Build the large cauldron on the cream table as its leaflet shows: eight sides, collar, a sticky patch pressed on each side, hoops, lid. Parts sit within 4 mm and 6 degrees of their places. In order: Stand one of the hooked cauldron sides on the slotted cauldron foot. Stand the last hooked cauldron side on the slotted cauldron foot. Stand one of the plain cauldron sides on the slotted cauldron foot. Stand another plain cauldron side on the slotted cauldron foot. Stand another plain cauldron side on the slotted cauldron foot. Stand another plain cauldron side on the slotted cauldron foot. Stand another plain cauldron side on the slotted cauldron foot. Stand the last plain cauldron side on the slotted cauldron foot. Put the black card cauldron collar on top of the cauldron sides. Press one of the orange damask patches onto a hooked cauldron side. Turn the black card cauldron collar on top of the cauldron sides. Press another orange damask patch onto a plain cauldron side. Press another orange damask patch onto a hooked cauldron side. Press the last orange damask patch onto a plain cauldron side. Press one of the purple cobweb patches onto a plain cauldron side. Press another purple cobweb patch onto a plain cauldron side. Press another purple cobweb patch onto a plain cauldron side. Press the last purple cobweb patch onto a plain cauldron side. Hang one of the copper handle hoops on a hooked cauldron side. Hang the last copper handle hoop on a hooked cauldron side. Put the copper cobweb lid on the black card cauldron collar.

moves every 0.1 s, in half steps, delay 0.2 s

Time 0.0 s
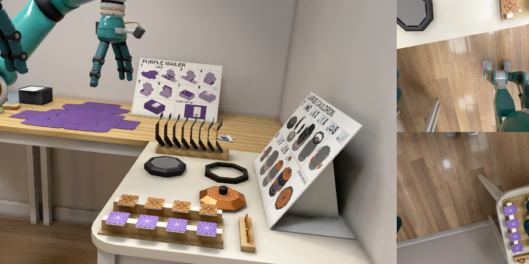C516 R418521376500600501530499595126t500425646i512574647m488574647e386487313 L445534467499600500469500405126t500575645i512426647m488426647e389494512

hold
R500494500e510506500 L500494500e504502504
R498482502e524512501 L498482500e511500512
R496466502500500498500e528506505 L498466500500500498500e511486514
R496452502e524494509 L498452502e506470508
R496442500e519486515 L498442502500500498500e500458502
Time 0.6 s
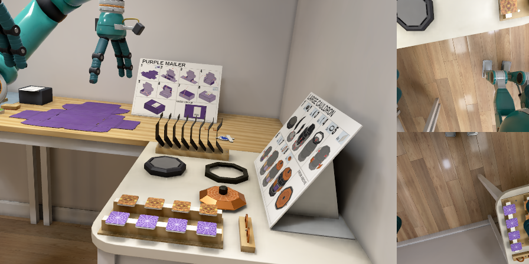C516 R418517376501600501530499595126t500425646i512574647m488574647e390489314 L445530467500600500469500405126t500575645i512426647m488426647e390493514

R498448500e511478514 L498448500e496454500
R498456500500500498500e502470510 L498454500e492452498
R498462500e494466506 L498462500498500500500e488450499
R498460502e490462506 L498460500e486448499
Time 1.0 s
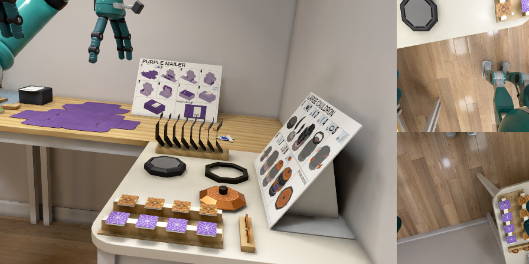C516 R417505376502600501530499595126t500425646i512574647m488574647e392484316 L444518467501600500469501405126t500575645i512426647m488426647e390483514

R498460502e486458509 L498458502e484442495
R500464500e484460507 L500462502e482440493
R502466498e484462507 L500466500e483438489
R506474498500500502500e482466507 L504474500e483436485
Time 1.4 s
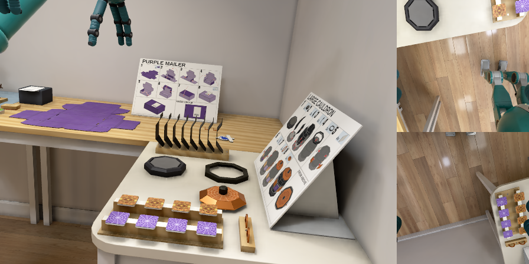C516 R416496377502600501530499595126t500425646i512574647m488574647e390475317 L444509468501600499469500405126t500575645i512426647m488426647e386471513

R508490498500500504500e484476505 L506488500502500502500e489444482
R508506498e496496500 L506504498
R506508498 L506508498500500502500
hold
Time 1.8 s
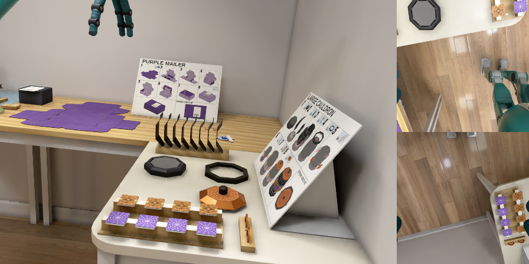C516 R417493376500600501530499595126t500425646i512574647m488574647e387470318 L445506467500600501469500405126t500575645i512426647m488426647e384460509

hold
hold
hold
B501503502
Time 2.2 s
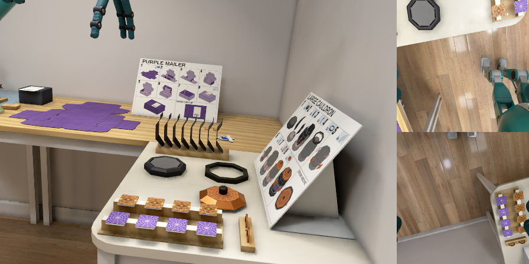C516 R418494376500600501530499595126t500425646i512574647m488574647e387471318 L445507467499600500469500405126t500575645i512426647m488426647e385461509

B503506504
B505510506
B506514508
B508518511
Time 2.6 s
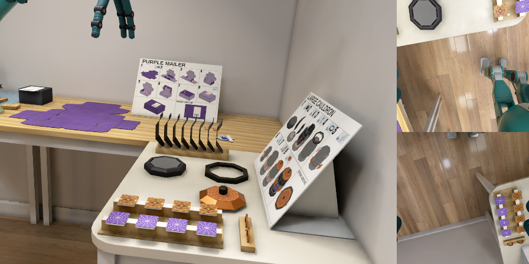C516 R420494379500600501529499596126t500425646i512574647m488574647e390471321 L446507470499600500470500405126t500575645i512426647m488426647e386461512

B509520513
B510523515
B512526517
B513529518
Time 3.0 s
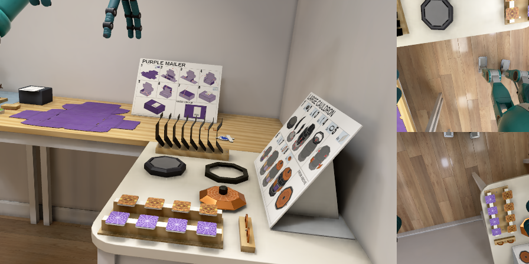C516 R427494390500600501525499597126t500425646i512574647m488574647e399471330 L450507482499600500474500404126t500575645i512426647m488426647e388461521

B514532519
L500500502 B515534521
B515535522
B516536523
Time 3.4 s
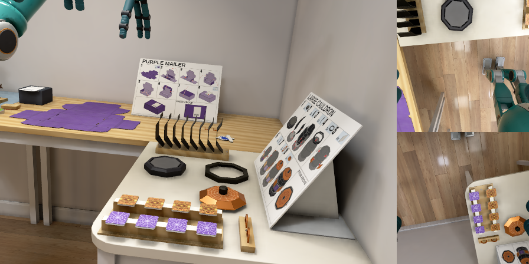C516 R438493407500600501520499598126t500425646i512574647m488574647e414471346 L455507500499600500479500402126t500575645i512426647m488426647e390461536

B517537524
B517538524
B517539524
B517539524
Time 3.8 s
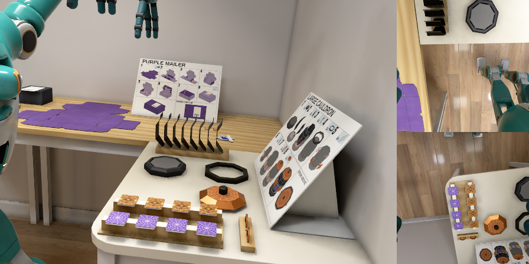C516 R449493428500600501512499599126t500425646i512574647m488574647e429470366 L459507523499600500486500401126t500575645i512426647m488426647e392461553

B516539524
B516538524
B516536523
B516535522
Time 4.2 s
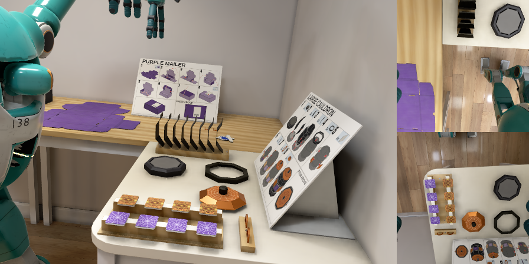C516 R459493451500600501505499600126t500425646i512574647m488574647e444470388 L462507546499600500494500400126t500575645i512426647m488426647e393461572

B515534521
B514531520
B513529518
B511526516
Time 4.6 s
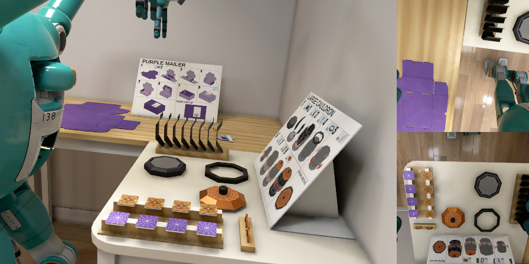C516 R466493472500600501499499600126t500425646i512574647m488574647e455470407 L464507567499600500500500400126t500575645i512426647m488426647e393461588

B510523515
B509520513
B508518511
B506514509
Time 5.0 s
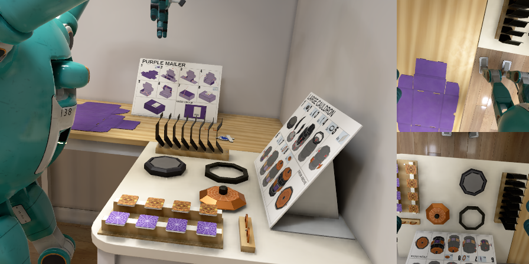C516 R470493487500600501494499600126t500425646i512574647m488574647e463470422 L463507582499600500505500400126t500575645i512426647m488426647e392461599

B505510507
B503506504
B501503501
hold
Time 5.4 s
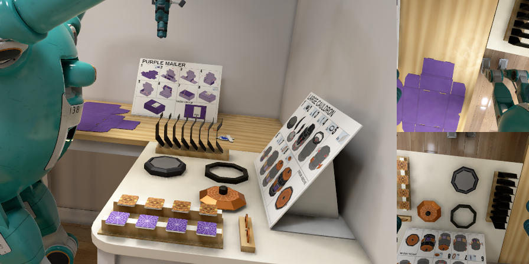C516 R472493494500600501492499600126t500425646i512574647m488574647e466470429 L463507589499600500507500400126t500575645i512426647m488426647e391461604

hold
hold
hold
R502510492e497496486 L500498500t500497500i500503500m500503500
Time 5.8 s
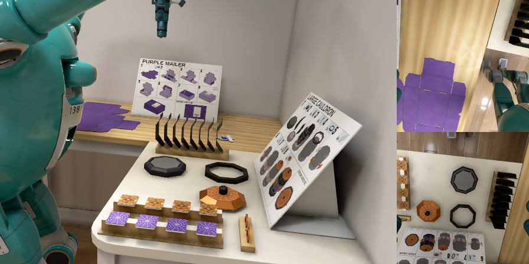C516 R472493494500600501492499600126t500425646i512574647m488574647e466470429 L463506588499600500507500400126t500575645i512426647m488426647e391461605

R501524480e492490464 L500494500t500489500i500511500m500511500
R500544460e489492438 Lt500488500i500512500m500512500
R501564442e486498419 Lt500489500i500511500m500511500
R503580428e488514406 Lt500492500i500511500m500511500
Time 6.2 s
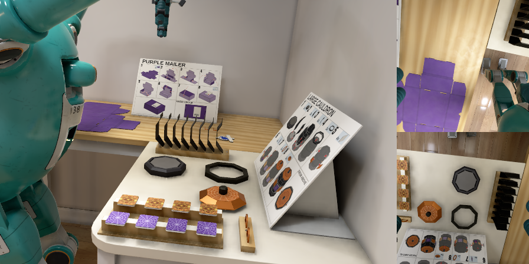C516 R472499489500600501492499600126t500425646i512574647m488574647e464469421 L463506588499600500507500400114t500566646i512435647m488435647e391460604

R503588422 Lt500494500i500511500m500511500
R503592422 Lt500495500i500511500m500511500
R503588424 Lt500494500i500511500m500511500
R503588422 Lt500493500i500511500m500511500
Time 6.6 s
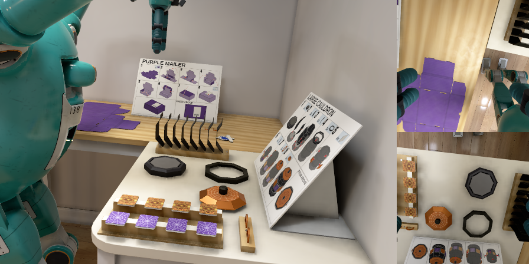C516 R473518473500600501492499600126t500425646i512574647m488574647e463476401 L463506588499600500507500400092t500557646i512448647m488448647e391460604

R503588422e475544423 Lt500492500i500511500m500511500
R503590422e467540425 Lt500492500i500511500m500511500
R503590424e465546430 Lt500491500i500512500m500512500
R503582428e465546439 Lt500491500i500512500m500512500
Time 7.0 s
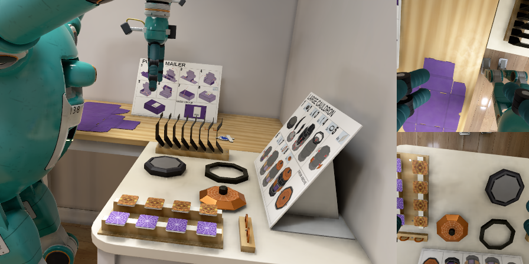C516 R473538456500600501492499600126t500425646i512574647m488574647e457486384 L463506588499600500507500400072t500549646i512461647m488461647e391461604

R501572438 Lt500491500i500512500m500512500
R502550456 Lt500490500i500513500m500513500
R501532474 Lt500489500i500513500m500513500
R501514488498498500500 Lt500488500i500513500m500513500
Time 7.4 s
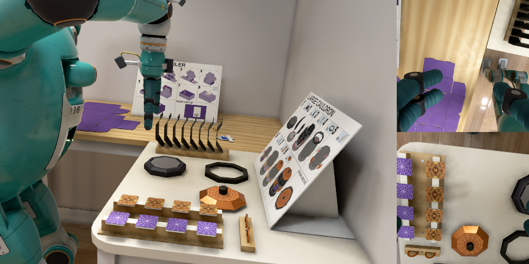C516 R474553443500600501492499600126t500425646i512574647m488574647e450494372 L463506588499600500507500400047t500538646i512474647m488474647e391461604

R500504496 Lt500487499i500506499m500506499
Lt500487499i500506499m500506499
Lt500487500
Lt500497499i500504499m500504499
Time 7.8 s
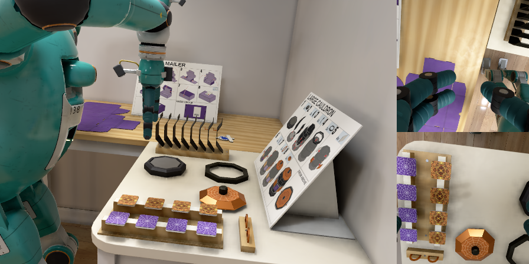C516 R474555441500600500491500600126t500425646i512574647m488574647e449495371 L463506588499600500507500400021t500524646i512485646m488485646e391460604

Lt500499500i500501500m500501500
L500500502t500497499i500501500m500501500
L502500504498496498500t500487495i500507497m500507497
L502502510494490496500t500496500i500500501m500500501
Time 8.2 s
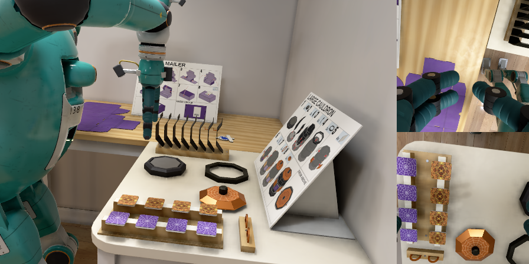C516 R474555441500600500491500600126t500425646i512574647m488574647e449495371 L463506588499600500507500400013t500518645i512488646m488488646e391460604

L505506514490484492500t500497499i500503499m500503499
L507508520486478491500t500504503i500496502m500496502e485518521
L511510522482474491500t500502502e483522523
L513514523477470489500e483530529
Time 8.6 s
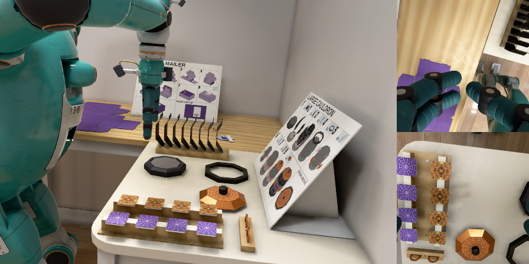C516 R474555441500600500491500600126t500425646i512574647m488574647e449495371 L464507591505600493518492402005t500512644i512491646m488491646e389464608

L519520525473464489500e484542535
L523522525469460489500e488548537
L529530523466460492500e492556538
L535534514462458494500
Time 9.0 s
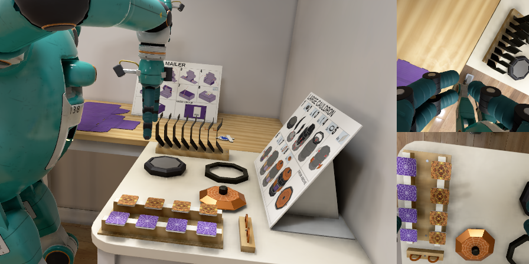C516 R474555441500600500491500600126t500425646i512574647m488574647e449495371 L468511596517596476542471414009t500514646i512488647m488488647e386472615

L542540506458456498500e508570538
L552544496454458500500e518574533
L561548483452460504500e529574529
L569550469448462510500e539574522
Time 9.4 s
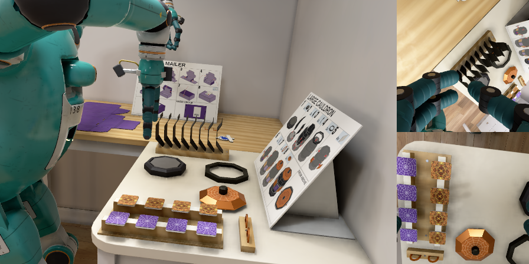C516 R474555441500600500491500600126t500425646i512574647m488574647e449495371 L478519598530584455564447445009t500514646i512488647m488488647e388487623

L578550446449466514500e555576516
L581548428451470518500e564568507
L580550412453474524500e574564497
L574550407461482530500e583552486
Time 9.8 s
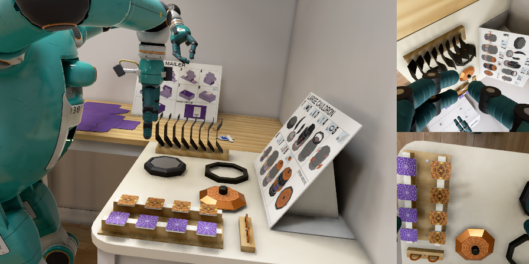C516 R474555441500600500491500600126t500425646i512574647m488574647e449495371 L494530587537566435580442486009t500514646i512488647m488488647e400504627

L564546405475490531500e587538476
L554558400488496535500e595532466
L547548396495500532500e592516458
L538550402507504532500e594504448
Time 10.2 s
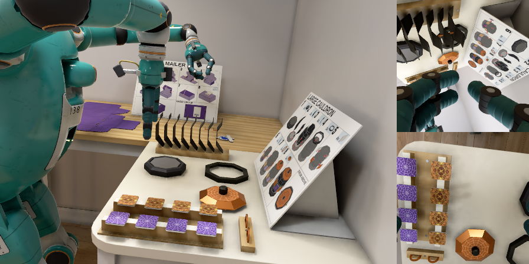C516 R474555441500600500491500600126t500425646i512574647m488574647e449495371 L509541566528559425593463505009t500514646i512488647m488488647e420514622

L528552417519508529500e589494442
L521542429529510525500e583480436
L517540439535510524500e577472432
L516528449539508520500e569464429
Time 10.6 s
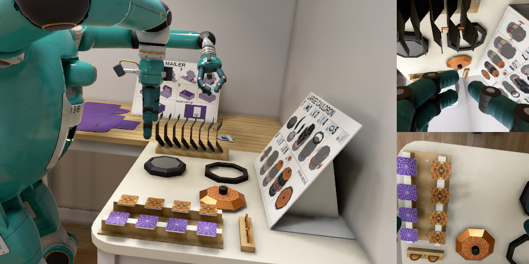C516 R474555441500600500491500600126t500425646i512574647m488574647e449495371 L515552547509572431599485497009t500514646i512488647m488488647e439513609

L514520459541506516500e559462429
L515504469540504510500e549454430
L515504477540500508500e541454430
L517492485540498502500
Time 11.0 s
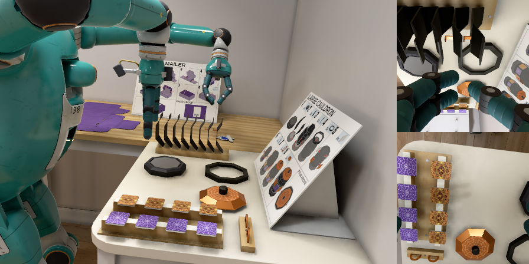C516 R474555441500600500491500600126t500425646i512574647m488574647e449495371 L518557538495589455599500490009t500514646i512488647m488488647e453504593

L516488491538498500500
L514484495534498498500e520464445
L514480497532496499500e514462447
L512478499526496497500e510468458
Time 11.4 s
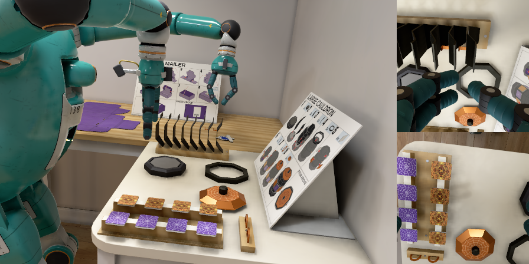C516 R474555441500600500491500600126t500425646i512574647m488574647e449495371 L522555536494598482600504492009t500514646i512488647m488488647e459496580

L508484500520496497500e507478470
L508482502516498495500
L506490502510498498500
L502496500
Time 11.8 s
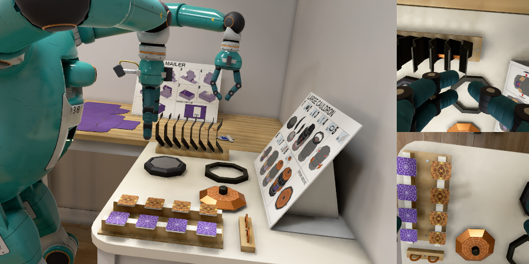C516 R474555441500600500491500600126t500425646i512574647m488574647e449495371 L524551537497600498600503495009t500514646i512488647m488488647e460490572

L500500500502500500500
hold
hold
L500514496
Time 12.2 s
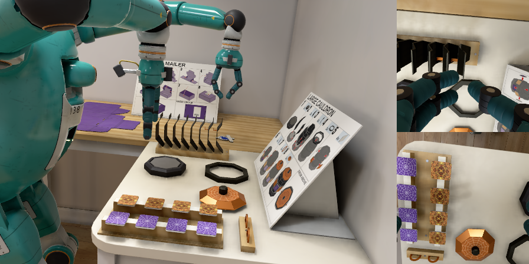C516 R474555441500600500491500600126t500425646i512574647m488574647e449495371 L524550537497600500600503496009t500514646i512488647m488488647e460490571

L500532494
L502558494500502500500
L502572492498504500500
L500562494498504500500
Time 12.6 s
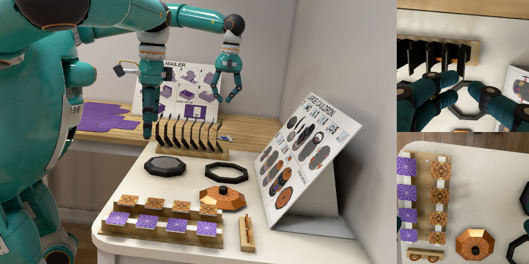C516 R474555441500600500491500600126t500425646i512574647m488574647e449495371 L525557536497600500600503495009t500514646i512488647m488488647e461493571

L500542498
L500520500
hold
hold
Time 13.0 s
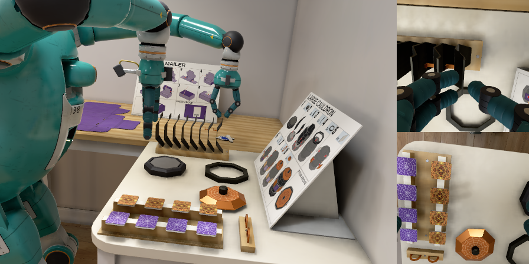C516 R474555441500600500491500600126t500425646i512574647m488574647e449495371 L525567535497600500600503493009t500514646i512488647m488488647e462498572

L502510504
L502522506500500502500
L502526504
L500522500
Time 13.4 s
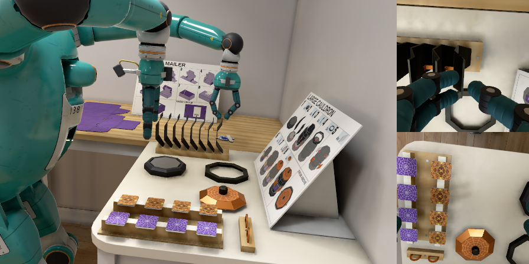C516 R474555441500600500491500600126t500425646i512574647m488574647e449495371 L525569536497600500600503493009t500514646i512488647m488488647e463499571

L500514498
hold
hold
hold
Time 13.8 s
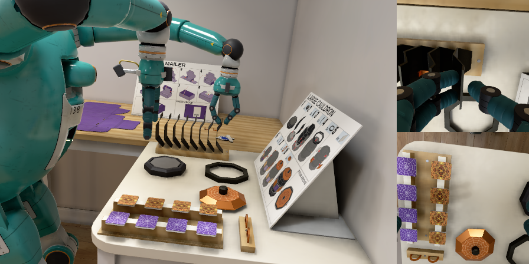C516 R474555441500600500491500600126t500425646i512574647m488574647e449495371 L525572536496600500600504493009t500514646i512488647m488488647e463501571

Lt500494500i500505500m500505500
hold
Lt500494500i500505500m500505500
Lt500495500i500505500m500505500
L500492502t500495497i500504498m500504498
L500480502t500491495i500507496m500507496
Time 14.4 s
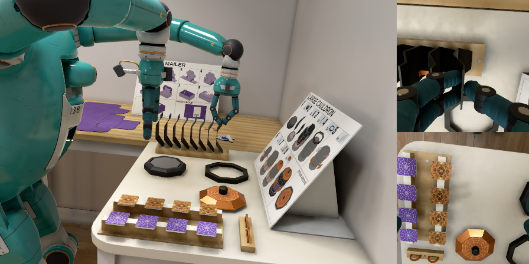C516 R474555441500600500491500600126t500425646i512574647m488574647e449495371 L525573536496600500600504493000t500509646i512492647m488492647e463501571

L502468496t500487493i500510495m500510495
L505460488t500488494i500509496m500509496
L509468470500506500500t500488494
L512486445502514500500
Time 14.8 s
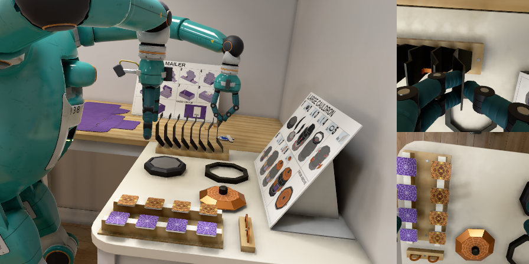C516 R474555441500600500491500600126t500425646i512574647m488574647e449495371 L525568536497600500600503494000t500507645i512493646m488493646e463498570

L503498428502534500500
L483496423500558500500
L459492436500574500500
L442492459500580500500e491476516
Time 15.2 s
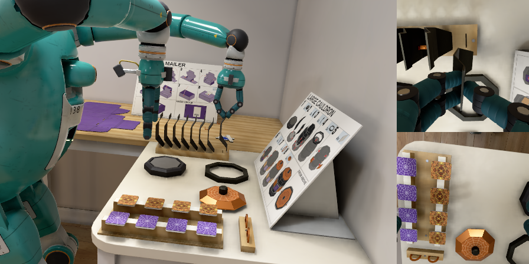C516 R474555441500600500491500600126t500425646i512574647m488574647e449495371 L526564523496600501597504475000t500507645i512493646m488493646e465498561

L433492481500582500500
L428492495500582500500
L424496503500582500500
L420496506500582502500
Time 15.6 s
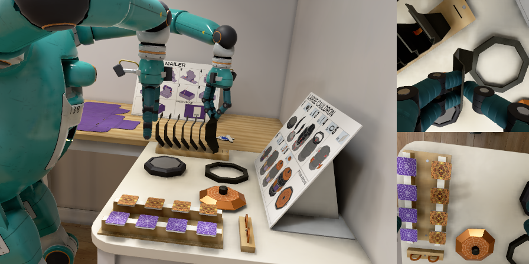C516 R474555441500600500491500600126t500425646i512574647m488574647e449495371 L513563515498600503564504424000t500507645i512493646m488493646e463493567

L416496506500580502500
L416494508500576502500
L426498507500562502500
L442506503500542502500
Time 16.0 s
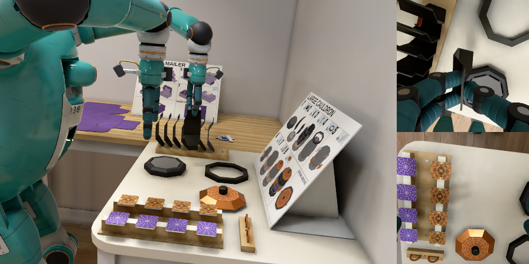C516 R474555441500600500491500600126t500425646i512574647m488574647e449495371 L495562516500600504508504400000t500507645i512493646m488493646e458491578

L464518496500522502500e496498506
L484526491
L494522490500502500500
L498512494
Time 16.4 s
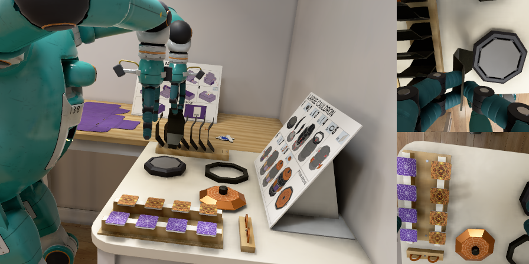C516 R474555441500600500491500600126t500425646i512574647m488574647e449495371 L485564516501600504481504402000t500507645i512493646m488493646e457491581

hold
hold
hold
L502506490500502502500
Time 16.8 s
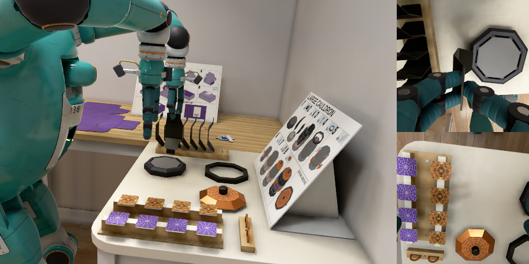C516 R474555441500600500491500600126t500425646i512574647m488574647e449495371 L484566515501600504480504402000t500507645i512493646m488493646e457492580

L501512482
L501510486502502500500
hold
hold
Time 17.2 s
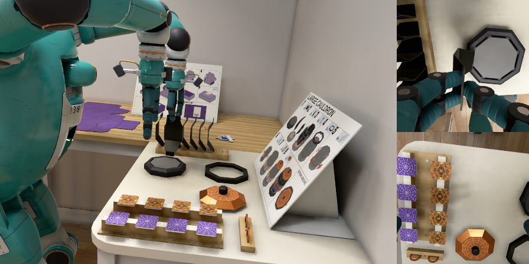C516 R474555441500600500491500600126t500425646i512574647m488574647e449495371 L484568513500600504479504402000t500507645i512493646m488493646e459493578

hold
hold
L500502500
L500506500
L500508500
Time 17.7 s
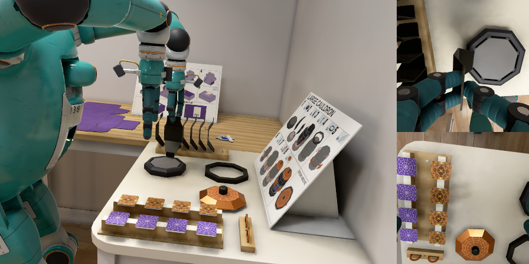C516 R474555441500600500491500600126t500425646i512574647m488574647e449495371 L485568513501600504479504402000t500507645i512493646m488493646e459493577

L500510500
L500512500
L500512500
L500510500
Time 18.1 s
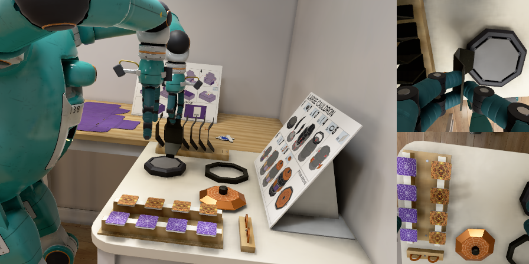C516 R474555441500600500491500600126t500425646i512574647m488574647e449495371 L485570513501600504479505402000t500507645i512493646m488493646e459494577

L500510498
L500512498
L500510500
hold
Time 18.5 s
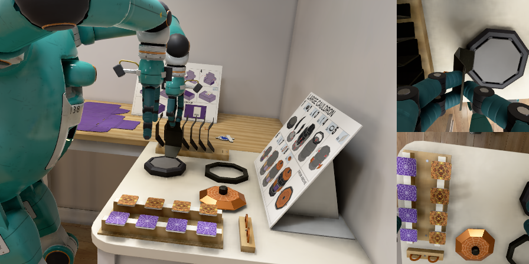C516 R474555441500600500491500600126t500425646i512574647m488574647e449495371 L485573513501600504479505402000t500507645i512493646m488493646e460495577

hold
L500500500
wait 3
Lt500493497i500505498m500506498
Lt500499500i500501500m500501500
Lt500501500i500499500m500499500
Lt500502500i500497500m500497500
Lt500503500i500496500m500496500
hold
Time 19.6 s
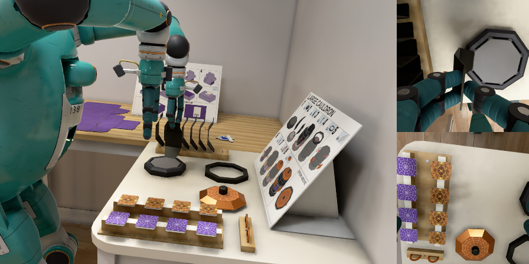C516 R474555441500600500491500600126t500425646i512574647m488574647e449495371 L485573512501600504479505402000t500509645i512492646m488491647e460495577

Lt500502500i500498500m500498500
hold
Lt500502500i500499500
hold
L500494500i500499500m500499500
L500482500
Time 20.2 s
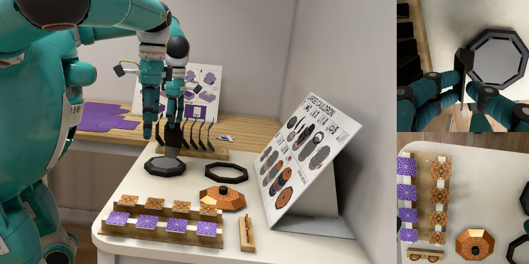C516 R474555441500600500491500600126t500425646i512574647m488574647e449495371 L485573513501600504479505402007t500513645i512488646m488488647e460496577

L500468502
L502456502500504500500
L512454509500516500500
L531468523502538500500
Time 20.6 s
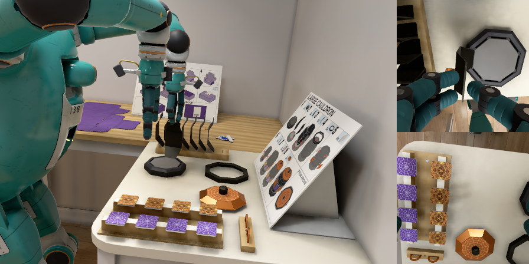C516 R474555441500600500491500600126t500425646i512574647m488574647e449495371 L485566513501600504478504403009t500513646i512488646m488487647e459492578

L548484534504558498500
L562494541502574498500
L566496547502584498500
L568498549504586496500
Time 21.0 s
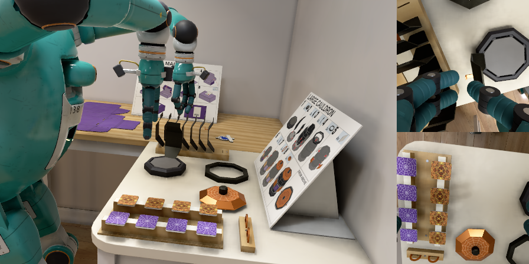C516 R474555441500600500491500600126t500425646i512574647m488574647e449495371 L494562519503600504441505419009t500513646i512488646m488487647e457493581

L568500547504586496500e497510512
L568502547502586496500e497512512
L562504545502582496500e498516510
L550508538502566496500
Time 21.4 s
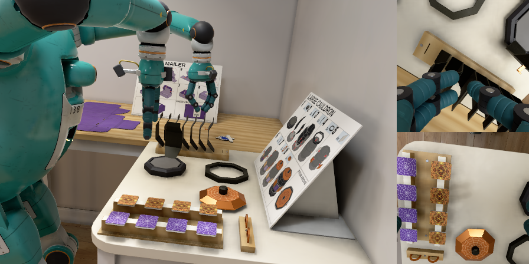C516 R474555441500600500491500600126t500425646i512574647m488574647e449495371 L509562530507600502404508471009t500513646i512488646m488487647e456496584

L535516526502544498500
L519526513500522500500
L508524502
L502514500
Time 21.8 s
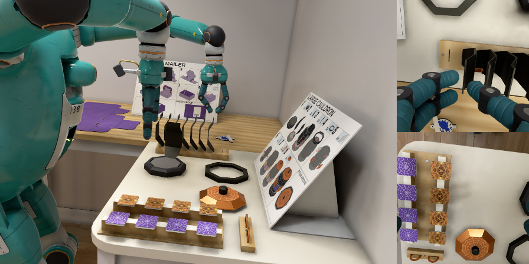C516 R474555441500600500491500600126t500425646i512574647m488574647e449495371 L517565536509600499401509506009t500513646i512488646m488487647e457500585

hold
hold
L498512502502500500500
L498522504
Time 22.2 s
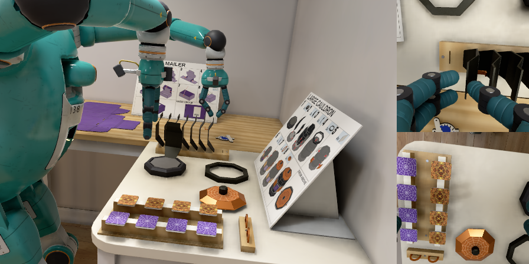C516 R474555441500600500491500600126t500425646i512574647m488574647e449495371 L518567536509600499401509506009t500513646i512488646m488487647e457501585

L500528502
L500526500
L498516500
L500504500
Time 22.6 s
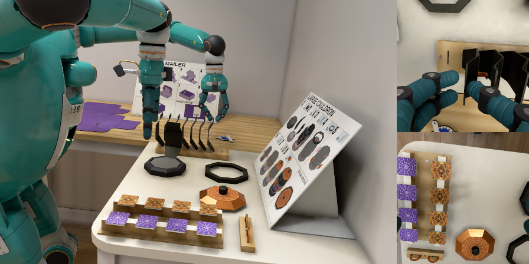C516 R474555441500600500491500600126t500425646i512574647m488574647e449495371 L517572537509600500401509507009t500513646i512488646m488487647e457504585

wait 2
Lt500496500i500504500m500504500
Lt500495500m500505500
Lt500495500i500505500m500505500
Lt500495500i500505500m500505500
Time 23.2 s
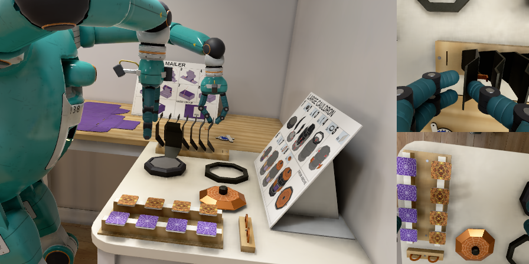C516 R474555441500600500491500600126t500425646i512574647m488574647e449495371 L517573537509600500401509507006t500512646i512489647m488489647e457504585

L500498500t500499500i500502500m500502500
L500488500t500495497i500503498m500504498
L500476500t500490494i500506496m500507496
L504462494t500487493i500509495m500509495
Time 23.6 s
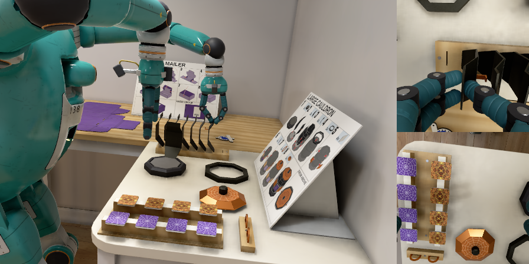C516 R474555441500600500491500600126t500425646i512574647m488574647e449495371 L517572537509600500401509507000t500509646i512492647m488492647e457503585

L507458486500498500500
L514466459500494500500t500489495m500509496
L517478431500486500500
L500486408500464500500
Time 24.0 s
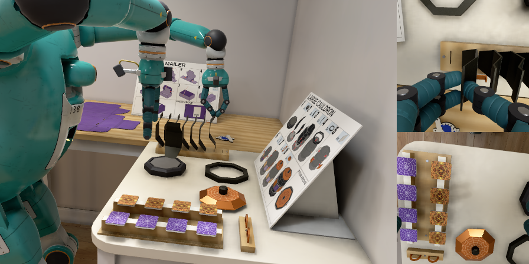C516 R474555441500600500491500600126t500425646i512574647m488574647e449495371 L519564535509600500401509505000t500507645i512493646m488493646e459500582

L475490397500444500500
L448494402500432500500e513478441
L426496409498426500500e508474454
L414498416498426500500e504476460
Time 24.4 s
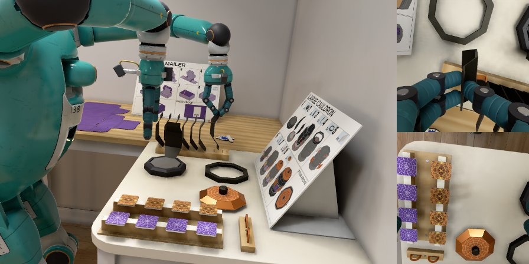C516 R474555441500600500491500600126t500425646i512574647m488574647e449495371 L517562514508600503404509475000t500507645i512493646m488493646e464497567

L410502422498426502500e504482458
L409502426498426502500e502480456
L409504428498428502500
L415504432498434500500
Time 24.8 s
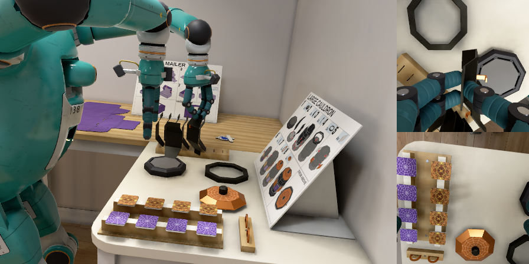C516 R474555441500600500491500600126t500425646i512574647m488574647e449495371 L498561496506600506432509427000t500507645i512493646m488493646e464492558

L425502439498442500500
L444510458498460502500
L463516476498478502500
L482522493500490500500
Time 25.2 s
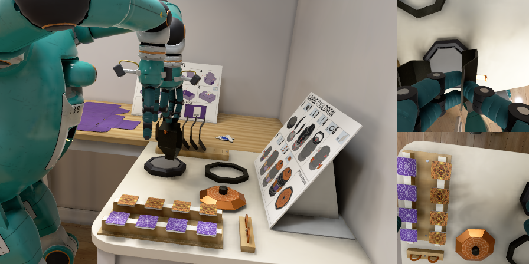C516 R474555441500600500491500600126t500425646i512574647m488574647e449495371 L480562482503600508471508405000t500507645i512493646m488493646e464490548

L496524504
L502516506
L500506502498500502500
hold
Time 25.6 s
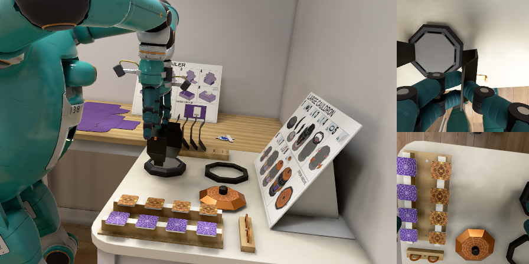C516 R474555441500600500491500600126t500425646i512574647m488574647e449495371 L477567481502600508478508403000t500507645i512493646m488493646e465492547

L500500500500500500500
L502500504
L505502514502502498500
L507506524504504498500
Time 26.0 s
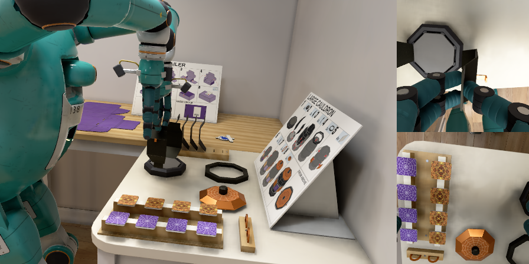C516 R474555441500600500491500600126t500425646i512574647m488574647e449495371 L477567481502600508478508403000t500507645i512493646m488493646e465492548

L505504518
L502500506502502500500
hold
hold
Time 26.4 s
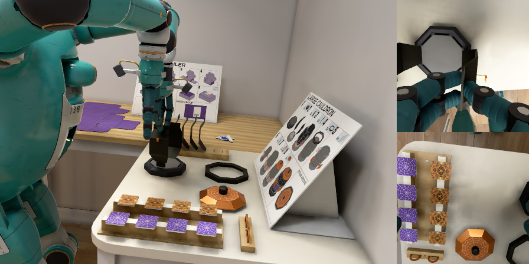C516 R474555441500600500491500600126t500425646i512574647m488574647e449495371 L478568484503600510476510404000t500507645i512493646m488493646e465492550

hold
L498504498
L498506498
L498508498
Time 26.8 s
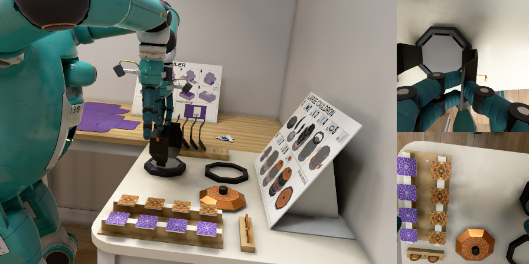C516 R474555441500600500491500600126t500425646i512574647m488574647e449495371 L478568484503599510475510404000t500507645i512493646m488493646e465492549

L500510498
L500512500
L500512500
L498512500
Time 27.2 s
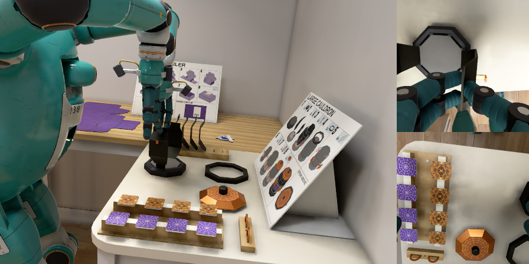C516 R474555441500600500491500600126t500425646i512574647m488574647e449495371 L478570484503599510476510404000t500507645i512493646m488493646e465493549

L500512500
L500510500
L500510500
hold
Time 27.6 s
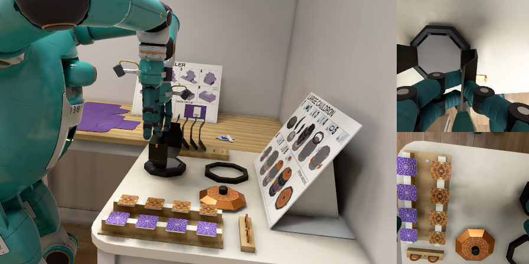C516 R474555441500600500491500600126t500425646i512574647m488574647e449495371 L478573484503599510475510404000t500507645i512493646m488493646e466495549

hold
L500500500
hold
hold
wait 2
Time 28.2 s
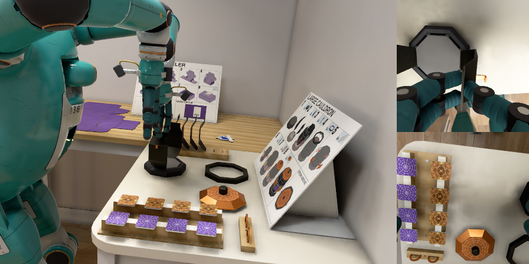C516 R474555441500600500491500600126t500425646i512574647m488574647e449495371 L478573484503599510475510404000t500507645i512493646m488493646e466495548

hold
Lt500494497i500504498m500504498
L500500502t500501500i500501500m500501500
Lt500502500i500499500m500499500
Lt500503500i500497500m500497500
Lt500502500i500497500m500497500
hold
Lt500502500m500498500
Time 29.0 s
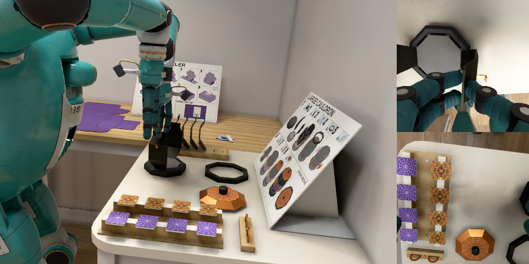C516 R474555441500600500491500600126t500425646i512574647m488574647e449495371 L478573484503599510475510404002t500510645i512491646m488491646e466495549

Lt500502500i500499500m500498500
L500494500i500498500
L500480500t500502500
L502466500i500499501
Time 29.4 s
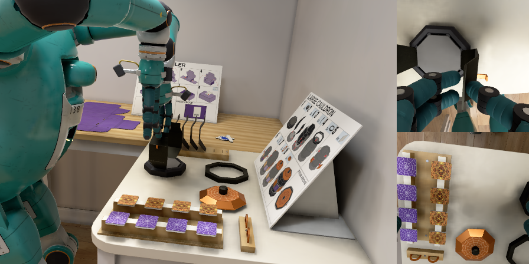C516 R474555441500600500491500600126t500425646i512574647m488574647e449495371 L478572484503599510475510404007t500512645i512489646m488488646e466495549

L502454502
L509456514500510500500
L520470533500526500500
L535484557500542500500
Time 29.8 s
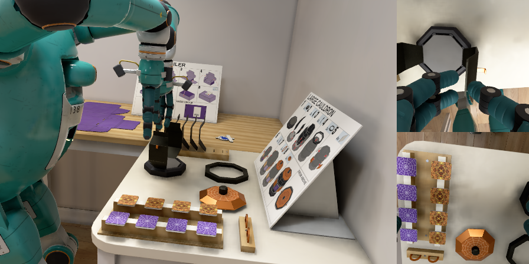C516 R474555441500600500491500600126t500425646i512574647m488574647e449495371 L479564485503599509473510404009t500514645i512488647m488488646e464490551

L548492578500560500500
L556496594500570500500
L561498599500576500500
L561500601502578500500
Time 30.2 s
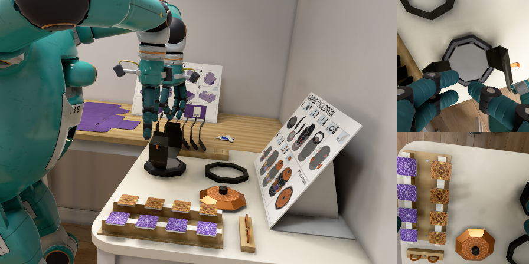C516 R474555441500600500491500600126t500425646i512574647m488574647e449495371 L488561501506600507436509424009t500514645i512488647m488488646e462491567

L563502601502578500500
L561504599502576500500e471512567
L556504594502572498500
L548506578502560498500
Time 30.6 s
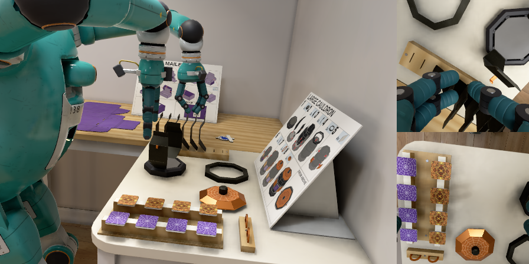C516 R474555441500600500491500600126t500425646i512574647m488574647e449495371 L501562523509600502405509471009t500514645i512488647m488488646e457495584

L535514559502544500500
L522520535500526500500
L511526516
L504522504
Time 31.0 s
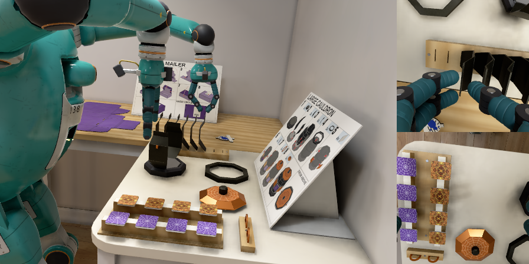C516 R474555441500600500491500600126t500425646i512574647m488574647e449495371 L509564537509600499401509505009t500514645i512488647m488488646e453499591

L500510498
hold
hold
hold
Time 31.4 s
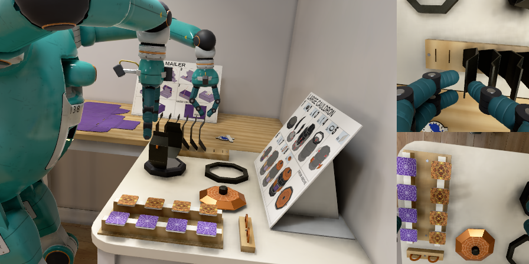C516 R474555441500600500491500600126t500425646i512574647m488574647e449495371 L510567537509600499401509506009t500514645i512488647m488488646e453500591

L502512500502502502500
L502522502
L502526502
L502524500
L500514500
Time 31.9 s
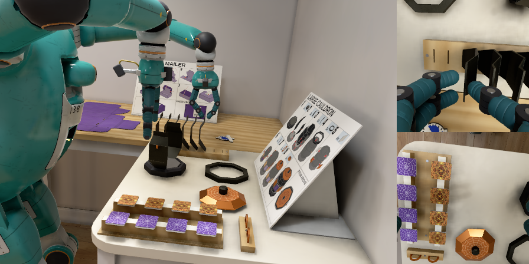C516 R474555441500600500491500600126t500425646i512574647m488574647e449495371 L510570537508600500401508507009t500514645i512488647m488488646e454502590

hold
L500500500
hold
Lt500497501i500505500m500503501
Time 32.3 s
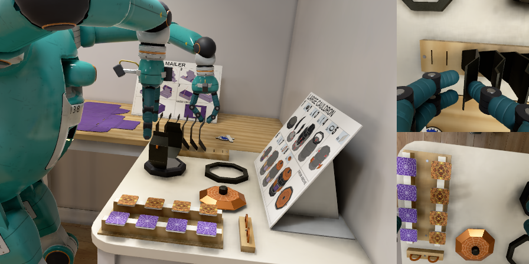C516 R474555441500600500491500600126t500425646i512574647m488574647e449495371 L510573537509600500401509507009t500514645i512488647m488488646e454503590

Lt500496501m500504501
Lt500496500i500506499m500505500
Lt500494500i500505500m500506500
L500498500t500498499i500502499m500502499
L500486500t500494497i500504498m500504498
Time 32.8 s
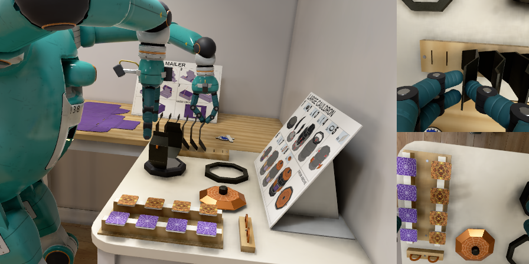C516 R474555441500600500491500600126t500425646i512574647m488574647e449495371 L510573537509600500401509507000t500510646i512493647m488492647e454503590

L502472500t500490495i500508496m500508496
L506460494t500487494i500510496m500510496
L511458483502498502500i500509496m500509496
L518470461500486502500i500509496m500509496
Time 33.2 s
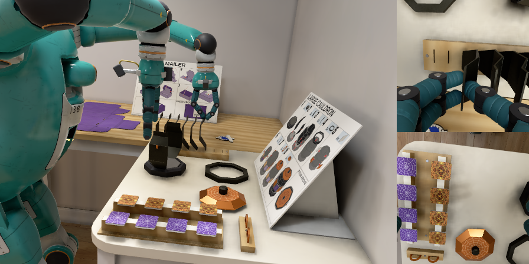C516 R474555441500600500491500600126t500425646i512574647m488574647e449495371 L511567537509600500401509507000t500508645i512494646m488494646e454501590

L521484441500468500500
L513492429500444500500e529488435
L499494424500426500500e525484433
L485494425498416500500
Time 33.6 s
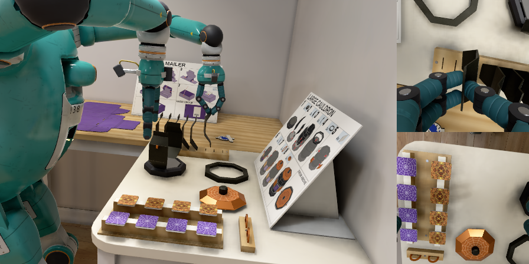C516 R474555441500600500491500600126t500425646i512574647m488574647e449495371 L514563525507600502402508482000t500508645i512494646m488494646e460498578

L477496429498414498500
L471496433500414498500
L467498435500414500500
L465500437498414500500
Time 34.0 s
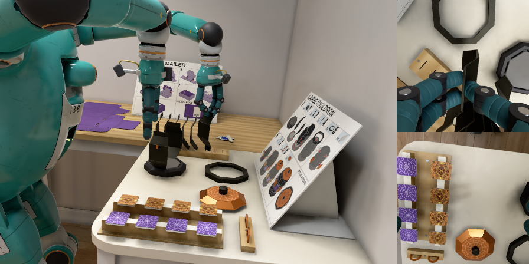C516 R474555441500600500491500600126t500425646i512574647m488574647e449495371 L510562510506600506432508427000t500508645i512494646m488494646e463496566

L461502440498414500500e506488452
L459502440498414500500e504486452
L461500440498414500500e502488454
L461502440498414502500
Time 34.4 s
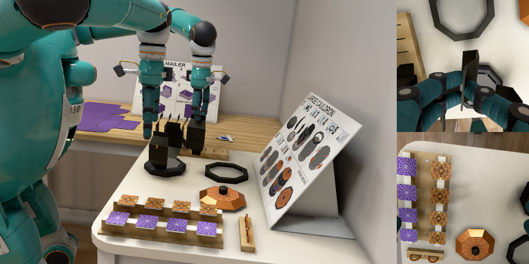C516 R474555441500600500491500600126t500425646i512574647m488574647e449495371 L502562496501600508490508401000t500508645i512494646m488494646e465493555

L461502444498420502500
L466506455500440500500
L473514469500462500500
L481524489500482500500
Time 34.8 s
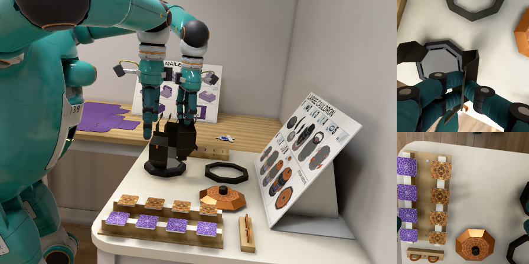C516 R474555441500600500491500600126t500425646i512574647m488574647e449495371 L493562484496600507544508411000t500508645i512494646m488494646e465492546

L490528502500494500500
L496518506
hold
hold
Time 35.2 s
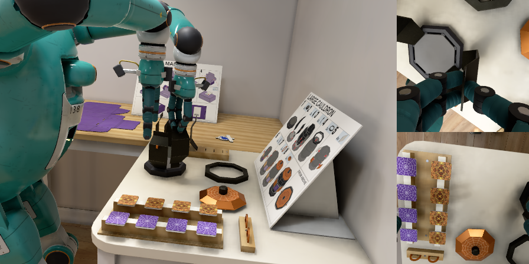C516 R474555441500600500491500600126t500425646i512574647m488574647e449495371 L491567483496600507552508415000t500508645i512494646m488494646e465494546

hold
L492500508502500502500
L487502519
L491500514
hold
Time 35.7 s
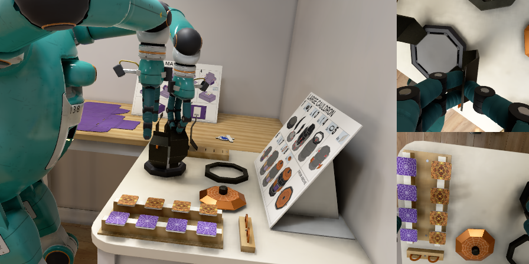C516 R474555441500600500491500600126t500425646i512574647m488574647e449495371 L489567485495600508552509415000t500508645i512494646m488494646e465493547

L500500500502500500500
hold
hold
L500502502
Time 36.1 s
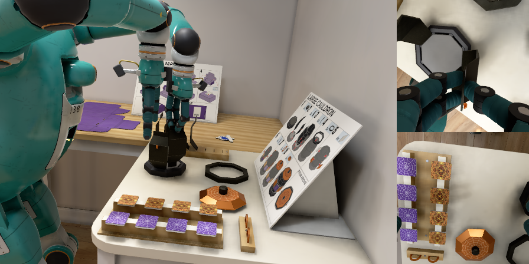C516 R474555441500600500491500600126t500425646i512574647m488574647e449495371 L489568485495600509552510415000t500508645i512494646m488494646e465493548

L500506502
L500510502
L498510500
L498510500
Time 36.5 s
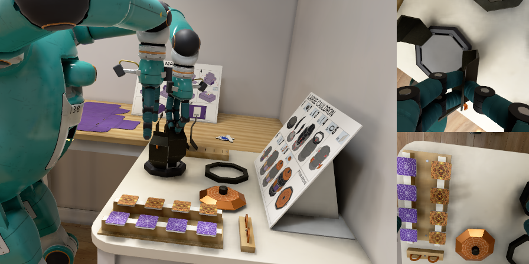C516 R474555441500600500491500600126t500425646i512574647m488574647e449495371 L489569486495599509552510415000t500508645i512494646m488494646e465494548

L500512500
L500512500
L500512500
L500512500
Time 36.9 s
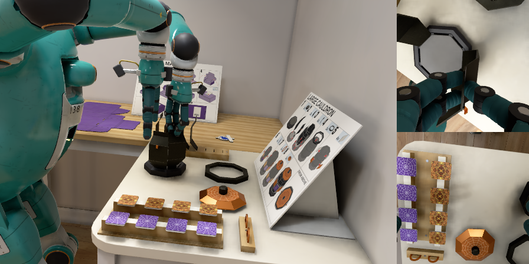C516 R474555441500600500491500600126t500425646i512574647m488574647e449495371 L489571486495599509552510415000t500508645i512494646m488494646e466495548

L500510500t500489495i500510495
hold
L500504500
hold
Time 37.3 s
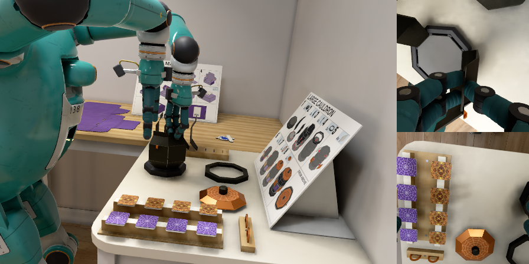C516 R474555441500600500491500600126t500425646i512574647m488574647e449495371 L489573486495600509552510415000t500508645i512494646m488494646e466496547

hold
L500500500
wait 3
Lt500490496i500508497m500507497
Lt500496499i500503499m500503499
Lt500501500i500499500m500499500
Lt500502500i500498500m500498500
Lt500503500i500497500m500497500
Lt500503500i500497500m500497500
hold
Li500497500m500497500
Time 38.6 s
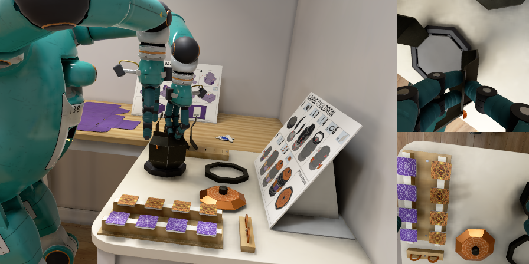C516 R474555441500600500491500600126t500425646i512574647m488574647e449495371 L489573486495599509552510415003t500511646i512492646m488491646e466496547

Lt500501500
Li500498500
hold
L500490500
L500476500
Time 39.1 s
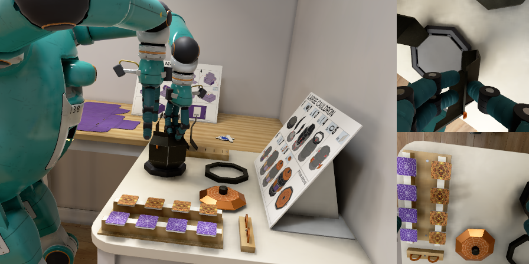C516 R474555441500600500491500600126t500425646i512574647m488574647e449495371 L489573486495599509552510415008t500513646i512488646m488488646e466496547

L500462502500498500500
L500454506500496500500
L507460526498486500500
L514476551498474500500
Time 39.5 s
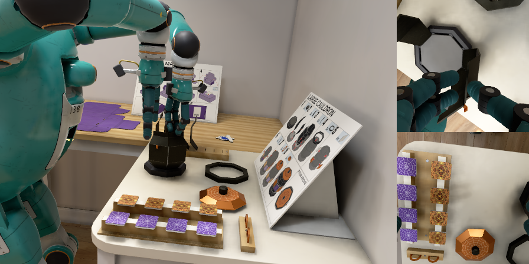C516 R474555441500600500491500600126t500425646i512574647m488574647e449495371 L489567486495600509553510416008t500513646i512488646m488488647e465492549

L524490581498458498500
L529494605496444498500
L531498617496436496500
L531500619498436496500
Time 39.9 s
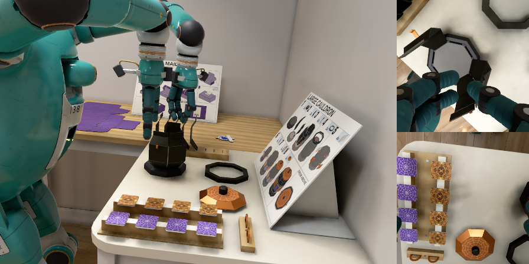C516 R474555441500600500491500600126t500425646i512574647m488574647e449495371 L492562499495600506572508431008t500513646i512488646m488488647e462489564

L529502615498438496500e466490582
L529504611498440496500
L524508591500452498500
L517512567500466498500
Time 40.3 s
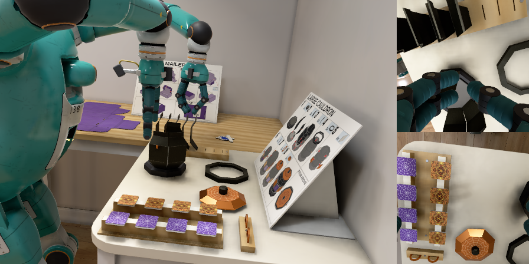C516 R474555441500600500491500600126t500425646i512574647m488574647e449495371 L499562525496600501596504472008t500513646i512488646m488488647e455488583

L510520538500482498500
L505526514
L502522502
L500508500
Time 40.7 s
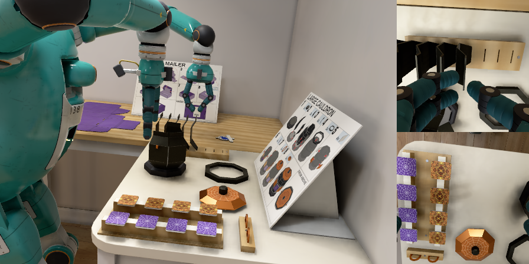C516 R474555441500600500491500600126t500425646i512574647m488574647e449495371 L502565538497600499600503494008t500513646i512488646m488488647e453490588

hold
hold
L502510498
L504520496502500502500
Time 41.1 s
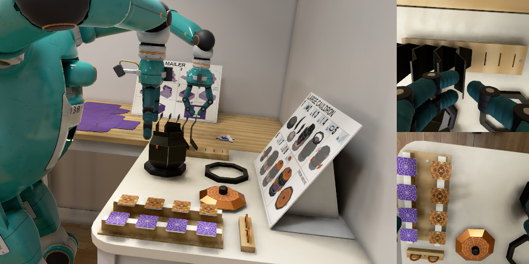C516 R474555441500600500491500600126t500425646i512574647m488574647e449495371 L502567538497600500600503494008t500513646i512488646m488488647e453491589

L504526498
L502524500500500500500
L500514500
hold
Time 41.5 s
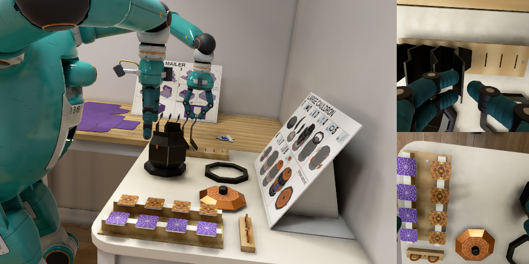C516 R474555441500600500491500600126t500425646i512574647m488574647e449495371 L503572537497600501600504494008t500513646i512488646m488488647e454493587

L500502500m500499500
hold
Lt500496500i500503500m500504500
Lt500495500i500504500
Lt500495500i500504500m500504500
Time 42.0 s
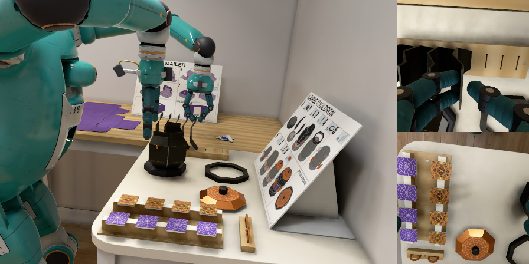C516 R474555441500600500491500600126t500425646i512574647m488574647e449495371 L503573537497600500600503494007t500513646i512488646m488488646e454494587

Lt500495500i500505500m500505500
L500498500t500499500i500505500m500505500
L500488500t500497498i500501499m500502499
L500474500t500492496i500504497m500504497
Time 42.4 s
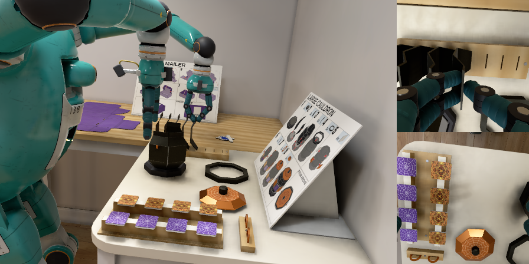C516 R474555441500600500491500600126t500425646i512574647m488574647e449495371 L503573537497600500600503494000t500509646i512492647m488492647e454494587

L502462494t500486493i500507496m500507496
L505454482i500509496m500508496
L512454451500498500500m500509496
L514458421500496500500e525478437
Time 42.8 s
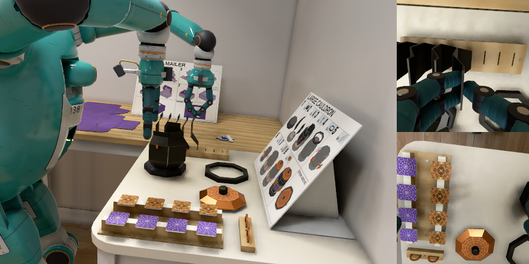C516 R474555441500600500491500600126t500425646i512574647m488574647e449495371 L503565536497600500600503494000t500507645i512492646m488492646e454490586

L506462402502492500500
L493462392500486500500
L471468393500480500500
L450474404500474500500
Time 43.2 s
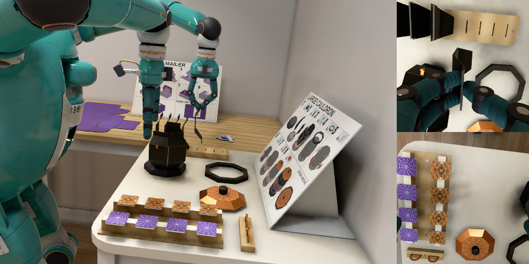C516 R474555441500600500491500600126t500425646i512574647m488574647e449495371 L504556515497600500600503500000t500507645i512493646m488493646e459486571

L425486429498470500500
L406500454498466500500e486464495
L393516477498464502500
L389524487498464502500
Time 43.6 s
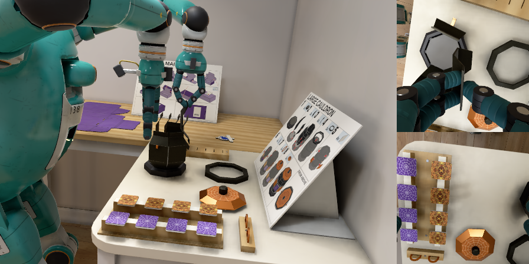C516 R474555441500600500491500600126t500425646i512574647m488574647e449495371 L489553499497600500598503522000t500507645i512493646m488493646e458479564

L399530481498464502500
L418530468498468502500
L448536460500478502500
L478536459500488502500
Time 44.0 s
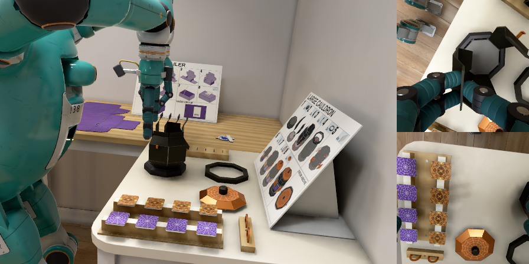C516 R474555441500600500491500600126t500425646i512574647m488574647e449495371 L468559494497600498589503546000t500507645i512493646m488493646e457475563

L497534474
L506528494498498500500
L504516502
L502506502
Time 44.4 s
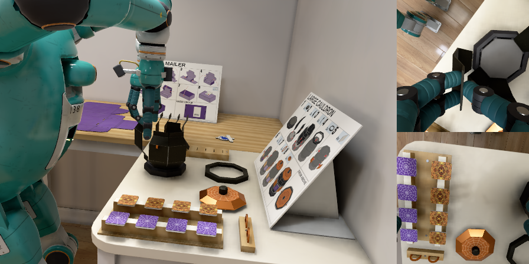C516 R474555441500600500491500600126t500425646i512574647m488574647e449495371 L465566488497600498586504551000t500507645i512493646m488493646e459478557

hold
hold
L508500504
L516502507500498500500
L518504509
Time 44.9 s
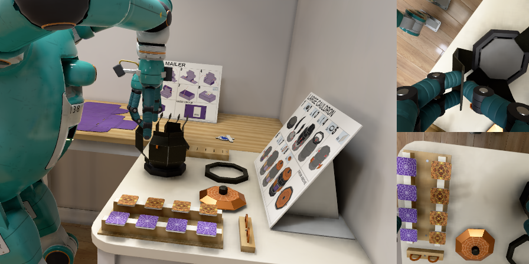C516 R474555441500600500491500600126t500425646i512574647m488574647e449495371 L466567488497600498586504551000t500507645i512493646m488493646e459478557

L518504507500498500500
hold
hold
L500500500
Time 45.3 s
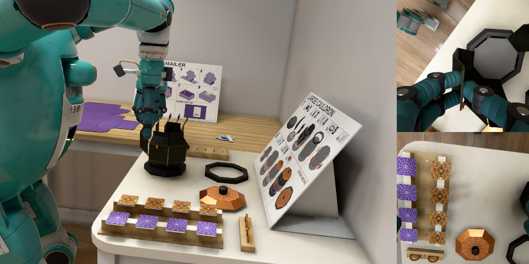C516 R474555441500600500491500600126t500425646i512574647m488574647e449495371 L470568490497600497585504553000t500507645i512493646m488493646e460480558

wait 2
L500502500
L500504500
L500508500
L500510500
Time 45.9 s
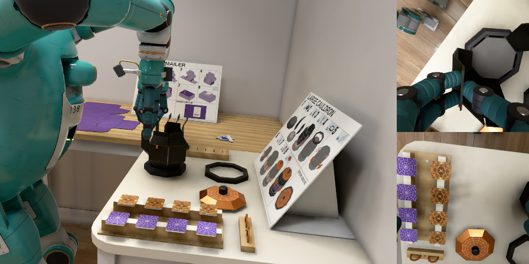C516 R474555441500600500491500600126t500425646i512574647m488574647e449495371 L470568490497600498585504553000t500507645i512493646m488493646e460480558

L500512500
L500512500
L500512500
L500510500
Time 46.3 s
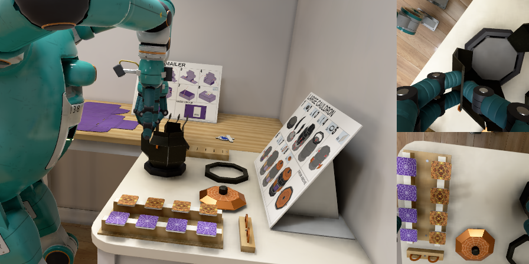C516 R474555441500600500491500600126t500425646i512574647m488574647e449495371 L470571490497600498585504553000t500507645i512493646m488493646e461481558

L500510500
L500510500
L500508500
hold
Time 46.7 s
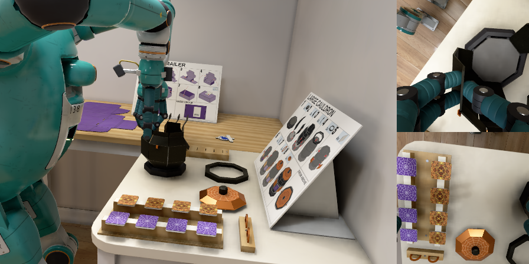C516 R474555441500600500491500600126t500425646i512574647m488574647e449495371 L470573490497600498585504553000t500507645i512493646m488493646e461482557

L500500500
hold
hold
hold
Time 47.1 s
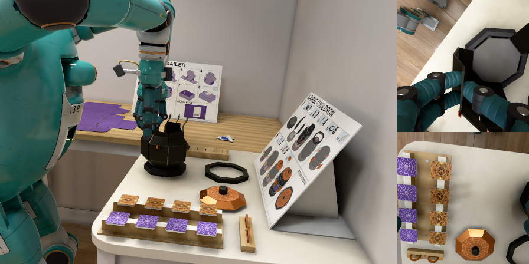C516 R474555441500600500491500600126t500425646i512574647m488574647e449495371 L470573490497600498585504553000t500507645i512493646m488493646e461482557

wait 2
L500500502t500494498i500505498m500505498
Lt500499500i500501500m500501500
Lt500501500i500499500m500499500
Lt500502500i500497500m500497500
L500502500t500503500i500496500m500497500
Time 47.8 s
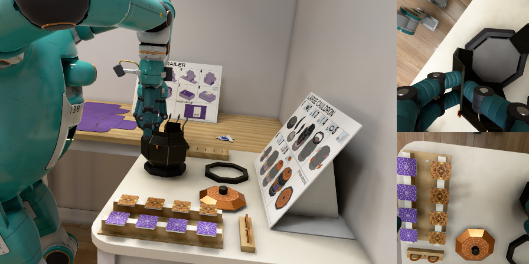C516 R474555441500600500491500600126t500425646i512574647m488574647e449495371 L470573490497600498585504553000t500508645i512491646m488491646e461482557

Li500497500
Lt500503500i500499500
Lt500503500i500499500m500499500
Lm500499500
hold
L500494500
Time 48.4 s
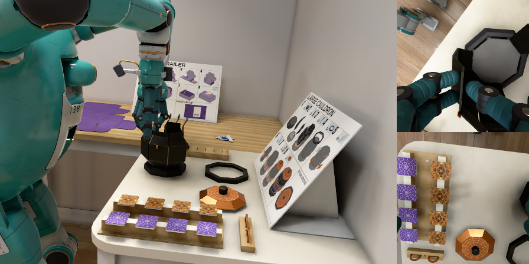C516 R474555441500600500491500600126t500425646i512574647m488574647e449495371 L470573490497600498585504553008t500513646i512488646m488488647e461482557

L500480500
L500466502
L502454502
L509456514502504500500
L522472535502512500500
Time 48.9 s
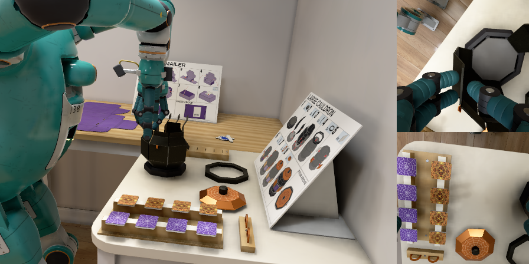C516 R474555441500600500491500600126t500425646i512574647m488574647e449495371 L470567490497600498585504553008t500513646i512488646m488488647e459479559

L535486561500524500500
L548494586500534500500
L555498600500540500500
L557502606502542498500
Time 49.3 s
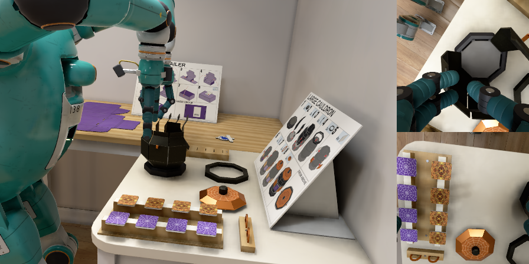C516 R474555441500600500491500600126t500425646i512574647m488574647e449495371 L475562500497600498591504541008t500513646i512488646m488488647e457480571

L559504605502542498500
L557506602502540500500
L550508592502536500500e478516547
L539512572500528498500e483510533
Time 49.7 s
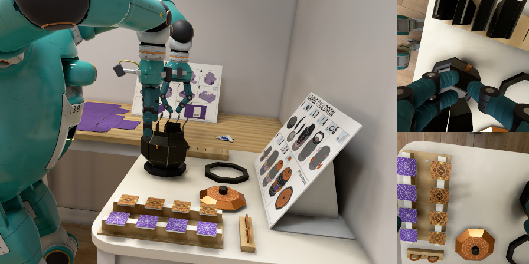C516 R474555441500600500491500600126t500425646i512574647m488574647e449495371 L487562524497600499599503511008t500513646i512488646m488488647e452485586

L526516549500516498500
L513526523502506500500
L504522506
L500514498
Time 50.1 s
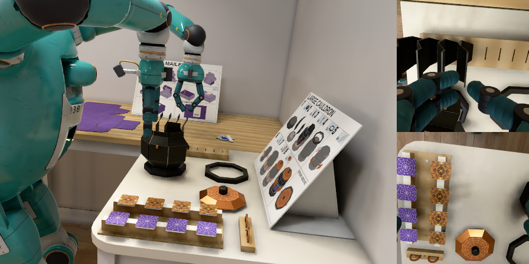C516 R474555441500600500491500600126t500425646i512574647m488574647e449495371 L495565538497600499600503494008t500513646i512488646m488488647e450488591

hold
hold
hold
L502508502498502500500
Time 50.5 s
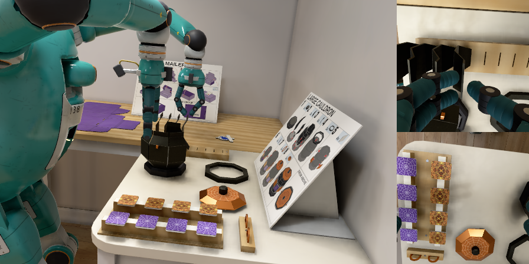C516 R474555441500600500491500600126t500425646i512574647m488574647e449495371 L495568538497600500600503494008t500513646i512488646m488488647e450488591

L502516502
L500520502
L500520500
L500514500
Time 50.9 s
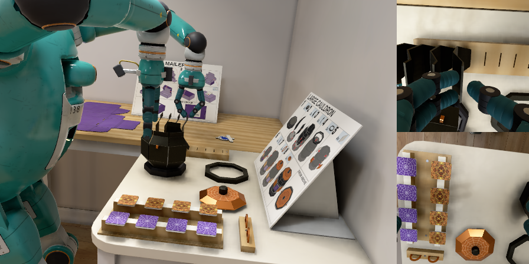C516 R474555441500600500491500600126t500425646i512574647m488574647e449495371 L495571538497600499600503493008t500513646i512488646m488488647e451490591

hold
hold
Lt500496500i500503500m500504500
Lt500495500i500504500m500505500
Lt500495500
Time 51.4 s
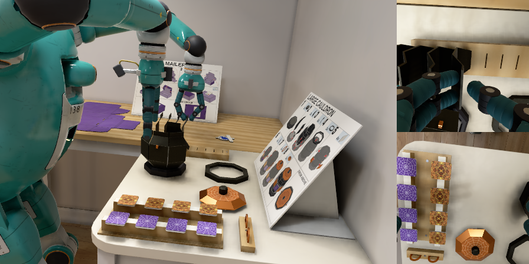C516 R474555441500600500491500600126t500425646i512574647m488574647e449495371 L495572538497600499600503493007t500513646i512488646m488488647e451491591

Lt500495500i500504500m500505500
L500498500t500499500i500504500m500501500
L500486500i500499500
L500472500t500494497i500503498m500505498
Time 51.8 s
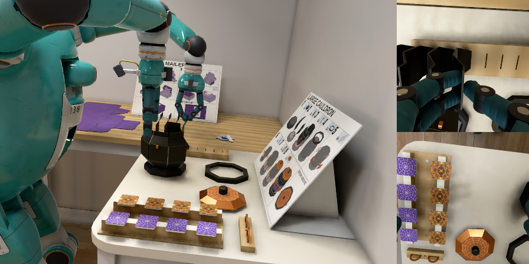C516 R474555441500600500491500600126t500425646i512574647m488574647e449495371 L495572538497600499600503493000t500509646i512492647m488492647e451491591

L504456494t500489495i500506497m500508496
L507442486t500486493i500510496m500511495
L513426467
L512414447502502500500
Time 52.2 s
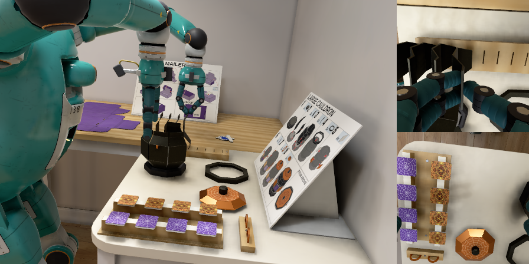C516 R474555441500600500491500600126t500425646i512574647m488574647e449495371 L496563537497600499600503493000t500507645i512492646m488493646e450487591

L487416439502504500500
L455428444500506500500e491454476
L418454466500510500500
L395480487500512502500
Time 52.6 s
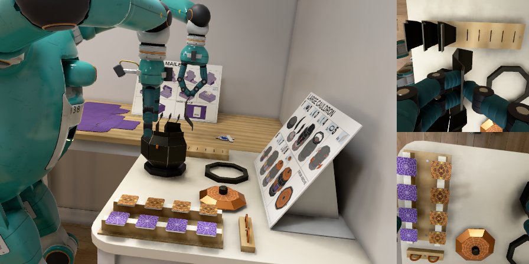C516 R474555441500600500491500600126t500425646i512574647m488574647e449495371 L493546525497600500599503490000t500507645i512492646m488493646e450478583

L397514487500510502500
L413536472500510502500
L431556443500510502500
L448570422500508502500e543512438
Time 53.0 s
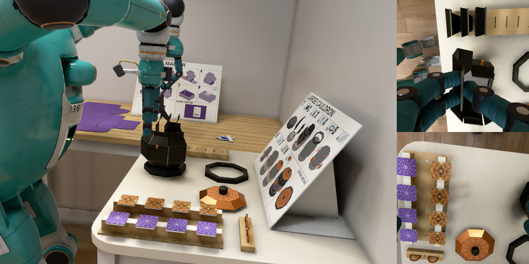C516 R474555441500600500491500600126t500425646i512574647m488574647e449495371 L472547520497600501598503482000t500507645i512492646m488493646e446475587

L464576422498506502500e547518426
L477572433498504502500
L492556458
L505538484
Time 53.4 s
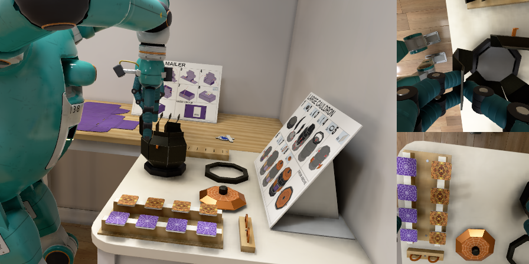C516 R474555441500600500491500600126t500425646i512574647m488574647e449495371 L463562504496600501597504477000t500507645i512492646m488493646e456479572

L506518498
L502506500
hold
L500500500
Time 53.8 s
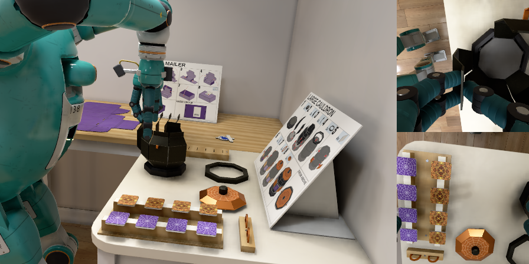C516 R474555441500600500491500600126t500425646i512574647m488574647e449495371 L464568502496600501597504477000t500507645i512492646m488493646e458482569

L502498500
L514500499500502500500
L522500497500504500500
L516500497
L506500500500502500500
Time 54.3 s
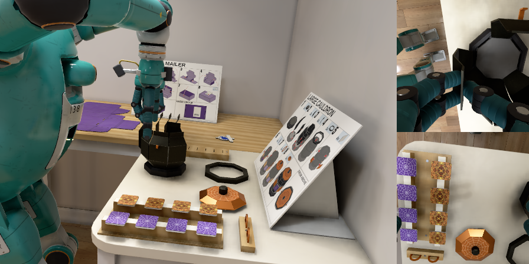C516 R474555441500600500491500600126t500425646i512574647m488574647e449495371 L467568501496600501597504476000t500507645i512492646m488493646e459483569

hold
hold
hold
L500502500
L500506500
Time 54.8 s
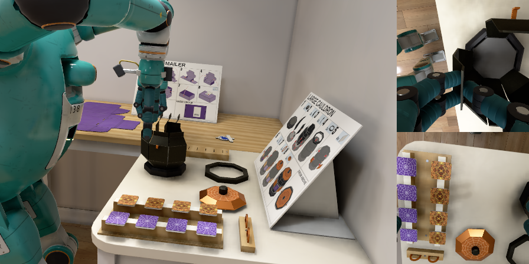C516 R474555441500600500491500600126t500425646i512574647m488574647e449495371 L467568501496600501597504475000t500507645i512492646m488493646e459483569

L500510500
L500512500
L500512500
L500510500
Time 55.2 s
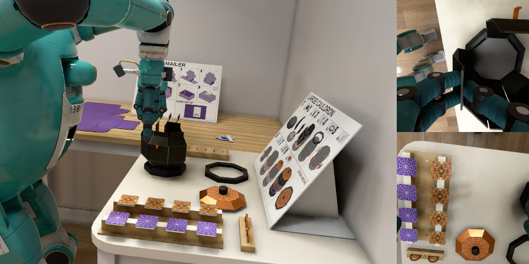C516 R474555441500600500491500600126t500425646i512574647m488574647e449495371 L468570501496600501597504475000t500507645i512492646m488493646e459484569

L500510500
L500512500
L500512500
L500510500
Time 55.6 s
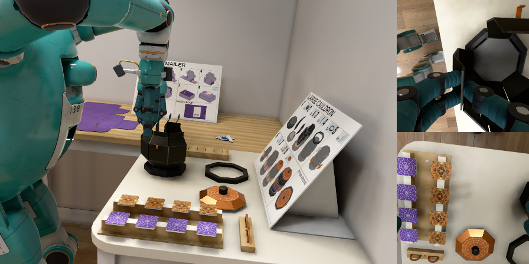C516 R474555441500600500491500600126t500425646i512574647m488574647e449495371 L468572501496600501597504475000t500507645i512493646m488493646e460486569

L500508500
L500500500t500489495i500510496
hold
hold
hold
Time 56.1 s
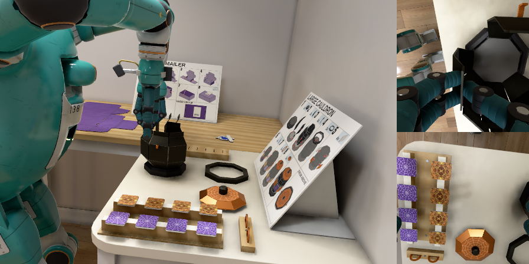C516 R474555441500600500491500600126t500425646i512574647m488574647e449495371 L468573501496600501597504475000t500507645i512493646m488493646e460486568

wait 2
Lt500489495i500509496m500509496
Lt500495498i500504498m500504498
Lt500501500i500499500m500499500
Lt500502500i500498500m500498500
Lt500503500i500497500m500497500
Lt500504500i500496500m500496500
Li500497500
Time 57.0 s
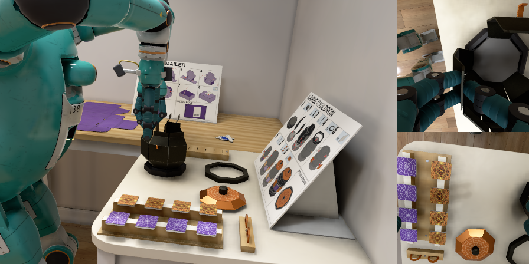C516 R474555441500600500491500600126t500425646i512574647m488574647e449495371 L468573501496600501597504475002t500509645i512491646m488491647e460486568

Li500499500
hold
L500492500t500501500i500499500
L500478500
L502462502
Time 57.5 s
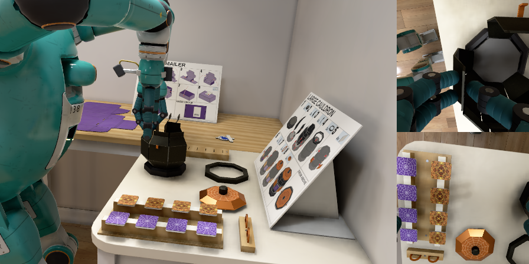C516 R474555441500600500491500600126t500425646i512574647m488574647e449495371 L467573501496600501597504475008t500513646i512488646m488488647e460486568

L502452504
L511458520500498500500
L524476543500494500500
L539490568500490500500
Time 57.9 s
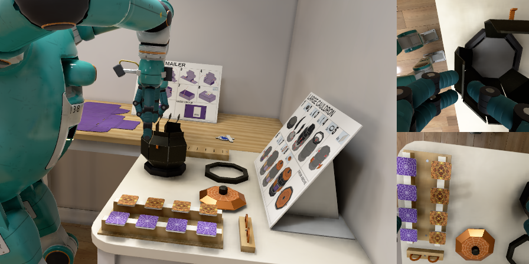C516 R474555441500600500491500600126t500425646i512574647m488574647e449495371 L468564502496600501597504475009t500513646i512487646m488488647e457481572

L552496592500486500500
L557500604500484498500
L559504605500482498500e463506564
L550508590502486498500
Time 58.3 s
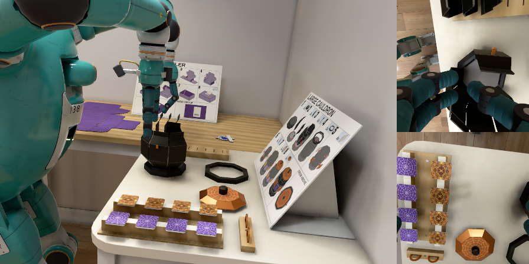C516 R474555441500600500491500600126t500425646i512574647m488574647e449495371 L477562519496600500599504484009t500513646i512487646m488488647e451483587

L539510570502490498500
L526518545502494500500
L513524519
L502522504
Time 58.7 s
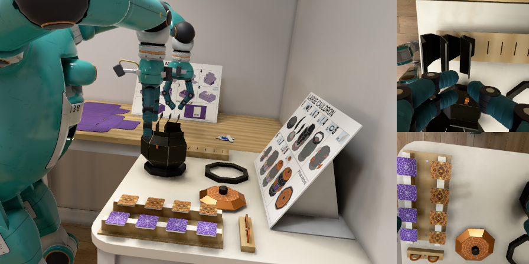C516 R474555441500600500491500600126t500425646i512574647m488574647e449494371 L487564537497600500600503493009t500513646i512487646m488488647e446485594

L500512500
hold
hold
hold
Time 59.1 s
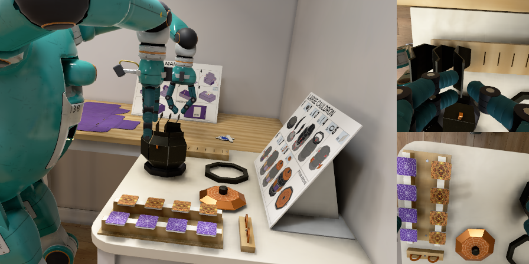C516 R474555441500600500491500600126t500425646i512574647m488574647e449494371 L488567538497600500600503494009t500513646i512487646m488488647e447487594

L500508500498500500500
L500520500
L500526502
L500522500
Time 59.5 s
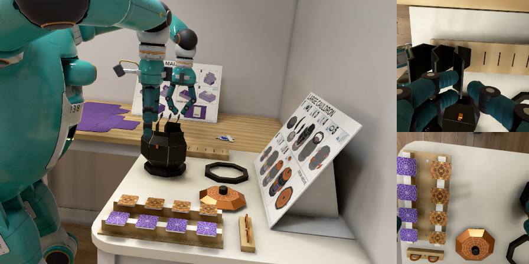C516 R474555441500600500491500600126t500425646i512574647m488574647e449494371 L488569538497600500600503494009t500513646i512487646m488488647e447488595

L500512500
hold
hold
Lt500496500i500503500m500504500
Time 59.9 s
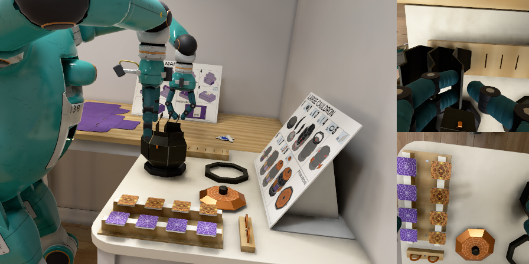C516 R474555441500600500491500600126t500425646i512574647m488574647e449494371 L488572539497600500600503494009t500513646i512487646m488488647e448489595

Lt500495500i500504500m500505500
Lt500495500m500505500
Lt500495500i500504500m500505500
L500498500t500499500i500504500m500501500
L500486500i500504500
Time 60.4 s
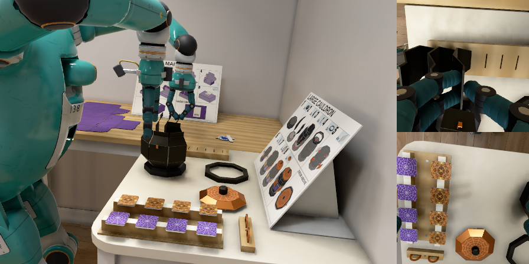C516 R474555441500600500491500600126t500425646i512574647m488574647e449494371 L488572539497600500600503494000t500509646i512491646m488492647e448489595

L500474500t500496498i500501499m500504498
L506462498t500490496i500504498m500507497
L512458493500502500500t500486493i500507496m500511495
L523472485500516500500t500486493i500509495
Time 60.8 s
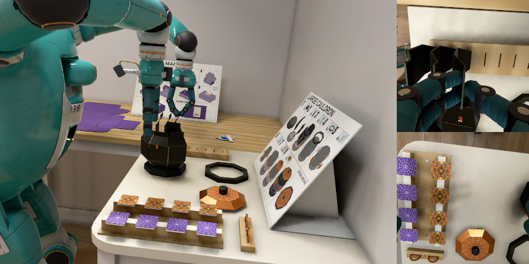C516 R474555441500600500491500600126t500425646i512574647m488574647e449494371 L488567538497600499600503494000t500508646i512492647m488493647e447487595

L531490477500536500500
L533496471502560500500t500488494i500509496
L531494467502576500500e528506463
L526494465502582500500e524506465
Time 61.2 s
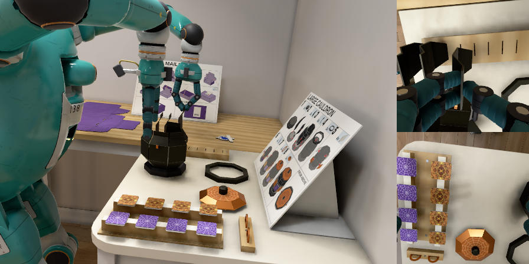C516 R474555441500600500491500600126t500425646i512574647m488574647e449494371 L494563534497600500594503467000t500507645i512492646m488493647e451488590

L523496467500584500500e523510467
L523494467500586498500
L521500467500584498500
L518500465502584500500
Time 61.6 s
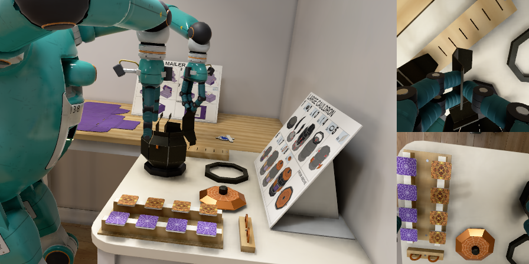C516 R474555441500600500491500600126t500425646i512574647m488574647e449494371 L500562526498600502557503418000t500507645i512492646m488493647e456490582

L516498463502586500500
L512498461500586498500
L508500460500584498500
L504502460502584500500
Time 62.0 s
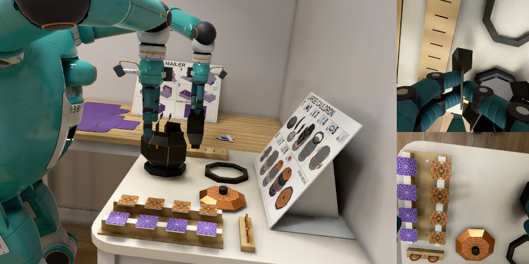C516 R474555441500600500491500600126t500425646i512574647m488574647e449495371 L503562518500600503496503400000t500507645i512492646m488493647e460493575

L498502458502584500500e511504471
L490500462500584498500e505500482
L483500473500580498500
L475508485500562500500
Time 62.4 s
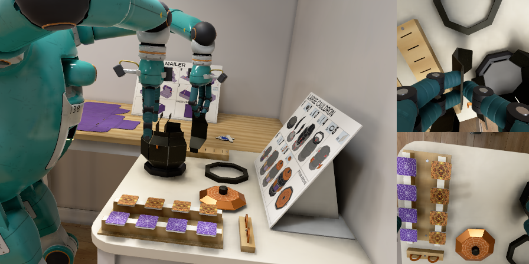C516 R474555441500600500491500600126t500425646i512574647m488574647e449495371 L503562510503600503437504422000t500507645i512492646m488493647e462494570

L472516493500542500500
L478522495498522500500
L486526495
L492520496
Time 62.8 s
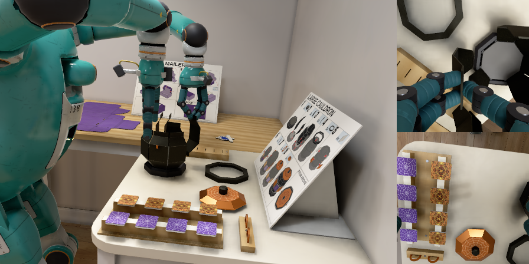C516 R474555441500600500491500600126t500425646i512574647m488574647e449494371 L498565507504600502414504448000t500507645i512492646m488493647e462496571

hold
hold
hold
L488502499502498502500
L476504497
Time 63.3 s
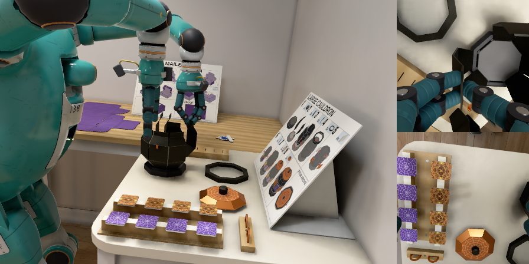C516 R474555441500600500491500600126t500425646i512574647m488574647e449494371 L497567507503600501414504448000t500507645i512492646m488493647e462497571

L482502497502498502500
L494500500
hold
hold
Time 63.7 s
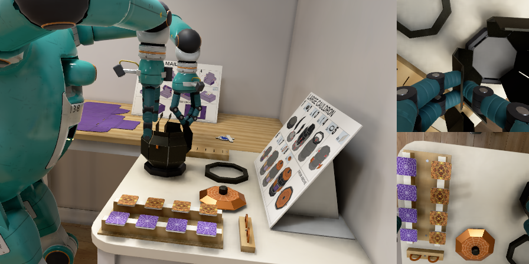C516 R474555441500600500491500600126t500425646i512574647m488574647e449494371 L493568506502600503415503447000t500507645i512492646m488493647e462497571

hold
L500502500
L500504498
L500508498
L500510500
L500510500
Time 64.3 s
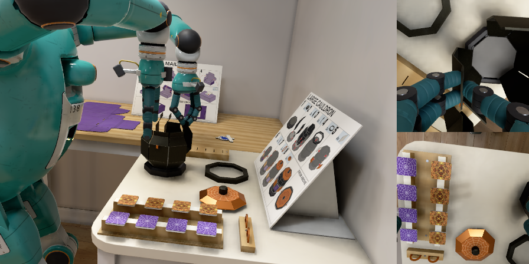C516 R474555441500600500491500600126t500425646i512574647m488574647e449494371 L493569506502600503415503447000t500507645i512492646m488493647e462498571

L500512500
L500512500
L500512500
L500512500
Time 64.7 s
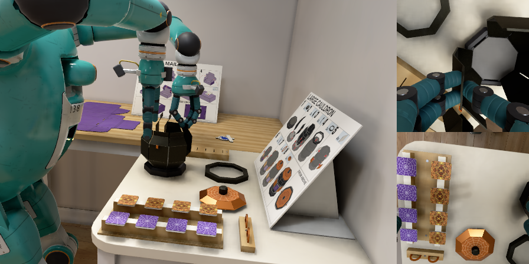C516 R474555441500600500491500600126t500425646i512574647m488574647e449494371 L494571506502600503415503447000t500507645i512492646m488493647e463499571

L500512500
L500510500
L500500500
hold
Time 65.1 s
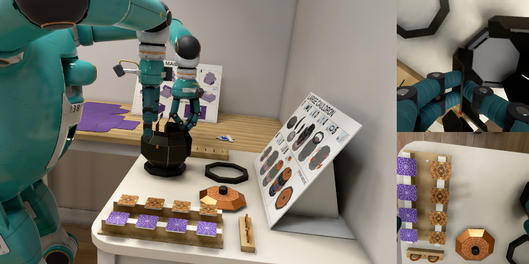C516 R474555441500600500491500600126t500425646i512574647m488574647e449494371 L494573506502600503415503447000t500506645i512492646m488493647e463500571

hold
hold
hold
hold
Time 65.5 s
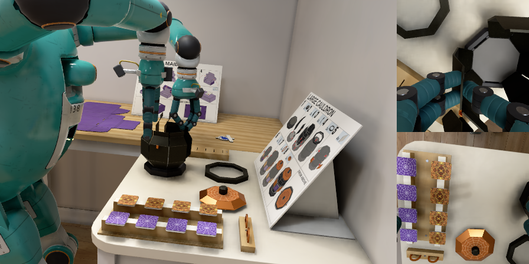C516 R474555441500600500491500600126t500425646i512574647m488574647e449494371 L494572506502600503415503447000t500507645i512492646m488492646e463500571

Lt500494497i500505498m500506497
Lt500499500i500501500m500501500
Lt500501500i500499500m500499500
Lt500502500i500497500m500497500
Lt500504500i500496500m500496500
hold
Lt500503500i500498500
Lt500502500
L500492500t500502500
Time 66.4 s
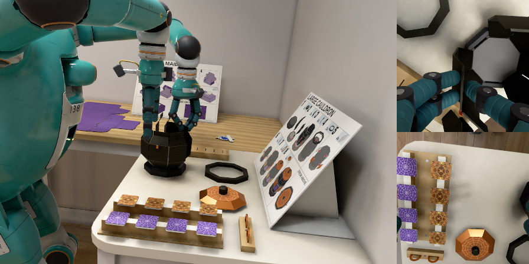C516 R474555441500600500491500600126t500425646i512574647m488574647e449494371 L494573506502600503415503447007t500511645i512488646m488488647e463500571

L500480500
L500466502
L498456502500502500500i500500501
L495458512500506500500
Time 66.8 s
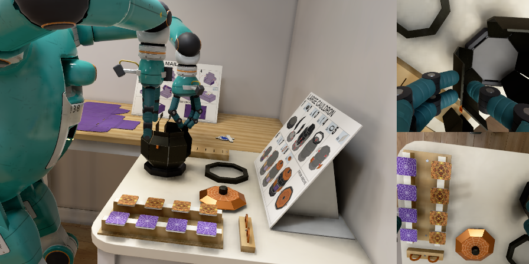C516 R474555441500600500491500600126t500425646i512574647m488574647e449494371 L494568506502600503415503447009t500513645i512488646m488488647e462497571

L487472531502516498500
L478486555502530498500
L470494579500544496500
L462500594500554494500
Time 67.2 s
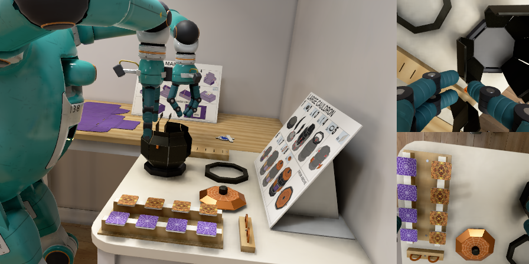C516 R474555441500600500491500600126t500425646i512574647m488574647e449494371 L491562513504600503409505459009t500513645i512488647m488488647e459494578

L460502598500556494500
L464506588502550496500e436496583
L475510567502536498500
L484516543500520500500
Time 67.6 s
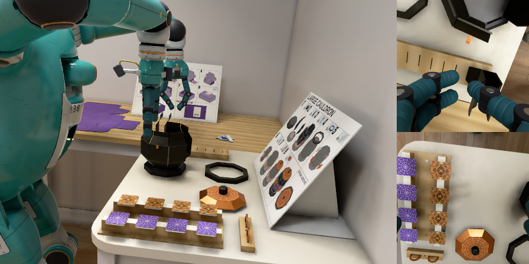C516 R474555441500600500491500600126t500425646i512574647m488574647e449494371 L483562533509600500400509497009t500513645i512488647m488488647e446494599

L493526518500508500500
L498524506
L500512500
hold
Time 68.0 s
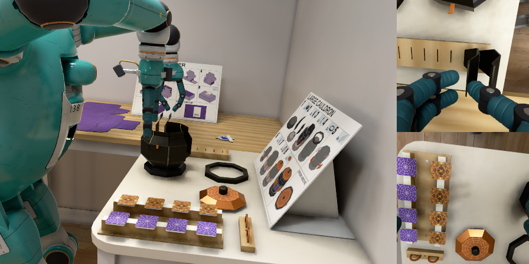C516 R474555441500600500491500600126t500425646i512574647m488574647e449494371 L480567539509600499401509506009t500513645i512488647m488488647e441496604

hold
L500512502500500502500
L500524504
L500528502
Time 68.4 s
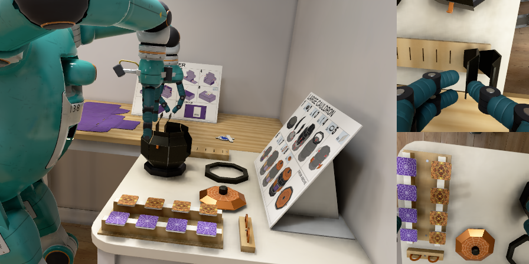C516 R474555441500600500491500600126t500425646i512574647m488574647e449494371 L480568539509600499401509506009t500513645i512488647m488488647e442496604

L500526500
L500516500
hold
L500500500
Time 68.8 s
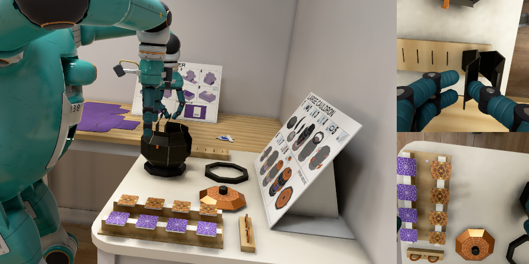C516 R474555441500600500491500600126t500425646i512574647m488574647e449494371 L480573539508600500401508506009t500513645i512488647m488488647e442499604

hold
Lt500496500i500505500m500505500
Lt500495500i500506500m500506500
Lt500495500i500506500
Lt500495500i500505499m500505499
L500498500t500497499i500503499m500503499
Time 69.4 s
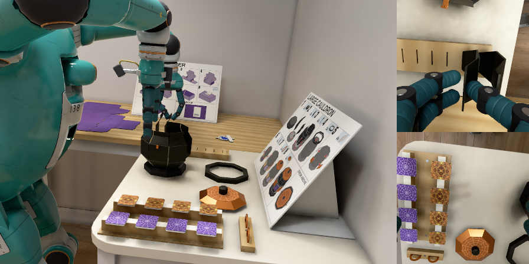C516 R474555441500600500491500600126t500425646i512574647m488574647e449494371 L480573539509600500401509506001t500510646i512492647m488492647e442499604

L500488500t500493496i500506497m500506497
L500474500t500489493i500509495m500509495
L504460498t500488493i500510495m500510495
L510456496500498500500t500488494
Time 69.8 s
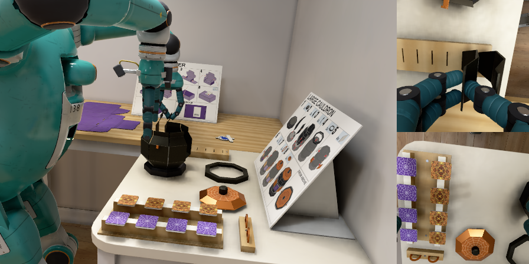C516 R474555441500600500491500600126t500425646i512574647m488574647e449494371 L480571539509600499401509506000t500508645i512493647m488493647e442498604

L523466487500488500500
L535478478500472502500e527486469
L543484470500448502500e536486456
L545484466500428500500e538488450
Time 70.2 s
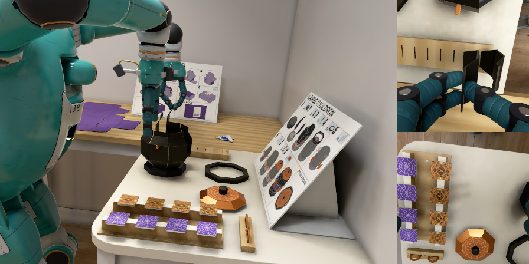C516 R474555441500600500491500600126t500425646i512574647m488574647e449494371 L484563537509600500400509500000t500508645i512494646m488494646e444494600

L542484464500422500500
L540484464500420500500
L538488464500418500500
L538490462500420498500
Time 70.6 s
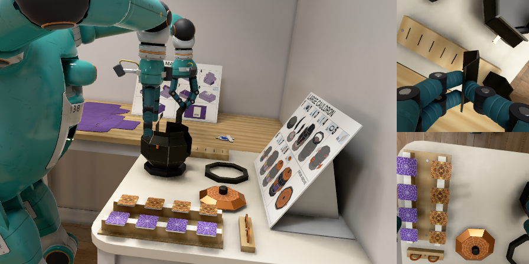C516 R474555441500600500491500600126t500425646i512574647m488574647e449494371 L493560530507600504414508449000t500508645i512494646m488494646e453492589

L536492460500420500500
L534494458500418500500e525492439
L532496459500418498500e521492441
L530498457500420498500e519498441
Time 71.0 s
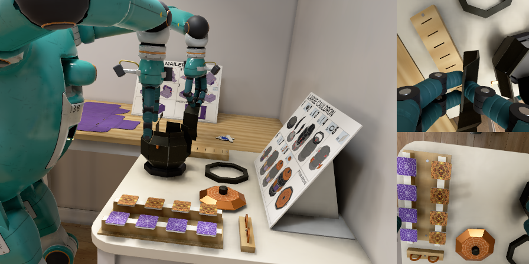C516 R474555441500600500491500600126t500425646i512574647m488574647e449494371 L502558522502600508459508409000t500508645i512494646m488494646e459491576

L526500453498420500500e517502441
L522504451498418500500
L516508451500420500500
L512508449500420498500
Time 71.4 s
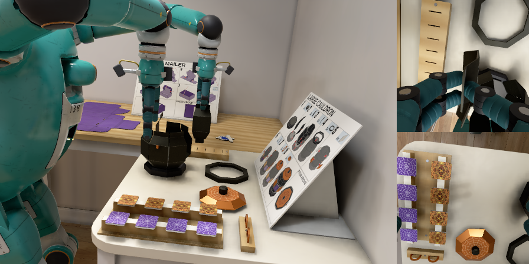C516 R474555441500600500491500600126t500425646i512574647m488574647e449494371 L508557512498600508520508402000t500508645i512494646m488494646e463492563

L508510450500418498500
L500512452500420500500
L486512457500420500500
L474514463498424498500
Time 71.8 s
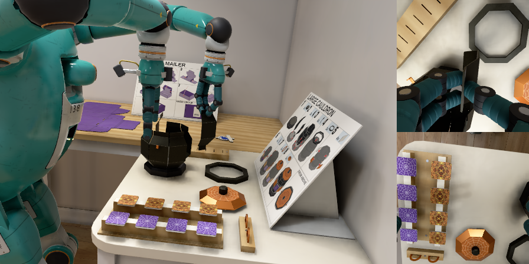C516 R474555441500600500491500600126t500425646i512574647m488574647e449494371 L510559501494600506573508432000t500508645i512494646m488494646e465494551

L467520477498444498500
L465524490500466500500
L472528497500482500500
L482528501
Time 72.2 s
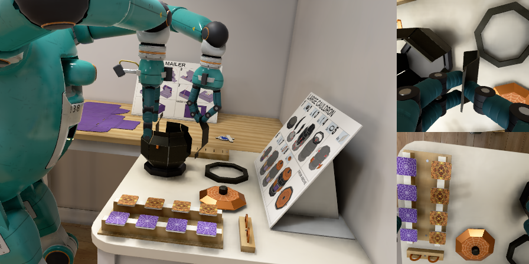C516 R474555441500600500491500600126t500425646i512574647m488574647e449494371 L504563494493600502596508473000t500508645i512494646m488494646e465493551

L492518502498500502500e500502504
hold
hold
hold
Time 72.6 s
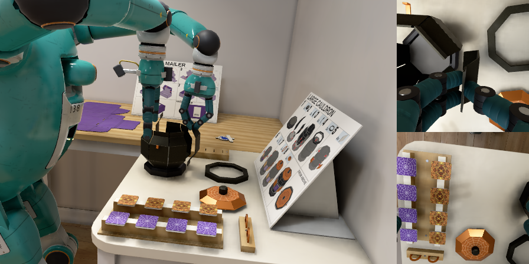C516 R474555441500600500491500600126t500425646i512574647m488574647e449494371 L501568494492600501597508478000t500508645i512494646m488494646e465494553

L490500502502500502500
L480500505502500504500
L476498505502500506500
L476498505502500506500
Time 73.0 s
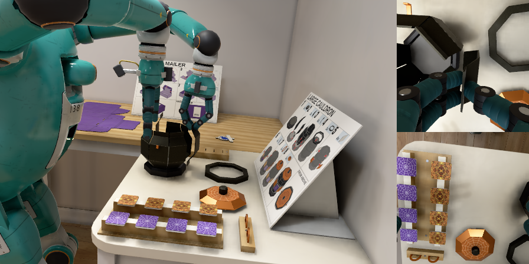C516 R474555441500600500491500600126t500425646i512574647m488574647e449494371 L500568494491600502597509478000t500508644i512494646m488494646e465493553

L486500503
hold
hold
hold
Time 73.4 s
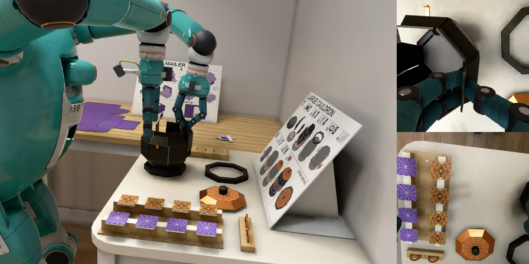C516 R474555441500600500491500600126t500425646i512574647m488574647e449494371 L496567495488599503597512478000t500508644i512494646m488494646e465493554

L498502500
L498504500
L498508500
L500512500
L500512500
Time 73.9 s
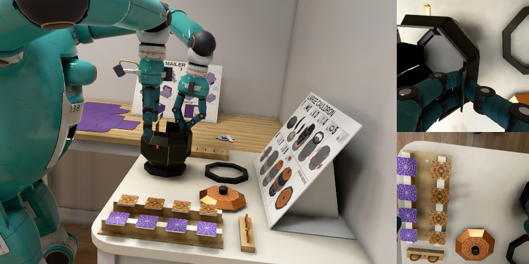C516 R474555441500600500491500600126t500425646i512574647m488574647e449494371 L495568495488599503597512478000t500508644i512494646m488494646e465494554

L500510500
L500510500
L500512500
L500512500
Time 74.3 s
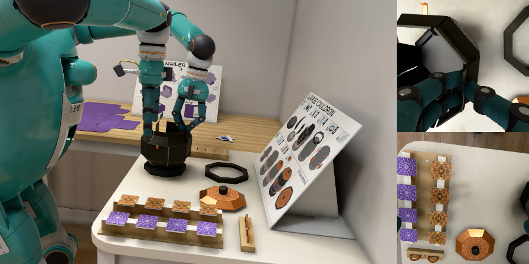C516 R474555441500600500491500600126t500425646i512574647m488574647e449494371 L495571495488599503597513478000t500508644i512494646m488494646e465495554

L500510500
L500506500
hold
hold
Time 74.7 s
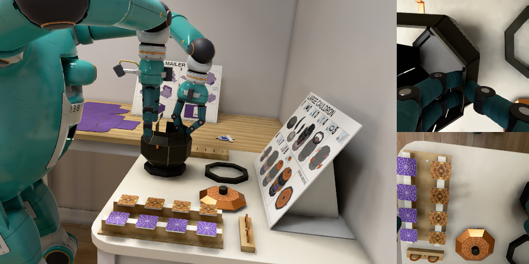C516 R474555441500600500491500600126t500425646i512574647m488574647e449494371 L495573495488599503597512478000t500508645i512494646m488494646e465496554

Lt500494497i500505498m500505498
Lt500501500i500501500m500501500
Lt500502500i500498500m500498500
Lt500502500i500497500m500497500
Lt500502500i500496500m500496500
Lt500502500
Lt500501500i500497500m500497500
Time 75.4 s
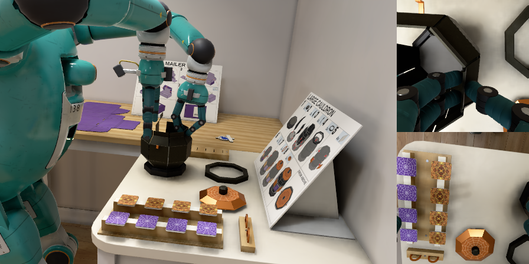C516 R474555441500600500491500600126t500425646i512574647m488574647e449494371 L495573495488599503597512478003t500511645i512491646m488491646e465496554

Lt500501500
L500494500i500498500m500498500
L500482500t500501500
L500466500
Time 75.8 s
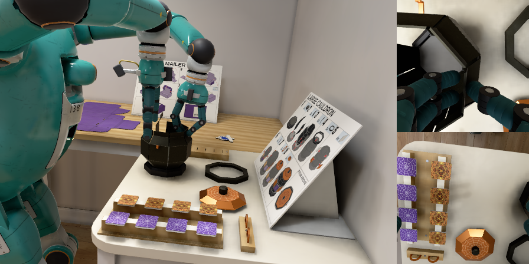C516 R474555441500600500491500600126t500425646i512574647m488574647e449494371 L495573495488599503597512478007t500512645i512489646m488488646e465496554

L500454502
L495456514
L483470533500498498500t500501501
L471484559500494496500
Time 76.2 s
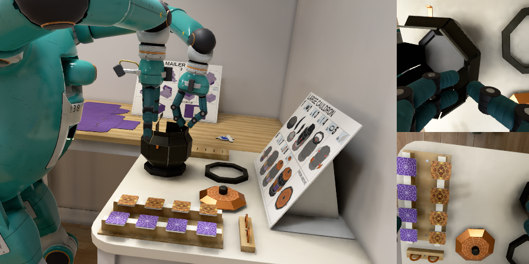C516 R474555441500600500491500600126t500425646i512574647m488574647e449494371 L495564496488599503597512478008t500513645i512488646m488488646e464491556

L460494582498490496500
L450498598498490496500
L449500602498490494500
L449502602500490494500e441480603
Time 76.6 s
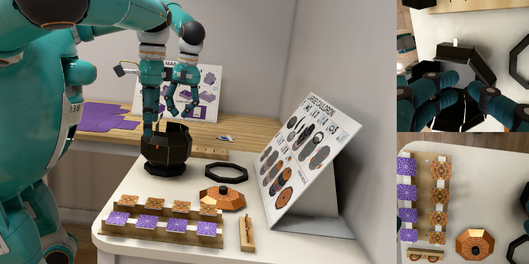C516 R474555441500600500491500600126t500425646i512574647m488574647e449494371 L486562513492600501598508484009t500514646i512488646m488488646e458486575

L448504600500490494500e434484595
L456506588500490496500e438494581
L465510568500492498500e449500560
L478520543
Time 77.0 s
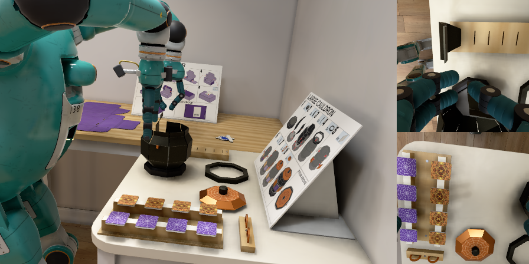C516 R474555441500600500491500600126t500425646i512574647m488574647e449495371 L476563534497600500600503492009t500514646i512488646m488488646e444483596

L491526520
L498522504
L500510500500500500500
L500502500
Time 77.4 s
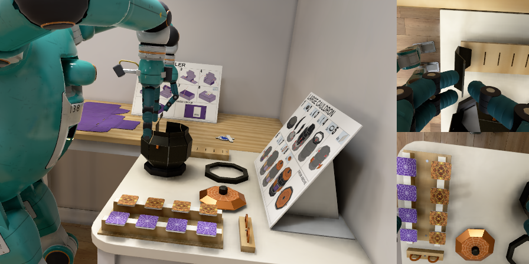C516 R474555441500600500491500600126t500425646i512574647m488574647e449494371 L472568540497600500600503493009t500514646i512488646m488488646e440485601

hold
hold
L502510498
L502520496
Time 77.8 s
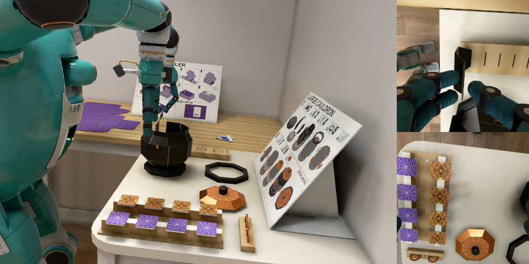C516 R474555441500600500491500600126t500425646i512574647m488574647e449494371 L472568540497600500600503493009t500514646i512488646m488488646e440486601

L502524498
L500522500
L500514500
hold
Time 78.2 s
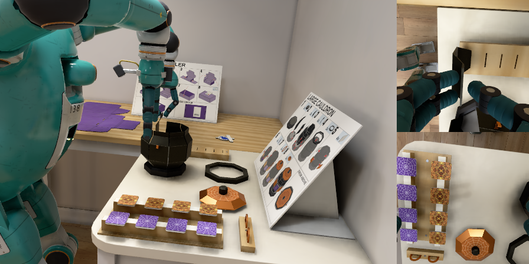C516 R474555441500600500491500600126t500425646i512574647m488574647e449494371 L473573539497600500600503493009t500514646i512488646m488488646e442488600

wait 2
Lt500494500i500505500m500504500
hold
Lt500494500i500505500m500504500
Lt500495500i500505500m500505500
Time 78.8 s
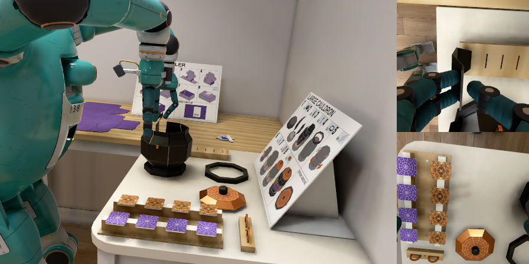C516 R474555441500600500491500600126t500425646i512574647m488574647e449494371 L473573539497600500600503493003t500510646i512491647m488490646e442488600

L500494500t500499500i500501500m500505500
L500482500t500496498i500502499m500501499
L500470500t500491496i500506497m500504498
L500460498t500486493i500509495m500507496
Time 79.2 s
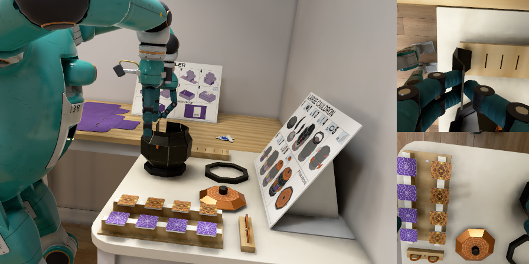C516 R474555441500600500491500600126t500425646i512574647m488574647e449494371 L473571540497600500600503493000t500509647i512492647m488493647e442487601

L498466494500504500500t500486493i500510495m500509495
L495480486500512500500i500511495m500510495
L493490474502528500500
L488492462502550500500m500510496e521492473
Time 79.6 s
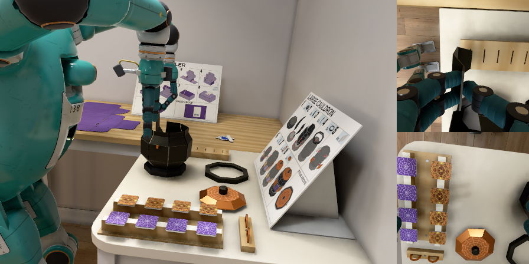C516 R474555441500600500491500600126t500425646i512574647m488574647e449494371 L472565538497600500599503489000t500506645i512493646m488492646e441485600

L486492455500566502500e525492469
L484492449500572502500e527494467
L484496447500574500500
L488494447500572500500
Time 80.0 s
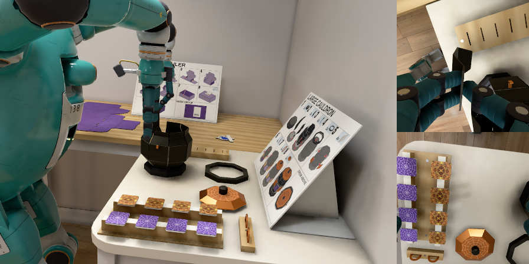C516 R474555441500600500491500600126t500425646i512574647m488574647e449495371 L469563529497600502584504447000t500506645i512493646m488492646e446483594

L494502450500556502500
L508508456500534500500
L515516467500516500500
L509522480
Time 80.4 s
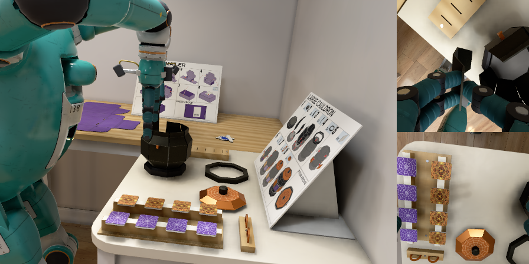C516 R474555441500600500491500600126t500425646i512574647m488574647e449494371 L469563518498600503555504417000t500506645i512493646m488492646e452485585

L506520490
L502510498498500498500
hold
L500500500500500500500
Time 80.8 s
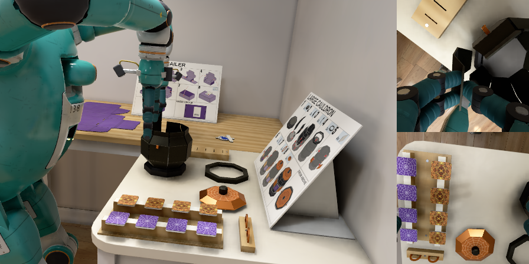C516 R474555441500600500491500600126t500425646i512574647m488574647e449494371 L470567515498600503553504415000t500506645i512493646m488492646e455487582

hold
L500500500
L504500496
L509502488498498500500
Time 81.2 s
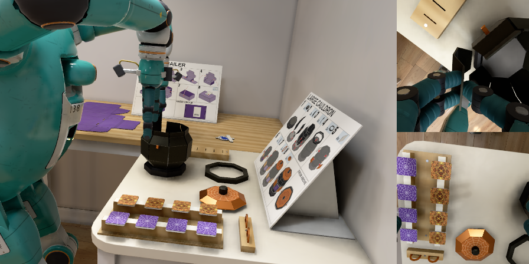C516 R474555441500600500491500600126t500425646i512574647m488574647e449494371 L470567515498600503553504415000t500506645i512493646m488492646e455487582

L513506481
L515506479498496500500
L511504483
L506502492
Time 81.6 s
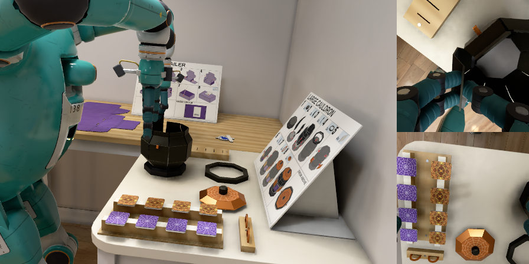C516 R474555441500600500491500600126t500425646i512574647m488574647e449494371 L473568511498600502555503416000t500506645i512493646m488492646e457488579

hold
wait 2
L500502500
L500504500
L500508500
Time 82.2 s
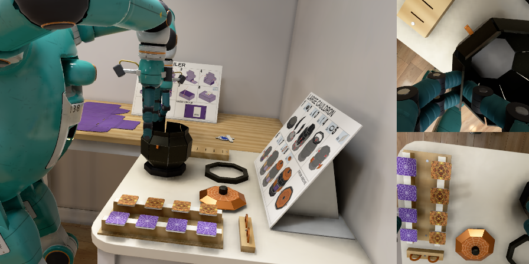C516 R474555441500600500491500600126t500425646i512574647m488574647e449494371 L474568510498600502555503417000t500506645i512493646m488492646e457489578

L500510500
L500512500e502500496
L500512500
L500510500
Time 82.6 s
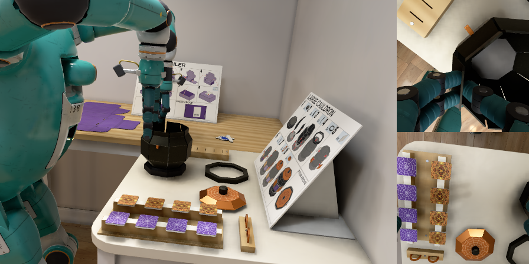C516 R474555441500600500491500600126t500425646i512574647m488574647e449494371 L474570510498600502555503417000t500506645i512493646m488492646e458490578

L500510500
L500512500
L500510500
L500506500
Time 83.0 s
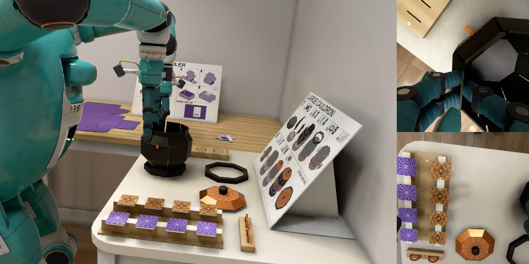C516 R474555441500600500491500600126t500425646i512574647m488574647e449494371 L474572510498600502555503417000t500506645i512493646m488492646e458491577

hold
hold
L500500500
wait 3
L500500500
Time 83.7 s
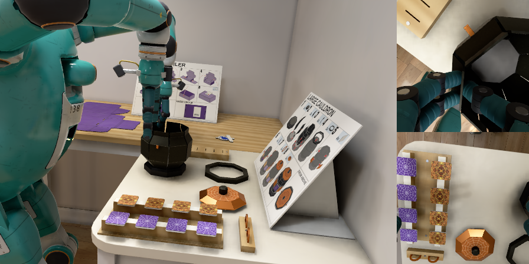C516 R474555441500600500491500600126t500425646i512574647m488574647e449494371 L474573510498600502555503417000t500507645i512493646m488492646e458491577

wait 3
Lt500492496i500507497m500508497
Lt500498499i500502499m500502499
Lt500501500i500499500m500499500
Lt500502500i500498500m500497500
Lt500503500i500496500m500496500
Lt500503500i500496500m500496500
Li500497500m500498500
Lt500503500i500499500
L500498500
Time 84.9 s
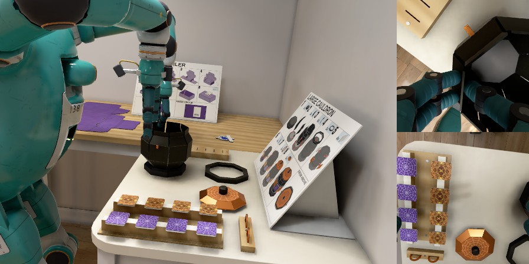C516 R474555441500600500491500600126t500425646i512574647m488574647e449494371 L474573510498600502555503417006t500511646i512489646m488488646e458491577

L500486500
L500472500t500501500
L500458502
L500452502
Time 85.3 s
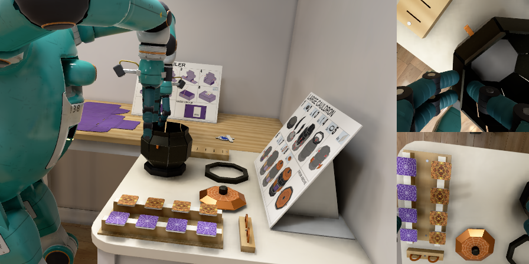C516 R474555441500600500491500600126t500425646i512574647m488574647e449494371 L474570510498600501555502417008t500513646i512488646m488488646e458489578

L500460500
L500474500i500499500
L502488500
L502496500
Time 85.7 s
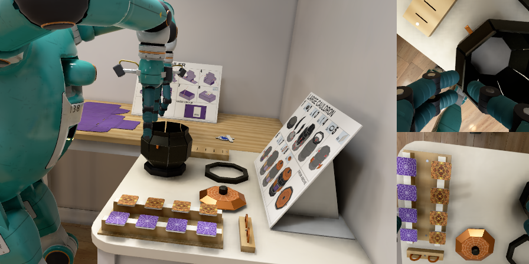C516 R474555441500600500491500600126t500425646i512574647m488574647e449494371 L473562510498600501555502417009t500513646i512488646m488488646e456485579

hold
hold
B500500498
B503500489
B507499473
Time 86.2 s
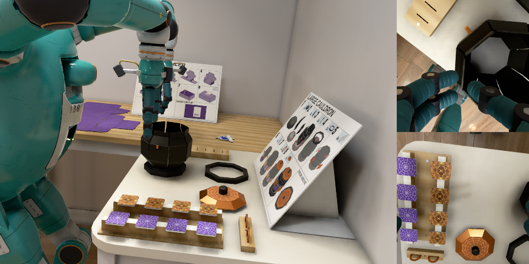C516 R474555441500600500492500600126t500425646i512574647m488574647e449494371 L474561510498600501555502416009t500513646i512487646m488488646e456485578

B511499456
B514498444
B515498438
B515498437
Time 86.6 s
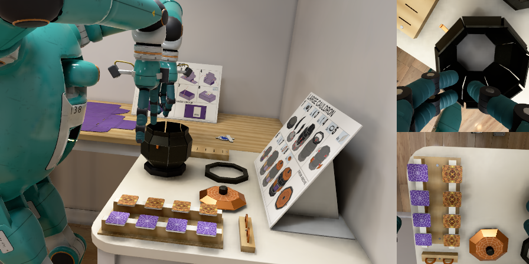C516 R472555430500600500504500600126t500425646i512574647m488574647e439494364 L480561499498600502545502411009t500513646i512487646m488488646e471485568

B514498443
B511499455
B507499470
L498500502500500500500
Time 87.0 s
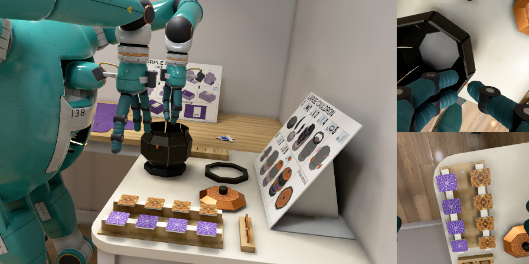C516 R467555414500600500521500598126t500425646i512574647m488574647e422494355 L487561480498600502529503404009t500513646i512487646m488488646e489485551

hold
hold
hold
hold
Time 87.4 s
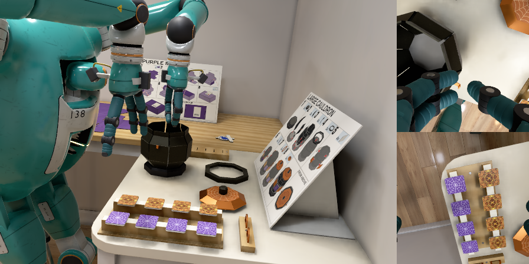C516 R465555412500600500523500597126t500425646i512574647m488574647e420494354 L487561478498600502527503404009t500513646i512487646m488488646e491485549

hold
hold
hold
L514502503500494500500
L532506509500488500500
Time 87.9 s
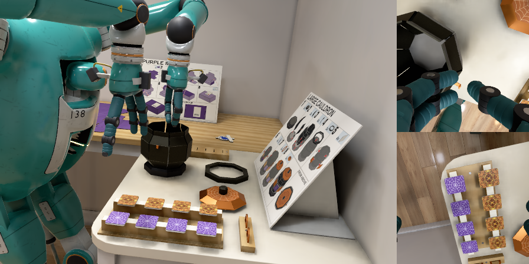C516 R466555412500600500523500597126t500425646i512574647m488574647e420494354 L487561478498600502527503404009t500513646i512487646m488488646e491485549

L559516517500482500500
L581526524498476498500
L594542536498470498500
L598554546498468498500
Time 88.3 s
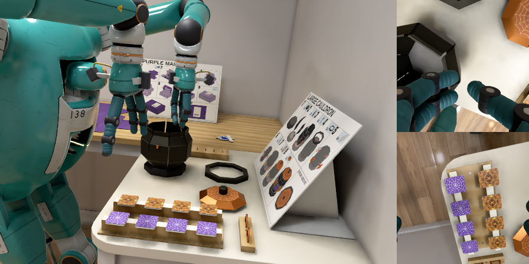C516 R466555412500600500523500597126t500425646i512574647m488574647e420494354 L496563481498600502537503407009t500513646i512487646m488488646e492489552

L594564550498468498500
L588568550500470496500
L578568547500474496500e504536510
L566564539500480498500e504534504
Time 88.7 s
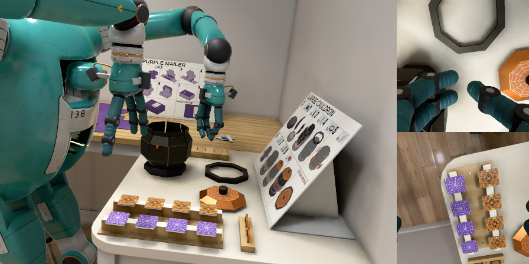C516 R466555412500600500523500597126t500425646i512574647m488574647e420494354 L517576491498600500558501418009t500513646i512487646m488488646e493498558

L539552522498488498500e506530498
L514540507500494498500
L502520500
hold
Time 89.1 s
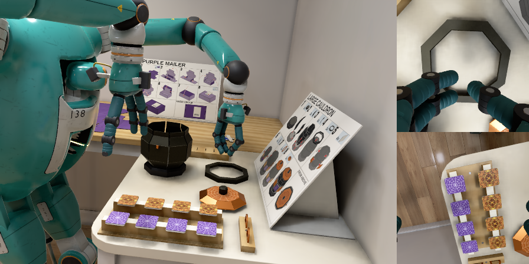C516 R466555412500600500523500597126t500425646i512574647m488574647e420495354 L529589498499600500568500427009t500513646i512487646m488488646e494504558

hold
hold
Lt500501500m500499500
Lt500514504i500487504m500486504
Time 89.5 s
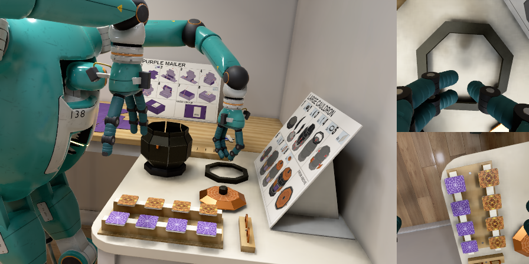C516 R466555412500600500523500597126t500425646i512574647m488574647e420494354 L529590498500600500568500427009t500514646i512487646m488487646e494504557

Lt500545503i500461504m500461504
Lt500571491i500428492m500428492
Lt500571479i500427482m500428482
Li500451482m500451482
Lt500525484i500472483m500472483
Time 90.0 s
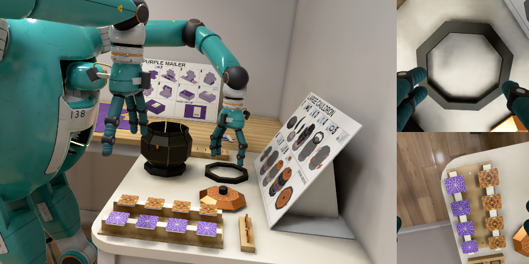C516 R466555412500600500523500597126t500425646i512574647m488574647e420494354 L529590498500600500568500427126t500577643i512426646m488426645e494504557

Lt500510492
hold
hold
Lt500502498
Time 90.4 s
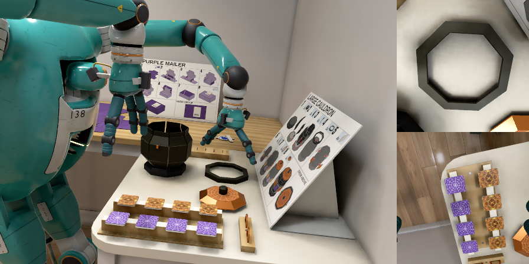C516 R466555412500600500523500597126t500425646i512574647m488574647e420494354 L529590498500600500568500427126t500600628i512399630m488400630e494504557

Lt500497502i500503502m500504502
L500508500t500489509i500513508m500513508
L502520500t500488510i500513508m500513508
L502528500t500488510i500512508m500511508
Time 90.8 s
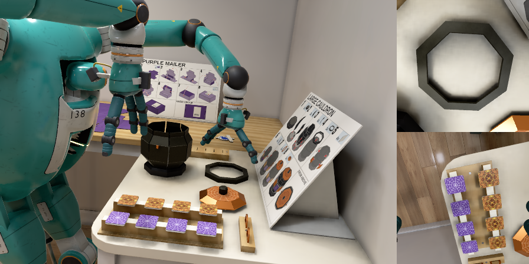C516 R466555412500600500523500597126t500425646i512574647m488574647e420494354 L529591498500600500568500427126t500599629i512402632m488404633e494505557

L500532500498500502500t500495504i500503502m500505504
L500534500t500499501i500502501m500501500
L500534500t500495503i500505503m500504502
L500530500t500497502i500503503m500501501
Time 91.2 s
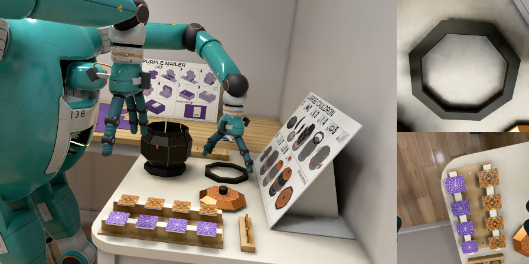C516 R466555412500600500523500597126t500425646i512574647m488574647e420494354 L529598498499600499568500427126t500589637i512412638m488414639e495509556

L500524500t500496502i500503501m500503502
L500514500t500500501i500501500m500499500
L500506500t500501500m500500499
Lm500499499
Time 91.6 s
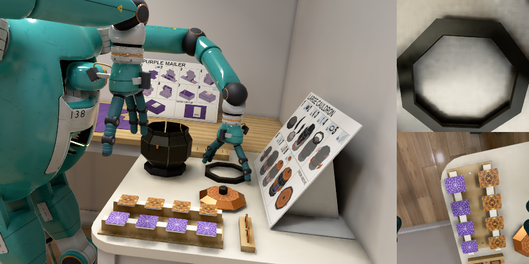C516 R466555412500600500523500597126t500425646i512574647m488574647e420494354 L529603498499600500568500427126t500585639i512416640m488416641e495512555

hold
Lt500493504i500501501m500502502
Lt500485506i500509506m500510506
Lm500511507
Lt500490503i500511506m500512505
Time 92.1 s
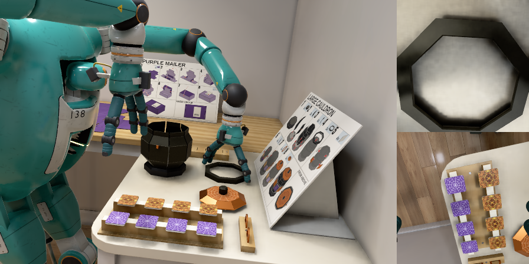C516 R466555412500600500523500597126t500425646i512574647m488574647e420494354 L529603498499600500568500427126t500580642i512417641m488417642e495512555

Lt500497501i500511503m500511502
Lt500507498i500511502m500499500
Lt500507498i500499500m500502502
Lt500498501i500498500m500506503
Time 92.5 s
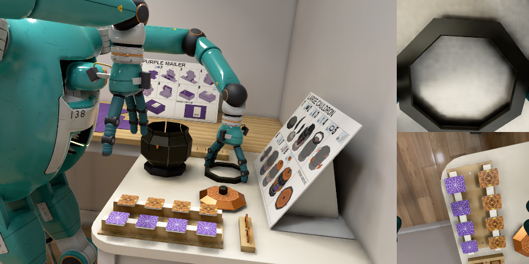C516 R466555412500600500523500597126t500425646i512574647m488574647e420494354 L529603498499600500568500427126t500575644i512429646m488428646e495512555

Lt500488505i500509503m500515504
Lt500483506i500515503m500518502
Li500513503
Lt500485505i500509502
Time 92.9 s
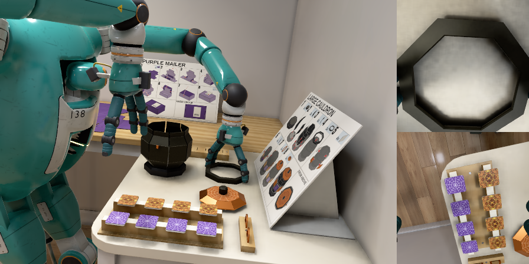C516 R466555412500600500523500597126t500425646i512574647m488574647e420494354 L529603498499600500568500427126t500576645i512431647m488432648e495512555

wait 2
L500500500
L500488500
L500472502
L494446506
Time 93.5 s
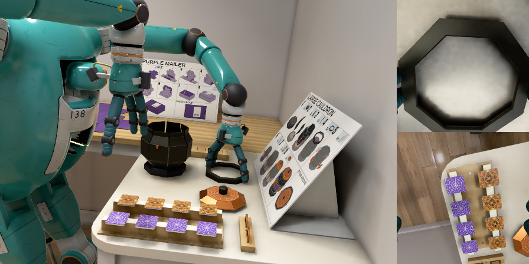C516 R466555412500600500523500597126t500425646i512574647m488574647e420495354 L529602498500600500568500427126t500575645i512433647m488433647e495511556

L487422513
L479402521
L469392529e476430545
L459392534502500500500
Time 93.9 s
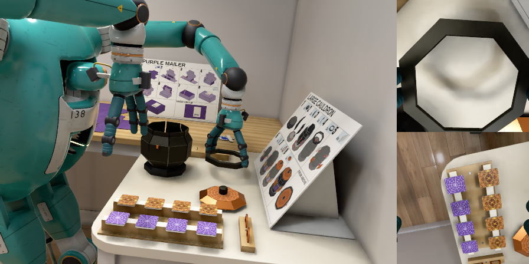C516 R466555412500600500523500597126t500425646i512574647m488574647e420494354 L526586501500600499568500427126t500575645i512433647m488433647e493502562

L447398532
L427412529
L409426528
L403446524t500486505m500514503
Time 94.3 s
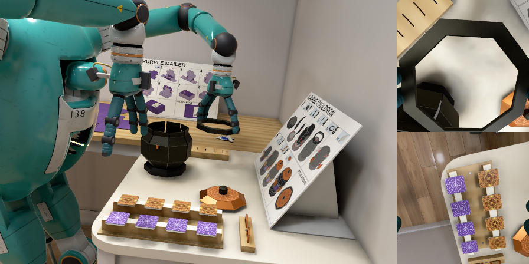C516 R466555412500600500523500597126t500425646i512574647m488574647e420494354 L514564508500600500568499427126t500575645i512433647m488433647e485488574

L407460520
L431474513e475478523
L458486508
L480494503
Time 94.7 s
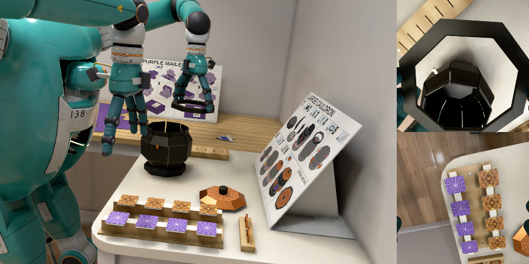C516 R466555412500600500523500597126t500425646i512574647m488574647e420494354 L495554512500600500568499427126t500575645i512433647m488433647e477482583

hold
hold
L500500500t500487504m500515503 B500500501
B495498509
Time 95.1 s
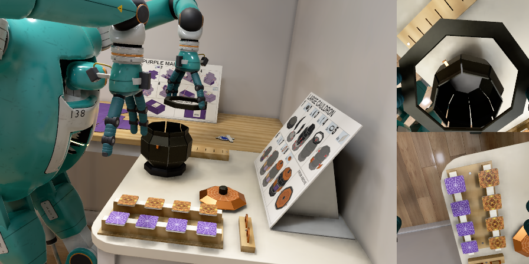C516 R466555412500600500523500597126t500425646i512574647m488574647e420494354 L493553512500600500568500427126t500575645i512433647m488433647e477482583

B487495524
L496498500 B479491541
B472488554
B468486561
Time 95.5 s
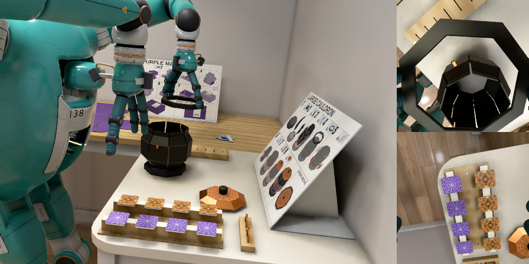C516 R466555417500600500516500599126t500425646i512574647m488574647e424494355 L486554519499600500573501432126t500575645i512433647m488433647e464482588

B468486562
B471487557
B476490546
B484493531
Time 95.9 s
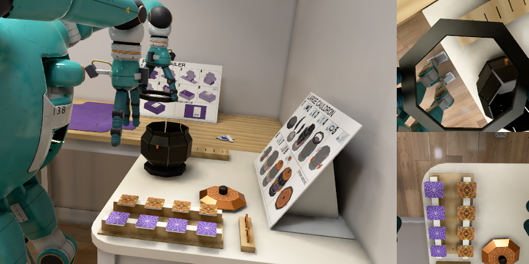C516 R462555428500600500498500600126t500425646i512574647m488574647e433494361 L463553532500600500584500446126t500575645i512433647m488433647e430482597

B494497513
Lt500488504i500507502m500516503
hold
hold
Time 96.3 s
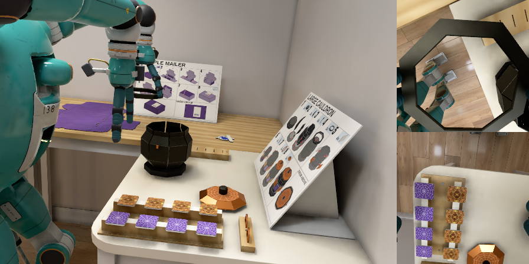C516 R460555432500600500492500600126t500425646i512574647m488574647e435494362 L456553535500600500587500451126t500575645i512433647m488433647e419482598

hold
hold
hold
hold
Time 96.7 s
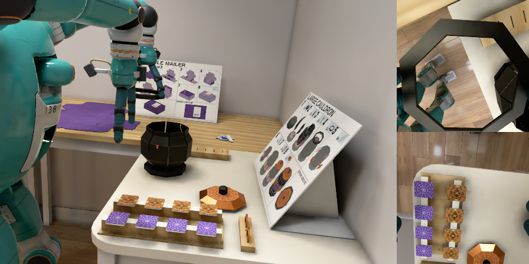C516 R461555432500600500492500600126t500425646i512574647m488574647e435494362 L456553535500600500587500451126t500576645i512433648m488433647e419482598

L508502490500504500500
L515502475500508500500
L530506455500518500500
L543510436500526500500
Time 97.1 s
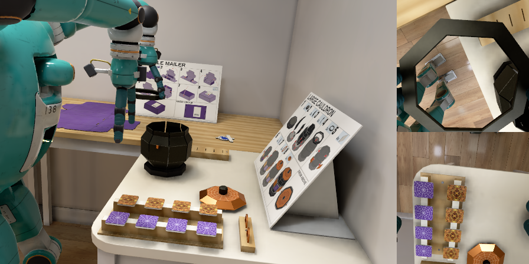C516 R461555432500600500492500600126t500425646i512574647m488574647e435494362 L458554533500600500586500448126t500576645i512433648m488433647e422482596

L554514417500532500500
L562514407500536498500
L562514407500538498500t500489504m500517503e566514409
L558516411500536498500e556516411
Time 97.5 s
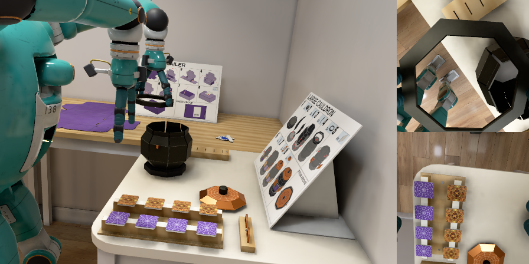C516 R461555432500600500492500600126t500425646i512574647m488574647e435494362 L469556516499600500571501430126t500576645i512433648m488433647e437485581

L549520428500528498500e541518426
L536522446498518498500
L519524471498508498500i500505501m500515503
L506528490
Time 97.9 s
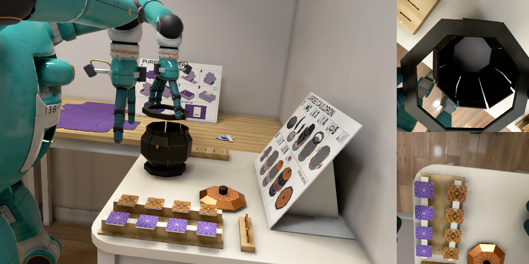C516 R461555432500600500492500600126t500425646i512574647m488574647e435494362 L480560500500600500554500416126t500577645i512434648m488434647e447488564

L502516500
hold
L500500500
hold
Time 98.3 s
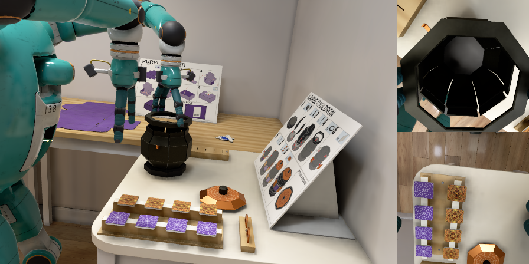C516 R461555432500600500492500600126t500425646i512574647m488574647e435494362 L481564499500600500554500416126t500577645i512434648m488434647e448490563

hold
L502504498502500504500
L504508498506500506500
L504510496508500506500
L504508496506500506500
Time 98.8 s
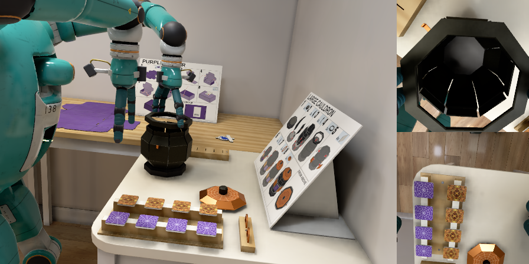C516 R461555432500600500492500600126t500425646i512574647m488574647e435494362 L481565498498600502554503416126t500577645i512434648m488434647e449491561

L502506498504500504500
hold
hold
hold
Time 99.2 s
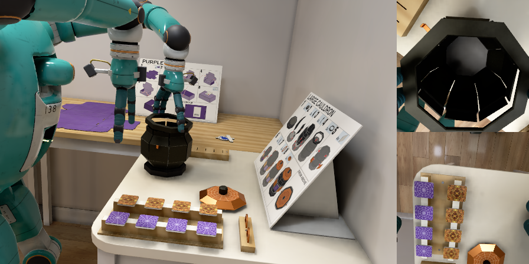C516 R461555432500600500492500600126t500425646i512574647m488574647e435494362 L482566498495600505554507416126t500577645i512434648m488434647e450492558

L500502500
L500508500
L498512500
L496508502500502498500
L494502504
L492500506
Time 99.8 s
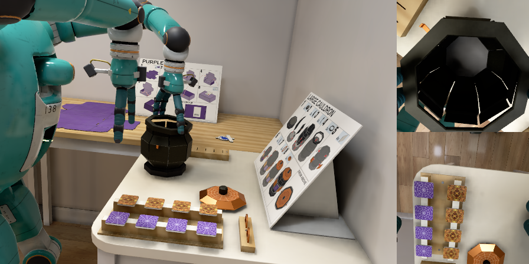C516 R461555432500600500492500600126t500425646i512574647m488574647e435494362 L482568498495600505553507416126t500577645i512434648m488434647e450493558

L492502506496500496500
L494506504492500492500
L498510502492500490500
L502510498494500490500
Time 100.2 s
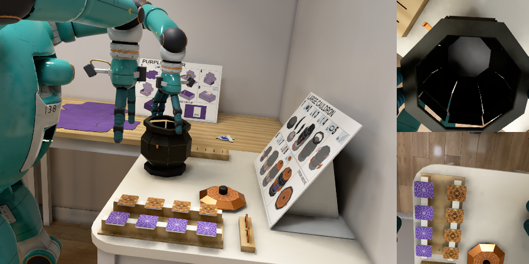C516 R461555432500600500492500600126t500425646i512574647m488574647e435494362 L480568499498600503553504415126t500577645i512434648m488434647e449493562

L502510498496500494500
L500510498
L500512500
L500510500
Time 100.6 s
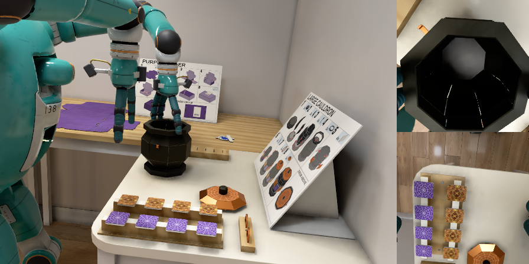C516 R461555432500600500492500600126t500425646i512574647m488574647e435494362 L480571499504600499553497415126t500577645i512434648m488434647e448493564

hold
L500500500
hold
hold
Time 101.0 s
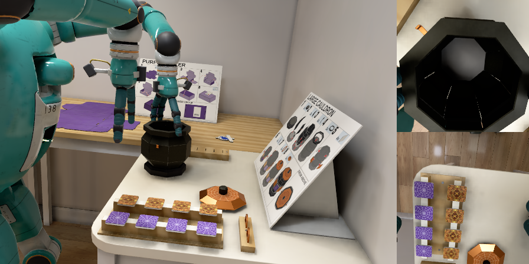C516 R461555432500600500492500600126t500425646i512574647m488574647e435494362 L480571499504600499553497415126t500577645i512433648m488434647e448494564

hold
hold
hold
R502510498500502500500t500508500i500492500m500492500 L500500498500486500500t500480506i500511502m500521503
R504524496500506500500t500512500i500488500m500488500 L500500498500474500500t500471507i500518503m500528503
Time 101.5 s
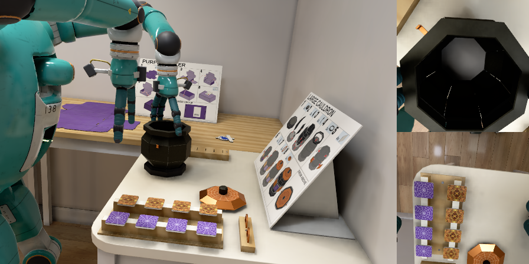C516 R461555432500600500492500600126t500425646i512574647m488574647e435494362 L480571499504600499553497415126t500577645i512434648m488434647e448494564

R510546494502510500500t500511500i500489500m500489500 L504500500500468498500t500470507m500529503
R514566491504514500500t500509499i500490499m500490499 L506500500500464500500t500469507i500519503m500530502
R516586489504516500500t500507500i500489500m500489500 L508502500500460500500
R518596489502516500500t500506500i500489500m500489500 L508502500500458500500
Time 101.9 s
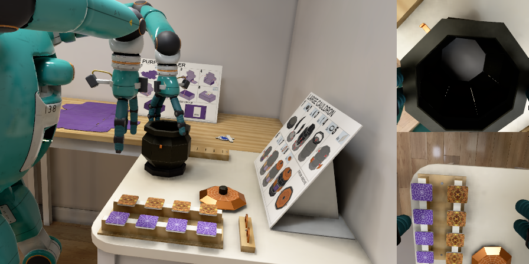C516 R463565430500600501499499600106t500438646i512560647m488560647e435499361 L481571499504600500571497430123t500575645i512435648m488435647e448493563

R516590491502512500500t500506500i500488500m500488500 L508502502500456500500
R512576493502508500500t500507500i500489500m500489500e506530502 L510502502500454500500
R504554496t500507500i500489500m500489500 L510502502500452500500
R500532498t500508500i500488500m500488500 L510502504500450502500
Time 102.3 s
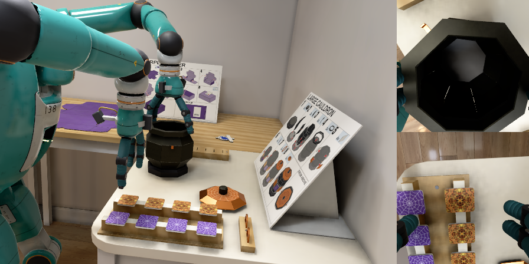C516 R466584428500600503509498600084t500446646i512547647m488547647e437507361 L483571499504600501590497456124t500577645i512435648m488436647e449493562

R498516500t500508500i500490500m500490500 L510502504500448502500
Rt500509500i500495500m500495500 L510502502500446500500t500469508i500517503
Rt500509500i500497500m500497500 L512502501500446500500e501492486
Rt500509500 L512502501500446502500e501492486
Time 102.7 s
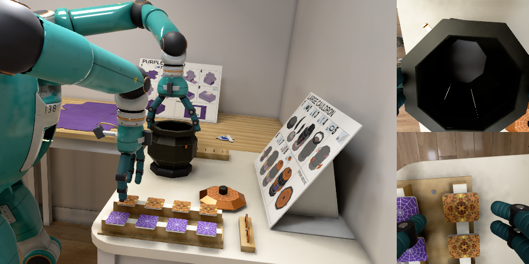C516 R466589428500600503509497600064t500455646i512536647m488536647e437509362 L485571499504600503600497494126t500578644i512435648m488435647e449492560

Rt500502499i500496499m500496499 L512502501500446502500
Rt500510498i500490498m500490498 L512504501500446502500
Rt500503500i500498500m500498500 L512504501500444502500
Rt500510499i500495500m500495500 L510504502500444502500
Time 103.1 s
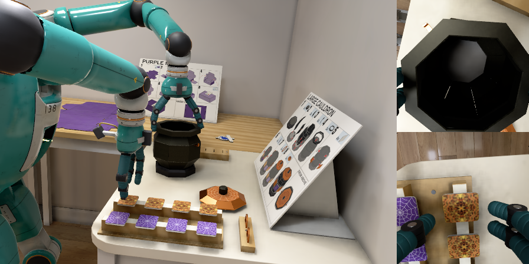C516 R466589428500600503509497600052t500463645i512532646m488532646e437509362 L488571499502600504594497534126t500578644i512435648m488435647e450491557

Rt500499501i500505501m500505501 L512502503500446500500
L512502503498446500500
L512504501498446502500
L512504501500446502500
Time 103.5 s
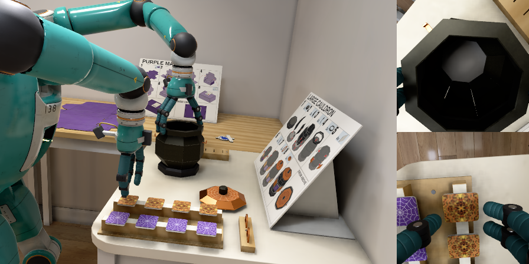C516 R466589428500600503509497600047t500467645i512532647m488532647e437509362 L491570500501600504572496569126t500578644i512435648m488436647e450491555

L510504502500448502500
L510504502498450500500
L512504501498452500500
L510504502498454502500
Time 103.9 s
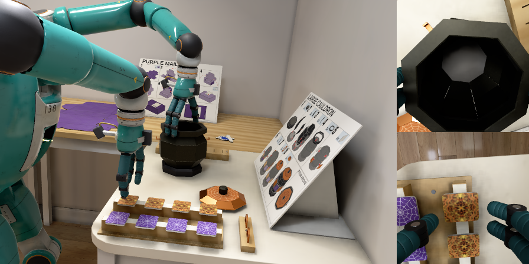C516 R466588428500600503509497600051t500465646i512533647m488533647e437509362 L493571500499600505540496591126t500578644i512435648m488435647e450491553

L506504502498454502500
L502504502498456500500e500492496
L500504500498460500500t500467508i500516502m500530503
L500504500498462500500
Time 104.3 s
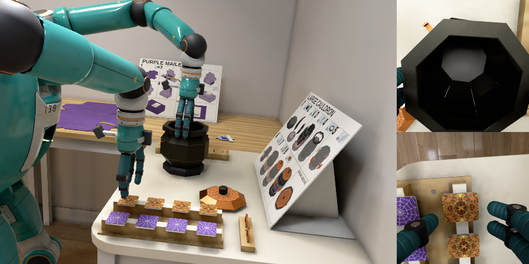C516 R466589428500600503509497600051t500465646i512533647m488533647e437509362 L495571500497600504507496600126t500578644i512435648m488436647e450490551

L500502500498464500500
L500504500498472500500
L500504498498490500500
L500504498498506500500
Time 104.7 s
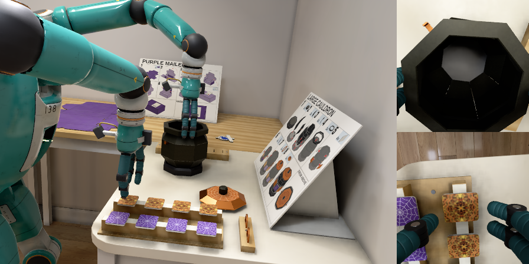C516 R466588428500600503509497600051t500465646i512533647m488533647e437509361 L495571501497600503482496598126t500578644i512435648m488436647e450489551

L498504498498514500500
L498506498498514500500
L500510498498510500500
L500514498
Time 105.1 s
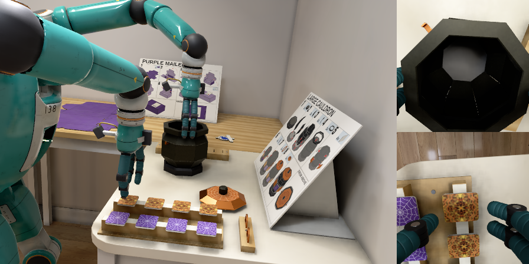C516 R466588428500600503509497600051t500465646i512533647m488533647e437509361 L495571500497600503488496599126t500578644i512435647m488436647e450489551

hold
Lt500468508i500515503
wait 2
L498512500
hold
R504498500
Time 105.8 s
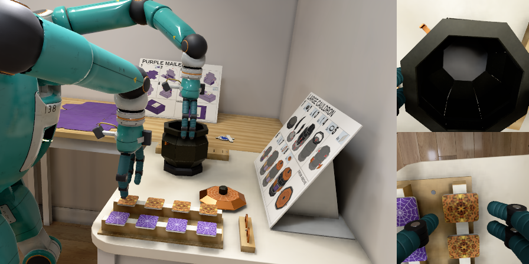C516 R466589428500600503509497600051t500465646i512533647m488533647e437510361 L495571500497600503490496599126t500578644i512435647m488436647e450489551

hold
hold
hold
R502514502
R500526502500500498500
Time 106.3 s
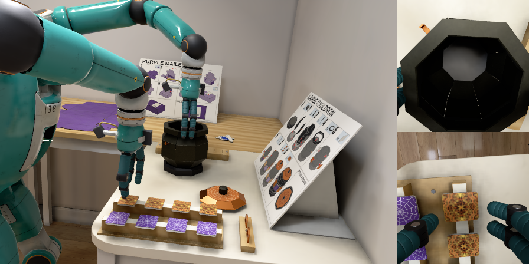C516 R466588428500600503509497600051t500465646i512533647m488533647e437509362 L495571500497600503490496599126t500578644i512435647m488436647e450489551

R500532500
R500528500500498500500
R500518500
hold
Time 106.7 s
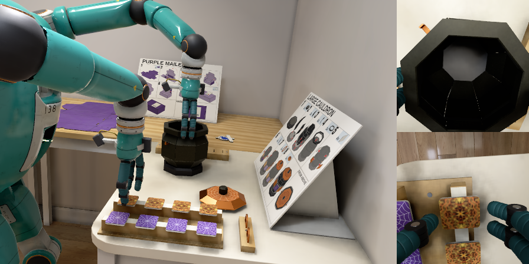C516 R466594428500600502509498600051t500465646i512533647m488533647e438513362 L495571500497600503490496599126t500578644i512435647m488436647e450489551

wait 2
Rt500509500i500492500m500492500
Rt500512500i500488500m500488500
Rt500512500i500488500m500488500
Rt500498500i500488500m500488500 Lm500531503
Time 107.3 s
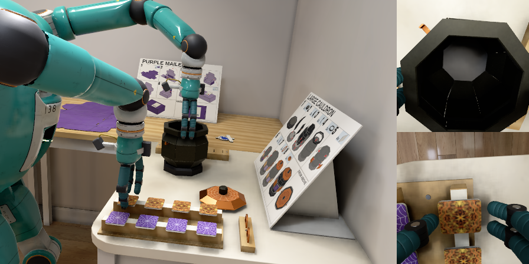C516 R466595428500600502508498600045t500469646i512530647m488530647e438513362 L495571500497600503490496599126t500578644i512435647m488436647e450489551

Rt500505498i500499499m500499499
Rt500511497i500496498m500496498
Rt500513497i500497498m500497498
Rt500510498i500496499m500496499
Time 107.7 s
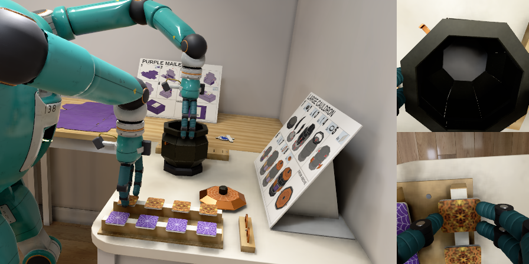C516 R466595428501600502508498600033t500472646i512521646m488521646e438513362 L495571500497600503490496599126t500578644i512435647m488436647e450489551

Rt500508498i500495499m500495499
Rt500509498i500494499m500494499
Rt500510497i500493498m500493498
hold
Rt500511497i500492498m500492498
Rt500512496
R502496500
R502484500
R502472504500504502500
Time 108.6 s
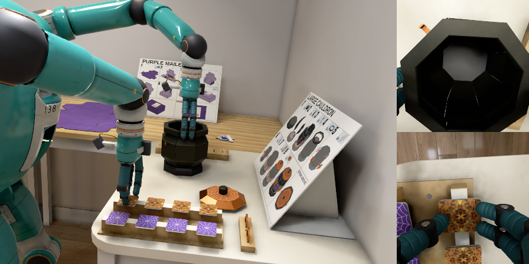C516 R466594428500600502508498600028t500477645i512522646m488522646e438513362 L495571500497600503490496599126t500578644i512435647m488436647e450489551

R503468512500508504500
R507474524503522516500
R510484534507542532500
R512492544512558542500 L500512500498502502500
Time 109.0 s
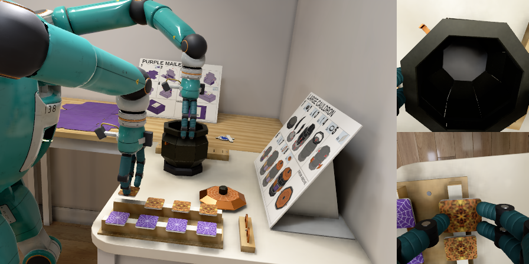C516 R466588431495600503517497599027t500477645i512522647m488522647e440511364 L495571500497600503490496599126t500578644i512435647m488436647e450489551

R512496546518564545500e519520521 Li500514502m500532503
R512498546524566543500e506522506
R510498544530566539500e492528490
R508502544536566534500e479534477
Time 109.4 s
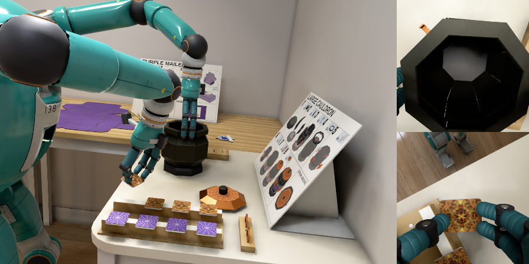C516 R468586441470592525560498580027t500478645i512522647m488522647e444515368 L495571500497600503490497599126t500578644i512435647m488436647e450490551

R508500542539568530500
R504504542543568526500
R504504544545566520500
R502504548549566512500
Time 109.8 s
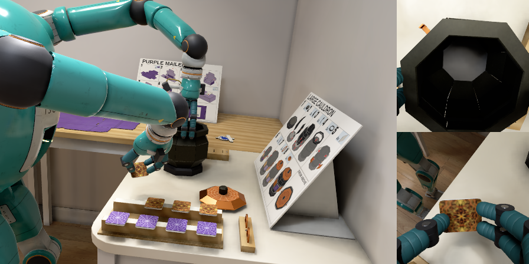C516 R470586452474571565592498540027t500478645i512522647m488522647e437523362 L495571500497600503490497599126t500578644i512435647m488436647e451490551

R502504548550566506500
R502506548550566502500
R502506550550566496500
R502506548546564488500
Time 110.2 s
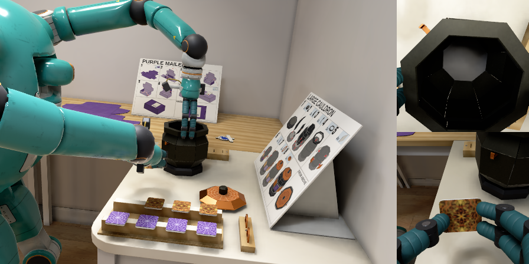C516 R472586463509542591600499491027t500478645i512522647m488522647e425536354 L495571500497600503490497599126t500578644i512435647m488436647e451490551

R502508544539558484500
R504508544535554482500
R512506544529544485500
R518506541519532487500 L498512500
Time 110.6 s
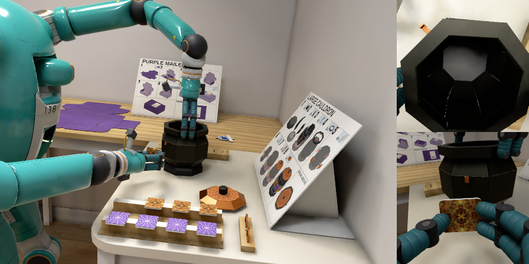C516 R474588473550511586586500449027t500478645i512522647m488522647e404568361 L495571500497600503490497599126t500578644i512435647m488436647e451490551

R520504537510518492500
R519500531
R513500517
hold
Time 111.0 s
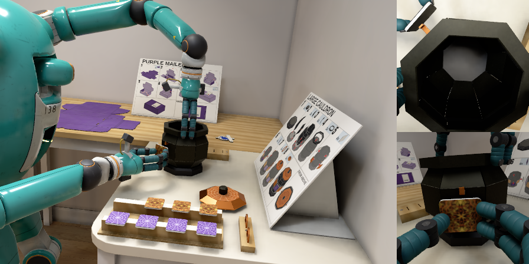C516 R478588480563500578578500437027t500478645i512522647m488522647e396583376 L495571500497600503490497599126t500578644i512435647m488436647e451490551

hold
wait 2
R502500500
R502500500500502500500
R504502498500506500500
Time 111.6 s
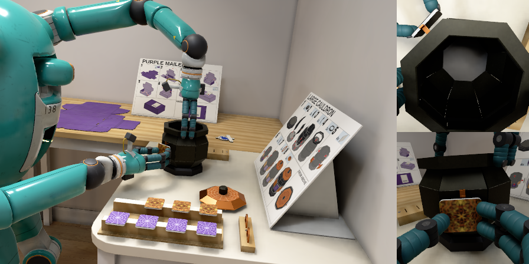C516 R478588481563500578578500437027t500478645i512522647m488522647e397584376 L495571500497600503490497599126t500578644i512435647m488436647e451490551

R504504500500506500500
R504502504
R506502506
R508500508
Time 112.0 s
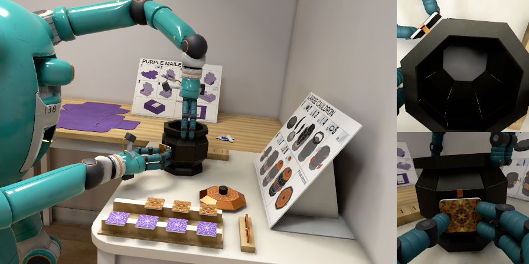C516 R479589481566500575575500434027t500478645i512522647m488522647e396584377 L495571500497600503490497599126t500578644i512435647m488436647e451490551

R510500510
R511498512
R508500508
R504502504
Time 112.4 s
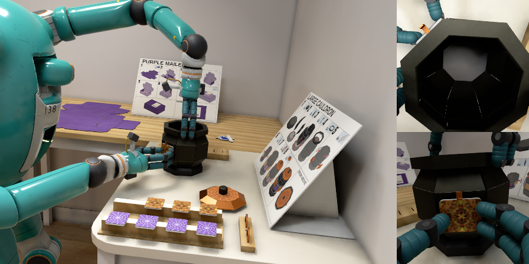C516 R481588483566500575575500434027t500478645i512522647m488522647e399584379 L495571500497600503490497599126t500578644i512435647m488436647e451490551

hold
hold
R504502504
hold
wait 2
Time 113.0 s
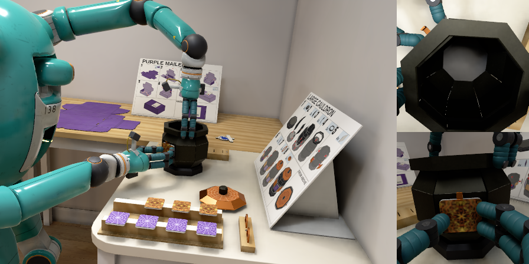C516 R481588483566500575575500434027t500478645i512522647m488522647e400584379 L495571500497600503490496599126t500578644i512435647m488436647e451490551

hold
R506502502t500510497i500492498m500492498
Rt500501499i500500499m500500499
R508502500t500491500i500509500m500509500
R510502498t500488501i500512500m500512500
R506502494t500487501i500512501m500513501
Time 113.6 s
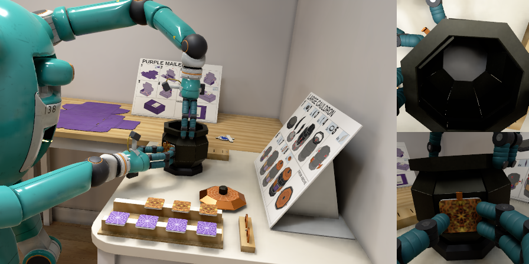C516 R482588483566500575575500434028t500477645i512522646m488522646e400584379 L495571500497600503490497599126t500578644i512435647m488436647e451490551

R500502490t500490501i500510501m500510501
R489500484
R481500475498498500500t500499500i500502500m500501500
R474498461494488504500t500502500m500499500 L498506500
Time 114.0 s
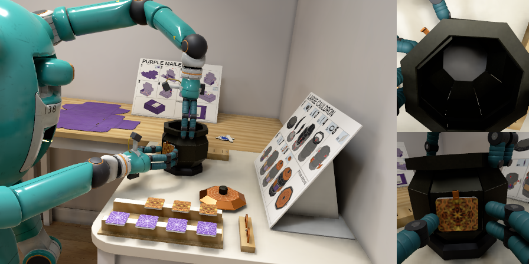C516 R482588482566500575575500434053t500464646i512534647m488534647e398584378 L495571500497600503490497599126t500578644i512435647m488436647e451490551

R476496453486476511500i500499500 L498500500t500469508m500533503
R486492453477460515500 L500500498498512500500
R500490454469448515500 L500500498498522500500
R508490450461442516500e602338453 L498502500500530500500
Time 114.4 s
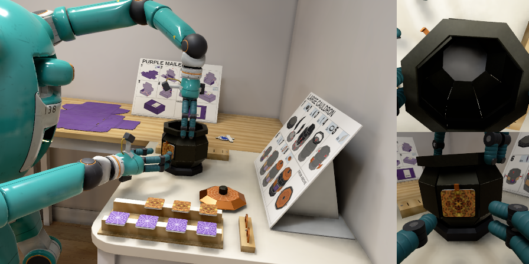C516 R476588473555509583583499445053t500464646i512535647m488534647e406567361 L495570500497600503491497600126t500578644i512435647m488436647e450489551

R512492445455436514500 L496502500500536500500
R513494441448432508500 L496502498498542502500
R513496443448430502500 L496504500498546502500
R516496445448430494500 L498506500498548500500
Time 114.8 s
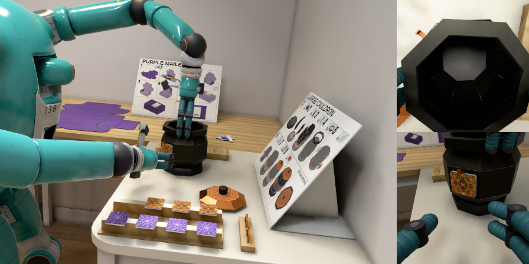C516 R477586463514540591599498486052t500465646i512534647m488534647e426537356 L495570500498600504515497599125t500578644i512436647m488437648e450490552

R516496445447428488500 L496510498498552502500t500465506i500518502m500519500
R514496447451430482500e566454553 L496516502498554502500t500470502i500514500m500514498
R512496451453430476500e556454550 L500502504498554500500t500512494i500487497m500474496
R510496454459432472500e542460542 L496498504498550500500t500521494i500480496m500467495
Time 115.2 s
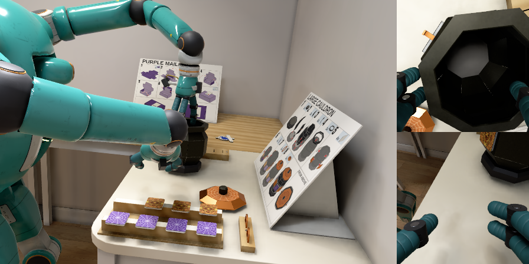C516 R478585450475571566593497538052t500465646i512534647m488534647e440525365 L494571500499600505550496587074t500548652i512452650m488461650e451491553

R505500472475456481500 L496500502500532500500i500477495m500474496
R504500490490484492500 Li500488497m500492498
R500504500 Lt500505498i500498499
R500502502500498500500 Lt500505498i500503501m500502501
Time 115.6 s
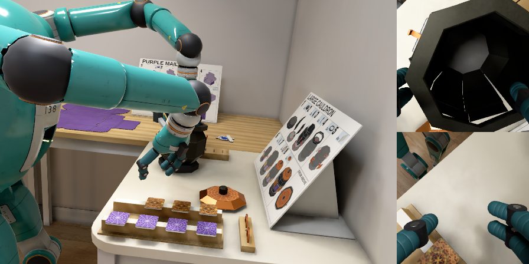C516 R480585441468588536571497570052t500465646i512534647m488534647e445520370 L493570501500600505573497568111t500562646i512435646m488434646e450491555

hold
Lt500504499
R500500500 L500500500
hold
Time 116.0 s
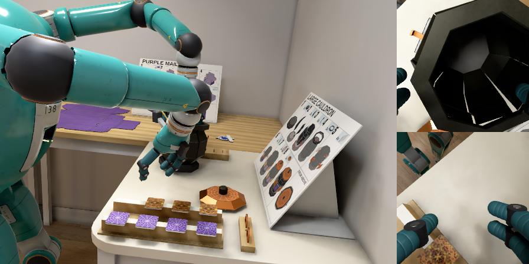C516 R480585441468588535570497571052t500465646i512534647m488534647e446520370 L493570501500600505573497569113t500566645i512435646m488436647e450491555

Lt500501500
hold
hold
Lt500500501
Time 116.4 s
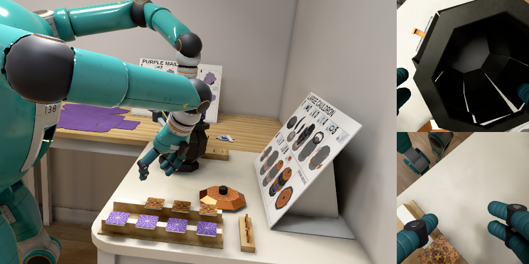C516 R480585441468588535570497571052t500465646i512534647m488534647e446520370 L493570501500600505573497569114t500567645i512436646m488436647e450491555

hold
hold
Lt500499500
hold
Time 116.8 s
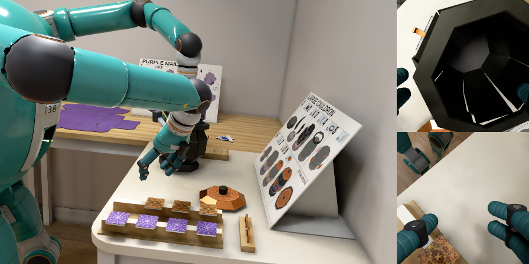C516 R480585441468588535570497571052t500465646i512534647m488534647e446520370 L493570501500600505573496569113t500566646i512436646m488436647e450491555

hold
hold
hold
Lt500502500
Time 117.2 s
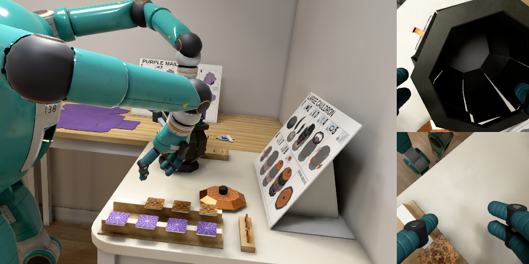C516 R480585441468588535570497571052t500465646i512534647m488534647e446520370 L493570501500600505573496569111t500564646i512436646m488436647e450491555

hold
hold
hold
L498500498t500501499
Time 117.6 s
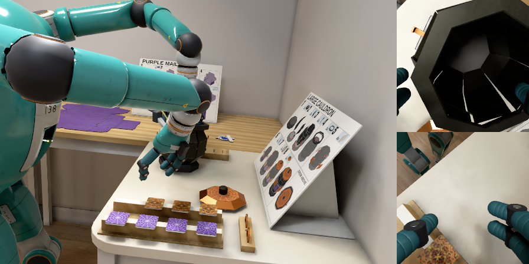C516 R480585441468588535570497571052t500465646i512534647m488534647e446520370 L493570501500600505573497569112t500565646i512436646m488436647e450491555

L494500498
L492500496
L492500498
L492500496
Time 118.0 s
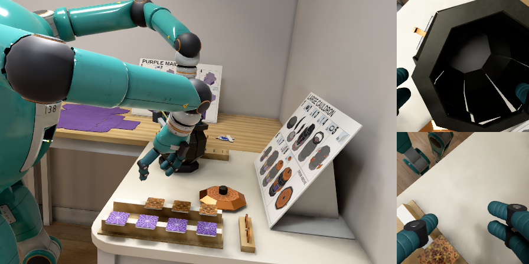C516 R480585441468588535570497571052t500465646i512534647m488534647e446520370 L492570500500600505573497569112t500565645i512436646m488436647e450491555

L492502496
L490502496t500502500
L490500496t500501500
L490500496t500499500
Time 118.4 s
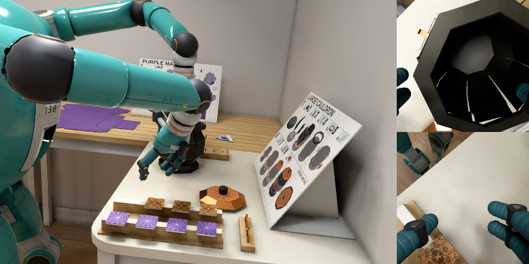C516 R480585441468588535570497571052t500465646i512534647m488534647e446520370 L490571500500600505573496569113t500566645i512436646m488436647e450490555

L490500496
L490498496
L492492496
L494478498
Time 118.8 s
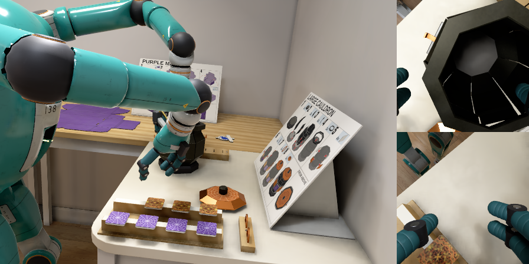C516 R480585441468588535570497571052t500465646i512534647m488534647e446520370 L488570499500600505573496569112t500565645i512436646m488436647e450490555

L498464500
L500462500
L500468500
L500482500
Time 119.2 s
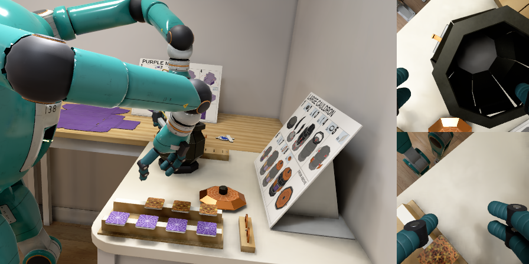C516 R480585441468588535570497571052t500465646i512534647m488534647e446520370 L487564498500600505573497569112t500565645i512436646m488436647e448486556

hold
L500500500
hold
Lt500504500i500496500m500496500
L502500506498496500500t500512499i500488499m500488499
L507500512496492502500t500519495i500480494m500480494
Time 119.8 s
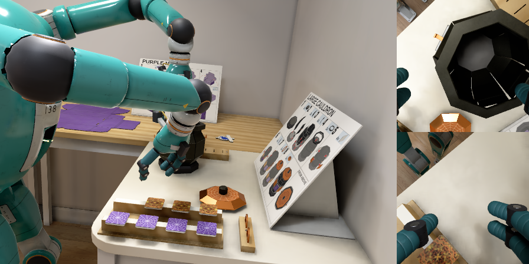C516 R480585441468588535570497571052t500465646i512534647m488534647e446520370 L487561498500600505573497569112t500565645i512436646m488436647e448485556

L509500516496486504500t500517493i500482492m500482492
L509498516494482504500t500512494
L509498518492480502500t500508496
L509500518490478502500t500504498
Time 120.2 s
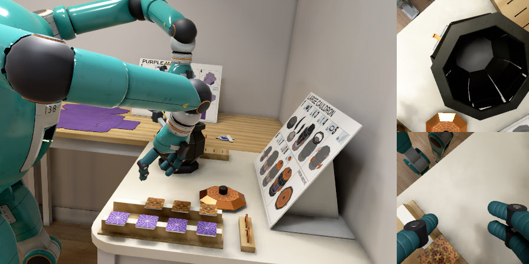C516 R480585441468588535570497571052t500465646i512534647m488534647e446520370 L488561501498600502567500574126t500583640i512417641m488417641e448486559

L509500518490476502500t500501499
L511498518490478502500
L509498518492480502500
L507502516494482502500
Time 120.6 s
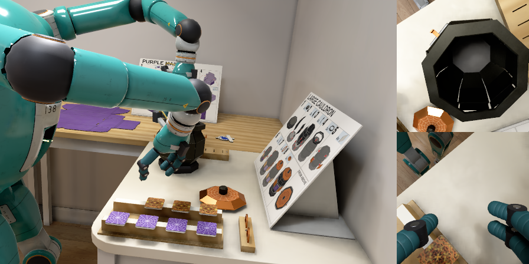C516 R480585441468588535570497571052t500465646i512534647m488534647e446520370 L490561505497600494553507584126t500588638i512413638m488413639e446487564

L507508514494488502500
L506518510496494500500
L502526504
L500532498
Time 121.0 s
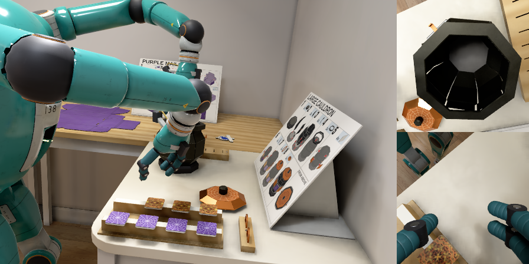C516 R480585441468588535570497571052t500465646i512534647m488534647e446520370 L492562508496599489544512589126t500588637i512413638m488413639e446489568

L498532496
L498528496
L500516498
hold
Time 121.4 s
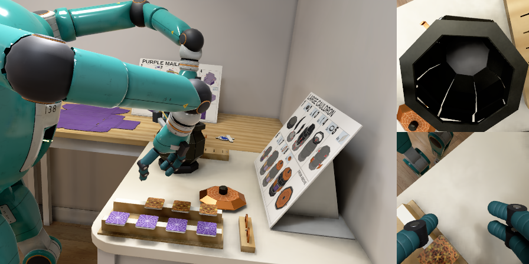C516 R480585441468588535570497571052t500465646i512534647m488534647e446520370 L492569508496599489543511589126t500588637i512413638m488413639e447492567

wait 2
Lt500492505i500507505m500508505
Lt500488507i500511507m500511507
Lt500489507i500511507m500511507
Lt500490505i500511505m500511505
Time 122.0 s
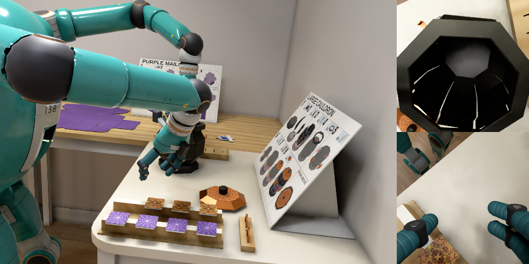C516 R480585441468588535570497571052t500465646i512534647m488534647e446520370 L492570507497599489543511589126t500585640i512416640m488416641e447493567

Lt500492502i500511502m500512502
Lt500493501i500510501m500511501
Lt500503499i500502501m500501501
Lt500498501i500503502m500503502
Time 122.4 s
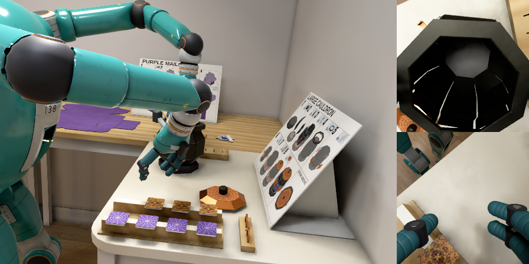C516 R480585441468588535570497571052t500465646i512534647m488534647e446520370 L492570507497599489543511589126t500574645i512429646m488429646e447493567

Lt500491504i500507504m500507504
Lt500488504i500509503m500509503
Lt500484506i500513502m500513502
hold
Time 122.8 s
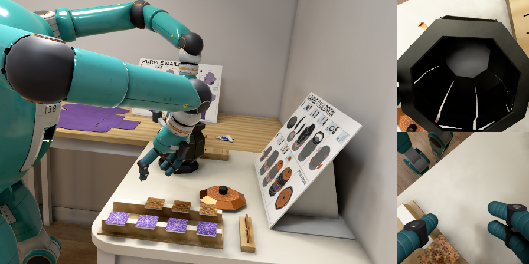C516 R480585441468588535570497571052t500465646i512534647m488534647e446520370 L492570507497599489543511589126t500575645i512430647m488430647e447492567

hold
Li500510502m500510502
hold
hold
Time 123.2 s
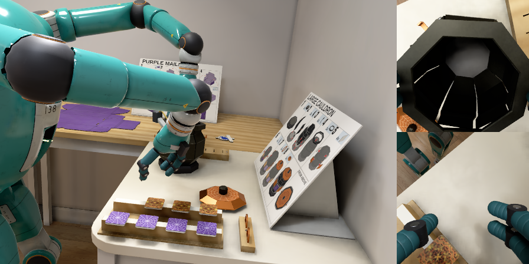C516 R480585441468588535570497571052t500465646i512534647m488534647e446520370 L492570507497599489543511589126t500574646i512432646m488432647e447492567

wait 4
L500498500
L500490500
L500482498504500500500
L498478496510502498500
L496480494514504495500
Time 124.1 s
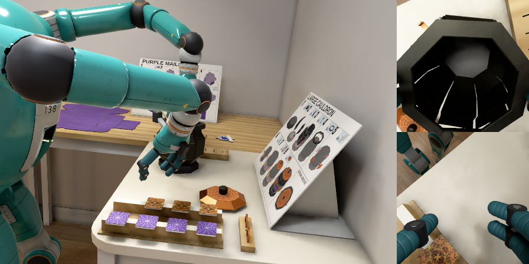C516 R480585441468588535570497571052t500465646i512534647m488534647e446520370 L492569507496599490543511589126t500574646i512431646m488432647e447491567

L494484492514504495500
L496488492510504496500
hold
hold
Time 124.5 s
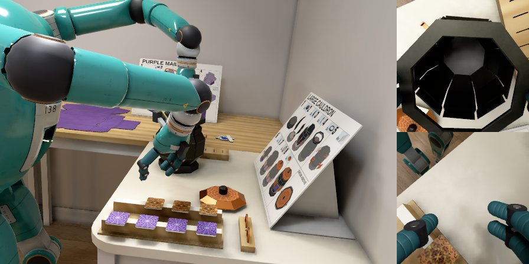C516 R480585441468588535570497571052t500465646i512534647m488534647e446520370 L491564506499600499546501589126t500574646i512431646m488432647e447487562

hold
L500504502496500502500
L500508506490502502500
L500510508488502503500
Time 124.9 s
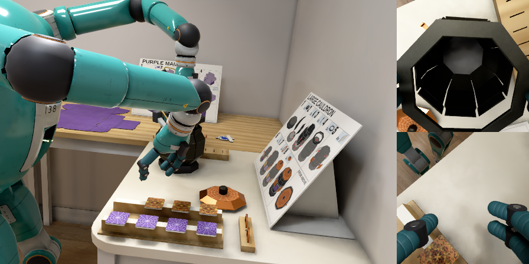C516 R480585441468588535570497571052t500465646i512534647m488534647e446520370 L491564506500600499546501589126t500574646i512431646m488432647e447487563

L500510508490502502500
hold
L500502500
hold
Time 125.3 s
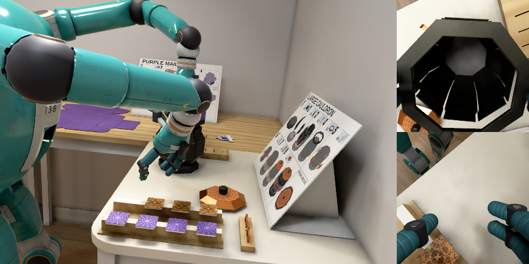C516 R480585441468588535570497571052t500465646i512534647m488534647e446520370 L491566508498600492547508588126t500574646i512431646m488432647e446490567

hold
hold
L498506500
L498510500
L498512500498500500500
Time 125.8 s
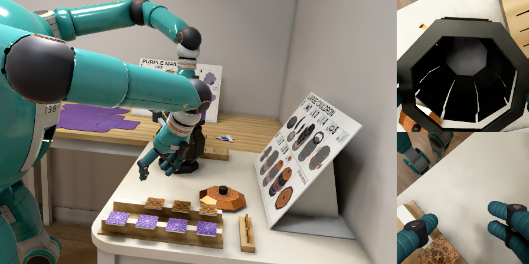C516 R480585441468588535570497571052t500465646i512534647m488534647e446520370 L491566507498600492547508588126t500574646i512431646m488432647e446490567

L500508496
L500502492
L499500488
L500502490506502500500
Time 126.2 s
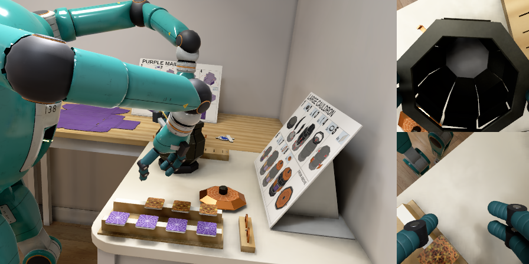C516 R480585441468588535570497571052t500465646i512534647m488534647e446520370 L491569507498600491547509588126t500574646i512431646m488432647e447491567

L500506494512500499500
L500510498514500497500
L500510502512500497500
L500510504508500500500
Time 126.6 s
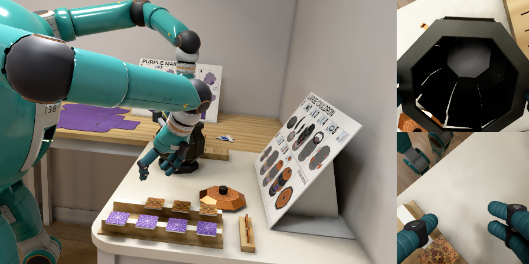C516 R480585441468588535570497571052t500465646i512534647m488534647e446520370 L491569505498600497548503588126t500574646i512431646m488432647e448490562

L502510502
L500512500e502500494
L498510500
L500500500t500486504i500511503m500512503
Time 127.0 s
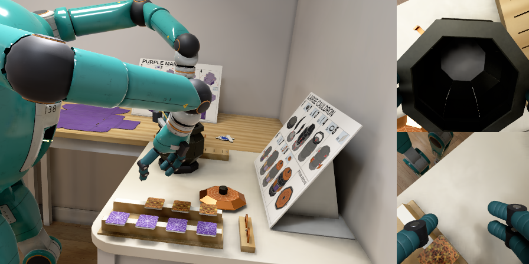C516 R480585441468588535570497571052t500465646i512534647m488534647e446520370 L491571506499600502548499588126t500574646i512431646m488431646e448490560

hold
hold
hold
hold
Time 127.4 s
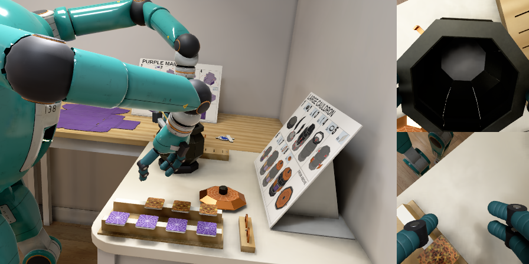C516 R480585441468588535570497571052t500465646i512534647m488534647e446520370 L491571506499600502548499588126t500574646i512431646m488431646e448490560

hold
R502500494496490494500 L498500500500512500500
R501500486489478486500 L498500500500526500500t500478506i500518504m500519504
R503502476483460477500 L500500502500532500500t500469506i500525504m500525504
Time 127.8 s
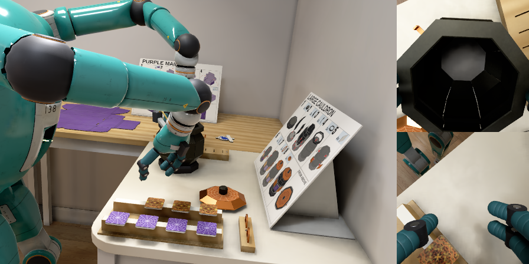C516 R480585440468589533568497573052t500465646i512534647m488534647e446520371 L491571506499600502551499586125t500574646i512431646m488431646e448490560

R504502464478446467500 L500500502502536500500t500468506i500526504m500526504
R504504460480440461500 L500502500502540500500t500467506m500526503
R502508458484440459500 L498502500500544500500t500468506
R500514464488450466500 L498502502500546500500
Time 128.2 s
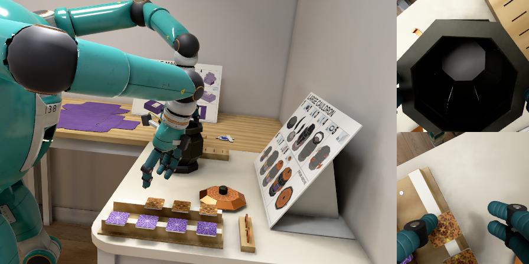C516 R481586433482598511537496593052t500465646i512534647m488534647e445516370 L491571506499600502572499570123t500572646i512432647m488433647e449491561

R501520476495466476500 L500500502500546500500
R501526488497482486500 L502500502500544500500
R500528496e498504498 L500502500500544498500
R498518500500498500500 L500502500500542498500t500469506m500527504
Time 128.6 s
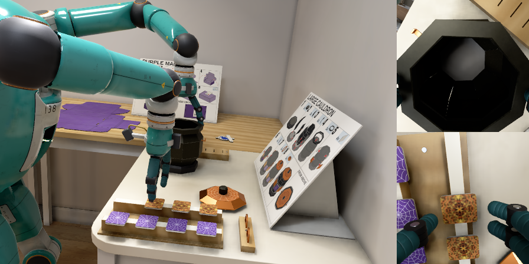C516 R481590427500600502509498600052t500465646i512534647m488534647e441515365 L491571506500600502591499541125t500573646i512431646m488432646e449492562

R500506500 L500500500500538500500
L500500502500534500500
L500502502500528500500
L500500500500510500500
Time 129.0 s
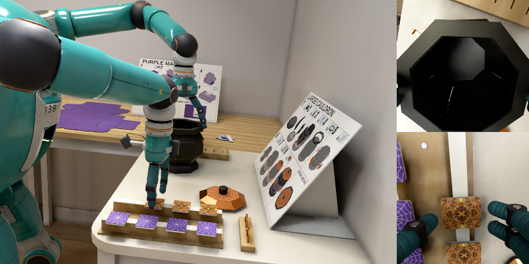C516 R481593427500600502508498600052t500465646i512534647m488534647e442515366 L491571506501600502599499513126t500574646i512431646m488431646e448493563

L500500500500492500500
L500502500500486500500
L502504500500486500500
L500506498
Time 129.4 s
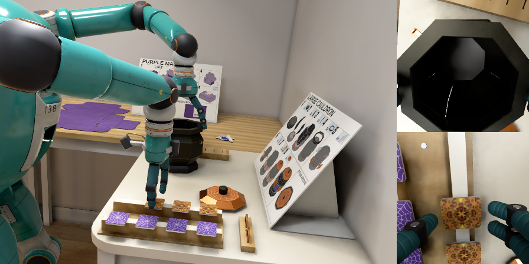C516 R481592427500600502508498600052t500465646i512534647m488534647e442515366 L490571506501600502599499514126t500574646i512431646m488431646e448493563

L500510498
L500512500
hold
hold
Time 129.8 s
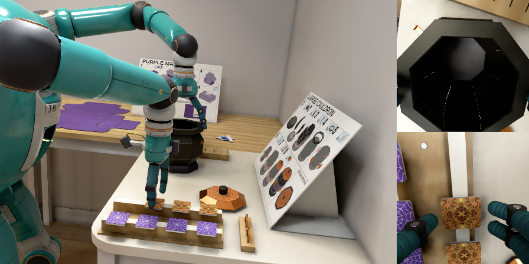C516 R481592427500600502508498600052t500465646i512534647m488534647e442515366 L491572506501600502599499517126t500574646i512431646m488431646e448494563

R502510502
R502518502
hold
R502502500
hold
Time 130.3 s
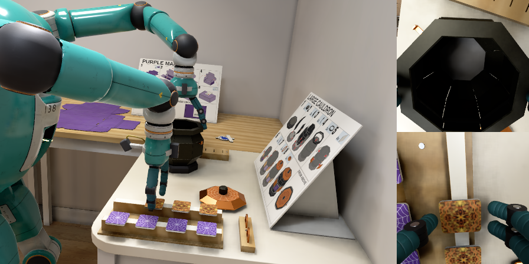C516 R481595427500600502508498600052t500465646i512534647m488534647e442517366 L491572506501600502599499517126t500574646i512431646m488431646e449494563

hold
Rt500509500i500491500m500491500
Rt500512500i500487500m500488500
Rt500513500i500487500m500488500
Rt500499500i500488500m500488500
Rt500506498i500498499m500499499
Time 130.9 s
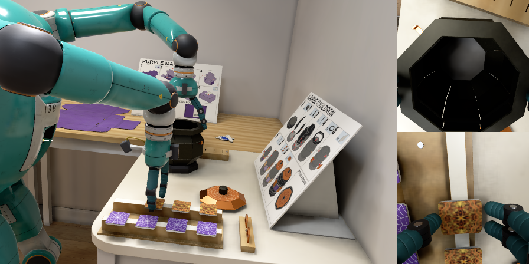C516 R481595427500600502508498600038t500471646i512526647m488526647e442517366 L491572506501600502599499517126t500574646i512431646m488431646e449494563

Rt500510497i500494498m500495498
Rt500512497i500495498m500496498
Rt500510498m500495499
Rt500509498i500493498m500494499
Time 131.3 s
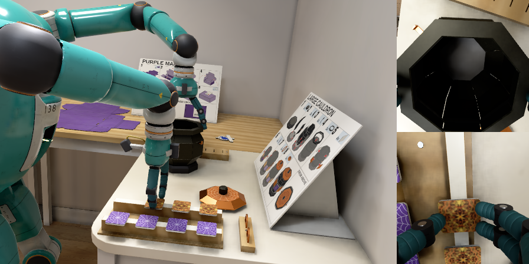C516 R481594427500600502508498600028t500477645i512521647m488521646e442517366 L491572506501600502599499517126t500574646i512431646m488431646e449494563

Rt500510497m500493498
Rt500511497i500492498
Ri500491497m500492497
Rt500512496m500491497
hold
R502496500
R502484500
R500472504502504502500
R499468512500508504500
R499474524503520516500
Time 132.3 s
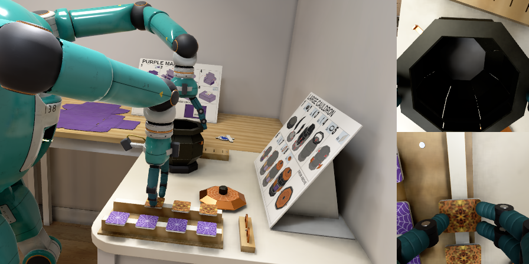C516 R481592427500600502509498600027t500477645i512521647m488522646e442515366 L491572506501600502599499517126t500574646i512431646m488431646e449494563

R498484538507540530500
R496492546512554540500
R496496550516560545500 Lt500469506i500527504m500529504
R494500550524564545500e509526514
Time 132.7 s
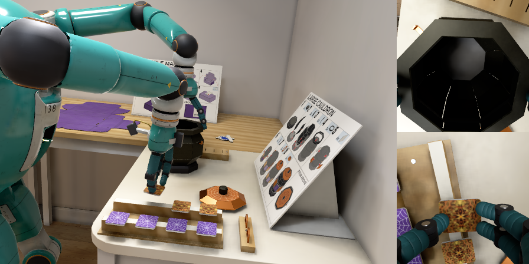C516 R480587434485599508531497595027t500477645i512521647m488522646e446516371 L491572506501600502599499517126t500574646i512431646m488431646e449494563

R494500548530564541500
R492502546534564537500
R490504548537564532500
R490504548541564526500
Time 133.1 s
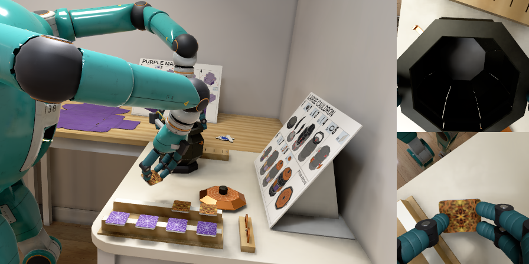C516 R479586445466585539572497569027t500477645i512521647m488522646e446523371 L491572506500600502599499517126t500574646i512431646m488432646e449494563

R488504549545564520500
R486506549549564516500e438546449
R486506553550564510500
R486506555550566504500
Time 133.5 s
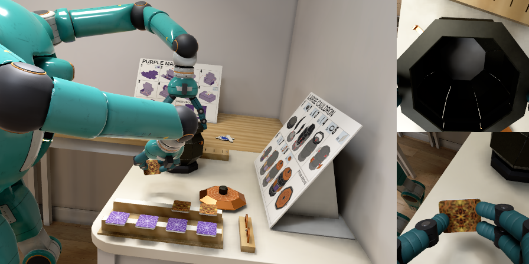C516 R477586457480561577596498526027t500477645i512521647m488522646e435533362 L491572506500600502599499517126t500574646i512431646m488432646e449494563

R486506555550566498500
R484508555550564492500
R486506555545560486500
R492504550537554484500
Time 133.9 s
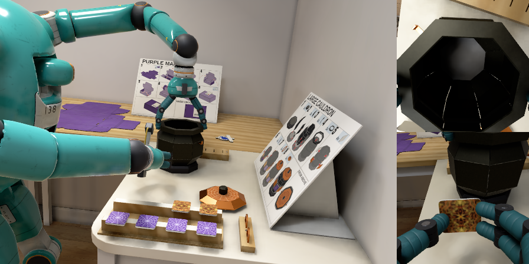C516 R475587469521528594597500478027t500477645i512521647m488521646e417554358 L491572506500600502599499517126t500574645i512431646m488432646e449494563

R502504548525540487500
R510504544516526489500
R514502537508512494500
R513500527
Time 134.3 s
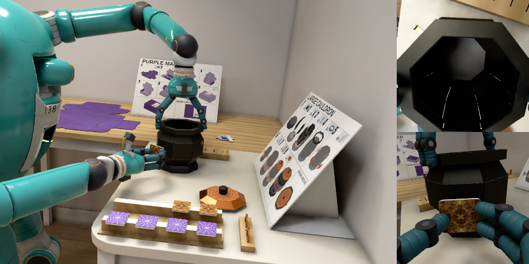C516 R475588480554503584584501446027t500477645i512521647m488521646e399581373 L491572506501600502599499517126t500574645i512431646m488432646e449494563

R509498516
hold
hold
hold
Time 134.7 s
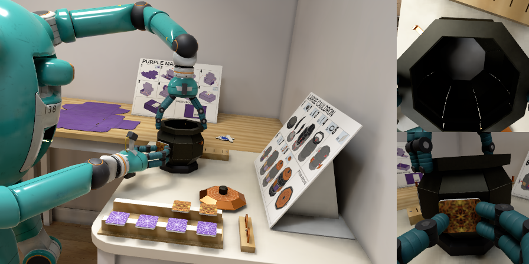C516 R477588484556500583583500444027t500477645i512521647m488521646e400583376 L491572506501600502599499517126t500574645i512431646m488432646e449494563

hold
R504502498500502500500
R508504496
R504504494500502500500
R500500494
R500498502
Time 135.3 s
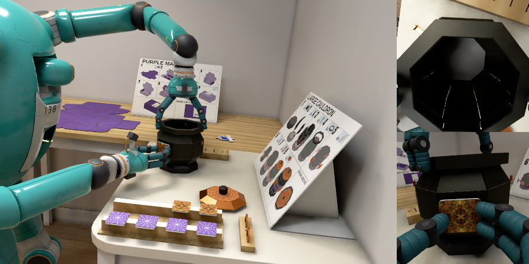C516 R478588484557500582582500443027t500477645i512521647m488521646e399583377 L491572506501600502599499517126t500574645i512431646m488432646e449494563

R506500508
R509500512
R506500510
R504500506
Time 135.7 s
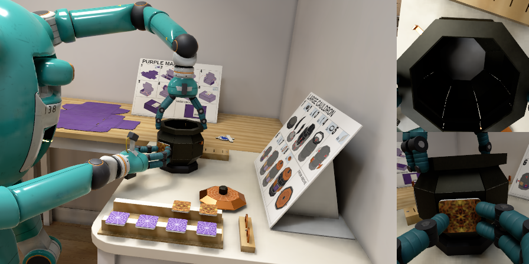C516 R478588484558500582582500442027t500477645i512521647m488521646e401583377 L491572506501600502599499517126t500574645i512431646m488432646e449494563

hold
hold
R502500504
R504500504
R504502504
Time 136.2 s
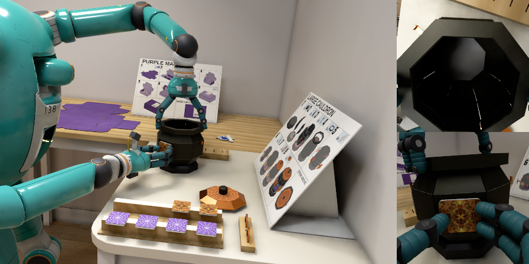C516 R479588485558500582582500442027t500477645i512521647m488522646e402583378 L491572506501600502599499517126t500574645i512432646m488432646e449494563

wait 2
R504502504
hold
R504502504
hold
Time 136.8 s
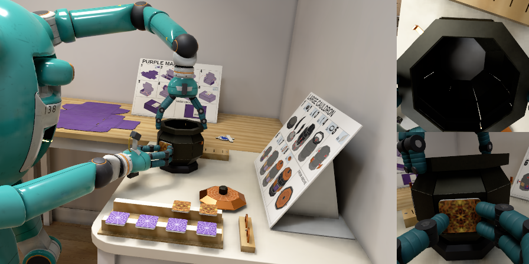C516 R479588486558500582582500442027t500477645i512521647m488521646e402583378 L491572506501600502599499517126t500574645i512432646m488432646e449494563

hold
Rt500513496i500490497 Lt500469507i500525504
R506502502t500507498i500495498m500496499
R508502502t500496500i500505500m500505500
R510502500t500489500i500512500m500512500
R508502496t500488500i500514500m500514501
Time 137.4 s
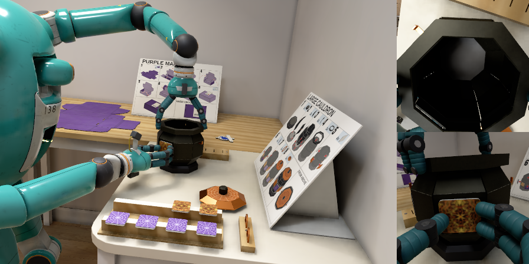C516 R480588486557500582582500443028t500476645i512521646m488521646e403583378 L491572506501600502599499517126t500575645i512432646m488432646e449494563

R500502492t500488501 Lt500467507
R491502482t500492500
R485500473498498500500t500498500i500502500m500501500 L500508502
R480498461492490504500t500501500 L500504502
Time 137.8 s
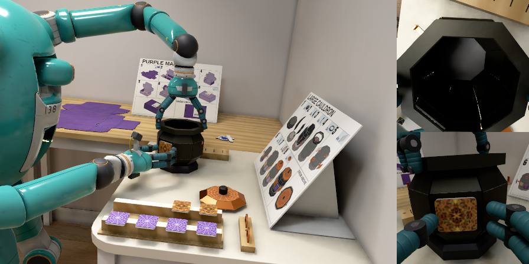C516 R479588484557500582582500443054t500463646i512534646m488534647e401583377 L491572506500600501599499517126t500575645i512432646m488432646e449494563

R482496451486478509500 L500500502
R498494448474460511500t500502500 L500500500502510500500
R513492443463446514500 L500500500500524498500
R527490439454440512500 L500500502500532498500
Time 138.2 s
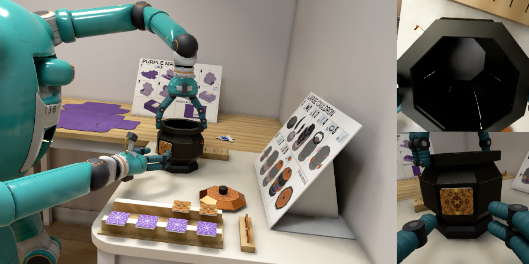C516 R476588474542512590590499457053t500464646i512534646m488534647e409567362 L490571506500600502599499514126t500574645i512432646m488432646e449494563

R531492437450436510500 L500502504500538500500
R533494438448432502500 L500502502500542500500
R533496440448432496500 L500502500500544500500
R531496443448432490500 L500502500500546500500
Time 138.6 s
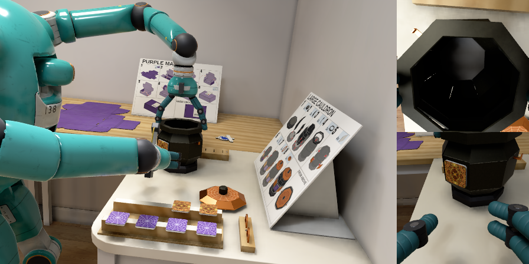C516 R481586461498546589600497503052t500465645i512534646m488534647e430539360 L491571507501600502599499486126t500574645i512432646m488432646e448495564

R532494445449432484500 L500502500500550500500
R532496447453432478500 L500502502500552500500
R530498449457432472500e553452560 L500500502500552500500
R528498451460432466500 L500500502500552500500
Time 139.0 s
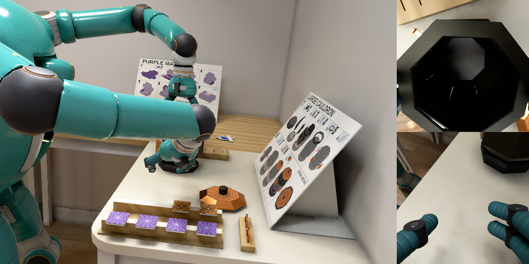C516 R487585447468576557585497552052t500465645i512534646m488534647e445529372 L491571507502600501587499451126t500574645i512432646m488432646e448496565

R528498451464432462500 L500502500500552498500
R524504449470434457500 L500502500500552500500
R524504447476434455500 L500500500502550500500t500468507m500529504
R520512451482438457500 L502502500502548500500
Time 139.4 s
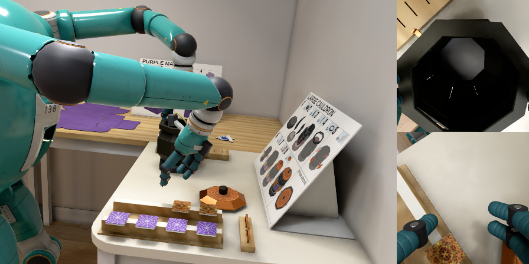C516 R493585435475595518549496587052t500465645i512534646m488534647e451520378 L491571507502600500561499421126t500575645i512432646m488432646e448497566

R516522461488444458500 L502502500500548500500
R509530476493464472500 L500500502500544500500
R504530492497484488500e494504490 L500500502500542500500e500498502
R500522500500494496500 L502502500500538500500
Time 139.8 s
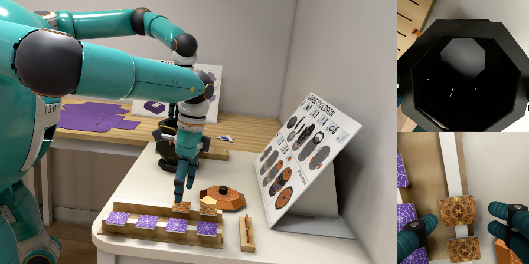C516 R497589426499600503511498599052t500465645i512534646m488534647e447518372 L491571507502600500530499405126t500575645i512432646m488432646e448499567

L502500500500532500500
hold
L500500500500496500500
L500502500500486500500
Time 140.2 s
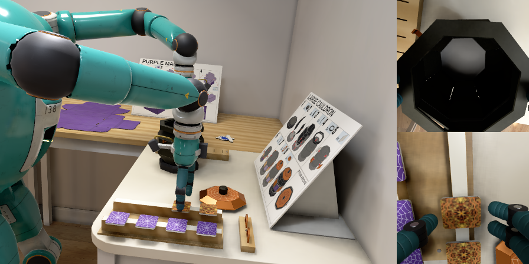C516 R497592426501600502508498600052t500465645i512534646m488534647e447519372 L491571507502600499509499400126t500575645i512432646m488432646e448498567

L500502500500486500500
L500506500
L500510500
L500510500500498500500
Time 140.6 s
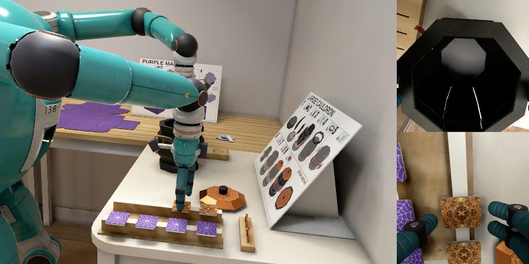C516 R497592426501600502508498600052t500465645i512534646m488534647e447519372 L491572507502600499517499401126t500575645i512432646m488432646e448498567

hold
hold
hold
R502510502
R502518502
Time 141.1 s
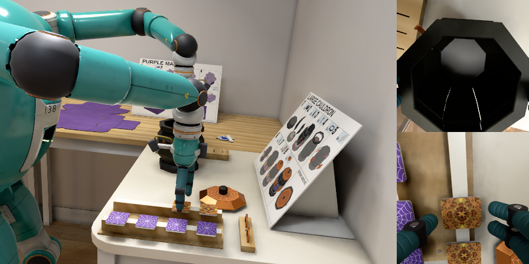C516 R497592426500600502508498600052t500465645i512534646m488534647e447519372 L491572507502600500518499402126t500575645i512432646m488432646e448499567

hold
hold
R500500500
hold
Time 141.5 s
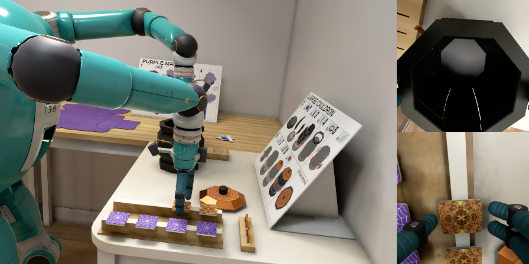C516 R497595426500600502508498600052t500465645i512534646m488534647e447520372 L491572507502600500518499402126t500575645i512432646m488432646e448499567

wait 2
Rt500508500i500492500m500492500
Rt500512500i500488500m500488500
Rt500512500m500488500
R502500502t500499500i500489500m500488500
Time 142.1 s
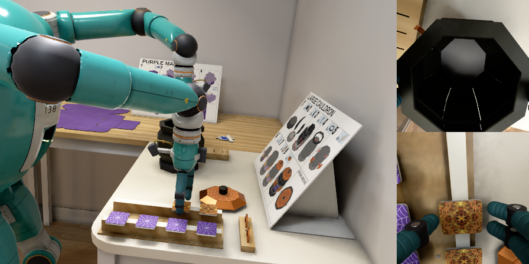C516 R497595426500600502508498600041t500470646i512529646m488529647e447520372 L491572507502600499518499402126t500575645i512432646m488432646e448499567

Rt500503499i500499500m500499500
Rt500509498i500496499m500495499
Rt500511498m500496498
Rt500510498i500496499m500495498
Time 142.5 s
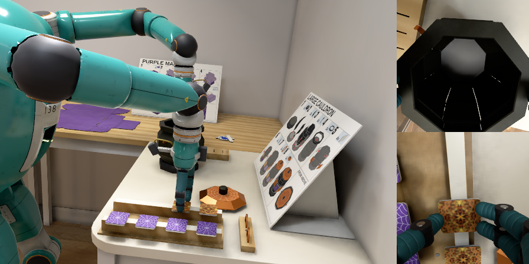C516 R497594426501600502508498600031t500474645i512522646m488522647e447520372 L491572507502600499518499402126t500575645i512432646m488432646e448499567

Rt500508498i500495499m500495498
Rt500509497m500494498
Ri500494498m500493498
Rt500510497i500493498m500492498
hold
R500502500t500512496i500492497m500491497
R500496500 Li500524503
R500484500
R500472504500504502500
R497468512500508506500
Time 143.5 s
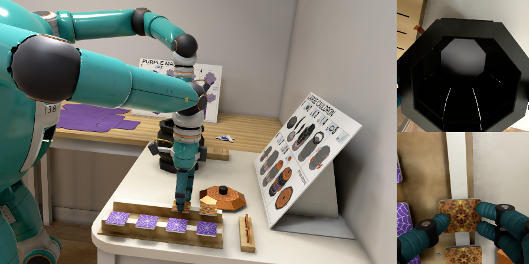C516 R497594426500600502508498600028t500477645i512522646m488522646e447519372 L491572507502600499518499402126t500575645i512432646m488432646e448499567

R491474524503520516500
R486484537507540530500
R482492547512554542500
R480494549518562545500e515518529
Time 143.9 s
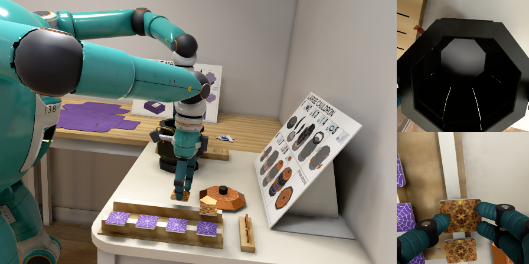C516 R495587430492600505520497598028t500477645i512522646m488522646e449518375 L491572507502600499518499402126t500575645i512432646m488432646e448499567

R478498549524564545500e502522510
R476498549528564541500
R474502549534564537500 L498510500
R476498547537566532500
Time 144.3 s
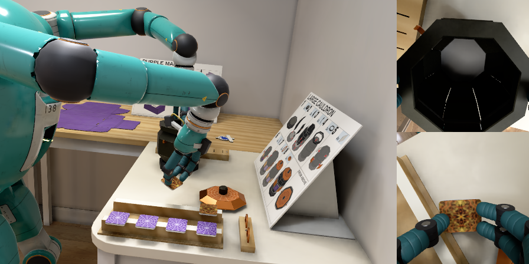C516 R490586441468590530563497578028t500477645i512522646m488522646e451524378 L491572507502600499518499402126t500575645i512432646m488432646e448499566

R472502549543566528500
R470502549547564522500
R470504551549564514500e427544437
R472504553550566508500
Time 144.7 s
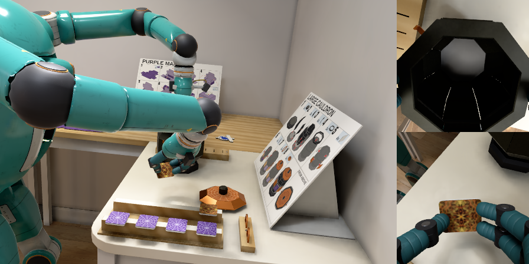C516 R484585453474568569593498537028t500477645i512522646m488522646e440534367 L491572507502600499518499402126t500575645i512432646m488432646e448498566

R470504553550566504500
R468504553552564498500
R470506551550562490500
R472510547543560486500
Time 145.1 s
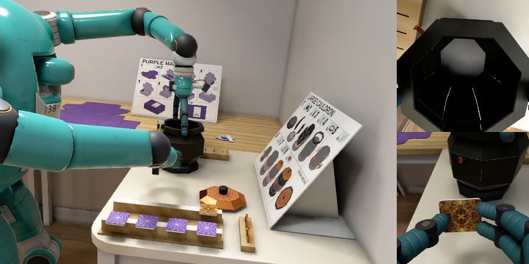C516 R479586465511536593599499489028t500477645i512522646m488522646e422548358 L491572507502600499518499402126t500575645i512432646m488432646e448498566

R478510541537554484500
R490510538525540487500
R502508536516524491500
R513502531508510494500
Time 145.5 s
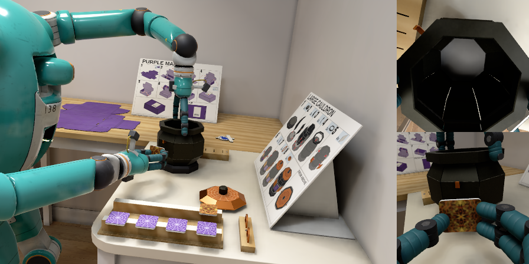C516 R474588475550506586587501450027t500477645i512522646m488522646e398577368 L491572507502600499518499402126t500575645i512432646m488432646e448499566

R513502525502504498500
R509500514
hold
R500502502
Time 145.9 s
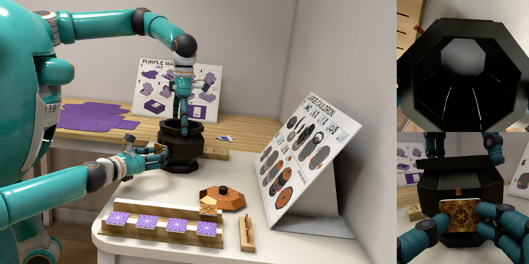C516 R477588481557500582582500443028t500477645i512522646m488522646e397582375 L491572507502600499518499402126t500575645i512432646m488432646e448498566

hold
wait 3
R500502500
hold
hold
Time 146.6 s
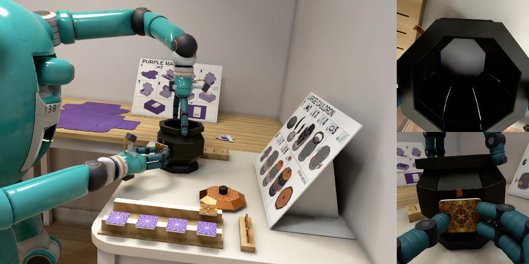C516 R477588481557500583583500443028t500477645i512522646m488522646e397582375 L491572507502600499518499402126t500575645i512432646m488432646e448498566

R500500502
R502500506500502500500
R504500508
R508502510
R509500512
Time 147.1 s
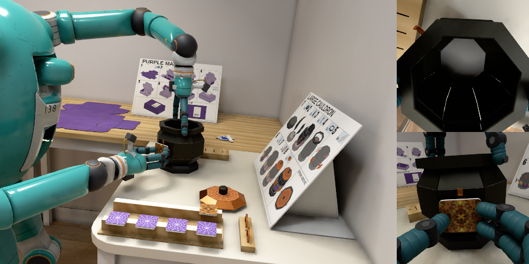C516 R477588482557500582582500443028t500477645i512522646m488522646e398583376 L491572507502600499518499402126t500575645i512432646m488432646e448498566

R509498512
R509500512
R506500510
R504500506
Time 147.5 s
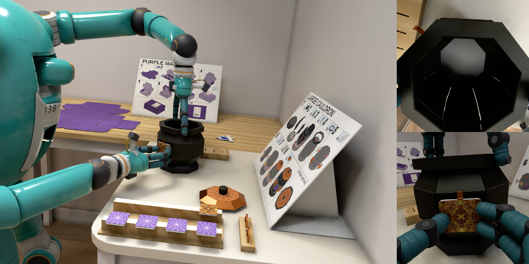C516 R479588484557500582582500443028t500477645i512522646m488522646e401583378 L491572507502600499518499402126t500575645i512432646m488432646e448498566

hold
hold
R502500504
R504500504
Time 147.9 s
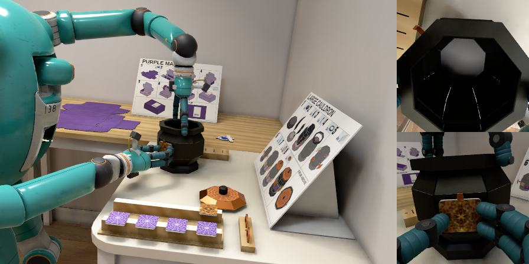C516 R479588485557500582582500443028t500477645i512522646m488522646e402583378 L491572507502600499518499402126t500575645i512432646m488432646e448498566

R504502504
hold
hold
R502502504
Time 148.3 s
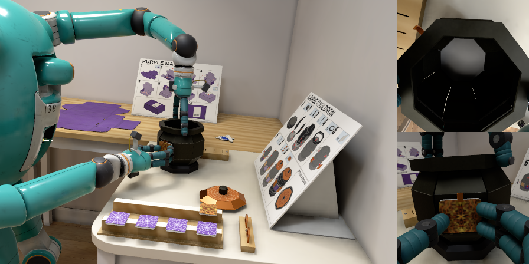C516 R480588486557500582582500443028t500477645i512522646m488522646e402583378 L491572507502600499518499402126t500575645i512432646m488432646e448498566

R504502504
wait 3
Rt500510497i500494498m500493498
R506502502t500501499i500501500m500501500
R508502502t500491501i500509501m500509501
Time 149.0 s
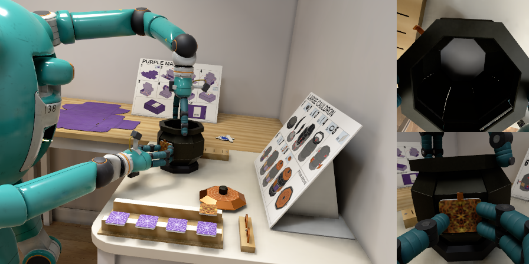C516 R480588486557500582582500443027t500477645i512522646m488522646e403583378 L491572507502600499518499402126t500575645i512432646m488432646e448498566

R510502500t500488501i500512501m500512501
R506502496t500487501i500515501m500514501
R500500492t500488500i500509500
R491500484t500492500i500505500m500505500
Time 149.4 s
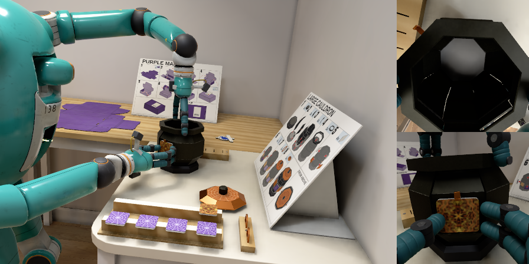C516 R481588485557500582582500443045t500468646i512530646m488530646e403583378 L491572507502600499518499402126t500575645i512432646m488432646e448498567

R485500473498498500500t500498500i500501500 L500508502
R480500461494490502500t500502500i500499500m500499500 L500504502
R484496451486478507500t500503500 L500500502500502500500t500469507
R504492446474460511500t500503500 L500500502500512500500
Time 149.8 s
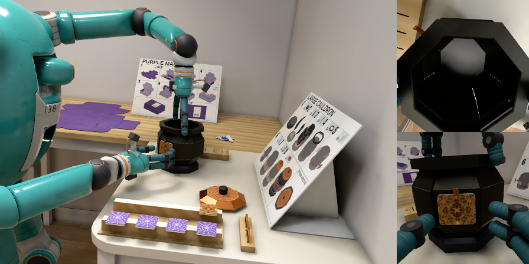C516 R477588480555502584584499445056t500462645i512535646m488535646e400580372 L491572507502600499518499402126t500575645i512432646m488432646e448498566

R525490443463446516500 L500500500500524500500
R539492438455440514500 L502502500500532500500
R547492436450436508500 L502502502500536500500
R551494436448432502500 L500502500500542500500
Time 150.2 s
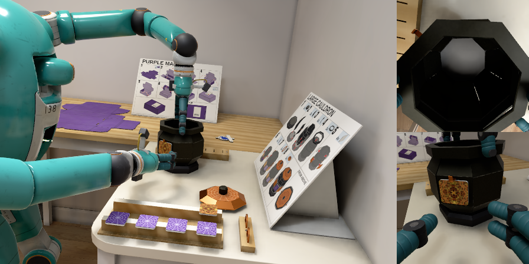C516 R480586468521528594598498479052t500465645i512534646m488534647e420552359 L491571507502600499502499400126t500575645i512432646m488432646e448499567

R551496438446432496500 L500502500500544500500
R551496442447432488500 L500502500500548500500
R552494444449432484500 L502502502500550500500
R550496446451432478500e576444585 L502502500500550500500
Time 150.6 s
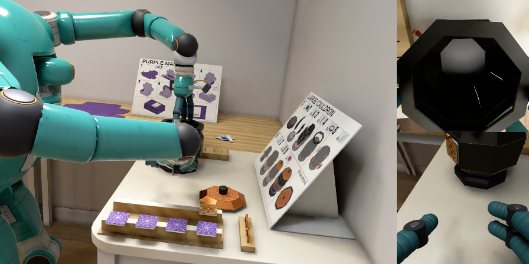C516 R490585453479562576596497529052t500465645i512534646m488534647e441536369 L491571507501600498469499405126t500575645i512432646m488432646e448500567

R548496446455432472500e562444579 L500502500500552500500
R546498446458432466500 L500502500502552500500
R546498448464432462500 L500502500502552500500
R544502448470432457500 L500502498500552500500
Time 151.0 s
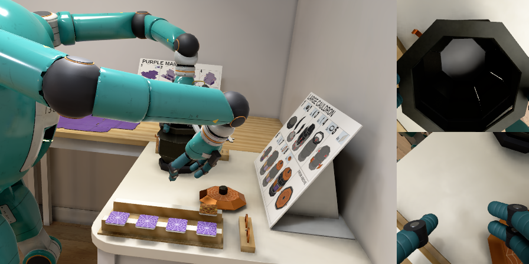C516 R500585440467587536569497572052t500465645i512534646m488534647e454525385 L492571507501600498435499424126t500575645i512432646m488433646e448501567

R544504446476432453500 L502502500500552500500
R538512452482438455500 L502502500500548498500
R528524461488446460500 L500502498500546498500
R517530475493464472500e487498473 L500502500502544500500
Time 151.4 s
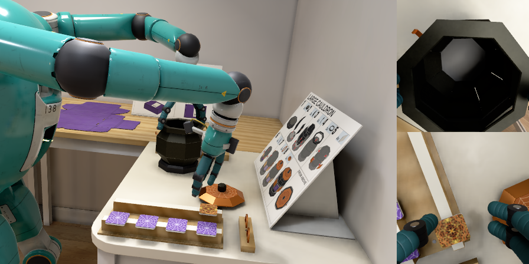C516 R510586428488599507525497597052t500465645i512534646m488534647e454520384 L492571507500600497412499453126t500575645i512432646m488433646e449503567

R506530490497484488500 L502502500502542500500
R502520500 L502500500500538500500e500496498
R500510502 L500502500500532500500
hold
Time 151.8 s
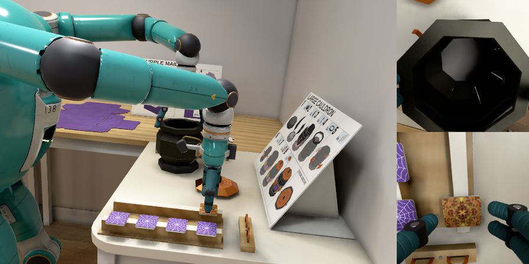C516 R512592424500600502508498600052t500465645i512534646m488534647e452521381 L492571507499600498401498483126t500575645i512432646m488433646e449503567

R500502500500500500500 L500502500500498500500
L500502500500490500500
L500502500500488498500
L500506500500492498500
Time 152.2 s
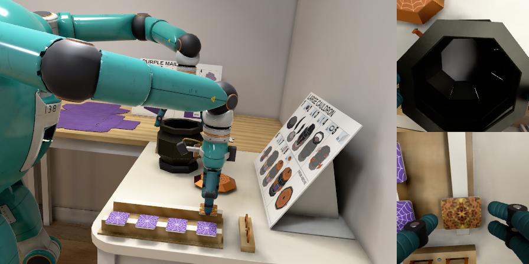C516 R512592424500600502508498600052t500465646i512534646m488534647e452521381 L492571507499600498401498486126t500575645i512432646m488433646e449503567

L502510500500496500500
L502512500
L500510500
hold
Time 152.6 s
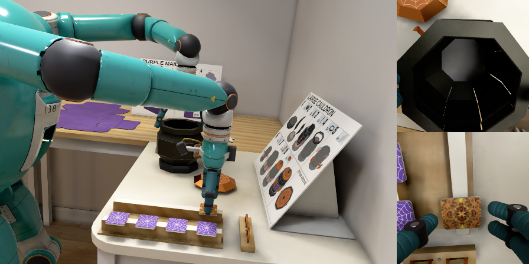C516 R512592424500600502508498600052t500465646i512534646m488534647e452521381 L492572507499600498402499483126t500576645i512432646m488433646e449503567

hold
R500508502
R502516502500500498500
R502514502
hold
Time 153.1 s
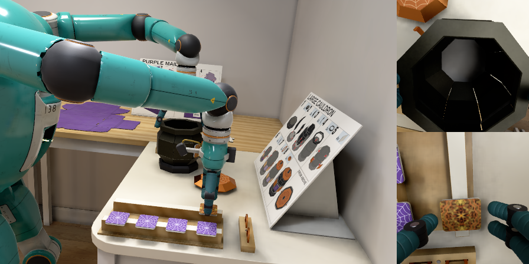C516 R512594425500600502508498600052t500465645i512534646m488534647e453522381 L492572507499600498402499482126t500575645i512432646m488433646e449503567

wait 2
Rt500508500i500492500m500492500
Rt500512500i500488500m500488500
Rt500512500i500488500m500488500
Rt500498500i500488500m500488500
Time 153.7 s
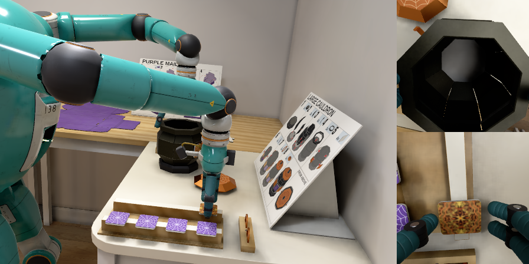C516 R512595425501600502508498600046t500468646i512531647m488531647e452522381 L492572507499600498402499482126t500575645i512432646m488433646e449503567

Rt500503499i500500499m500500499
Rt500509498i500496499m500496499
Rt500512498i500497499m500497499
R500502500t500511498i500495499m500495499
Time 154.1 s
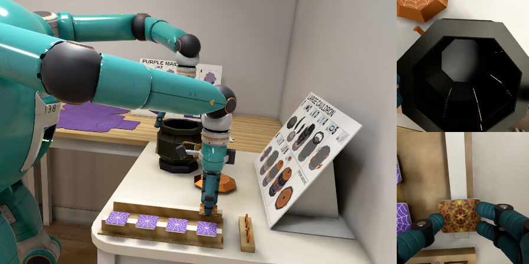C516 R512594425501600502508498600032t500472646i512521646m488521646e453522381 L492572507499600498402499482126t500575645i512432646m488433646e449503567

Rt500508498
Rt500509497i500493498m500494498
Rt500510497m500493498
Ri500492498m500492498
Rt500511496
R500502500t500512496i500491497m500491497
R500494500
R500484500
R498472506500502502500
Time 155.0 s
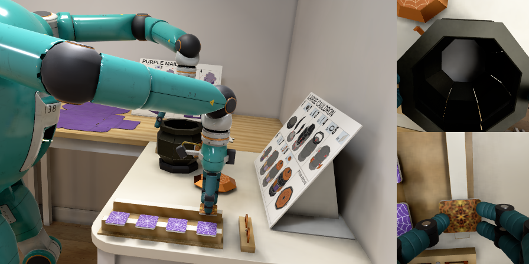C516 R512594425501600502508498600027t500477645i512522646m488522646e452522381 L492572507499600498402499482126t500575645i512432646m488433646e449503567

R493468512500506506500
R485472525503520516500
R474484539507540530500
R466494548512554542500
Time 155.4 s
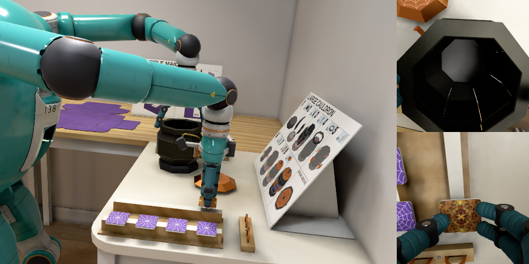C516 R511588427498600503513497599027t500477645i512522646m488522646e453519382 L492572507499600498402499482126t500575645i512432646m488433646e449503567

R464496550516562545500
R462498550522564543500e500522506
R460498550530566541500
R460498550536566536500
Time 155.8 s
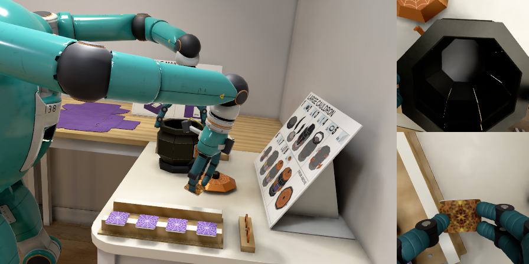C516 R503586438472594520553497585027t500477645i512522646m488522646e455524387 L492572507499600498402499482126t500575645i512432646m488433646e449503567

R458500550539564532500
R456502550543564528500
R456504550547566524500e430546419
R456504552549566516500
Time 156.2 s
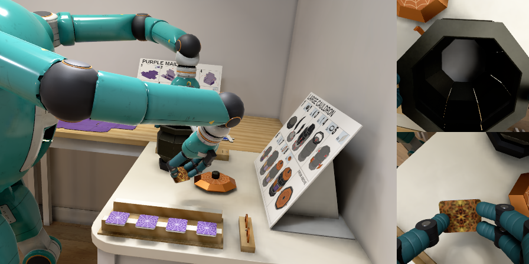C516 R494585450469575559587497549027t500477645i512522646m488522646e447533375 L492572507499600498402499482126t500575645i512432646m488433646e449503567

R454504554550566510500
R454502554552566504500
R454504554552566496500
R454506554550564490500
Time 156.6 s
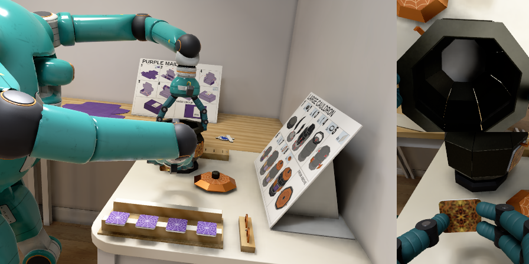C516 R485586462500545589600499501027t500477645i512522646m488522646e428545361 L492572507499600498402499482126t500575645i512432646m488433646e449503567

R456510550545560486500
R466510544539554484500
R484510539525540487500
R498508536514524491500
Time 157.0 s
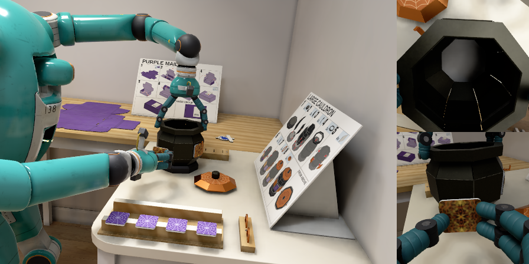C516 R476587473543511590590500457027t500477645i512522646m488522646e403572365 L492572506499600498402499482126t500575645i512432646m488433646e449503567

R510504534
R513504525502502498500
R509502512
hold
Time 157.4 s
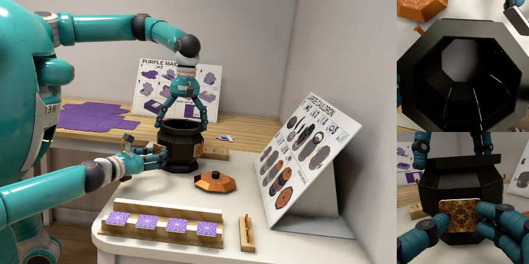C516 R477588480556500583583500444027t500477645i512522646m488522646e397582375 L492572507499600498402499482126t500575645i512432646m488433646e449503567

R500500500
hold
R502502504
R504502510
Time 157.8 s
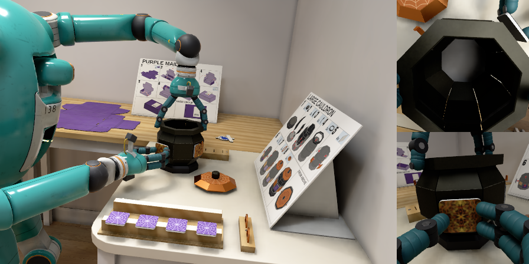C516 R477588481556500583583500444027t500477645i512522646m488522646e398583375 L492572507499600498402499482126t500575645i512432646m488433646e449503567

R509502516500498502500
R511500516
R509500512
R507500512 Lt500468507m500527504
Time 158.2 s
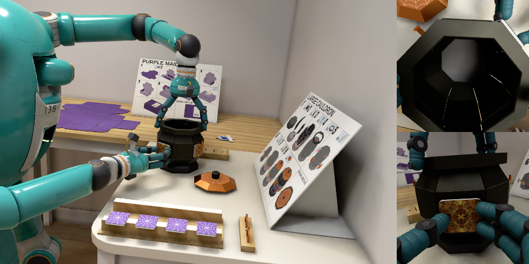C516 R479588484556500583583500444027t500477645i512522646m488522646e401582377 L492572507499600498402499482126t500575645i512432646m488433646e449503567

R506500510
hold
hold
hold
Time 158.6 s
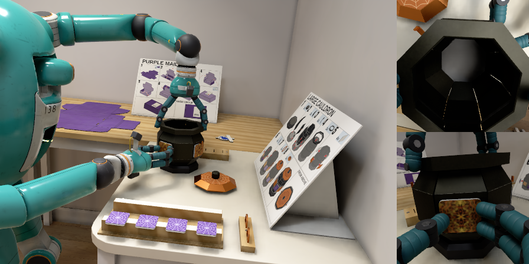C516 R479588485556500583583500444027t500477645i512522646m488522646e403582377 L492572507499600498402499483126t500575645i512432646m488433646e449503567

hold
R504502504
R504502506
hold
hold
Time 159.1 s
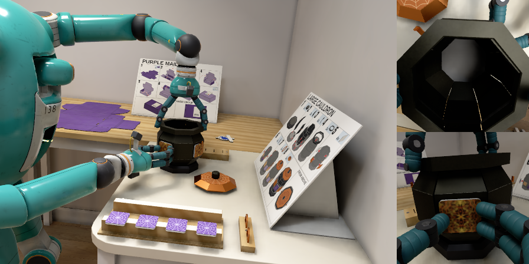C516 R480588486556500583583500444027t500477645i512522646m488522646e403582378 L492572507499600498402499482126t500575645i512432646m488433646e449503567

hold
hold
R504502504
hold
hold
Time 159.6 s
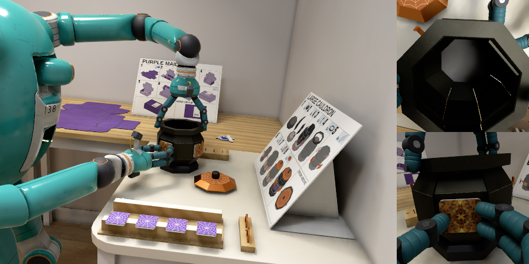C516 R480588486556500583583500444027t500477645i512521646m488522646e404582378 L492572506499600498402499482126t500575645i512432646m488433646e449503567

hold
R504504504t500510497i500494498m500493499
R506504504t500501499i500501500m500501500
R508504502t500491500i500510500m500509501
R510504500t500488501i500513501m500512501
R508504498t500487501i500515501m500514501
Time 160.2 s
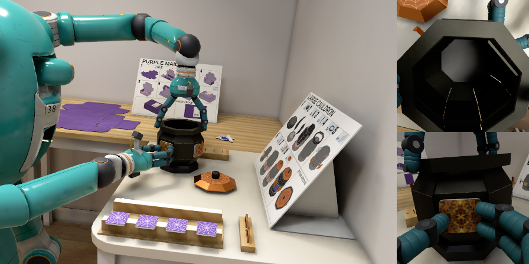C516 R480588486556500583583500444028t500476645i512521646m488522645e404582378 L492572507499600498402499482126t500575645i512432646m488433646e449503567

R500500492t500489501i500512501m500511501 Lt500466507i500524504
R493500482t500490500i500512501m500511501
R485500473498498500500t500496500i500503500m500502500 Lt500468507
R478498459492490504500t500501500i500499500m500499500 L500504500
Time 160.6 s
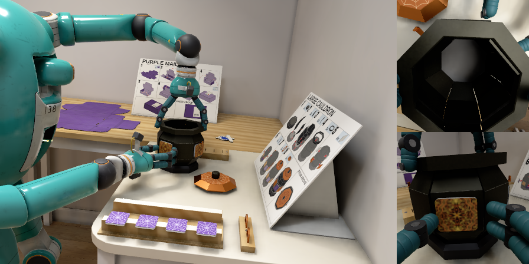C516 R480588484556500583583500444056t500463646i512536647m488535647e402582377 L492572507499600498402499482126t500575645i512432646m488432646e449503567

R474492449486480507500t500504500i500497500 L500500500500502500500
R477486439476462511500 L502500500500512500500t500467507
R481484433467448514500m500499500 L500500500500522500500
R487486427456442512500 L500500500500530498500
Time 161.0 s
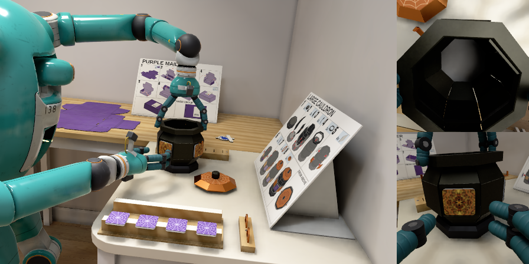C516 R474587473541512590591499458054t500464646i512535647m488535647e407567361 L492571507499600498401498486126t500575645i512432646m488433646e449503567

R493490422450436508500 L500502500500536498500
R494494420448434502500 L502502500500540500500
R494496418448432496500 L502502500500544500500
R494496418450432490500 L500502498500546500500
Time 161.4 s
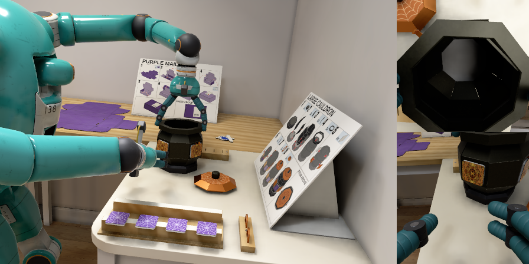C516 R471585457498546589600498503052t500465646i512534647m488534647e421540354 L492571506499600498401499512126t500575645i512432646m488433646e449504567

R494496420449432484500 L498502498502546500500
R493498422453432478500e545450524 L500502498502544498500
R493498424455432472500 L500502500500542498500
R493500426460432466500 L500502500500538500500
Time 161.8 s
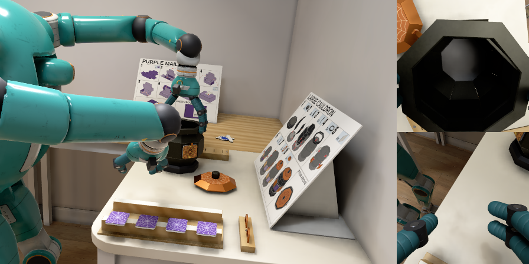C516 R468584439468576557586497551052t500465646i512534647m488534647e431528357 L492571506498600499410499545126t500575645i512432646m488433646e449504566

R491504426464432462500 L500502500500534500500
R489504424470432457500
R487504425476432455500 L500502500500498500500
R487512433482438457500 L500502500500488500500
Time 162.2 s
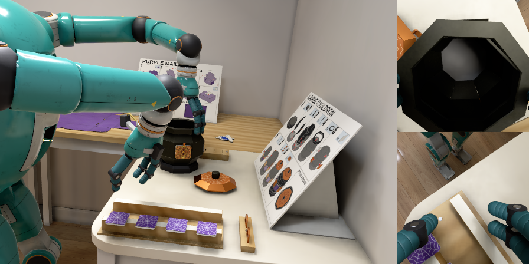C516 R466585421475595518549496587052t500465646i512534647m488534647e431520356 L492571506498600499423499564126t500575645i512432646m488433646e449505566

R489522444488446460500 L500504500500488500500
R492530466495464474500 L500506500498492500500
R497532488497482488500 L500510500
R500522498 L502512500
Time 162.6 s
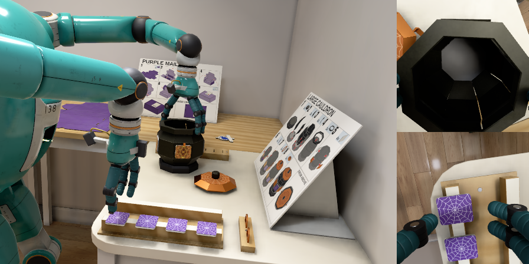C516 R464589409498600503511497599052t500465646i512534647m488534647e421515349 L491572506498600499418499558126t500575645i512432646m488433646e449505566

hold
R502502500 L500510500
hold
hold
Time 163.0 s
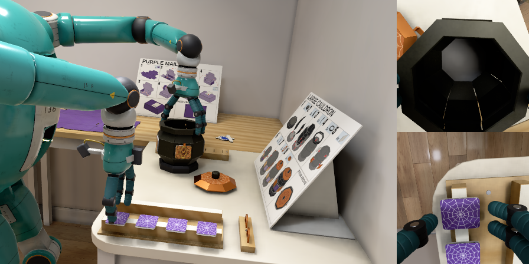C516 R464592408500600502508498600052t500465646i512534647m488534647e421516349 L492572506497600499418499558126t500575645i512432646m488432646e449505566

R502508500
R502518500502500498500
R502516500
hold
hold
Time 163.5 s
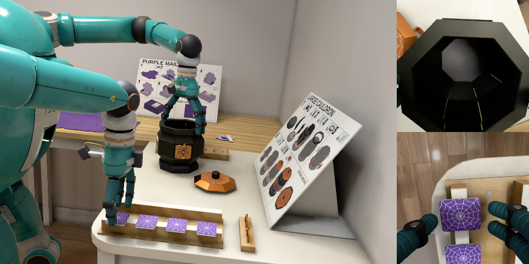C516 R464595408500600503508497600052t500465646i512534647m488534647e421517349 L492572506497600499418499558126t500575645i512432646m488432646e450505566

R500500500t500502500i500498500m500498500
Rt500510500i500490500m500490500
Rt500512500i500488500m500488500
Rt500512500i500487500m500488500
Rt500502500m500492500
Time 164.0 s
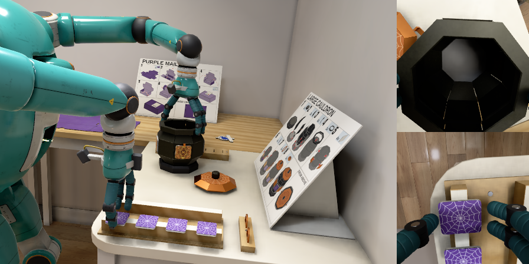C516 R464595408501600503508497600043t500469646i512530647m488530647e421517349 L492572506498600499418499558126t500575645i512432646m488432646e450505566

Rt500505498i500498499m500499499
Rt500510497i500495498m500495498
Rt500511497i500495498m500495498
Rt500509498i500494498
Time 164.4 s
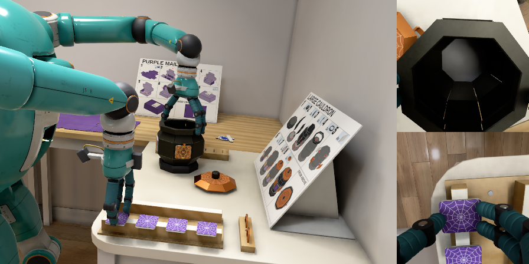C516 R464594408501600503508497600031t500474645i512522647m488522646e421517349 L492572506498600499418499558126t500575645i512432646m488432646e449505566

Rt500509498i500493498m500493498
Rt500510498i500492498
Rt500510497m500492498
Rt500511497i500491498m500491498
Rt500512496i500490497
R500502502t500513496m500490497
R500494502
R500482502
R504470508500504502500
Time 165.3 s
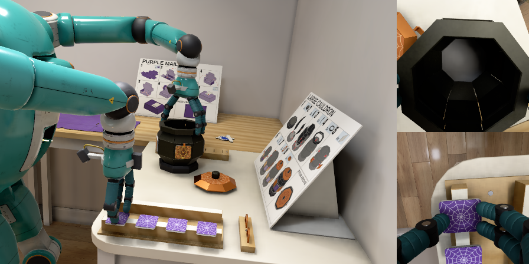C516 R464594408501600503508497600027t500477645i512522647m488522647e421517349 L492572506498600499418499558126t500575645i512432646m488432646e450505566

R505468518500508506500
R508476536503524518500e537504522
R508486554506542534500
R511492564512554542500
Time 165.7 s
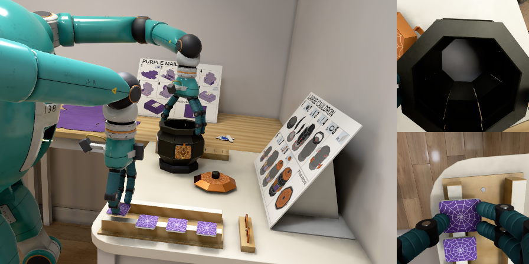C516 R464588411497600503513497599027t500477645i512522647m488522647e425516352 L492572506498600499418499558126t500575645i512432646m488432646e450505566

R511494568518562545500
R511494568524564545500
R509496568530564541500
R507498566536566534500
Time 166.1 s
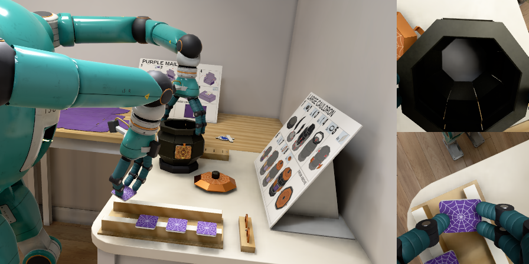C516 R466586426471593522554497584027t500477645i512522647m488522647e434523359 L492572506498600499418499558126t500575645i512432646m488432646e450505566

R507500568539566530500
R507500568543564526500e467534479
R505502568545564520500e457536476
R503502570549566514500e445544472
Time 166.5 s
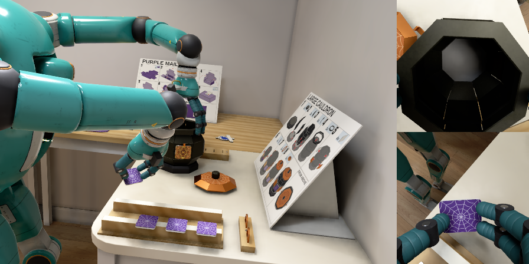C516 R468585442469573560588498547027t500478645i512522647m488522647e430531357 L492572506498600499418499558126t500575645i512432646m488432646e450505566

R503502572550566510500
R501504572550564502500
R503506572550564496500
R503508568548562490500
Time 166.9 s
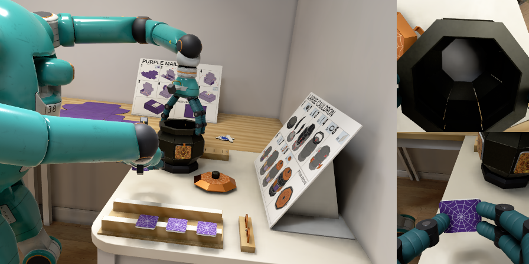C516 R470585458500544590600499500027t500478645i512522647m488522647e418543353 L492572506498600499418499558126t500575645i512432646m488432646e450505566

R505512562543558486500
R509514556535552484500
R514514551523540487500
R520510547514524491500
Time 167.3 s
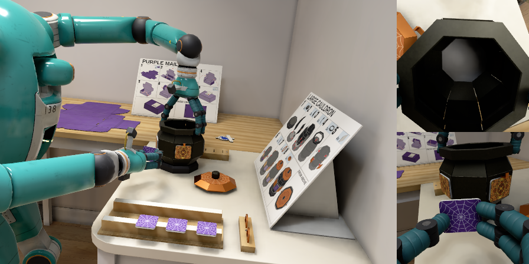C516 R472587472542511590590501457027t500478645i512522647m488522647e400572363 L492572506498600499418499558126t500575645i512432646m488432646e450506566

R520506539506510494500
R515502525
R509500512
hold
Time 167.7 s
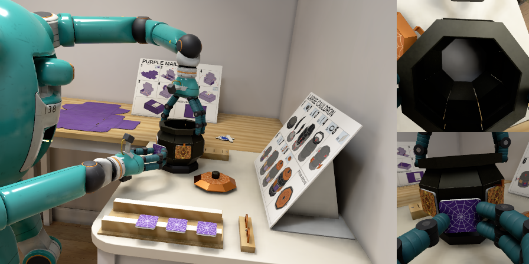C516 R476588481556500583583500444027t500478645i512522647m488522647e397582375 L492572506498600499418499558126t500575645i512432646m488432646e450505566

Lm500526504
hold
R502502504
R504502508502502502500
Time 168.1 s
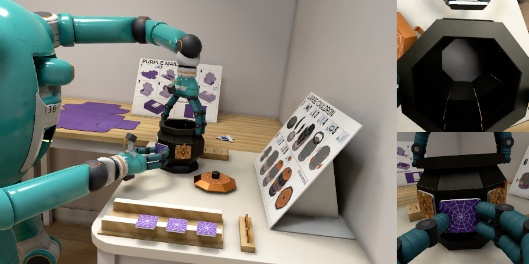C516 R477588482556500583583500444027t500478645i512522647m488522647e398582375 L492572506498600499418499558126t500575645i512432646m488432646e450505566

R509500512
R509500514
R509500512
R509500512
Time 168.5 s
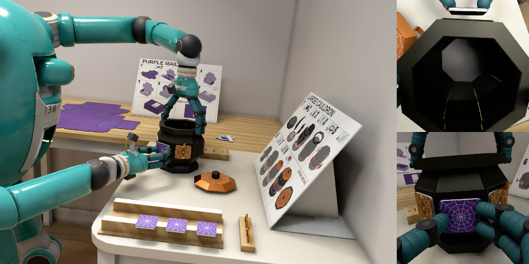C516 R478588484557500582582501443027t500478645i512522647m488522647e400583377 L492572506498600499418499558126t500575645i512432646m488432646e450505566

R506500510
hold
hold
hold
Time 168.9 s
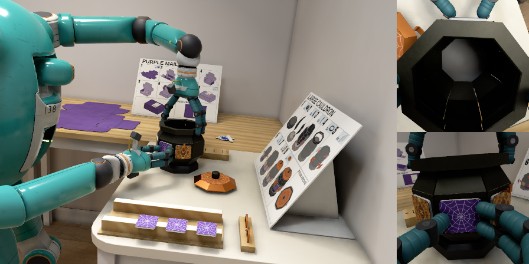C516 R479588485557500582582501443027t500477645i512522647m488522647e402583378 L492572506498600499418499558126t500575645i512432646m488432646e450505566

R504502504
R504502506
hold
hold
hold
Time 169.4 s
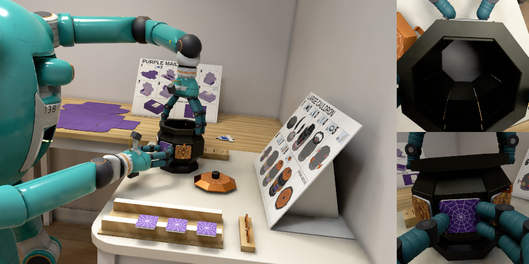C516 R479588486557500582582501443027t500477645i512522647m488522646e403583378 L492572506498600499418499558126t500575645i512432646m488432646e450505566

R504502502t500511496i500492497m500492497
R506502502t500501499i500500499m500500499
R508502502t500491500i500509500m500509500
R508502500t500488500i500512500m500512501
R506502496t500487500i500512500m500514501
R500500490t500489500m500508500
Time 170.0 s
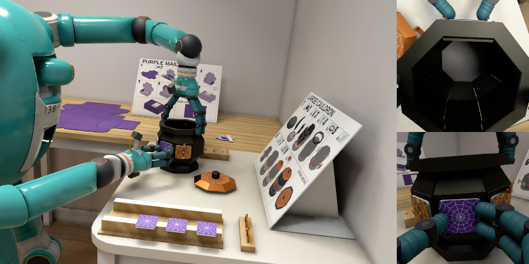C516 R480588486557500582582501443033t500474645i512525646m488525646e403583378 L492572506498600499418499557126t500575645i512432646m488432646e450506566

R491500482m500504500
R483500473t500499500
R478500459494490504500t500502500 L500504502
R480494447484478507500m500499500 L500500502500498498500
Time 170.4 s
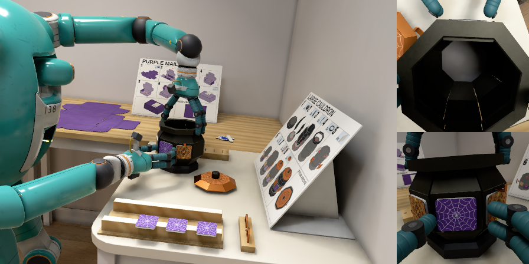C516 R479588483557500582582501443055t500462645i512534646m488535646e399582376 L492572506498600499418499558126t500575645i512432646m488432646e450505566

R487488439472460511500 L500500500500488498500
R497486432463446516500 L500500500500476500500t500466507e498490500
R507486424454438512500 L502500502500468500500
R510492419450434508500 L502502502500462500500
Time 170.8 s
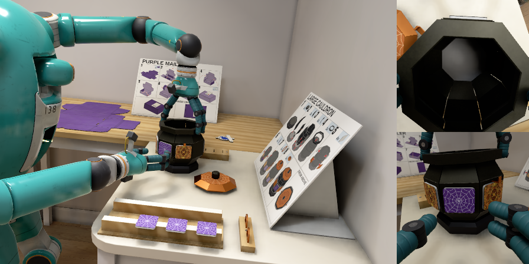C516 R475587471537516591593499462053t500464645i512534646m488534646e411559358 L492571506498600499415499552126t500575645i512432646m488432646e449504566

R512496417448432502500 L500504502498458500500
R514496415448432496500 L500502502498456500500
R514496417450432490500 L500502502500454500500
R512496421451432484500 L500502500500450500500
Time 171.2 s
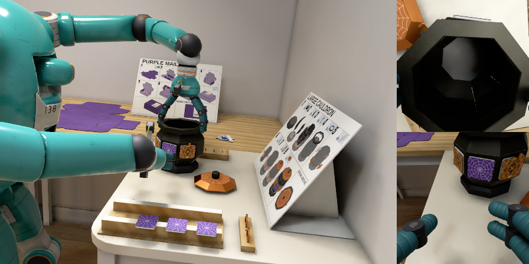C516 R476585453492551586599498510053t500464645i512535646m488534646e427538357 L492571506498600498403499525126t500575645i512432646m488432646e449504567

R510496421453432476500 L500502500500448500500
R511498423455432472500 L500502502500448500500
R509500424458432466500 L498502502500448500500
R507502426464430462500 L498502502498448500500
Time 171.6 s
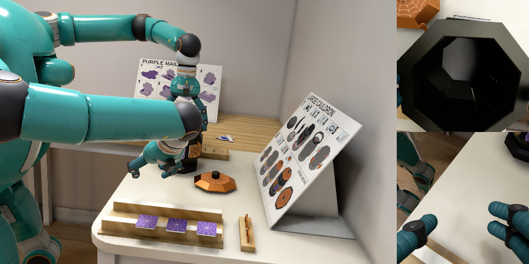C516 R477584435467579551582497557053t500464645i512535646m488534646e437529363 L492571507499600498401499488126t500575645i512432646m488432646e449503567

R507502424470430457500 L500502502498448500500e498492502
R505504424476432455500 L500502502500450500500
R503514432484440457500 L498502500500452500500
R502524446490446462500e454476462 L498502500500452500500
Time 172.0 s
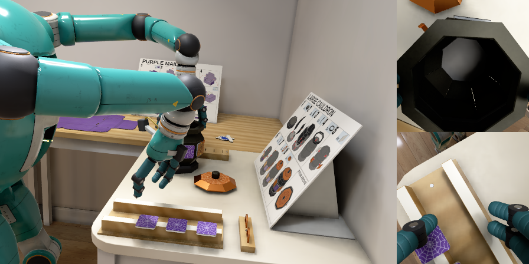C516 R479585417478597514542497591053t500464645i512535646m488534646e435521359 L492571507500600498413499451126t500575645i512432646m488432646e448502567

R501528468495464474500 L500502502500456500500
R499530488497484488500 L500502500500460500500
R500524498 L500502500500462500500
L500502500500466500500
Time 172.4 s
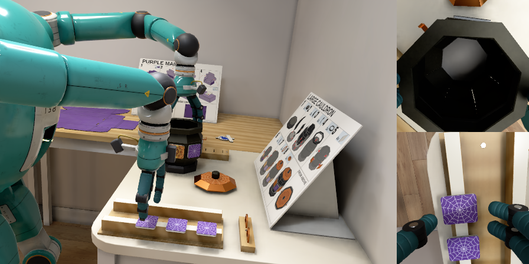C516 R480590407499600503509497600053t500464645i512535646m488534646e428519354 L491571507501600498434499425126t500575645i512432646m488432646e448501568

L500502502500484500500
L500502502500502500500
L500502500500510500500
L500504500500512500500
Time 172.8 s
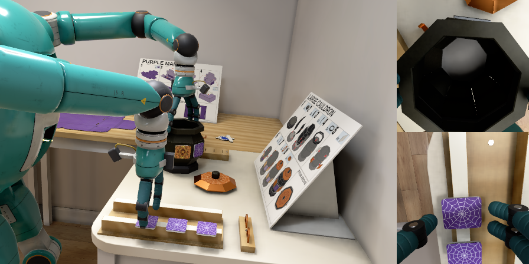C516 R480592407500600502508498600053t500464645i512535646m488534646e428520354 L491571507501600498448499414126t500575645i512432646m488432646e448501568

L500508500500508500500
L500510500
L500512500
hold
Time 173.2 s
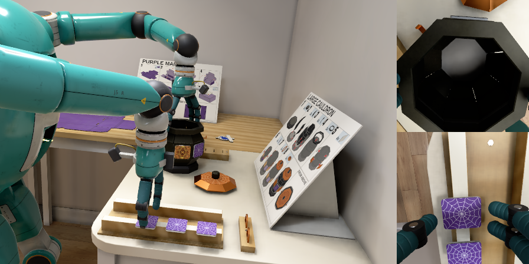C516 R480592407500600502508498600053t500464645i512535646m488534646e428520354 L491572507501600497443498418126t500575645i512432646m488432646e448501568

L500510502
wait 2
R502508502500500498500
R502516502
R500514502
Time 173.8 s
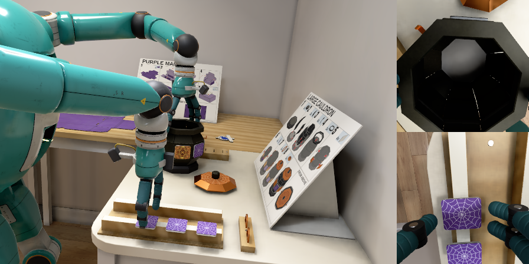C516 R480592407500600502508498600053t500464645i512535646m488534646e428520354 L491572507501600497443499418126t500575645i512432646m488432646e448501568

R502506502
hold
hold
Rt500502500i500498500m500498500
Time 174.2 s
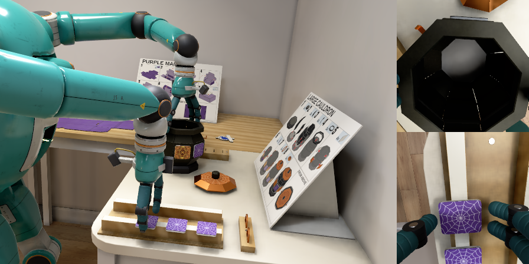C516 R480595407501600502508497600053t500464645i512535646m488534646e428521354 L491572507501600497443499418126t500575645i512432646m488432646e448501568

Rt500510500i500490500m500489500
Rt500511500i500489500m500488500
Rt500511500i500489500m500488500
Rt500497500i500489500m500489500
Rt500502500i500499500m500498500
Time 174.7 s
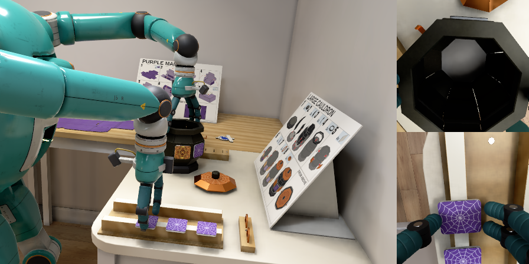C516 R480595407501600502508498600037t500472645i512526646m488525647e428521354 L491572507501600497443499418126t500575645i512432646m488432646e448501568

R500504500t500508498i500497499m500495498
Rt500514497i500495498m500493497
Rt500514496i500492498m500491497
hold
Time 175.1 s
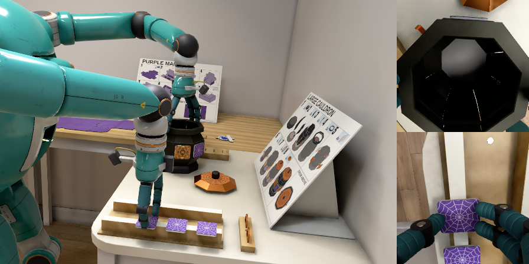C516 R480594407501600502508498600028t500476645i512521646m488521646e428521354 L491572507501600497443498418126t500575645i512432646m488432646e448501568

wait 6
R500502500
R500492500
R500480500
R500470508500504502500
R501468520500510508500
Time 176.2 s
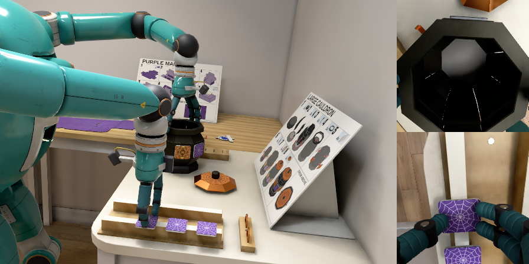C516 R480593407500600502508498600028t500476645i512521646m488521646e428520354 L491572507501600497443499418126t500575645i512432646m488432646e448501568

R500476540505526520500
R499486556508544534500
R497494566512556542500
R497494572518562545500
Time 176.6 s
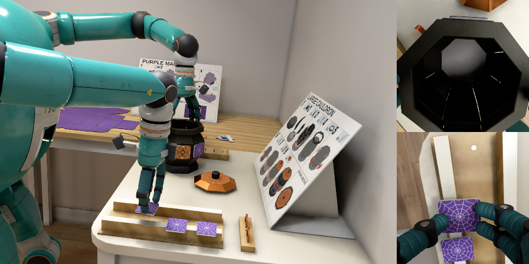C516 R479587413491599506523497597028t500476645i512521646m488521646e434521359 L491572507501600497443499418126t500575645i512432646m488432646e448501568

R495494570526564543500
R495496570530564541500e502528508
R493500568536564536500e486530493
R491500568539566530500
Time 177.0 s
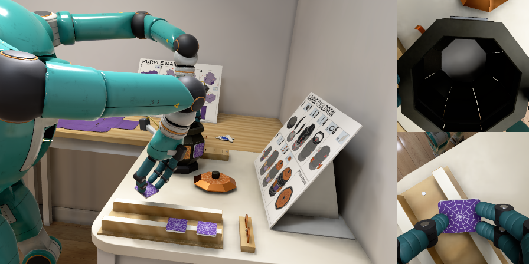C516 R478585429468589531565497576027t500476645i512521646m488521646e439528365 L492572507501600497443498418126t500575645i512432646m488432646e448501568

R491500568543566524500
R489500571547566520500
R487502571549564514500
R487502573550564508500e429554469
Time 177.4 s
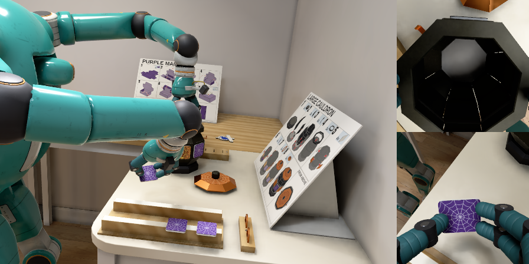C516 R476585446475566571594498535027t500476645i512521646m488521646e430537359 L491572507501600497443498418126t500575645i512432646m488432646e448501568

R489504573552566502500
R489504573552566496500
R487508567548562490500
R489514561543560484500
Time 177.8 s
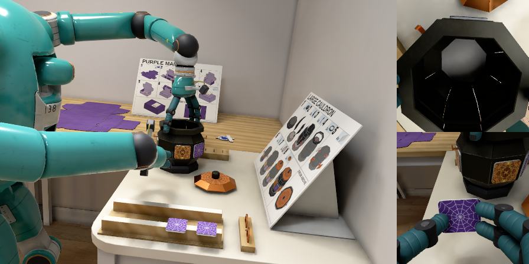C516 R475585462513534593599500486027t500477645i512521646m488521646e415552356 L491572507501600497443498418126t500575645i512432646m488432646e448501568

R494516554533550484500
R504514548521536487500
R514512541512522491500
R516506535506510496500
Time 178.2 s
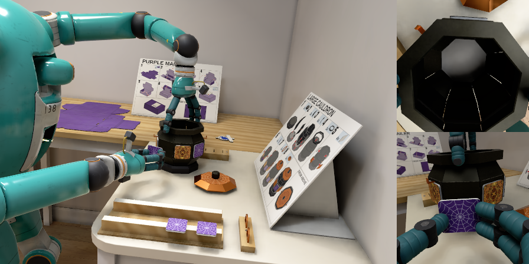C516 R474587475551505586586500449027t500477645i512521646m488521646e397578369 L491572507501600497443499418126t500575645i512432646m488432646e448501568

R513502523
R506500510
hold
hold
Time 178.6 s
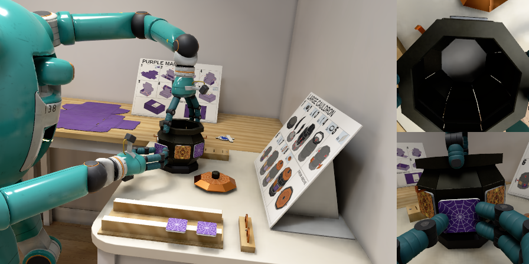C516 R477588481557500582582500443027t500476645i512521646m488521646e397583376 L491572507501600497443498418126t500575645i512432646m488432646e448501568

R502502508
R507502516500502500500
R509500516
R509498514
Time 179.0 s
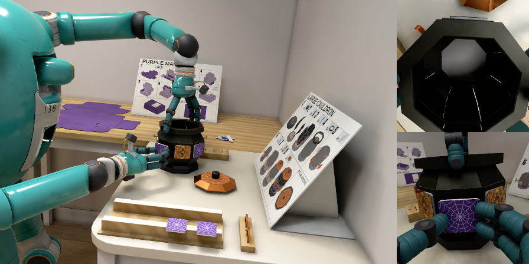C516 R477588482557500582582500443027t500476645i512521646m488521646e398583377 L491572507501600497443499418126t500575645i512432646m488432646e448501568

R509498512
R508500510
hold
R502502502
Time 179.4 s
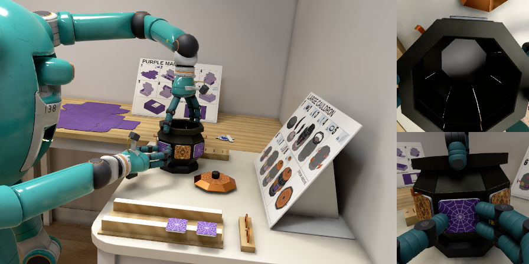C516 R479588485557500582582500443027t500476645i512521646m488521646e402583378 L491572507501600497443498418126t500575645i512432646m488432646e448501568

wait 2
R502502504
hold
R504502504
hold
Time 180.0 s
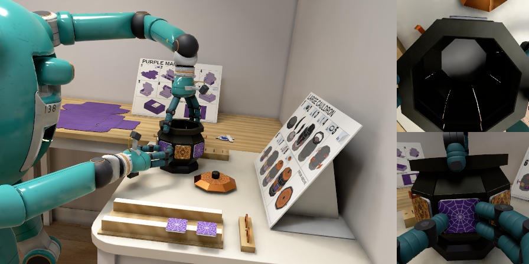C516 R479588485557500582582500443027t500476645i512521646m488521646e402582378 L491572507501600497443499418126t500575645i512432646m488432646e448501568

hold
Ri500493497
R506502502t500506498i500498498m500496498
R508502502t500496500i500507500m500506500
R508502500t500489501i500513501m500512501
R506502496t500488501i500515501m500514501
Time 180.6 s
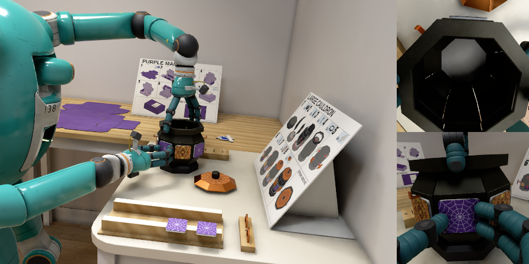C516 R480588486557500582582500443027t500476645i512520646m488521646e403582378 L491572507501600497443499418126t500575645i512432646m488432646e448501568

R500502490t500489501i500510501
R491500482 Li500525504m500525504
R483500473498500502500t500499500i500501500m500502500
R480498461492490504500t500501500 L500504502
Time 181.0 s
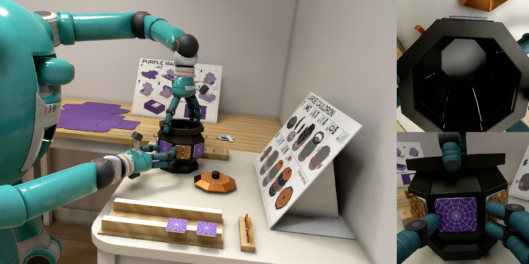C516 R480588484557500582582500443052t500464646i512534647m488534646e400583377 L491572507501600497443498418126t500575645i512432646m488432646e448501568

R484496449486478509500 L500500502
R499490436472458511500 L500500500502488500500
R515486425461442514500 L500500500500474500500
R526486417453434514500 L500500500500466500500
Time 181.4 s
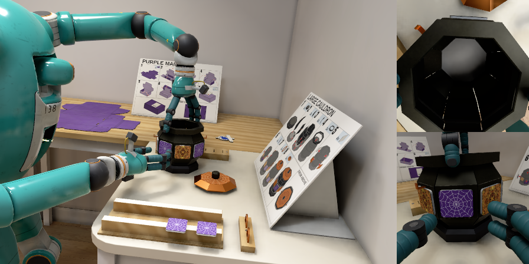C516 R476588475547509588588500453053t500464646i512534647m488534646e407567362 L491572507501600498444498417126t500575645i512432646m488432646e448501568

R530492415448432508500 L498502502500460500500t500465507
R530494415448432500500 L498502500500458500500e500490496
R530494415448432494500m500499500 L498502500500454500500
R530494417447432488500 L498502500500452502500
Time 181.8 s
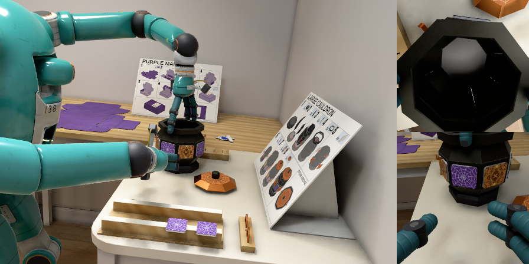C516 R480585457501544590600498499053t500464646i512534647m488535646e425544358 L491571508502600498468499405126t500575645i512432646m488432646e448500568

R530496419449432482500 L500502500500450502500
R530498421453432476500 L500502500500450500500
R529498423457430472500 L498502500500448500500
R525500423460430466500 L498502500498448500500
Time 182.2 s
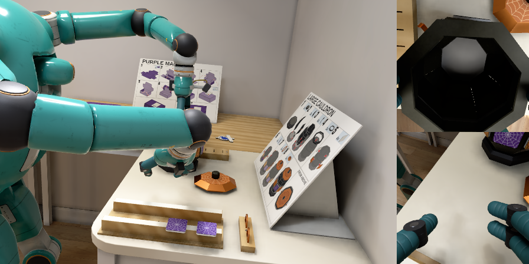C516 R486584438470575559587497548052t500464646i512534647m488534646e440532367 L491571507502600499505499400126t500575645i512432646m488432646e448499567

R525502423464432460500 L498502498498448500500
R523504423470432457500 L498502498500448500500
R523506423478434455500 L498502498500448500500e502490494
R517516433484440457500e466476457 L500502498500452500500
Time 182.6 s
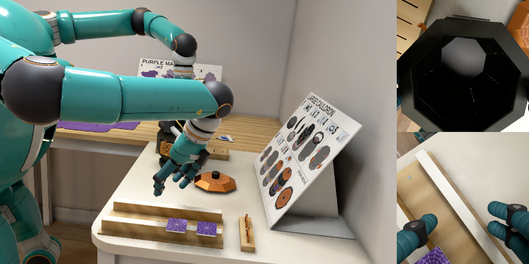C516 R491585420473594520551497586052t500464646i512534647m488534646e443525368 L491571507502600500543499410126t500575646i512432646m488432646e448498567

R512526447490448462500 L500502500500454500500
R507528472495468478500 L500502500498456500500
R504530492500488490500 L500502500498458500500
R502520502 L500502500500462500500
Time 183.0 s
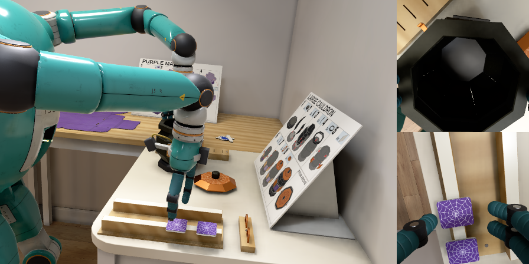C516 R495589406498600503511497599052t500464646i512534647m488534646e436522361 L490571507502600501572499430126t500575646i512432646m488432646e448496566

R500506500500500500500 L500502498500470500500
L500502498500488500500
R500500500 L502502500500506500500
L502502500500514500500
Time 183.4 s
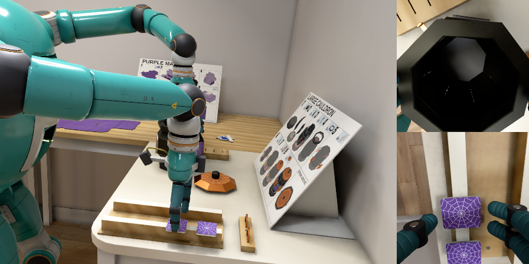C516 R495592405500600503508497600052t500464646i512534647m488534646e436523360 L490571507502600501587499450126t500575646i512432646m488432646e448496565

L500504500500512500500t500467507
L500508500500508500500
L500512500
hold
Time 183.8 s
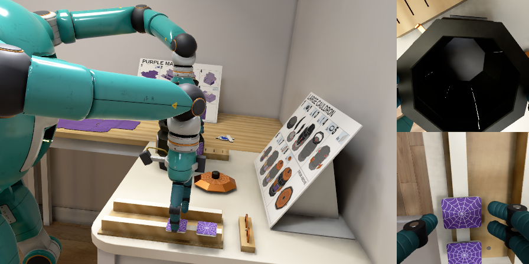C516 R495592405500600503508497600052t500464646i512534647m488534646e436523360 L490572507502600501583499444126t500575646i512432646m488432646e448496565

hold
R502512502
R502520504
R500516502
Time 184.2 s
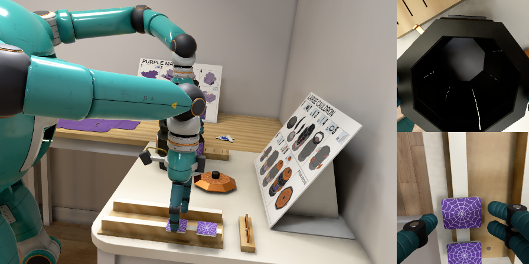C516 R495592406500600503508497600052t500464646i512534647m488534646e436524361 L491572507502600501582499443126t500575645i512432646m488432646e448496565

hold
hold
hold
hold
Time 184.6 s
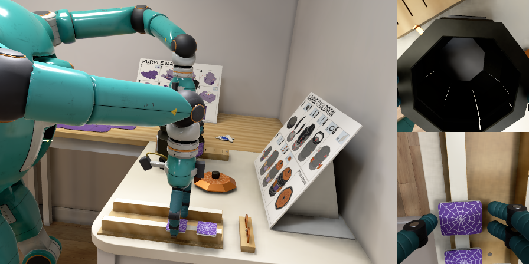C516 R495595406500600503508497600052t500464646i512534647m488534646e436525361 L491572507502600501582499443126t500575645i512432646m488432646e448496565

Rt500509500i500491500m500492500
Rt500512500i500488500m500488500
Rt500512500i500488500m500488500
Rt500499500i500488500m500488500
Rt500504498i500498499m500500499
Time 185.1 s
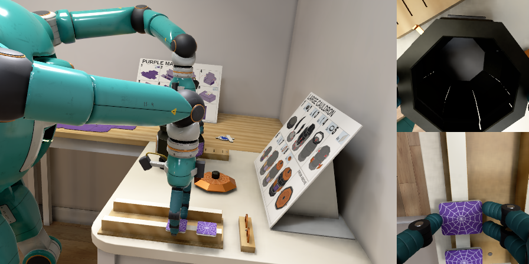C516 R495595406500600502508498600037t500471646i512525647m488525647e436525361 L491572507502600501582499443126t500575645i512432646m488432646e448496565

R500504500500500500500t500507498i500498499m500499499
Rt500511498i500497498m500498499
Rt500509498m500496499
Rt500507499i500495499
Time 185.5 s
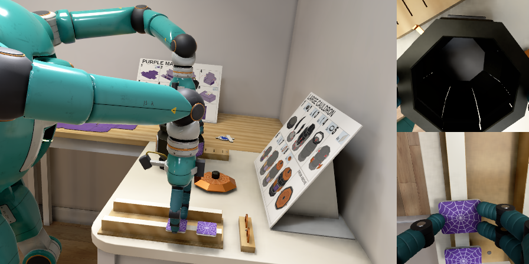C516 R495594406500600503508497600030t500475645i512522646m488522646e436524361 L490572507502600501582499443126t500575645i512432646m488432646e448496565

Rt500506499i500494499m500495499
Rt500507498
Rt500508497i500493498m500494498
Rt500509497m500493498
R502504500
R502496500t500511497i500491498m500492498
R502484500
R500472506500502502500
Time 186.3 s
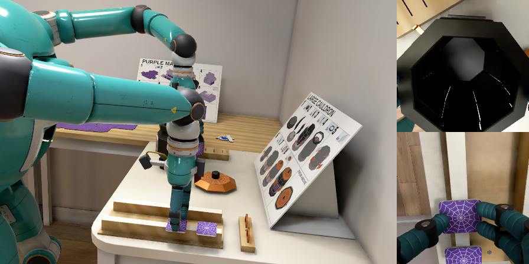C516 R495594406500600502508498600028t500477645i512522646m488522646e436524361 L491572507502600501582499443126t500575645i512432646m488432646e448497565

R497468516500506504500
R492472534503520514500
R486482555505540530500
R485492567510554542500
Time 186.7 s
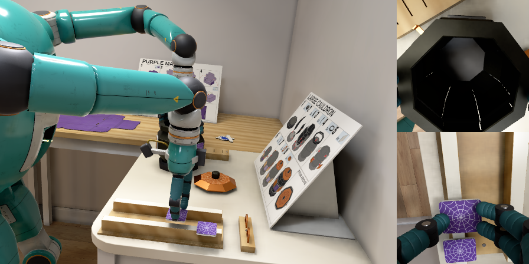C516 R494588410496600504516497599027t500477645i512522647m488522646e438523362 L490572507502600501582499443126t500575645i512432646m488432646e448496565

R481494571518560545500
R479494571524564543500
R479496571528566541500e502526508
R477498571534566539500e486528491
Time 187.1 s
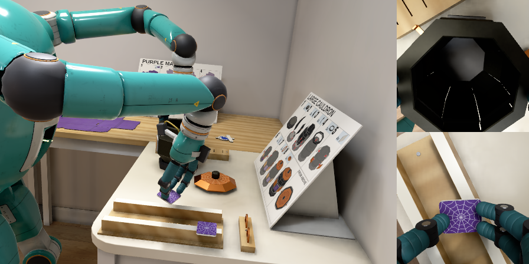C516 R489585425470592524557497582027t500477645i512522647m488522646e445528371 L491572507502600501582499443126t500575645i512432646m488432646e448496565

R475498571540566534500
R475498569543564526500
R473502569545566522500
R473502571549566516500
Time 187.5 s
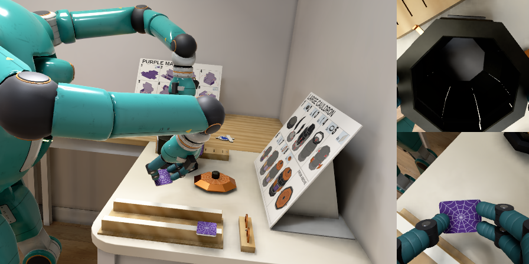C516 R484584442470572563590498544027t500477645i512522647m488522646e439536366 L491572507502600501582499443126t500575645i512432646m488432646e448496565

R473502575550566510500
R473504573552566502500e412564466
R471504573552566496500
R471508573552566492500
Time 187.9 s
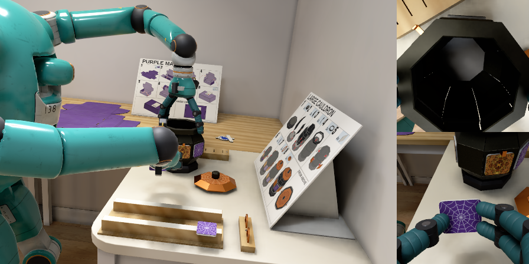C516 R479584459504541591600499496027t500477645i512522647m488522646e422548357 L491572507502600501582499443126t500575645i512432646m488432646e448496565

R471514571549566486500
R479516561539556482500
R492514548523538485500
R506512542512522491500
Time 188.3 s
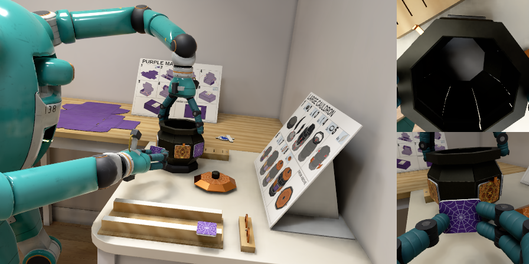C516 R475587474548507587588500452027t500477645i512522647m488522646e400574365 L491572507502600501582499443126t500575645i512432646m488432646e448497565

R514508535
R513502523
R506500510
hold
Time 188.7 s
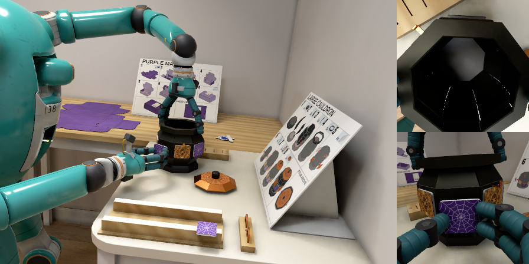C516 R477588481556500583583500444027t500477645i512522647m488522646e398582375 L491572507502600501582499443126t500575645i512432646m488432646e448496565

hold
R502500500
R502500504502502500500
R500500510
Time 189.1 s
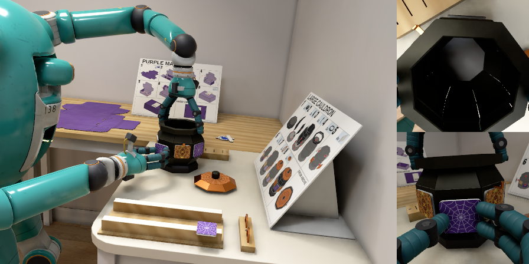C516 R477588481556500583583500444027t500477645i512522647m488522646e398582375 L491572507502600501582499443126t500575645i512432646m488432646e448496565

R501502512500504500500
R507500512500502500500
R509500512
R509500512
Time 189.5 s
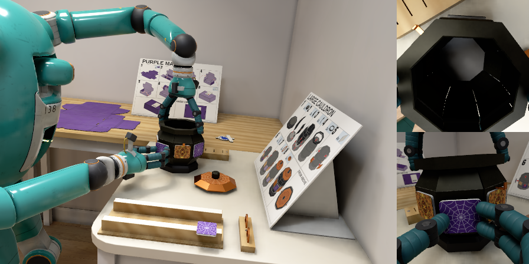C516 R477588483558499581581500442027t500477645i512522647m488522646e399583376 L491572507502600501582499443126t500575645i512432646m488432646e448496565

R509500512
R509500512
R506500508
hold
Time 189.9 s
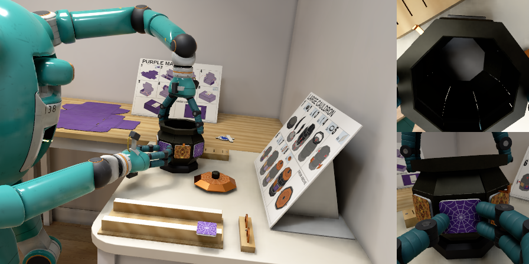C516 R479588486558499582582500442027t500477645i512522647m488522646e402583378 L491572507502600501582499443126t500575645i512432646m488432646e448496565

R502502504
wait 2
R504502502i500491497
R506502502t500505498i500496498m500497499
R508502500t500495500i500505499m500505500
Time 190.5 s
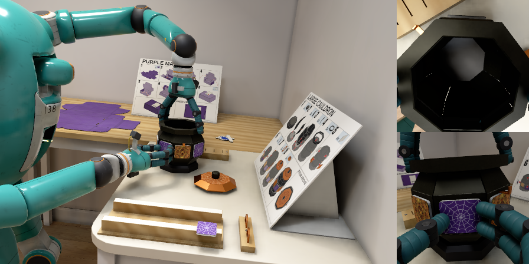C516 R479588486558499582582500442027t500477645i512522647m488522646e403583378 L491572507502600501582499443126t500575645i512432646m488432646e448496565

R508502500t500489500i500512500m500512500
R506502496t500488501i500513501m500514501
R500500490t500488501
R491500482t500494500i500506500
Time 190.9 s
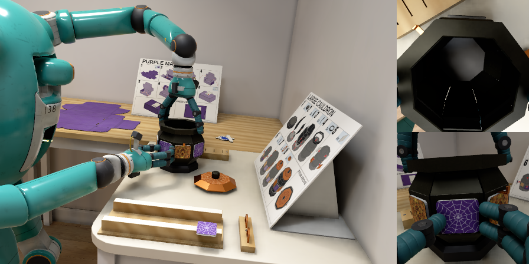C516 R480588486558499582582501442043t500469645i512529646m488529646e403583378 L491572507502600501582499443126t500575645i512432646m488432646e448497565

R483500473t500499500i500502500m500501500
R480498459494490504500 L498504502
R486496447484478509500 L500500502500498500500
R509488434473458513500 L502500500500486500500
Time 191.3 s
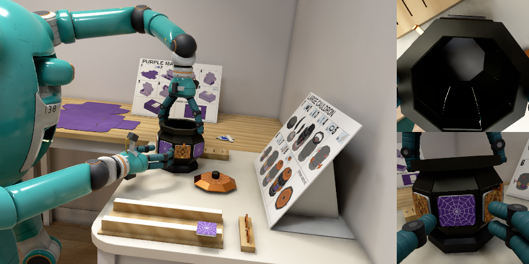C516 R477588480555502583583501445053t500464646i512534647m488535647e399580372 L490572507502600501582499443126t500575645i512432646m488432646e448496566

R531488423461442516500 L500500500500474500500
R544488416452434512500 L500502500500466500500
R548490414448432508500 L500502500498462500500
R548492414446432502500 L500502500498458500500e500492494
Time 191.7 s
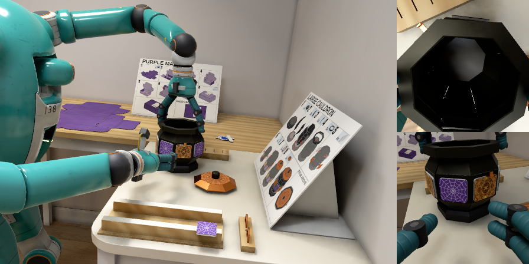C516 R481586464519530593598499480053t500465646i512534647m488534647e417555358 L490571507502600502590499457126t500575646i512432646m488432646e448496565

R550494414446432494500 L500502500500454500500
R550494414449432488500 L502502498500450500500
R548498416449430484500 L500502498500450502500
R546496420451430476500e577440569 L500502500500448500500
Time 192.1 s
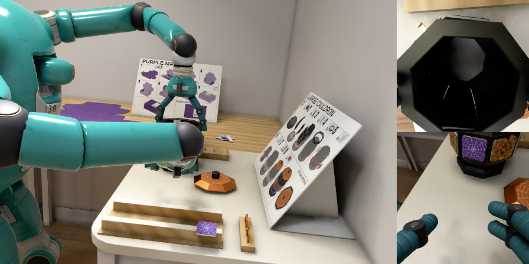C516 R490585444479564574595497530053t500465646i512534647m488534647e437539367 L491571507502600502600499490126t500575646i512432646m488432646e448494564

R547496422457430470500e559442557 L500502500500448500500
R545500422460430466500 L500502500500448500500
R542502420464432460500 L500502498500446500500
R542504420470432455500 L500502498498448500500
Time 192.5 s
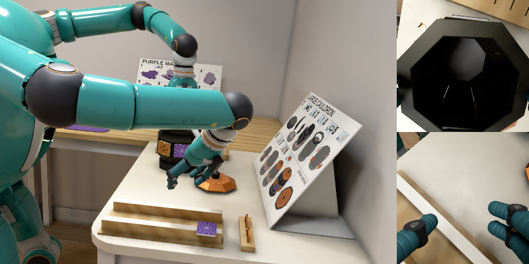C516 R500584425467588534567497574053t500465646i512534647m488534647e450528378 L491571507501600502596499529126t500575646i512432646m488432646e448493563

R541508422476432455500 L500502500498448500500
R533516434484438459500 L500502500500450502500
R524526449490448462500 L500502500500454502500e500490492
R513532471495470476500 L500502498500456500500
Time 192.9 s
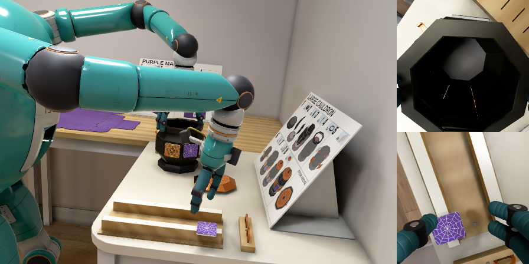C516 R509586408489599505523497597053t500465646i512534647m488534647e448523374 L491571507500600502577499564126t500575645i512432646m488432646e449493562

R504530490500488490500 L500502498500458500500
R500520502 L502502502498464500500
R500508502 L502502502498470500500
R500502502500500500500 L500502500500488500500
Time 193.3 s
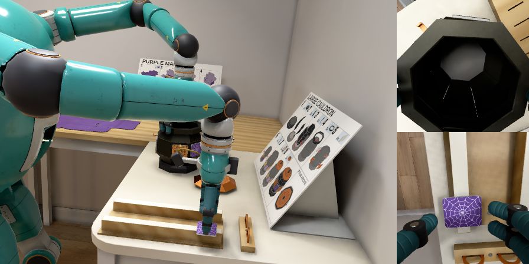C516 R510592404500600503508497600053t500465646i512534647m488534647e444525370 L491571506499600502554499584126t500575645i512432646m488432646e448491561

R500500500 L500502500500506502500
L500504500500514502500
L498504500500516500500
L498508500
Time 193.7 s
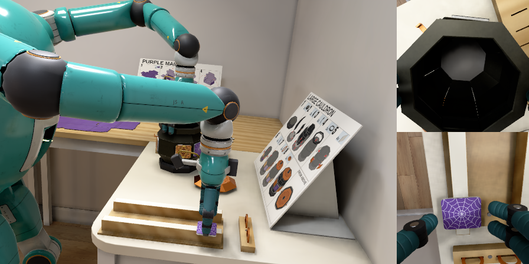C516 R510592404500600503508497600053t500465646i512534647m488534647e444525370 L491571506499600502553499585126t500575645i512432646m488432646e448491561

L500512500
L500512500
L500512500
hold
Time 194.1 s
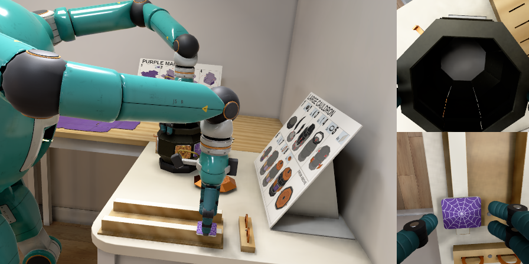C516 R510592404500600503508497600053t500465646i512534647m488534647e444525370 L491572506500600502557498582126t500575645i512432646m488432646e448491561

hold
R502510502
R502518502498500498500
R500514502
hold
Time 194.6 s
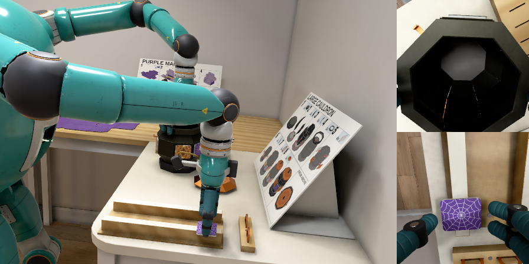C516 R510594405500600502508498600053t500465646i512534647m488534647e445526370 L491572506500600502557498582126t500575645i512432646m488432646e449491561

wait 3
Rt500504500i500496500m500496500
R502500500t500512500i500488500m500488500
Rt500512500i500488500m500488500
Rt500512500i500487500m500488500
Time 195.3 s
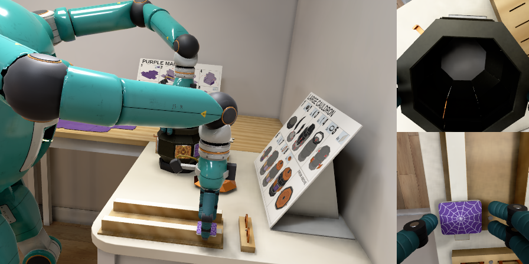C516 R510595405501600502508498600049t500466646i512533647m488533647e444527370 L491572506500600502557498582126t500575645i512432646m488432646e449491561

Rt500502499i500499499m500500499
Rt500508498i500494499m500495499
Rt500508497i500494498m500494498
Rt500509498i500493499m500492499
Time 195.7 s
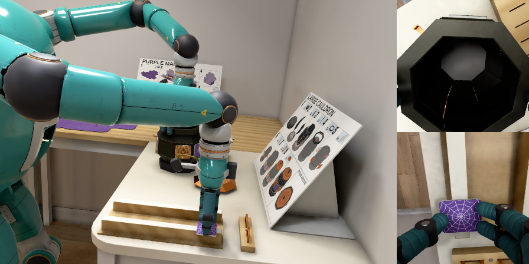C516 R511594405501600502508498600029t500476645i512522647m488523646e445526370 L491572506500600502557498582126t500575645i512432646m488432646e449491561

Rt500510497i500492498
Rm500492498 Lt500468507i500527504
Rt500512497i500491498m500491498
Rt500512496i500491497m500491497
hold
Rt500514496i500489497m500489497
R500500500
R500490500
R500478502
R496468510502504504500e504480502
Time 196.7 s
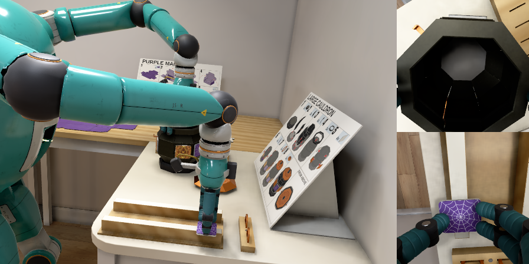C516 R510593405501600502508498600027t500477646i512521647m488522647e445526370 L491572506500600502557498582126t500575645i512432646m488432646e449491561

R489470525502512510500
R480478545503530522500
R473490563508548536500
R469492571514558543500
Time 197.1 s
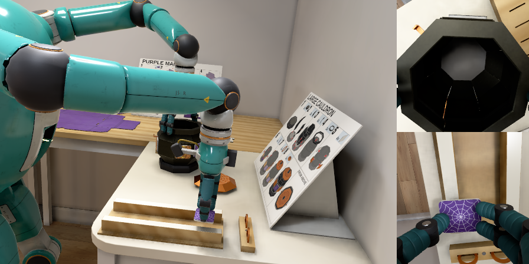C516 R507587410493600504520497598027t500477646i512521647m488522647e447523373 L491572506500600502557498582126t500575645i512432646m488432646e448491561

R465494574520564545500
R461496574526566543500
R459498574532566541500e487532487
R459498574538566534500e470536465
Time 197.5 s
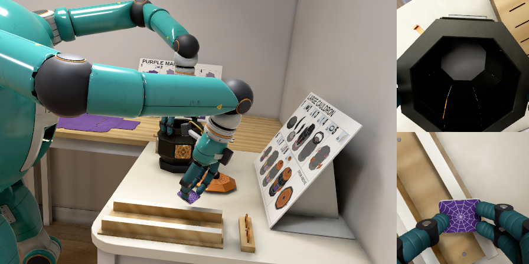C516 R499585427468591528563498578027t500477646i512521647m488521647e450528380 L491572506500600502557498582126t500575645i512432646m488432646e449491561

R459500572541566530500e452546448
R459500574545566524500e435550437
R457504574549566520500e421556433
R457502574553566512500
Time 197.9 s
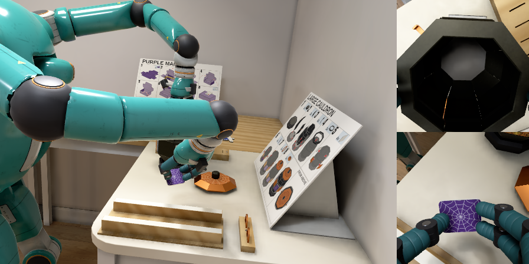C516 R490585444474569568593498538027t500477646i512521647m488521647e441538370 L491572506500600502557498582126t500575645i512432646m488432646e449491561

R455502576552566506500
R453504578552566500500
R457506576552566494500
R457512572550566488500
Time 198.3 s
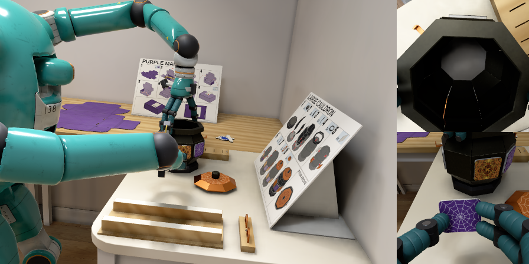C516 R482585462510537592599499489027t500477646i512521647m488521647e421552359 L491572506500600502557498582126t500575645i512432646m488432646e449491561

R459514566545562484500
R474514553533546484500
R492512544518530489500
R508508538508514494500
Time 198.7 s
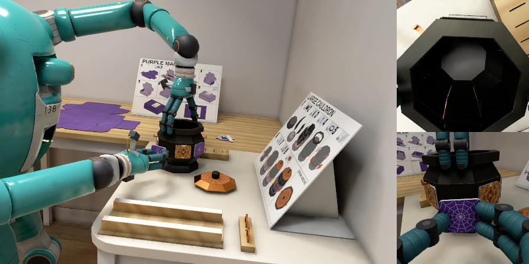C516 R475587476551504586586500449027t500477646i512521647m488521647e398577368 L491572506500600502557498582126t500575645i512432646m488432646e449491561

R513504531
R511502518
hold
hold
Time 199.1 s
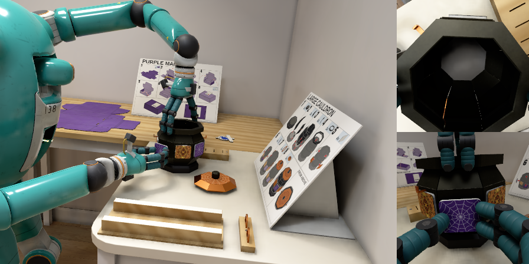C516 R477588482556500583583500444027t500477646i512521647m488521647e397583376 L491572506500600502557498582126t500575645i512432646m488432646e449491561

hold
R504502506
R509502512500502502500
R511502514
R511500512
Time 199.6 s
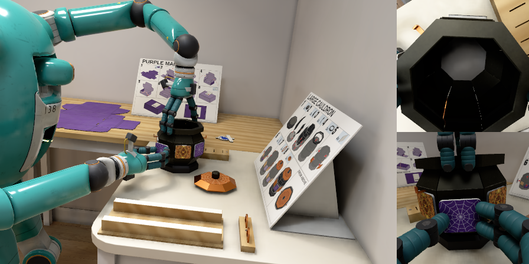C516 R477588483556500583583500444027t500477646i512521647m488521647e400583376 L491572506500600502557498582126t500575645i512432646m488432646e449491561

R509498512
R506500510
R504502506
hold
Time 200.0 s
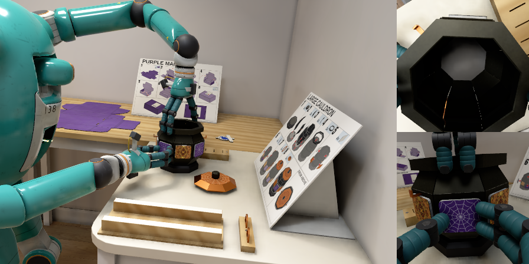C516 R479588486557500582582500443027t500477646i512521647m488521647e403582377 L491572506500600502557498582126t500575645i512432646m488432646e449491561

R504502502
hold
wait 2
R504502504
hold
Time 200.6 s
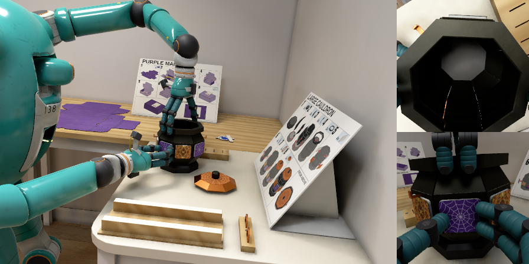C516 R479588486557500582582500443027t500477646i512521647m488521647e404582377 L491572506500600502557498582126t500575645i512432646m488432646e449491561

hold
hold
R504502502t500512496i500491497m500491497 L500506502t500484505i500513503m500513503
R506502502t500502498i500500498m500500498 L500500502t500501500i500500501m500500501
R508502500t500492499i500510499m500509499 Li500498500m500498500
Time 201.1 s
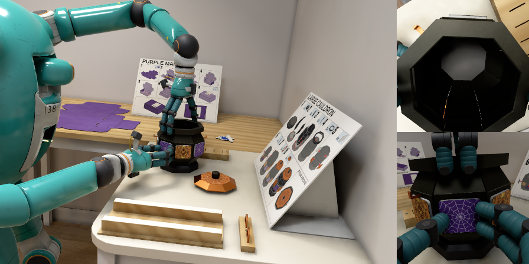C516 R480588486557500582582500443027t500477646i512521647m488521647e404582377 L491572506500600502557498582126t500575645i512432646m488432646e449491561

R508504498t500488500i500513500m500513500 L500500500t500502499i500497500m500497500
R504502494t500487501i500513501 Lt500502498i500497500m500497500
R498500490t500489501 L500500500498504500500t500507496i500489497m500490497
R489502482t500494500 L500500500498518500500t500515490i500483492m500484492
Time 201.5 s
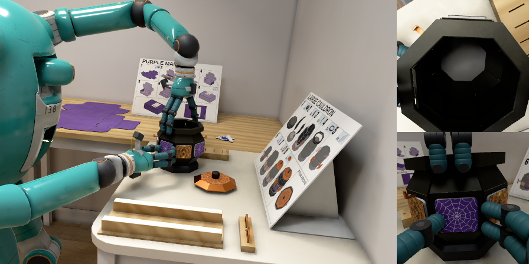C516 R481588485557500582582500443047t500468645i512531647m488531646e404582377 L491571506499600502557498582126t500578644i512428646m488428646e449491561

R483502475498498500500t500499500i500501500 L500502502500534500500t500515490i500483490m500483490
R482500463492494502500t500502500 L500500502500556500500t500508494i500489492
R484498455484486507500 L500500500500572500500
R500496450472476509500t500502500 L500500500500572500500
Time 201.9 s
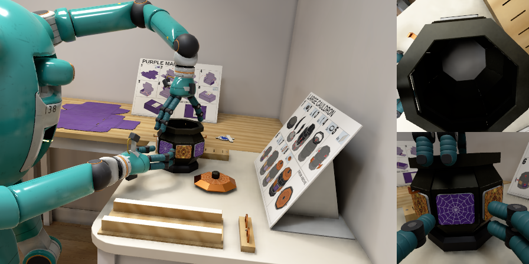C516 R478588480555503583583500445054t500463646i512534647m488534646e401579372 L491571507500600502576499565126t500592635i512411637m488412638e448492562

R518496447462470512500 L502502500500566500500
R533494440454466512500 L502500502500566500500
R545494432444458509500e579358478 L500502502500574500500
R551492426436454505500e566386503 L500500502498580500500
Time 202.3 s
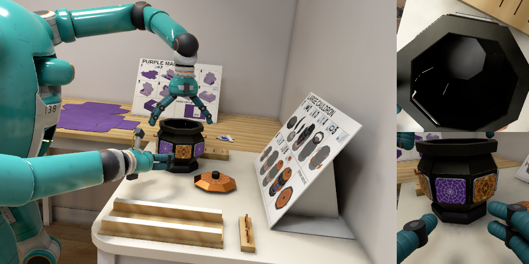C516 R480587468536529589593494464052t500464646i512534647m488534646e421548357 L491571507500600501598499517126t500592634i512409636m488409636e448494564

R553494426432452501500e565408521 L500500500500582502500
R555490427434452495500 L500500502500576502500
R555492429436452491500 L500500500500558500500
R555492431435452483500 L500498502500538500500
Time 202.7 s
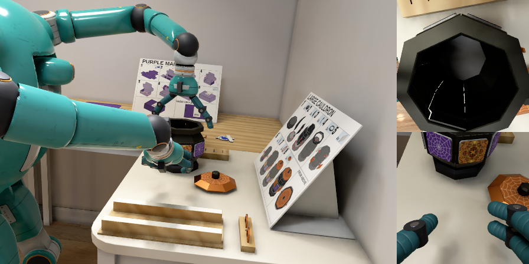C516 R490586452507569572599487503052t500465646i512534647m488534646e434528360 L491571507500600500591500459126t500592634i512409636m488409636e448496565

R553494434437452477500 L500500500500518500500
R551496436439452471500 L500502500
R551498436442452467500
R551500438446450462500e517468519
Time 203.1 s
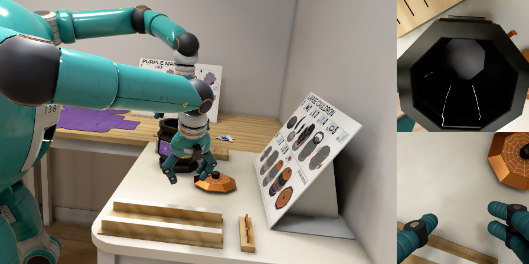C516 R502585435502594534588482544052t500465646i512534647m488534646e444518369 L491571507500600500582500443126t500592634i512409636m488409636e448497565

R551502436450450456500
R549502436454452452500
R549504434460452448500
R549508438466454447500
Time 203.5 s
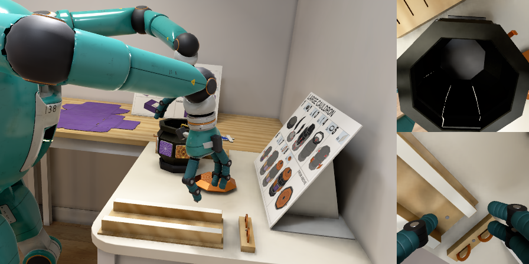C516 R514585420527596501560482578052t500465646i512534647m488534646e445513369 L491571507500600500583500444126t500592634i512409636m488409636e448497565

R546518448474460453500
R539524466482470465500
R527526485491484480500
R518522497498494490500
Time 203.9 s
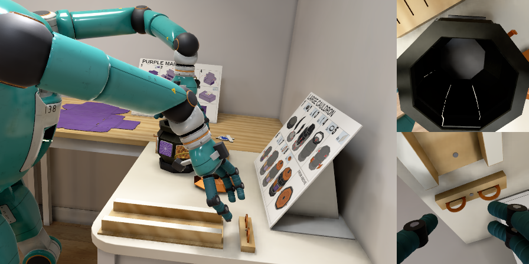C516 R524587408558581495529486595052t500465646i512534647m488534646e440515363 L491571507500600500583500444126t500592634i512409636m488409636e448497565

hold
hold
hold
hold
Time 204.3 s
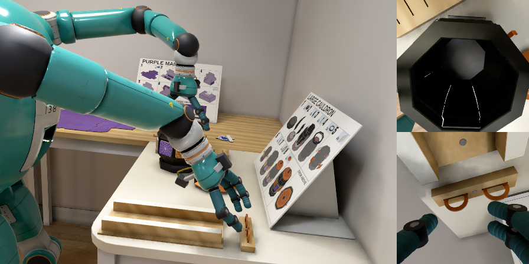C516 R527590407562579495525486596052t500465646i512534647m488534646e440517364 L491571507500600500583500444126t500592634i512409636m488409636e448497566

R506510496t500505500i500495500m500495500
R512518491
R516524491500500502500t500505500i500495500
R518526491t500502500i500499500m500499500
R520524495t500505499i500497499m500497500
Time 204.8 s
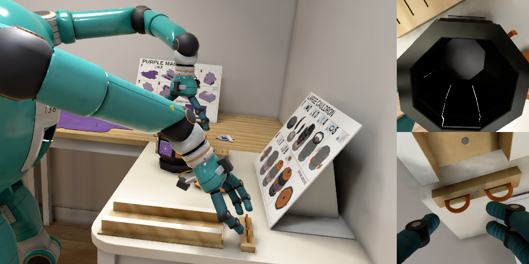C516 R528592406562579495526486596045t500468646i512530647m488530646e441519365 L491571507500600500583500444126t500592634i512409636m488409636e448497565

R518518495500502500500t500503500i500497500
R510512500t500505499i500496500m500497500
R502506500t500500501i500499500
R500504500t500499500
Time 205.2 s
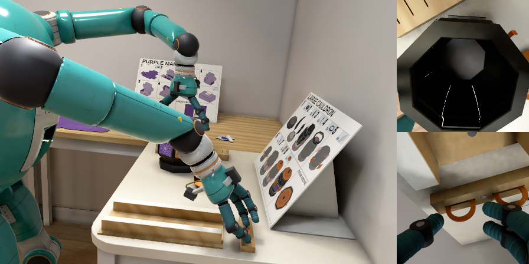C516 R532597405561579495526486595038t500472645i512527646m488528646e442522367 L491571507500600500583500444126t500592634i512409636m488409636e448497565

R500506500
R500506500
hold
hold
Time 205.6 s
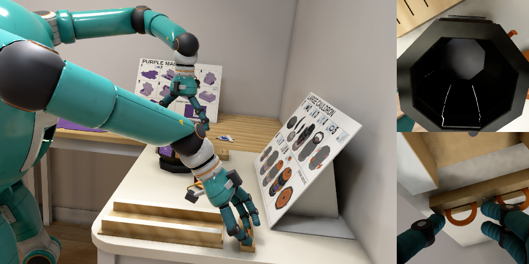C516 R533598405561579495526486595037t500473645i512527646m488527646e443522367 L491571507500600500583500444126t500592634i512409636m488409636e448497565

Rt500504500i500495500m500495500
hold
R500502502
Rt500501500i500499500m500499500
Rt500504499i500497499m500497499
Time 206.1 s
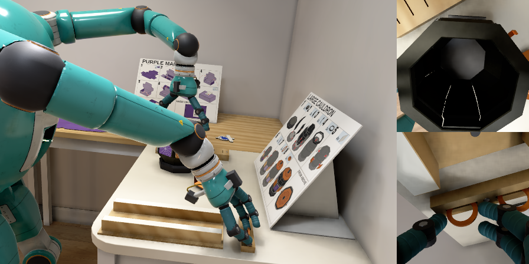C516 R532598405561579494527486595030t500476645i512523646m488523646e443522367 L491571507500600500583500444126t500592634i512409636m488409636e448497565

Rt500509497i500494498m500494498
Rt500513496i500490497m500491497
Rt500507498i500493498m500496499
Rt500502500i500495499m500500501
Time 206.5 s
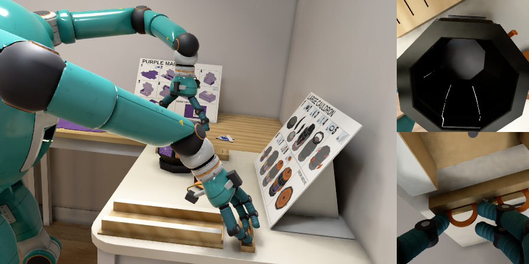C516 R533598405561579495526486595024t500479644i512522646m488517645e443522367 L491571507500600500583500444126t500592634i512409636m488409636e448497565

Ri500494499m500502501
Rm500502501
Rt500504499i500493499m500499500
Rt500505499
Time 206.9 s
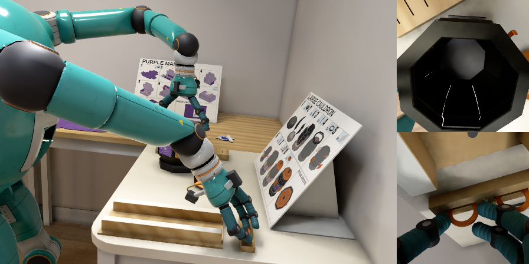C516 R532598405561579495526486595024t500478645i512522646m488517645e443522367 L491571507500600500583500444126t500592634i512409636m488409636e448497565

Rt500506498i500492498m500498499
Rt500507498m500498499
R500498500i500490497m500498499
R500492500t500507498m500498500e502488500
R502486500t500505499i500491498m500500501
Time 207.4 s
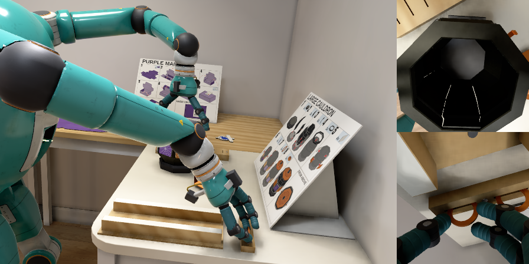C516 R532598405561579495526486595022t500479645i512522647m488515645e443522367 L491571507500600500583500444126t500592634i512409636m488409636e448497565

R502488498t500501500i500494499m500503501
R500492498t500499500i500497499m500504501
hold
Rt500502500i500496499m500501501
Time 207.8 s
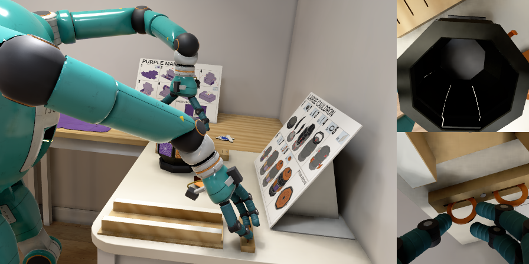C516 R532596405561579495526486595022t500479645i512521647m488516645e443520367 L491571507500600500583500444126t500592634i512409636m488409636e448497566

hold
Rt500502500i500498500
R500502500t500500499i500501500m500500499
R500504500t500498500i500502500m500501500
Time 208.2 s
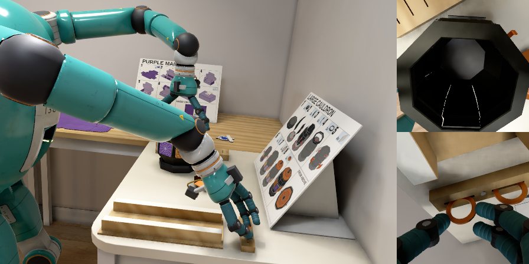C516 R532595405561579495526486595024t500478645i512521646m488518646e443520367 L491571507500600500583500444126t500592634i512409636m488409636e448497566

R500506500t500496500i500503500m500503500
R500506500t500495500i500504500m500505500
R500506500m500506500
R500508500m500506500
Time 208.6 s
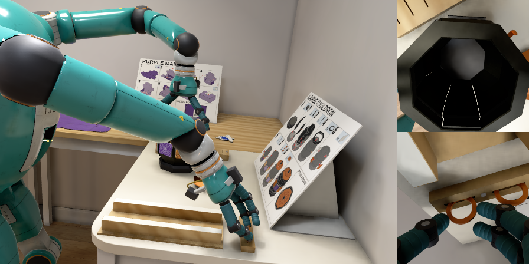C516 R532596405561579495526486595028t500476645i512523647m488519646e443521367 L491571507500600500583500444126t500592634i512409636m488409636e448497566

R500510500
R500508500i500501500m500503501
hold
hold
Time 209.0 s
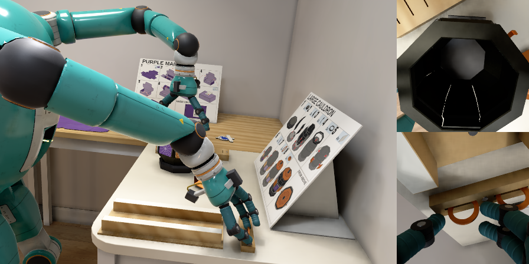C516 R533598405561579495527486595036t500473645i512526647m488525646e443521367 L491571507500600500583500444126t500592634i512409636m488409636e448497566

Rt500504501i500495500m500495500
hold
Ri500495500m500495500
Rt500502500i500498500m500498500
Rt500507498i500495499m500495499
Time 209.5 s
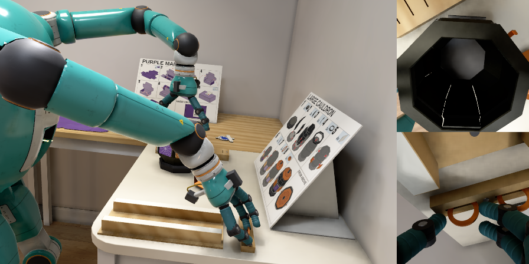C516 R532598405561579495527486595030t500475646i512523647m488522647e443521367 L491571507500600500583500444126t500592634i512409636m488409636e448497565

Rt500512496i500491497m500492497
Rt500512496i500490497m500491497
Rt500509497
Rt500507498i500492498m500499500
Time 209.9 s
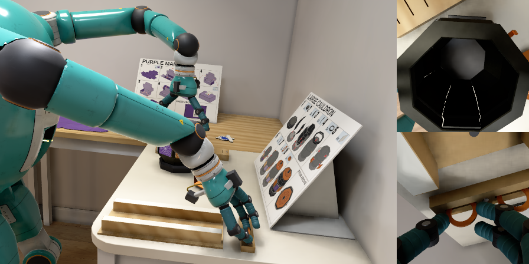C516 R533598405561579495527486595023t500479645i512522647m488516645e443521367 L491571507500600500583500444126t500592634i512409636m488409636e449497565

Rt500505499
Rt500504499i500493498m500503501
R500498502t500503499i500494498m500503501
R500492502t500503499i500495499m500503501
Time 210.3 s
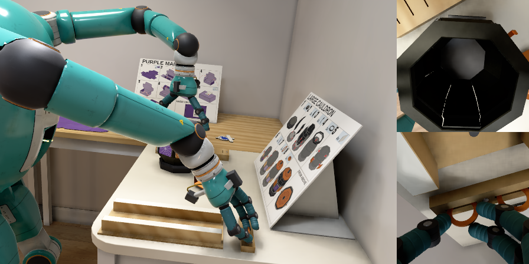C516 R533598405561579495527486595021t500479645i512522647m488513644e443521367 L491571507500600500583500444126t500592634i512409636m488409636e448497565

R500486500t500501500i500496499m500503501
R502486498i500495499
hold
R500498500
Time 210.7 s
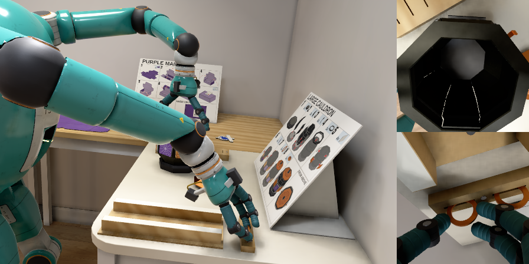C516 R532596405561579495526486595024t500478645i512522647m488517645e443520367 L491571507500600500583500444126t500592634i512409636m488409636e448497566

hold
hold
Rt500503499m500508501
Rm500510502
Rm500510502
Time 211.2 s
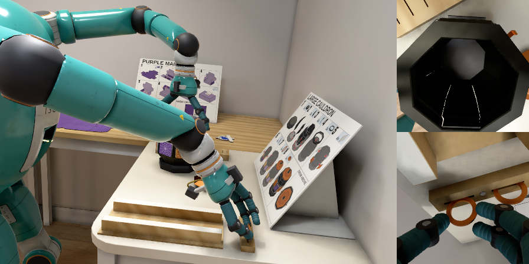C516 R532595405561579495526486595025t500478646i512521647m488518646e443520367 L491571507500600500583500444126t500592634i512409636m488409636e448497566

Rm500510502
Rm500510501
Rm500510501
Rm500510501
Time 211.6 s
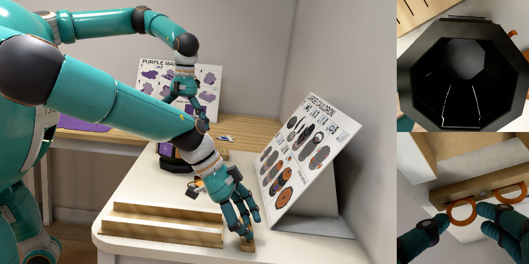C516 R532595405561579495526486595031t500478645i512521647m488530648e443520367 L491571507500600500583500444126t500592634i512409636m488409636e448497566

Rm500510500
Rm500510500
Rm500510500
hold
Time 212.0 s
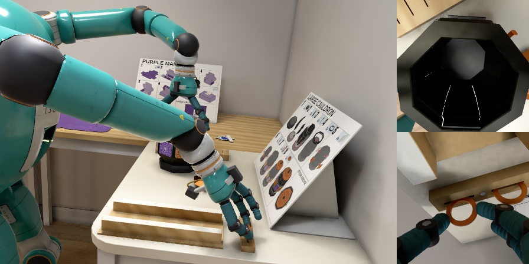C516 R532595405561579495526486595036t500478645i512521647m488541649e443520367 L491571507500600500583500444126t500592634i512409636m488409636e448497566

hold
Rm500508499
Rm500510499
Rm500510499
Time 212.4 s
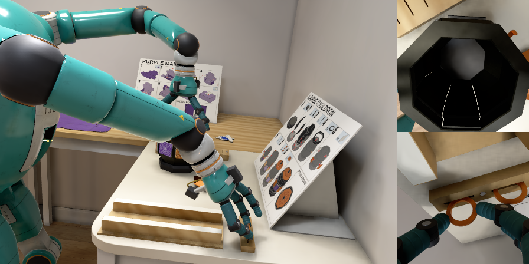C516 R532595405561579495526486595040t500478645i512521647m488549649e443520367 L491571507500600500583500444126t500592634i512409636m488409636e448497566

Rm500510498
Rm500510498
Rm500510497
Rm500510497
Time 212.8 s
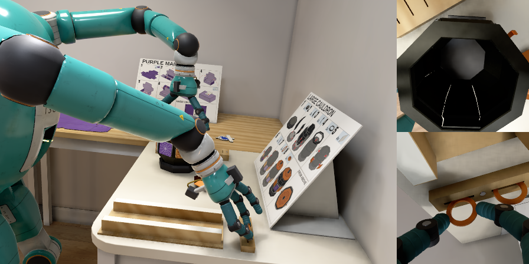C516 R532595405561579495526486595046t500478645i512521647m488561647e443520367 L491571507500600500583500444126t500592634i512409636m488409636e448497566

Rm500510497
hold
hold
L498500500t500490507i500508506m500510507
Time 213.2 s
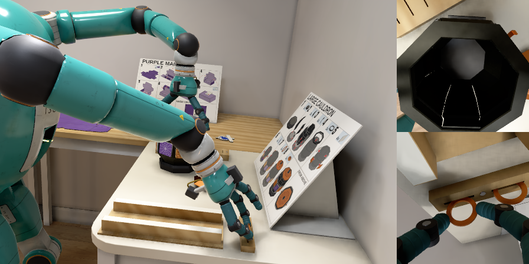C516 R532595405561579495526486595052t500478645i512521647m488573644e443520367 L491571507500600500583500444126t500592634i512409636m488409636e448497566

L496500502t500487509i500512508m500514509
Lt500487509i500512508m500514509
Lt500487506i500512507m500513506
Lt500488503i500511504m500512503
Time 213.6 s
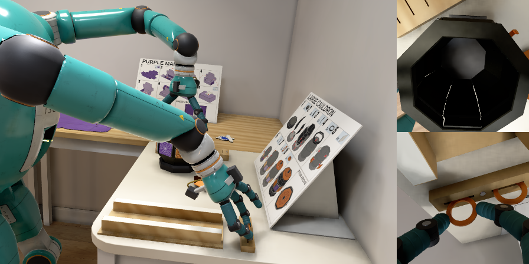C516 R532595405561579495526486595053t500478645i512521647m488575644e443520367 L490571507500600500583500444126t500583641i512417641m488418642e448497566

Li500511503m500512502
Lt500501499m500501500
L498500500500498500500t500503500i500504502m500505502
L498500498500488500500t500489504i500511504m500513504
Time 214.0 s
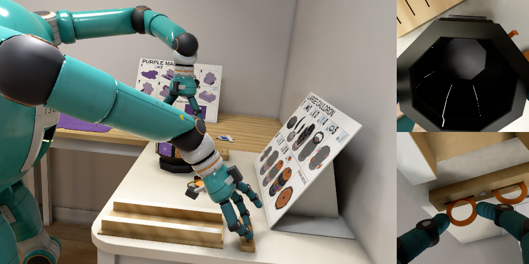C516 R532596405561579495526486595053t500478645i512521647m488575644e443520367 L491571507500600500583500444126t500574644i512428646m488429646e448497566

R500498500 L500500498500476500500t500475507i500520505m500524505
R500488500 L500500500498468500500t500470507i500521505m500523505e500490496
R500476500 L500500500498464500500t500466507i500524502m500528502
R502468500 L500500500500460500500i500524502
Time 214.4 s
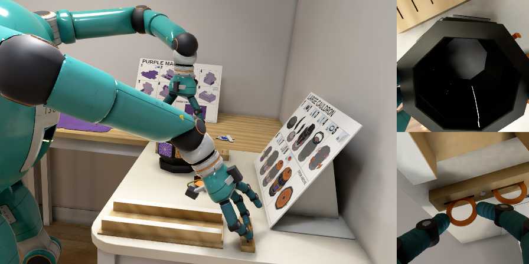C516 R532595405561579495526486595053t500478645i512521647m488575644e442520367 L490571507500600500589500454126t500574645i512432648m488432647e448496566

R498466504500498500500 L500502498500458500500
R487466515496494502500 L500502500500456500500t500466507i500521503
R473470529492488502500 L500500500500456502500
R456480554482472505500 L500500500500456502500
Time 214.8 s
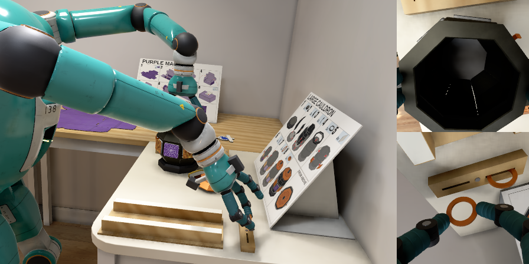C516 R532588406561579495525486596054t500478645i512521647m488575644e442516365 L490571507501600500599499483124t500575645i512434647m488434646e448495565

R443486573472456507500 L500502500500454500500t500466507m500525503
R432488585466446508500e515476517 L498502500500454500500
R426488591462440504500e519476525 L498502500500458502500
R424490593460438500500e523484529 L500502498498460502500
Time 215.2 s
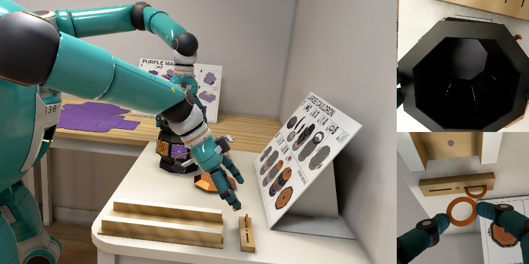C516 R521584419559581498501502600054t500478645i512521647m488575644e443511367 L491571507501600500598499517126t500576645i512433647m488433646e448494565

R422492594460438496500e528490535 L500502498498462502500
R422494594462440490500e532494543 L500502500500466500500
R424490593463440486500 L500502500500474500500
R424494595467440481500 L500502500498490502500
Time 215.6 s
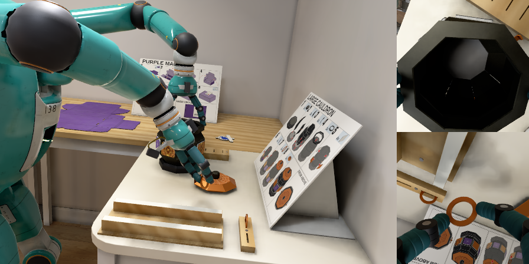C516 R504582439560580501457532584054t500478645i512521647m488575644e449509375 L491571507500600500589500545126t500576645i512433647m488433646e448493564

R426496593469440477500 L500502500498508502500
R428494591473442475500 L500502500500516500500
R432494589479448477500 L498504500500516500500
R449496578485462483500e527508571 L498508500
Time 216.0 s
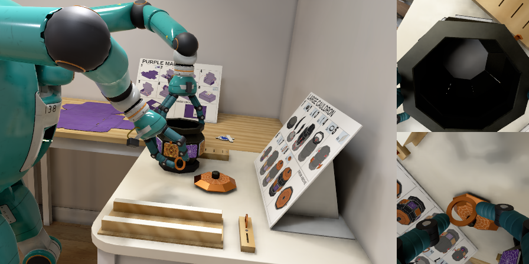C516 R488580460570571511433558546054t500478645i512521647m488575644e456510388 L491571507500600500588500548126t500576645i512433647m488433646e448493564

R471498565491476488500e521504565 L500512500
R492500548496488494500
R506500534
R507500518 Li500521503
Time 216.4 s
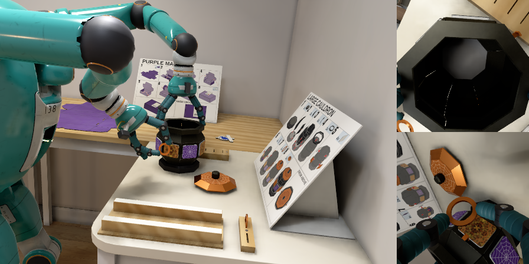C516 R479579477574564523432570522054t500478645i512521647m488575644e461512402 L491571507501600500590499544126t500576645i512433647m488433646e448493564

hold
hold
hold
R509496516502504498500
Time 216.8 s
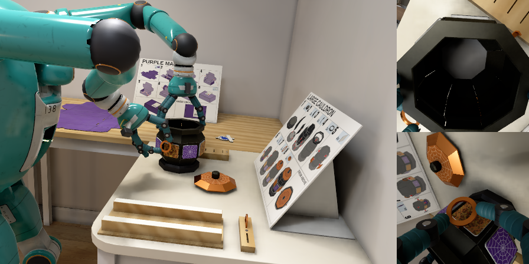C516 R480579480574564523432570522054t500478645i512521647m488575644e462512404 L491571507501600500590499544126t500576645i512432646m488433646e448493564

R515494529502506498500
R513496531
R511500524500502500500
R507502514
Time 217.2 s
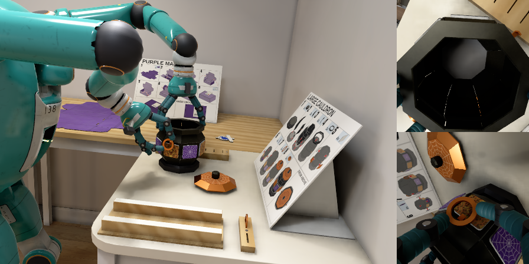C516 R482579485575563521433571524054t500478645i512521647m488575644e463513408 L491571507501600500590499544126t500576645i512432646m488432646e448493564

R504504508
R502508504
R500512500
R500514498
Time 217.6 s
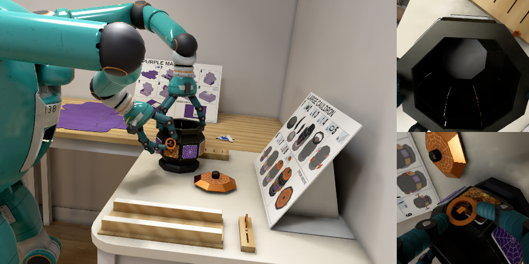C516 R483580487575563521434571525054t500478645i512521647m488575644e463514411 L491571507501600500590499544126t500576645i512432646m488432646e448493564

R502514500
R502508500
hold
hold
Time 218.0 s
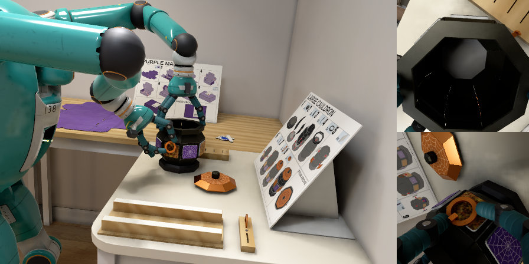C516 R483582487575563521434571525054t500478645i512521647m488575644e463516411 L491571507501600500590499544126t500576645i512432646m488432646e448493564

Rt500492500i500506500m500505499
Rt500493500
Rt500493499m500505498
Rt500492500i500506500m500505498
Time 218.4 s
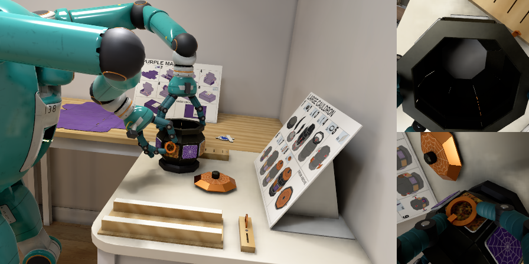C516 R483582487575563521434571525062t500473645i512525647m488579643e463516411 L491571507501600500590499544126t500576645i512432646m488432646e448493564

Rt500496500i500505500m500505498 Lt500465507i500521503m500527503
hold
Rm500503499
Rt500501500m500503499
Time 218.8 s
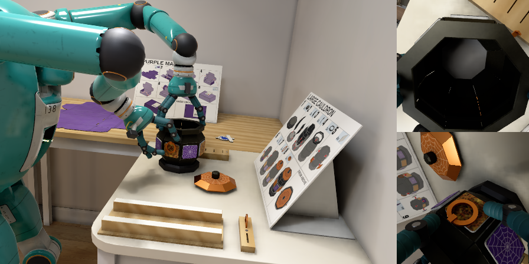C516 R483582487575563521434571525074t500467645i512531647m488586640e463516411 L491571507502600500590499544126t500576645i512432646m488432646e448493564

Rm500503499
Rm500504498
Rm500504498
Rm500504498
R500500498t500503500i500496500m500480508
R495498488t500504500m500471509
R491494472
R492492456502506504500m500484502
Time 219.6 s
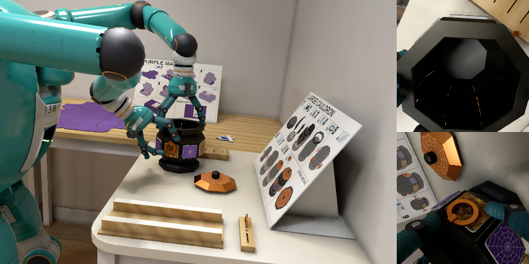C516 R483582486575563521434571525070t500469645i512530647m488582642e463516410 L491571507502600500590499544126t500576645i512432646m488432646e448493564

R499492444506516508500i500499500m500487500
R525496431513532515500m500488500
R550504420521548523500m500488500e479488429
R568510411529560527500m500488500
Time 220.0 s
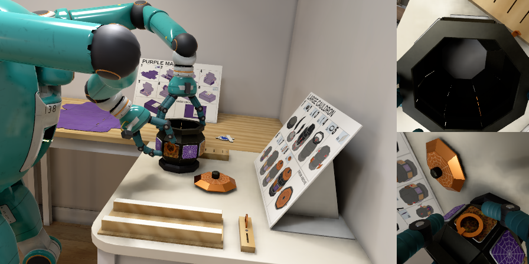C516 R482580476574566517433567533054t500472645i512527647m488557647e460514399 L491571507502600500590499544126t500576645i512432646m488432646e448493564

R576512407533564527500m500488500
R578514402537564522500m500488500 L498504500
R580512404539564516500m500488500 L498500500500504504500
R580514404540566510500m500488500 L498500500500514504500
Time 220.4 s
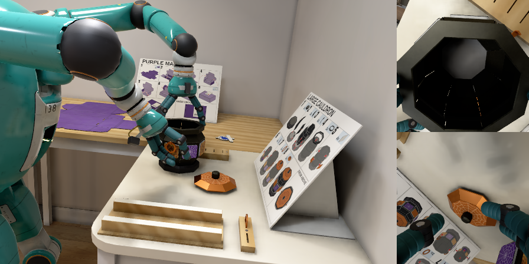C516 R497583456564577502447542573046t500472645i512527647m488543647e454514382 L491571507501600500590499544126t500576645i512432646m488432646e448493564

R580516406542566506500m500488500 L500500500500526502500t500464507i500520503m500528504
R580518406544564500500t500506499i500496499m500499500e474516463 L500502500498534502500
R578520410542562494500t500501500i500499500m500498500e479518471 L498502500498536502500
R569524427534554492500i500501500m500497500 L498502500500538500500
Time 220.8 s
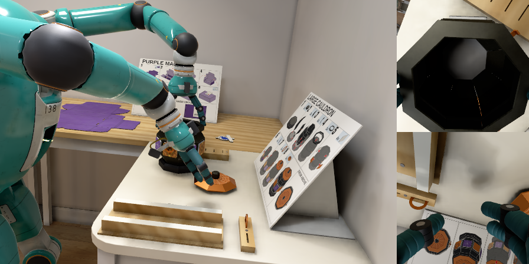C516 R514586434558582497489511599040t500472645i512527647m488530647e447517372 L491571507501600500595499533126t500576645i512432646m488432646e448494565

R560528445526542493500i500502500 L498502500500542500500
R543530470514524493500i500501500 L500502502500544502500
R524526491506508496500t500499500 L500502502502544502500
R512514499 L500502502502546502500
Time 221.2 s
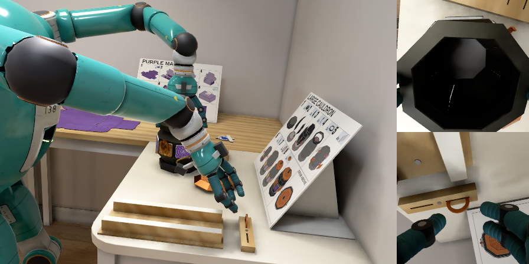C516 R528591419560580494526487596037t500473645i512527647m488528647e446523371 L490571507501600499600499504126t500575645i512432646m488432646e448495566

L498504500500548502500
R498502500498500500500 L498504500500548500500
L500502502500550500500e500500500
R500500502 L500502502502552502500
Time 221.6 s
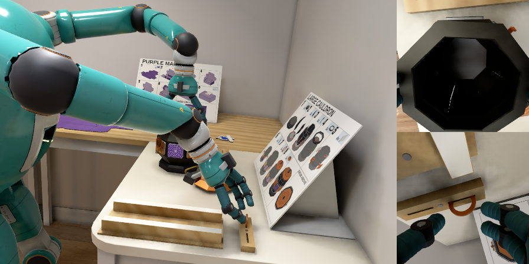C516 R531594419561579495527485595037t500472645i512527647m488527647e446524371 L490571507500600500595500470126t500576645i512432646m488432646e448496566

L500502502502552502500
L500502502500552500500
L502502502500552500500
L502502502502554500500
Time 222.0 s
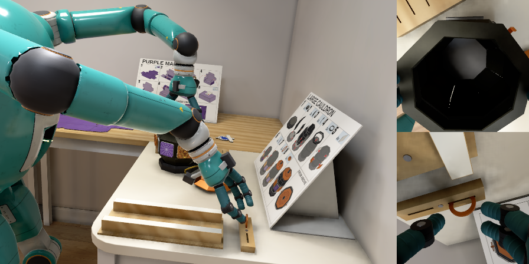C516 R531594419561579494527486595037t500472645i512527647m488527647e446524372 L491571507500600500577500436126t500575645i512432646m488432646e448497566

L502502500502554500500
L502502500502554500500
L500502502502554500500
L500502502502554500500
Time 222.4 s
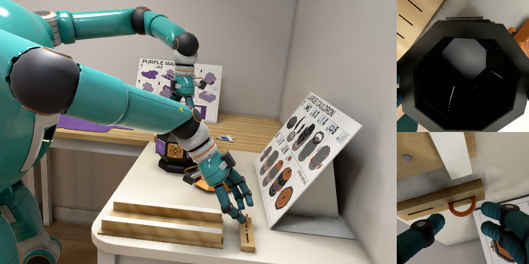C516 R531594419561579494527486595037t500472645i512527647m488527647e446524372 L491571508500600500546500411126t500575645i512432646m488432646e448498567

L502502502502554500500
L502502502502554500500
L502502500502554500500
L502502500502554500500
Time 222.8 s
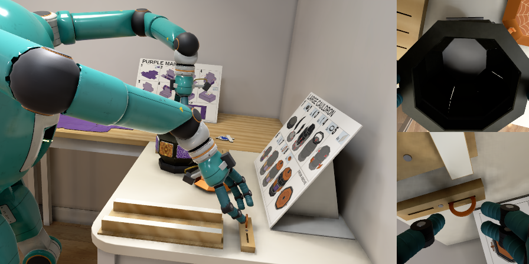C516 R530594419561579494527486595037t500472645i512527647m488527647e446524372 L491571508500600500506500400126t500575645i512432646m488432646e448500567

L502502500502552500500
L502502502502550500500
L502502502502550500500
L502502500502548500500e500498498
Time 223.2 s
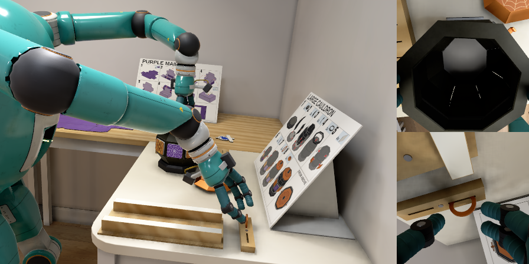C516 R530594419561579494527486595037t500472645i512527647m488527647e446524372 L491571508500600500467500406126t500575645i512432646m488432646e449501567

L502502500500548498500
L502502500500546498500
L502502500502544498500
L502502500502542498500i500520503m500530504
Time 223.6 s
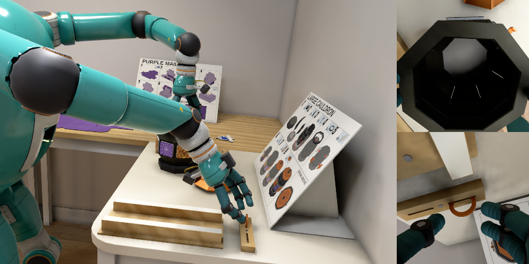C516 R530594419561579494527486595037t500472645i512527647m488527647e446524372 L492571508500600499436499424126t500575645i512432646m488432646e449501567

L502502500502540500500
L502504500502538500500
L502504500500536498500
L500502500500534498500
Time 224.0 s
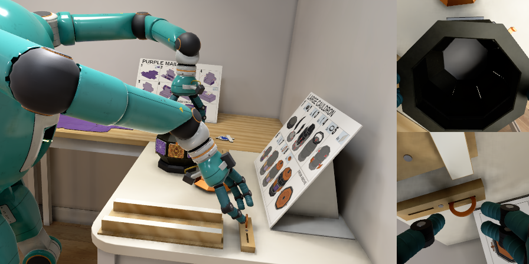C516 R530594419561579494527486595037t500472645i512527647m488527647e446524372 L492571507499600500415499447126t500575645i512432646m488432646e449502566

L500502500502528498500
L502504500502510498500
L502504500500492498500
L502504500500484498500
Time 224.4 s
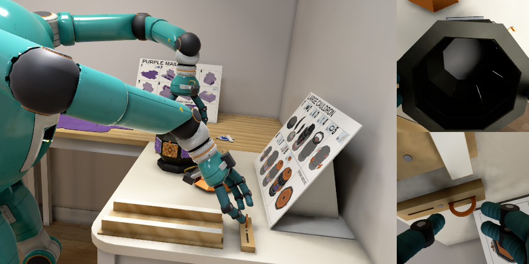C516 R530594419561579494527486595037t500472645i512527647m488527647e446524372 L492571507499600500406499466126t500575645i512432646m488432646e449503566

L502504500500484498500
L502508500500490498500
L502512500
L502512500
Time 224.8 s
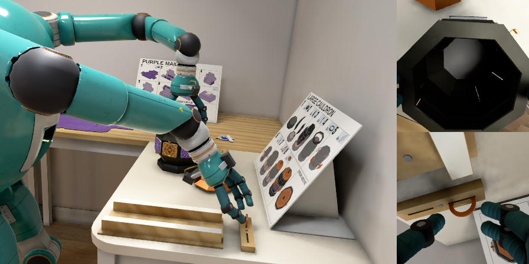C516 R530594419561579494527486595037t500472645i512527647m488527647e446524372 L492571507499600500409499458126t500576645i512432646m488432646e449503567

hold
hold
R508508500
R512514499
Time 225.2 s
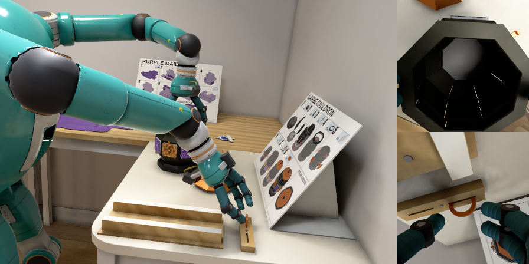C516 R530594419561579494527486595037t500472645i512527647m488527647e446524372 L492571507499600499409499458126t500576645i512432646m488432646e449503567

R514516499500498500500
R516512499
R512510501
hold
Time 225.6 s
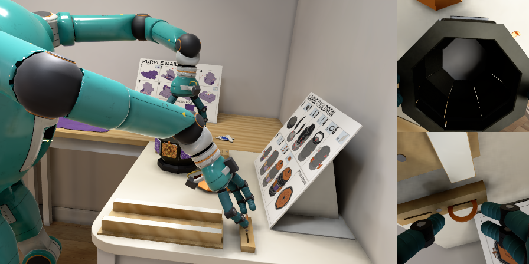C516 R533597419561579495526486595037t500472645i512527647m488527647e447526373 L492571507499600499409498458126t500576645i512432646m488432646e449503567

R500506500
R500506500
hold
hold
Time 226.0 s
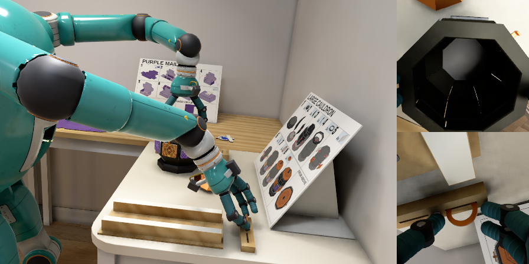C516 R534598419562579495526486595037t500473645i512527647m488527647e447527374 L492571507499600499409499458126t500576645i512432646m488432646e449503567

Rt500504500i500495500m500495500
hold
Ri500495500m500495500
Rt500504500i500497500m500497500
Rt500504499i500496499m500497499
Rt500508498i500493498m500494498
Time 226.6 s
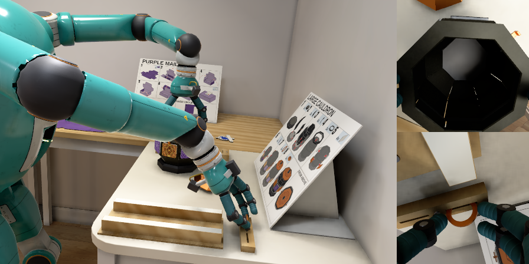C516 R534598419562579495526486595030t500476645i512523647m488522647e447527374 L492571507499600499409498458126t500576645i512432646m488432646e449503567

Rt500512496i500490497m500491497
hold
Ri500488497m500494499
Rt500508498m500497500
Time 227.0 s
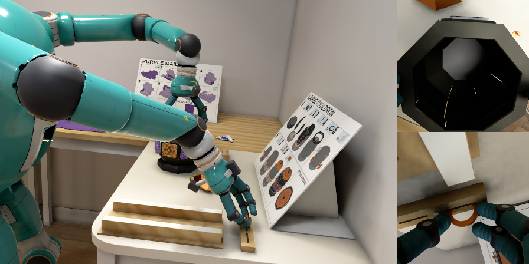C516 R534598419562579495526486595021t500480644i512523646m488514644e447527374 L492571507499600499409498458126t500576645i512432646m488432646e449503567

Rt500506498i500489497m500499500
Rt500505499i500490498m500501501
Rt500503499i500492498m500503501
Rt500502500m500504501
R502502500t500501500i500493499m500504501
R502498500t500501500i500494499m500503501
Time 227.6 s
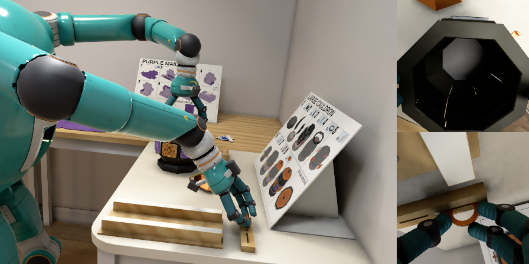C516 R534598419562579495526486595021t500480645i512523647m488514645e447527374 L492571507499600499409499458126t500576645i512432646m488432646e449503567

R502494500
R502488498t500501500i500495499m500502501
R502488500i500496499
R500494500 Lt500465507i500519503
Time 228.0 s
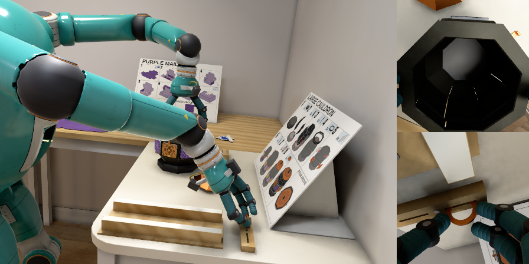C516 R534597419561579495526486595024t500478645i512522647m488516646e447526374 L492571507499600499409498458126t500576645i512432646m488432646e449503567

Ri500497499m500501500
R502500500t500501499m500502500
hold
hold
Rt500503499m500506500
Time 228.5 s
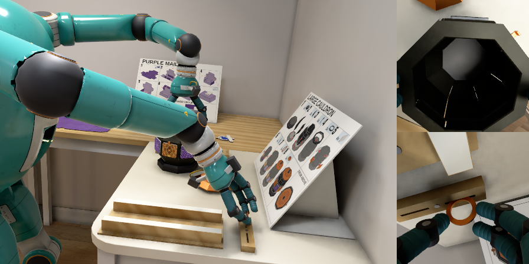C516 R534596419561579495526486595026t500477645i512521647m488518646e447526373 L492571507499600499409499458126t500576645i512432646m488432646e449503567

Rm500510502
hold
Rt500502500m500510502
Rm500510501
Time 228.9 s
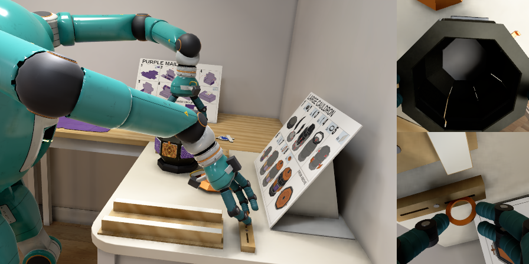C516 R534595419561579495526486595030t500477645i512521647m488526648e447526373 L492571507499600499409499458126t500576645i512432646m488432646e449503567

Rm500510501
Rm500510500
Rm500510500
Rm500510500
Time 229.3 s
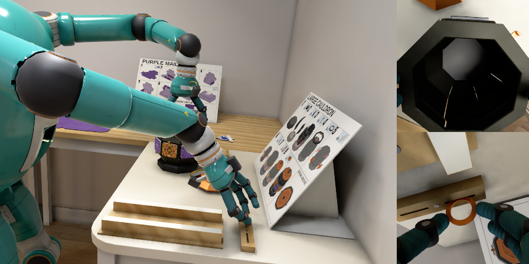C516 R534596419561579495526486595035t500477645i512521647m488537649e447526373 L492571507499600499409499458126t500576645i512432646m488432646e449503567

Rm500510499
hold
hold
hold
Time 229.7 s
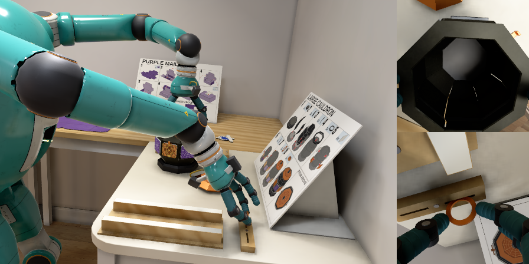C516 R534596419561579495526486595041t500477645i512521647m488548648e447526373 L492571507499600499409499458126t500576645i512432646m488432646e449503567

Rm500510498
Rm500508499
Rm500510498
Rm500510498
Rm500510498
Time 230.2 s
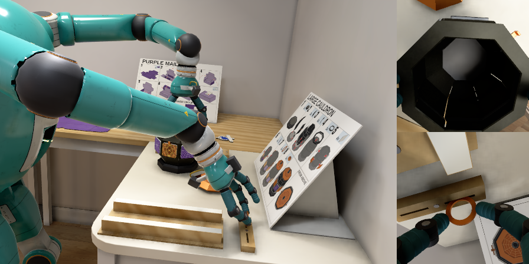C516 R534596419561579495526486595045t500477645i512521647m488557647e447526373 L492571507499600499409499458126t500576645i512432646m488432646e449503567

Rm500509497
Rm500507498
Rm500506499
hold
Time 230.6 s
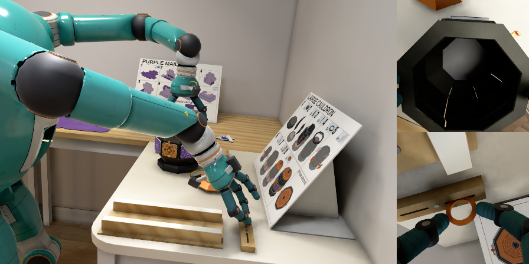C516 R534596419561579495526486595050t500477645i512521647m488567644e447526373 L492571507499600499409499458126t500576645i512432646m488432646e449503567

hold
hold
R500488500
R500474500
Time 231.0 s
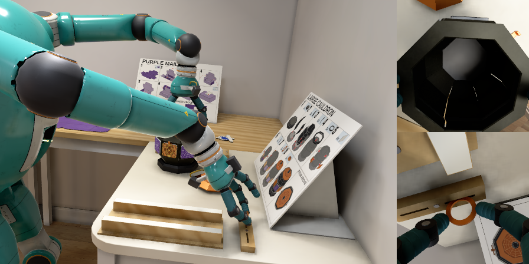C516 R534596419561579495526486595053t500477645i512521647m488572644e447526373 L492571507499600499409499458126t500576645i512432646m488432646e449503567

R502464502
R498464504
R485466517496492502500 L502510500502498498500
R467474531488480505500
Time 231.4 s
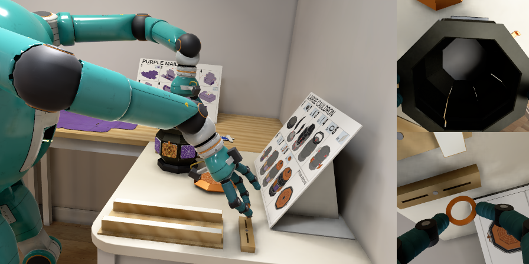C516 R533588419561579495526486595053t500477645i512521647m488572644e447522372 L492571507499600499409499458126t500576645i512432646m488432646e449503567

R446482552476464507500e506470504
R431486569466448510500e511466512
R419486580458436506500
R414486586456430500500
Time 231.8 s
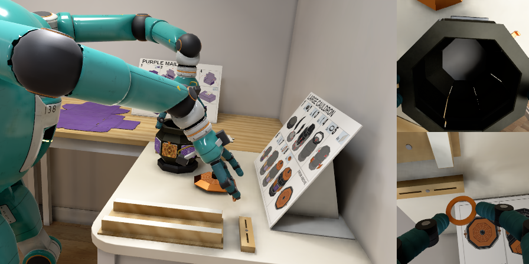C516 R522584430559581497501503600053t500477645i512521647m488572644e448516373 L492571507498600500410498457126t500576645i512432646m488432646e449503566

R412492586456430496500 Li500518503m500531504
R414492588456430490500
R414492588457430482500
R414492588461430478500
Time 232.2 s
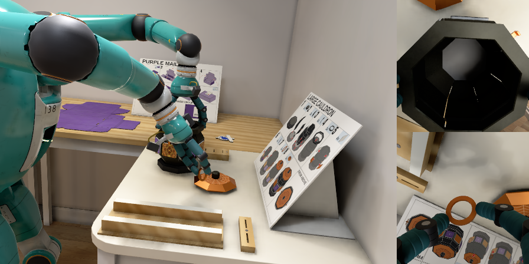C516 R503581449562579502452536580053t500477645i512521647m488572644e452512379 L492571507498600500410498457126t500576645i512432646m488432646e449503566

R416492586467434473500e529496559
R422494582473438473500
R441496573481454479500
R465498562489472486500
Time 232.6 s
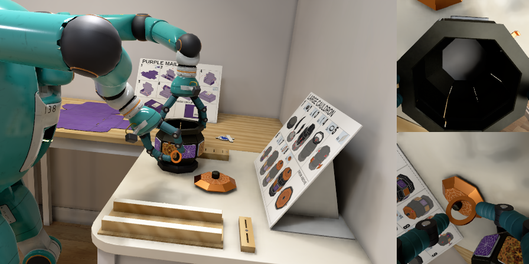C516 R485579469572568516432564535053t500477645i512521647m488572644e458512392 L492571507498600500410498457126t500576645i512432646m488432646e449503566

R486498549496486492500
R504500536
R507500520
hold
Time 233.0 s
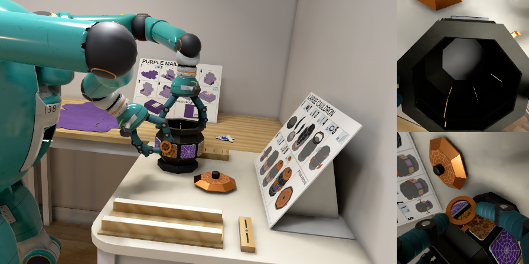C516 R480579480574563523433571522053t500477645i512521647m488572644e461514402 L492571507498600500410498457126t500576645i512432646m488432646e449503566

hold
hold
R500504508502502500500
R499504514502504500500
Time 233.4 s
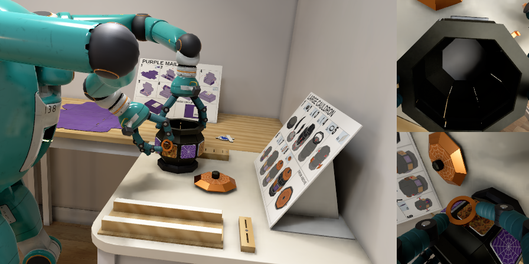C516 R481578481574563523433570523053t500477645i512521647m488572644e461514403 L492571507498600500410498457126t500576645i512432646m488432646e449503566

R501502516502504500500
R505502514
R507502516
R509502520
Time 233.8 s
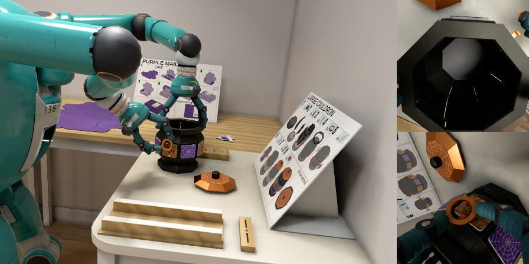C516 R481579484575563522433570525053t500477645i512521647m488572644e462516406 L492571507498600499410498457126t500576645i512432646m488432646e449503566

R507502516
R504504508
R502508504
R502514502
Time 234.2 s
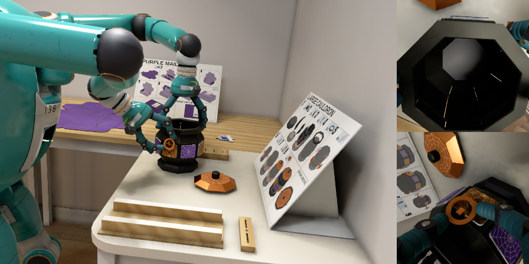C516 R482579487575563522433570525053t500477645i512521647m488572644e462516409 L492571507498600499410498457126t500576645i512432646m488432646e449503566

R500514500
R500514498
hold
hold
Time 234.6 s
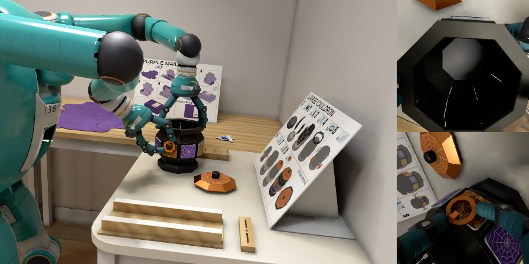C516 R482582487575563522433570525053t500477646i512521647m488572644e462518409 L492571507498600499410498457126t500576645i512432646m488432646e449503566

Rm500504499
hold
Rt500492500i500506500
Ri500505500m500503500
R502502500t500493499i500505499m500503499
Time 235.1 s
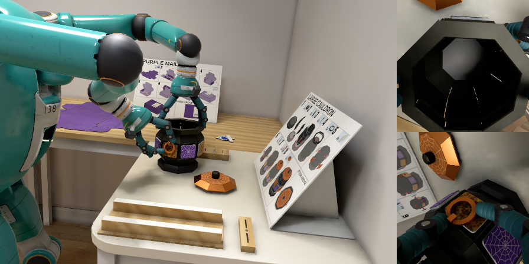C516 R482582487575563522433570525056t500476646i512522646m488576643e462518409 L492571507498600499410498457126t500576645i512432646m488432646e449503566

Rt500493500i500506500m500503500
Rt500497500i500506500m500504499
Rt500499500
Rt500501500m500504498
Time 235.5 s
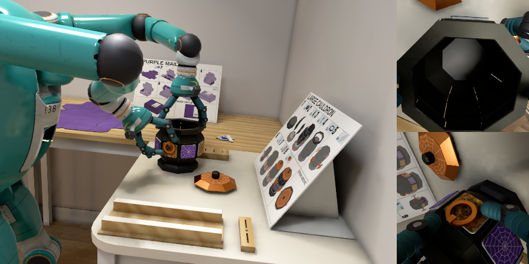C516 R482583487575563522433570525070t500467645i512529646m488580642e462519409 L492571507498600499410498457126t500576645i512432646m488432646e449503566

Rm500504498
hold
hold
Rm500502499 L498506504
Rm500502500 L496504506
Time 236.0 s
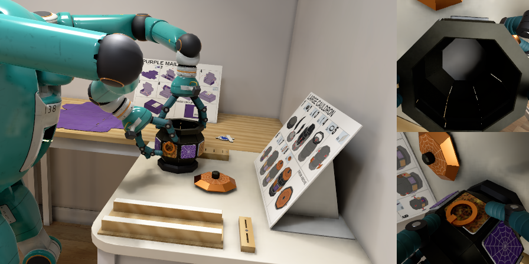C516 R482582487575563522433570525073t500468645i512531646m488584640e462519409 L492571507498600499410498457126t500576645i512432646m488432646e449503566

L498504504
Rm500502499 L500504502
Rm500503498
Rm500504498
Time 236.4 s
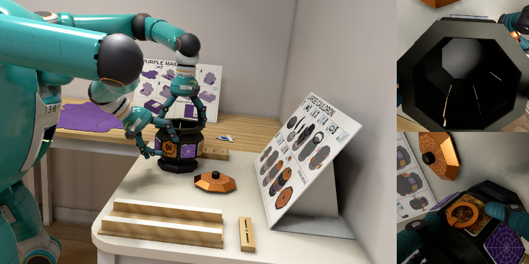C516 R482582487575563522433570525074t500468645i512531646m488587640e462519409 L491571508499600500410499457126t500575645i512432646m488432646e449503567

Rm500502499 Lt500474507i500513503m500524504
R496498490m500502499 L502502502t500491503i500504501m500508502
R491496478m500502499 L502500502t500501500i500499500m500499500
R489492468 Lt500502500i500498500m500498500
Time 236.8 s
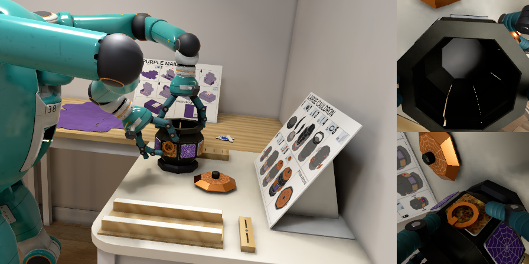C516 R482582486575563522433570525076t500468645i512531646m488590638e462518408 L491571508499600500410499457126t500576645i512432646m488432646e449503567

R486488461e495482468 L500500500t500503499i500497500m500497500
R482482453m500501500 Lt500503498i500496500m500496500
R482478447 L500498500t500510493i500487495m500487495
R484482455 L500490498t500515489i500483491m500483491
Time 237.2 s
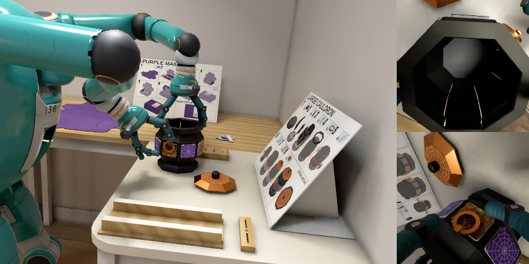C516 R479580479575563522433570525077t500468645i512531646m488592637e461515401 L491571508499600500410499457126t500579644i512429646m488429646e449503567

R489488470 L500480498t500509493i500486492
R495496486t500501500 L500468500t500503498
L502458502t500499501e494472498
L500464502m500499500
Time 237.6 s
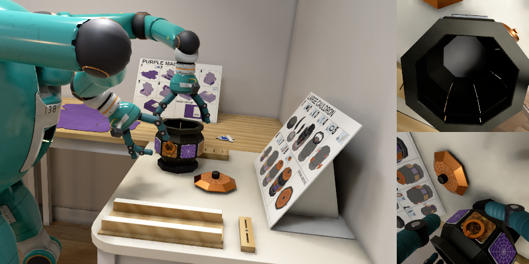C516 R476576470575563522433570525077t500468645i512531646m488593637e459512394 L491568508500600500410500457126t500591635i512413638m488413638e448500567

R500500500 L500474500
L500492498
hold
L500500500
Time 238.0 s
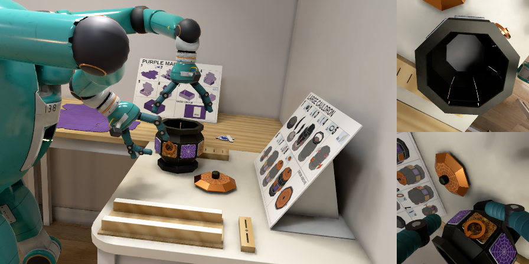C516 R476576470575563522433570525076t500469645i512531646m488593637e459512394 L491561508500600500410500457126t500590636i512411637m488411637e448497567

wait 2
L498500504500498500500 B500500498
L496500510 B501500495
L495502514500496500500 B502500492
L493502520500496500500 B502500489
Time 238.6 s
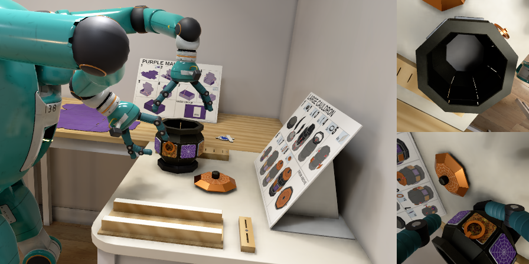C516 R476576470575563522434570525076t500468645i512531646m488593637e458512393 L491560508500600500410500456126t500590636i512411637m488411637e448496568

L489502527500494500500 B502500486
L485500529500494500500 B503500483
L485500531500492500500 B503500481
L486500535500492500500 B503500480
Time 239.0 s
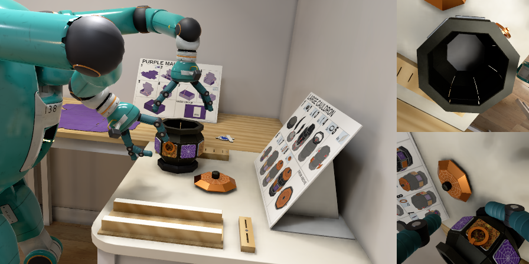C516 R476576466575563519434570528076t500468645i512531646m488593637e456512390 L491560508500600500410500456126t500590636i512411637m488411637e450496570

L484500537500492500500 B504500479
L484500537500492500500 B504500478
L486502537500490502500 B504500478
L486500537500490502500 B503500479
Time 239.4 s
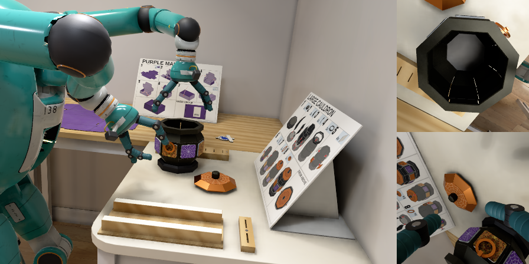C516 R477576459577563514436570532076t500468645i512531646m488593637e451512384 L491560508501600500410500457126t500590636i512411637m488411637e454495572

L483500533500492500500 B503500480
L485500531500494500500 B503500482
L489500527500494500500 B503500484
L491500522500494502500 B502500487
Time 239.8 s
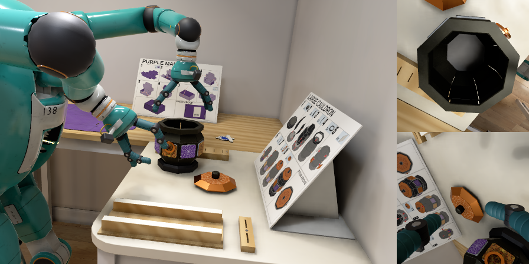C516 R477576452577563509439570536076t500468645i512531646m488593637e447512379 L491561508500600500410500457126t500590636i512411637m488411637e458495574

L493500516 B502500490
L495500512500498500500 B501500493
B500500496
L498500502
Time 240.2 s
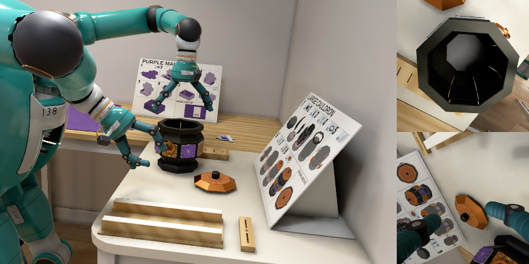C516 R477576448577563506440570538076t500468645i512531646m488593637e444512377 L491560508500600500410500457126t500590636i512411637m488411637e460495574

hold
hold
hold
L506504490500498500500t500489507i500508506m500509506
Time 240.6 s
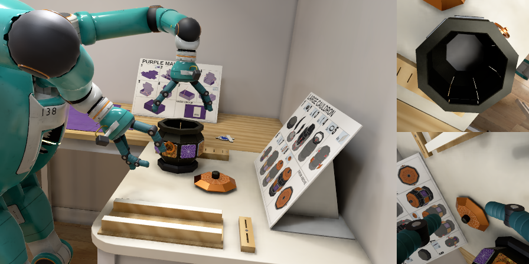C516 R477576448578563506440570538076t500468645i512531646m488593637e444512377 L491560508500600500410500457126t500590636i512411637m488411637e459495575

L513508475500496500500t500486509i500511508m500513508
L526518455500492500500t500486508i500512508m500513508
L539528436500490500500t500488504i500513506m500512505
L553542428500488500500t500491502i500514503m500511503
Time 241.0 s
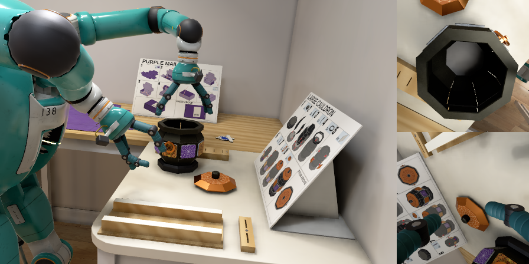C516 R477576448578563506440570538076t500468645i512531646m488593637e444512377 L494562503500600500411500454126t500578644i512420643m488421644e463496569

L563554427500488500500i500512501m500510501
L567562429500488498500t500498500i500512500m500513500
L565564431500488498500t500498500i500512500m500512500
L556564443500490498500t500493500i500512500m500512500
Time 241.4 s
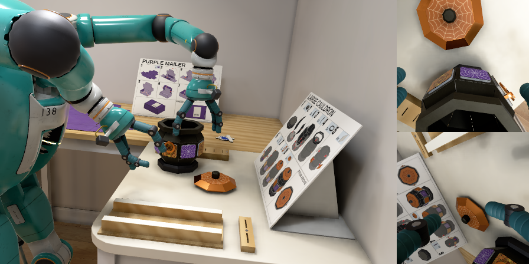C516 R477576448577563506440570538076t500468645i512531646m488593637e444512377 L507573487499600500416499446117t500570646i512436646m488435647e470505550

L542562458500494498500t500490500i500512500m500512500
L525548477t500490500i500512500m500512500
L510534492498498498500t500491499i500512500m500512500
L502516500t500492499i500512500m500512500
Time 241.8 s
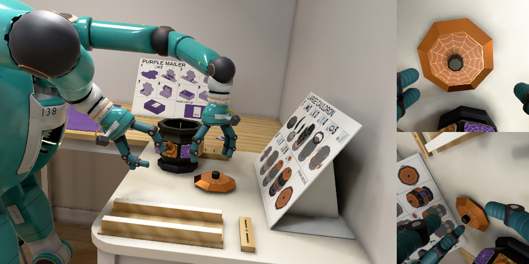C516 R477576448577563506440570538076t500468645i512531646m488593637e444512377 L517586478499600501419500442093t500560646i512450646m488450647e472514534

Lt500491500i500512500m500512500
L500500500t500491500i500512500m500512500
Lt500490500i500511500m500512500
Lt500489500i500505500m500505500
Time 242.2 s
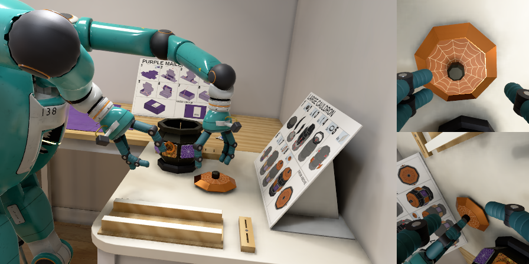C516 R477576448578563506440570538076t500468645i512531646m488593637e444512377 L517588478500600500419500441070t500550646i512464647m488464647e471515534

Lt500490500i500505500m500505500
Lt500488500
Lt500489500
Lt500495499i500505499m500505499
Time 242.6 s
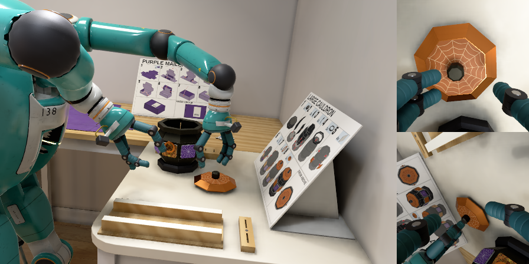C516 R477576448578563506440570538076t500468645i512531646m488593637e444512377 L517588478500600500419500441050t500538646i512471647m488471647e472515534

L502504500500496500500t500498500i500501500m500501500
L504514500500488500500t500495499i500504499m500504499
L506524500502482500500t500487497i500508498m500508498
L508532500502478500500t500498500i500498500m500498500
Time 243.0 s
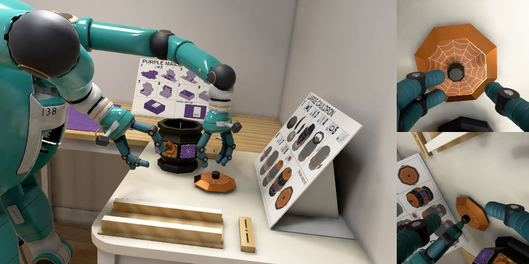C516 R477576448578563506440570538076t500468645i512531646m488593637e444512377 L517589478500600500422500438041t500531645i512474646m488474646e471516534

L508534500500482498500i500496501
L504530502
L500520500500498500500
L500510498
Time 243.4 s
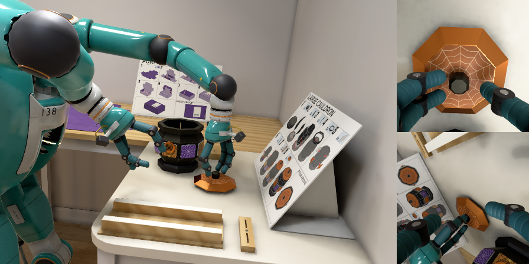C516 R477576448577563506440570538076t500468645i512531646m488593637e444512377 L519596478500600500430501429039t500528645i512473646m488473646e471520532

hold
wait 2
Lt500496500i500505500m500504500
hold
Lt500496500i500505500m500504500
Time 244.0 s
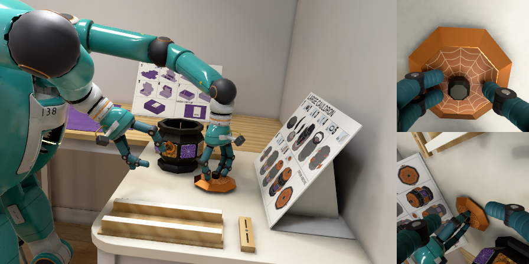C516 R477576448578563506440570538076t500468645i512531646m488593637e444512377 L519598478500600500430500429039t500528645i512473647m488472646e471521531

Lt500496500i500505500m500504500
Lt500496500i500505500m500504500
Lt500496500i500505500m500504500
Lt500496500i500505500m500504500
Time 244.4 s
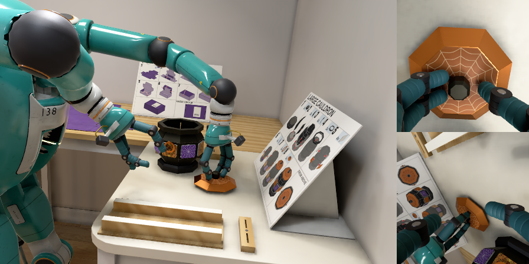C516 R477576448578563506440570538076t500468645i512531646m488593637e444512377 L519598478500600500430500429028t500523645i512479647m488477646e471521531

Lt500496500i500505500m500504500
Lt500496500i500505500m500504500
Lt500496500i500505500m500504500
Lt500496500i500505500m500504500
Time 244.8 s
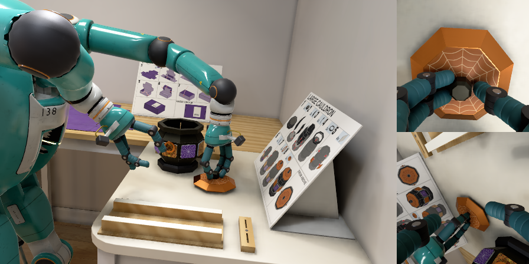C516 R477576448578563506440570538076t500468645i512531646m488593637e444512377 L519598478500600500430500429018t500518645i512485647m488482646e471521531

Lt500501500i500500499m500504500
Lt500499500i500502499m500501500
Lt500494498i500505498m500503499
Lt500489496i500508498m500506498
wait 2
Lm500506498
Li500508497m500507497
hold
Lt500490496
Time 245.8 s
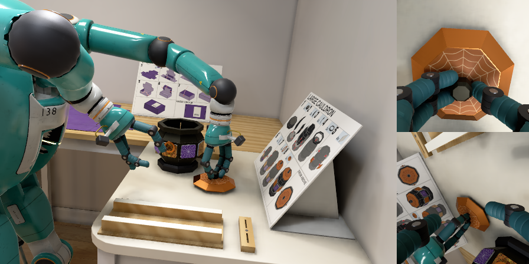C516 R477576448578563506440570538076t500468645i512531646m488593637e444512377 L519598478500600500430500429013t500516645i512487646m488485646e471521531

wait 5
L500492500t500489496i500509497
L500478500m500507497
L498454502m500508497
L494426502500504500500
L492402502500508500500
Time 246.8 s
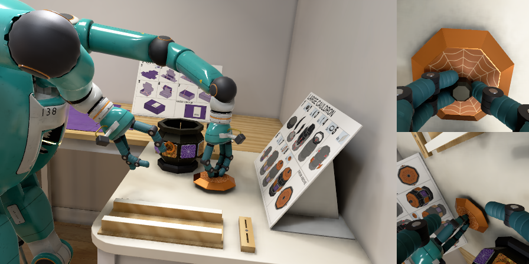C516 R477576448578563506440570538076t500468645i512531646m488593637e444512377 L519594478500600500430500429013t500516645i512487647m488485646e471518532

L490386502500510500500t500488495i500510496
L484386509500514502500m500509497
L475394519500518502500e493434532
L460416538502520500500
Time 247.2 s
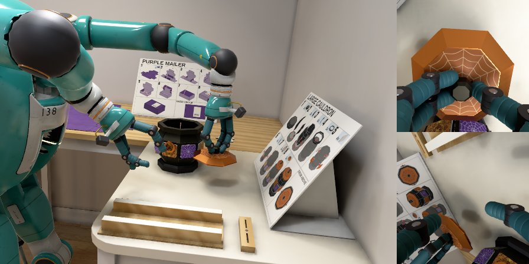C516 R477576448578563506440570538076t500468645i512531646m488593637e444512377 L517572478501600500425501433013t500516645i512487647m488485646e471505537

L441442563502522500500
L428468581500522502500
L422484590500522502500
L426498583500518502500
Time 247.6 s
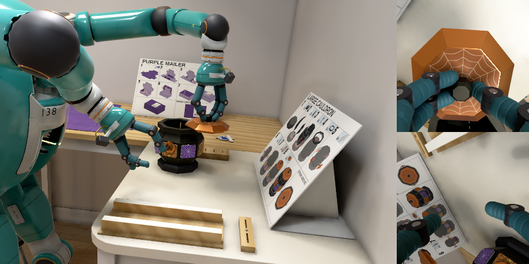C516 R477576448578563506440570538076t500468645i512531646m488593637e444512376 L506556488501600500416501446013t500516645i512487646m488485646e467495555

L439506569500512502500
L458516546500508502500
L481524523
L494524508
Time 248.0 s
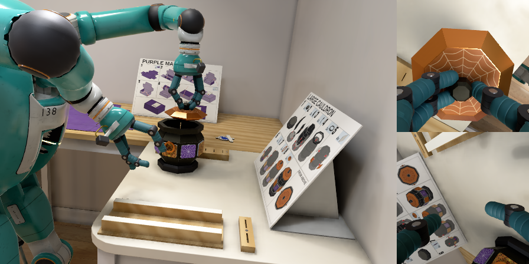C516 R477576448578563506440570538076t500468645i512531646m488593637e444512376 L491555505501600500410501457013t500516645i512487646m488485646e460494573

hold
hold
hold
L500504500
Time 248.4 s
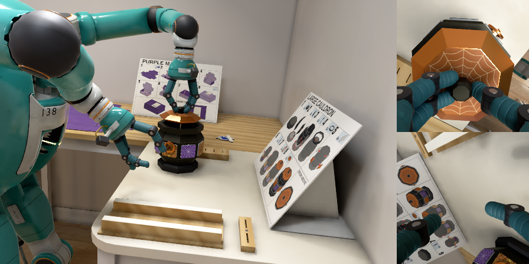C516 R477576448577563506440570538076t500468645i512531646m488593637e444512377 L490559507500600500410500457013t500516645i512487646m488485646e460495574

L502508500500498502500
L502510500
L502512500498498502500
L502512502
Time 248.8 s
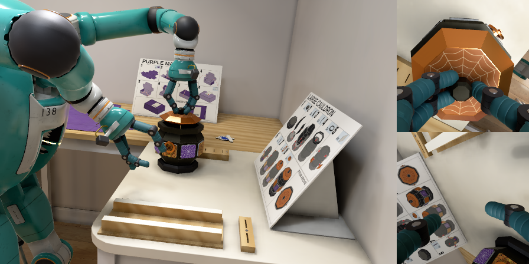C516 R477576448577563506440570538076t500468645i512531646m488593637e444512377 L490560507499600500410499457013t500516645i512487646m488485646e460496574

L502510502
L500510500
L500512498
L500512500
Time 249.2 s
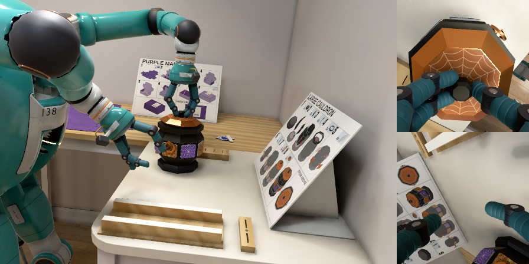C516 R477576448578563506440570538076t500468645i512531646m488593637e444512377 L490563507499600499410498456013t500516645i512487646m488485646e460497574

L500512500
L498512500
L500500500
hold
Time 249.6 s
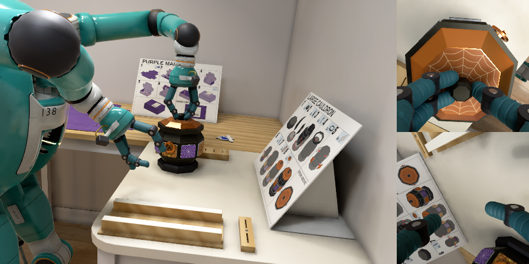C516 R477576448578563506440570538076t500468645i512531646m488593637e444512377 L490564507499600499410499456013t500516645i512487646m488485646e461498574

L500500500
hold
hold
hold
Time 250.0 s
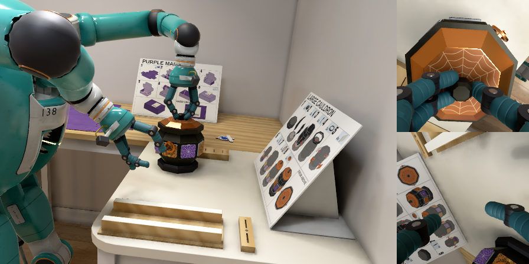C516 R477576448577563506440570538076t500468645i512531646m488593637e444512377 L490564507499600499410499456013t500516645i512487646m488485646e461498574

Lt500491497i500507498m500507498
Lt500497499i500502499m500502499
Lt500501500i500499500m500499500
Lt500502500i500498500m500498500
Lt500503500i500497500m500497500
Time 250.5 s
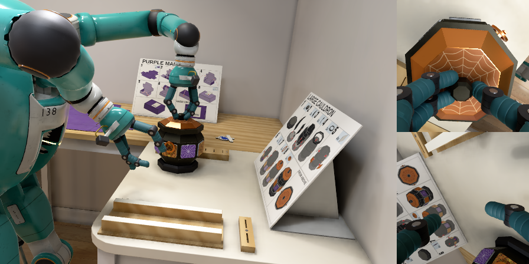C516 R477576448578563506440570538076t500468645i512531646m488593637e444512377 L490564507499600499410499456015t500517645i512486646m488484646e461498574

Lt500504500i500496500m500496500
Lt500512500i500484500m500486500
Lt500515500i500478499m500483500
Li500482500
Li500488500m500489500
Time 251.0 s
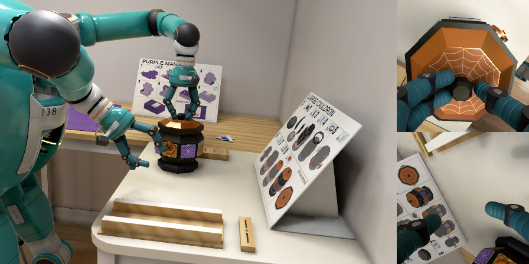C516 R477576448578563506440570538076t500468645i512531646m488593637e444512377 L490564507499600499410499456031t500525645i512478646m488477646e461498574

Li500498500m500493500
Li500502500
Lm500499500
Lt500497499m500502500
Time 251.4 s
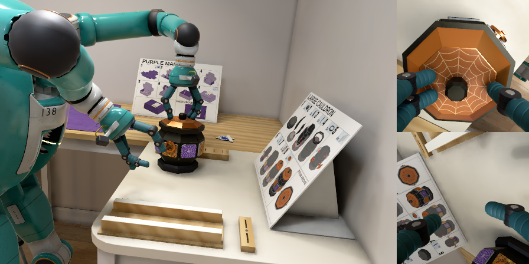C516 R477576448578563506440570538076t500468645i512531646m488593637e444512377 L490564507499600499410499456053t500534645i512464646m488464646e461498574

L500500500t500493499i500504500m500506500
L500490500t500490498i500506499m500509499
L500476500t500502501i500500501m500502501
L500460500
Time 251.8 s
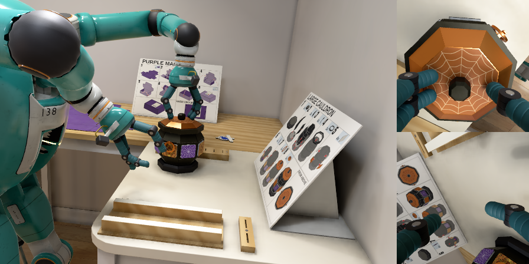C516 R477576448577563506440570538076t500468645i512531646m488593637e444512377 L490564507499600499410499456047t500530645i512468646m488466646e461498574

L500448500i500497501m500497501
L500432500
L502428500
L502442500t500501500
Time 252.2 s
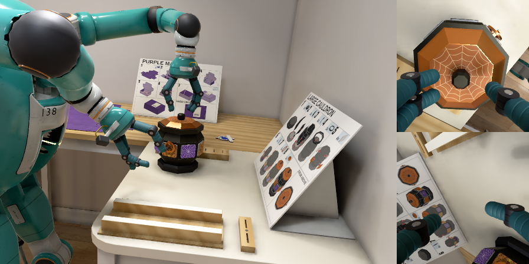C516 R477576448578563506440570538076t500468645i512531646m488593637e444512377 L490554507499600499410499456049t500533646i512467647m488468647e459493574

L500464500
L500484500
L500494500
hold
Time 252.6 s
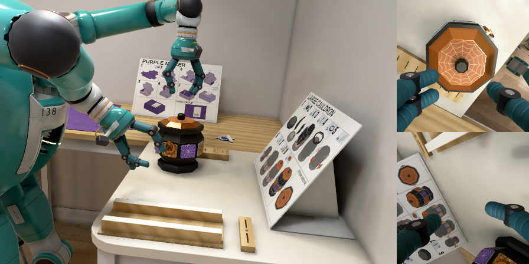C516 R477576448578563506440570538076t500468645i512531646m488593637e444512377 L490543507499600499410498456050t500534646i512467647m488467647e459490574

hold
hold
hold
hold
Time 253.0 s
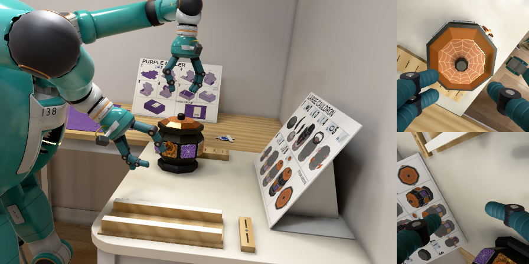C516 R477576448578563506440570538076t500468645i512531646m488593637e444512377 L490543507499600499410498456050t500534646i512467647m488467647e459489574

hold
hold
hold
hold
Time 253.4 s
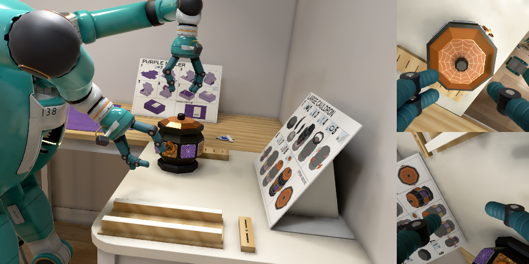C516 R477576448578563506440570538076t500468645i512531646m488593637e444512377 L490543507499600499410498456050t500534646i512467647m488467647e459489574

hold
hold
hold
hold
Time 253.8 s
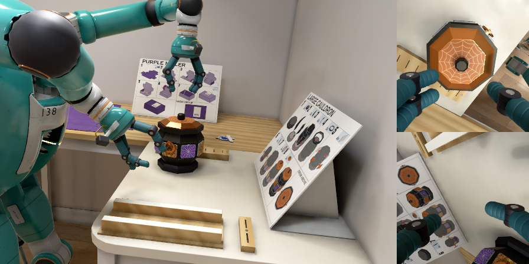C516 R477576448578563506440570538076t500468645i512531646m488593637e444512377 L490543507499600499410498456050t500534646i512467647m488467647e459489574

done
